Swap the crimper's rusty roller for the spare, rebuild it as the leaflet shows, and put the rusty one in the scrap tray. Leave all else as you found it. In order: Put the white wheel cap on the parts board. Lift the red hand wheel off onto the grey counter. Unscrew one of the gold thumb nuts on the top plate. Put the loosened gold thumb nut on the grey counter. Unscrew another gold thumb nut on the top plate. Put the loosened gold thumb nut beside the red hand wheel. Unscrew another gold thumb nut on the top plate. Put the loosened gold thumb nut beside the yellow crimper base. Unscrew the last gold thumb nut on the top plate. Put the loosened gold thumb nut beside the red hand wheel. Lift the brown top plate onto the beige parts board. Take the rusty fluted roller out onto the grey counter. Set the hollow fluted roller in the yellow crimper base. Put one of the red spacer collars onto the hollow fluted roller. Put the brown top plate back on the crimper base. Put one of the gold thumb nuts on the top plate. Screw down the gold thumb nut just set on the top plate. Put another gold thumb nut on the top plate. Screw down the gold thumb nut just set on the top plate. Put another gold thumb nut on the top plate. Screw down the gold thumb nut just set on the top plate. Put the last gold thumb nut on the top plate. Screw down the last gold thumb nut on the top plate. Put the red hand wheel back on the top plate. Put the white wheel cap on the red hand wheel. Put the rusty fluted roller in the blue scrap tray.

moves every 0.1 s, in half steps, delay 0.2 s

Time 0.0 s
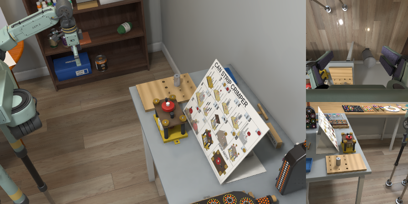C544 R400710551500600500474500597120e320677520

hold
B503502500
B510506500
B521512500
B532519500
B542525500
B550530501
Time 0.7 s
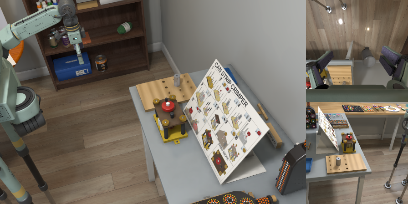C544 R406710556500600500474500597120e326677526

B555533501
B558534500
B559534500
B559535500
B556533501
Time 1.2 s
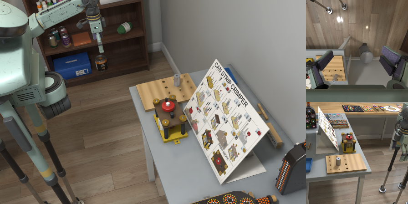C544 R426710577500600500474500597120e343677544

B550530500
B544526501
B535521500
B524515500
B514508500
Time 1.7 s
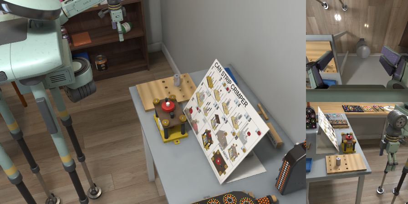C544 R449710601500600500474500597120e368677570

hold
hold
hold
hold
hold
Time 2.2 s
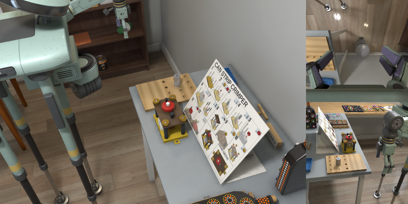C544 R451710603500600500474500597120e371677572

hold
hold
E493505
E471519
E439540
E409559
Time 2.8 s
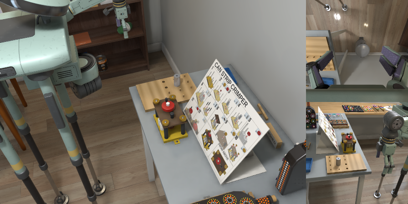C544 R451710603500600500474500597120e371677572

E396568
E405562
E433544
hold
hold
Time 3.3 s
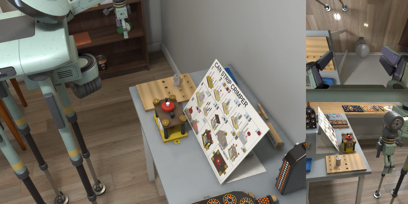C544 R451710603500600500474500597120e371677572

hold
hold
hold
hold
R506500486500506500460
R516500468500512500460
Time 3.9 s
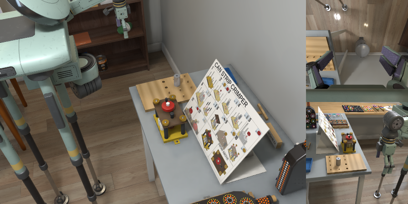C544 R451710603500600500474500597120e371677572

R529500440500524500460
R539502420500532500460e514494506
R545502404500538500460e520494510
R547500400500538500460e528492514
R549502396498540500460e538492518
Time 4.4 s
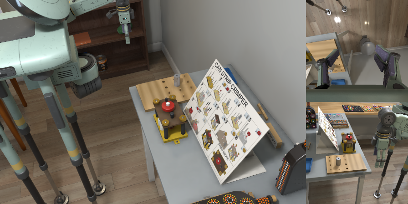C544 R459710588500600501495499600087e373676574

R547502400498540500460e544490518
R547502398498540500467e552490520
R549500396498540500500e562486521
R549500398498540500500e570482519
R549500400498540498500e576482517
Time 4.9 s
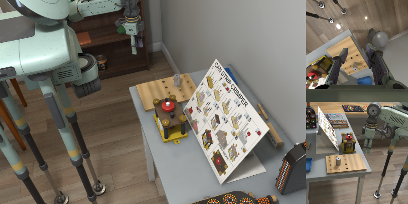C544 R471711561500600501530500595042e386673579

R549502398498540498500e588486517
R549502398498540500500e608506525
R549502396498540500500e620506519
R551502396498540500500e618494505
R549502396500540498500e612478489
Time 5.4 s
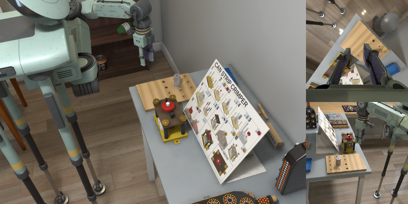C544 R483711535500600500561500579036e410671584

R547502398500540498500e614482481
R549502398498540500500e632506481
R549502400498540500500e634512473
R549502400498540500500e622500459
R547504400500540498500e608488447
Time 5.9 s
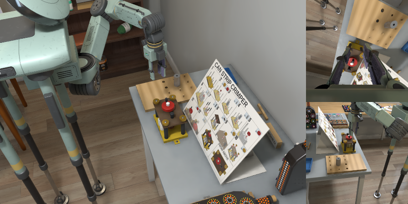C544 R496712509499600500585500552036e442669579

R541518414500534498500e596506453
R533534432498526498500e590538465
R520542462498514500500e558546485
R508540486
R502524500
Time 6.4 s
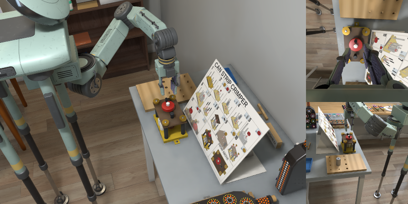C544 R505717489499600500596501528036e466673569

hold
R500502500
hold
hold
hold
R492514500500502500500
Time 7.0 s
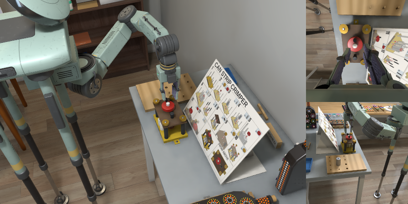C544 R505721489500600500596500528036e467675569

R486528500
R488542502
R496546502
R500538500e500512506
R500520500500500500464
R500506500
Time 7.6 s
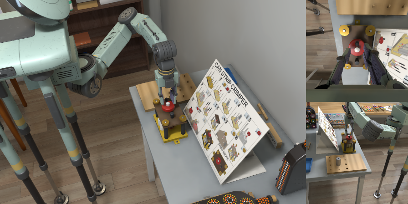C544 R503728489500600500596500527036e467679571

hold
hold
hold
hold
hold
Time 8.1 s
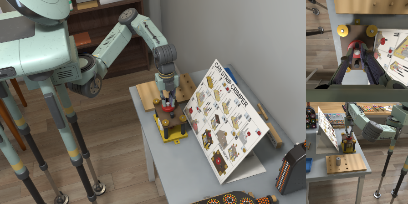C544 R503731489500600500596500527014e467679571

hold
hold
R500488500
R500474500
R500464502
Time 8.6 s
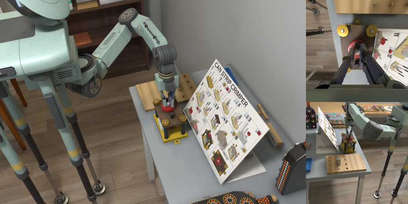C544 R503731489500600500596500527013e467679571

R500458500
R500456500
R500460500500500500500
R500460502e492478496
R500458504500498500500
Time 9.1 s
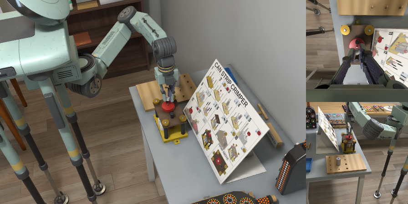C544 R503721489500600500596500527013e466675570

R498466518500494500500
R498478534500490500500
R499504562500482500500
R499526584500474500500e436524549
R497542600500468500500e422532555
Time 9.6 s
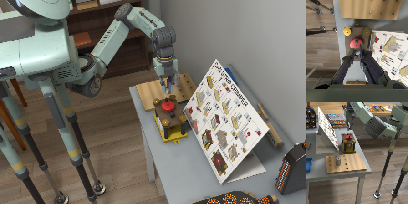C544 R503713494500600500595500532013e460673573

R495544602500468500500e420534549
R495548606502468500500e418538545
R497546602502470500500e424534535
R497546604502468500500e424536531
R497544604500468500500e426534525
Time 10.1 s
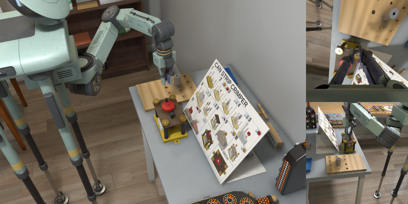C544 R502724519500600500583500556013e440683585

R497544602502468500500e434532519
R497546604502468500500e436530515
R497554592502472500500e444532512
R497564578500476500500e452538510
R498578548500484500500e470542508
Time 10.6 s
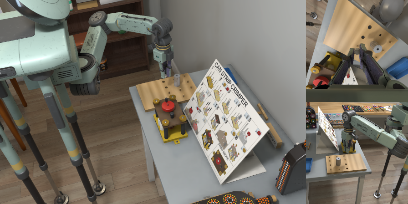C544 R501735546500600500564500577013e423692590

R500582520e486542506
R500572504e500532502
R500554498
R500530500
R500514500500500500514
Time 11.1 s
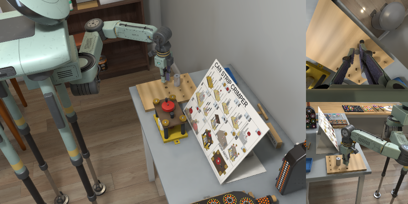C544 R501754554500600500556500583013e419701591

R500506500
hold
hold
hold
hold
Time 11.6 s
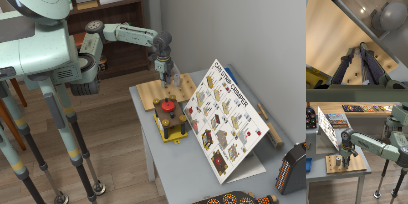C544 R501757554500600500556500583027e419702592

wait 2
R500484500
R500466500
R500440500
R500420498500500500540e502458496
R502410492500502500500e508450494
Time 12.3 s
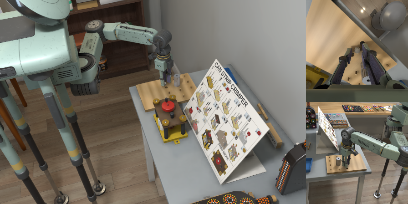C544 R501754554500600500556500583028e419701591

R502416478500506500500e514452492
R502432448500516500500e528456490
R503448416500526500500e538434482
R505460396500532500500e550436480
R503466392500534500500e560454479
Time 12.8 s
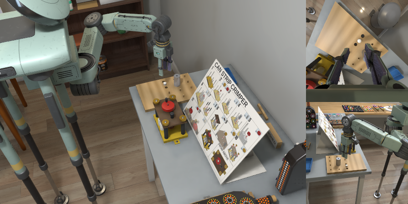C544 R501734549500600500560500580047e422690590

R503468390500534500500e572470477
R503468392500534500500e578474473
R505468392498534500500e586486471
R505468390498534500500e592490465
R505470390498534502500e592482457
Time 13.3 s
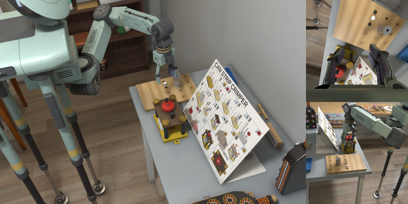C544 R502724520500600501582499557068e442677582

R503472392498534500500e584474449
R503488402498530500500
R503510422500524500500
R504528454500514500500
R500534484498506500500
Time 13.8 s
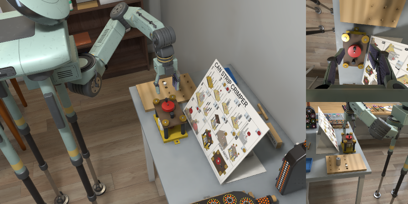C544 R503718493500600500595500531068e463672571

R498524500
R500510502
hold
hold
hold
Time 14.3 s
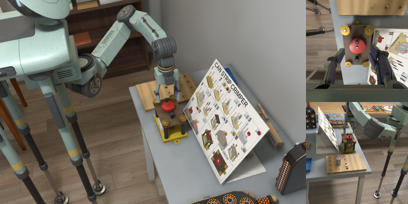C544 R503723489500600500596500527068e465675570

R500516500
R502532500e500506502
R500546500
R500550500
R500540500
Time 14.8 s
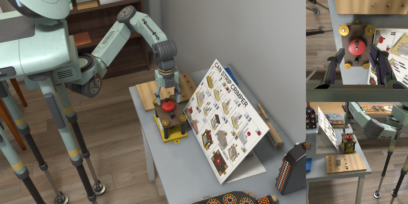C544 R504729489500600500596500527068e465676571

R500522500500500500460
R500508500500500500460
R500502500500500500460
R500500500500500500460
R500498500500498498460
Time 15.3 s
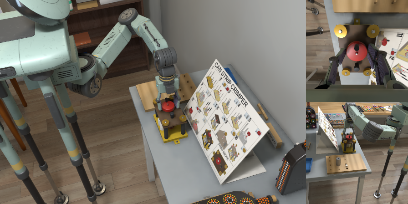C544 R503735489500600500596501527055e466679571

R500500500500498498490
R500500500500500500490
R500500500500502500490
hold
R500500500500500500500
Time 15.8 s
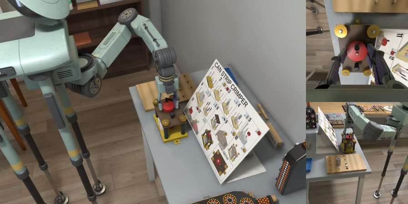C544 R503735489500600500596500527054e466679572

hold
hold
R500484500
R500466500
R500448496500502500500e496472490
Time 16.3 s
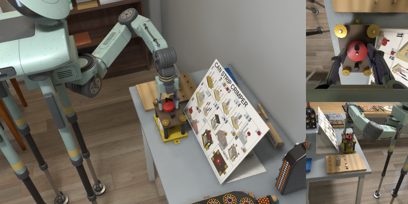C544 R503734489500600500596500527054e466679571

R502442486500508500500
R504458454500528500500
R505484422500548500500
R505510400502562500500e583506427
R505522390500568500500e583510417
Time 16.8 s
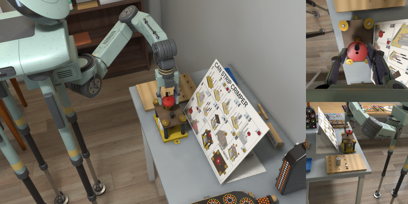C544 R504723481500600500600500509054e473675565

R505526388498570500500e579516413
R507530388498568500500e575524407
R507540392498568498500e569532405
R505550394498570498500e561538405
R505556400498572500500e553542408
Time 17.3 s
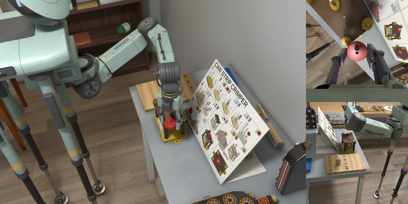C544 R506730453500600500587501451054e493679541

R505562404498570500500e545546410
R507566404498570498500e537544410
R505566408498568498500e529542414
R505570420498568498500e523548422
R503574436498564500500e517550438
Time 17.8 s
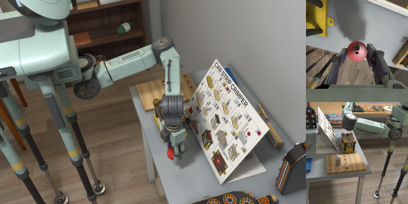C544 R507746428500600501542501409054e504690518

R504566464498548500500e510542466
R502552488498530498500e504528492
R502534500e500514506
R500518502498504500512e500508504
R502506502500500500500
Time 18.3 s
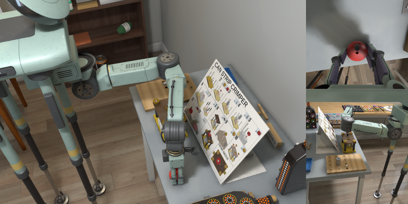C544 R507761419500600500506500400054e507699509

hold
R500502500
hold
hold
hold
hold
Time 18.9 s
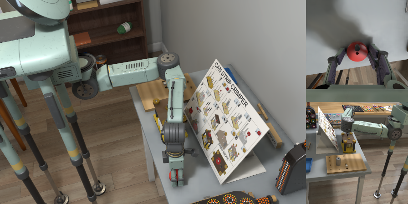C544 R508762419500600500506500400066e507699509

R500482500500502500500
R500462500500506500500
R500436502500510500500
R500422510500516500470e494462508
R502418536500518500500e490460532
R501428564500520500500e486468558
R503438588500520502500e481478582
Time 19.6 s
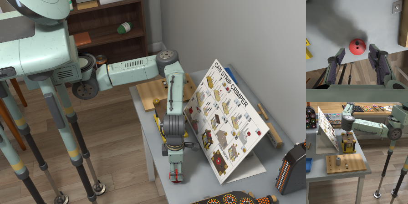C544 R508748420500600500497500400062e505692512

R501446600502522502500e477486590
R501454606502522500500e471492594
R501456608502520500500e459474598
R503460612502520502500e447464600
R503466612500520502500e445478594
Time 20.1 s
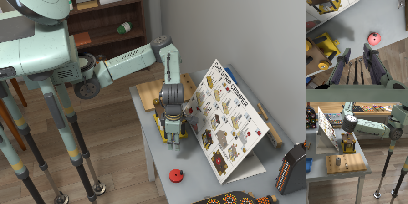C544 R508733444501600499479500402036e498687535

R501474610500522500500e445498590
R503480614502520500500e431486593
R503482614502520502500e427488587
R503482614502520502500e419486583
R501482616500522500500e415492577
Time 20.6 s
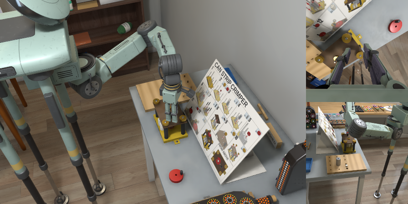C544 R509726472501600500462500407036e482683560

R501486612502520500500e421502567
R501502602502520500500e434524557
R503520584502520502500e442522546
R502534550500516500500e454502528
R502536518500508500500e478498512
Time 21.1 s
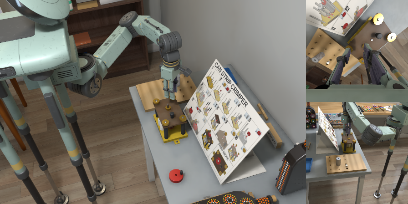C544 R509723498500600500447500415036e465685574

R500526500e496500502
R500512498
hold
hold
hold
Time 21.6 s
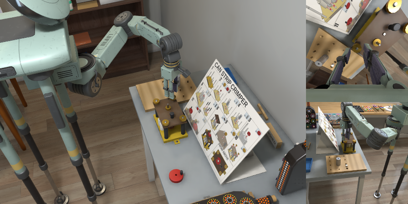C544 R509729504500600500441500419036e459686578

hold
R500510500
R500520500
R500528500
R500528500
R500522500
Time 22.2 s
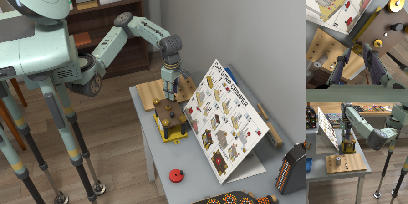C544 R509733504500600500441500419036e460688579

R500514500500502500483
R500506500
R500502500500500500500
hold
hold
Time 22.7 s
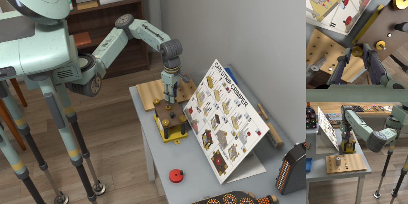C544 R509736504500600500440500420028e460690579

hold
hold
hold
hold
R498498498
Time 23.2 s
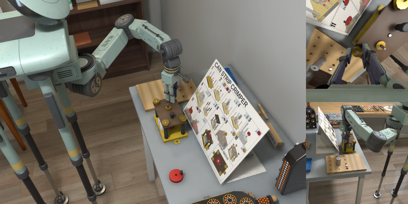C544 R509736504500600500441500419027e460690579

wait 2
R498498498500454500500e492476498
R498498498500406500500e486458496
R498498498500382500500e482448494
R498498498500380500500
R498498498500382500500e484452490
R500498498500380500500e492474494
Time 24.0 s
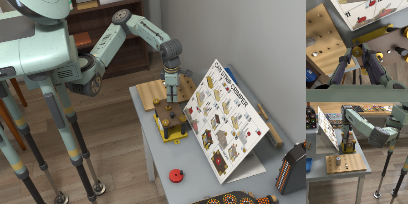C544 R509736504500600500508500400027e457681578

R500498498500378500500e498492498
R500498498500380500500e504508502
R500498498500382500500
R500498498500380500500e502502500
R500498498500382500500e500500500
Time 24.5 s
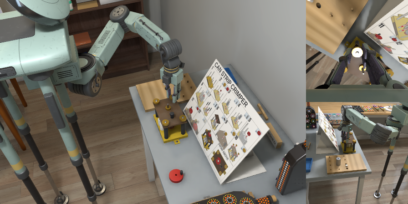C544 R509736504500600500591500458027e456678577

R500498498500380500500e502506502
R500498500500382500500e500498500
R500498500500380500500e500502502
R500498500500382500500e498496500
R500498500500380500500e500500500
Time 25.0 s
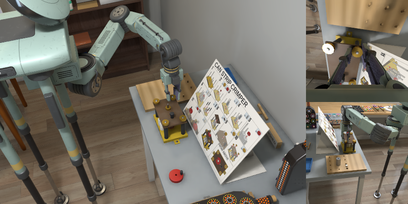C544 R509736504500600500582500557027e456678577

R500498500500382500500e498496500
R500498500500382500500e500504502
R500498500500382500500e498498500
R500498500500380500500e500504502
R500498500500382500500e498496500
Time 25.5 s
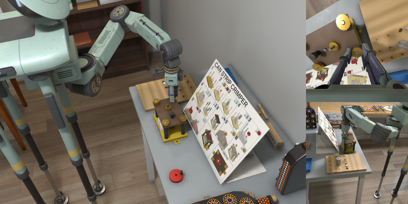C544 R509736504500600500491500600027e456678577

R498498500500380500500e500502502
R498498500500382500500e496496502
R498498500500384500500e500504502
R498498500500382500500
R498498500500388500510
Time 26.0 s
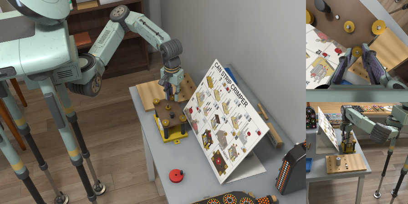C544 R509736504500600500410500543027e456678577

R498498500500428500508
R498498500500468500500
hold
hold
hold
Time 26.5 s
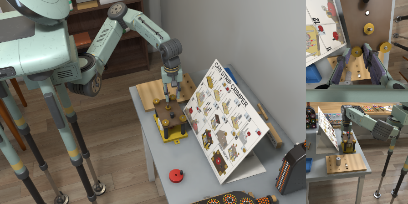C544 R509736504500600500400500491035e454674576

hold
R500500500500546500500
R500500500500594500500e514538508
R500500500500618500500
R500500500500616500500
R500500500500618500500e518546506
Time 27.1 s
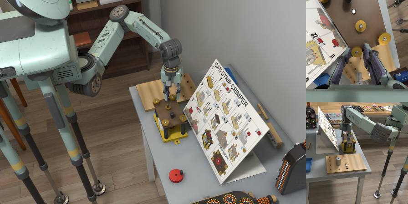C544 R509736504500600500409500541035e456680578

R500502500500618500500
R500500500500618500500e514536502
R500500500500616500500e504510500
R500500500500616500500e502500498
R500500500502618500500e502496498
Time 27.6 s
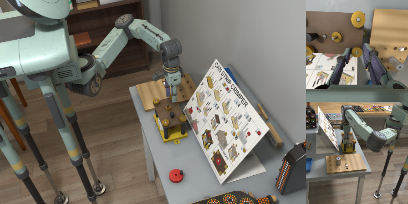C544 R509736504500600499480500598035e460690579

R500500500500618500500e502500498
R500500500500620500500e502504500
R500500500500618500500e500500500
R500500500500620500500e502504500
R500500500500616500500e496494502
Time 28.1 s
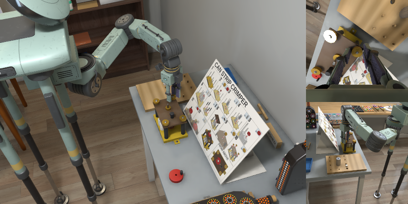C544 R509736504500600500581500558035e460690579

R500500500500618500500e500504502
R500500500500618500500e498498502
R500500498500616500500e500500500
R500500500500618500500e500500500
R500500500500620500500e500500500
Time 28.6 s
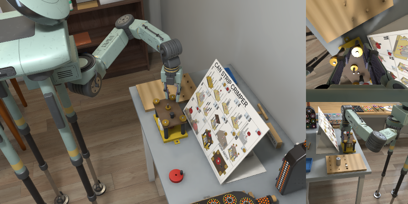C544 R509736504500600500592500460035e460690579

R500500500500616500500e502508502
R500500500500620500500e498494500
R500500500500620500500e500504502
R500500502500620500500e496496502
R500500500498618500500e498500500
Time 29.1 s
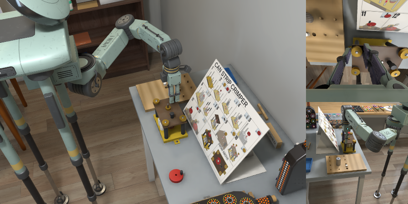C544 R509736504500600500511500401035e460690579

R500500500500612500484
R500500500500572500500e506516500
R500500500500530500500
hold
hold
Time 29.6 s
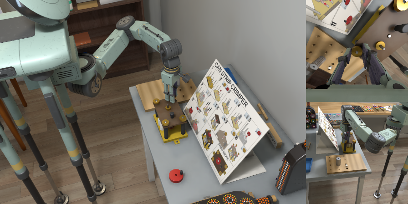C544 R509736504500600500441500419028e461692579

hold
hold
R500500498500452500500
R500500498500406500500e488466500
R500498498500382500500
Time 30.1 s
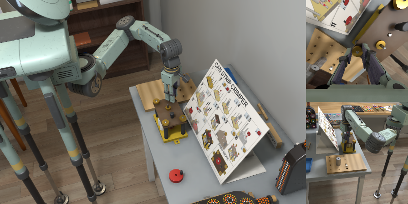C544 R509736504500600500449500414027e461691579

R500498498500380500500e482450496
R500498498500380500500
R500498498500382500500e480448492
R500498498500382500500e488468494
R502498498500380500500e494482496
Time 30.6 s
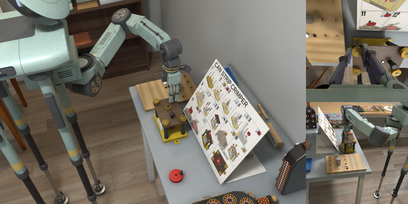C544 R509736504500600500548500412027e456680578

R502498500500382500500e500498500
R502498500500384500500e500498500
R502498500500382500500e502502500
R500498500502382500500e500496498
R500498500502382500500e502498498
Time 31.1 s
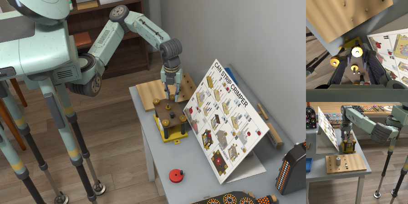C544 R509736504500600500600500498027e455678577

R500498500500382500500e500498498
R500498502500382500500e504510502
R500498502500380500500
R500498502500382500500e502504500
R498498502500384500500
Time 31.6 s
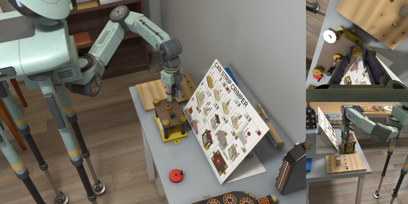C544 R509736504500600500551500586027e456678577

R498498502500382502500e502506502
R498498500500382502500
R498498500500382502500e502506502
R498498500500382500500e498498500
R498498500500380500500e502510502
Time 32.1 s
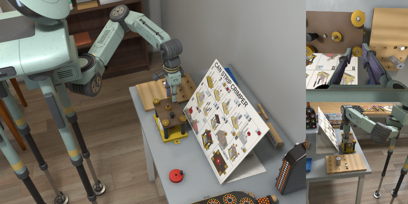C544 R509736504500600500462500592027e456677577

R496498500500382500500
R498498500500380500500e498496500
R498498500500388500510e498496500
R498498498498428500508
R498498498498472500500
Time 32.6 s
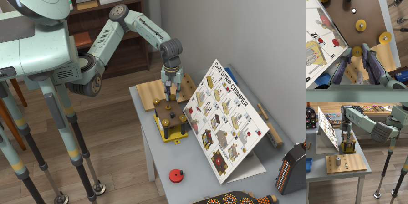C544 R509736504500600500400500504027e455677577

R498498500500494500500
hold
R500502500
hold
hold
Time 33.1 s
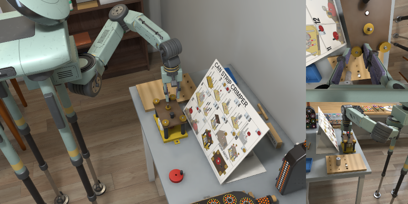C544 R509735504500600500400500491035e455676577

hold
R500500500500546500500
R500500500500594500500
R500500500500618500500e518548508
R500500500500620500500
R500500500500618500500
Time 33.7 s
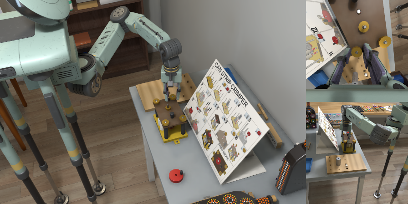C544 R509735504500600500405500532035e457683578

R500500500500618500500e512532502
R500500500500618500500e504504498
R500500500502618500500e504502498
R500500500500620500500e500494498
R500500500500618500500e502500498
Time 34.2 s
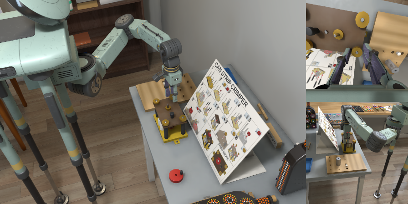C544 R509735504500600500479500598035e460690579

R500500500500618500500e500498500
R500500498500620500500e502502500
R500500500500620500500e502504500
R500500500500618500500e498496500
R500500500500616500500e502506500
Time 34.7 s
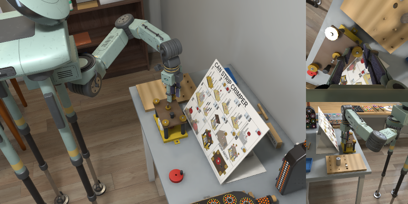C544 R509735504500600500575500566035e460690579

R500500500500618500500e498494500
R500500500500616500500e500502502
R500500502500620500500e498496500
R500500500500618500500e500500500
R500500500500618500500e500504502
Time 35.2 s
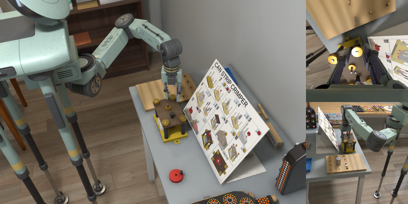C544 R509735504500600500595500469035e460690579

R500500500500620500500e498498502
R500500500500618500500e504510500
R500500500500620500500e496494502
R500500500498620500500e500504500
R500500500500618500500e504520504
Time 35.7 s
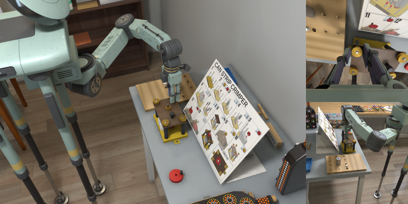C544 R509735504500600500521500402035e460690579

R500500500500612500484
R502500500500570500500e508526502
R500500500500530500500
hold
hold
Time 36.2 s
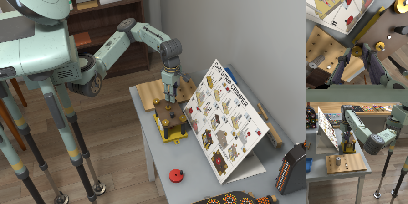C544 R509735504500600500442500419028e462695579

hold
R500500498500452500500e492480502
R500500498498406500500
R500500498498382500490e482456500
R500498498500382500500
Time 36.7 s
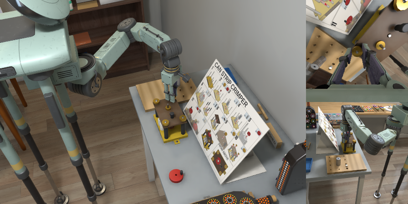C544 R509735504500600501449500414027e462694579

R500498498500380500500e484454496
R500498498500380500500e482450494
R500498500500380500500
R500498500500382500500
R500498500500382500500e494482496
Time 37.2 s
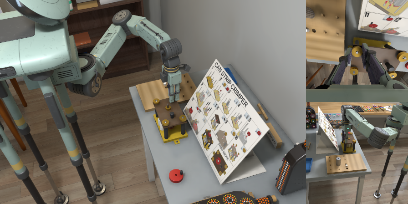C544 R509735504500600500558500418027e456680578

R500498500500380500500e498488496
R500498500500380500500e502500498
R500498500500382500500e500496498
R500498500500382500500e502502500
R500498500500380500500e500494498
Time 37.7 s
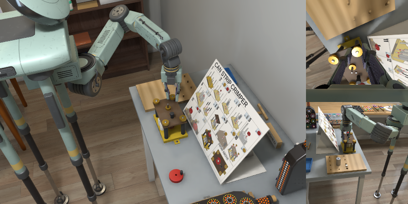C544 R509735504500600500600500508027e455677577

R500498502500380502500e502502500
R498498502500380502500e502508502
R498498502500382500500e500504500
R498498500500384500500e500502500
R498498500500382502500e500498500
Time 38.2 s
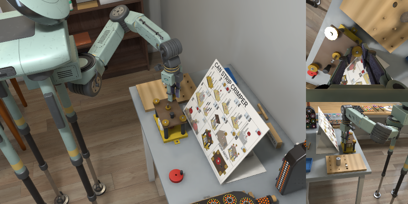C544 R509735504500600500542500591027e456678577

R498498500500380502500e500500502
R498498500500380500500e498496500
R498498500500382500500e500504502
R498498500500380500500e498498500
R498498500498384500500e498500500
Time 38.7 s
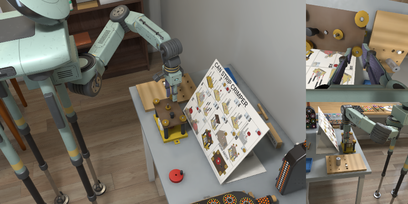C544 R509735504500600500443500582027e456678577

R498498498498380500500e498498500
R498498498500390500510
R498498498500428500509
R498498498500470500500
R500500500498494500500
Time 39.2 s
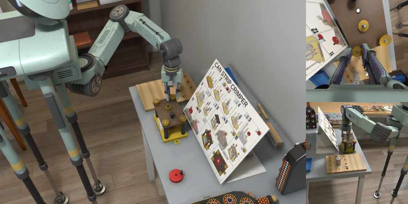C544 R509735504500600501400500497030e455675576

hold
hold
hold
hold
hold
R500500500500546500500
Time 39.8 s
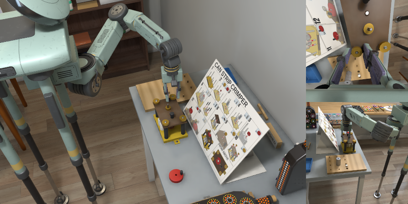C544 R509735504500600500400500491036e455675577

R500500500500592500500e514538508
R500500500500616500500
R500500500500618500500
R500500500500618500500e518544504
R500502500500616500500
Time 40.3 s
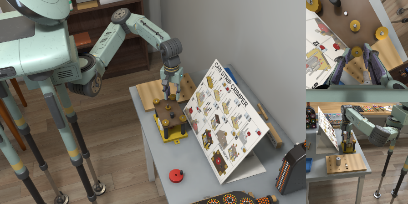C544 R509735504500600500420500560036e458685578

R500500500500616500500e508516500
R500500500500618500500e502504500
R500500500502618498500e502502500
R500500500500620498500e500498498
R500500500500620500500e502506500
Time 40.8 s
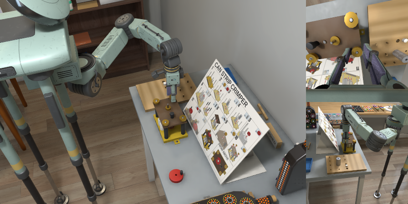C544 R509735504500600500500500600036e460689579

R500500500500618500500e498496500
R500500500500620500500e502500498
R500500500500620500500e496488500
R500500500500620500500e500500500
R500500500500620500500e498494500
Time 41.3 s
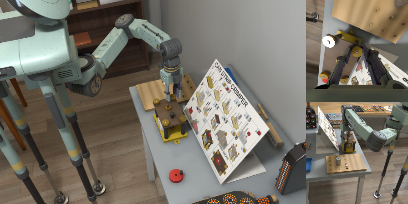C544 R509735504500600500591500541036e460689579

R500500500500618500500e500500500
R500500500500618500500e502504500
R500500500500618500500e500500500
R500500500500618500500e502508502
R500500500500616500500e498494500
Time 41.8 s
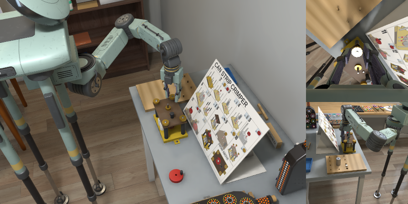C544 R509735504500600500580500441036e460689579

R500500500500616500500e500504502
R500500500500618500500e498498502
R500500500500618500500e500504502
R500500500500618500500e504514502
R500500500500610500483
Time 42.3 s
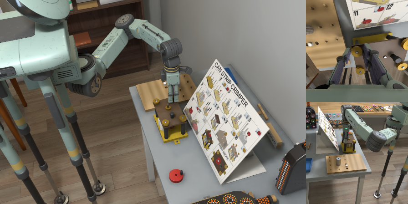C544 R509735504500600500490500400036e460689579

R500500500500572500500
R500500500500532500500e502506500
hold
hold
hold
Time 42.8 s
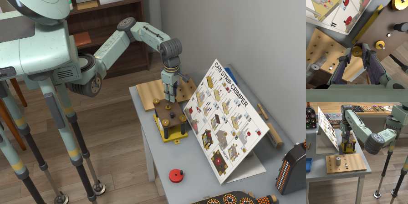C544 R509735504500600500440500420027e462693579

hold
hold
R500500500500452500500
R500500500500406500500e488470500
R500500500500382500500e482456500
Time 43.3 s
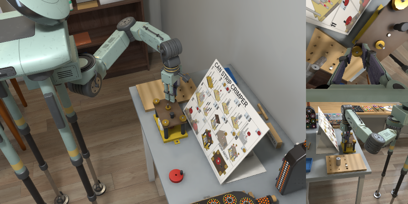C544 R509735504500600500449500414027e461693579

R500500500500384500500
R500500500500380500500e482452496
R500500500500382500500
R500500500500380500500e480448492
R500500500500380500500e488468494
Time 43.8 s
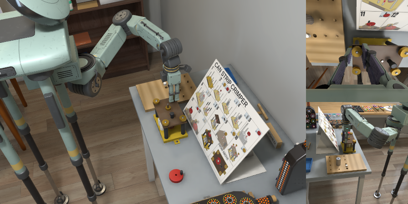C544 R509735504500600500539500408027e458684578

R500500500500384500500e494484496
R500500500500384500500e504510502
R500500500500382500500
R500500500500382500500e502504500
R500500500500382500500
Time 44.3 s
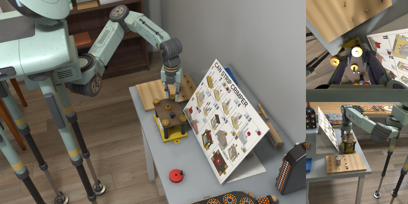C544 R509735504500600500600500498027e456678577

R498500500500382500500e502508502
R498500500500380500500
R498500500500380502500e504508502
R498500500500382502500
R498500500500382500500e502506500
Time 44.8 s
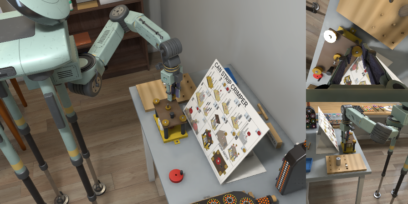C544 R509735504500600500552500585027e456677577

R498500500500382500500
R498500500500382502500e504508502
R498500500500382502500e504506502
R498500500498382500500e504516504
R498500498498384500500e500500498
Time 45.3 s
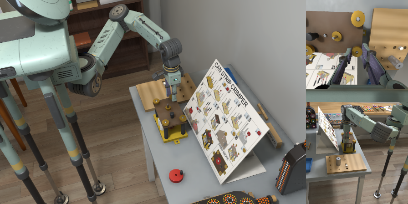C544 R509735504500600500451500587027e456677577

R498500498498380502500e502504500
R498500498498380500500
R498500498498390500510
R500500498500430500508
R500500498500470500500
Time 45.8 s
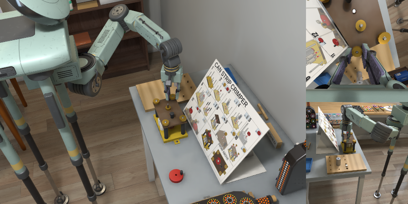C544 R509735504500600500401500513027e455676577

hold
R500500502498500500500
hold
R500500500
hold
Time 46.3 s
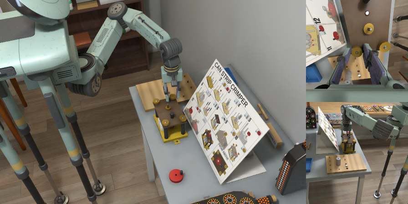C544 R509735504500600500400500491035e454673576

hold
R500500500500546500500
R500500500500592500500
R500500500500618500500e518550510
R500500500500620500500
R500500500500620500500e518544504
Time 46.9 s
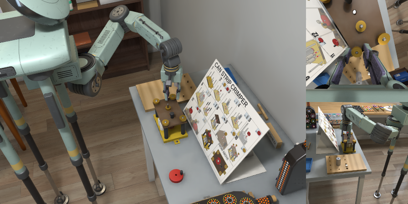C544 R509735504500600500409500541035e456680578

R500500500500618500500
R500500500500618500500e514534502
R500500500500618500500e504506500
R500500500500618500500e502502500
R500500500500618498500e496492500
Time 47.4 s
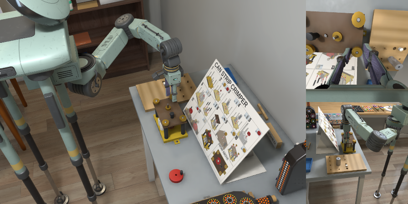C544 R509735504500600500490500599035e460689579

R500502500500618498500e502504498
R500500500502618500500e502496498
R500500500500618500500e500500500
R500500500500618500500e502506500
R500500500500620500500e500500500
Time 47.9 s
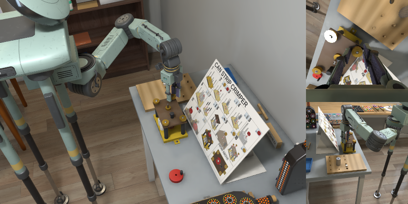C544 R509735504500600500580500559035e460689579

R500500500500618500500e502500498
R500500500500616500500e496490500
R500500500500618500500e502506500
R500500500500618500500e498494500
R500500500500618500500e502504500
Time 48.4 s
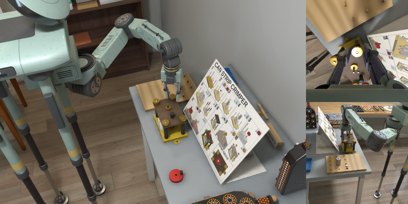C544 R509735504500600500592500460035e460689579

R500500500500618500500e500498500
R500500500500618500500e500504502
R500500500500616500500e500504502
R500500500500620500500e500500500
R500500500500620500500e504510500
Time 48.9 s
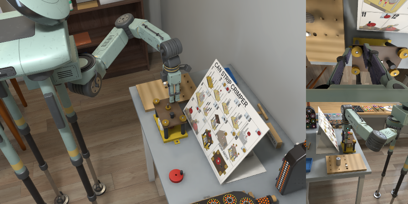C544 R509735504500600500522500402035e460689579

R500500500500610500484e508524502
R500500500498574500500
R500500500500530500500
hold
R500500498500500500500
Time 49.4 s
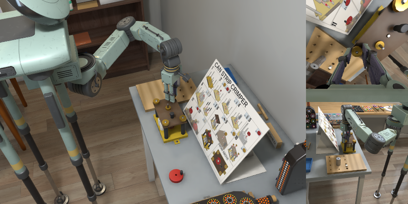C544 R509735504500600500441500419028e461693579

hold
hold
hold
hold
R498500498500452500500e492480500
R498498498500406500500
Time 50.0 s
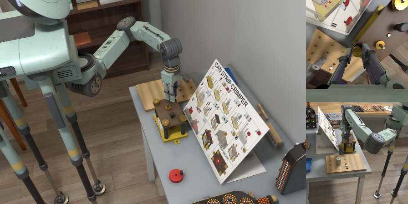C544 R509735504500600500441500420027e462693579

R498498498500384500500e484456498
R498498498500382500490e480450498
R498498498498380500500
R498498498498378500500e480448492
R500498498500380500500
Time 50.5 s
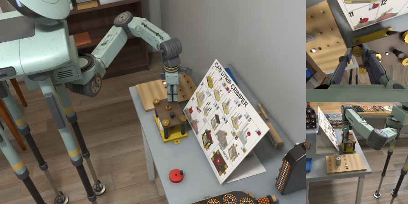C544 R509735504500600500519500402027e458683578

R500498498500378500500e494478496
R500498498500382500500e498496500
R500496498500380500500e500502502
R500496498500382500500e498496500
R500496498500380500500e500500500
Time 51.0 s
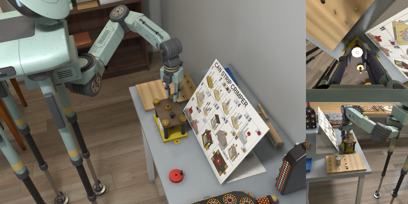C544 R509735504500600500594500467027e456677577

R500496498500382500500e498494500
R500496500500380500500e500500500
R500496500500380500500e502506502
R500496500500380500500e500502500
R500496500500382500500e500500500
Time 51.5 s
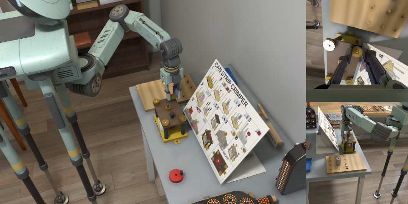C544 R509735504500600500576500565027e456678577

R500496500500382500500e498494500
R500496500500382500500e500498500
R500494500500380500500e498494498
R500494500500382500500e500500500
R500496500500382500500e498496500
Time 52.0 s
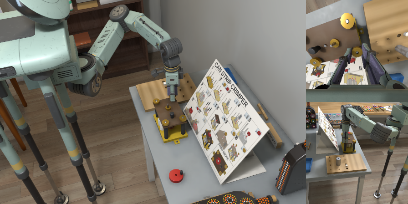C544 R509735504500600500482500598027e456677577

R500500500500382500500e502508502
R500500500500382500500
R500500500500382500500e498494498
R498498500500390500500e498496500
R498500500500426500500
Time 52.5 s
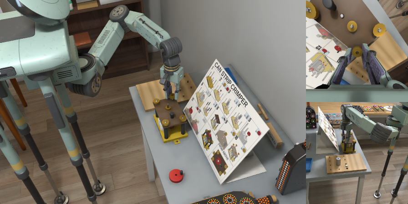C544 R509734504500600500406500534027e455676577

hold
hold
hold
R500484500500508502500
R500468498500520502500
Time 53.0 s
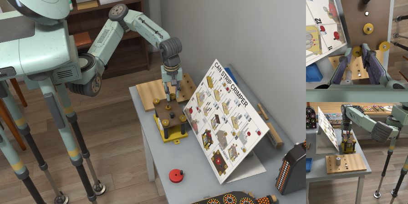C544 R509734504500600500400500491027e455676577

R502452486500536500500
R506450470500548500500
R513466438500558500500
R519492410500564500500
R523508390500568500500e593506433
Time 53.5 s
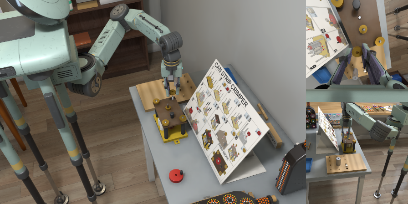C544 R509726501500600500401500514027e458675575

R523512390500566500500
R521512388498566498500
R523514388498566498500
R523522392498566498500e573520413
R523532392500566500500e567524411
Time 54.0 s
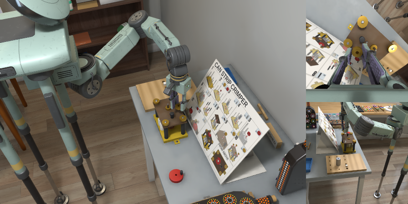C544 R515726473500600500429499570027e485678554

R521542398498564500500e557530416
R521550398498566500500e553536412
R521552402498566498500e545538414
R521554400498566498500e539538412
R519554404498564498500
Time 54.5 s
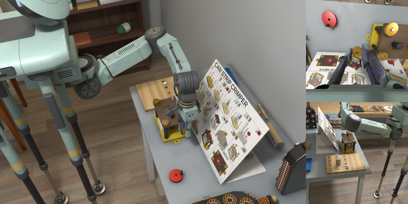C544 R521736446499600501480499598027e500686530

R519556406498566498500
R517564422498564498500
R514572444498560498500e514542446
R508566472500544498500e506530478
R504550492500526498500
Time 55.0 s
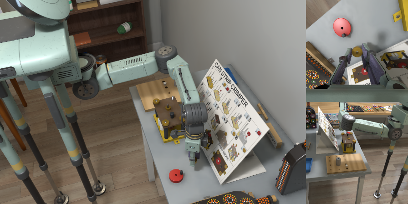C544 R525751423499600500537500593027e506697510

R502530502498512500500
R500518504498504500510
R500506502500498500509
hold
hold
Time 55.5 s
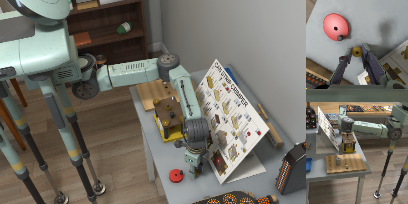C544 R526761421500600500553500585028e507701510

hold
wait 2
R500484500500514500500
R500466502500532500500
R496442512500558500500
R488430526500578500500e494470524
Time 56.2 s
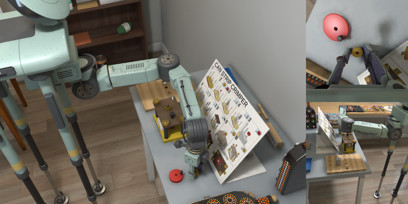C544 R526759421500600500557500582036e507699509

R476428552500594500500e488466554
R467438574500598500500e485476572
R461446588500600502500e481490584
R459446592500602502500e475488588
R459450592502602502500e465468590
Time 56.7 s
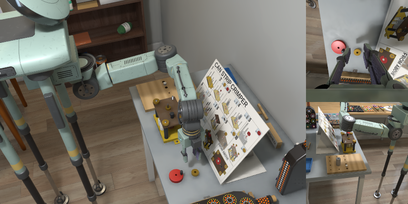C544 R521742433501600500598499522036e503693524

R459450592502602500500e455454590
R457452594502602500500e451462588
R455456596502602502500e445472590
R457466596502600502500e439478589
R455474600502602502500e429480591
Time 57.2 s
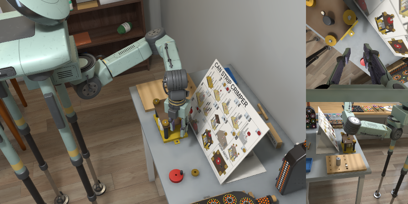C544 R510730457501600500578499437036e492685546

R453480604502602502500e417482593
R453482604500602502500e409486589
R453482604500602502500e399488585
R455484600500602502500e395490577
R461502586502602502500e415514563
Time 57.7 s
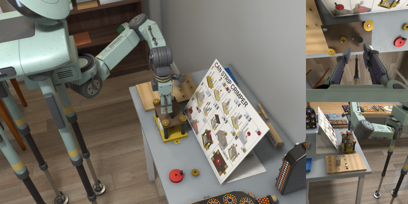C544 R498723482501600499500499400036e470681570

R471522564502594500500e450552546
R484536536502568500500e484562526
R494536514500540502500e500544510
R500524502e506520500
hold
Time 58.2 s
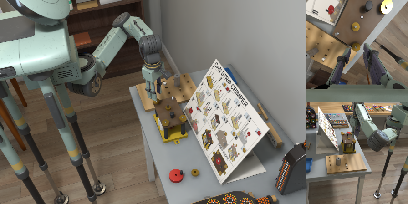C544 R490727499501600500431500427036e458691580

R500504500500500500500
hold
hold
hold
R500508500
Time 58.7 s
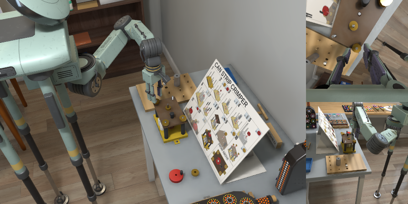C544 R490729499500600500428500430036e458692580

R500518500
R500528500
R502530500
R500522500
R500512500500500500483
hold
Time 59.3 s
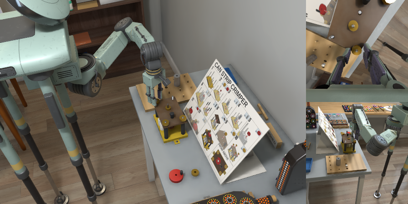C544 R491735499500600500428500430036e459696581

R500502500
hold
hold
R498500500500454500500e486468500
R498500500500406500500
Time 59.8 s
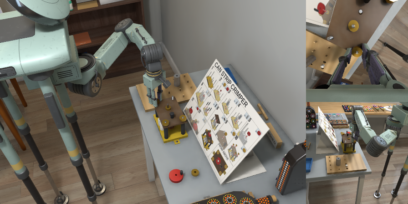C544 R491736499500600500429500430028e458696581

R498500500500382500500e472440500
R498500500500382502500e474440496
R498500500500380502500e472434492
R498500498500380500500
R498500498500380500500e486466494
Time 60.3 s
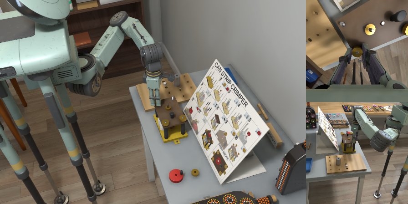C544 R491736499500600500492500400027e453686581

R498500498500382500500e494482496
R498500498500380502500e500494498
R498500498500380502500e502500498
R500500498500380500500e500496498
R500500498500382500500e502500500
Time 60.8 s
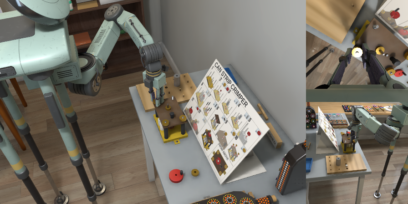C544 R491736499500600500582500443027e450677580

R500500498500380500500e500496500
R500500498500382500500e500498500
R500500498500380500500e500500502
R502500498498380500500e502504500
R502500498500382500500e504502500
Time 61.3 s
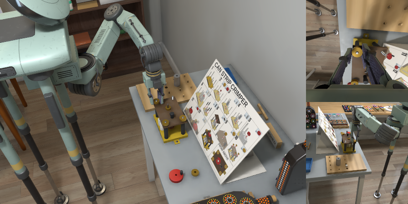C544 R490736499500600500590500543027e449676580

R502500498500380500500e504506502
R502500500500382500500e498498500
R502500500500380500500e500502502
R502500500500382500500e498496500
R502500500500382500500e498496500
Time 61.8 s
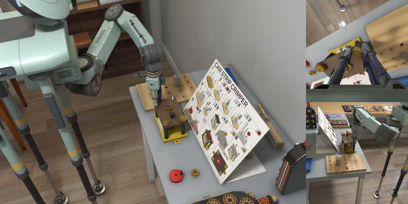C544 R490735499500600500508500600027e450677580

R500500500500382500500e498500500
R500500502500382500500e496496500
R500500502500380500500e498502502
R500500502500388500510e494490498
R500500502500428500508
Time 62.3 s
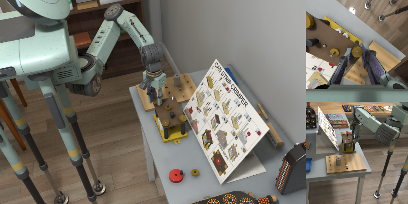C544 R491735499500600500412500548027e450676580

R498500500500470500500
R498500498500494500500
R500500500
hold
hold
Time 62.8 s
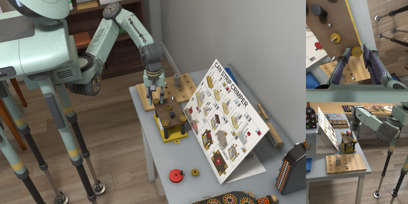C544 R491735499500600500400500507035e448674579

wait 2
R500500500500546500500
R500500500500594500500
R500500500500618500500
R500500500500618500500e528558506
R500500498500620500500
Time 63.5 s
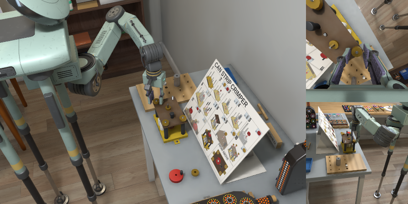C544 R491735499500600500411500546035e451680580

R500500500500618500500e512524500
R500502500500620500500e504508500
R500500500500616498500e498494498
R500500500500618500500e504506500
R500500500500620500500e502502500
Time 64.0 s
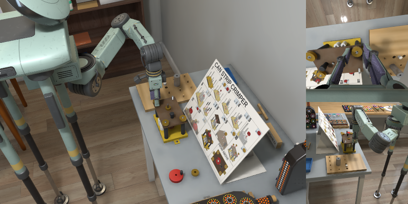C544 R490735499500600500506500600035e455690581

R500500500500618500500e500496498
R500500500500616498500e498498500
R500500500500620500500e496494502
R500500500500618500500e504508500
R500500500500618500500e502500498
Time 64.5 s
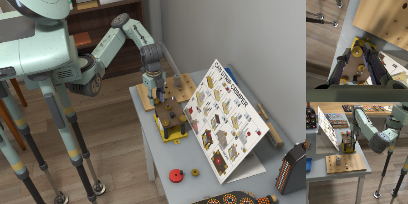C544 R490735499500600500589500545035e455690581

R500500500500618500500e502504500
R500500502500620500500e498496500
R500500500500616500500e496494502
R500500500500618500500e500498500
R500500500500620500500e502504500
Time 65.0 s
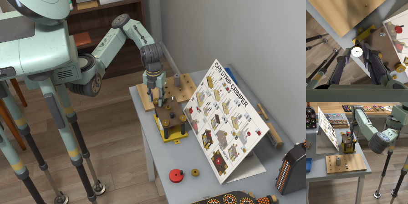C544 R491735499500600500584500446035e456690581

R500500500500620500500e506512500
R500500500500616500500e498494500
R500500500500618500500e498498502
R500500500500616500500e496494502
R500500500498620500500e506520500
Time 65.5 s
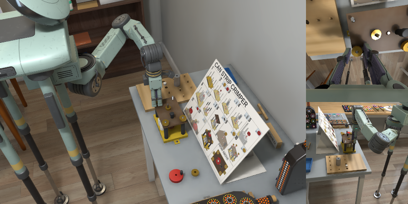C544 R490735499500600500495500400035e456690581

R500500500500610500484
R500500500500572500500e516536500
R500500500500532500500
hold
hold
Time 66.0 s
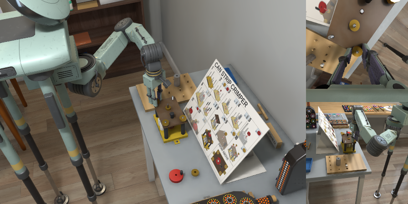C544 R491735499500600500428500430028e458696581

R498500498500452500500e488474502
R498500498500406500500
R500500498500382500500e472440502
R500500498500380500500e470434498
R500500498500380500500
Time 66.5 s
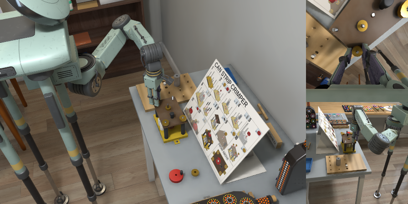C544 R491735499500600500472500404027e455688581

R500500498500382500500e472440492
R500500498500382500500e484466496
R500500498500382500500e492482496
R500500498500382500500e500496500
R502500498500382500500e502500500
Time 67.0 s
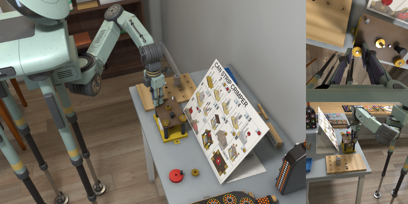C544 R490735499500600500569500428027e450677580

R502500500500380500500e498496500
R502500500500382500500e500502500
R502500500500382500500e504508502
R500500500500382500500e502502500
R500500500500382500500e502502500
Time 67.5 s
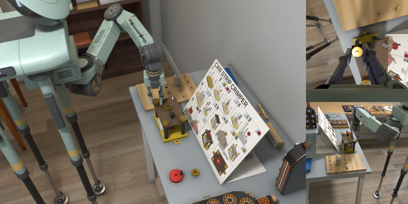C544 R490735499500600500599500514027e449677580

R500500500500382500500e498498500
R500500500500384500500e498498500
R500500500500380500500e500500500
R500500502500382500500e498496498
R500500502500382500500e500500500
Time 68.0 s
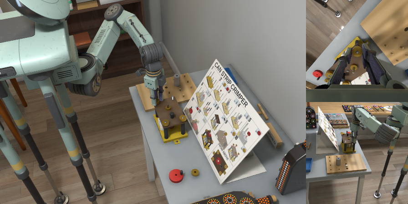C544 R491735499500600500528500596027e450677580

R498500500500382500500e504508502
R498500500500380500500e500500500
R498500500500382502500e500500500
R498500500500384502500e496496502
R498500500500380500500e500500500
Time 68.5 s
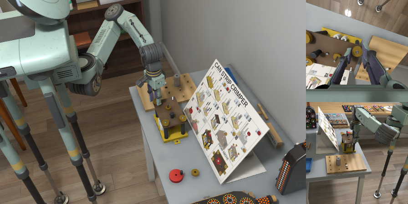C544 R491735499500600500432500573027e450677580

R498500500500386500510
R498500500500426500508
hold
hold
hold
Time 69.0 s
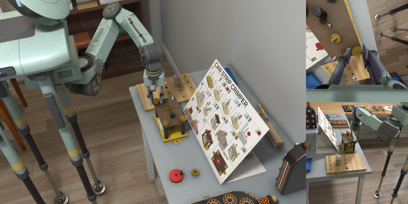C544 R490735499500600500400500507035e448673579

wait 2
R500500500500546500500
R500500500500592500500
R500502500500618500500
R500502500500620500500
R500500498500618500500e528556502
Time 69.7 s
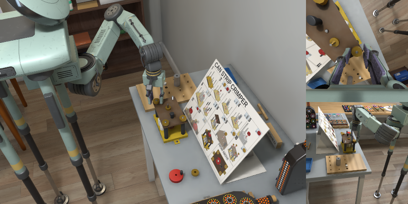C544 R491735499500600500411500546035e452682581

R500500500500616500500e510520500
R500500500502618500500e508512500
R500500500502618500500e502498500
R500500498500618500500e504504498
R500500500500618500500e498496500
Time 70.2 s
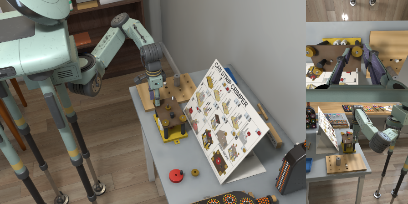C544 R490735499500600500485500599035e455690581

R500500500500618500500e498496500
R500500502500618500500e500500498
R500500500500618500500e498494498
R500500500500618500500e504508500
R500500500500618500500e500500500
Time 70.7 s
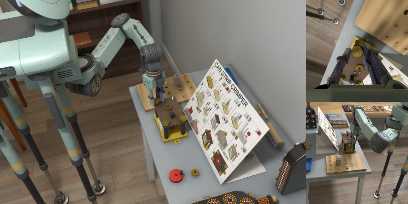C544 R490735499500600500578500562035e456690581

R500500500500620500500e502504500
R500500502500618500500e498496500
R500500500500620500500e498494500
R500500500500618500500e500500500
R500500500500620500500e498494500
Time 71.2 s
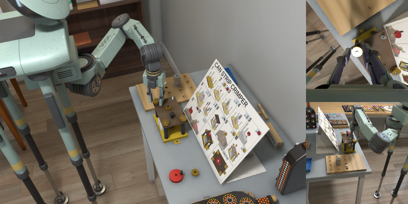C544 R491735499500600500593500464035e456690581

R500500500500618500500e504508500
R500500500500618500500e500498500
R500500500500616500500e502504500
R500500500500618500500e498498502
R500500500498620500500e508522500
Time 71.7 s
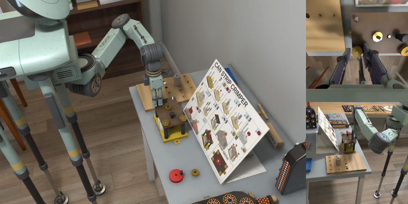C544 R491735499500600500506500400035e456690581

R500500500500610500484e516536500
R500500500500574500500
hold
R500500498500506500500
hold
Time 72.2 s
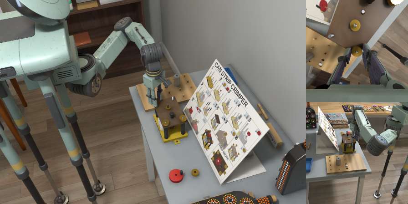C544 R491735499500600500430500428029e458695581

hold
R500500498498452500500e486474502
R500500498498406500490
R500500498500384500500e474442500
R500500498500380500500e472438496
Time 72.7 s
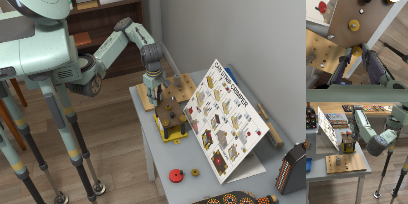C544 R491735499500600500444500417027e456691581

R500500498500382500500
R500500498500380500500e470436492
R500500498500382500500e484464494
R500500498500382500500e492482496
R502500500500382500500e500498500
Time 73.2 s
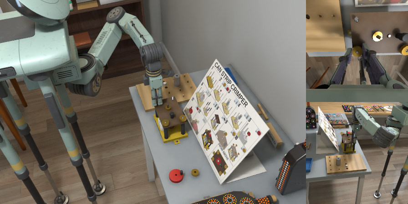C544 R490735499500600500543500410027e450677580

R502500500500380500500e500498500
R502500500500380500500e498494498
R502500500500380500500e500500500
R500500500500382500500e506510500
R500500500500380500500e502502500
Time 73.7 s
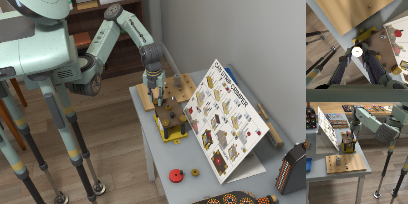C544 R490735499500600500600500492027e449676580

R500500500500380500500e502502500
R500500500500382500500e498496498
R500500502500380500500e500500498
R500500502500382500500e500500500
R500500502500382500500e502502500
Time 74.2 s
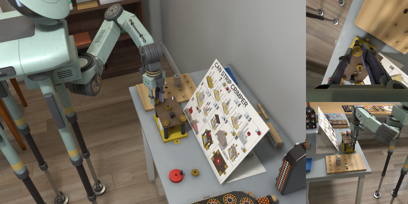C544 R491735499500600500557500583027e450677580

R498500500500382500500e502504500
R498500500500380502500e502504500
R498500500500380502500e498496500
R498500500500384500500e500500500
R498500500500380500500e496496500
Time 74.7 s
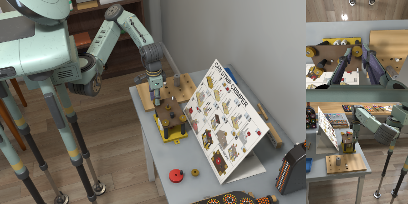C544 R491735499500600500457500591027e450677580

R498500500500382500500e498498500
R498500500500390500510
R498500498500426500508
hold
hold
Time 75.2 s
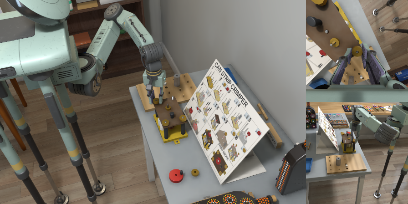C544 R491735499500600501401500513030e448673579

R500500502498500500500
hold
R500500500
hold
hold
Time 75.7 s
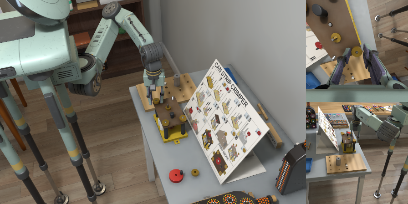C544 R490735499500600500400500507035e448673579

hold
R500500500500546500500
R500500500500594500500
R500500500500616500500
R500500500500620500500e530560506
R500500500502616500500
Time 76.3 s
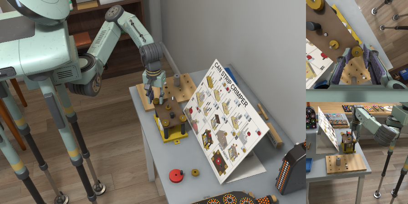C544 R491735499500600500417500556035e452683581

R500500500502620500500e516524500
R500502500500618500500e508516500
R500500500500618500500e500500500
R500500500500618500500e502504500
R500500500500618500500e500496498
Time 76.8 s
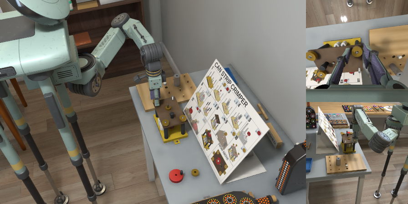C544 R490735499500600500506500600035e456690581

R500500500500620500500e498494500
R500500500500618500500e500500500
R500500500500618500500e498494500
R500500500500618500500e500500500
R500500500500620500500e498494500
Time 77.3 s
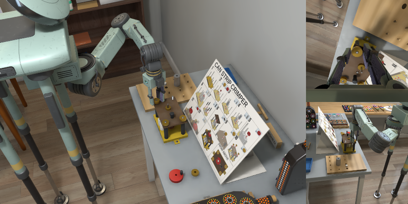C544 R491735499500600500589500545035e456689581

R500500500500618500500e504512502
R500500500500620500500e502504500
R500500500500618500500e498498502
R500500500500618500500e498498502
R500500500500616500500e496494502
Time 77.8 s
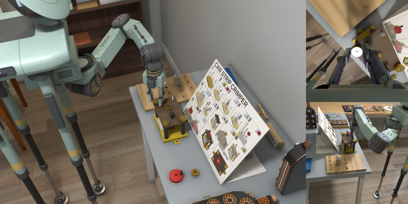C544 R491735499500600500583500445035e456689581

R500500500500618500500e500500500
R500500500500618500500e498498502
R500500500498618500500e504510498
R500500500500618500500e500502502
R500500500500620500500e510524502
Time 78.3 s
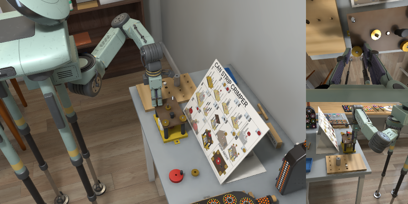C544 R491735499500600500496500400035e456690581

R500500500500610500484e518536498
R500500500500572500500
R500500500500528500500
R500500500500506500500
hold
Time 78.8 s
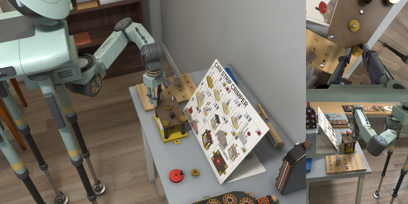C544 R491735499500600500429500430028e458695581

hold
hold
hold
R500500500500454500500
R500500500500406500500e478454502
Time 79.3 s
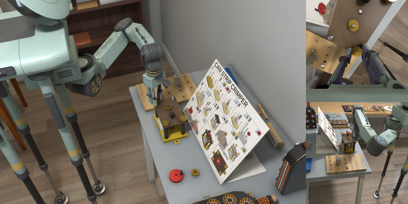C544 R491735499500600500428500430027e458695581

R500500500500384500500e470436500
R500500500500380500500
R500500500500380500500e472440494
R500500500500382500500e470438492
R500500500500382500500e484466494
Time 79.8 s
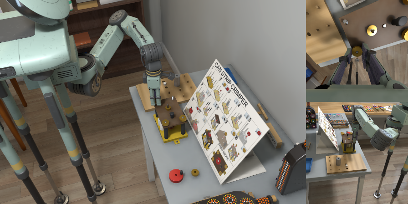C544 R491735499500600500514500401027e452682581

R500500500500380500500e492482496
R500500500500380500500e498496498
R500500500500382500500e500500500
R500500500500380500500e498496498
R500500500500380500500e500498500
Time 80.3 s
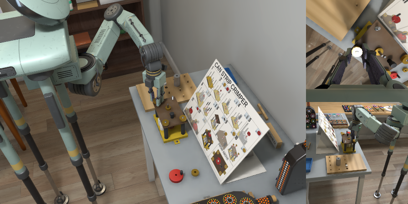C544 R491735499500600500592500462027e450677580

R500500500500382500500e504508502
R500500500500384500500e502502500
R500500500500380500500e502502500
R500500500500382500500e498496500
R500500500500382500500e498496500
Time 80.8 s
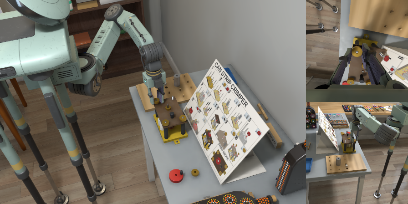C544 R491735499500600500579500561027e450677580

R500500500500382500500e500498500
R498500500500382500500e500502500
R498500500500380500500e502504500
R498500500500382500500e502504500
R500500500500382500500e498496500
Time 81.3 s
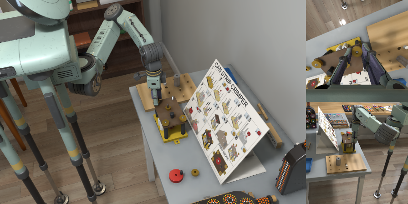C544 R491735499500600500487500599027e450677580

R500500500500380500500e500500500
R500500500500380500500e496494500
R500500500500382500500e498496500
R500500498500388500510
R500500498500426500508
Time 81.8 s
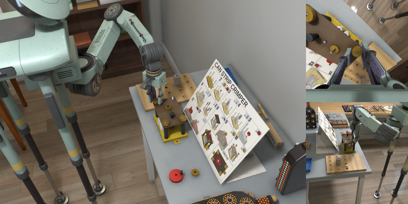C544 R491735499500600500408500539027e449676579

R500500500500468500500
hold
hold
hold
hold
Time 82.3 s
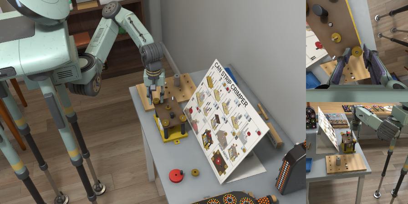C544 R491735499500600500400500507035e448673579

hold
R500500500500546500500
R500500500500594500500
R500500500498616500500
R500500500500618500500
R500500500500618500500e528554502
R500502500500618500500e512522500
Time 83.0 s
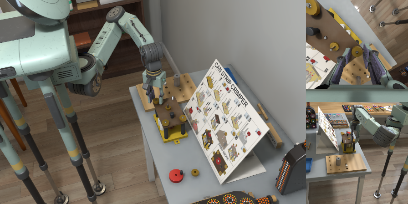C544 R491734499500600500423500564035e453685581

R500502500500616500500e504508500
R498500500502618500500e502496498
R500500498500618500500e506506498
R500500500500620500500e502504500
R500500500500618500500e498498502
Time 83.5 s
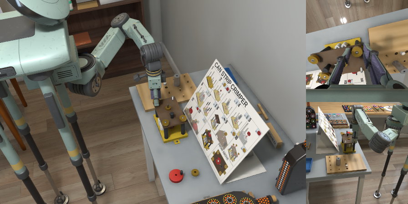C544 R490735499500600500516500599035e456689581

R500500500500618500500e500498500
R500500500500620500500e498494500
R500500500500616500500e500500500
R500500500500620500500e498498502
R500500500500620500500e498496500
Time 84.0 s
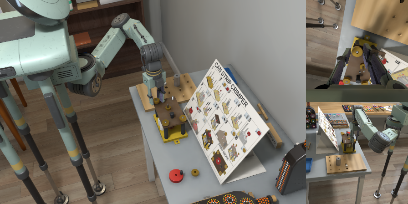C544 R491735499500600500593500536035e456689581

R500498500500618500500e502502500
R498500500500618500500e502504500
R500500500500620500500e504508500
R500500500500620500500e496494502
R500500500498620500500e498502500
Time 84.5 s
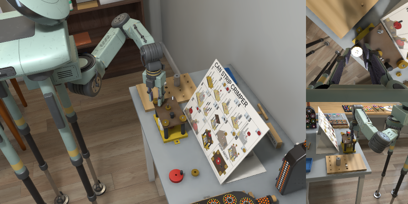C544 R490735499500600500578500437035e456690581

R500500500500618500500e498498502
R500500500500618500500e500498500
R500500500500618500500e502502500
R500500500500620500500e512526500
R502500500500610500484
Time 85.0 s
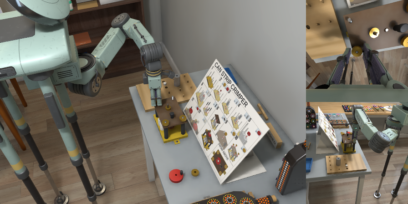C544 R490735499500600500484500401035e456689581

R500500500500572500500
R500500500500530500500e504510500
hold
R500500500
hold
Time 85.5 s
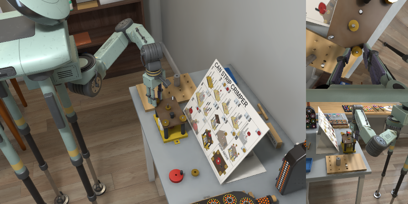C544 R491734499500600500428500430034e459695581

hold
hold
hold
R498500498498454500500
R498500498498406500500e478458502
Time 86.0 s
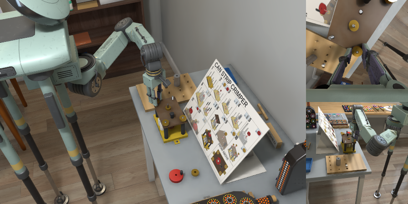C544 R491734499500600500429500430027e459695581

R498500498500384500500
R498500498500380500500e470436498
R500500498500382500500e470436496
R500500498500382500500e468434494
R500500498498378500500e478458494
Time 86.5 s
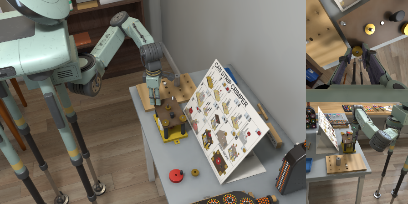C544 R491734499500600500502500400027e452682580

R500500498500380500500e492480496
R500498498500380500500e500500502
R500498498500380500500e502504502
R500498498498382500500e496494498
R500498498500380500500e500498500
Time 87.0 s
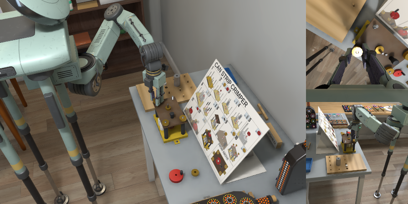C544 R490734499500600500588500452027e450677580

R500498500500380500500e502506502
R500498500500384500500e500500500
R500498500500382500500e500500500
R500498500500382500500e498494498
R500498500500382500500e498498500
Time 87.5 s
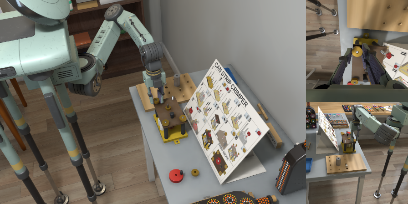C544 R490734499500600500585500553027e450676580

R500498500500382500500e502506502
R500496500500380500500e502502500
R500496500500382500500e500498500
R500496500500382500500e498498500
R500496500500382500500e500500500
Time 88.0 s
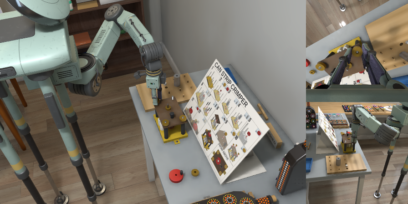C544 R491734499500600500497500600027e450676580

R500496500500382500500e500500500
R500500500500384500500e500502502
R500500500500382500500e496492498
R500500500500390500500
R498498500500426500500
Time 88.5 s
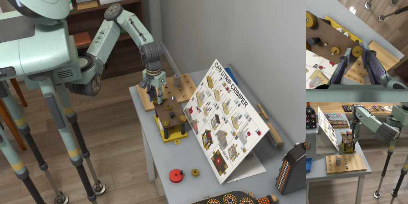C544 R491734499500600500418500557027e450677580

hold
R500500500
hold
R500498500500502500500
R500484500500514500500
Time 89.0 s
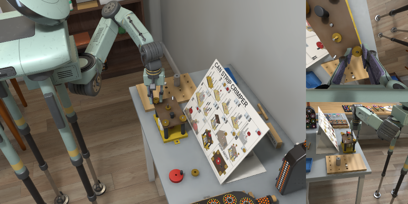C544 R491734499500600500400500508027e448672579

R500468498500528500500
R504454488500552500500
R512450472500572500500
R528468444500588502500
R539490418500596502500
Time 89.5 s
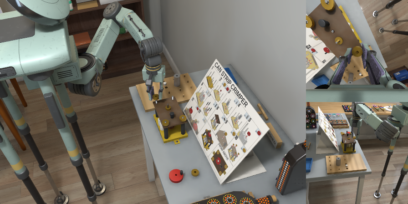C544 R492725496501600500409501541027e452674578

R545506400500600500500e621520425
R547510396500600498500e613522417
R545512396500598498500e603526411
R547516396498600498500e593532407
R547526400498600498500e581540409
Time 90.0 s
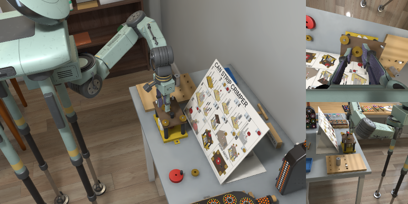C544 R503725473499600501472499596027e481680559

R545538404498600498500e569542411
R541556410498600498500e559550415
R537566416498600498500e547552426
R537574418498602498500e541556426
R535574426498598498500e531550434
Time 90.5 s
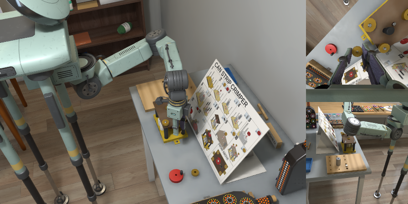C544 R513737448499600500557500582027e499692536

R528578442498594498500e522550450
R520580460498588498500e514550468
R512572478498568498500e508544482
R506552494500540498500e502526498
R500534502500518500500
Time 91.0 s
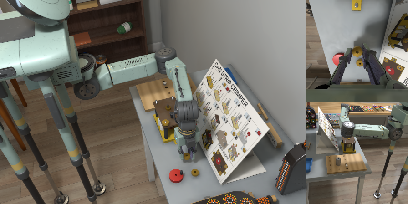C544 R520756435500600500598500518027e505704523

R500516502498504500510
R502506502500500500508
R502502500500498500500
R500500500
hold
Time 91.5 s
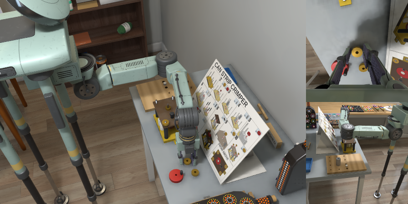C544 R520761435500600500599500510035e505707524

hold
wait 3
R500484500500518500500
R500464502500540500500
R500440510500570500500e498474504
R500428520500592500500e494466516
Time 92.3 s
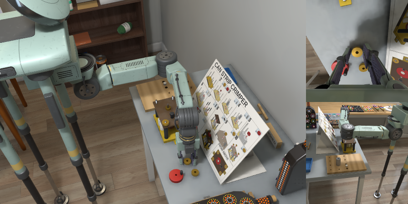C544 R520759435500600500600500502035e505705524

R498424540500606500500e488462532
R496432558500608500500e478450552
R497436568500608500500e473448560
R497438572500610500500e467444562
R497440572500608500500e461440560
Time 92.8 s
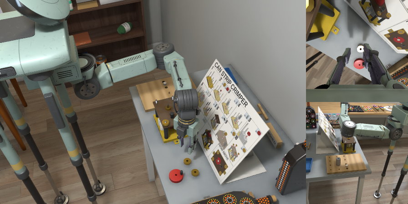C544 R519743442500600500575500434035e502697530

R497442572500606500500e460454558
R497444574500606500500e456458556
R497452574502608500500e458472554
R499472564502608500500e462478546
R498502546502600502500e478506534
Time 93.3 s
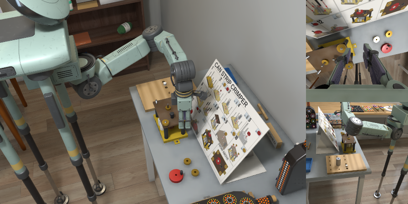C544 R518726463501600499480499402035e490683549

R500524526500576502500e494524518
R500534510500548500500
R500524500500520500500
R500512498
hold
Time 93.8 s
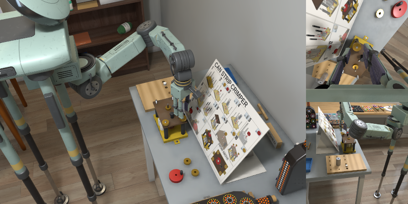C544 R518728471500600500424500435035e487687554

hold
hold
R500510500
R500520500
R500528500
R500530500
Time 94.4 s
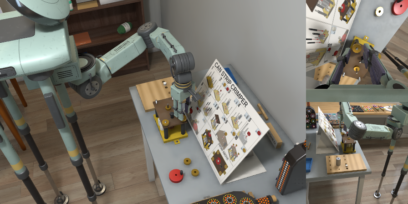C544 R518730471500600500424500436035e488689554

R500524500
R500514500500500500484
hold
hold
hold
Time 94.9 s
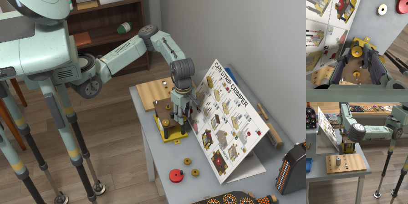C544 R518736471500600500424500435032e488692555

R500500500500454500500e494480502
R500500500500406500500
R500500500500382500500e488460500
R500500500502382500500
R498500500502382500490e486458498
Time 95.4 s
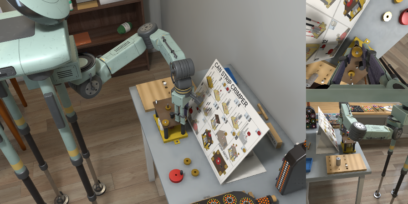C544 R518736471500600500447500415027e487688555

R498500500500382500500
R498500498500380500500e486456494
R500500498500380500500e496482496
R500500498500380500500
R500500498500382500500e502504500
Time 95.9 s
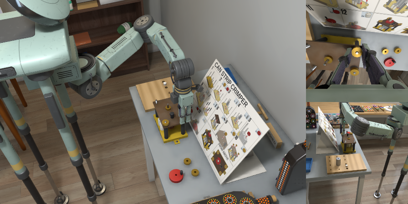C544 R518736471500600500546500411027e484679555

R500500498500384500500e502502498
R500500498500382500500
R500500498500380500500e502500498
R500500498500382500500e502504500
R500500498500380500500e506512500
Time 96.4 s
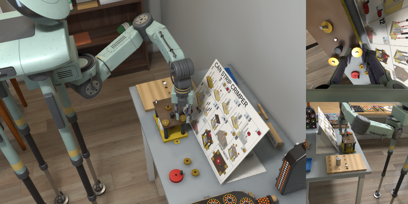C544 R518736472500600500600500506027e483677555

R500498498500382500500
R500500498500382500500e502506502
R500500498500382500500
R500500498500380500500e502504500
R500500498500380500500e500500500
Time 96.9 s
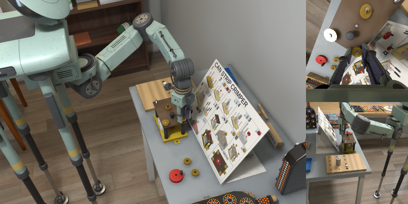C544 R518736471500600500545500589027e483678555

R500500498500382500500
R500500498500382500500e500500500
R500500500500380500500e502506502
R500500500500380500500e504514504
R500500500500382500500
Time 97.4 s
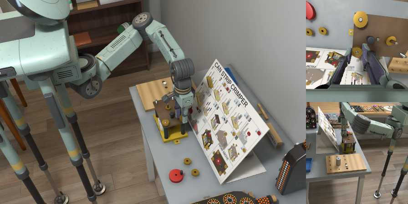C544 R518736471500600500455500589027e483677555

R500498500500390500510
R500500500500428500508
R500500500500468500500
hold
hold
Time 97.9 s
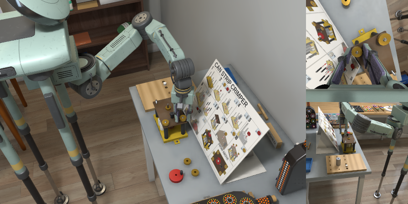C544 R518735471500600500401500517035e483675554

hold
hold
R500500500500546500500
R500500500500592500500e512530504
R500500500500618500500
R500500500500620500500
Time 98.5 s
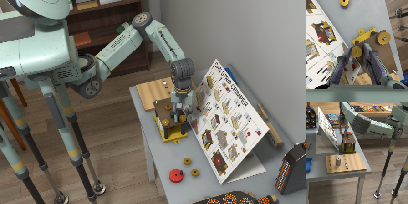C544 R518735471500600500406500534035e483676555

R500500500500618500500e512538502
R502500500500618500500
R502500500500618500500e510532500
R500500500500618500500
R500500500500618500500e504512500
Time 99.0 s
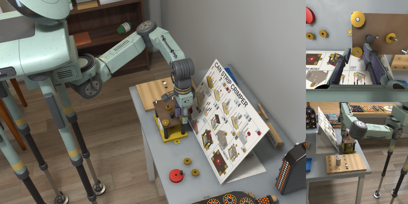C544 R518735471500600500492500600035e487688555

R500500500500620500500e498496502
R500500500500620500500e500500500
R498500500500618500500e498492500
R500500500500620500500e498496502
R500500500500618498500
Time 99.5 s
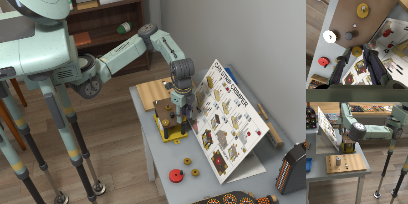C544 R518735471500600500576500565035e488690555

R500502500500620500500e500500500
R500500498500618500500e498492500
R500498500500618500500e500498500
R500500500500620500500e498498502
R500502500500620500500e500500500
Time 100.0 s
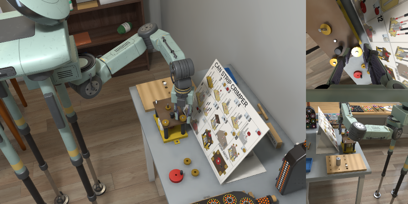C544 R518735471500600500591500458035e488690555

R500500500500618500500e502506500
R500500500500618500500e498496502
R500500500500618500500e500500500
R500500500500618500500e502508500
R500500500500620500500e500498500
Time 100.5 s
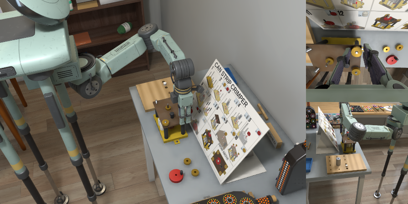C544 R518736471500600500509500400035e487690555

R500500500500616500500e500500500
R500500500500610500484
R500500500500574500500e504516500
R500500500500530500500
hold
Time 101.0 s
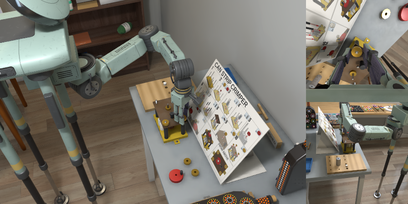C544 R518735471500600500425500434029e488692555

hold
R498500498500454500500
R498500498500406500500e492474502
R498500498500380500500
R498500498500380500500e488464502
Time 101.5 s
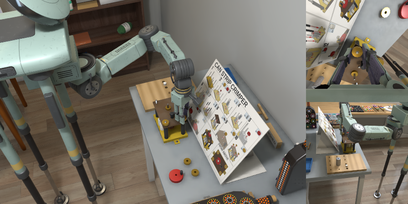C544 R518735472500600500446500416027e488690555

R498500498498378500500
R500500498500378500500e486458500
R500500498500378500500
R500500498500378500500e484456498
R500500498500380500500e494484500
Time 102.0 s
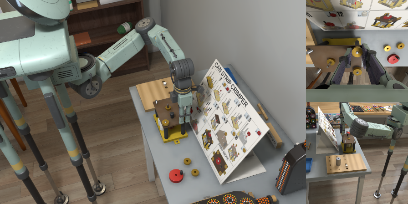C544 R518735472500600500536500407027e485683555

R500500498500378500500
R500500498500378500500e502502500
R500500498500378500500e500498498
R502500498500380500500
R502500498500382500500e500500500
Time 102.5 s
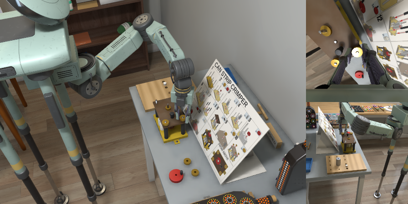C544 R518735471500600500600500495027e484678555

R502500498500382500500
R502500498500380500500e504506500
R502500500500382500500
R502500500500382500500e504510500
R502500500500382500500
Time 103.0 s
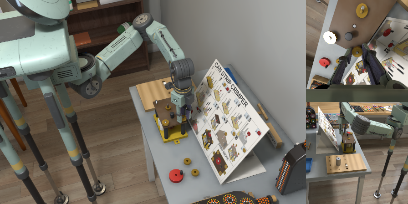C544 R518735471500600500554500584027e483678555

R500500500500382500500e500502500
R500500500500380500500e500498498
R500500500500382500500e498496500
R500500500500380500500e500500500
R500500500500382500500
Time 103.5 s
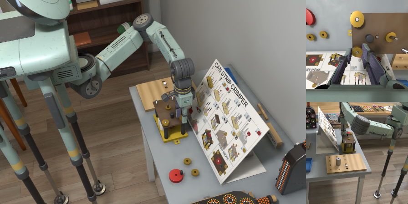C544 R518735471500600500464500593027e484678555

R500500500500380500500e502504500
R500500500500388500510
R498500500500426500508
hold
R500498500
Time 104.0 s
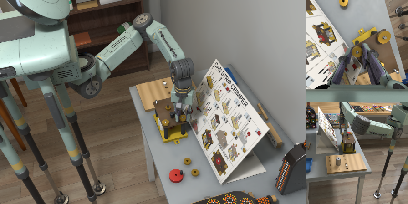C544 R518735471500600500401500517033e483677555

R502500500500500500500
hold
R500500500
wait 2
R500500500500546500500
R500500500500592500500
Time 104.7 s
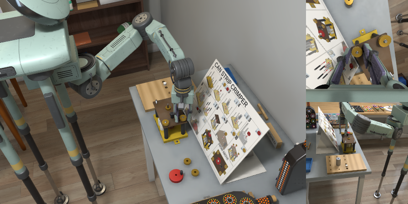C544 R518735471500600500401500515035e483676555

R500500500500616500500
R500500500500620500500e514540500
R500502500500618500500
R500500500502618500500e512532498
R500500500502618500500
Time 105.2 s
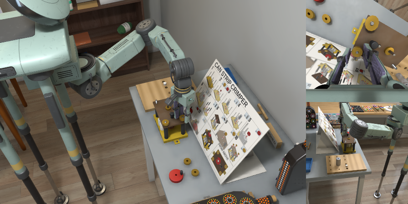C544 R518735471500600500444500583035e486685555

R500500500500620500500e502502498
R500502500500616500500e498494500
R500500500500618500500
R500500498500618500500e500500500
R500500500500618500500e498494500
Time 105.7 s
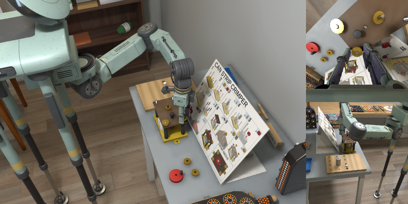C544 R518735471500600500552500585035e488691555

R498500502500620500500e498494500
R500500500500620500500e498496502
R502500500500620500500e500498500
R500498500500618500500e502506500
R498500500500618500500e500500500
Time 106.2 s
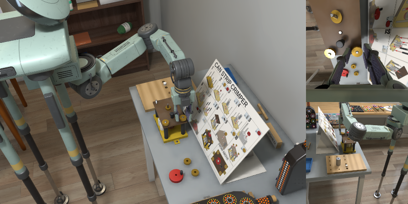C544 R518735471500600500600500498035e487689555

R500500500500618500500e500500500
R500500500500618500500e498496502
R500500500500618500500e498496502
R500500500500618500500e502506500
R500500500500618500500e500504502
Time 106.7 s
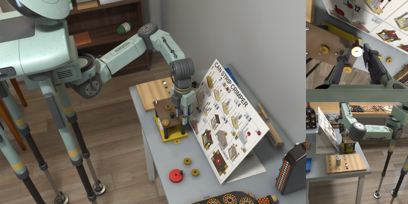C544 R518735471500600500548500412035e487689555

R500500500500620500500e500500500
R500500500500618500500e502506500
R500500500500618500500
R500502500498612500484e508528496
R500502500500572500500
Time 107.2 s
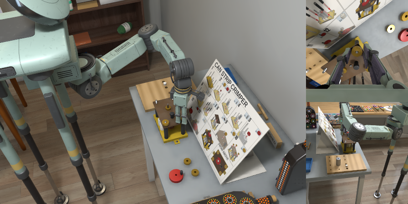C544 R518735471500600500448500415035e488692555

R500500500500530500500
hold
hold
R500498498500452500500
R500498498500406500500e492474504
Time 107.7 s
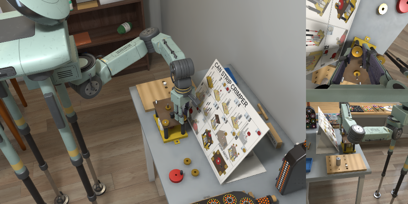C544 R518735472500600500423500436027e489694555

R500498498500382500500
R500498498500382500500e490466502
R500498498500380500490e488462502
R500498498500380498500
R500498498500380498500e486458500
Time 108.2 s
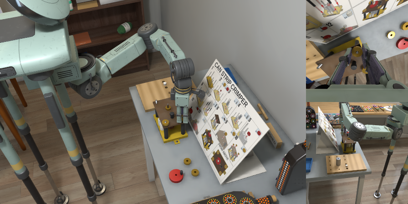C544 R518735472500600500506500400027e487687555

R502498498500382500500
R502498498500378500500e484454496
R502498498500382500500e490474498
R502498498500382500500e496488498
R502498498500380500500
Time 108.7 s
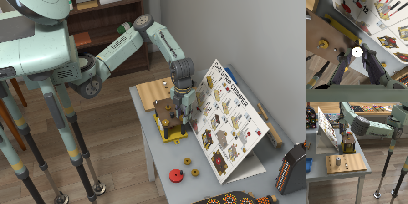C544 R518735471500600500589500455027e483678555

R502498500500380500500e502500498
R502498500500382500500e502504500
R500498500500382500500e504510500
R500498500500380500500
R500498500500382500500e502502498
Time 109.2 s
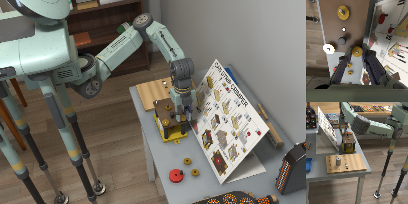C544 R518735471500600500584500555027e483678555

R500498500500382500500
R500498500500382502500e502502498
R500498500500380500500e502500498
R500498500500384500500
R498498500500384500500e500500500
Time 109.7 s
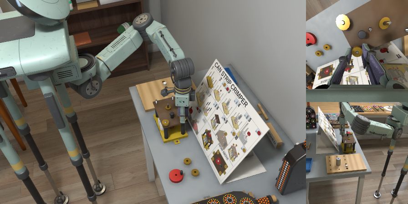C544 R518735471500600500494500600027e484678555

R498498500500380500500e500502500
R498498500500380502500e504510500
R498498500500382500500
R498498498500390500510
R498498498500428500508
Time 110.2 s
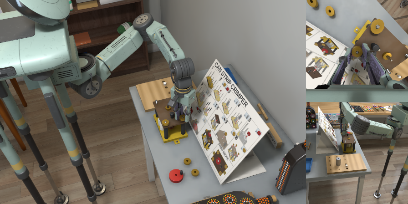C544 R518735471500600500411500545027e483677555

hold
hold
hold
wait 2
R500500500500546500500
R500500500500592500500e512534506
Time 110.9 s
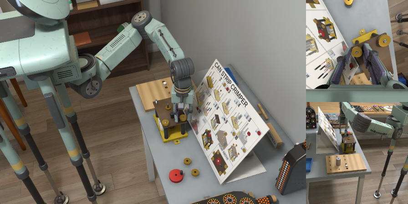C544 R518735471500600500401500515035e482675554

R500502500500616500500
R500500500500618500500e514540502
R500500500500618500500
R500500500500618500500e512536500
R500500500500618500500
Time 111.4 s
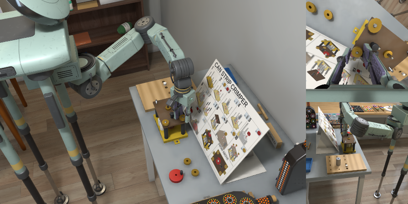C544 R518735471500600500444500583035e486684555

R500500500502620500500e512530496
R500502500500620500500e502502498
R500500500500618500500e498494500
R500500502500618500500e500500500
R500500500500618500500e500496498
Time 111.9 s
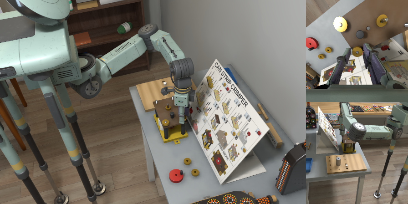C544 R518735471500600500543500590035e487689555

R502500500500618500500e502502498
R500500500500618500500e502508500
R500500500500618500500e498496502
R500500500500618498500e500500500
R500498500500618498500e498494500
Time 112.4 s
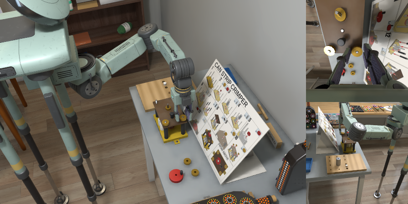C544 R518735471500600500598500518035e488690555

R500500500500618500500e498494500
R500500500500620500500
R500500500500620500500e502506500
R500502500500618500500e500496498
R500500500500618500500e500500500
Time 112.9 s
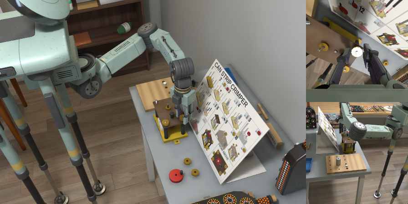C544 R518735471500600500565500424035e487690555

R500500500500620500500e498494500
R500500500500620500500e500496498
R500500500500620500500
R500500500500610500484e508526498
R500500500500570500500
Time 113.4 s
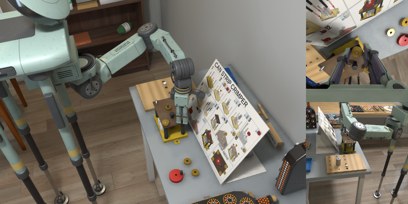C544 R518735471500600500457500410035e488691555

R500500500500530500500
hold
hold
hold
hold
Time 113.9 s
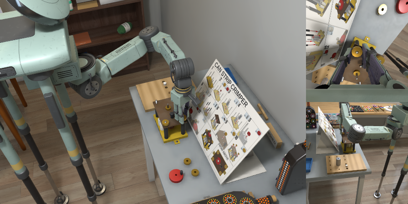C544 R518735471500600500424500436027e489693555

R500500500500454500500
R500500500500406500500e492474502
R500500500500384500500
R500500498500382500500e488462502
R500500498500382500500
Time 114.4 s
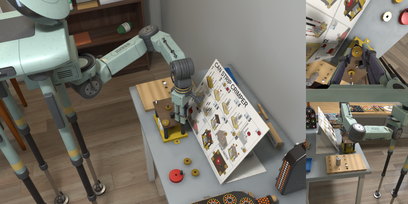C544 R518735471500600500456500410027e487689555

R500500498500382500500e486460500
R500500500500382500500
R500500500500382500500e484458498
R500500498500380500500e492476498
R500500498500382500500e498490498
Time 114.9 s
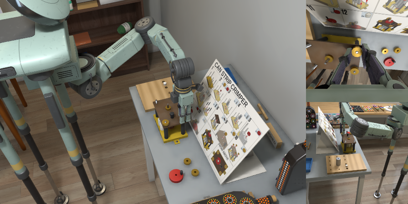C544 R518735471500600500556500417027e484679555

R500500498500382500500
R500500498500382500500e502502500
R500500498500382500500
R500500498500382500500e502506500
R500500498500380500500
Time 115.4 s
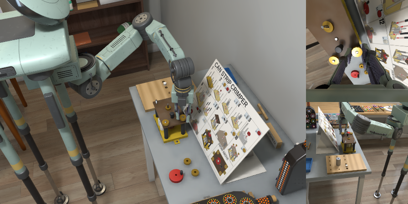C544 R518735471500600500600500506027e483677555

R500500498500382500500e504510500
R500500498500382500500
R500500498500384500500e502504500
R500500498500384500500e502500498
R500500498500384500500
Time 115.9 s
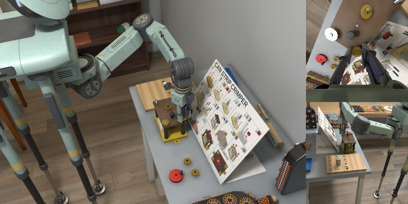C544 R518735471500600500544500590027e483677555

R500500498500380500500e502502500
R500500498500380500500
R500500498500382500500e504512502
R500500498500382500500
R500500498500382500500e500500500
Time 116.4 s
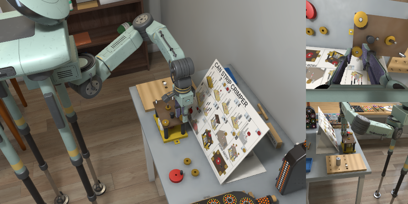C544 R518735471500600500454500589027e483677555

R500500500500390500510e498498502
R500500500500426500508
R500500500
hold
hold
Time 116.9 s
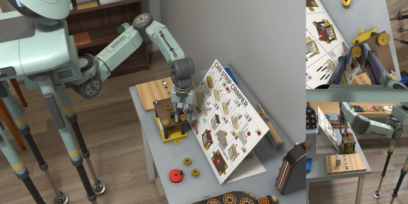C544 R518735471500600500401500515035e483677554

hold
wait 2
R500500500500546500500
R500500500498592500500
R500500500500618500500e514542504
R500500500500618500500
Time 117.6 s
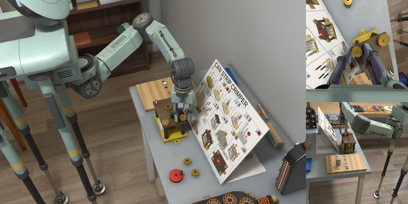C544 R518735471500600500406500534035e484681555

R500500500500618500500e512532498
R500502500500616500500
R500500500500618500500e508522498
R500500500500618500500e502500496
R500500500500618500500e502502498
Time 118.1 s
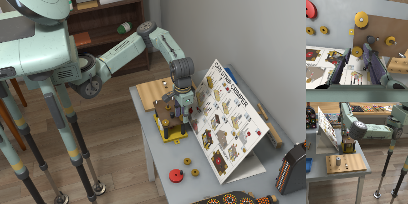C544 R518735471500600500482500598035e487689555

R500500500500616500500e500496498
R500500500500618500500e498494500
R500500500500618498500
R500500500500616500500e502504500
R500500500500616500500e500494498
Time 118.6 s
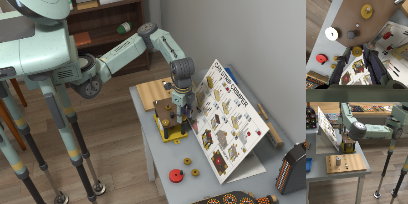C544 R518735471500600500576500564035e487690555

R500500500500618500500e500500500
R500500500500620500500e498494500
R502500500500618500500e500498500
R500498500500620500500e500502502
R498500500500618500500e498498502
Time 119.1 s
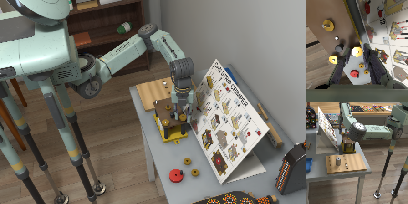C544 R518735471500600500594500467035e487689555

R500502500500618500500e500500500
R500500500500618500500e502506500
R500500500498618500500e498498502
R500500500500620500500e500502502
R500500500500616500500e498496502
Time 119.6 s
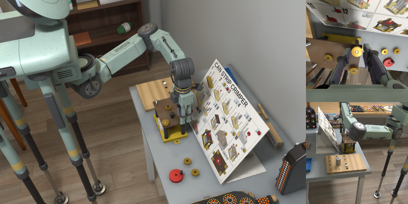C544 R518735471500600500518500402035e487689555

R500500500500620500500e500500500
R502500500500610500484e502506500
R500500500500572500500
R500500500500530500500
R500500500
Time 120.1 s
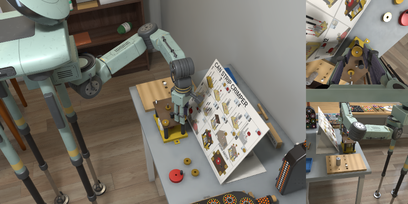C544 R518735471500600500428500431034e488690555

hold
hold
hold
hold
R498500498500454500500e494482502
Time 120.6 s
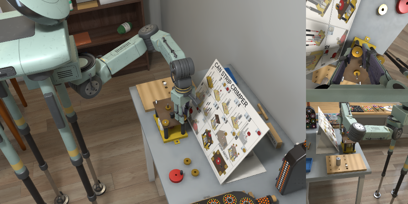C544 R518735471500600500424500435027e488691555

R498498498500408500500
R498498498500384500500e488464502
R498498498500382500500
R498498498500378500500e486460500
R498498498500380500500e484456498
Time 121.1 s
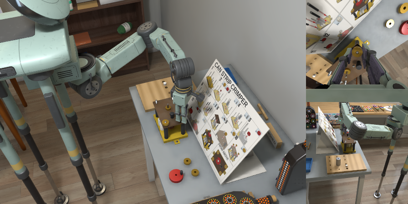C544 R518735472500600500474500403027e486685555

R500498498500378500500
R500498498500378500500e494482498
R500498498500380500500
R500498498500380500500e502504500
R500496498500378500500
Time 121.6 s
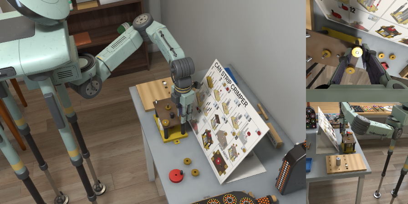C544 R518735472500600500570500429027e483678555

R500496498500380500500e502502498
R500496498500380500500e502498496
R502496498500382500500
R502496498500382500500e502498498
R502496498500382500500e502502498
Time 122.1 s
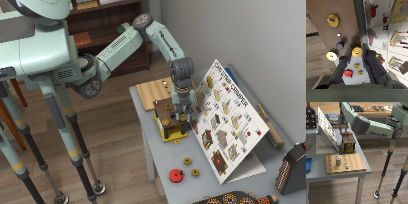C544 R518735471500600500599500516027e483678555

R502496498500380500500e504508500
R502496500500382500500
R502496500500380500500e500502502
R502494500500382500500
R500494500500380500500e500500498
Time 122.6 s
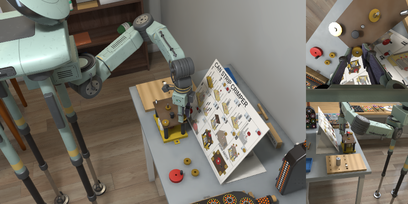C544 R518734471500600500526500597027e483678555

R500494500500382500500e498496500
R500494500500384500500e502504500
R500498500500384500500e500500500
R500500500500380500500
R500500500502390500500
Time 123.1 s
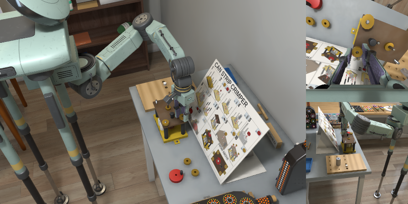C544 R518734471500600500429500570027e483678555

R500500500500426500500
R500500500500470500500
hold
hold
R500488500500528500500
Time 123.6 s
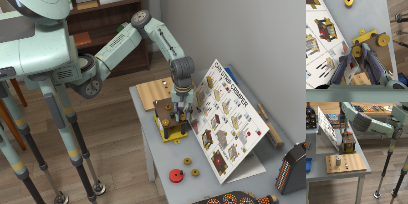C544 R518734471500600500401500515027e482674554

R500474500500558500500
R500462500500582500500e508514500
R500458500500594500500e508512498
R500456500500602500500e512516494
R500458498500604500500e516520490
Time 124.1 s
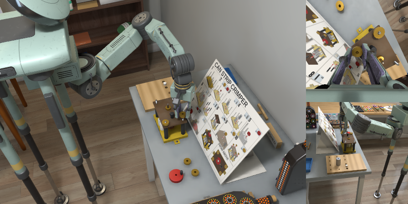C544 R518729471500600500412500547027e483676554

R500462496500604500500e518522488
R498472492502602500500e516514486
R500480486502604500500e510494484
R500490480500606500500e514498480
R498502472500604500500e514498480
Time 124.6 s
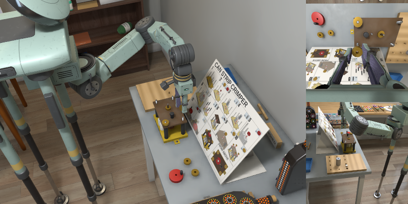C544 R518719470500600500492500600027e487680551

R498512466500606500500e516504478
R500520466500604500500e522514474
R500524466500606500500e518508476
R500530468500606500500e516510480
R498530470500604500500e518522482
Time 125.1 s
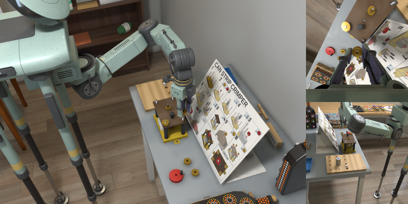C544 R518720463500600500568500573027e490681547

R498532472498604500500e514514484
R500536476498602500500e510512488
R500538478500604500500e516526484
R498540480500604500500e520544484
R500540482500606498500e518546486
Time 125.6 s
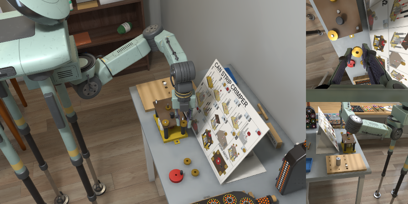C544 R517729455500600500598500481027e495686541

R500544482498604498500e516548486
R500556484500600500500e514548488
R500572484500588500500e512552490
R500584490500556500500e506550500
R498586496498526500500e502546502
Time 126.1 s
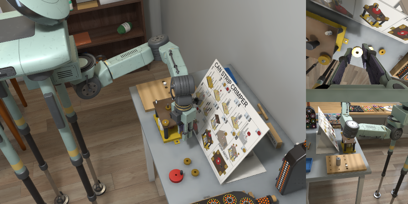C544 R517742451500600500547500412027e499698538

R500570500
R500550500
R500530500
R500516500500500500510
R500504500500500500508
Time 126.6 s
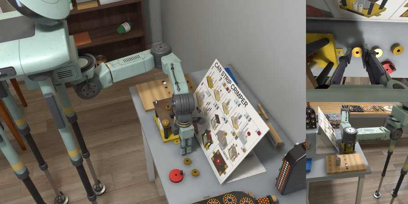C544 R517760450500600500530500405027e499707538

hold
hold
hold
hold
hold
R500484500
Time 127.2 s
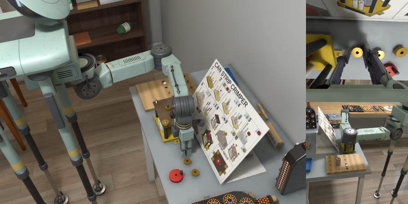C544 R517761450500600500530500405035e499708538

R500464500
R500436500
R498418502500504500500e500456494
R492408508502520500500e492428504
R482408518502540500500e484420512
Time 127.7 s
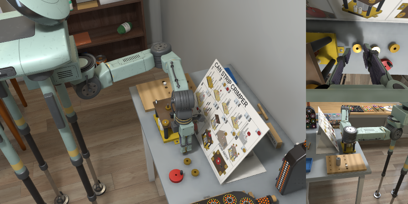C544 R517749450500600499529499404035e500702538

R466410532500568500500e472426530
R452420542500592500500e466444542
R444434550500604500500e456444550
R442446552500606502500e460468550
R448472548500604502500e462480546
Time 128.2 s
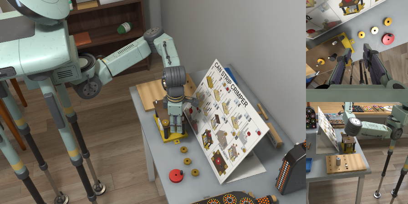C544 R508728458501600500467500406035e492685546

R460498538500600502500e476506536
R478524520502572502500
R492534508502544502500
R500526500500518500500
R500510500500506500500
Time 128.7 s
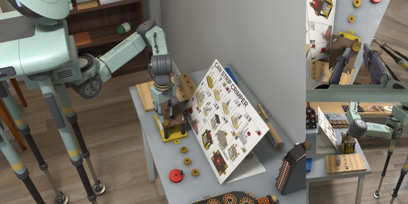C544 R500728466500600500413500450035e488687554

R500502500
hold
hold
hold
R500508500
R500518500
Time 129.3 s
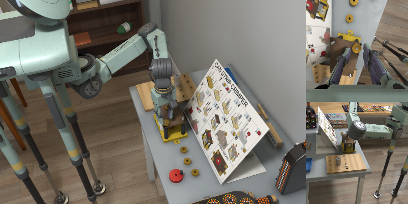C544 R500729466500600500412500453035e488688554

R500528500
R500530502e498510506
R500522502
R500512500500500500484
hold
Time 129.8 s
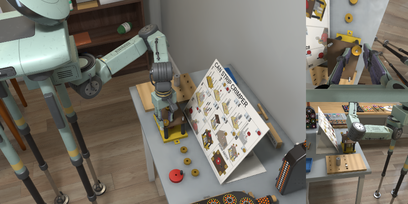C544 R500734466500600500412500453035e488690554

R500502500
hold
hold
hold
hold
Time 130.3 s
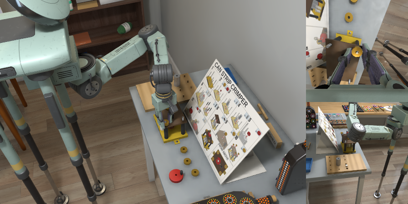C544 R500736466500600500412500453028e488691555

hold
R500500498500452500500
R500500498500406500500e488464504
R500500498500382500490
R500500498500380500500e480448504
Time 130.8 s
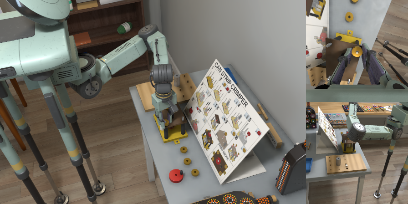C544 R500736467500600500423500436027e487688555

R500500498500382500500
R502500498500382500500
R502500498500380500500e492480500
R502500498500380498500e494486500
R502500498500382498500e500498500
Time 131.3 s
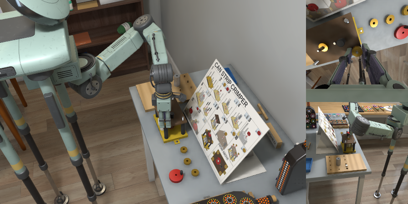C544 R500736466499600500517500401027e483678555

R502500500500382500500e502506500
R502500500500382500500e502504500
R502500500500380500500e502504498
R502500500500380500500e500498498
R502500500500382500500e502502496
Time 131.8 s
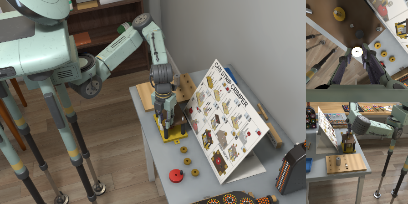C544 R500736466500600500594500465027e483678555

R502500500500384500500e500498498
R502500502500380500500e500500498
R500500502500380500500e498494498
R500500502500382500500e500500500
R500500502500382502500e500498496
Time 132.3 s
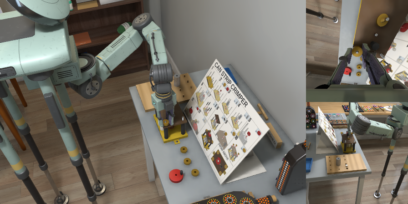C544 R500736466500600500577500564027e483677555

R500500502500382502500e502508502
R500500500500382500500e500498498
R498500500500380500500e502506500
R498500500500380500500
R498500500500384500500e502504500
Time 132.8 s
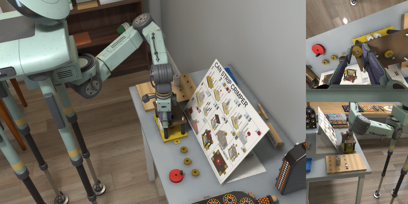C544 R500736466500600500484500599027e483678555

R498500500500380500500
R498500500500390500510
R498500500500426500508
R500500498498470500500
hold
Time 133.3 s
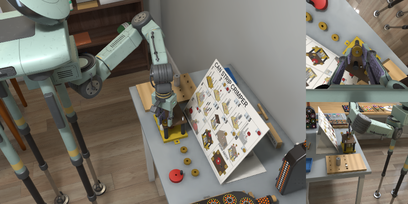C544 R500736466500600501408500540029e481673555

hold
hold
hold
hold
R500500500500546500500
R498500500500592500500
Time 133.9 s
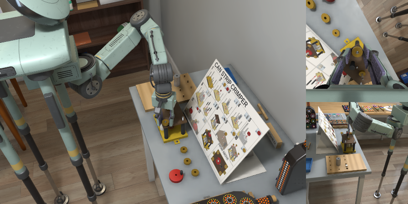C544 R500735466500600500406500535035e481673555

R500500502502618500500
R500500502502620500500e522550498
R500500500500618500500
R500500498500618500500e518546496
R500502500500616500500e512530494
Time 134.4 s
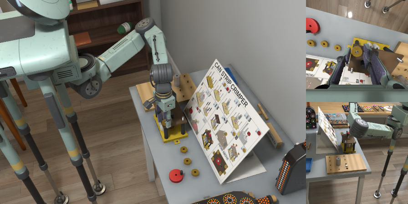C544 R500735466500600500473500596035e486686555

R500500500502620500500e504504498
R500500500500620500500e502506500
R500500500500616500500e498496502
R500500500500618500500e500502500
R500498500500618500500e496488502
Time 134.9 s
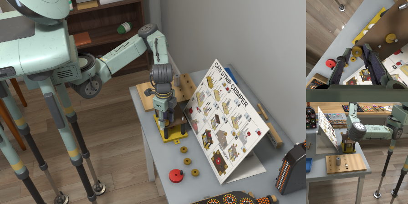C544 R500735466500600500561500579035e488690555

R500500498500620500500e502502500
R500500500500618500500e500498500
R500502500500620500500e500502502
R500500502500618500500e500504502
R500500500500620500500e500498500
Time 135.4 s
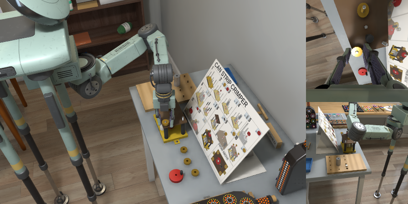C544 R500735466500600500597500477035e488689555

R500500500500620500500e504510498
R500500500500616500500e500498500
R500500500498620500500e500504500
R500500500500620500500e496488502
R500500500500620500500e500502502
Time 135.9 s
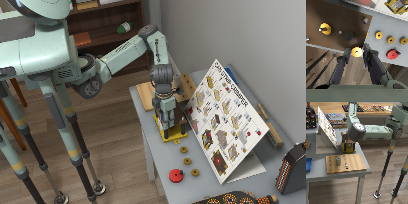C544 R500735466500600500539500408035e488690554

R500500500500618500500e498494502
R500500500498618500500e498502504
R500500500500618500500
R500500500500612500484e512534494
R500500500500572500500
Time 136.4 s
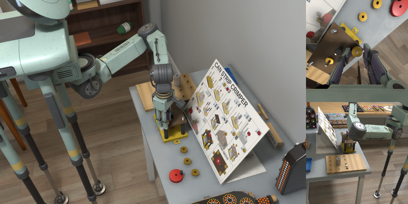C544 R500735466500600500432500427035e488691555

R500500500500532500500
hold
hold
hold
hold
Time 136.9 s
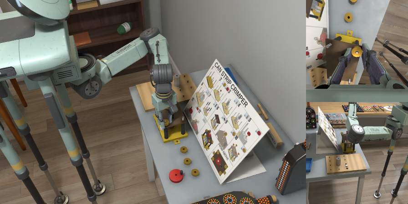C544 R500735466500600500412500453027e489694554

R500500500500452500500
R500500500500406500500e488466506
R500500500500382500500e482450508
R500500500500382500500
R500500500500380500500e482454504
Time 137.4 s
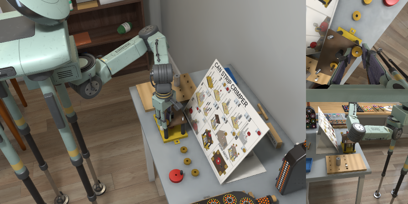C544 R500735466500600500446500416027e487689555

R500500500500382500500e478446502
R500500500500382500500
R500500500500380500500e492480498
R500500500500384500500
R500500500500380500500e502502498
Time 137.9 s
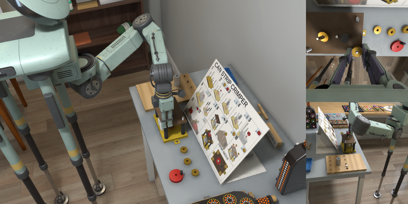C544 R500735466500600500546500411027e483678555

R500500500502382500500
R500500500500382500500e502504498
R500500500500384500500
R500500500500382500500e504506498
R500500500500380500500e504506498
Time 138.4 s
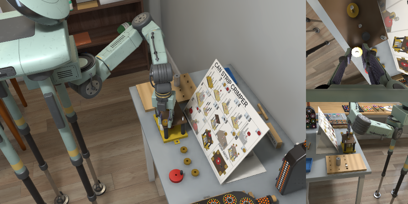C544 R500735466500600500600500495027e483677555

R500500500500380502500e506512500
R500500500500380502500e498494498
R500500500500384500500e500500500
R500500500500380500500e498496500
R500500500500382500500e502504500
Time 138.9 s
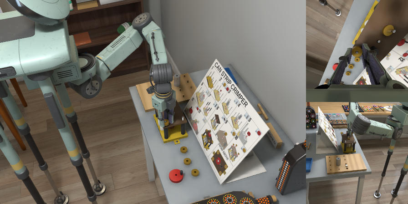C544 R500735466500600500554500584027e483677555

R500500500500382500500e498496500
R500500500500380500500e502502498
R500500500500380500500e504508500
R500500500500384500500e502504502
R500500500500382500500
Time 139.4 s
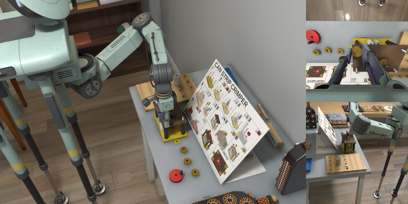C544 R500735466500600500464500593027e483677555

R500500500500390500510e488474500
R500500500500428500508
R500500500500470500500
hold
hold
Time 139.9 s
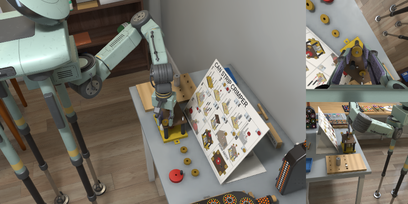C544 R500735466500600500406500535035e482674555

hold
hold
R500500500500546500500
R500500500500594500500
R500500500498618500500
R500500500500618500500
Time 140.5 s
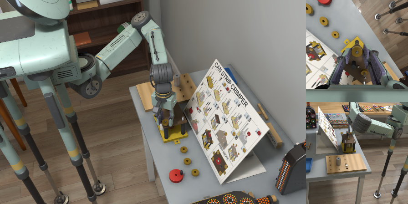C544 R500735466500600500415500553035e482675555

R500500500500620500500e518546496
R500500498500620500500
R500500500500618500500e504512500
R500500500500620500500e504506496
R500500500502616500500e502496498
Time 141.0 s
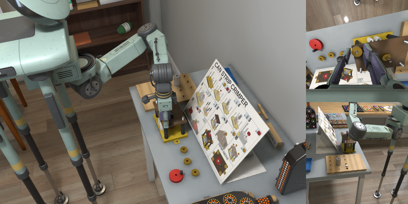C544 R500735466500600499514501599035e488689555

R500502498500618500500e502502498
R500500500500616500500e502506500
R500500500500616500500e498498504
R500500500500618500500e500498500
R500500500500620500500e496490502
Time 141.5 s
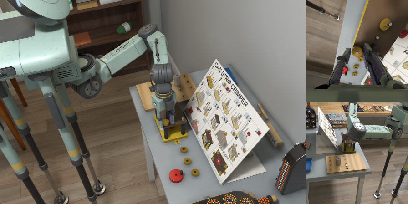C544 R500735466500600500592500539035e488690554

R500500500500618500500e502508502
R500500500500618500500e498496502
R500500500500620500500e502506500
R500500500500620500500e498496504
R500500500498620500500e500506502
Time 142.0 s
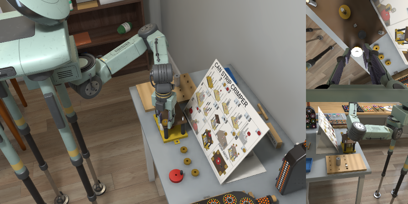C544 R500735466500600500586500449035e488690554

R500500500500620500500e498494502
R500500500500618500500e500498500
R500500500500618500500e502504498
R500500500500618500500e498498504
R500500500500618500500e502508502
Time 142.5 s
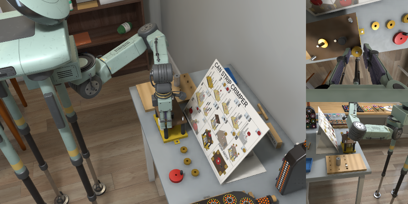C544 R500735466500600500487500401035e488690555

R500498500500616500500
R500500500500610500484e514542494
R500502500500574500500
R500502500500530500500
hold
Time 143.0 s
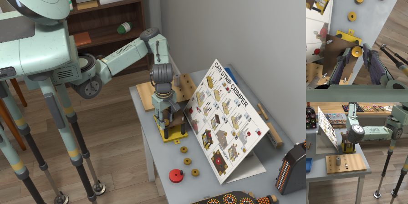C544 R500735466500600500413500450028e490695554

hold
R500500498500454500500e484448506
R500500500500406500500e472422512
R500500500500382500500e472428510
R500500500500380500500e482456504
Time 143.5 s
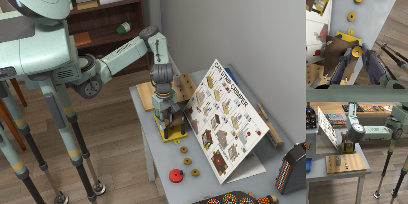C544 R500735466500600500423500436027e489692554

R500500498500382500500
R500500498500382500500
R500500498500380500500
R500500498500380500500e496488498
R500500498500380500500e500498498
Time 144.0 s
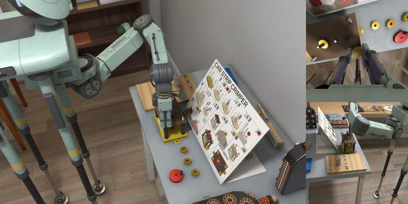C544 R500735467500600500527500404027e483678555

R500500498500380500500e502504498
R500500498500382500500e500496498
R502500498500382500500e502500498
R502500498500384500500e500498498
R502500498500384500500e506512498
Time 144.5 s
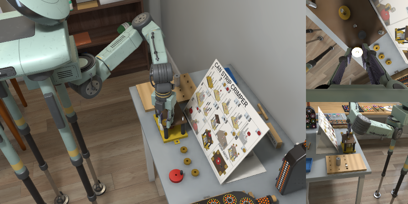C544 R500735466500600500597500476027e483677555

R502498500500380500500
R502498500500380500500e504504498
R502500500500382500500
R502500500500380500500e502504500
R502500500500382500500e502504498
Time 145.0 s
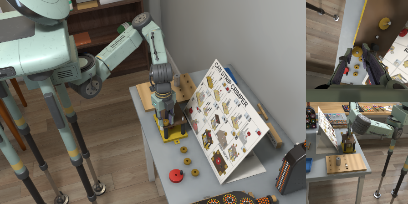C544 R500735466500600500570500571027e483677555

R502500500500382500500e504510500
R502500500500380500500e500498500
R500500500500380500500e500500500
R500500500500382500500e498494500
R500500502500380500500e500502500
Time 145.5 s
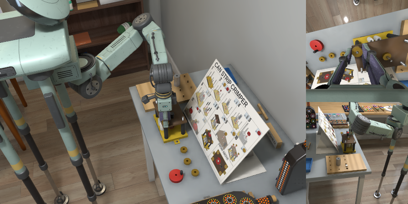C544 R500735466500600500474500597027e483677555

R500498502500384500500
R500498500500388500510
R500500500500428500508
R500500500500470500500
hold
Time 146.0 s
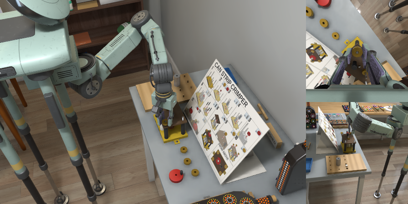C544 R500735466500600500407500537031e481673555

R500500500500500500500
hold
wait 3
R500500500500546500500
R500500500500592500500e518542504
R500500500500616500500
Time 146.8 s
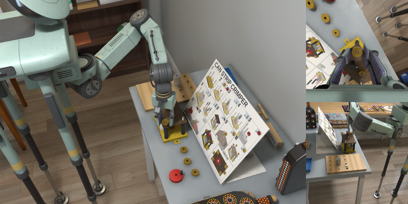C544 R500735466500600500411500545035e482674555

R500500500500620500500
R500500500500618500500e520550498
R500500500500616500500
R500500500502618500500e514530494
R500500500502618500500e504504498
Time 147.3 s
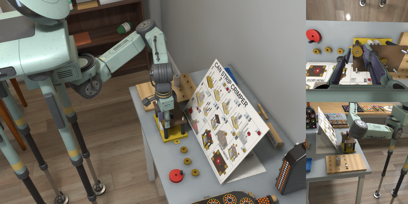C544 R500735466500600499492501600035e487688555

R500500500500620500500e502506500
R500500500500618500500e498498504
R500502500500620500500e502506500
R500500500500618500500e498494502
R498500500500618500500e500500500
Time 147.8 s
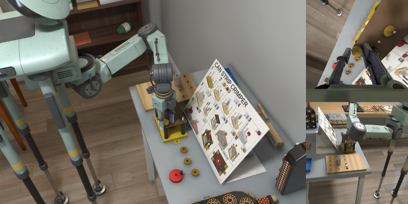C544 R500735466500600500583500556035e488689555

R500500502500618500500e498494500
R500500500500618500500e500500500
R500500500500618500500e502506500
R500500500500618500500e500500500
R500500500500620500500e500500500
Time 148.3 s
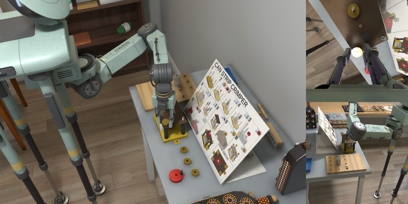C544 R500735466500600500591500458035e488689555

R500500500500618500500e496492504
R500500500498620500500e502508498
R500500500500620500500e498496502
R500500500500616500500e502504500
R500500500500618500500e500498500
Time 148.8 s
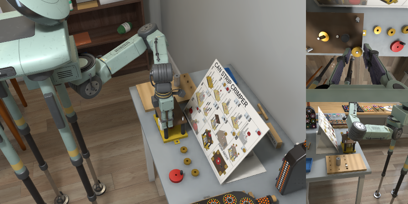C544 R500735466500600500509500400035e488689555

R500500500498618500500e500504500
R500500500500620500500
R500498500500612500484e512532494
R500500498500574500500
R500500500500528500500
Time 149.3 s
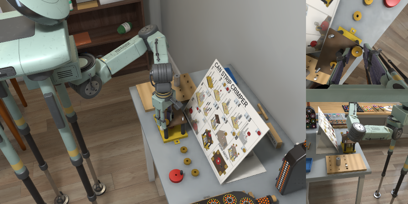C544 R500735466500600500419500442035e489693554

R500500500
hold
hold
hold
hold
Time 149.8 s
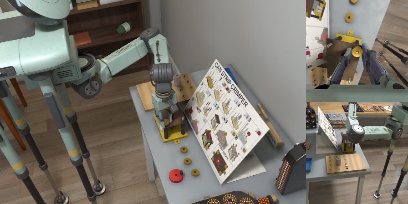C544 R500735466500600500412500452027e489694554

R498500500500454500500e494482502
R498500500500408500500e486464508
R498500498500384500500
R500500498500382500500e484454504
R500500498500382500500e480448506
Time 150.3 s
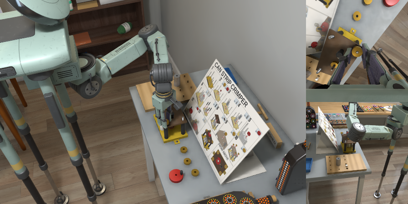C544 R500735467500600500447500415027e487689555

R500500498500380500500
R500500498500380500500e480450500
R500500498500380500500e490476500
R500500498500382500500
R500500498500380500500e502504500
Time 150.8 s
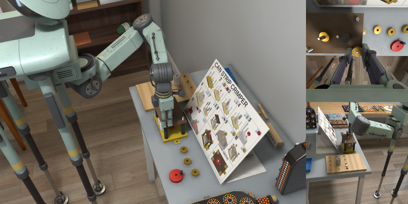C544 R500735467500600500546500411027e483678555

R502500498500380500500
R502500498500380500500e502504500
R502500498500382500500e500500500
R502500500500382500500e504508500
R502500500500380500500e500498500
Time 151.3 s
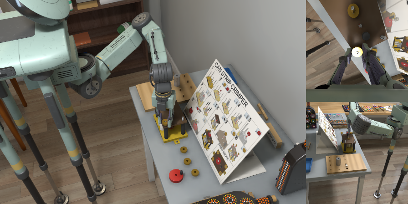C544 R500735466500600500600500495027e483677555

R502500500500380500500e502502500
R502500500500384500500e498494498
R502500500500380500500e500500500
R502500500500380500500e502506500
R502500500500382500500e502504500
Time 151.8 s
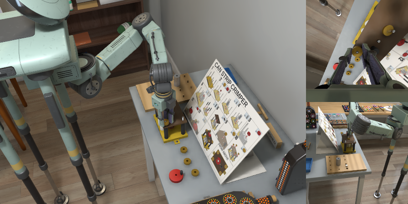C544 R500735466500600500562500578027e483677555

R500500500500382500500e500500500
R500500502500382500500e498496500
R500500502500380500500e500502500
R500500502500380500500e498496500
R500500500500380500500e494486500
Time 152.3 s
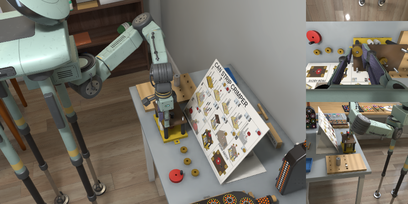C544 R500735466500600500455500589027e483677555

R500500500500390500510e498494498
R500500500500430500508
R500500500500472500500
R500500500500494500500
R498500500
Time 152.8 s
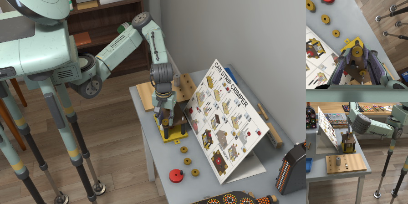C544 R500735466500600500406500535035e483676555

hold
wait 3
R500500500500546500500
R500500500500592500500
R500500500500618500500
R500502500500620500500
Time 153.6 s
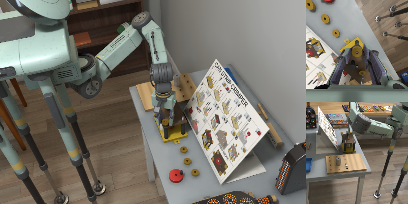C544 R500734466500600500415500552035e484680555

R500500500500618500500e518546496
R500500500500618500500e506516498
R502500500500616500500e502502498
R500500500500618500500e498494500
R500500500500618500500e500500500
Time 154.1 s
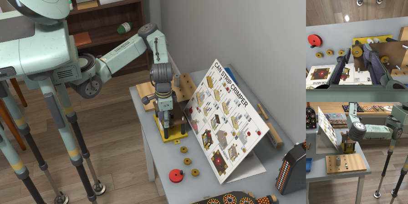C544 R500735466500600500503500600035e487689555

R500500500500618500500e502506500
R500500500500620500500e500500500
R500500500500618500500e500498500
R500500500500620498500e496492504
R500500500500620500500e504508498
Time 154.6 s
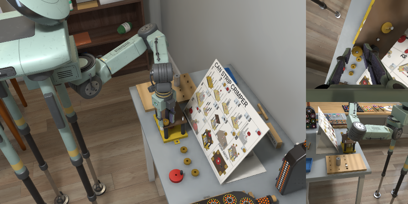C544 R500735466500600500588500548035e487689555

R500500500500616500500e500500500
R500500500500618500500e502504498
R500500500500620500500e496488502
R500500500500618500500e500502502
R500500500500620500500e498496502
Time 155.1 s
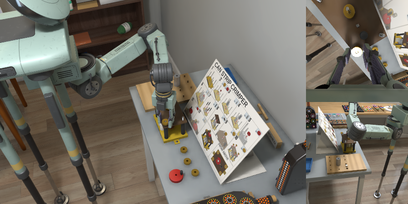C544 R500735466500600500586500448035e488689555

R500500500500620500500e500502502
R500500500500616500500e502508502
R500500500500618500500e500502502
R500500500500618500500e500502502
R500500500500618500500e498492500
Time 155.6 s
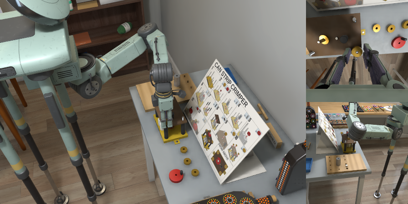C544 R500735466500600500498500400035e488689555

R500500500500618500500e504510498
R500500500500612500484e508524498
R500500500500572500500
R500500500500530500500
R500500500
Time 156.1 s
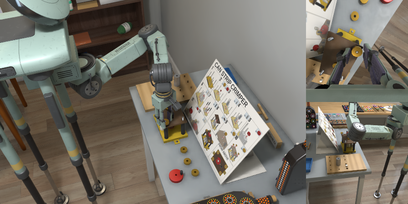C544 R500735466500600500415500448034e489692554

hold
hold
hold
hold
R500500498500454500490
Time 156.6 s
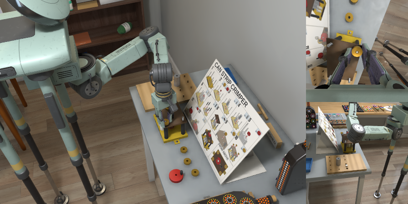C544 R500735467500600500412500452027e489693554

R500500498500408500500e488464506
R500500498498384500500
R500498498500380500500e480448506
R500498498500382500500
R502498498500382500500e478446502
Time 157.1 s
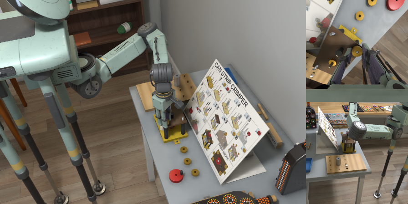C544 R500735467500600500456500410027e486685555

R502498498500382500500e486466502
R502498500500380498500e492480500
R502498500500382498500e498498500
R502498500500382500500e496492500
R502498500500380500500e500500500
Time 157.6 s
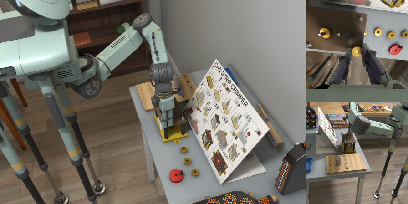C544 R500735466500600500546500411027e483678555

R502498500500382500500e498496502
R502496500500382500500e504508500
R502496500502382500500
R502496500502382500500e504504498
R500496502500382500500
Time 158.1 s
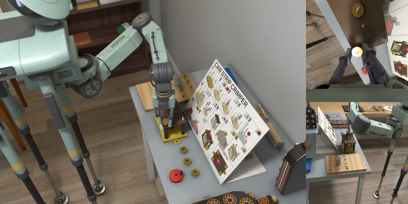C544 R500734466500600500600500496027e483678555

R500496502500380500500e500502500
R500496502502382500500e500496498
R500496502502384500500e504504498
R500496500500382500500e498494498
R500496500500382500500e500500500
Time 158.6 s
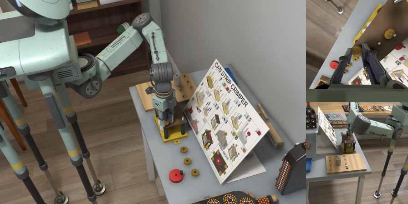C544 R500734466500600500544500590027e483677555

R498496500500382500500e496492498
R498498500500384500500e500500500
R500500502500384500500e502504500
R500498500500382500500e500500500
R500500500500386502500
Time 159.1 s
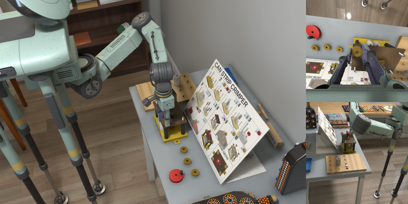C544 R500734466500600500446500584027e483677555

R500500500500426500500
hold
R500498500500496500500
hold
hold
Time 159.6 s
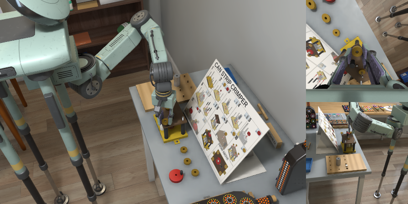C544 R500734466500600500406500535027e481674555

R498486500500516500500
R500470498500536500500
R500454492500562500500
R500454484500580500500
R500480464500592500500e538524464
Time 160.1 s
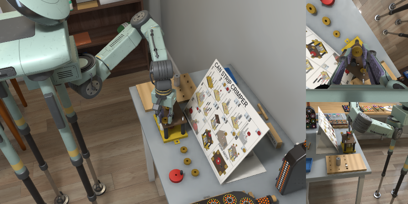C544 R500730466500600500413500550027e483675554

R504510446500598500500e550532448
R503538432500602500500
R503554428500604500500
R501562430500604498500
R501562432498602498500e539552438
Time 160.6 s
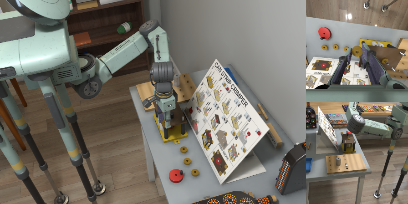C544 R500730454499600500480500598027e495686541

R501564432498602500500e533548438
R501568436500598500500e528546442
R502576448500582500500
R502578464498556498500
R500566482498530498500
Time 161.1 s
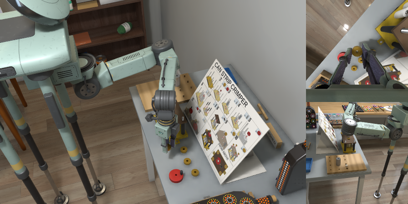C544 R501747437499600501563500577027e504699525

R500548494
R500528500500502500500
R500514500500500500510
R500506500500500500508
hold
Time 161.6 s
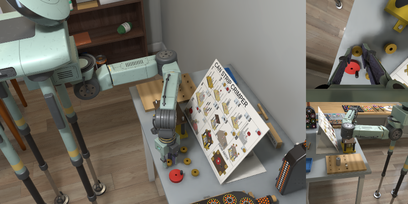C544 R501760433500600500577500564027e505706523

hold
hold
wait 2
R500484500
R500464500e500478500
R500438500e498462502
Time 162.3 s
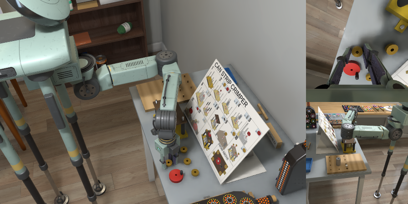C544 R501761433500600500577500564035e505705523

R500418504500500500540
R500410518500506500540
R504404534500512500540e484440530
R505414558500518502540e472432554
R507426578500522500540e459430576
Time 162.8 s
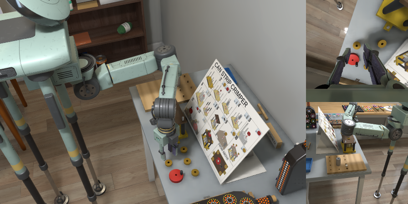C544 R501742436500600500579500562042e503694526

R507444596500524500540e449448590
R507458604500524500540e447476594
R507470610502522502540e441484595
R507476612502522502536e433484595
R507478610502522500500e431494589
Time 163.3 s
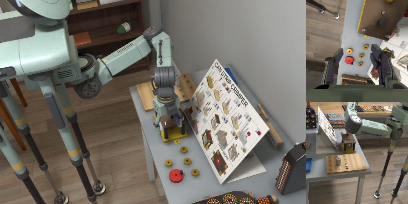C544 R502726458501600499589500545084e490683549

R509486606500522500500e423490583
R507516586502518502500e439504565
R504546556502512502500e462522544
R502556526
R500546508
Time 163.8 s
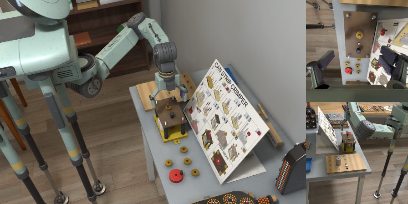C544 R504725483500600500596500528116e474684567

R500526500
hold
hold
R500500500
hold
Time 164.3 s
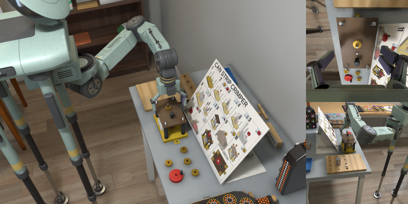C544 R504733485500600500596500527116e474687569

hold
R500510500
R500522500
R500534500
R500538500
R500528500
R500516500500500498460
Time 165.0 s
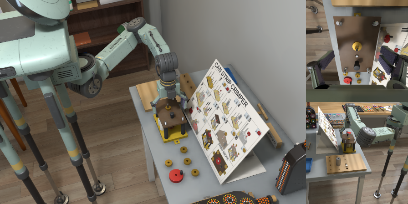C544 R504739485499600500596501527116e474691569

R500506500500500498460
R500502500500500500460
R500500500500500500460
R500500500500500500460
R500500500500500500490
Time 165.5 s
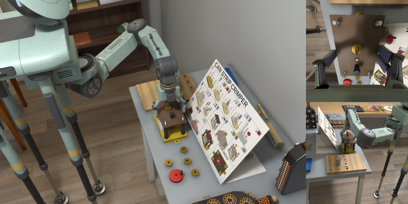C544 R504741485500600500596500527104e474692570

R500500500500500500490
R500500500500500500490
hold
hold
R500484500
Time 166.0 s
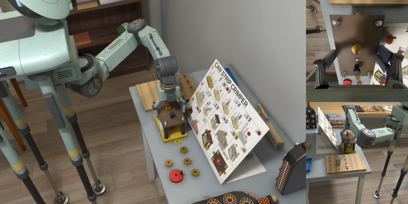C544 R504741485500600500596500527104e474692570

R500468500e496478498
R500452500
R500440502
R498440506
R494444514
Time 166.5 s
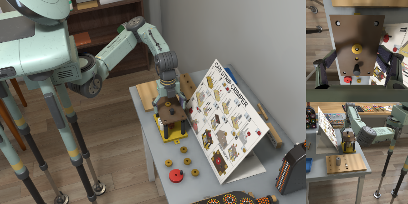C544 R504733485500600500596500527104e473687569

R482464540e456480528
R471482568e420474549
R461500592e397494565
R459510602e383504565
R457518606e372508557
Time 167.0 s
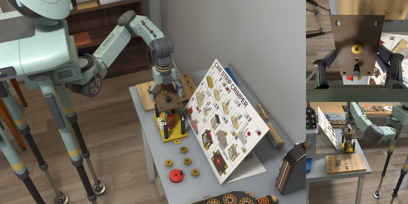C544 R499726498501600500596499527104e459683577

R457518606e370514549
R455516606e366508535
R457516606e368512525
R457522606502498500500e366510513
R461532594e382512503
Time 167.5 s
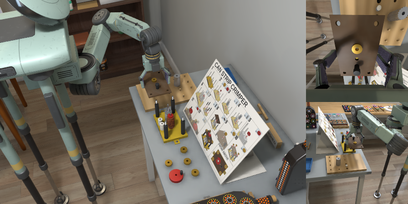C544 R488731526500600500596500527104e425686589

R473556564e420520501
R486576530e464538504
R496592510e490544506
R500590502e498544506
R500576500500500500500e502536504
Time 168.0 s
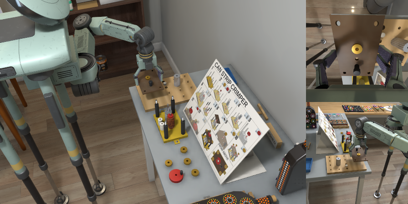C544 R482744540500600500596500528104e407692590

R500556498
R500530498
R500516500500500500510
R500506500
hold
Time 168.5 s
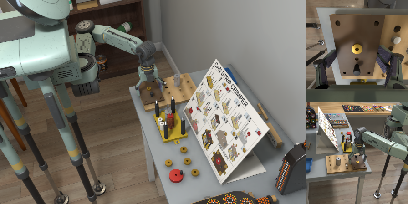C544 R482760540500600500596500528104e407701591

hold
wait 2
R500500500500498500500
hold
hold
R500484500
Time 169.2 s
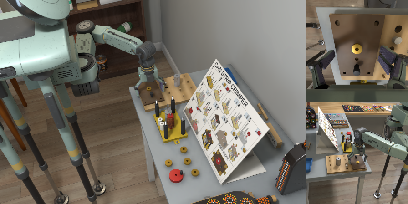C544 R482760540500600500596500528114e407701591

R500464500
R502436498
R504420490500502500460e514454494
R514420464500502500460e538446496
R525426436500500500460e570442493
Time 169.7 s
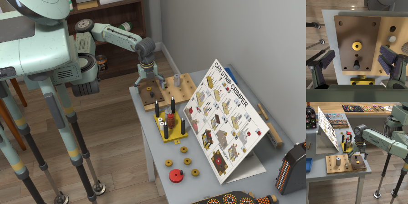C544 R482751540500600500596500529114e408696590

R535438414500500500460e598444489
R539448406500500502460e608440481
R539458400498500502460e610442471
R541464398498500500461e610446461
R541470396e612458455
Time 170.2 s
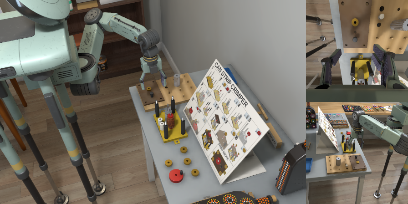C544 R489734521500600501596500528076e431680586

R541474396e622486451
R541476396498502500500e618492445
R543478396e617500437
R539494408e603512439
R531514422e584518447
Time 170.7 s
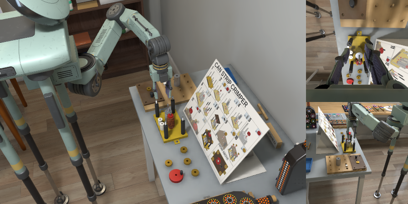C544 R500727494500600500596500527042e461674572

R518530454e546514470
R506534484
R500526500
hold
R500502502
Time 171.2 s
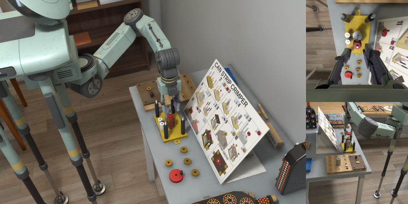C544 R505732481500600500596500527042e473678565

hold
hold
hold
R500512500
R500526500
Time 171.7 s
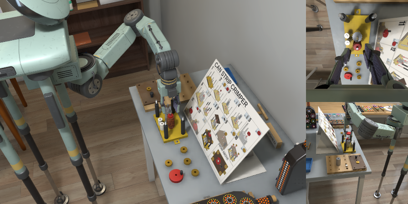C544 R505732481500600500596500527042e473678566

R500546500
R500554502
R500556500e506520502
R500548500
R500532500
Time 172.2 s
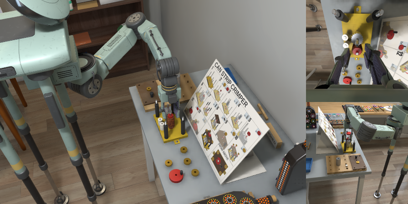C544 R505743481500600500596500527042e474683567

R500516500500500500460
R500506500500500500460
R500502500500500500460
hold
hold
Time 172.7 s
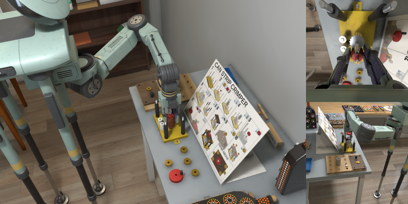C544 R505748481500600500596500527030e475685567

R500484500
R500468500
R500446500
R500434500e490466494
R500428500
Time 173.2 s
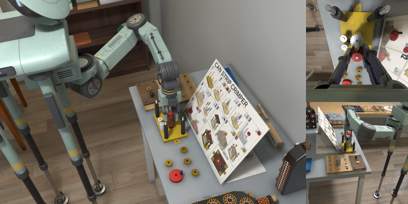C544 R505744481500600500596500527029e475684567

R500428500
R500428500
R500428500e492468490
R500428498e492464488
R500432490
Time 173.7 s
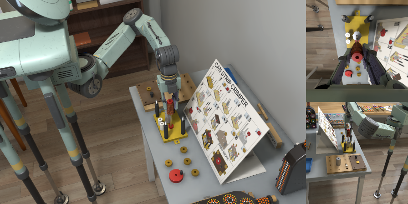C544 R505724481500600500596500527029e472675565

R498456462
R495486434e546494452
R493520412e565512437
R493546410e565520435
R493568420e554520444
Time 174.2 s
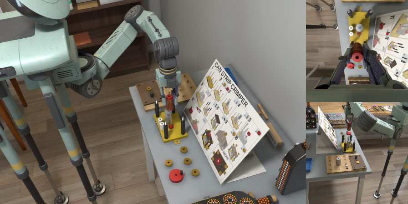C544 R504716470499600500596500527029e480671555

R493582428e546520450
R495592440
R496598450
R498598466e528536474
R498588480
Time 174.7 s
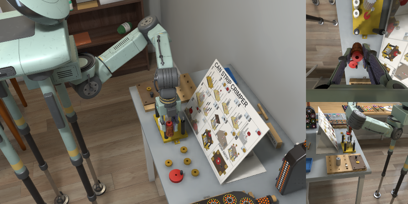C544 R503734454499600501596500527029e490675544

R498568492
R500550498
R500530500
R500516502500500498511
hold
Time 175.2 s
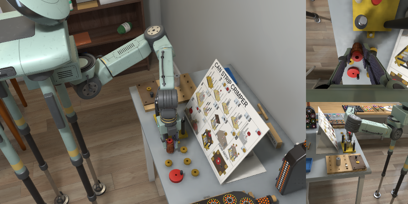C544 R503753450499600500596501527029e495684540

R500500502500498500500
R500500500
hold
hold
hold
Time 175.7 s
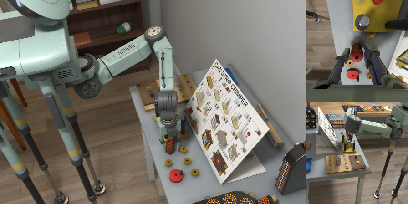C544 R503754450500600500596500528040e495684540

R500482500
R500462500
R500436500e490468498
R500420502500500500503e484458500
R502410516500500500503e478458512
R504418536e470470530
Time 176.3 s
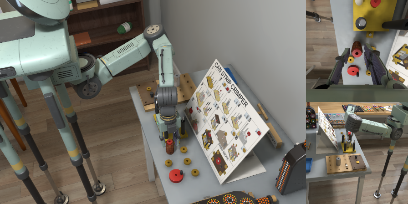C544 R503744450500600500596500528040e493679540

R509432570e458482556
R513450596e449498576
R515462612e441508587
R515472614e437514583
R515482614e435520579
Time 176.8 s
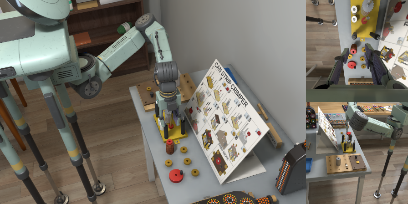C544 R504727462500600499596500528043e485675551

R515488616e433524573
R515496616e433528567
R515500618e429524561
R515504616e418500551
R517504618e416494545
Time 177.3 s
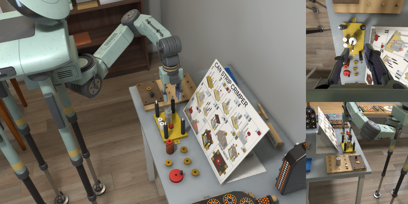C544 R509723494500600499596500528043e464682574

R515504618e426512541
R515504614e432506531
R515506616e428492525
R515506614e440496519
R515506616e452512518
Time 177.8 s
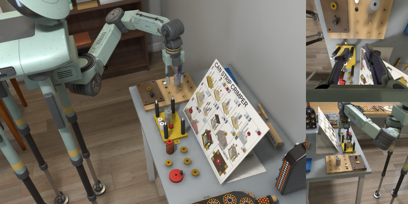C544 R512724524500600499596500528043e444682583

R515512612e462522516
R513536584e474530514
R508560556e482534512
R504564524
R500548508
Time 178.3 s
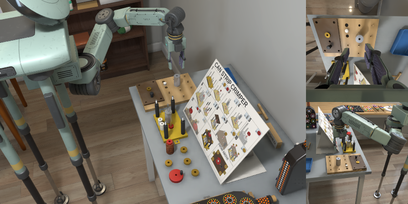C544 R516729550500600499596501528043e435688588

R500526498
hold
hold
R500500500
hold
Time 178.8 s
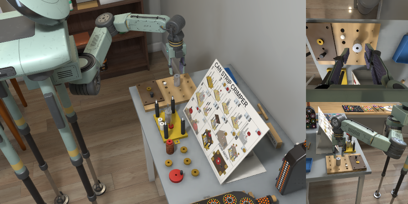C544 R516737552500600500596500528043e435692589

hold
R502516498
R502532498
R502550498
R500554500
R500542500e498514502
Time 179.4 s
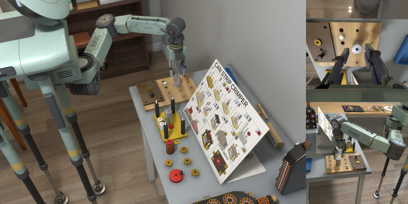C544 R516743552500600500596500528043e435695589

R500524500500500500460e494502502
R500508500500500500460e500500500
R500502500500500500460
R500500500500500500461
R500500500
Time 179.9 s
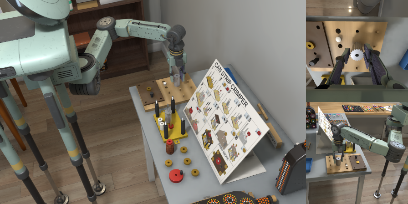C544 R516749552500600500596500528032e434697589

hold
hold
hold
hold
R500484500
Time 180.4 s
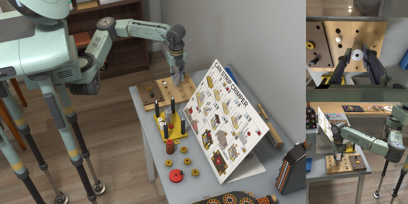C544 R516749552500600500596500528029e434697589

R500466498
R498442488
R496426472
R492430442e518454488
R487442414e528454484
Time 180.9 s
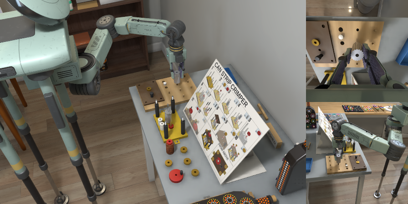C544 R516739550500600500596500528029e435693589

R483454400e536462482
R483456396500500500500e542462478
R483460396e546462474
R483460392e550460470
R483462394e552460466
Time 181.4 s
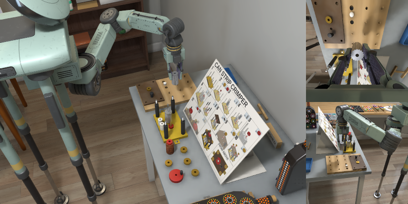C544 R513727528500600501596500528029e442684585

R485464396e552458462
R485466394e556458456
R483468392498502500500e556458450
R483470390e570478445
R483482398e574498447
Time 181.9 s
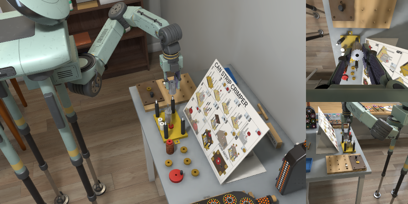C544 R508717498500600500596500527029e459671572

R487516424e560512461
R494550454e536516480
R498560480
R500546494
R500524500500500500500
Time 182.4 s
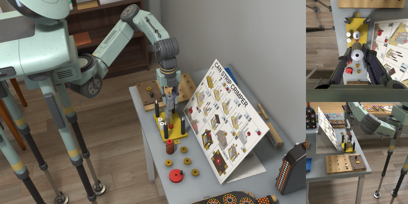C544 R505721481500600500596500527029e471671564

R500508502
R500502502
hold
R500500500
hold
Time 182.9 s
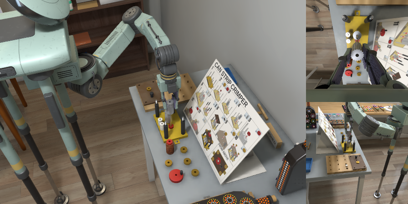C544 R505726481500600500596500527029e472674565

hold
R500504500
R500508500
R500510500
R500508500
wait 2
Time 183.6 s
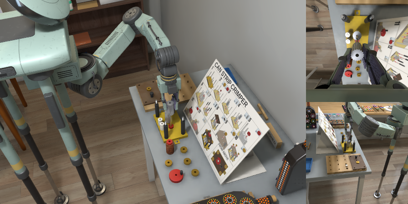C544 R505728481500600500596500527029e472675565

hold
R500510500
R500524500
R500542500e502512504
R500552500
R500556502
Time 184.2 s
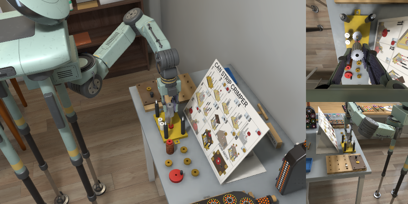C544 R505733481500600500596500527029e473677565

R500558500
R500548500
R500536500
R500522500e502504500
R500514500500500500511
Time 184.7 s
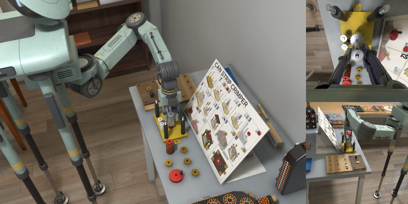C544 R505746481500600500596500527029e475683566

hold
hold
hold
hold
hold
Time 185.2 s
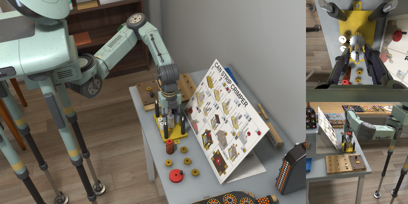C544 R505748481500600500596500527040e475683566

hold
R500486500
R500470500
R500444500
R500426500e488466496
R500416500e486460494
R500420496500500500496e492464488
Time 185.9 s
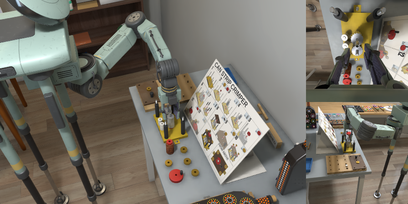C544 R505738481500600500596500527040e473679566

R498434474
R496458448e538490458
R495492420e563508439
R493522408e569512429
R493538400e565506421
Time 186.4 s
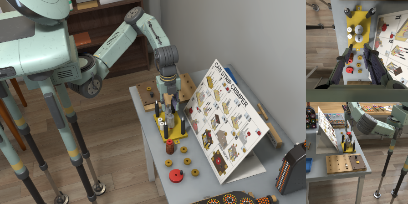C544 R505724472500600500596500527036e479674558

R493540404e561516421
R493550424e555540436
R496558446e544548454
R498556470e526536476
R500540490
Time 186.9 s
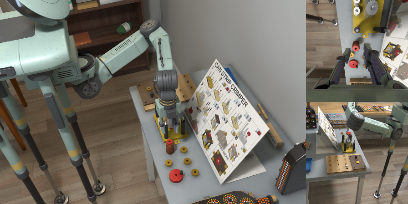C544 R503736451500600500596500527036e494680540

R500522500
hold
R500502500
hold
hold
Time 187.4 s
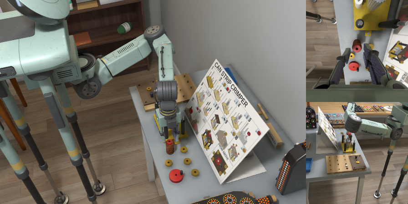C544 R503741450500600500596500527036e495683540

R500512500
R500524500
R500524500
R500516500500500500464
R500508500
R500504500500498500500
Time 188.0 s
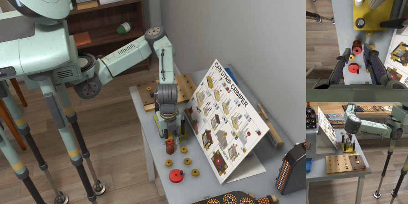C544 R503745450500600500596500527036e496685540

hold
hold
R500482502
R500462504
R502436520e482468514
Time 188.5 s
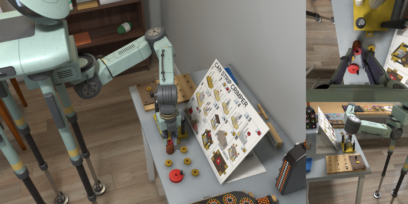C544 R503745450500600500596500528022e496685540

R502422540e470464532
R505424568e458476556
R507438590e449490572
R509452606e441500583
R509468606502502500500e441508577
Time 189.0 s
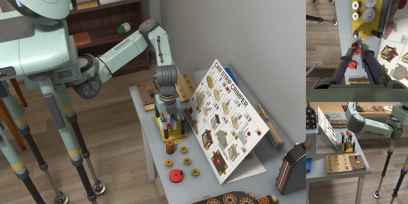C544 R504729460500600499596500528021e490680547

R507504588e453524564
R504542558e470534544
R504558530e486532526
R502548510
R500526500
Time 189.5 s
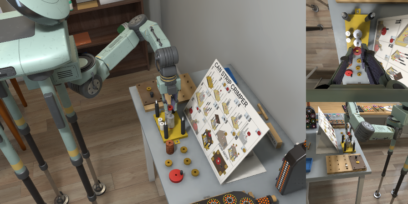C544 R506730481500600500596500527021e477685565

R500510498
R500502500
hold
hold
hold
R500504500
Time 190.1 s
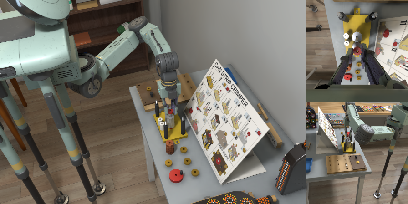C544 R505734481500600500596500527021e477687566

R498508500
R498510500
R500510500
R500506500
hold
hold
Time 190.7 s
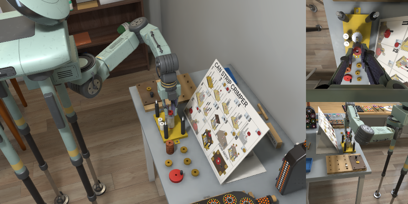C544 R505736481500600500596500527021e477688566

hold
R500508500
R500516500
R500520500
R500518500
R500514500
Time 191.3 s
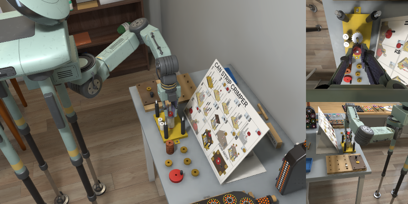C544 R505739481500600500596500527021e477690566

R500508500500500500511
hold
hold
R500500500
hold
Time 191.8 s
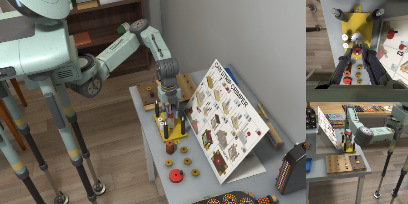C544 R505741481500600500596500527032e477691567

hold
R500484500
R500462500e496476496
R500434500e494462494
R498420506500500500540e490460496
R488430532500500500540
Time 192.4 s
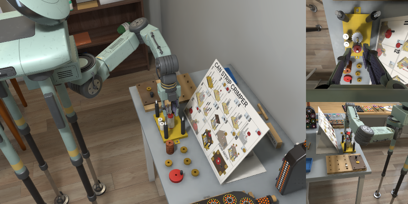C544 R505733481500600500596500527032e477686566

R477452562500498502540e438476543
R465484588500498502540e407482563
R457506604500500500540e387500573
R455522608500500500540e375506569
R457524608500500500540e373518561
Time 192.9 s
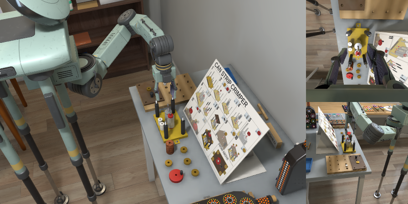C544 R500723495500600500596500528060e465681573

R457526610502500502540e366512549
R457530606502500502534e368516537
R457536604e374530529
R459544602e376528517
R467554586e390518507
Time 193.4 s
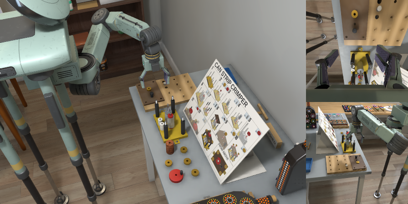C544 R487731525500600500596500528108e425687589

R473560568e418524501
R484556540e456532502
R496546514e484526504
R500528500
R500512498
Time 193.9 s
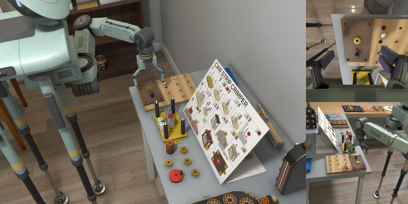C544 R481744540500600500596500528116e407693590

R500502500500498500500
hold
hold
hold
R500510500
R500522500
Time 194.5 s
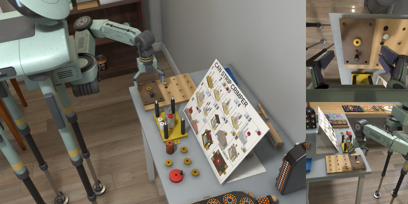C544 R481746540500600500596500529116e407695590

R500538500
R500548500
R500550500
R500542500
R500526500e500506500
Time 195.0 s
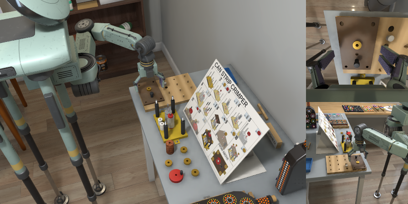C544 R482755540500600500596500529116e407699591

R500514500500500500460
R500504502500500500460
R500502502500500500460
R500500500500500498460
R500500500500500498460
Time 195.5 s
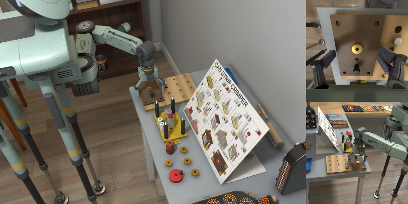C544 R481760540500600500596500529104e407701591

R500500500500500500490
R500500500502500500490
R500500500502500500490
hold
hold
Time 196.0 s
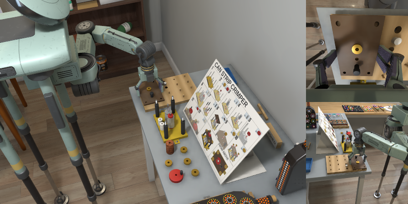C544 R481760540500600500596500528104e407701591

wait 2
R500486500
R500466500
R500440500
R500418498
R500406498e498452496
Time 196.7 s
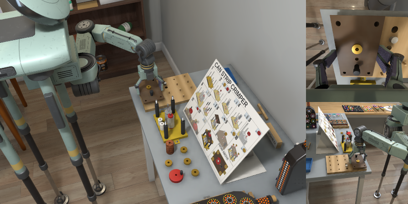C544 R481756540500600500596500529104e407700591

R502408494e506450494
R512422474e528448494
R524434448e556446494
R533454422500500500500e582446489
R539470408e598450483
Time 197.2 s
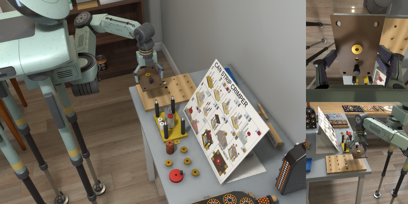C544 R484733535500600500596500529104e413686589

R541478400e606450475
R541480400e606452467
R541480402e612474465
R541478400e618492461
R541480400e614492451
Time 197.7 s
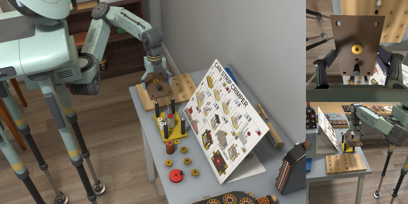C544 R494727510500600501596500529104e440674582

R541482402498502500500e614504445
R535500416e596510449
R529520430
R518532460
R506532486
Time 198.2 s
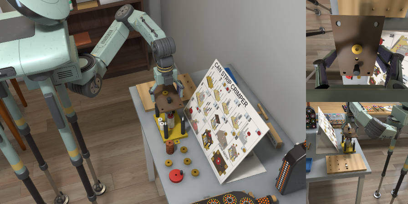C544 R503726487499600500596501528104e467674569

R500522502
hold
hold
hold
hold
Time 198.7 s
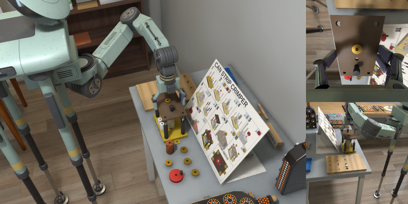C544 R504731485500600500596500528104e469677568

R500504500
R500510500
R500512500
R500512500
R498510500
R498510500
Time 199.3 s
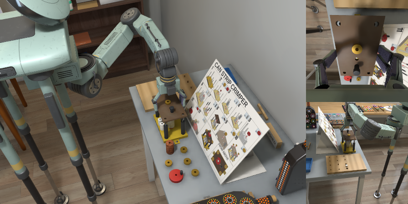C544 R504733485500600500596500528104e469677569

hold
hold
hold
R500508500
R500518500e500502500
R500524500e500504502
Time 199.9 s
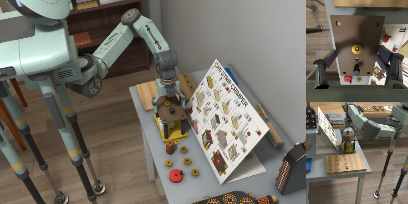C544 R504735485500600500596500528104e470679569

R500522500
R500518500
R500512500
hold
hold
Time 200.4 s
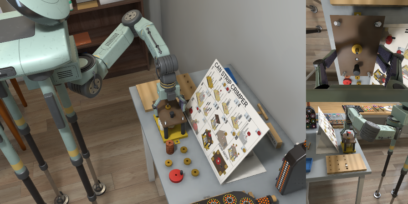C544 R504741485500600500596500528104e470681569

R500502500500500498510
hold
hold
hold
hold
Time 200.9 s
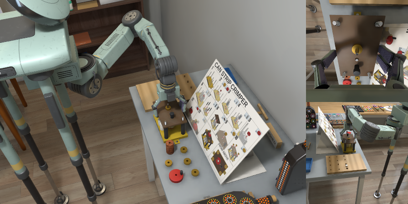C544 R504741485500600500596500528114e470681569

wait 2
R500486500
R500468500
R500444500
R502430494500494502460e496462486
R512436468500472502460e520466468
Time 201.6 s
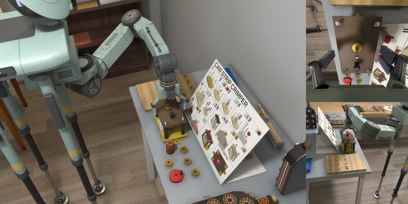C544 R504735485501600500596500528114e469679569

R521456440500446500460e552484446
R529482416500426500460e573502429
R535498406500416500460e579510419
R535508400500410500460e573504411
R533512402500410500460e563504411
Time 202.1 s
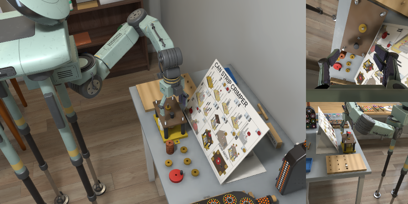C544 R510726470500600500572500570084e482675555

R529522414500408500465e551510422
R525540428500406498500e537506436
R518560456500412498500e522510466
R506570482498424498500e518536492
R502564498498448498500e514546506
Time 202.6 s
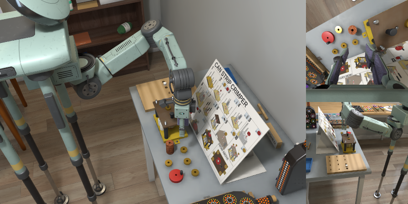C544 R517734450500600501499499600039e494676537

R500546502498470500500e508530506
R500522502
R500508500500496500500
R500502500
hold
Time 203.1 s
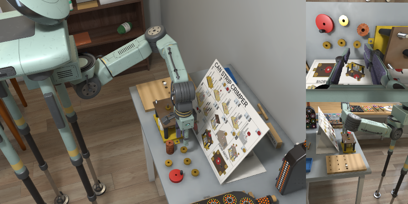C544 R517744449500600500473500596040e496683537

hold
R500512500
R502528502
R502548502
R500558500
R498560500
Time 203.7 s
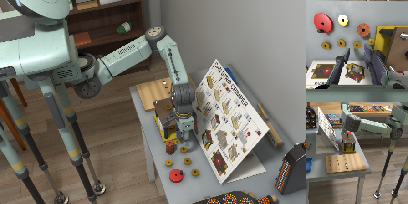C544 R517746450500600500473500596040e497684537

R500552500e504520500
R500536500
R500520500500500498460
hold
hold
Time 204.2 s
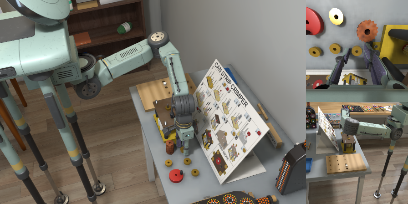C544 R517760450500600500473500596040e498691537

hold
hold
R500482500
R500462500
R500436500
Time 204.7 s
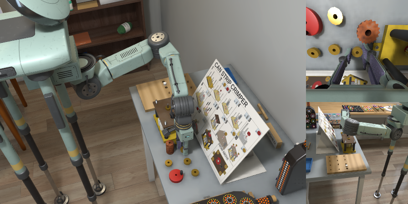C544 R517760450500600500473500596027e498690538

R500418500500498500500e490458498
R500408508500492502500e484452504
R498408520500484502500e478452514
R492416548500464500500e464454536
R489428576500444500500e449458562
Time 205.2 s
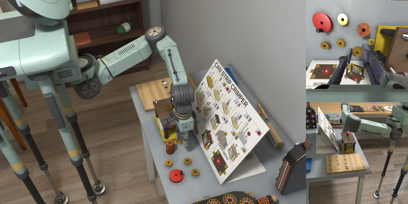C544 R517742451500600500469500595027e494680539

R485446598500430500500e445490582
R485462608500428502500e441502585
R485476612500428502500
R483480612502428502500
R481480616502426502500
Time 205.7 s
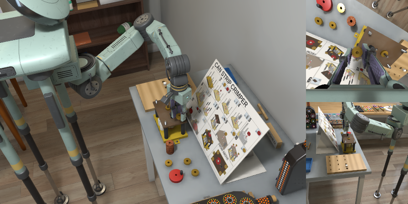C544 R514727472500600499426501567027e479676559

R483484612502428500500
R485500602500426500500e408486555
R489518582500430500500e422488541
R494532548500448502500
R498536520502470502500
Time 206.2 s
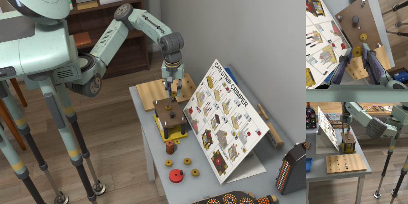C544 R509724500500600500400500508027e456673575

R500526502502488500500
R500510500
hold
R500500500
hold
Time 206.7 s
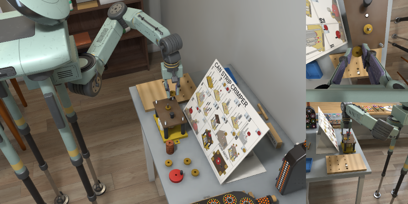C544 R509730504500600500401500488027e454673576

hold
R500504500
R500508498
R500510498
R500510500
hold
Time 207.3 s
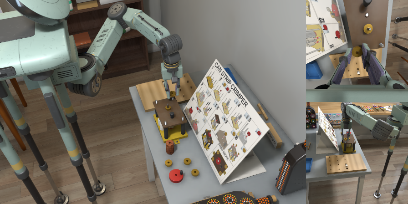C544 R509731504500600500401500489027e455674576

hold
hold
R500508500
R500516500
R500516500
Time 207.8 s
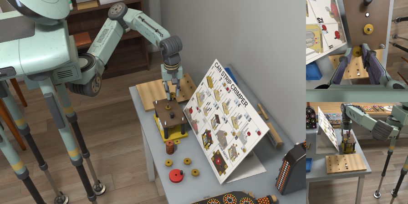C544 R509733504500600500401500489027e455674576

R500508500500508500500
R500502500500546500500
R500500498500588500500e514536508
R498502498500614500500
R498502498500618500500e516546508
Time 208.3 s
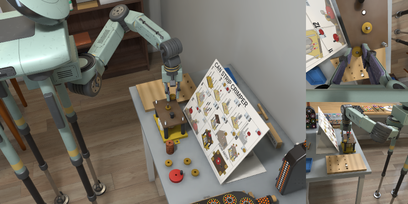C544 R509735504500600500402500519027e457679577

R498502500500620500500
R498500500500618500500
R498500500500618502500e504514502
R498500500500618502500e500504502
R498500500500620500500e498498500
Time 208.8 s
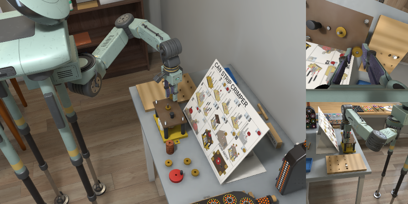C544 R509735504500600500467500594027e460689579

R498500500500618500500e500502500
R498502500500616500500e500502500
R498502502500620500500e498498500
R500502502500620500500e502508500
R500502502500618500500e498498500
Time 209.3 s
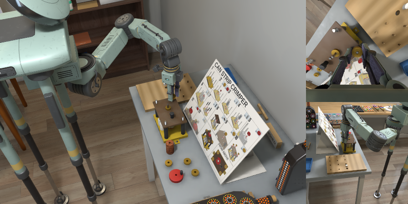C544 R509735504500600500565500576027e460689579

R500502502500620500500e502504498
R500502502500618500500e496492500
R500502502500620500500e500502500
R500500500500618500500e500498500
R500500500500618500500e502500498
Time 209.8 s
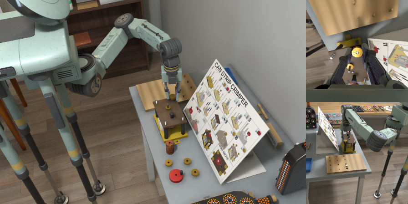C544 R509735504500600500598500481027e459689579

R502500500500618500500e504508500
R502500500500616500500e500500500
R502500500500616500500e504508500
R502502500500620500500e498494500
R500502500500620500500e502504500
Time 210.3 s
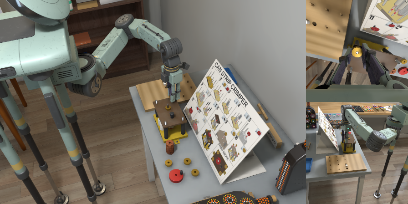C544 R509735504500600500534500406027e460689579

R500502498500616500500e508518500
R500502498500612500510
R500502498500574500509
hold
hold
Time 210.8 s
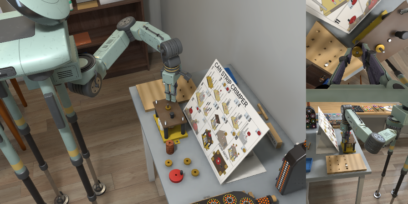C544 R509735504500600500445500417027e462694578

R500502500500500500500
hold
hold
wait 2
R500498500500454500500e490476502
R500498500500408500500
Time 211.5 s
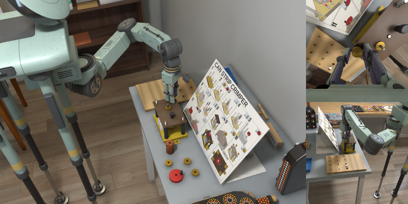C544 R509735504500600500443500418036e462695578

R500500500500382500500e482458502
R500500500500380500500e482456500
R500500500500380500500
R500500500500380500500e480452496
R500500500500380500500
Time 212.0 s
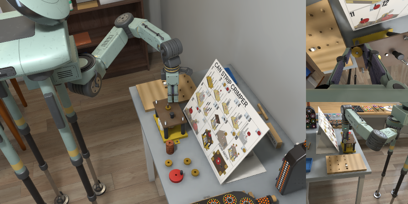C544 R509735504500600500521500402036e459685578

R500498500500380500500e486468496
R500498500500382498500e494486498
R500500500500382500500e498500502
R500502500500384500500e498498500
R500500500500384500500e500502500
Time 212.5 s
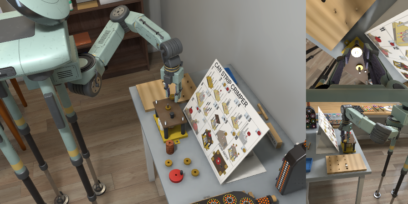C544 R509735504500600500596500470036e456678577

R500500500500380500500e498498500
R500500500500380500500e500502502
R500500500500384500500e500498500
R500500500500384500500e500502502
R500500500500382500500e498496500
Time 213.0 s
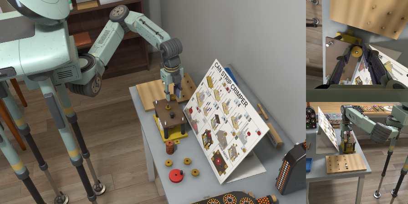C544 R509735504500600500574500567036e456678577

R500500500500380500500e500500500
R500500500500380500500e498496500
R500500500500382500500e500500500
R500500500500382500500e498498500
R500500500500382500500e500502500
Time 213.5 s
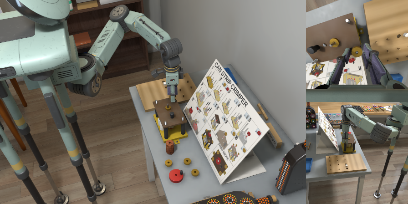C544 R509735504500600500480500598036e456677577

R500500500500382500500e498498500
R500500500500380500500e504510502
R500500500500380500500
R500500500500390500483
R498500500500430500500
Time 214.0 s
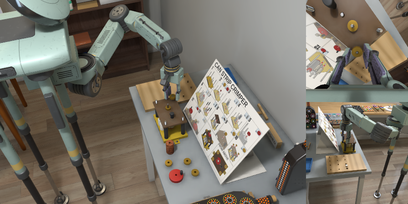C544 R509735504500600500409500541036e456677577

R498500500500470500500
R500500500500494500500
hold
hold
hold
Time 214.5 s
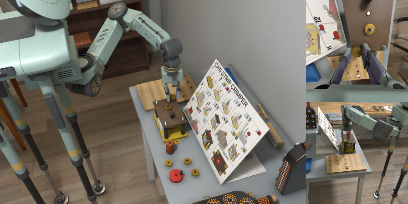C544 R509735504500600500401500488028e454674576

hold
R498500500500546500500
R498500500500594500500
R498500500500618500500
R500500500500618500500e518548508
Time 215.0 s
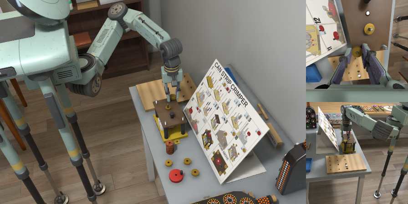C544 R509735504500600500400500499027e455675577

R500500500500618500500
R500500500500620500500
R500500502500618500500e512534502
R500500502500620500500e500502500
R500500500500620500500e498496500
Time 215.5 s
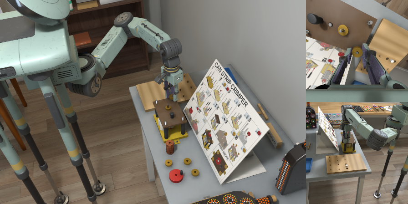C544 R509735504500600500457500590027e460690579

R500500500500618500500e496490500
R500500500500616500500e502504500
R500500500500616500500e498494500
R500500500500618500500e502504500
R500500500500620500500e500500500
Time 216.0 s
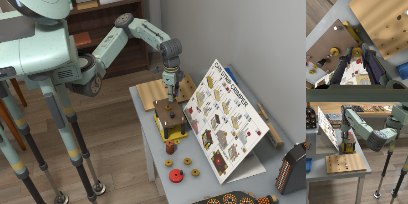C544 R509735504500600500556500583027e460689579

R500500500500620500500e500502500
R500500500500620500500e502506500
R500500500500618500500e500500500
R500500500500620500500e502506500
R500500498500620500500e498492500
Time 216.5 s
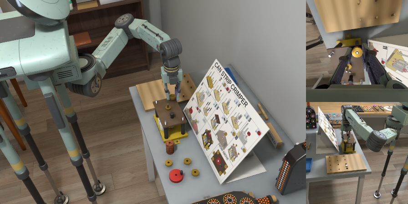C544 R509735504500600500600500493027e460690579

R500500498500618500500e502504500
R500500498500618500500e498498502
R500500498500618500500e500500500
R500500498500620500500e502504500
R500500498500618500500e500498500
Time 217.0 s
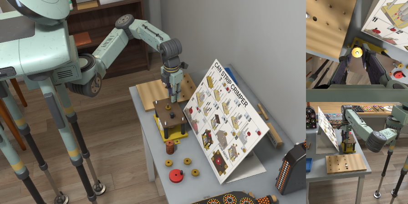C544 R509735504500600500553500415027e460690579

R498500498500618502500e504508500
R498500498500612500510e508522500
R498500500500570500509
R500498500500532500500
hold
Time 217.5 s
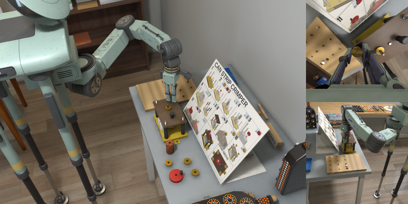C544 R509735504500600500448500415031e461693579

hold
hold
hold
hold
R500500500500454500500e494484500
R500500500500406500500e486464500
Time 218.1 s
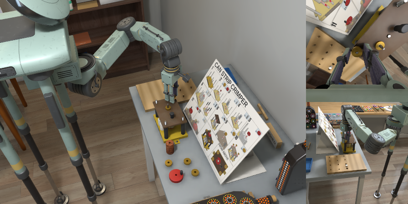C544 R509735504500600500442500418036e462693579

R500500500500384500500
R500500500500382500500e482454498
R500500500500380500500
R500498500500382500500e480448494
R500500500498380500500
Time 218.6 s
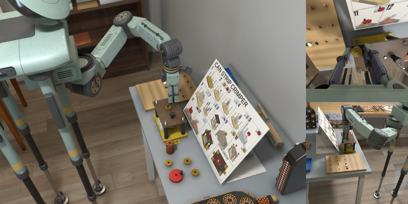C544 R509735504500600500531500405036e458683578

R500500502500380500500e490478498
R500500500500382500500
R500500500500384500500e500502500
R500500500500380500500
R500500500500382500500e502508502
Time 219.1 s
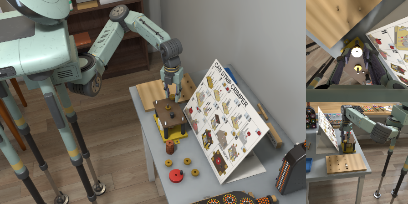C544 R509735504500600500598500480036e455677577

R500500500500382500500e502504502
R500500500500382500500e504512504
R500500500500382500500e500498500
R500500500500382500500e502504500
R500500500500382500500e498494498
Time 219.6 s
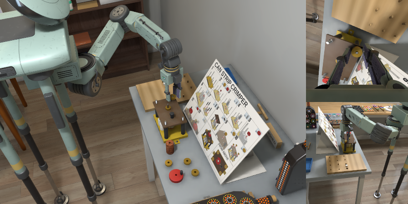C544 R509735504500600500567500574036e456678577

R500500500500380500500e502504500
R500500500500380500500e498496500
R500500500500380500500e502504500
R500500500500380500500e498496500
R500500500500384500500e502504500
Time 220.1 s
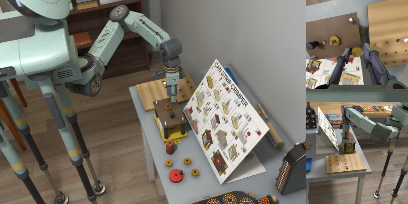C544 R509735504500600500468500595036e456678577

R500500500500382500500e498496500
R500500500500382500500e500502502
R500500500500382500500
R500500500500390500483
R500500500500426500500
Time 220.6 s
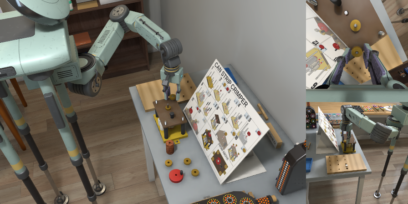C544 R509735504500600500402500522036e456677577

R500500500500470500500
R500500500
R500500500500500500500
hold
hold
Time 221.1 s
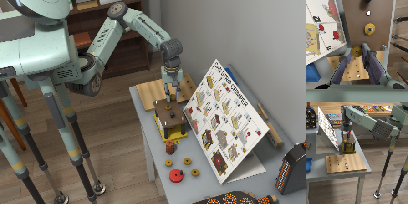C544 R509735504500600500401500488027e454673576

hold
hold
R500500500500546500500
R500500500500594500500e512538510
R500500500498616500500
R500500500498618500490
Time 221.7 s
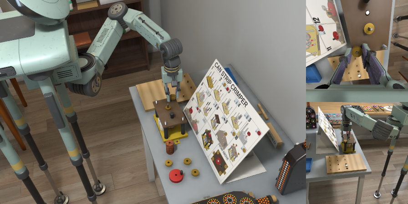C544 R509735504500600500400500509027e456677577

R500500500500620500500e518550508
R500500500500616500500
R500500500500620500500e514542504
R500500500500620500500e502510502
R500500500500620500500e500504502
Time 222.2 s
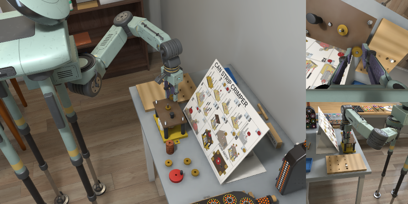C544 R509735504500600500457500590027e460689579

R500500500500616500500e500500500
R500500500500620500500e500502500
R500500500500620500500e500506502
R500500500500620500500e498496500
R500500500500620500500e502504500
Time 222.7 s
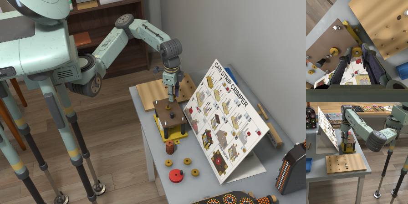C544 R509735504500600500557500582027e460690579

R500500500500618500500e498496500
R500500500500616500500e500502500
R500500500500620500500e498496500
R500500500500618500500e500500500
R500500500500620500500e502504500
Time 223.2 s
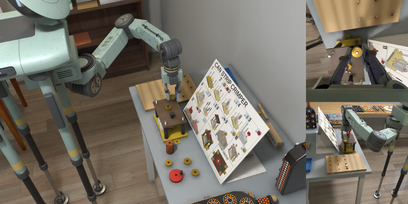C544 R509736504500600500600500493027e460690579

R500500500500620500500e498496500
R500500500500620500500e502506500
R500500500500618500500e498496500
R500500500500618500500e502504500
R500500500500618500500e500500500
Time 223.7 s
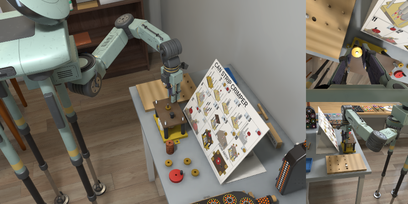C544 R509736504500600500543500410027e460690579

R500500500500620500500e500500500
R500500500500612500510
R500500500500572500509e506514500
R500500500500530500500
hold
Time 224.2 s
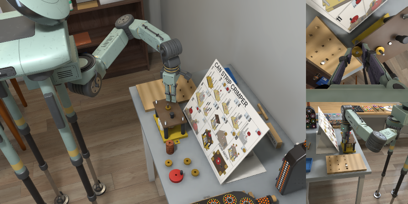C544 R509736504500600500454500411028e460691579

hold
hold
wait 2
R500500500500454500500
R500500500500408500500e488466498
R500500500500384500500
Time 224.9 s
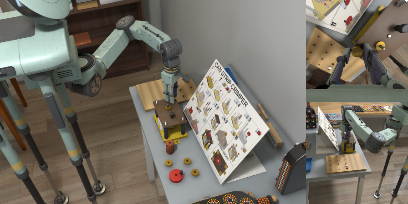C544 R509736504500600500444500417036e461691579

R500498500500382500500e482452496
R500498500500380500500e482450494
R500500500500380500500e480448492
R500500500500382500500e490472494
R500500500500380500500e494488498
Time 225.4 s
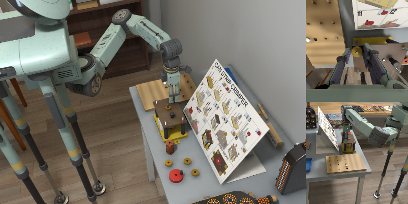C544 R509736504500600500541500409036e456679578

R500500500500382500500e500502502
R500500500500382500500e500498500
R500500500500380500500e500502502
R500500500500382500500e498498500
R500500500500382500500e500500500
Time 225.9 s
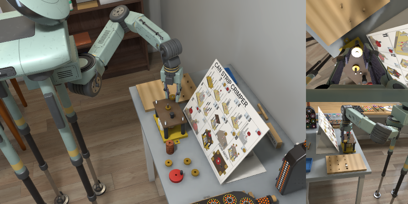C544 R509736504500600500599500490036e456678577

R500500500500380500500e498496500
R500500500500382500500e500502502
R500500500500380500500e500498500
R500500500500380500500e500502502
R500500500500380500500e500498500
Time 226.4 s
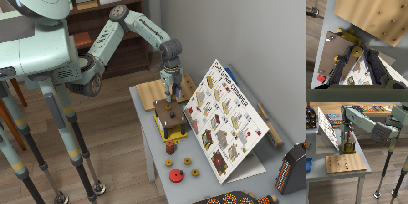C544 R509736504500600500559500581036e456677577

R500500500500382500500e504512502
R500500500500384500500
R500500500498380500500e502508500
R500500500500380500500
R500500500500382500500e502506502
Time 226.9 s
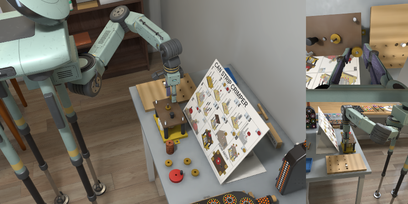C544 R509736504500600500459500591036e456678577

R500500500500382500500
R500500500500382500500e494488498
R500500500500390500483e498496500
R500500500500428500500
hold
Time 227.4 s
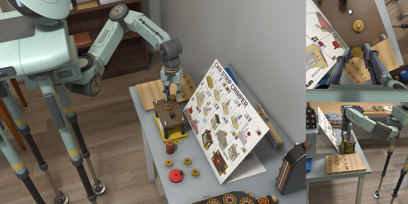C544 R509736504500600500401500511036e455676577

R500500500500494500500
hold
hold
hold
hold
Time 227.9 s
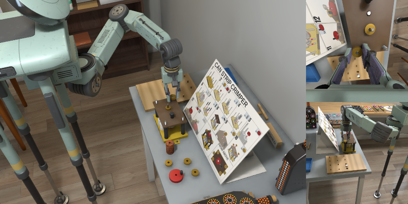C544 R509736504500600500401500488027e455676577

R498500500500548500500
R498500500500594500500
R498500500500616500500
R498500500500620500500e516546506
R498500500500620500500
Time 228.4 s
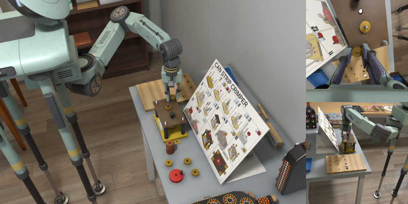C544 R509736504500600500404500528027e458683578

R498500500500620500500e512534502
R500500500500622500500e506510498
R500500500500620500500e502504500
R500500500500616500500e498494500
R500500500500620500500e502504500
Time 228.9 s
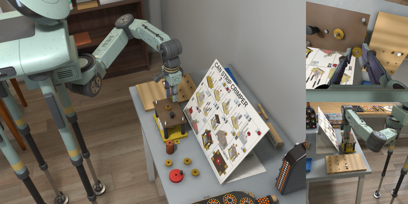C544 R509736504500600500477500597027e460690579

R500500500500618500500e500498500
R500500500500618500500e500500500
R500500500500618498500e500502500
R500500500500620498500e500498498
R500500500500620500500e504508500
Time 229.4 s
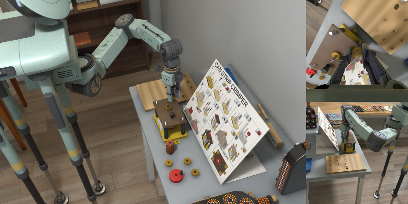C544 R509736504500600500572500569027e460690579

R500500500500618500500e498494500
R500500500500618500500e502504500
R500500500500616498500e498498500
R500500500500618500500e500500500
R500500500500618500500e500504502
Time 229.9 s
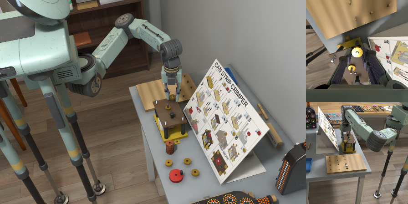C544 R509736504500600500596500471027e460690579

R500500500500618500500e500500500
R500500500500620500500e502506500
R500500498500620500500e498494500
R500500498500618500500e502504500
R500500498500616500500e508520500
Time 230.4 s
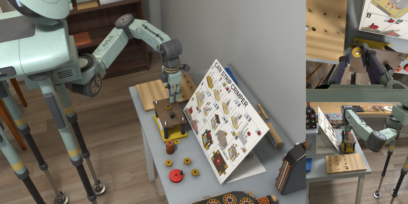C544 R509736504500600500523500403027e460690579

R500500498500612500510e512532500
R500500498498574500508
hold
R500500500500504500500
hold
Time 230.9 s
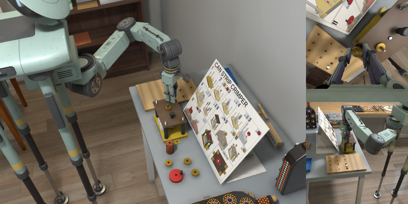C544 R509736504500600500443500418035e462695579

hold
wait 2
R500500500500456500500
R500500500500412502500e488468502
R500498500500390502500
R500498500500388500500e484454498
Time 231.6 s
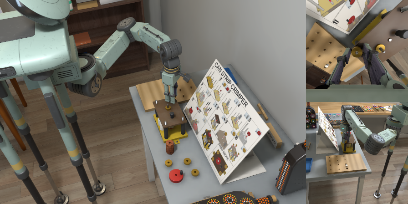C544 R509736504500600500468500405035e461692579

R500500500500388500500
R500500500500388500500e482454496
R500500500500388500500
R500500500500388500500e482454492
R500500500500388500500e492482498
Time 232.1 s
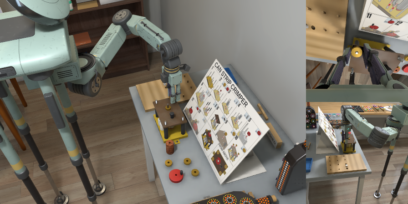C544 R509736504500600500562500422035e457681578

R500500502500390500500
R500500500500388500500e500500500
R500500500500386500500e498496500
R500498500500390500500e502506502
R500500500500388500500e500500500
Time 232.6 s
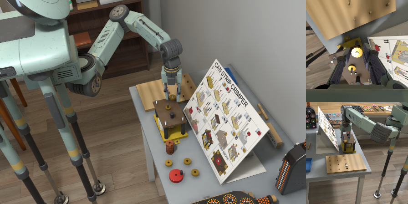C544 R509736504500600500600500509035e456678577

R500500500500388500500e502506500
R500500500500386500500e500500500
R500500500500388500500e502506502
R500500500500388500500e500500500
R500500500500388500500
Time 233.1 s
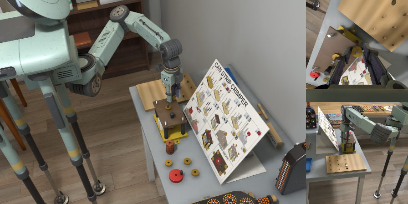C544 R509736504500600500547500588035e456678577

R500500500500388500500e498496500
R500500500500388500500e500502502
R500500500500388500500e504510502
R500500500500390500500e500500500
R500500500500388500500e502506502
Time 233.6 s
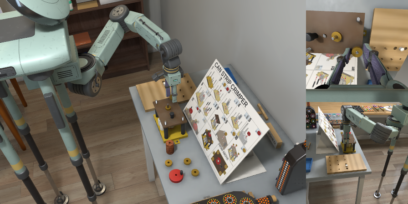C544 R509736504500600500461500592035e456677577

R500500500500388500500e500500500
R500500500500386500500e502506502
R500500500500386500500
R500500500500396500484
R500500500500430500500
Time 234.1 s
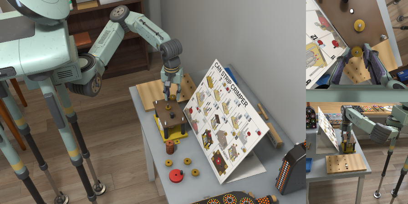C544 R509736504500600500400500509035e456678577

R500500500500470500500
R500500500
hold
hold
hold
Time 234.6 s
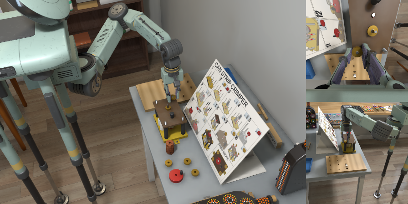C544 R509736504500600500403500477027e455674576

hold
R498500500500546500500
R498500500500590500500e512538510
R498500500500616500500
R498500500500616500500
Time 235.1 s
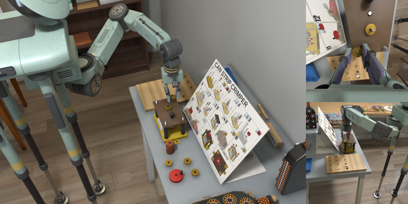C544 R509736504500600500400500496027e455675577

R498500500500614500500e516546506
R498500500500616500500
R498500500500616500500e514540502
R500500502500616502500e508520500
R500500502500614500500e500502500
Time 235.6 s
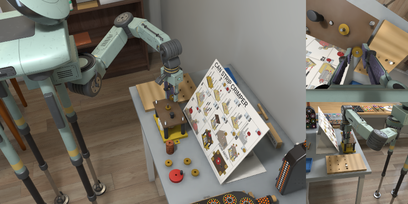C544 R509736504500600500452500588027e460689579

R500500502500614500500e500502500
R500500502500614500500e498496500
R500500502500616500500e502506500
R500500500500616500500e496492502
R500500500500614500500e500498500
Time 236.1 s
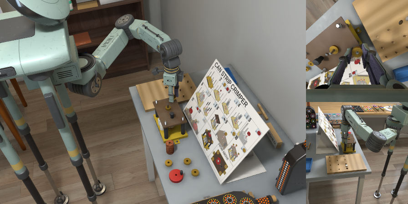C544 R509736504500600500549500587027e460690579

R500500500500614500500e502506500
R500500500500614500500e500500500
R502500500500614500500e502504500
R502500500500614500500e498492500
R502500500500612500500e500502502
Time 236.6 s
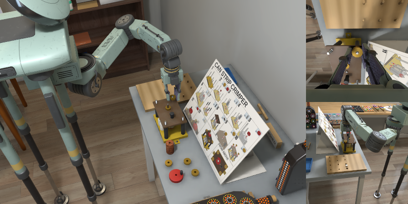C544 R509736504500600500600500505027e460690579

R500500500498612498500e500510502
R500500500498614500500e498502502
R500500498500616500500e502504500
R500500498500616498500e498492498
R498500498500618500500e500500500
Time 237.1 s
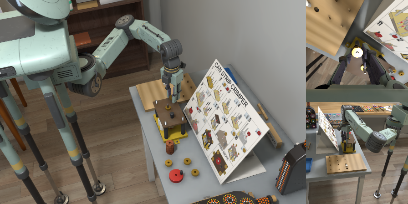C544 R509736504500600500560500420027e460690579

R496500498498618500500e496494500
R496500498500618502500e500498500
R498500500500618500500
R500500498500610500500e512532500
R498500500500572502500
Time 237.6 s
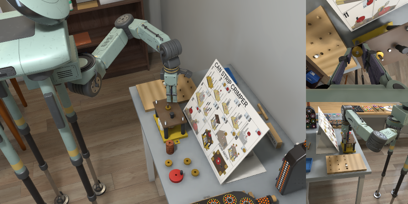C544 R509736504500600500473500404028e460689579

hold
R498500502500508500500
R498500500500504500500
R498500500500504500510
R498500502500504500508
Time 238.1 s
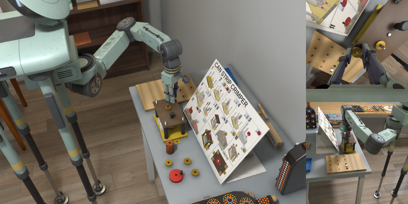C544 R509736504500600500437500422027e461694579

hold
hold
hold
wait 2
R500484498500488502500
R500466496500472502504
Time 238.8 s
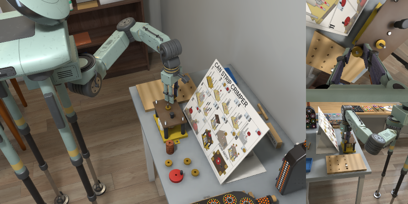C544 R509736504500600500436500423036e461694579

R498444484500448500500e502444486
R496436466500426500500e506424476
R491458432500416500500e524422458
R489488402500414500500e542428444
R487506390500416500500e561458435
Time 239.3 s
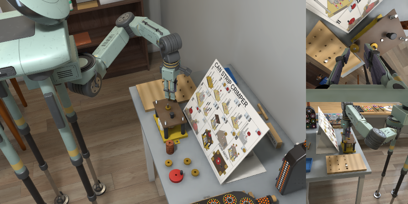C544 R508725499500600500473500404040e463680574

R487508384500414500500e573476427
R487512386500414500500e581500423
R487512384500414500500e583510415
R487516386498416500500e575512413
R487522390498416500500e565510411
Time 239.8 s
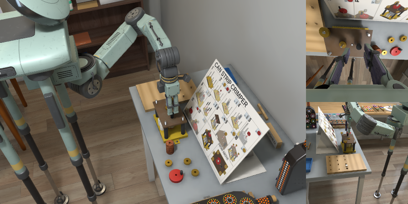C544 R505726471500600501545501411040e482675555

R487530392498414500500e559510405
R489540394500414500500e555516406
R489552402498414500500e543514412
R489562416498414498500e539532424
R494572448498420498500e528540452
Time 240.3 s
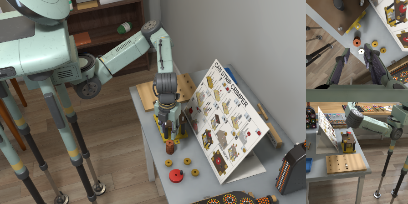C544 R502734443499600501594501465040e497677531

R498580478498430500500e516534480
R502570496498448500500
R500550500500468500500
R500526500500486500500
R500510500
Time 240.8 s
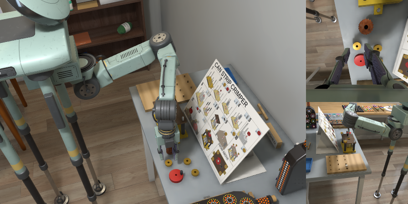C544 R501750434500600500598500521039e501684524

hold
hold
hold
R500510502
R500518502
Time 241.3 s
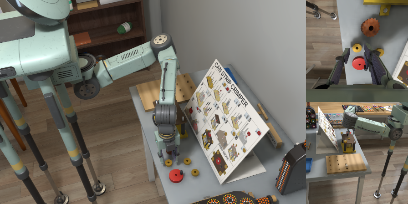C544 R501754433500600500596500527040e502685524

R500528502
R500530500
R500524500
R500512500500500498460
hold
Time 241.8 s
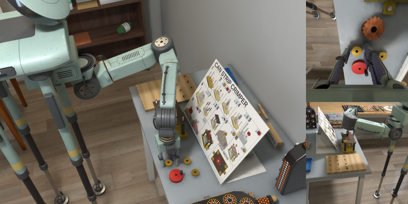C544 R501760434500600500596500527040e503689524

R500500500500500500500
R500500500
hold
hold
hold
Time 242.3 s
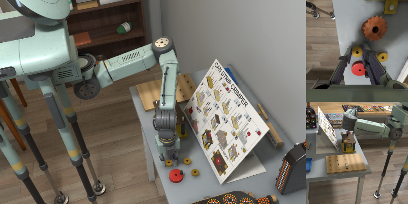C544 R501760434500600500596500527028e503689524

hold
R500486500
R500468500e494476502
R500440500500498500500
R500420504500492500500
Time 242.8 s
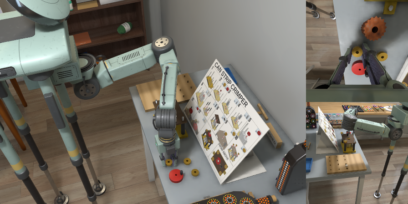C544 R501758434500600500596500527027e502687524

R500414516500470500500
R498418530500444500500e480468532
R498430544500420500500e478476542
R498440552500406502500e478490548
R498448556500398502500e476492550
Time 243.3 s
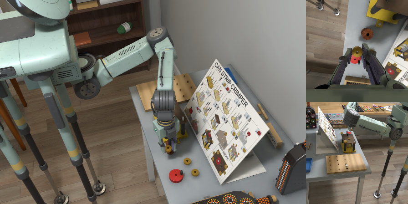C544 R501738439501600500581500559027e498678530

R498448556500396502500e466474550
R498450556502398500500e468480548
R498452556502400500500e466480546
R499454560502398502500e466488548
R499458560500398502500e462484548
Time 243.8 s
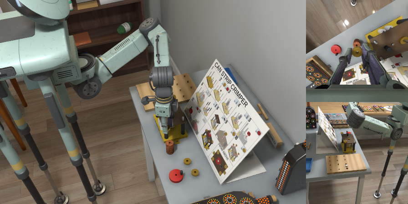C544 R500724454501600500504500600027e490674543

R498476552500398500500e458480544
R500498542502398500500e470492536
R500528526502398502500e482502524
R500550512500402500500e494512516
R500552504500428500500e506524510
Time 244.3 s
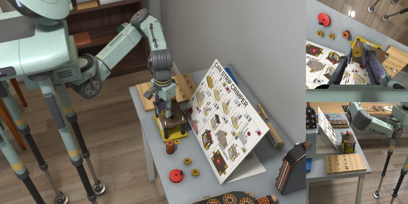C544 R500721466500600500424500565027e482672553

R500540500500456500500e510524504
R500524500500480500500
hold
R498502500500498500500
R500500500
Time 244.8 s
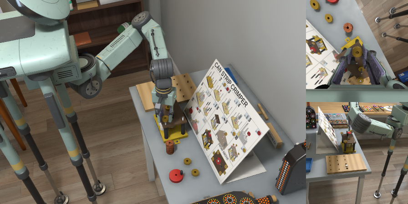C544 R500730466500600500405500533027e482675555

R500500500500500500500
hold
hold
hold
R502504500
R502508498
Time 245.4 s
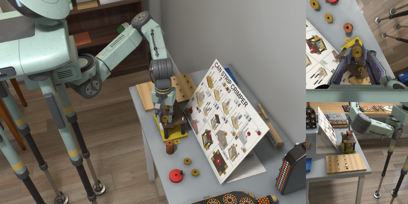C544 R500730466500600500405500532027e482675555

R500510498
R500508500
hold
R500504500
hold
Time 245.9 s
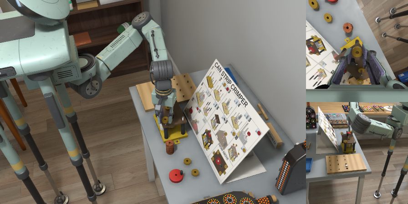C544 R500732466500600500405500532027e483676555

hold
R500508500
R500516500
R500516500
R500508500500508500500
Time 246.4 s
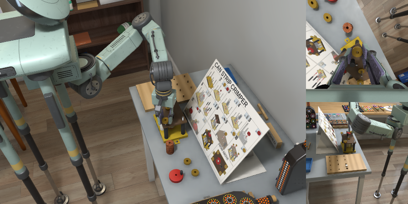C544 R500734466500600500405500532027e483677555

R500502498500546500500
R500502498500588500500
R500502498498612500500e518546500
R498502500498618500500
R498502500500618500500
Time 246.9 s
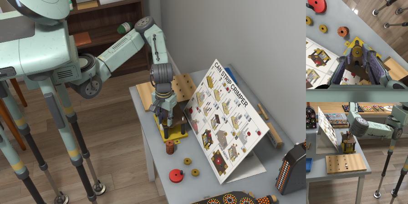C544 R500734466500600500433500575027e486684555

R500502500500618500500e506520500
R500502500498622500500e500508502
R500502500500620500500e494488504
R500502500500616500500e500502502
R500502500500618500500e500504502
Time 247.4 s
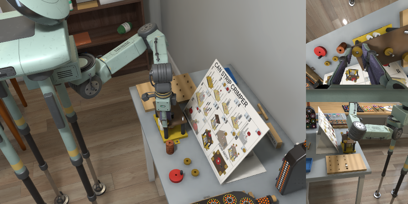C544 R500735466500600500521500598027e488689554

R500502502500618500500e500506502
R500502502500618500500e496496504
R500502502500620500500e498500502
R502502502500620500500e502508498
R502502500500620500500e500500500
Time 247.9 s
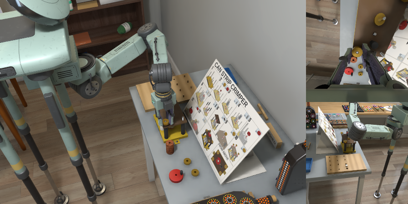C544 R499735466500600500595500531027e487689555

R502502500500618500500e502508500
R502502500500618500500e498496500
R502502500500620500500e502508500
R502502500500620500500e496490502
R502502500500620500500e502502496
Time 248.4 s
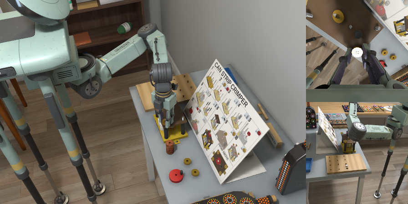C544 R500735467500600500568500426027e487689555

R502502500500616500500e500500500
R502502498500618500500e502504500
R502502498500618500500e500494498
R502502498500620500500e500498500
R502502498500616500500e506514498
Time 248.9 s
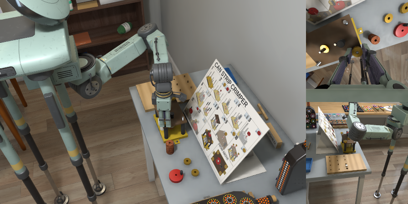C544 R500735466500600500469500405027e487689555

R502502498500612500510
R502502498500574500508
hold
R500500500500506500500
hold
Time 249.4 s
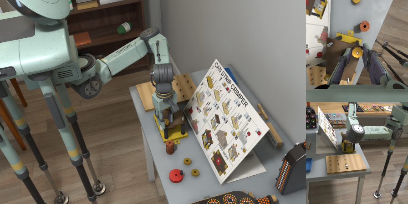C544 R500735466500600500413500450035e489694554

hold
hold
hold
R500500500500452500500e492476504
R500500500500406500500
R498500500500384500500e482452508
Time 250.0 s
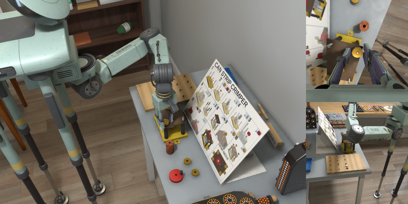C544 R500735466500600500419500442035e489693554

R498500500500382500500
R500498500500382500500e480450504
R500500500500380500500
R500500500500382500500
R500500500500382500500e492482500
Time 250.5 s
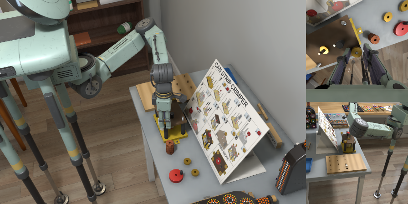C544 R500735466500600500509500400035e484681555

R500498500500384500500e494488500
R500500500500382500500e500500500
R500500500500380500500e498496500
R500500500500382500500e500502500
R500500500500380500500e496492500
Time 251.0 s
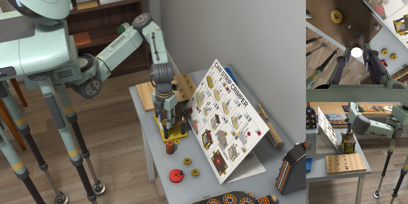C544 R500735466500600500590500457035e483678555

R500500500500382500500e500500500
R500500500500384500500e504508500
R500500500500382500500e502506500
R500500500500380500500e502504500
R500500500500382500500e498496502
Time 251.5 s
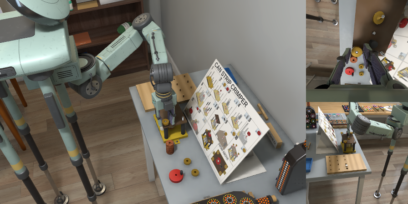C544 R500735466500600500582500557035e483678555

R500500500500382500500e500500500
R500500500500384500500e498496500
R500500500500382500500e500500500
R500500500500382500500e498494500
R500500500500380500500e504508500
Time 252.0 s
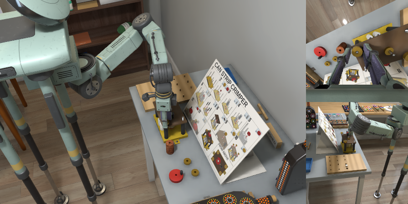C544 R500735466500600500493500600035e483677555

R500500500500382500500
R500500500500380500500e500498498
R500500500500388500484e498496502
R498500500498430500500
R500500500500468500500
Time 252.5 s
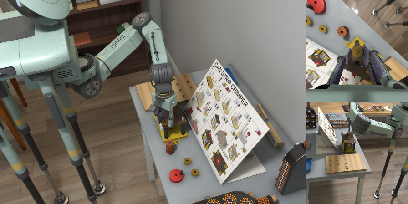C544 R500735466500600500411500545033e483677555

hold
hold
R500500500500548500500
R500500500500594500500
R500500500500618500500
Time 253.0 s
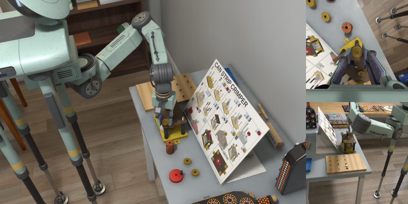C544 R500735466500600500406500534027e482676555

R502500500498616500490e518550498
R502500500500620500500
R502500500500618500500e508522498
R502500500500618500500e502506500
R502500500500618500500e502506500
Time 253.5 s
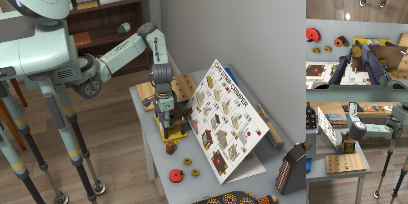C544 R500735466500600500479500598027e487688555

R502500500500616500500e500500500
R502500500500618500500e502506500
R502500500500618500500e498496502
R502500500500618500500e500502502
R500500498500618500500e496488502
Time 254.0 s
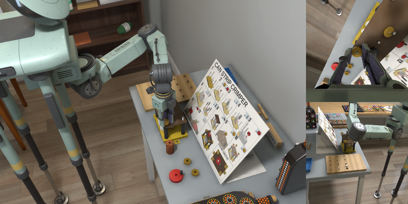C544 R500735466500600500581500559027e488690555

R500500498500620500500e500498500
R500500498500618500500e500498500
R500500500500618500500e502504498
R500500500500618500500e502506500
R500500500500618500500e500500498
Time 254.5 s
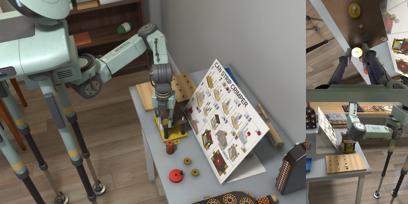C544 R500735466500600500591500459027e488689555

R500500498500618500500e500498500
R500500498500618500500e496488502
R500500500500616500500e502506498
R500500500500618500500e500500498
R500500500500620500500e502506498
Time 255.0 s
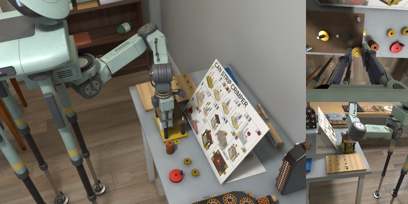C544 R500735466500600500512500401027e488689555

R500500500500618500500e500498498
R500500500500620500500e500500500
R500500500500610500510
R500500500500574500509e506516496
R500500500500532500500
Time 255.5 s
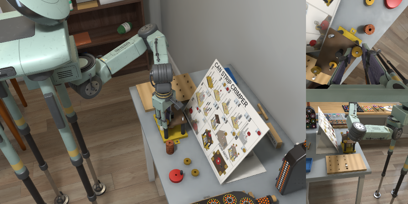C544 R500735466500600500421500439028e488691554

hold
R500500500
hold
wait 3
R500500500500454500500
R500500500500406500500e488464504
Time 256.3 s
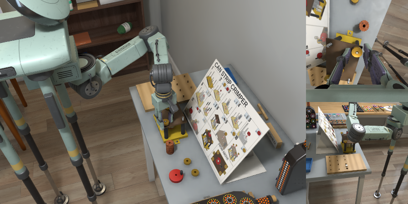C544 R500735466500600500413500451036e489692554

R500500500500382500500e482450506
R500498500500380500500
R500500500500382500500e480450502
R500500500500382500500
R500500500500382500500e490478502
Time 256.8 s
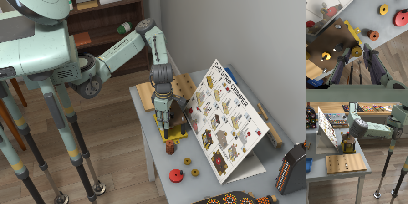C544 R500735466500600500488500401036e485681555

R500498500500384500500
R500500500500382500500e500502502
R500500500500380500500
R500500500500382500500e502506502
R500500500500382500500
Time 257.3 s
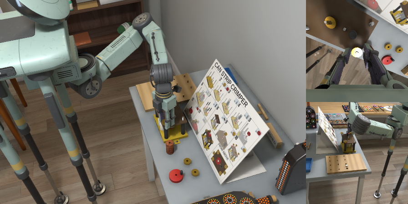C544 R500735466500600500573500432036e483677555

R500500500500382500500e502506500
R500500500500384500500
R500500500500384500500e502506500
R500500500500382500500e502502500
R500500500500382500500e506512500
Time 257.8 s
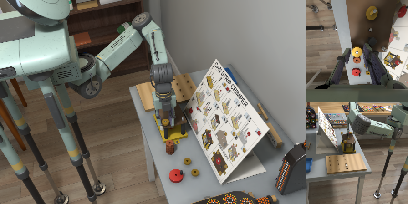C544 R500735466500600500596500529036e483677555

R500500500500380500500e500498500
R500500500500382500500e500502500
R500500500500380500500e498496500
R500500500500382500500e500502500
R500500500500382500500e498494500
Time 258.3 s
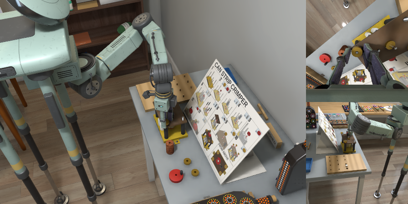C544 R500735466500600500513500599036e483677555

R500500500500380500500e500500500
R500500500500380500500e502506502
R500500500500382500500e502504500
R500500500500388500483
R500500500500426500500
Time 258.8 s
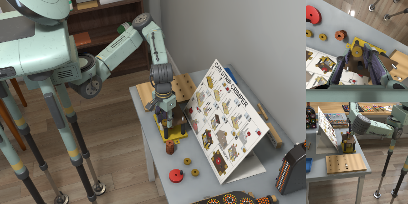C544 R500735466500600500421500561036e483678555

R500500500
hold
R500500500500500500500
hold
hold
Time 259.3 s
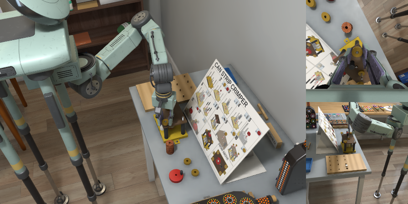C544 R500735466500600500405500532028e482675555

hold
hold
R500500500500546500500
R500500500500594500500
R500500500500616500500e520550500
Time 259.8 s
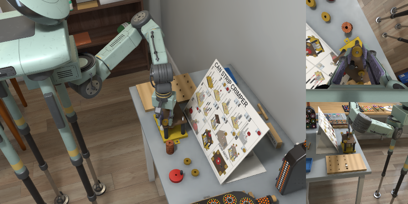C544 R500735466500600500409500542027e483676555

R500500500500618500500
R500500500500618500500
R500500500500618500500e516544498
R500500500500618500500e504510498
R500500500500620500500e502506500
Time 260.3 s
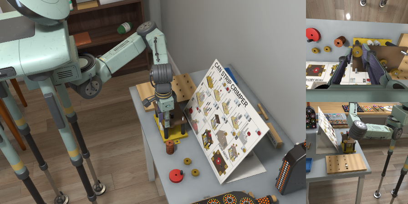C544 R500735466500600500490500599027e488689555

R500500500500618500500e500500500
R500500500500620500500e502504498
R500500500500618500500e502504498
R502500500500618500500e500500500
R502500500500618500500e500498500
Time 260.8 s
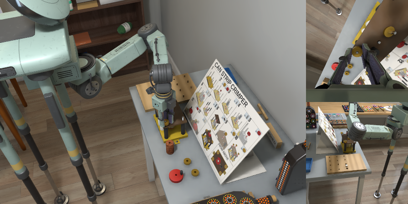C544 R500735466500600500581500558027e488690555

R502500500500620500500e496490502
R502500500500618500500e502506500
R502500500500618500500e498494500
R502500500500620500500e502504500
R502500500500618500500e500498500
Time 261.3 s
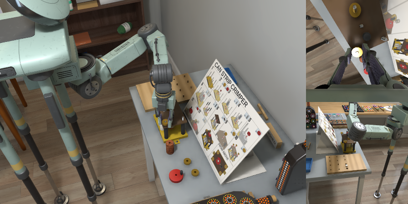C544 R500735466500600500591500459027e488690555

R502500500500618500500e500502502
R502500498498620500500e502506498
R502500498498620500500e500500498
R502500498498620500500e500500500
R502500498498620500500e496492502
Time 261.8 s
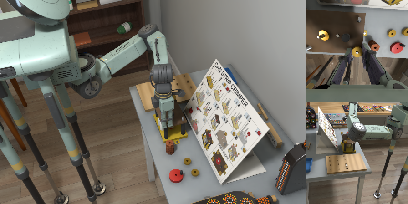C544 R500735466500600500522500402027e488690555

R500500498498618500500e502508500
R500500498498620500500
R500500498498610500510e512538494
R500500498498574500508
hold
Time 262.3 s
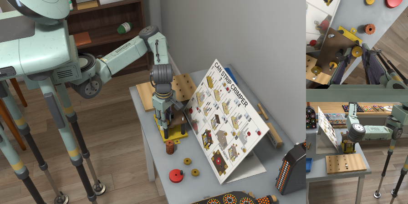C544 R500736466500600500421500439028e489694554

R500500500500506500500
hold
hold
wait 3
R500500500500454500500e488462504
R500500500500406500500e474426510
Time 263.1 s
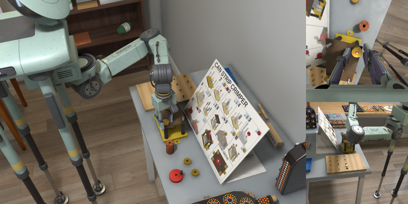C544 R500736466500600500413500451035e490695554

R500498500500382500500e472422508
R500498500500382500500
R500500500500382500500
R500500500498380500500
R500500500498380500500e488478502
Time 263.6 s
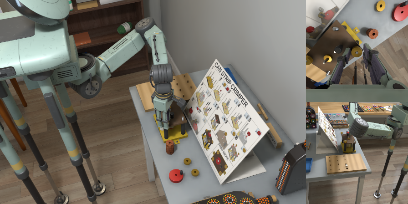C544 R500735466500600500477500403035e484680555

R500500500500382500500e498496500
R500500500500382500500e500500500
R500500500500380500500e500500500
R500500500500380500500e498496500
R500500500500380500500e500500500
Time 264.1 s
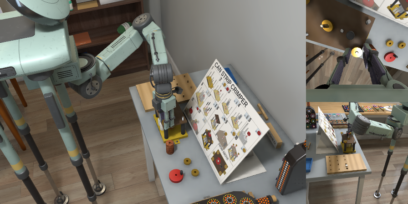C544 R500735466500600500573500431035e483677555

R500500500500384500500e500498500
R500500500500382500500e504508500
R500500500500382500500
R500500500500380500500e502506500
R500498500500380500500
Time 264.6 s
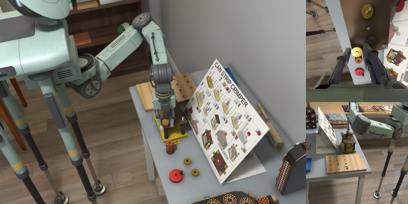C544 R500736466500600500596500529035e483677555

R500500500500382500500e504508500
R502500500500380500500
R500502500500380500500e504508502
R500500500500382500500
R500500500500382500500e502508502
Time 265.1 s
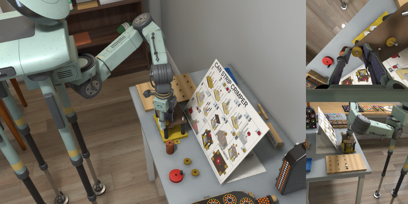C544 R500735466500600500523500597035e483677555

R500500500500380500500e500504502
R500500500500382500500e504512502
R500500500500384500500
R500500500500392500484
R500500500500426500500
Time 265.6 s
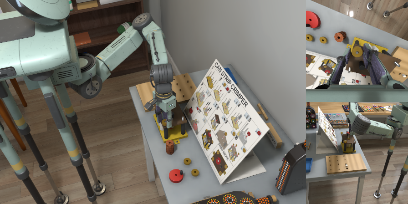C544 R500735466500600500427500569035e483677555

hold
R500500500500494500500
hold
hold
R500500500500546500500
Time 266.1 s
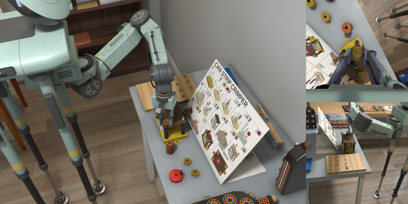C544 R500736466500600500405500532027e481673555

R500500500500594500500e518542504
R500500500500616500500
R500500500500618500500
R500500500500618500500e518546500
R500500502500620500500
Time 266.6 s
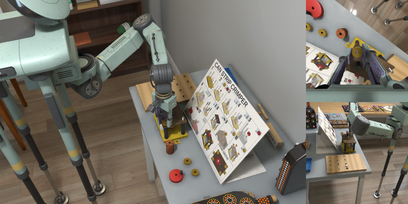C544 R500736466500600500441500581027e485683555

R500500502500618500490
R500500500500618500500e504512500
R502500500500618500500e500500500
R502500500500616500500e496488502
R502500500500620500500e500502502
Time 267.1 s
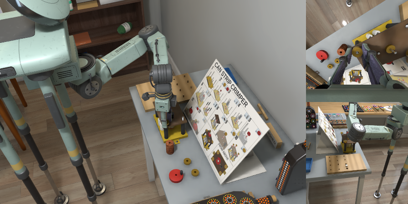C544 R500736466500600500540500591027e488690555

R502500500500618500500e498494500
R502500500500618500500e500502500
R502500500500616500500e502506500
R502500500500618500500e500500500
R502500500500620500500e502506500
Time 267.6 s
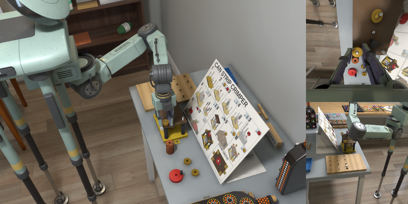C544 R500736466500600500599500510027e488690555

R502500498500618500500e498494502
R502500498500618500500e502502500
R502500498500620500500e500496500
R502500498500618500500e500498500
R502500498500616500500e498492500
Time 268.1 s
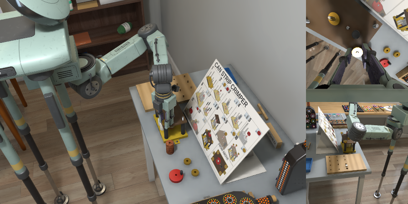C544 R500736467500600500567500426027e488690555

R500500498500618500500e500496498
R500500498500620500500e502504498
R500500498500618500500e500498500
R500500498500620500500e504510498
R500500498500612500510e508522496
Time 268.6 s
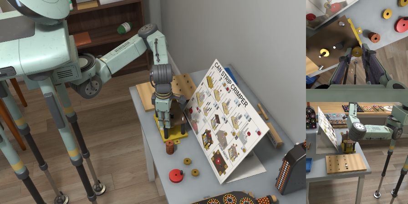C544 R500736467500600500460500408027e488690555

R500500498500572500509
R500500498500530500500
hold
hold
hold
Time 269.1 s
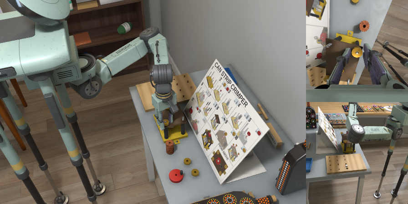C544 R500736466500600500413500451036e489694554

hold
R498500500500456500500e494480502
R500500500500412500500
R500498502500386500500e484456506
R500500500500386500500e482452506
R500500500500388500500
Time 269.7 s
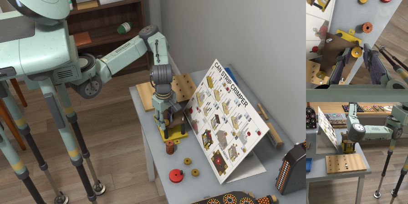C544 R500736466500600500438500422036e487689555

R500500500500386500500e482454502
R500498500498386500500
R500500500500388500500e488472502
R500500500500390500500e494488500
R500500500500388500500e500500500
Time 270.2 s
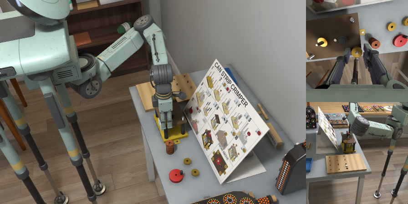C544 R500736466500600500532500405036e483678555

R500500500500388500500e500500502
R500500500500388500500e502504500
R500500500500386500500e500500500
R500500500500388500500e502504500
R500500500500386500500e500498500
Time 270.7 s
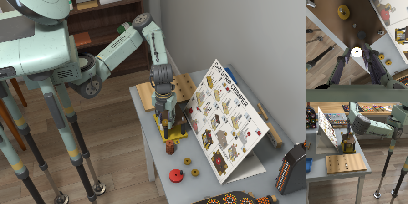C544 R500736466500600500597500475036e483678555

R500500500500388500500e502504500
R500500500500390500500e500500500
R500500500500388500500e500502502
R500500500500388500500e498496500
R500500500500386500500e496492500
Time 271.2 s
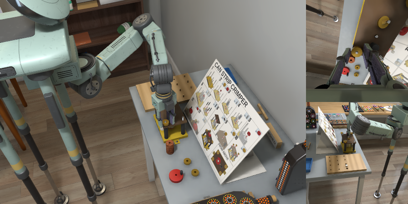C544 R500736466500600500580500560036e483678555

R500500500500390500500e500498500
R500500500500388500500e500500500
R500500500500388500500e502504500
R500500500500386500500e498498500
R500498500500386500500e500502502
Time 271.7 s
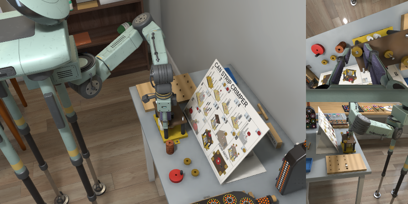C544 R500736466500600500485500599036e483677555

R500500500500388500500
R500500500500388500500e496490500
R500500500500396500483e498496500
R500500500500430500500
R500500500500472500500
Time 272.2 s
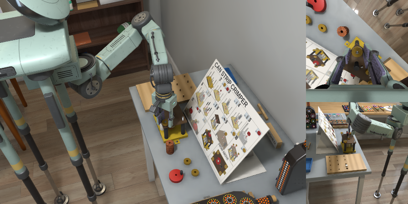C544 R500736466500600500409500541036e482676555

R500500500
hold
hold
hold
hold
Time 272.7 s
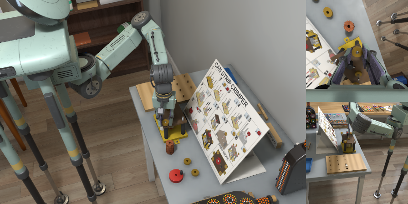C544 R500736466500600500402500520027e482675555

R500500500500546500500
R500500500500590500500
R500500500500614500500
R500500500500614500500e518546498
R500500500500614500500
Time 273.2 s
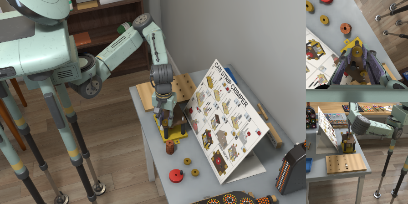C544 R500736466500600500418500557027e485682555

R500500500500612500500
R500500500500614500500e508520498
R500500500500614500500e500500502
R500500500500612500500e500502502
R500500502500614500500e498496500
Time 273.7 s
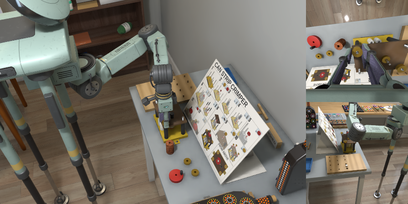C544 R500736466500600500504500600027e488690555

R502500500500614500500e502506500
R502500500500614500500e498496502
R502500500500616500500e500502502
R502500500500612500500e498494502
R502500500500612500500e498498504
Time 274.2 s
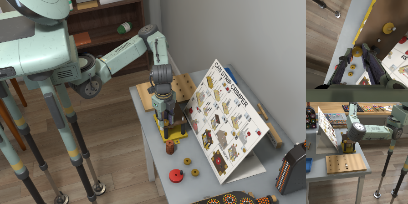C544 R500736466500600500587500550027e488690555

R502500500500616500500e502504498
R502500500500614500500e498496502
R502500500500612500500e502506500
R502500498500614500500e500500502
R502500498500614500500e502504500
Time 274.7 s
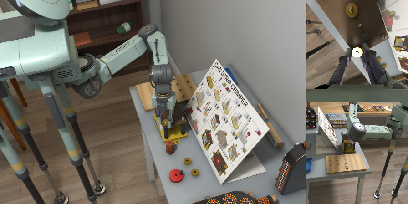C544 R500736466500600500589500454027e488690555

R502500498500616500500e502504500
R502500498500614500500e500498500
R502500498500616500500e502504500
R500500498500618500500e498492500
R496500500500618500500e500502500
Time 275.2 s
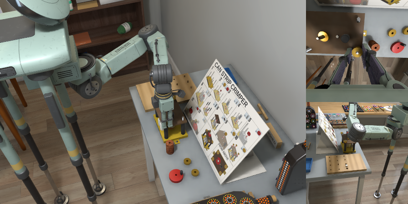C544 R500736466500600500511500401027e488691555

R496498500500618502500e498496502
R498498500500618502500e500498500
R500498498500612500500
R498498498500572500500
R498498502500532500500
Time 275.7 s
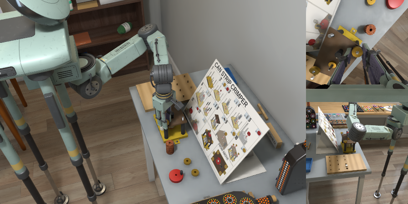C544 R500736466500600500422500437027e488691555

hold
hold
R498498502502504500510
R498498502502504500508
hold
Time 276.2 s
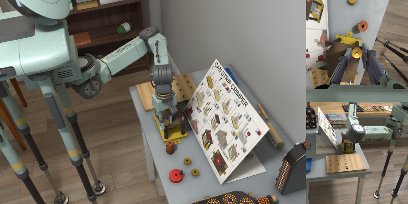C544 R500736466500600499410500456027e489693554

hold
hold
hold
hold
R500486500500480500500e494480502
R502468500500458500500e490464502
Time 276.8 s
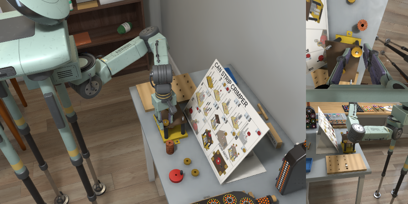C544 R500736466500600500410500457035e489693554

R502448498500430500500e486444498
R504442494500412500505e484434494
R512458480500400500500e488430482
R522486466500398500500e496440470
R532512450500394500500e518472456
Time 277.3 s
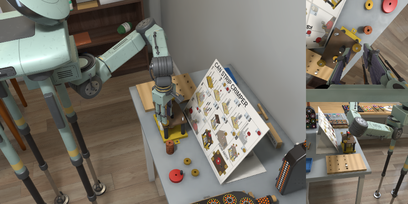C544 R501725465500600500451500413039e486679552

R536530444500396500500e534498446
R537540440498396500500e542520446
R537544440498396498500e538520446
R538546442500396498500e532510444
R538546442500396500500e530514444
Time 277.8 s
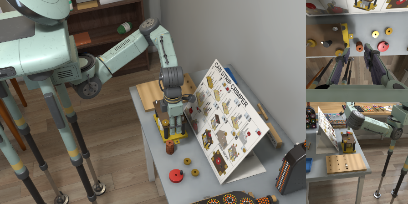C544 R510732451500600500541500409040e493677539

R536546444500396500500e532528444
R534550446500396498500e526522448
R528558454500394498500e518512456
R520560468500402498500e512506468
R510554484498424498500e508510484
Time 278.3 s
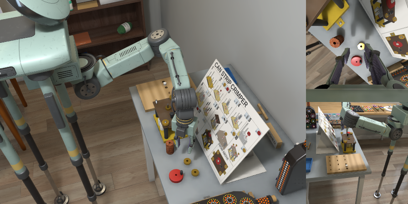C544 R518745437499600501597501477040e500681525

R504540496498456498500e504508496
R500524500498478498500
R500510500
hold
hold
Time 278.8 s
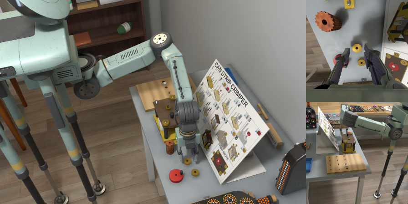C544 R520754435500600500599500516040e501683523

hold
R498508500
R498518500
R500528502
R500530502
R500522500
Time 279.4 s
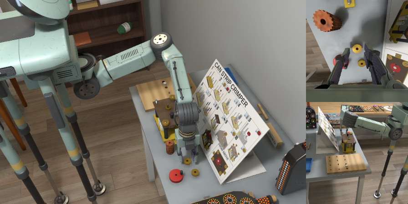C544 R520756435500600500599500515040e502685523

R500512498500500500460
hold
R500502500
hold
hold
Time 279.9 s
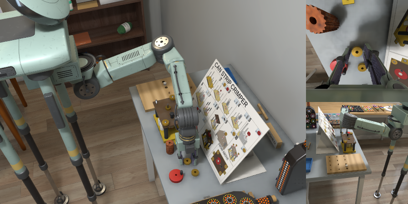C544 R520760435500600500599500515030e502687523

R500486500500486500500
R498468502500470500500e492474500
R496442510500446500500e484454508
R490422522500426500500e482460522
R480418544500410502500e478476546
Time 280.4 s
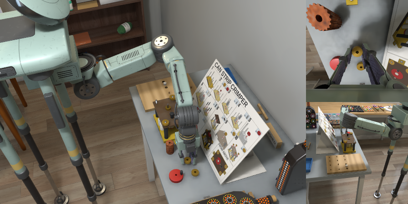C544 R519756435500600500596500529027e501682523

R471424564500404502500e475492566
R467428578500400502500e467492576
R465430580502400502500e463490576
R461434584502400502500e451476576
R461444586502402502500e449486576
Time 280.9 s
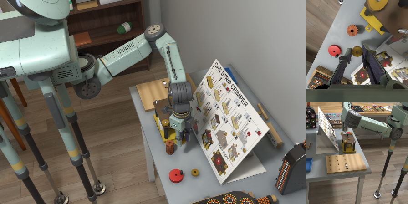C544 R513736449500600499545501590027e493678540

R459458594502402502500e439488585
R457474598500402502500e423482587
R455482600500402502500e419494587
R453484602500402502500e413504585
R455486602502402502500
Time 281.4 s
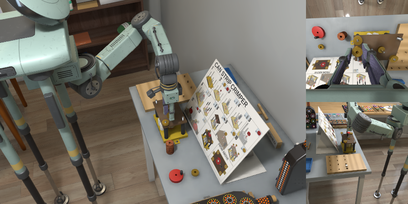C544 R503725472501600499460501592027e475674561

R457488598502402502500
R461504584502402502500
R471524566500408502500
R484538538500432502500
R494534514500464500500
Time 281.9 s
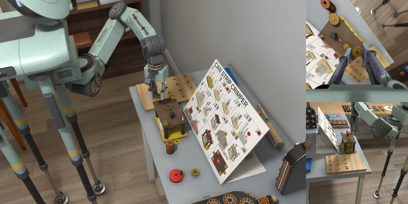C544 R493723494500600500407500537027e454672575

R500524502
R500510500500496500500
hold
hold
hold
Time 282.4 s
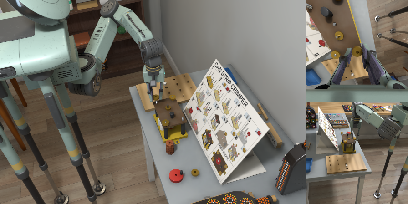C544 R491730499500600500400500505027e446671578

R502504500
R502508498
R500510498
R500508500
R500506502
hold
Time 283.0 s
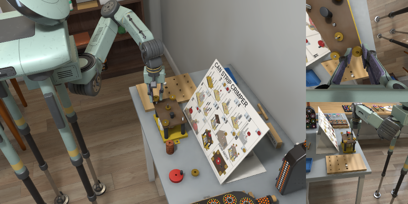C544 R491731499500600500400500505027e447671578

hold
hold
R500508500
R500516500
R500516500
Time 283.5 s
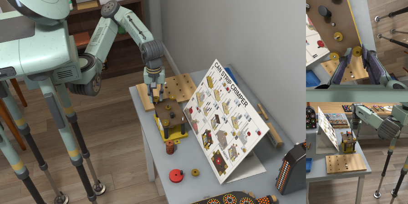C544 R491732499500600500400500505027e447671578

R500508498500506500500e500498500
R500502498500546498500e510518504
R500502498500590500500
R500502498500614500500
R500502498500618500500
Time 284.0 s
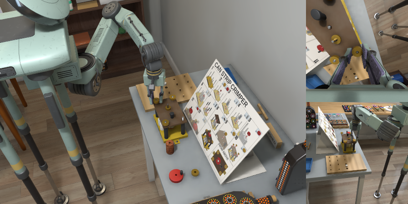C544 R491734499500600500406500535027e450676579

R498502500500620500500e528562506
R498502500500618500500e520548504
R498502500500618500500e508522502
R498502500500620500500e500502500
R498502500500618500500e502506500
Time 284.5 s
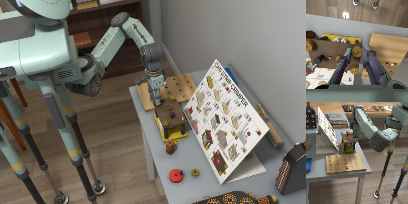C544 R491734499500600500482500598027e456689581

R498502500500618500500e502510502
R500502500500618500500e504510500
R500502502500618500500e496496500
R500502502500618500500e498500500
R500502502500618500500e498500500
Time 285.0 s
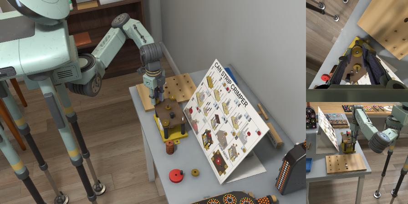C544 R490735499500600500577500564027e456689581

R500502502500620500500e496496500
R500502502500618500500e498500500
R500502502500620500500e498496498
R500502500500620500500e504508500
R502502500500618500500e502502500
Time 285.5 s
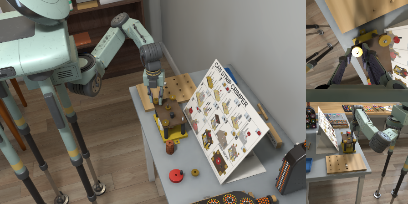C544 R490735499500600500594500466027e455689581

R502502500500618500500e504508500
R502502500500618500500e500500500
R502502500500620500500e498496500
R502502500500618500500e500498500
R502502500500620500500e500498500
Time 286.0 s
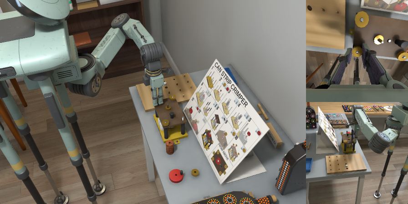C544 R491735499500600500529500404027e456690581

R502502500500618500500e506514502
R502502498500610500510e514530502
R500502498500572500508
R500502500500530500500
R500500500500506500500
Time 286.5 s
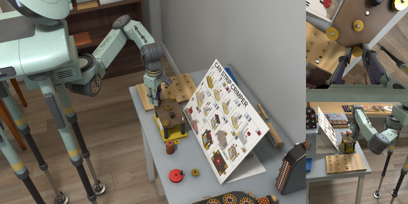C544 R491735499500600500435500424030e457692581

hold
hold
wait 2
R500500500500454500500
R500500500500408500500e476452502
R500498500500384500500
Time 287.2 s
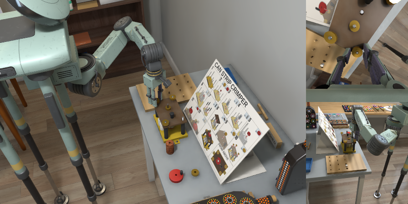C544 R491735499500600500432500427035e457693581

R500498502500382500500e468436496
R500500500500382500500
R500500500500382500500
R498500500500382500500e486472496
R500500502500384500500e494492500
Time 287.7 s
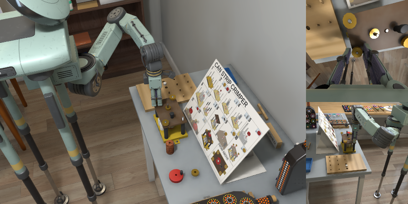C544 R491735499500600500527500404035e450678580

R500500500500382500500e500502500
R500500500500382500500e502504500
R500500500500380500500e502506500
R500500500500382500500e498496500
R500500500500380500500e500500500
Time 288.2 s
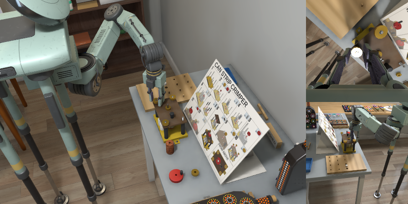C544 R491735499500600500596500474035e450677580

R500500500500382500500e498494498
R500500500500380500500e500500500
R500500500500380500500e506508500
R500500498500380500500e504504500
R500500500500382500500e500500500
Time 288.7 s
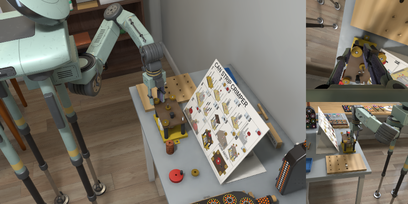C544 R491735499500600500571500571035e450677580

R500500500500382500500e500500500
R500500500500382500500e498494498
R500500500500384500500e500498500
R500500500500380500500e502508504
R500500500500382500500e500502502
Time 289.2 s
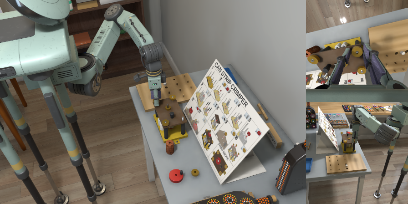C544 R491735499500600500474500597035e450676579

R500500500500380500500e502504500
R500498500500380500500
R500500500498388500484
R500500500500428500500
R500500500500472500500
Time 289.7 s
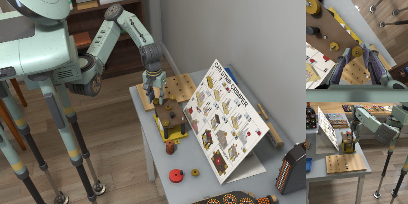C544 R491735499500600500404500526035e448673579

R500500500500496500500
hold
hold
R500500500500546500500
R500500500500592500500
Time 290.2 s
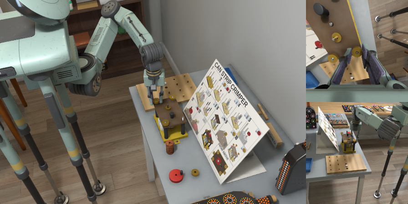C544 R491735499500600500400500504027e447671578

R500500500500616500490
R500500500500620500500
R500500500500618500500e528560506
R500500500500618500500e520546504
R502500500500620500500e508518502
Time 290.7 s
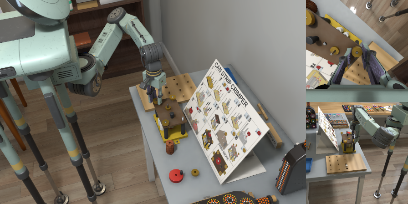C544 R491735499500600500436500576027e454687581

R502500500500618500500e500498500
R502500500500616500500e500498500
R502500500500618500500e498496500
R500500500500620500500e504510500
R500500500500618500500e500500500
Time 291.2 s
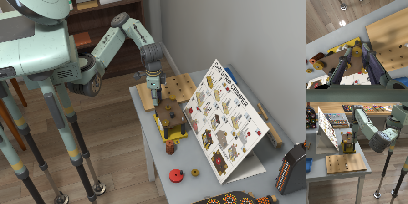C544 R491735499500600500534500594027e455689581

R500500500500618500500e502504500
R500500500500616500500e498496500
R500500500500620500500e498494498
R500500500500620500500e500500500
R500500500500620500500e502504500
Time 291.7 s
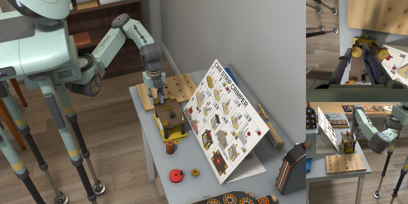C544 R491735499500600500598500518027e455689581

R500500498500618500500e504506500
R500500500500618500500e498496500
R500500500500620500500e500498498
R500500500500618500500e498496500
R500500500500618500500e498496500
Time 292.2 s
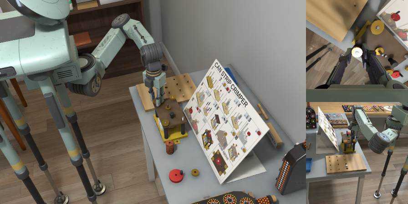C544 R491735499500600500565500424027e456690581

R500500500500620500500e500500500
R500500500500618500500e502504500
R500500500500618500500e504512502
R500500500500612500510e512526500
R500500500500574500508
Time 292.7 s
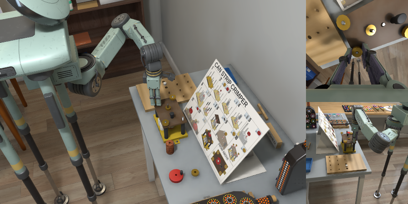C544 R491735499500600500467500406027e456690581

R500500500500530500500
hold
hold
hold
hold
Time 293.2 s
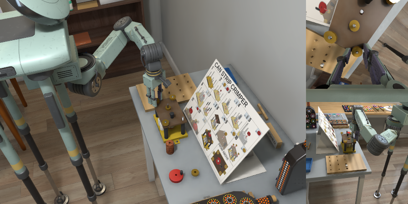C544 R491735499500600500430500428035e458694581

hold
R500500500500454500500e488476502
R500500500500408500500e478452500
R500500500500384500500e472440498
R500500500500380500500
R500500500500380500500e470438494
R500500500500382500500
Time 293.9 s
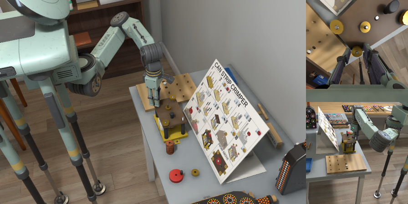C544 R491735499500600500485500401035e453683581

R500500500500382500500e486472496
R500500500500382500500e500506504
R500500500500382500500e502506502
R500500500500382500500e498500502
R500500500500382500500e498502502
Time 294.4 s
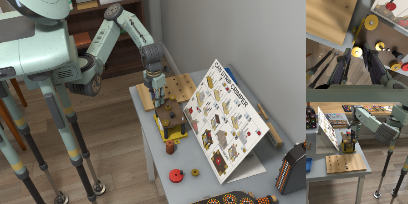C544 R491735499500600500578500437035e450677580

R500500500500384500500e496496500
R500500500500380500500e500500500
R500500500500380500500e498496500
R500500500500382500500e500500500
R500500500500380500500e504508502
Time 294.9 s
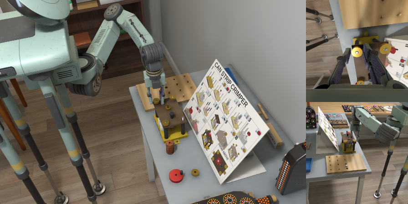C544 R491735499500600500593500536035e450677580

R500500500500380500500e502504500
R500500500500382500500e500500500
R500500500500382500500e500500500
R500498500500384500500e498494498
R500500500500384500500e500500500
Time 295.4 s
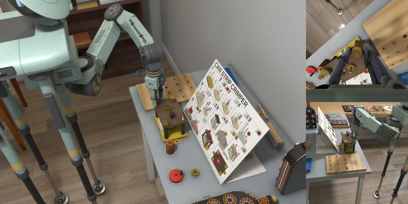C544 R491735499500600500515500599035e450677580

R500500500500380500500e498496498
R500500500500382500500e500500500
R500500502500380500500e504508502
R500500500500382500500
R500500500500388500484
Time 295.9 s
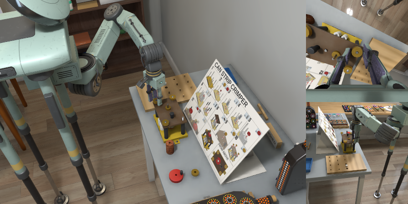C544 R491735499500600500423500564035e450677580

R500500500500430500500
R500500500498468500500
hold
hold
hold
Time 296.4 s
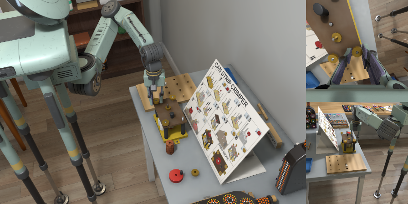C544 R491735499500600500400500504028e447671578

hold
R500500500500548500500
R500500500502594500500
R500500500500616500500
R498500500500620500500
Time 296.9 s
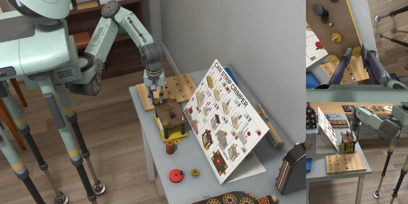C544 R491735499500600500403500524027e450677580

R500500500500618500500e528562506
R500500500500620500500e522546502
R500500500500620500500e510520500
R500500502500616500500e498498500
R500500502500618500500e500502500
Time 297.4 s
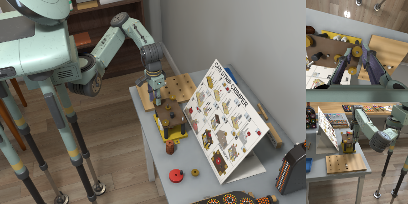C544 R491735499500600500473500596027e456690581

R500500502500618500500e500502500
R500502502500618500500e504506498
R500502502500620500500e498498500
R500502502500618500500e498498500
R502502500500620500500e498494500
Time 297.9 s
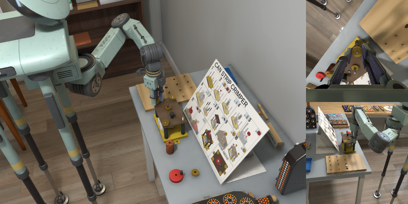C544 R491735499500600500569500572027e456690581

R502502500500618500500e502506502
R502502500500616500500e502506502
R502500500500618500500e498498502
R502500500500620500500e500502502
R502500500500620500500e496494502
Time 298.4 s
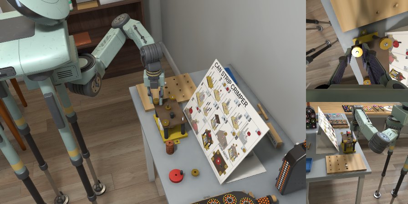C544 R490735499500600500597500477027e456690581

R502500500500620500500e502506502
R502500500500620500500e500500500
R502500498498618500500e502506500
R500500498498618500500e498498500
R500500498500620500500e498496502
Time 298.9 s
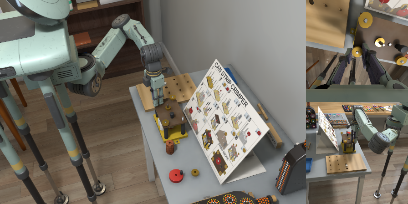C544 R491735499500600500538500408027e456690581

R500502498500622500500e500502502
R500502498498612500510e508522500
R500500498498572500508
R500500498500528500500
hold
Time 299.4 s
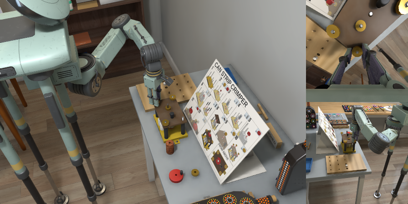C544 R491735499500600500434500425030e457693581

hold
hold
hold
R500500500500454500500
R500500500500408500500e478456502
R500500500500384500500
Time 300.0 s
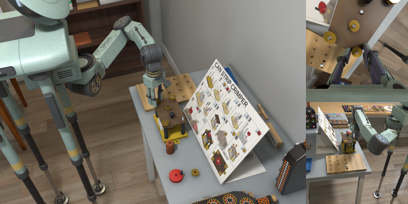C544 R491735499500600500432500427035e457692581

R500500502500382500500e468436496
R500500500498382500500
R500500500500382500500e478460498
R500500500500384500500e488476496
R500500500500380500500e496494500
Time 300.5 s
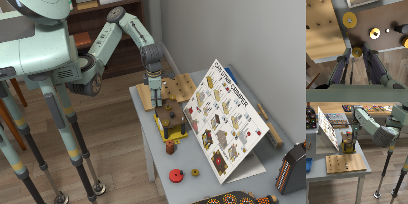C544 R491735499500600500526500403035e450678580

R500500500500382500500e498498500
R500500500500380500500e500500500
R500500500500382500500e500500500
R500500500500382500500e498496500
R500500500500382500500e500500500
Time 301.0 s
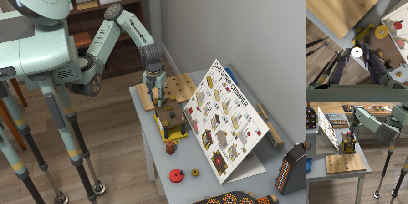C544 R491736499500600500597500474035e450677580

R500500500500380500500e504508502
R500500500500380500500e502502500
R500500500500382500500e502504500
R500500500500384500500e498496498
R500500500500382500500e500500500
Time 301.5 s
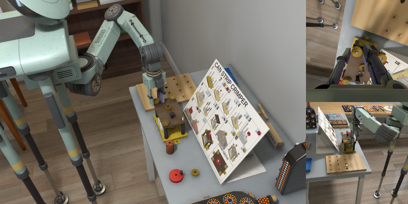C544 R491736499500600500570500571035e450677580

R500500500500382500500e500500500
R500500500500382500500e498496500
R500500500500382500500e500500500
R500500500500380500500e504508502
R500500500500382500500e500502502
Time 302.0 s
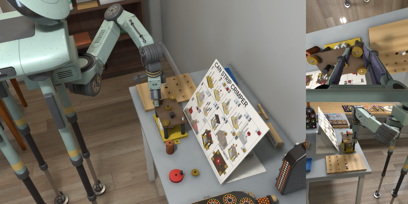C544 R491735499500600500474500597035e450676580

R500500500500382500500e500502502
R500500500500382500500
R500500500500390500484
R500498500500426500500
R500500500498470500500
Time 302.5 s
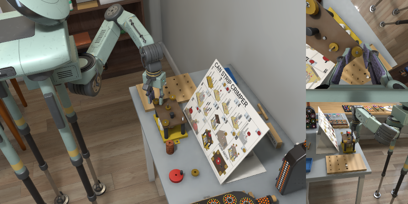C544 R491736499500600500404500527035e448673579

hold
R500500500500500500500
hold
hold
R498500500500546500500
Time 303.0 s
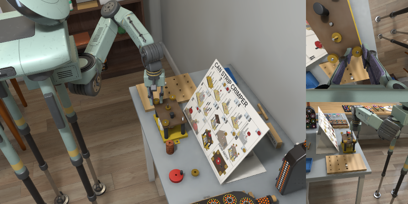C544 R491735499500600500400500504027e447671578

R498500500500594500490
R498500500500618500500
R500500500500618500500
R500500502500620500500
R500500502500620500500e522548502
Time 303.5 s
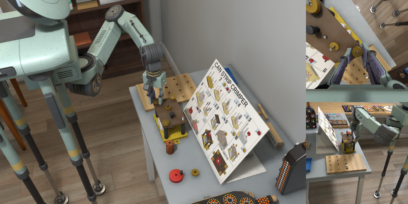C544 R491735499500600500421500561027e453684581

R500500502500618500500e508518500
R500500502500618500500e504510500
R500500502500616500500e500502500
R500500502500620500500e498496500
R502502502500618500500e498496500
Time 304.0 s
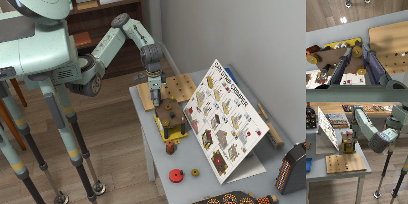C544 R490735499500600500514500599027e456690581

R502502502500620500500e496492500
R502502500500618500500e502504500
R502502500500616500500e502504500
R502502500500618500500e502504500
R502502500500620500500e498496500
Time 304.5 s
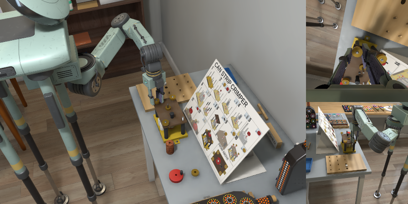C544 R490735499500600500592500538027e456690581

R502500500500620500500e496494502
R502500500500618500500e500500500
R502500500500618500500e500502502
R502500498500618500500e502504502
R500500498500620500500e498494500
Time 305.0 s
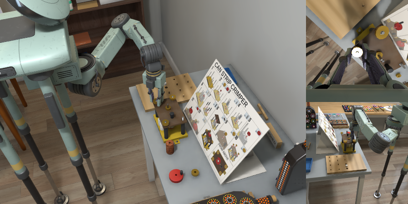C544 R490736499500600500585500447027e456690581

R500500498500618500500e500498500
R500502498500616500500e498494500
R500502498500618500500e504506500
R500502498500618500500e502504500
R500502498500612500510e508518500
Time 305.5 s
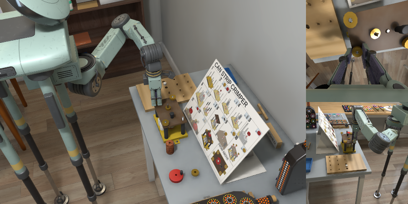C544 R491736499500600500487500401027e456690581

R500502498500572500508
hold
R498500500500506500500
hold
hold
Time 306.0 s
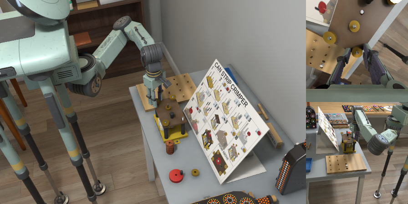C544 R491736499500600500430500428035e457693581

hold
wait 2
R502498500500456500500e490476500
R502498500500412500500
R500500500500388500500e474442498
R500500500500388500500e472438496
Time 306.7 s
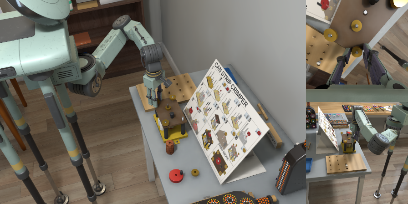C544 R491736499500600500445500416035e457692581

R500500500500388500500
R500500500500388500500
R500500500498390500500e486478498
R500500500498388500500e494498502
R500500500500386500500e498498500
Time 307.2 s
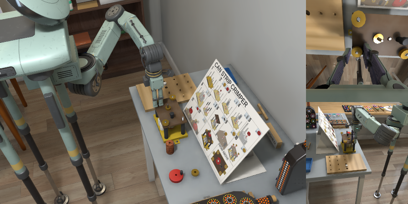C544 R491736499500600500548500412035e450677580

R500500500500388500500e502504500
R500498500500388500500e500500500
R500500500500388500500e502504500
R500500500500388500500e502504500
R500500500500386500500e500498500
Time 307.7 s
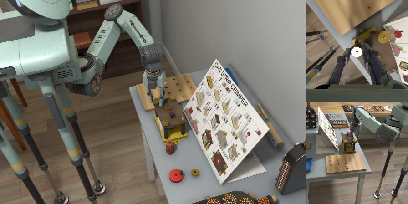C544 R491736499500600500600500492035e450677580

R500500502500390500500e498494498
R500500500500388500500e496490498
R500500500500390500500e502502500
R500500500500390500500e500500500
R500500500500388500500e500500500
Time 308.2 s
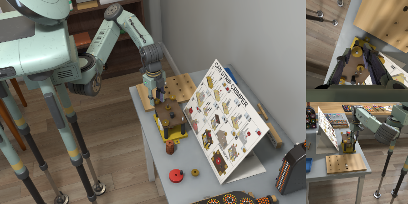C544 R491736499500600500561500579035e450676580

R500500500500388500500e502504500
R500500500500388500500e500500500
R500500500500386500500e502506502
R500500500500386500500e500498500
R500500500498390500500e498502502
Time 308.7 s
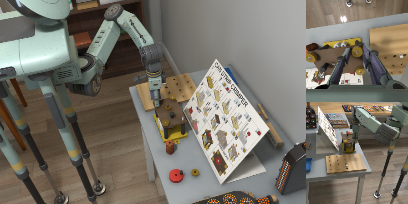C544 R491736499500600501467500594035e450677580

R500500500500390500500e500504504
R500500500500386500500e498498500
R500500500500388500500
R500500500500394500484
R500500500500430500500
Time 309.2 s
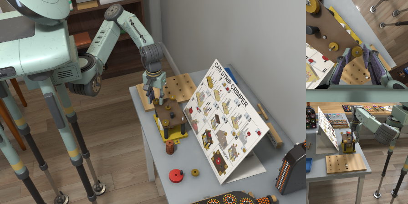C544 R491736499500600500406500535035e450677580

R500500500500472500500
hold
hold
hold
hold
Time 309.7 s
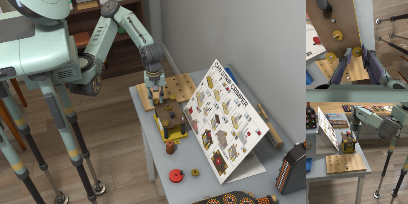C544 R491736499500600500400500494027e447670578

R500500500500546500500
R500500500500590500490
R500500500500614500500e528560514
R500500500500614500500
R500500502500614500500
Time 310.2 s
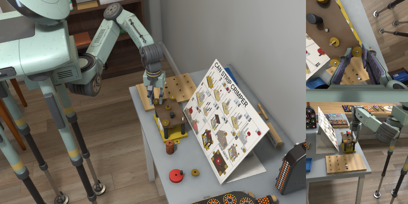C544 R491736499500600500409500542027e451678580

R500500502500614500500
R500500502500612500500e520544500
R500500500500614500500e506512500
R500500500500612500500e504508500
R500500500500612500500e500500500
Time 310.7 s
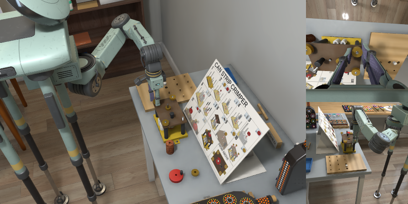C544 R491736499500600500478500597027e456690581

R502500500500614500500e496490500
R502500500500614500500e498494500
R502500500500612500500e500502502
R502500500500614500500e504506500
R502500500500614500500e498494500
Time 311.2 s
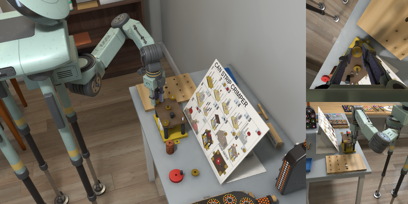C544 R490736499500600500577500564027e456690581

R502500500500614500500e502504500
R502500500500614500500e498498502
R502500500500614500500e504510502
R500500500500614500500e498498502
R500500498500614500500e502502500
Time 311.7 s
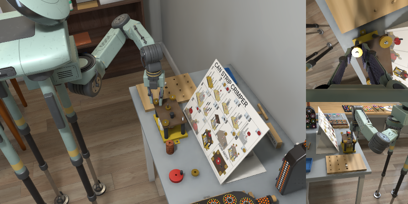C544 R491736499500600500595500469027e456691581

R500500498500614500500e498494500
R500500498498614500500e500504500
R500500498498614500500e498496498
R500500498500614500500e498494500
R498500498500616500500e502498498
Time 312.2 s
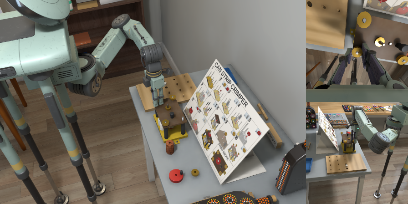C544 R491736499500600500526499404027e456691581

R498500500500616500500e502502498
R496498500502620500500e506506498
R496498500502614500490e512518498
R500498498500572500500
R498498500500534500500
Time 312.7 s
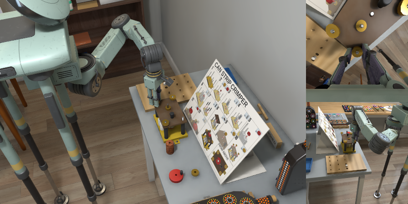C544 R491736499500600500442500419028e456691581

R498498500500508500500
hold
hold
hold
R498498502500500502510
R498498502500502502509
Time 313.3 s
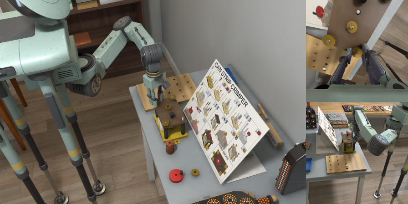C544 R491736499500600500425500434026e457694581

hold
hold
hold
hold
hold
R500484500500486500500
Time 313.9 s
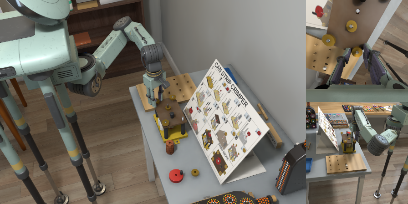C544 R491736499500600500424499435036e457694581

R500466498500468500504
R504448488502440500500e496432486
R512442474502416500500e500408474
R526458444500400500500e522402454
R537484420500398500500e559438439
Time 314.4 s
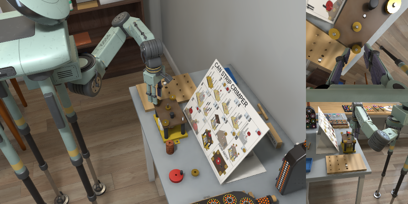C544 R492727497500600500454500411040e457682578

R545504404500396500500e593478427
R547510398500394500500e601500421
R547512394498392498500e601516415
R547514396500394498500e585506411
R547520398500396498500e579514409
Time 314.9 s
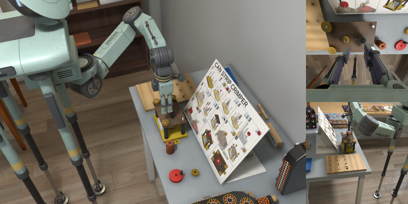C544 R503726473500600500543501410040e478674559

R545526400500396498500e565506409
R543532402498396498500e559518411
R545536404498396498500e549514412
R545542402498392500500e543508406
R545542404500396498500e541522408
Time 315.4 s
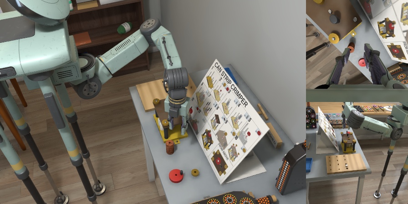C544 R514732448500600500598500481040e495677535

R545542404500394498500e539532402
R543548406498394498500e529526408
R535558426498396498500e517516426
R524566448500404498500e512518446
R512560474500432498500e508520474
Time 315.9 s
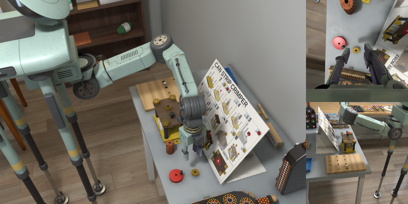C544 R525744424500600501575500567040e503681512

R506548490498460498500e506518492
R500526500498484500500e502508504
R500512502
hold
hold
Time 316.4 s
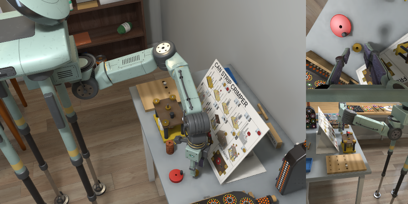C544 R526754421500600500548500588040e504685508

hold
R500510500
R500520500
R500530500
R500530500
R500522500
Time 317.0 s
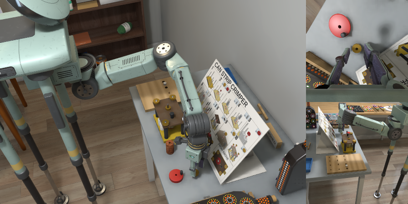C544 R527756421500600500548500588040e504686508

R500512500500500498460
hold
R500502502
hold
hold
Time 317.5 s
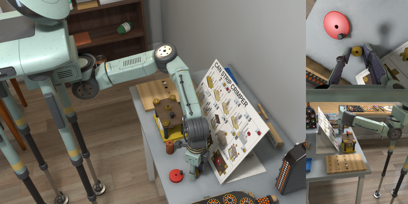C544 R527760421500600500548500588030e505688508

hold
hold
hold
hold
hold
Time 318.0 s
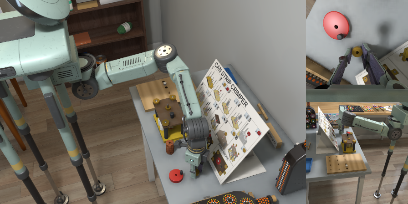C544 R527760421500600500548500588027e505688509

R500486500500488500500
R500468502500474500500
R498442514500452500500e488458512
R494426532500434502500e480442528
R491424560500420502500e480460558
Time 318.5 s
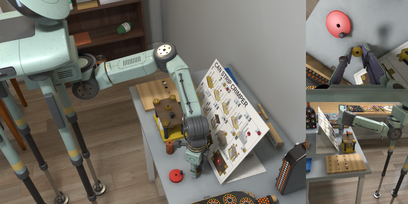C544 R527758421501600500540500592027e505687509

R487436582500416502500e481484582
R485446594500416500500e479500592
R485446598500416500500e471492590
R485446598502418502500e467496588
R485444600502416502500e459486584
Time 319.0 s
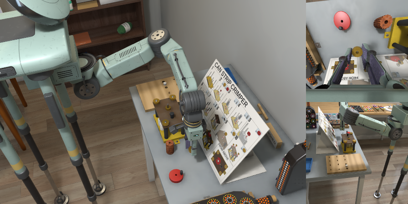C544 R523739440501600499468501595027e498678529

R485444598500416502500
R483448596500416502500e451488578
R485468586500414502500e455498570
R491496568502418502500
R496520540502440502500
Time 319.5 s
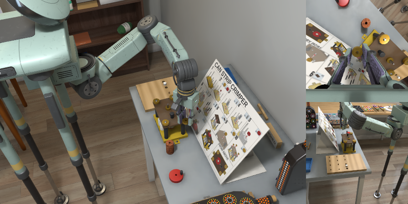C544 R519726464500600499412501548027e486675550

R496530516502466500500
R500524502500486500500
R500510500
hold
R500500500
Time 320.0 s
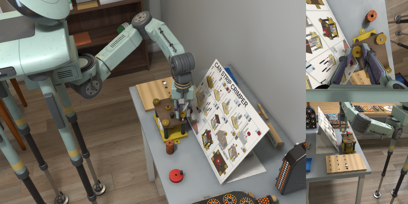C544 R518730471500600500401500512027e483675554

hold
hold
R500504500
R500508498
R500510498
R500508500
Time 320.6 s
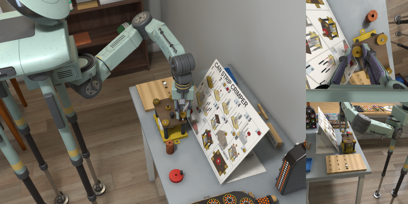C544 R518731471500600500401500512027e483676554

R500506500
hold
hold
hold
R500508500
R500514500
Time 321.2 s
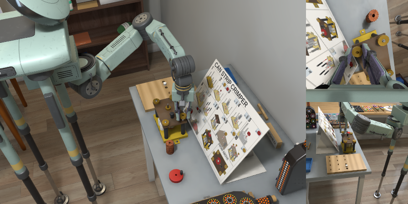C544 R518732471500600500401500512027e483677554

R500514500
R500508500500508500500
R500504500500546500500e506514500
R500504500500588500500
R500504500500612500500e512534502
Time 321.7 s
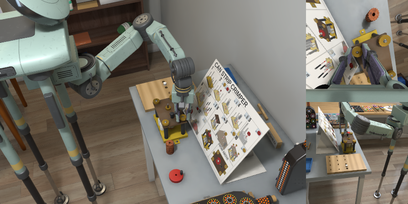C544 R518734471500600500403500524027e484679555

R500504500500620500500
R498504500500620500500
R498504500500620500500e512538500
R498504500500620500500
R498504500500620500500e500506502
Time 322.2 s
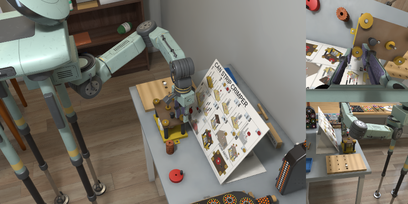C544 R518735471500600500459500591027e487686555

R500504502500620500500e498500502
R500504502500620500500e498502504
R500504502500620500500e498498502
R500504502500622500500e500502500
R500504502500620500500e498498502
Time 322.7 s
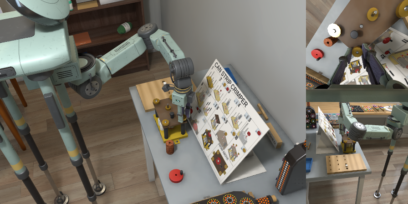C544 R518735471500600500566500575027e487689555

R500504502500618500500e498498502
R500504502500618500500e500506502
R502504502500618500500e500506502
R502504502500622500500e498500502
R502504502500620500500
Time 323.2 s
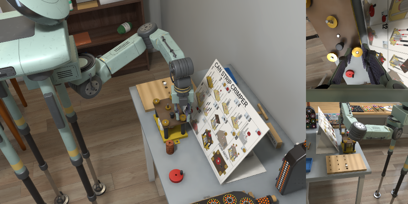C544 R518735472500600500598500480027e487689555

R502504502500620500500e498496500
R502504502500620500500e498494500
R502504500500620500500
R502504500500618500500e500500500
R502504500500620500500e498492500
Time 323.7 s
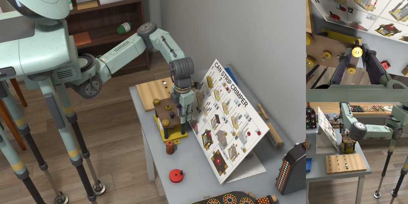C544 R518735472500600500531500405027e487690555

R502504500500622500500
R502504500500618500500e502504498
R502504500500610500510e498492500
R502504500500572500508
R500502500500530500500
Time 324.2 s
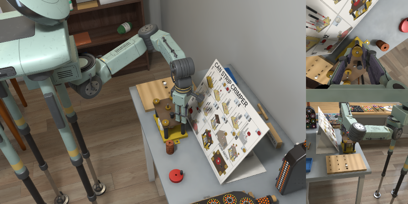C544 R518735472500600500435500424029e487689555

hold
hold
hold
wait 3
R500500500500454500500
R500500500500408500500e490470502
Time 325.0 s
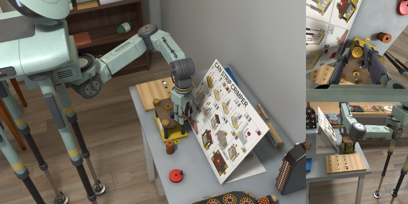C544 R518735472500600500425500433035e488690555

R500500500500382500500
R500500500500384500500e488464500
R500500500500380500500e486460500
R500500500500380500500
R500500500500380500500
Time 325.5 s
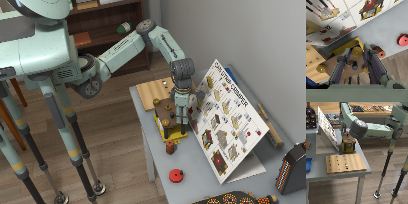C544 R518735471500600500498500400035e485682555

R500500500500382500500e496490500
R500500500500380500500
R500500500500382500500e500502502
R500500500500380500500
R500500500500380500500e500502500
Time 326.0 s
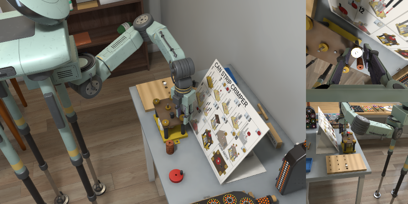C544 R518735471500600500586500448035e483678555

R500500500500382500500e500500500
R500500500500382500500e502510502
R500500500500380500500e502504500
R498500500500382500500
R500500500500382500500e500500500
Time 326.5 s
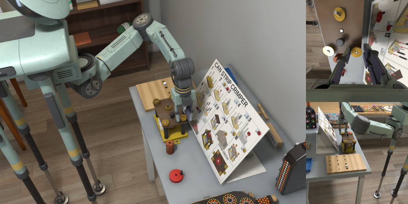C544 R518735472500600500588500548035e484679555

R500500500500382500500
R500500500500382500500e504508500
R500498500500380500500
R500500498500382500500e502504500
R500502500500382500500e500500500
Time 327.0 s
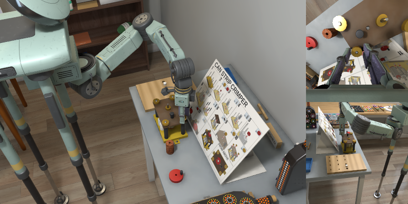C544 R518735472500600500512500599035e483678555

R500500500500384500500
R500500502500380500500e498500502
R500500500500380500500
R500500500500390500484
R500498500500428500500
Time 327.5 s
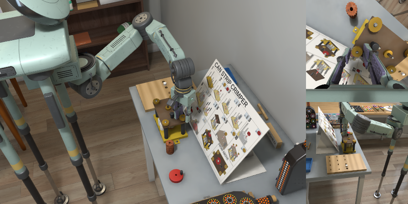C544 R518735472500600500420500560035e483677555

R498500500500468500500
hold
hold
R500502500500548500500
R500502500500594500490e512534506
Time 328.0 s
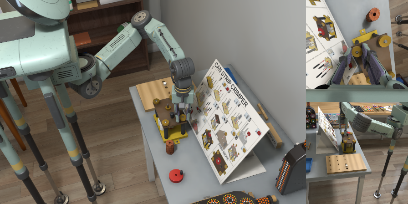C544 R518735472500600500401500511027e482674554

R500502500500618500500
R500502500500620500500e514540504
R500502500500618500500
R500502500500620500500e512538502
R500502500500618500500
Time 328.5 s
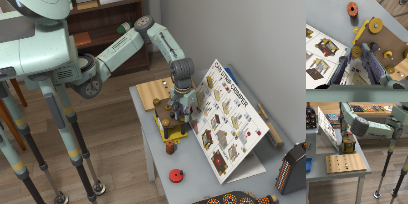C544 R518735472500600500441500581027e485684555

R500502500500620500500e512536498
R500502500500620500500e504514500
R500502500500620500500e498498502
R500502500500620500500
R500502502500620500500e500502500
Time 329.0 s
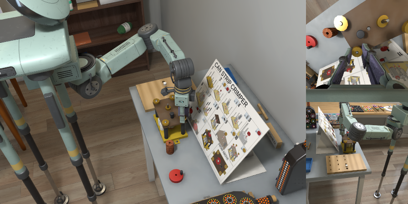C544 R518735471500600500531500595027e487690555

R500502502500618500500e498494500
R500502502500618500500e500502500
R500502502500618500500e498496500
R500502502500618500500e498494500
R500502502500620500500
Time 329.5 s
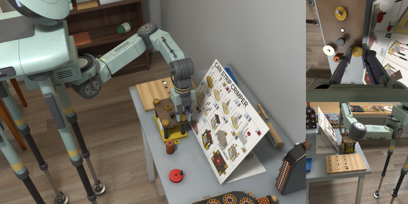C544 R518735471500600500599500511027e487690555

R500502502500618500500e500500500
R500502502500620500500e498494500
R502502502500618500500e500500500
R502502502500618500500e500498498
R502502502500620500500e500500500
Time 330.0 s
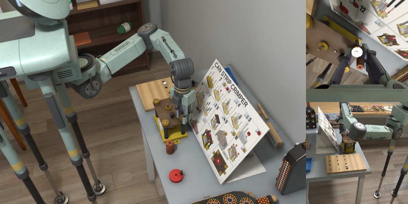C544 R518735471500600500559500420027e487690555

R502502500500616500500e502506500
R502502500500616500500e500498500
R502502500500618500500e500502502
R502502500500612500510
R502502500500572500509
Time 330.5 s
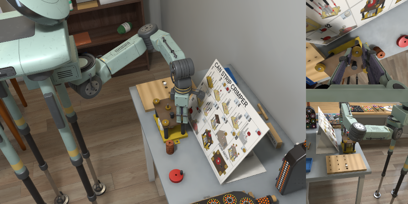C544 R518735471500600500460500409027e487690555

hold
R500500500500506500500
hold
hold
hold
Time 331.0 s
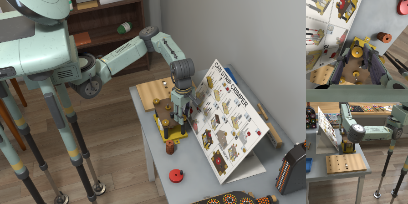C544 R518736471500600500425500434036e488693555

hold
R500498500500452500500e492480506
R500500500500406500500
R500500502500384500500e488464502
R500500500500382500500
R500498500500382500500e486460502
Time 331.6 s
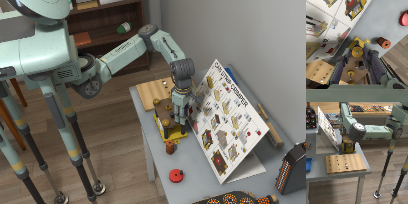C544 R518735471500600500449500414036e488690555

R498500500500380500500
R500500500500380500500e484458500
R500500500500380500500
R500498500500382500500e494484498
R500500500500382500500
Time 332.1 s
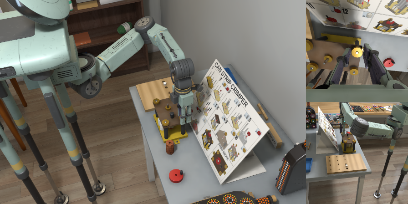C544 R518736471500600500557500418036e484678555

R500500500500380500500e500502502
R500500500500382500500e500502502
R500500498500380500500e504510500
R500500500500384500500e502504500
R500500500500384500500
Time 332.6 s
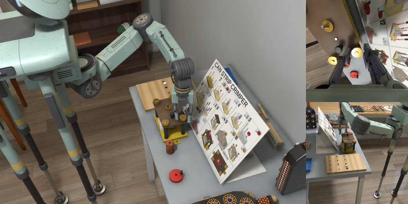C544 R518735472500600500600500509036e483678555

R500500500500382500500e500500500
R500500500500382500500
R500500500500382500500e502508502
R500500500500380500500
R500500498500382500500e502504500
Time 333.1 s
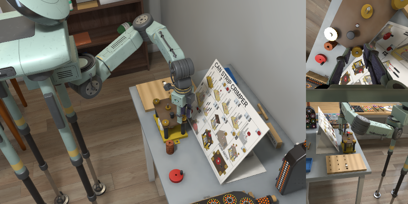C544 R518735472500600500543500590036e483678555

R500500500500380500500e500500500
R500500500500382500500
R500500502500380500500e500500502
R500500500500380500500
R500502500498382500500e502508502
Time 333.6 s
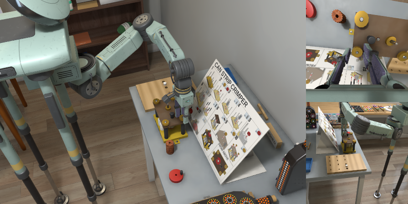C544 R518735471500600500453500588036e483677555

R500500500500388500483
R500500500500428500500
R500500500500470500500
R500500500
hold
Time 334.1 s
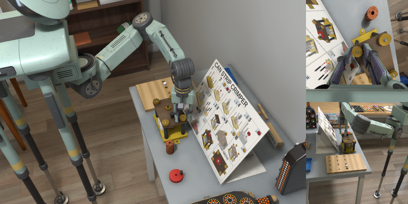C544 R518735471500600500401500514031e483676555

hold
hold
hold
R500500500500546500500
R500500500500592500500
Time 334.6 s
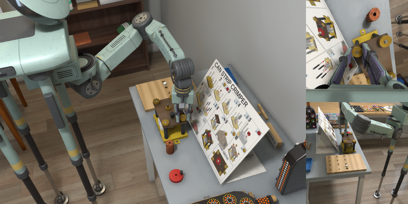C544 R518735472500600500401500512027e483676555

R500500500500618500500
R500500500500618500500e514540500
R500500500500618500500
R500500500500616500500e510532500
R500500500500618500500
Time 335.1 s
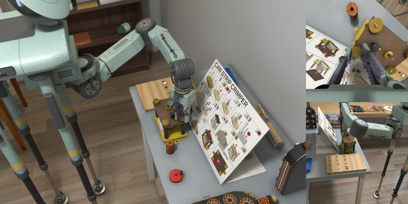C544 R518736471500600500434500575027e486685555

R500500502500618500500e504510498
R500500502500618500500e498494500
R500500502500618500500
R500500502500618500500e498494500
R500500502500618500500e496490502
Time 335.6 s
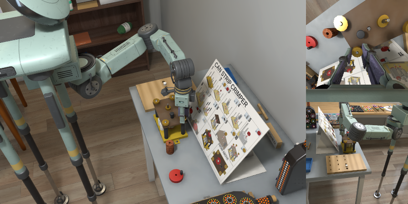C544 R518736471500600500541500591027e488690555

R500500502500618498500
R500500502500618500500e500500500
R500500502500620500500e498494500
R502500502500618498500
R502500502500618500500e500500500
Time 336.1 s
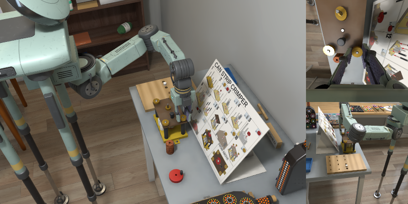C544 R518736471500600500599500510027e487690555

R502500502500618500500e498494502
R502500502500618498500e498496502
R502500500500618498500e496490502
R502500500500618500500e498496502
R502500500498618500500e500506502
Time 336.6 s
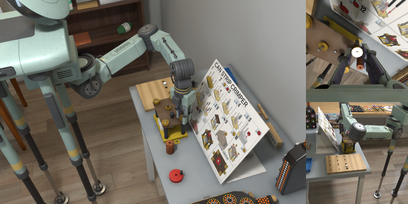C544 R518736471500600500559500419027e487690555

R502500500498616500500e498498502
R502500500498616500500e500502500
R502500500498620500500
R502500500498612500510e508530498
R500500500498572500509
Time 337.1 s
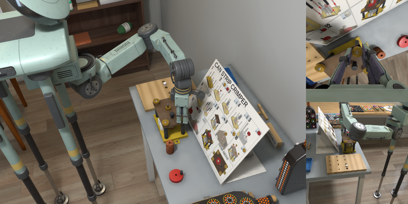C544 R518736472500600500460500409027e488692555

hold
R500500500500506500500
hold
hold
hold
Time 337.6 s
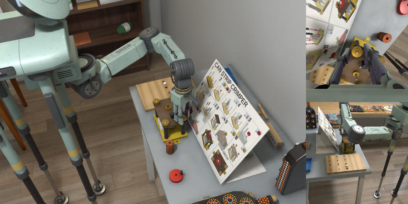C544 R518736472500600500425500434036e489694555

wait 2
R500500500500454500500e496486502
R500500500500408500500
R500500500500382500500e490466502
R498500500500382500500
R500500498500380500500e488462502
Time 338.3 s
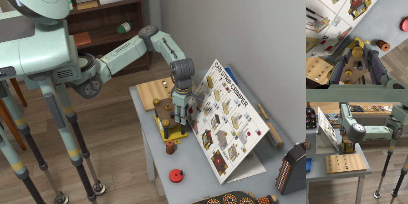C544 R518736472500600500467500406036e488690555

R500500500500384500500
R500500500500382500500e486460500
R500500500500380500500
R500500500500380500500e484458498
R500498500500382500500e494486500
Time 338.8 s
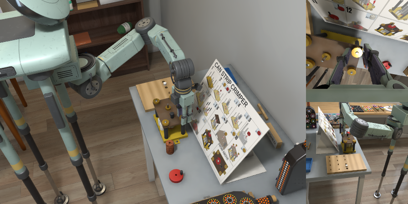C544 R518736471500600500566500425036e484681555

R500498500500380500500
R500500498500380500500e502504500
R500500500500382500500e500500500
R500500500500382500500
R500500500500380500500e500500500
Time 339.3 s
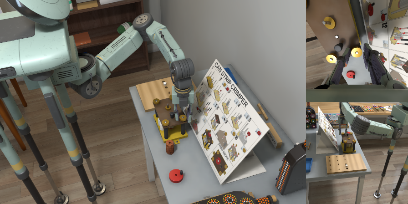C544 R518736471500600500598500518036e484678555

R500500500500380500500
R500500500500380500500e504508500
R500500500500384500500
R500500500500384500500e500504504
R500500500500380500500e500500500
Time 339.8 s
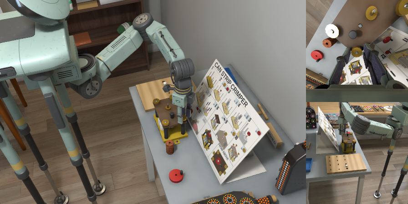C544 R518736472500600500543500590036e483678555

R500500500500380500500e502508502
R500500500500380500500e502504500
R500500500500380500500
R500500500500380500500e500502502
R500500500500380500500
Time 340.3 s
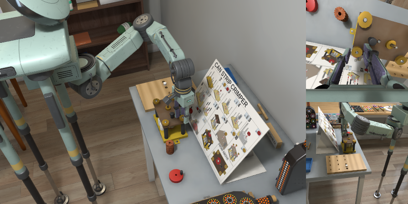C544 R518736471500600500435500576036e483678555

R500500500500390500483
R500500500500426500500
R500500500500470500500
hold
hold
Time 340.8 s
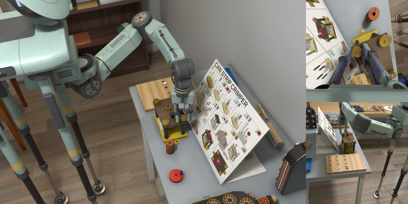C544 R518736471500600500401500512028e482675554

R500500500500548500500
R500500500500594500500e510532506
R498500500500616500500
R498500502500618500500e512538504
R500500502500618500500
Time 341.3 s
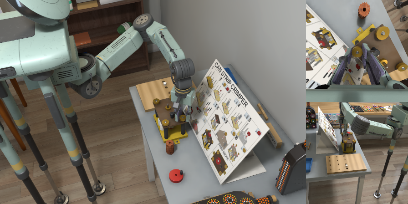C544 R518736471500600500419500559027e484680555

R500500502500618500500e512536502
R500500502500620500500
R500500502500620500500e510534500
R500500502500616500500e502510500
R500500502500618500500e498496500
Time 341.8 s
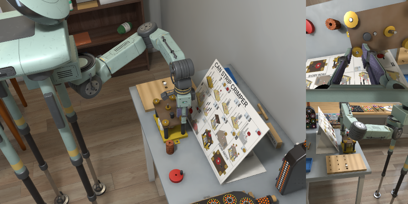C544 R518736471500600500511500599027e488690555

R500500502500616500500e500506502
R502500502500618500500e500504502
R502500502500620500500e498496502
R502500502500620500500e500504502
R502500502500618500500e500500500
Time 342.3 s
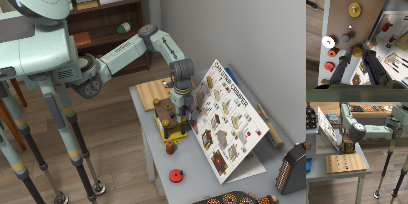C544 R518736471500600500591500541027e487690555

R502500502500618500500e498494500
R502500500500620500500e502506500
R502500500500620500500e500500500
R502500500500620500500e498494502
R502500500500618500500e500500500
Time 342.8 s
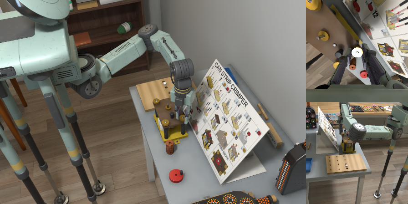C544 R518736472500600500581500441027e488691555

R502500500500618500500e498496502
R502500500500620500500e498496502
R500500500500620500500e502508500
R500500500498620500500e498498502
R500500500498618500500e498496500
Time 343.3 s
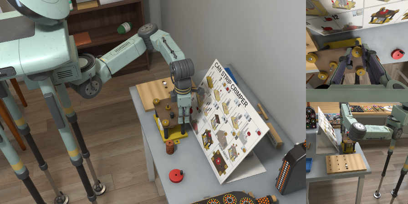C544 R518736472500600500490500401027e488691555

R500500500500610500510
R500500500500574500508e504516500
hold
hold
R500502498500500500500
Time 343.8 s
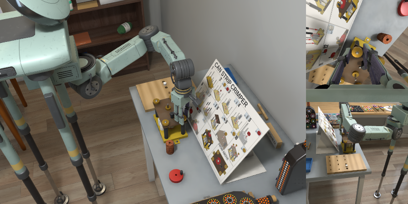C544 R518736472500600500425500433035e488692555

hold
R500500500
hold
hold
hold
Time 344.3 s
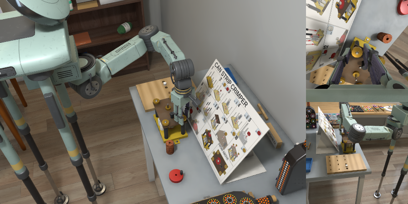C544 R518736472500600500425500434035e488692555

R500500500500456500500
R500500500500412500500e492474502
R500500500500390500500
R500500500500386500500e488464502
R500500500500390500500
R500500500500386500500e486462502
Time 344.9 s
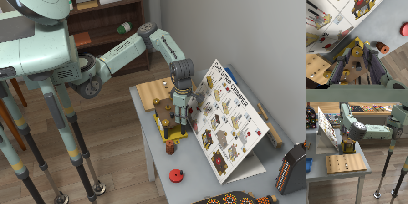C544 R518736472500600500466500406035e487688555

R500500500500388500500
R500500500500388500500e486460498
R500498500500390500500e492480500
R500498500500388500500e496492500
R500500498498388500500
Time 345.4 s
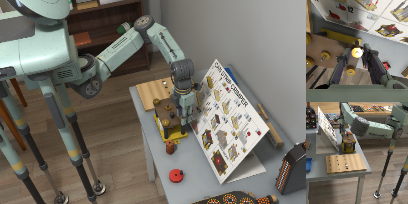C544 R518736472500600500567500426035e483678555

R500500500500386500500e502504500
R500500500500386500500
R500500500500388500500e504510500
R500500500500386500500
R500500500500388500500e502504500
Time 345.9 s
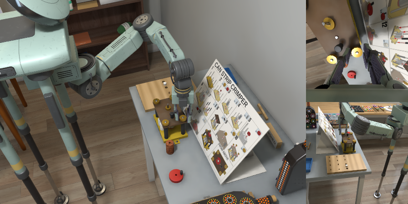C544 R518736471500600500599500516035e483678555

R500500500500386500500e502502500
R500500500500388500500
R500500500500388500500e500500500
R500500500500388500500
R500500500498388500500e500504500
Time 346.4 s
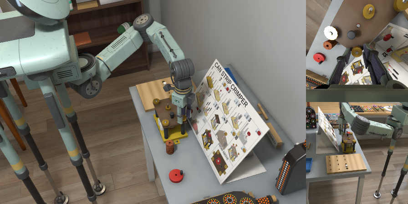C544 R518736471500600500549500587035e483678555

R500500500500388500500e500502502
R500500500500390500500
R500500500500388500500e502504500
R500500500500386500500
R500500500500388500500e500500500
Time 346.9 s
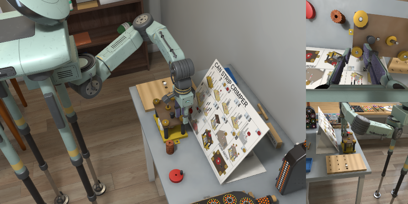C544 R518736471500600500445500584035e483678555

R500500500500388500500e500498500
R500500500500394500484
R500500500500432500500
hold
R500500500500496500500
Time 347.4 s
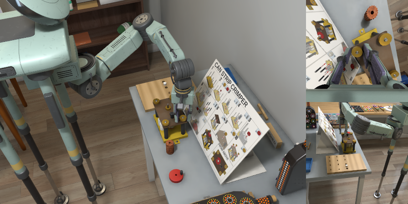C544 R518736471500600500400500504034e483676555

hold
hold
hold
hold
R500500500500544500500
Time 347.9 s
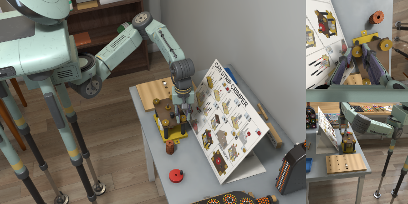C544 R518736471500600500400500499027e483676555

R500500500500588500500e510532504
R500500500500610500500
R500500500500612500500e512536504
R500500502500614500500
R500500502500614500500e510534502
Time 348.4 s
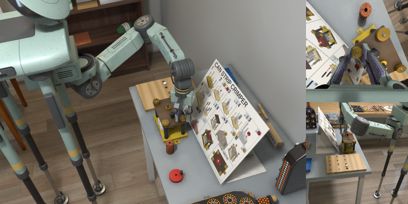C544 R518736471500600500417500555027e485683555

R500500502500614500500
R500500502500614500500e508530500
R500500502500614500500e502508500
R500500502500614500500e498494500
R500500502500612500500
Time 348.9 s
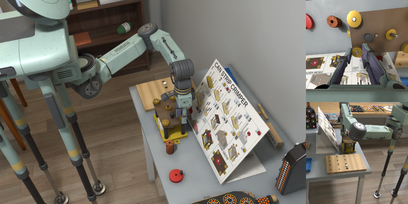C544 R518736471500600500503500600027e488690555

R500500502500612500500e502510500
R502500502500616500500e498492500
R502500502500614500500e498496502
R502500502500614500500e502508500
R502500502500614500500e498494500
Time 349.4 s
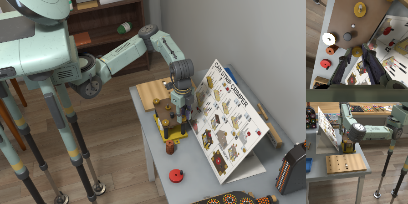C544 R518736471500600500585500552027e488690555

R502500500500614500500e498496502
R502500500500614500500e500500500
R502500500500614500500e498492500
R502500500500614500500e500498500
R502500500500614500500e502506500
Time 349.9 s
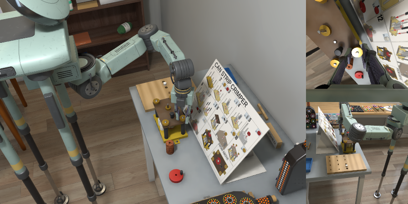C544 R518736471500600500594500465027e488691555

R502500500500616500500e498496502
R502500500500614500500e498496502
R500500500500614500500e502504498
R498500500500616500500e498494500
R496500500500616500490e498496502
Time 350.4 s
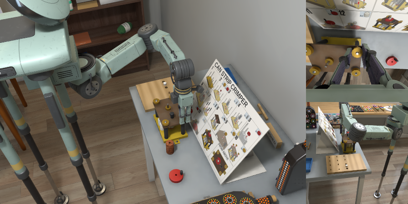C544 R519736471500600500511500401027e488691555

R496500500500618500500
R500500500500610500500e508526498
R500500500500572500500
hold
hold
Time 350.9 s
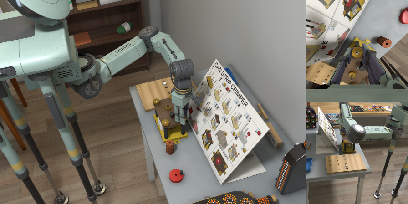C544 R518736471500600500425500434027e488694555

R498500504502504502500
hold
hold
R498500504502502500510
R498500504502502500509
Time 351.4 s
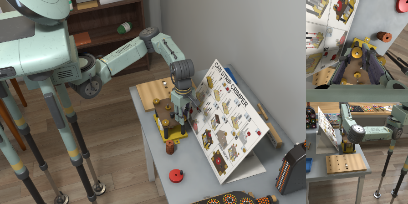C544 R518736471500600499422500438026e489694555

hold
hold
hold
hold
hold
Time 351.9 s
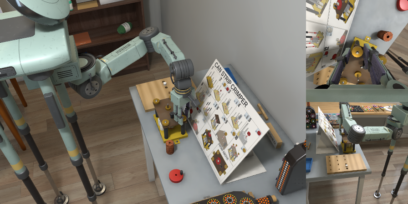C544 R518736472500600500421500438036e488694555

R500484500500494500500
R500466498498486500532
R498442488498474500500
R494434474500464500500e506448472
R488464442502458500500e518450454
R481504412500456500500e531468434
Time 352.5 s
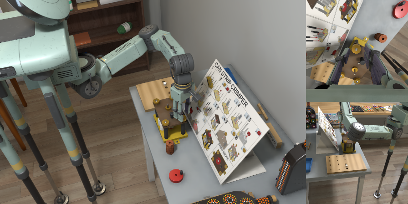C544 R518726469500600500432500426048e489688552

R479534394500456502500e539484422
R481538392500458500500e537486418
R479538392500460500500e535490414
R477538392498460500500e531494410
R477540394498460500500
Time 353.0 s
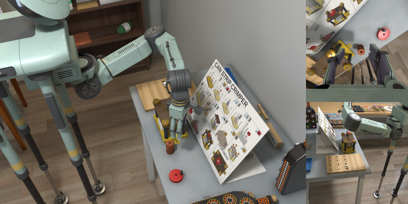C544 R513732444500600501465501406068e498682532

R479542398498460498500
R481552408498458498500
R485560428498462500500e513514434
R492558460500472500500
R498544486500484500500
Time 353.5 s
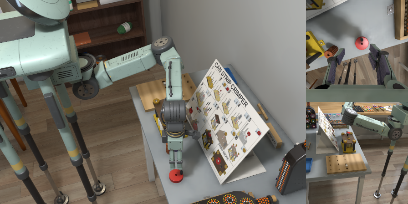C544 R508742422500600500497500400068e503683514

R500526500
R502510502498498500500
R502502500
hold
hold
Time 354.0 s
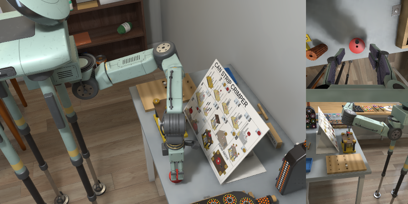C544 R508750419500600500507500400068e504686509

hold
R500514500
R502530500
R502548500
R500552500e504518498
R498540500
R500520500500500498460
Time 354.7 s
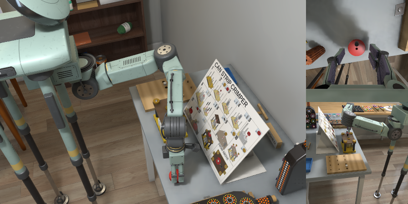C544 R508757419500600500507500400068e505690509

R500508500500498498460
R500502500500498500460
R500500500500500500460
R502500500500500500460
R500500500500500500490
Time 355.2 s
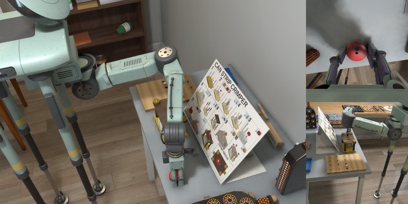C544 R508761418500600500508500400055e505691508

R500500500500500500490
R500500500500500500490
hold
hold
hold
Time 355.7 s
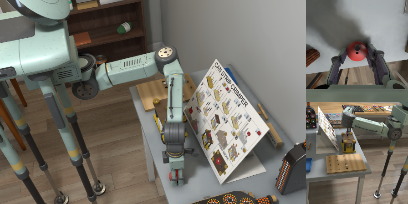C544 R508761418500600500508500400054e505691508

R500486502500492500500
R498468504500480500500
R498446518500464500500
R498430538500450500500e484454540
R497428562500442500500e477446562
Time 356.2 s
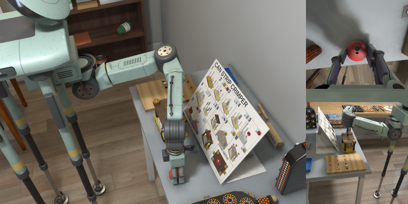C544 R508757419500600500517500401054e505689509

R495432578500438502500e473454578
R495438586500438502500e475484584
R495440588500438502500e471488584
R495442592502436502500
R493444592502436502500e461484580
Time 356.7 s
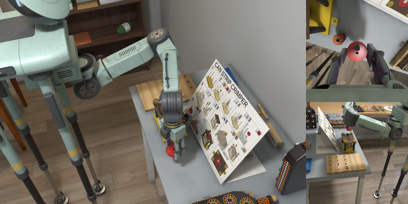C544 R507738439501600499568499427054e498679530

R493450598502436502500e459502586
R495462598500438502500e451498584
R495468604502436502500e437486587
R493470604502438500500e427480583
R495470604502438500500e421480579
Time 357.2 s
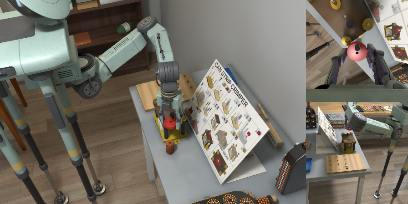C544 R505726464500600499597500475054e485676552

R495474602500440502500e419484573
R495494592500446502500e425492563
R495516572502456500500
R498530540502474500500
R500532516
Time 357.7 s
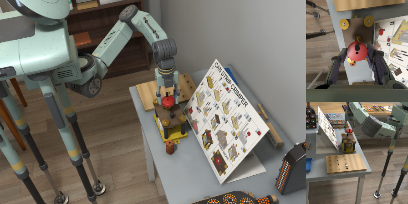C544 R503723487500600500597500524054e466673569

R502522502
R500510498
R500502498
hold
hold
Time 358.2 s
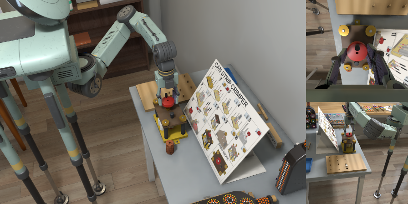C544 R503728489500600500596500528054e465675571

R500506500
R500510500
R500514500
R500514500
R500514500
R500512500
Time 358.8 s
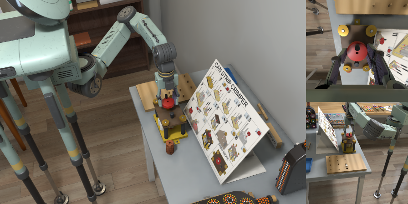C544 R503730489500600500596500528054e465677571

hold
hold
hold
R500506500
R500512500
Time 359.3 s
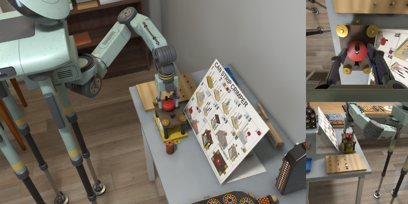C544 R503732489500600500596500528054e466678571

R500514500
R500510500500500500512
hold
hold
R500500500500498500500
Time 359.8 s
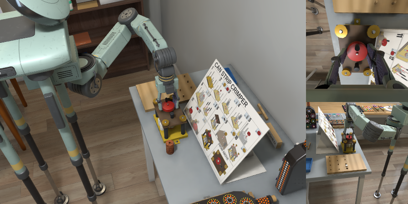C544 R503735489500600500596500528060e466679571

hold
hold
R500486500e496488498
R500468500e492480498
R500442502e490474496
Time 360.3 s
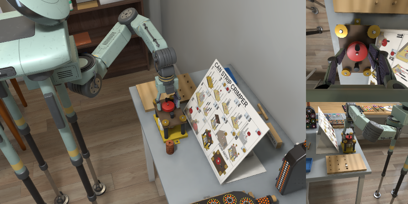C544 R503734489500600500596500528066e466678571

R498430508500500500470e486476498
R498442536e470488514
R497470568e450510534
R499500592e436530549
R497520600e432542551
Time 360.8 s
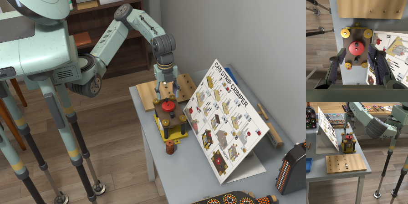C544 R503721496501600500596500528053e459675574

R497534602e428546549
R497538602e426540541
R497538600e416514531
R497538600e418510525
R497540600e424522523
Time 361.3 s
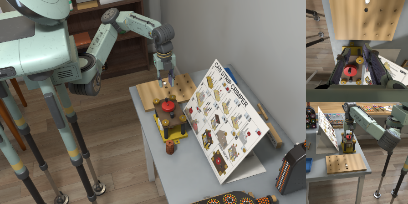C544 R502728522500600499596500528036e440684586

R497542600e436536519
R497542600e440540517
R497542596e448540512
R499554576e462538508
R498564556e472538506
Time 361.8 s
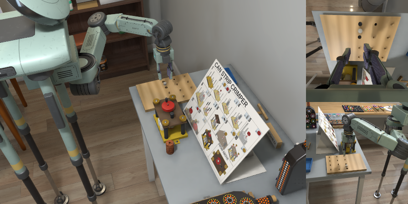C544 R501738545500600499596500528036e425691590

R500556528e486530504
R500538508e494516502
R500522500e502510500
R500510500
hold
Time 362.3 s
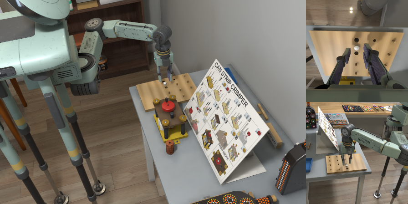C544 R501751554500600500596500528036e419699591

hold
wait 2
R500508498
R500516498
R500526498
R498526500
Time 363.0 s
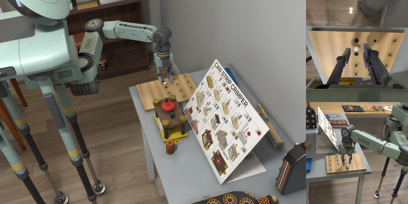C544 R501752554500600500596500528036e419701591

R498520500
R500512500500500500464
hold
hold
hold
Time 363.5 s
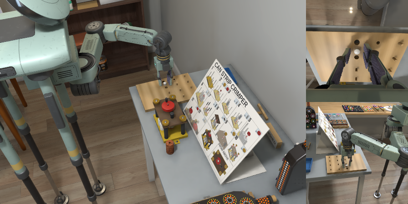C544 R501757554500600500596500528032e419703592

hold
hold
R500484500
R500466494
R500444474e514462496
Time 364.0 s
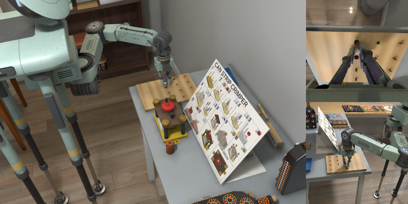C544 R501757554500600500596500528014e419703592

R502434450
R503434424
R505442406
R503448398e566456483
R503450398e566452479
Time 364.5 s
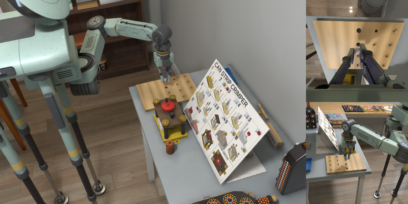C544 R501742542500600500596499528014e427693590

R503448398e570450473
R505448398498502500500e572452467
R505448398e572450461
R503450396e574450455
R503452396e572448449
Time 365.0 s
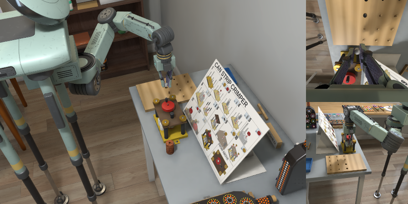C544 R502729517500600501596499528014e445680582

R505460398e570452445
R503490412e568480451
R503522434e566522469
R502542464e546540490
R502540488
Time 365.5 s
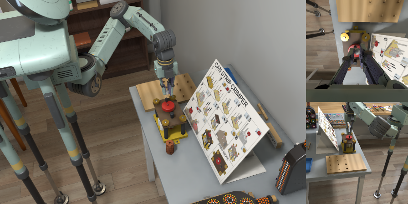C544 R503721492500600501596500528014e463673571

R500524500
R500510502
R500502500
hold
hold
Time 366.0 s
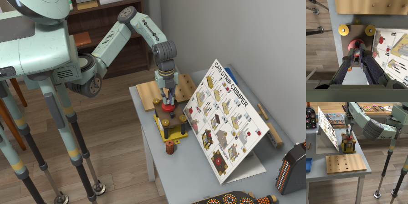C544 R503728489500600500596500528014e466677571

R498506500
R498512500
R500516500
R500514500
R500508500
hold
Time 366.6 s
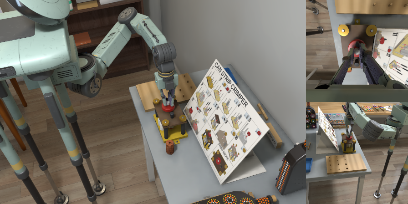C544 R503730489500600500596500528014e466678571

hold
R500506500
R500512500
R500516500
R500520500
R502524502
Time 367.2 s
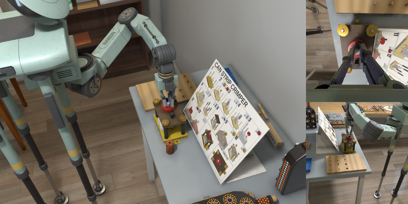C544 R503731489501600500596499528014e466679571

R502528502
hold
R500526500
hold
hold
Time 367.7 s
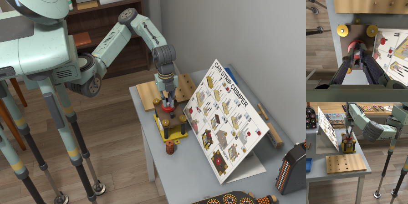C544 R503731489501600500596499528013e467679571

R502514500
R502506500
R502498500
R500494500e496490498
R500492500
hold
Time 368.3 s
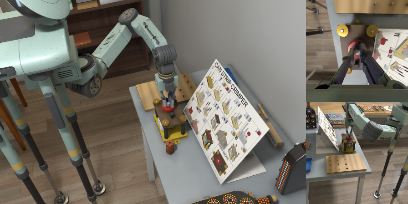C544 R503731489500600500596500528013e466679571

hold
R502498500
hold
hold
hold
R500504500
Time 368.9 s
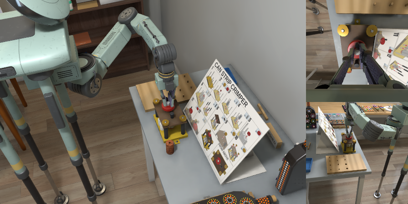C544 R503730489500600500596500528013e466678571

R500506500500500500514
R500506500
hold
hold
hold
hold
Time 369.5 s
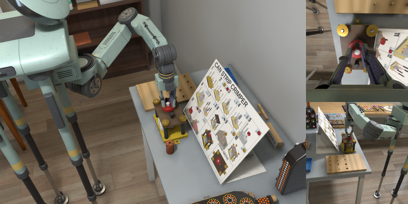C544 R503731489500600500596500528028e466678571

hold
R500484500
R500464498500500500514
R500442486
R500434466e514460470
R499460432e540464450
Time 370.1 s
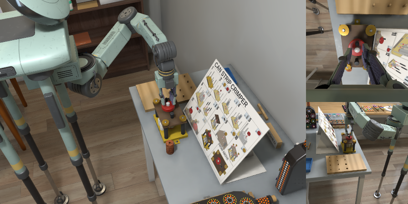C544 R503725488500600500596500528035e467676570

R499494400e577494427
R499518384e589508415
R501524384e581506409
R499530388e577522409
R499542398e569532415
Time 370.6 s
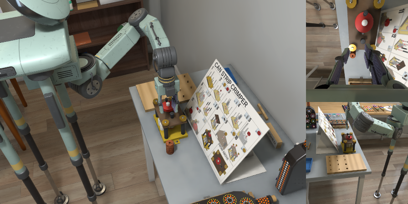C544 R503722465500600501596500528042e483672552

R499566432
R500582468
R500574492
R500554498
R500528500
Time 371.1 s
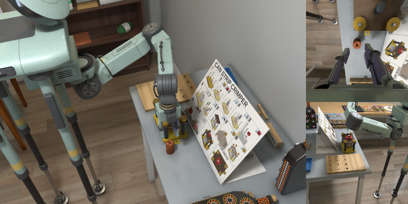C544 R503737450500600500596500528042e495681539

R500512502
hold
hold
hold
R500516500e500500500
R500532502
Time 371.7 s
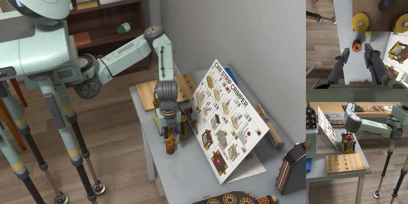C544 R503741450500600500596500528042e495683540

R500550502
R500554500
R500544500
R500524500500500500460
R500510500500500500460
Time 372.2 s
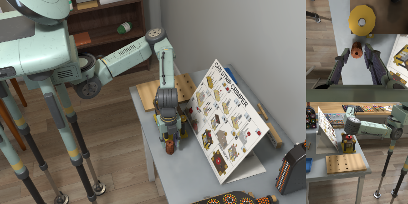C544 R503752450500600500596500528042e496688540

R500502500500498500460
hold
hold
hold
hold
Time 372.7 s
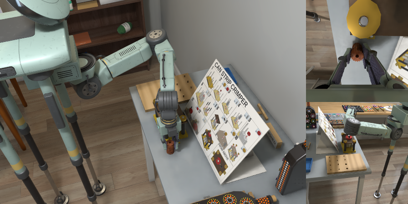C544 R503753450500600500596500528030e496689540

hold
hold
hold
R500498500
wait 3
R500482498e496482498
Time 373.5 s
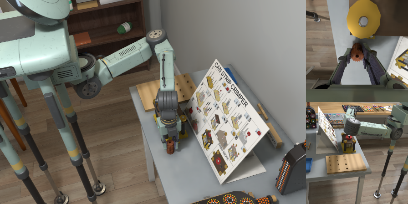C544 R503753450500600500596500528029e496689540

R500464498e494476498
R500436500e492470498
R500418502e490466500
R502406506e486458502
R504408514e482460506
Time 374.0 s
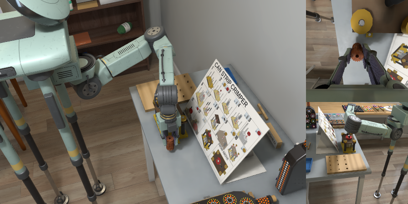C544 R503742450500600500596500529029e495683540

R510404532e474464520
R514410550500502500500e468472534
R523426574e462486552
R527450592e459500564
R531476602e457516570
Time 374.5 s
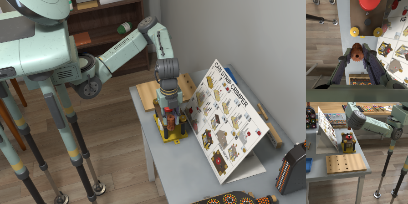C544 R506719460500600500596500528029e488675547

R533492606e455522568
R533502608e449522566
R533506608e437500563
R533510610e434500559
R535510610e442508550
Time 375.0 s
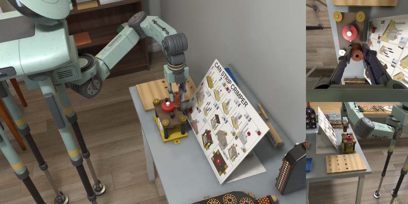C544 R514716487500600499596500528029e474679565

R537512610e446508542
R543512606e448494532
R553512598e466498520
R565512593e486510512
R575512585502502498500e506516502
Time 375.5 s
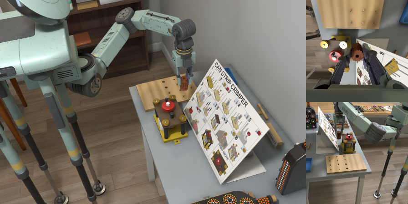C544 R525719514500600499596501528029e461680575

R581512581e520516494
R585512575e528514488
R587512571e538510480
R589512569e544510474
R587514569e546510470
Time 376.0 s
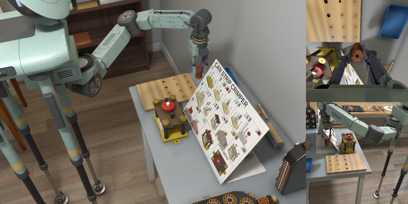C544 R543722534500600500596501527029e464683574

R589516569e550510464
R591520571e560510453
R589526569e564512445
R585532565
R564550547502502498500
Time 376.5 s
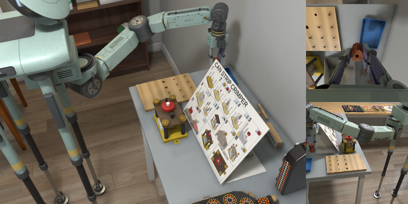C544 R567727554499600499596501527029e480687563

R540566528
R520564512
R508548502
R502526496
hold
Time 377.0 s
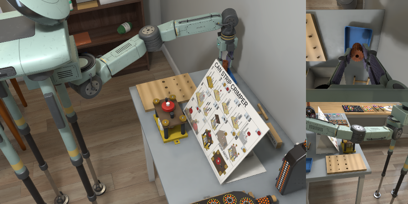C544 R576741562500600500597500526029e487694556

R502500498
hold
hold
hold
R500516500
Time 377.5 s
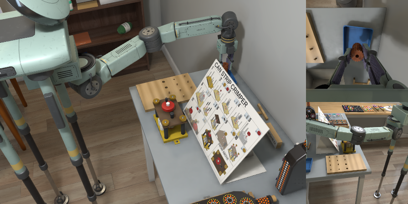C544 R577742561500600500597500526029e487695557

R500532500
R498546500e496516510
R500544500
R500532500
R500516500500500500515
R500506500
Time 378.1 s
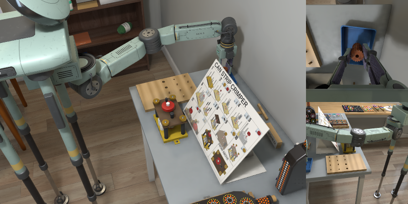C544 R577751561500600500597500526029e487699558

R500502498500498500500
hold
hold
hold
hold
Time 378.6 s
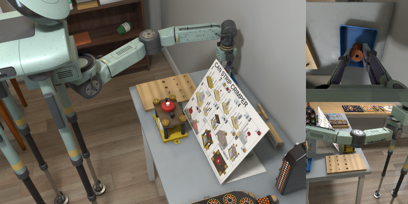C544 R577752561500600500596500527029e487699558

hold
hold
R500486500
R500468500
R500440500
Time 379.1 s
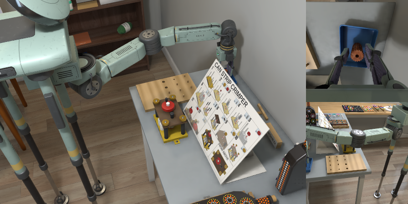C544 R577752561500600500596500527044e487699558

R500418500
R500402500
R494398498500500500536e506444476
R474406490e482446504
R452418482
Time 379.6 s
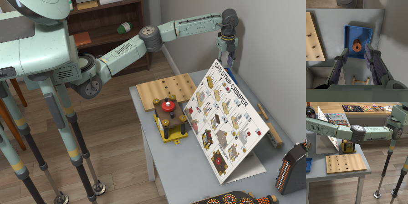C544 R576733561500600500596500527044e488689554

R430440477
R414458469
R408472467e425482565
R412476469e430484553
R434482477e450490534
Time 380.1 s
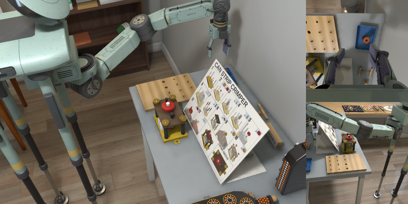C544 R561717555501600501596499527077e473681567

R458490484e470496520
R480496490
R492500496
hold
hold
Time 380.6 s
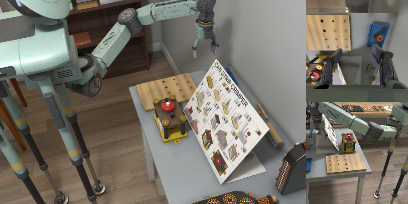C544 R549713551501600501596499527080e465679572

hold
hold
hold
hold
hold
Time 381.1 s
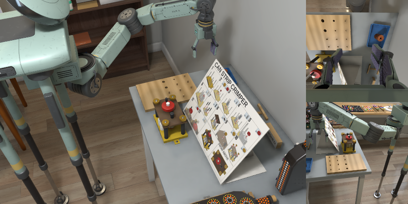C544 R548713551500600500596500527080e465680573

hold
hold
hold
hold
hold
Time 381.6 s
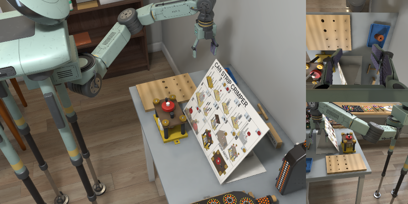C544 R548713551500600500596500527080e465680573

done
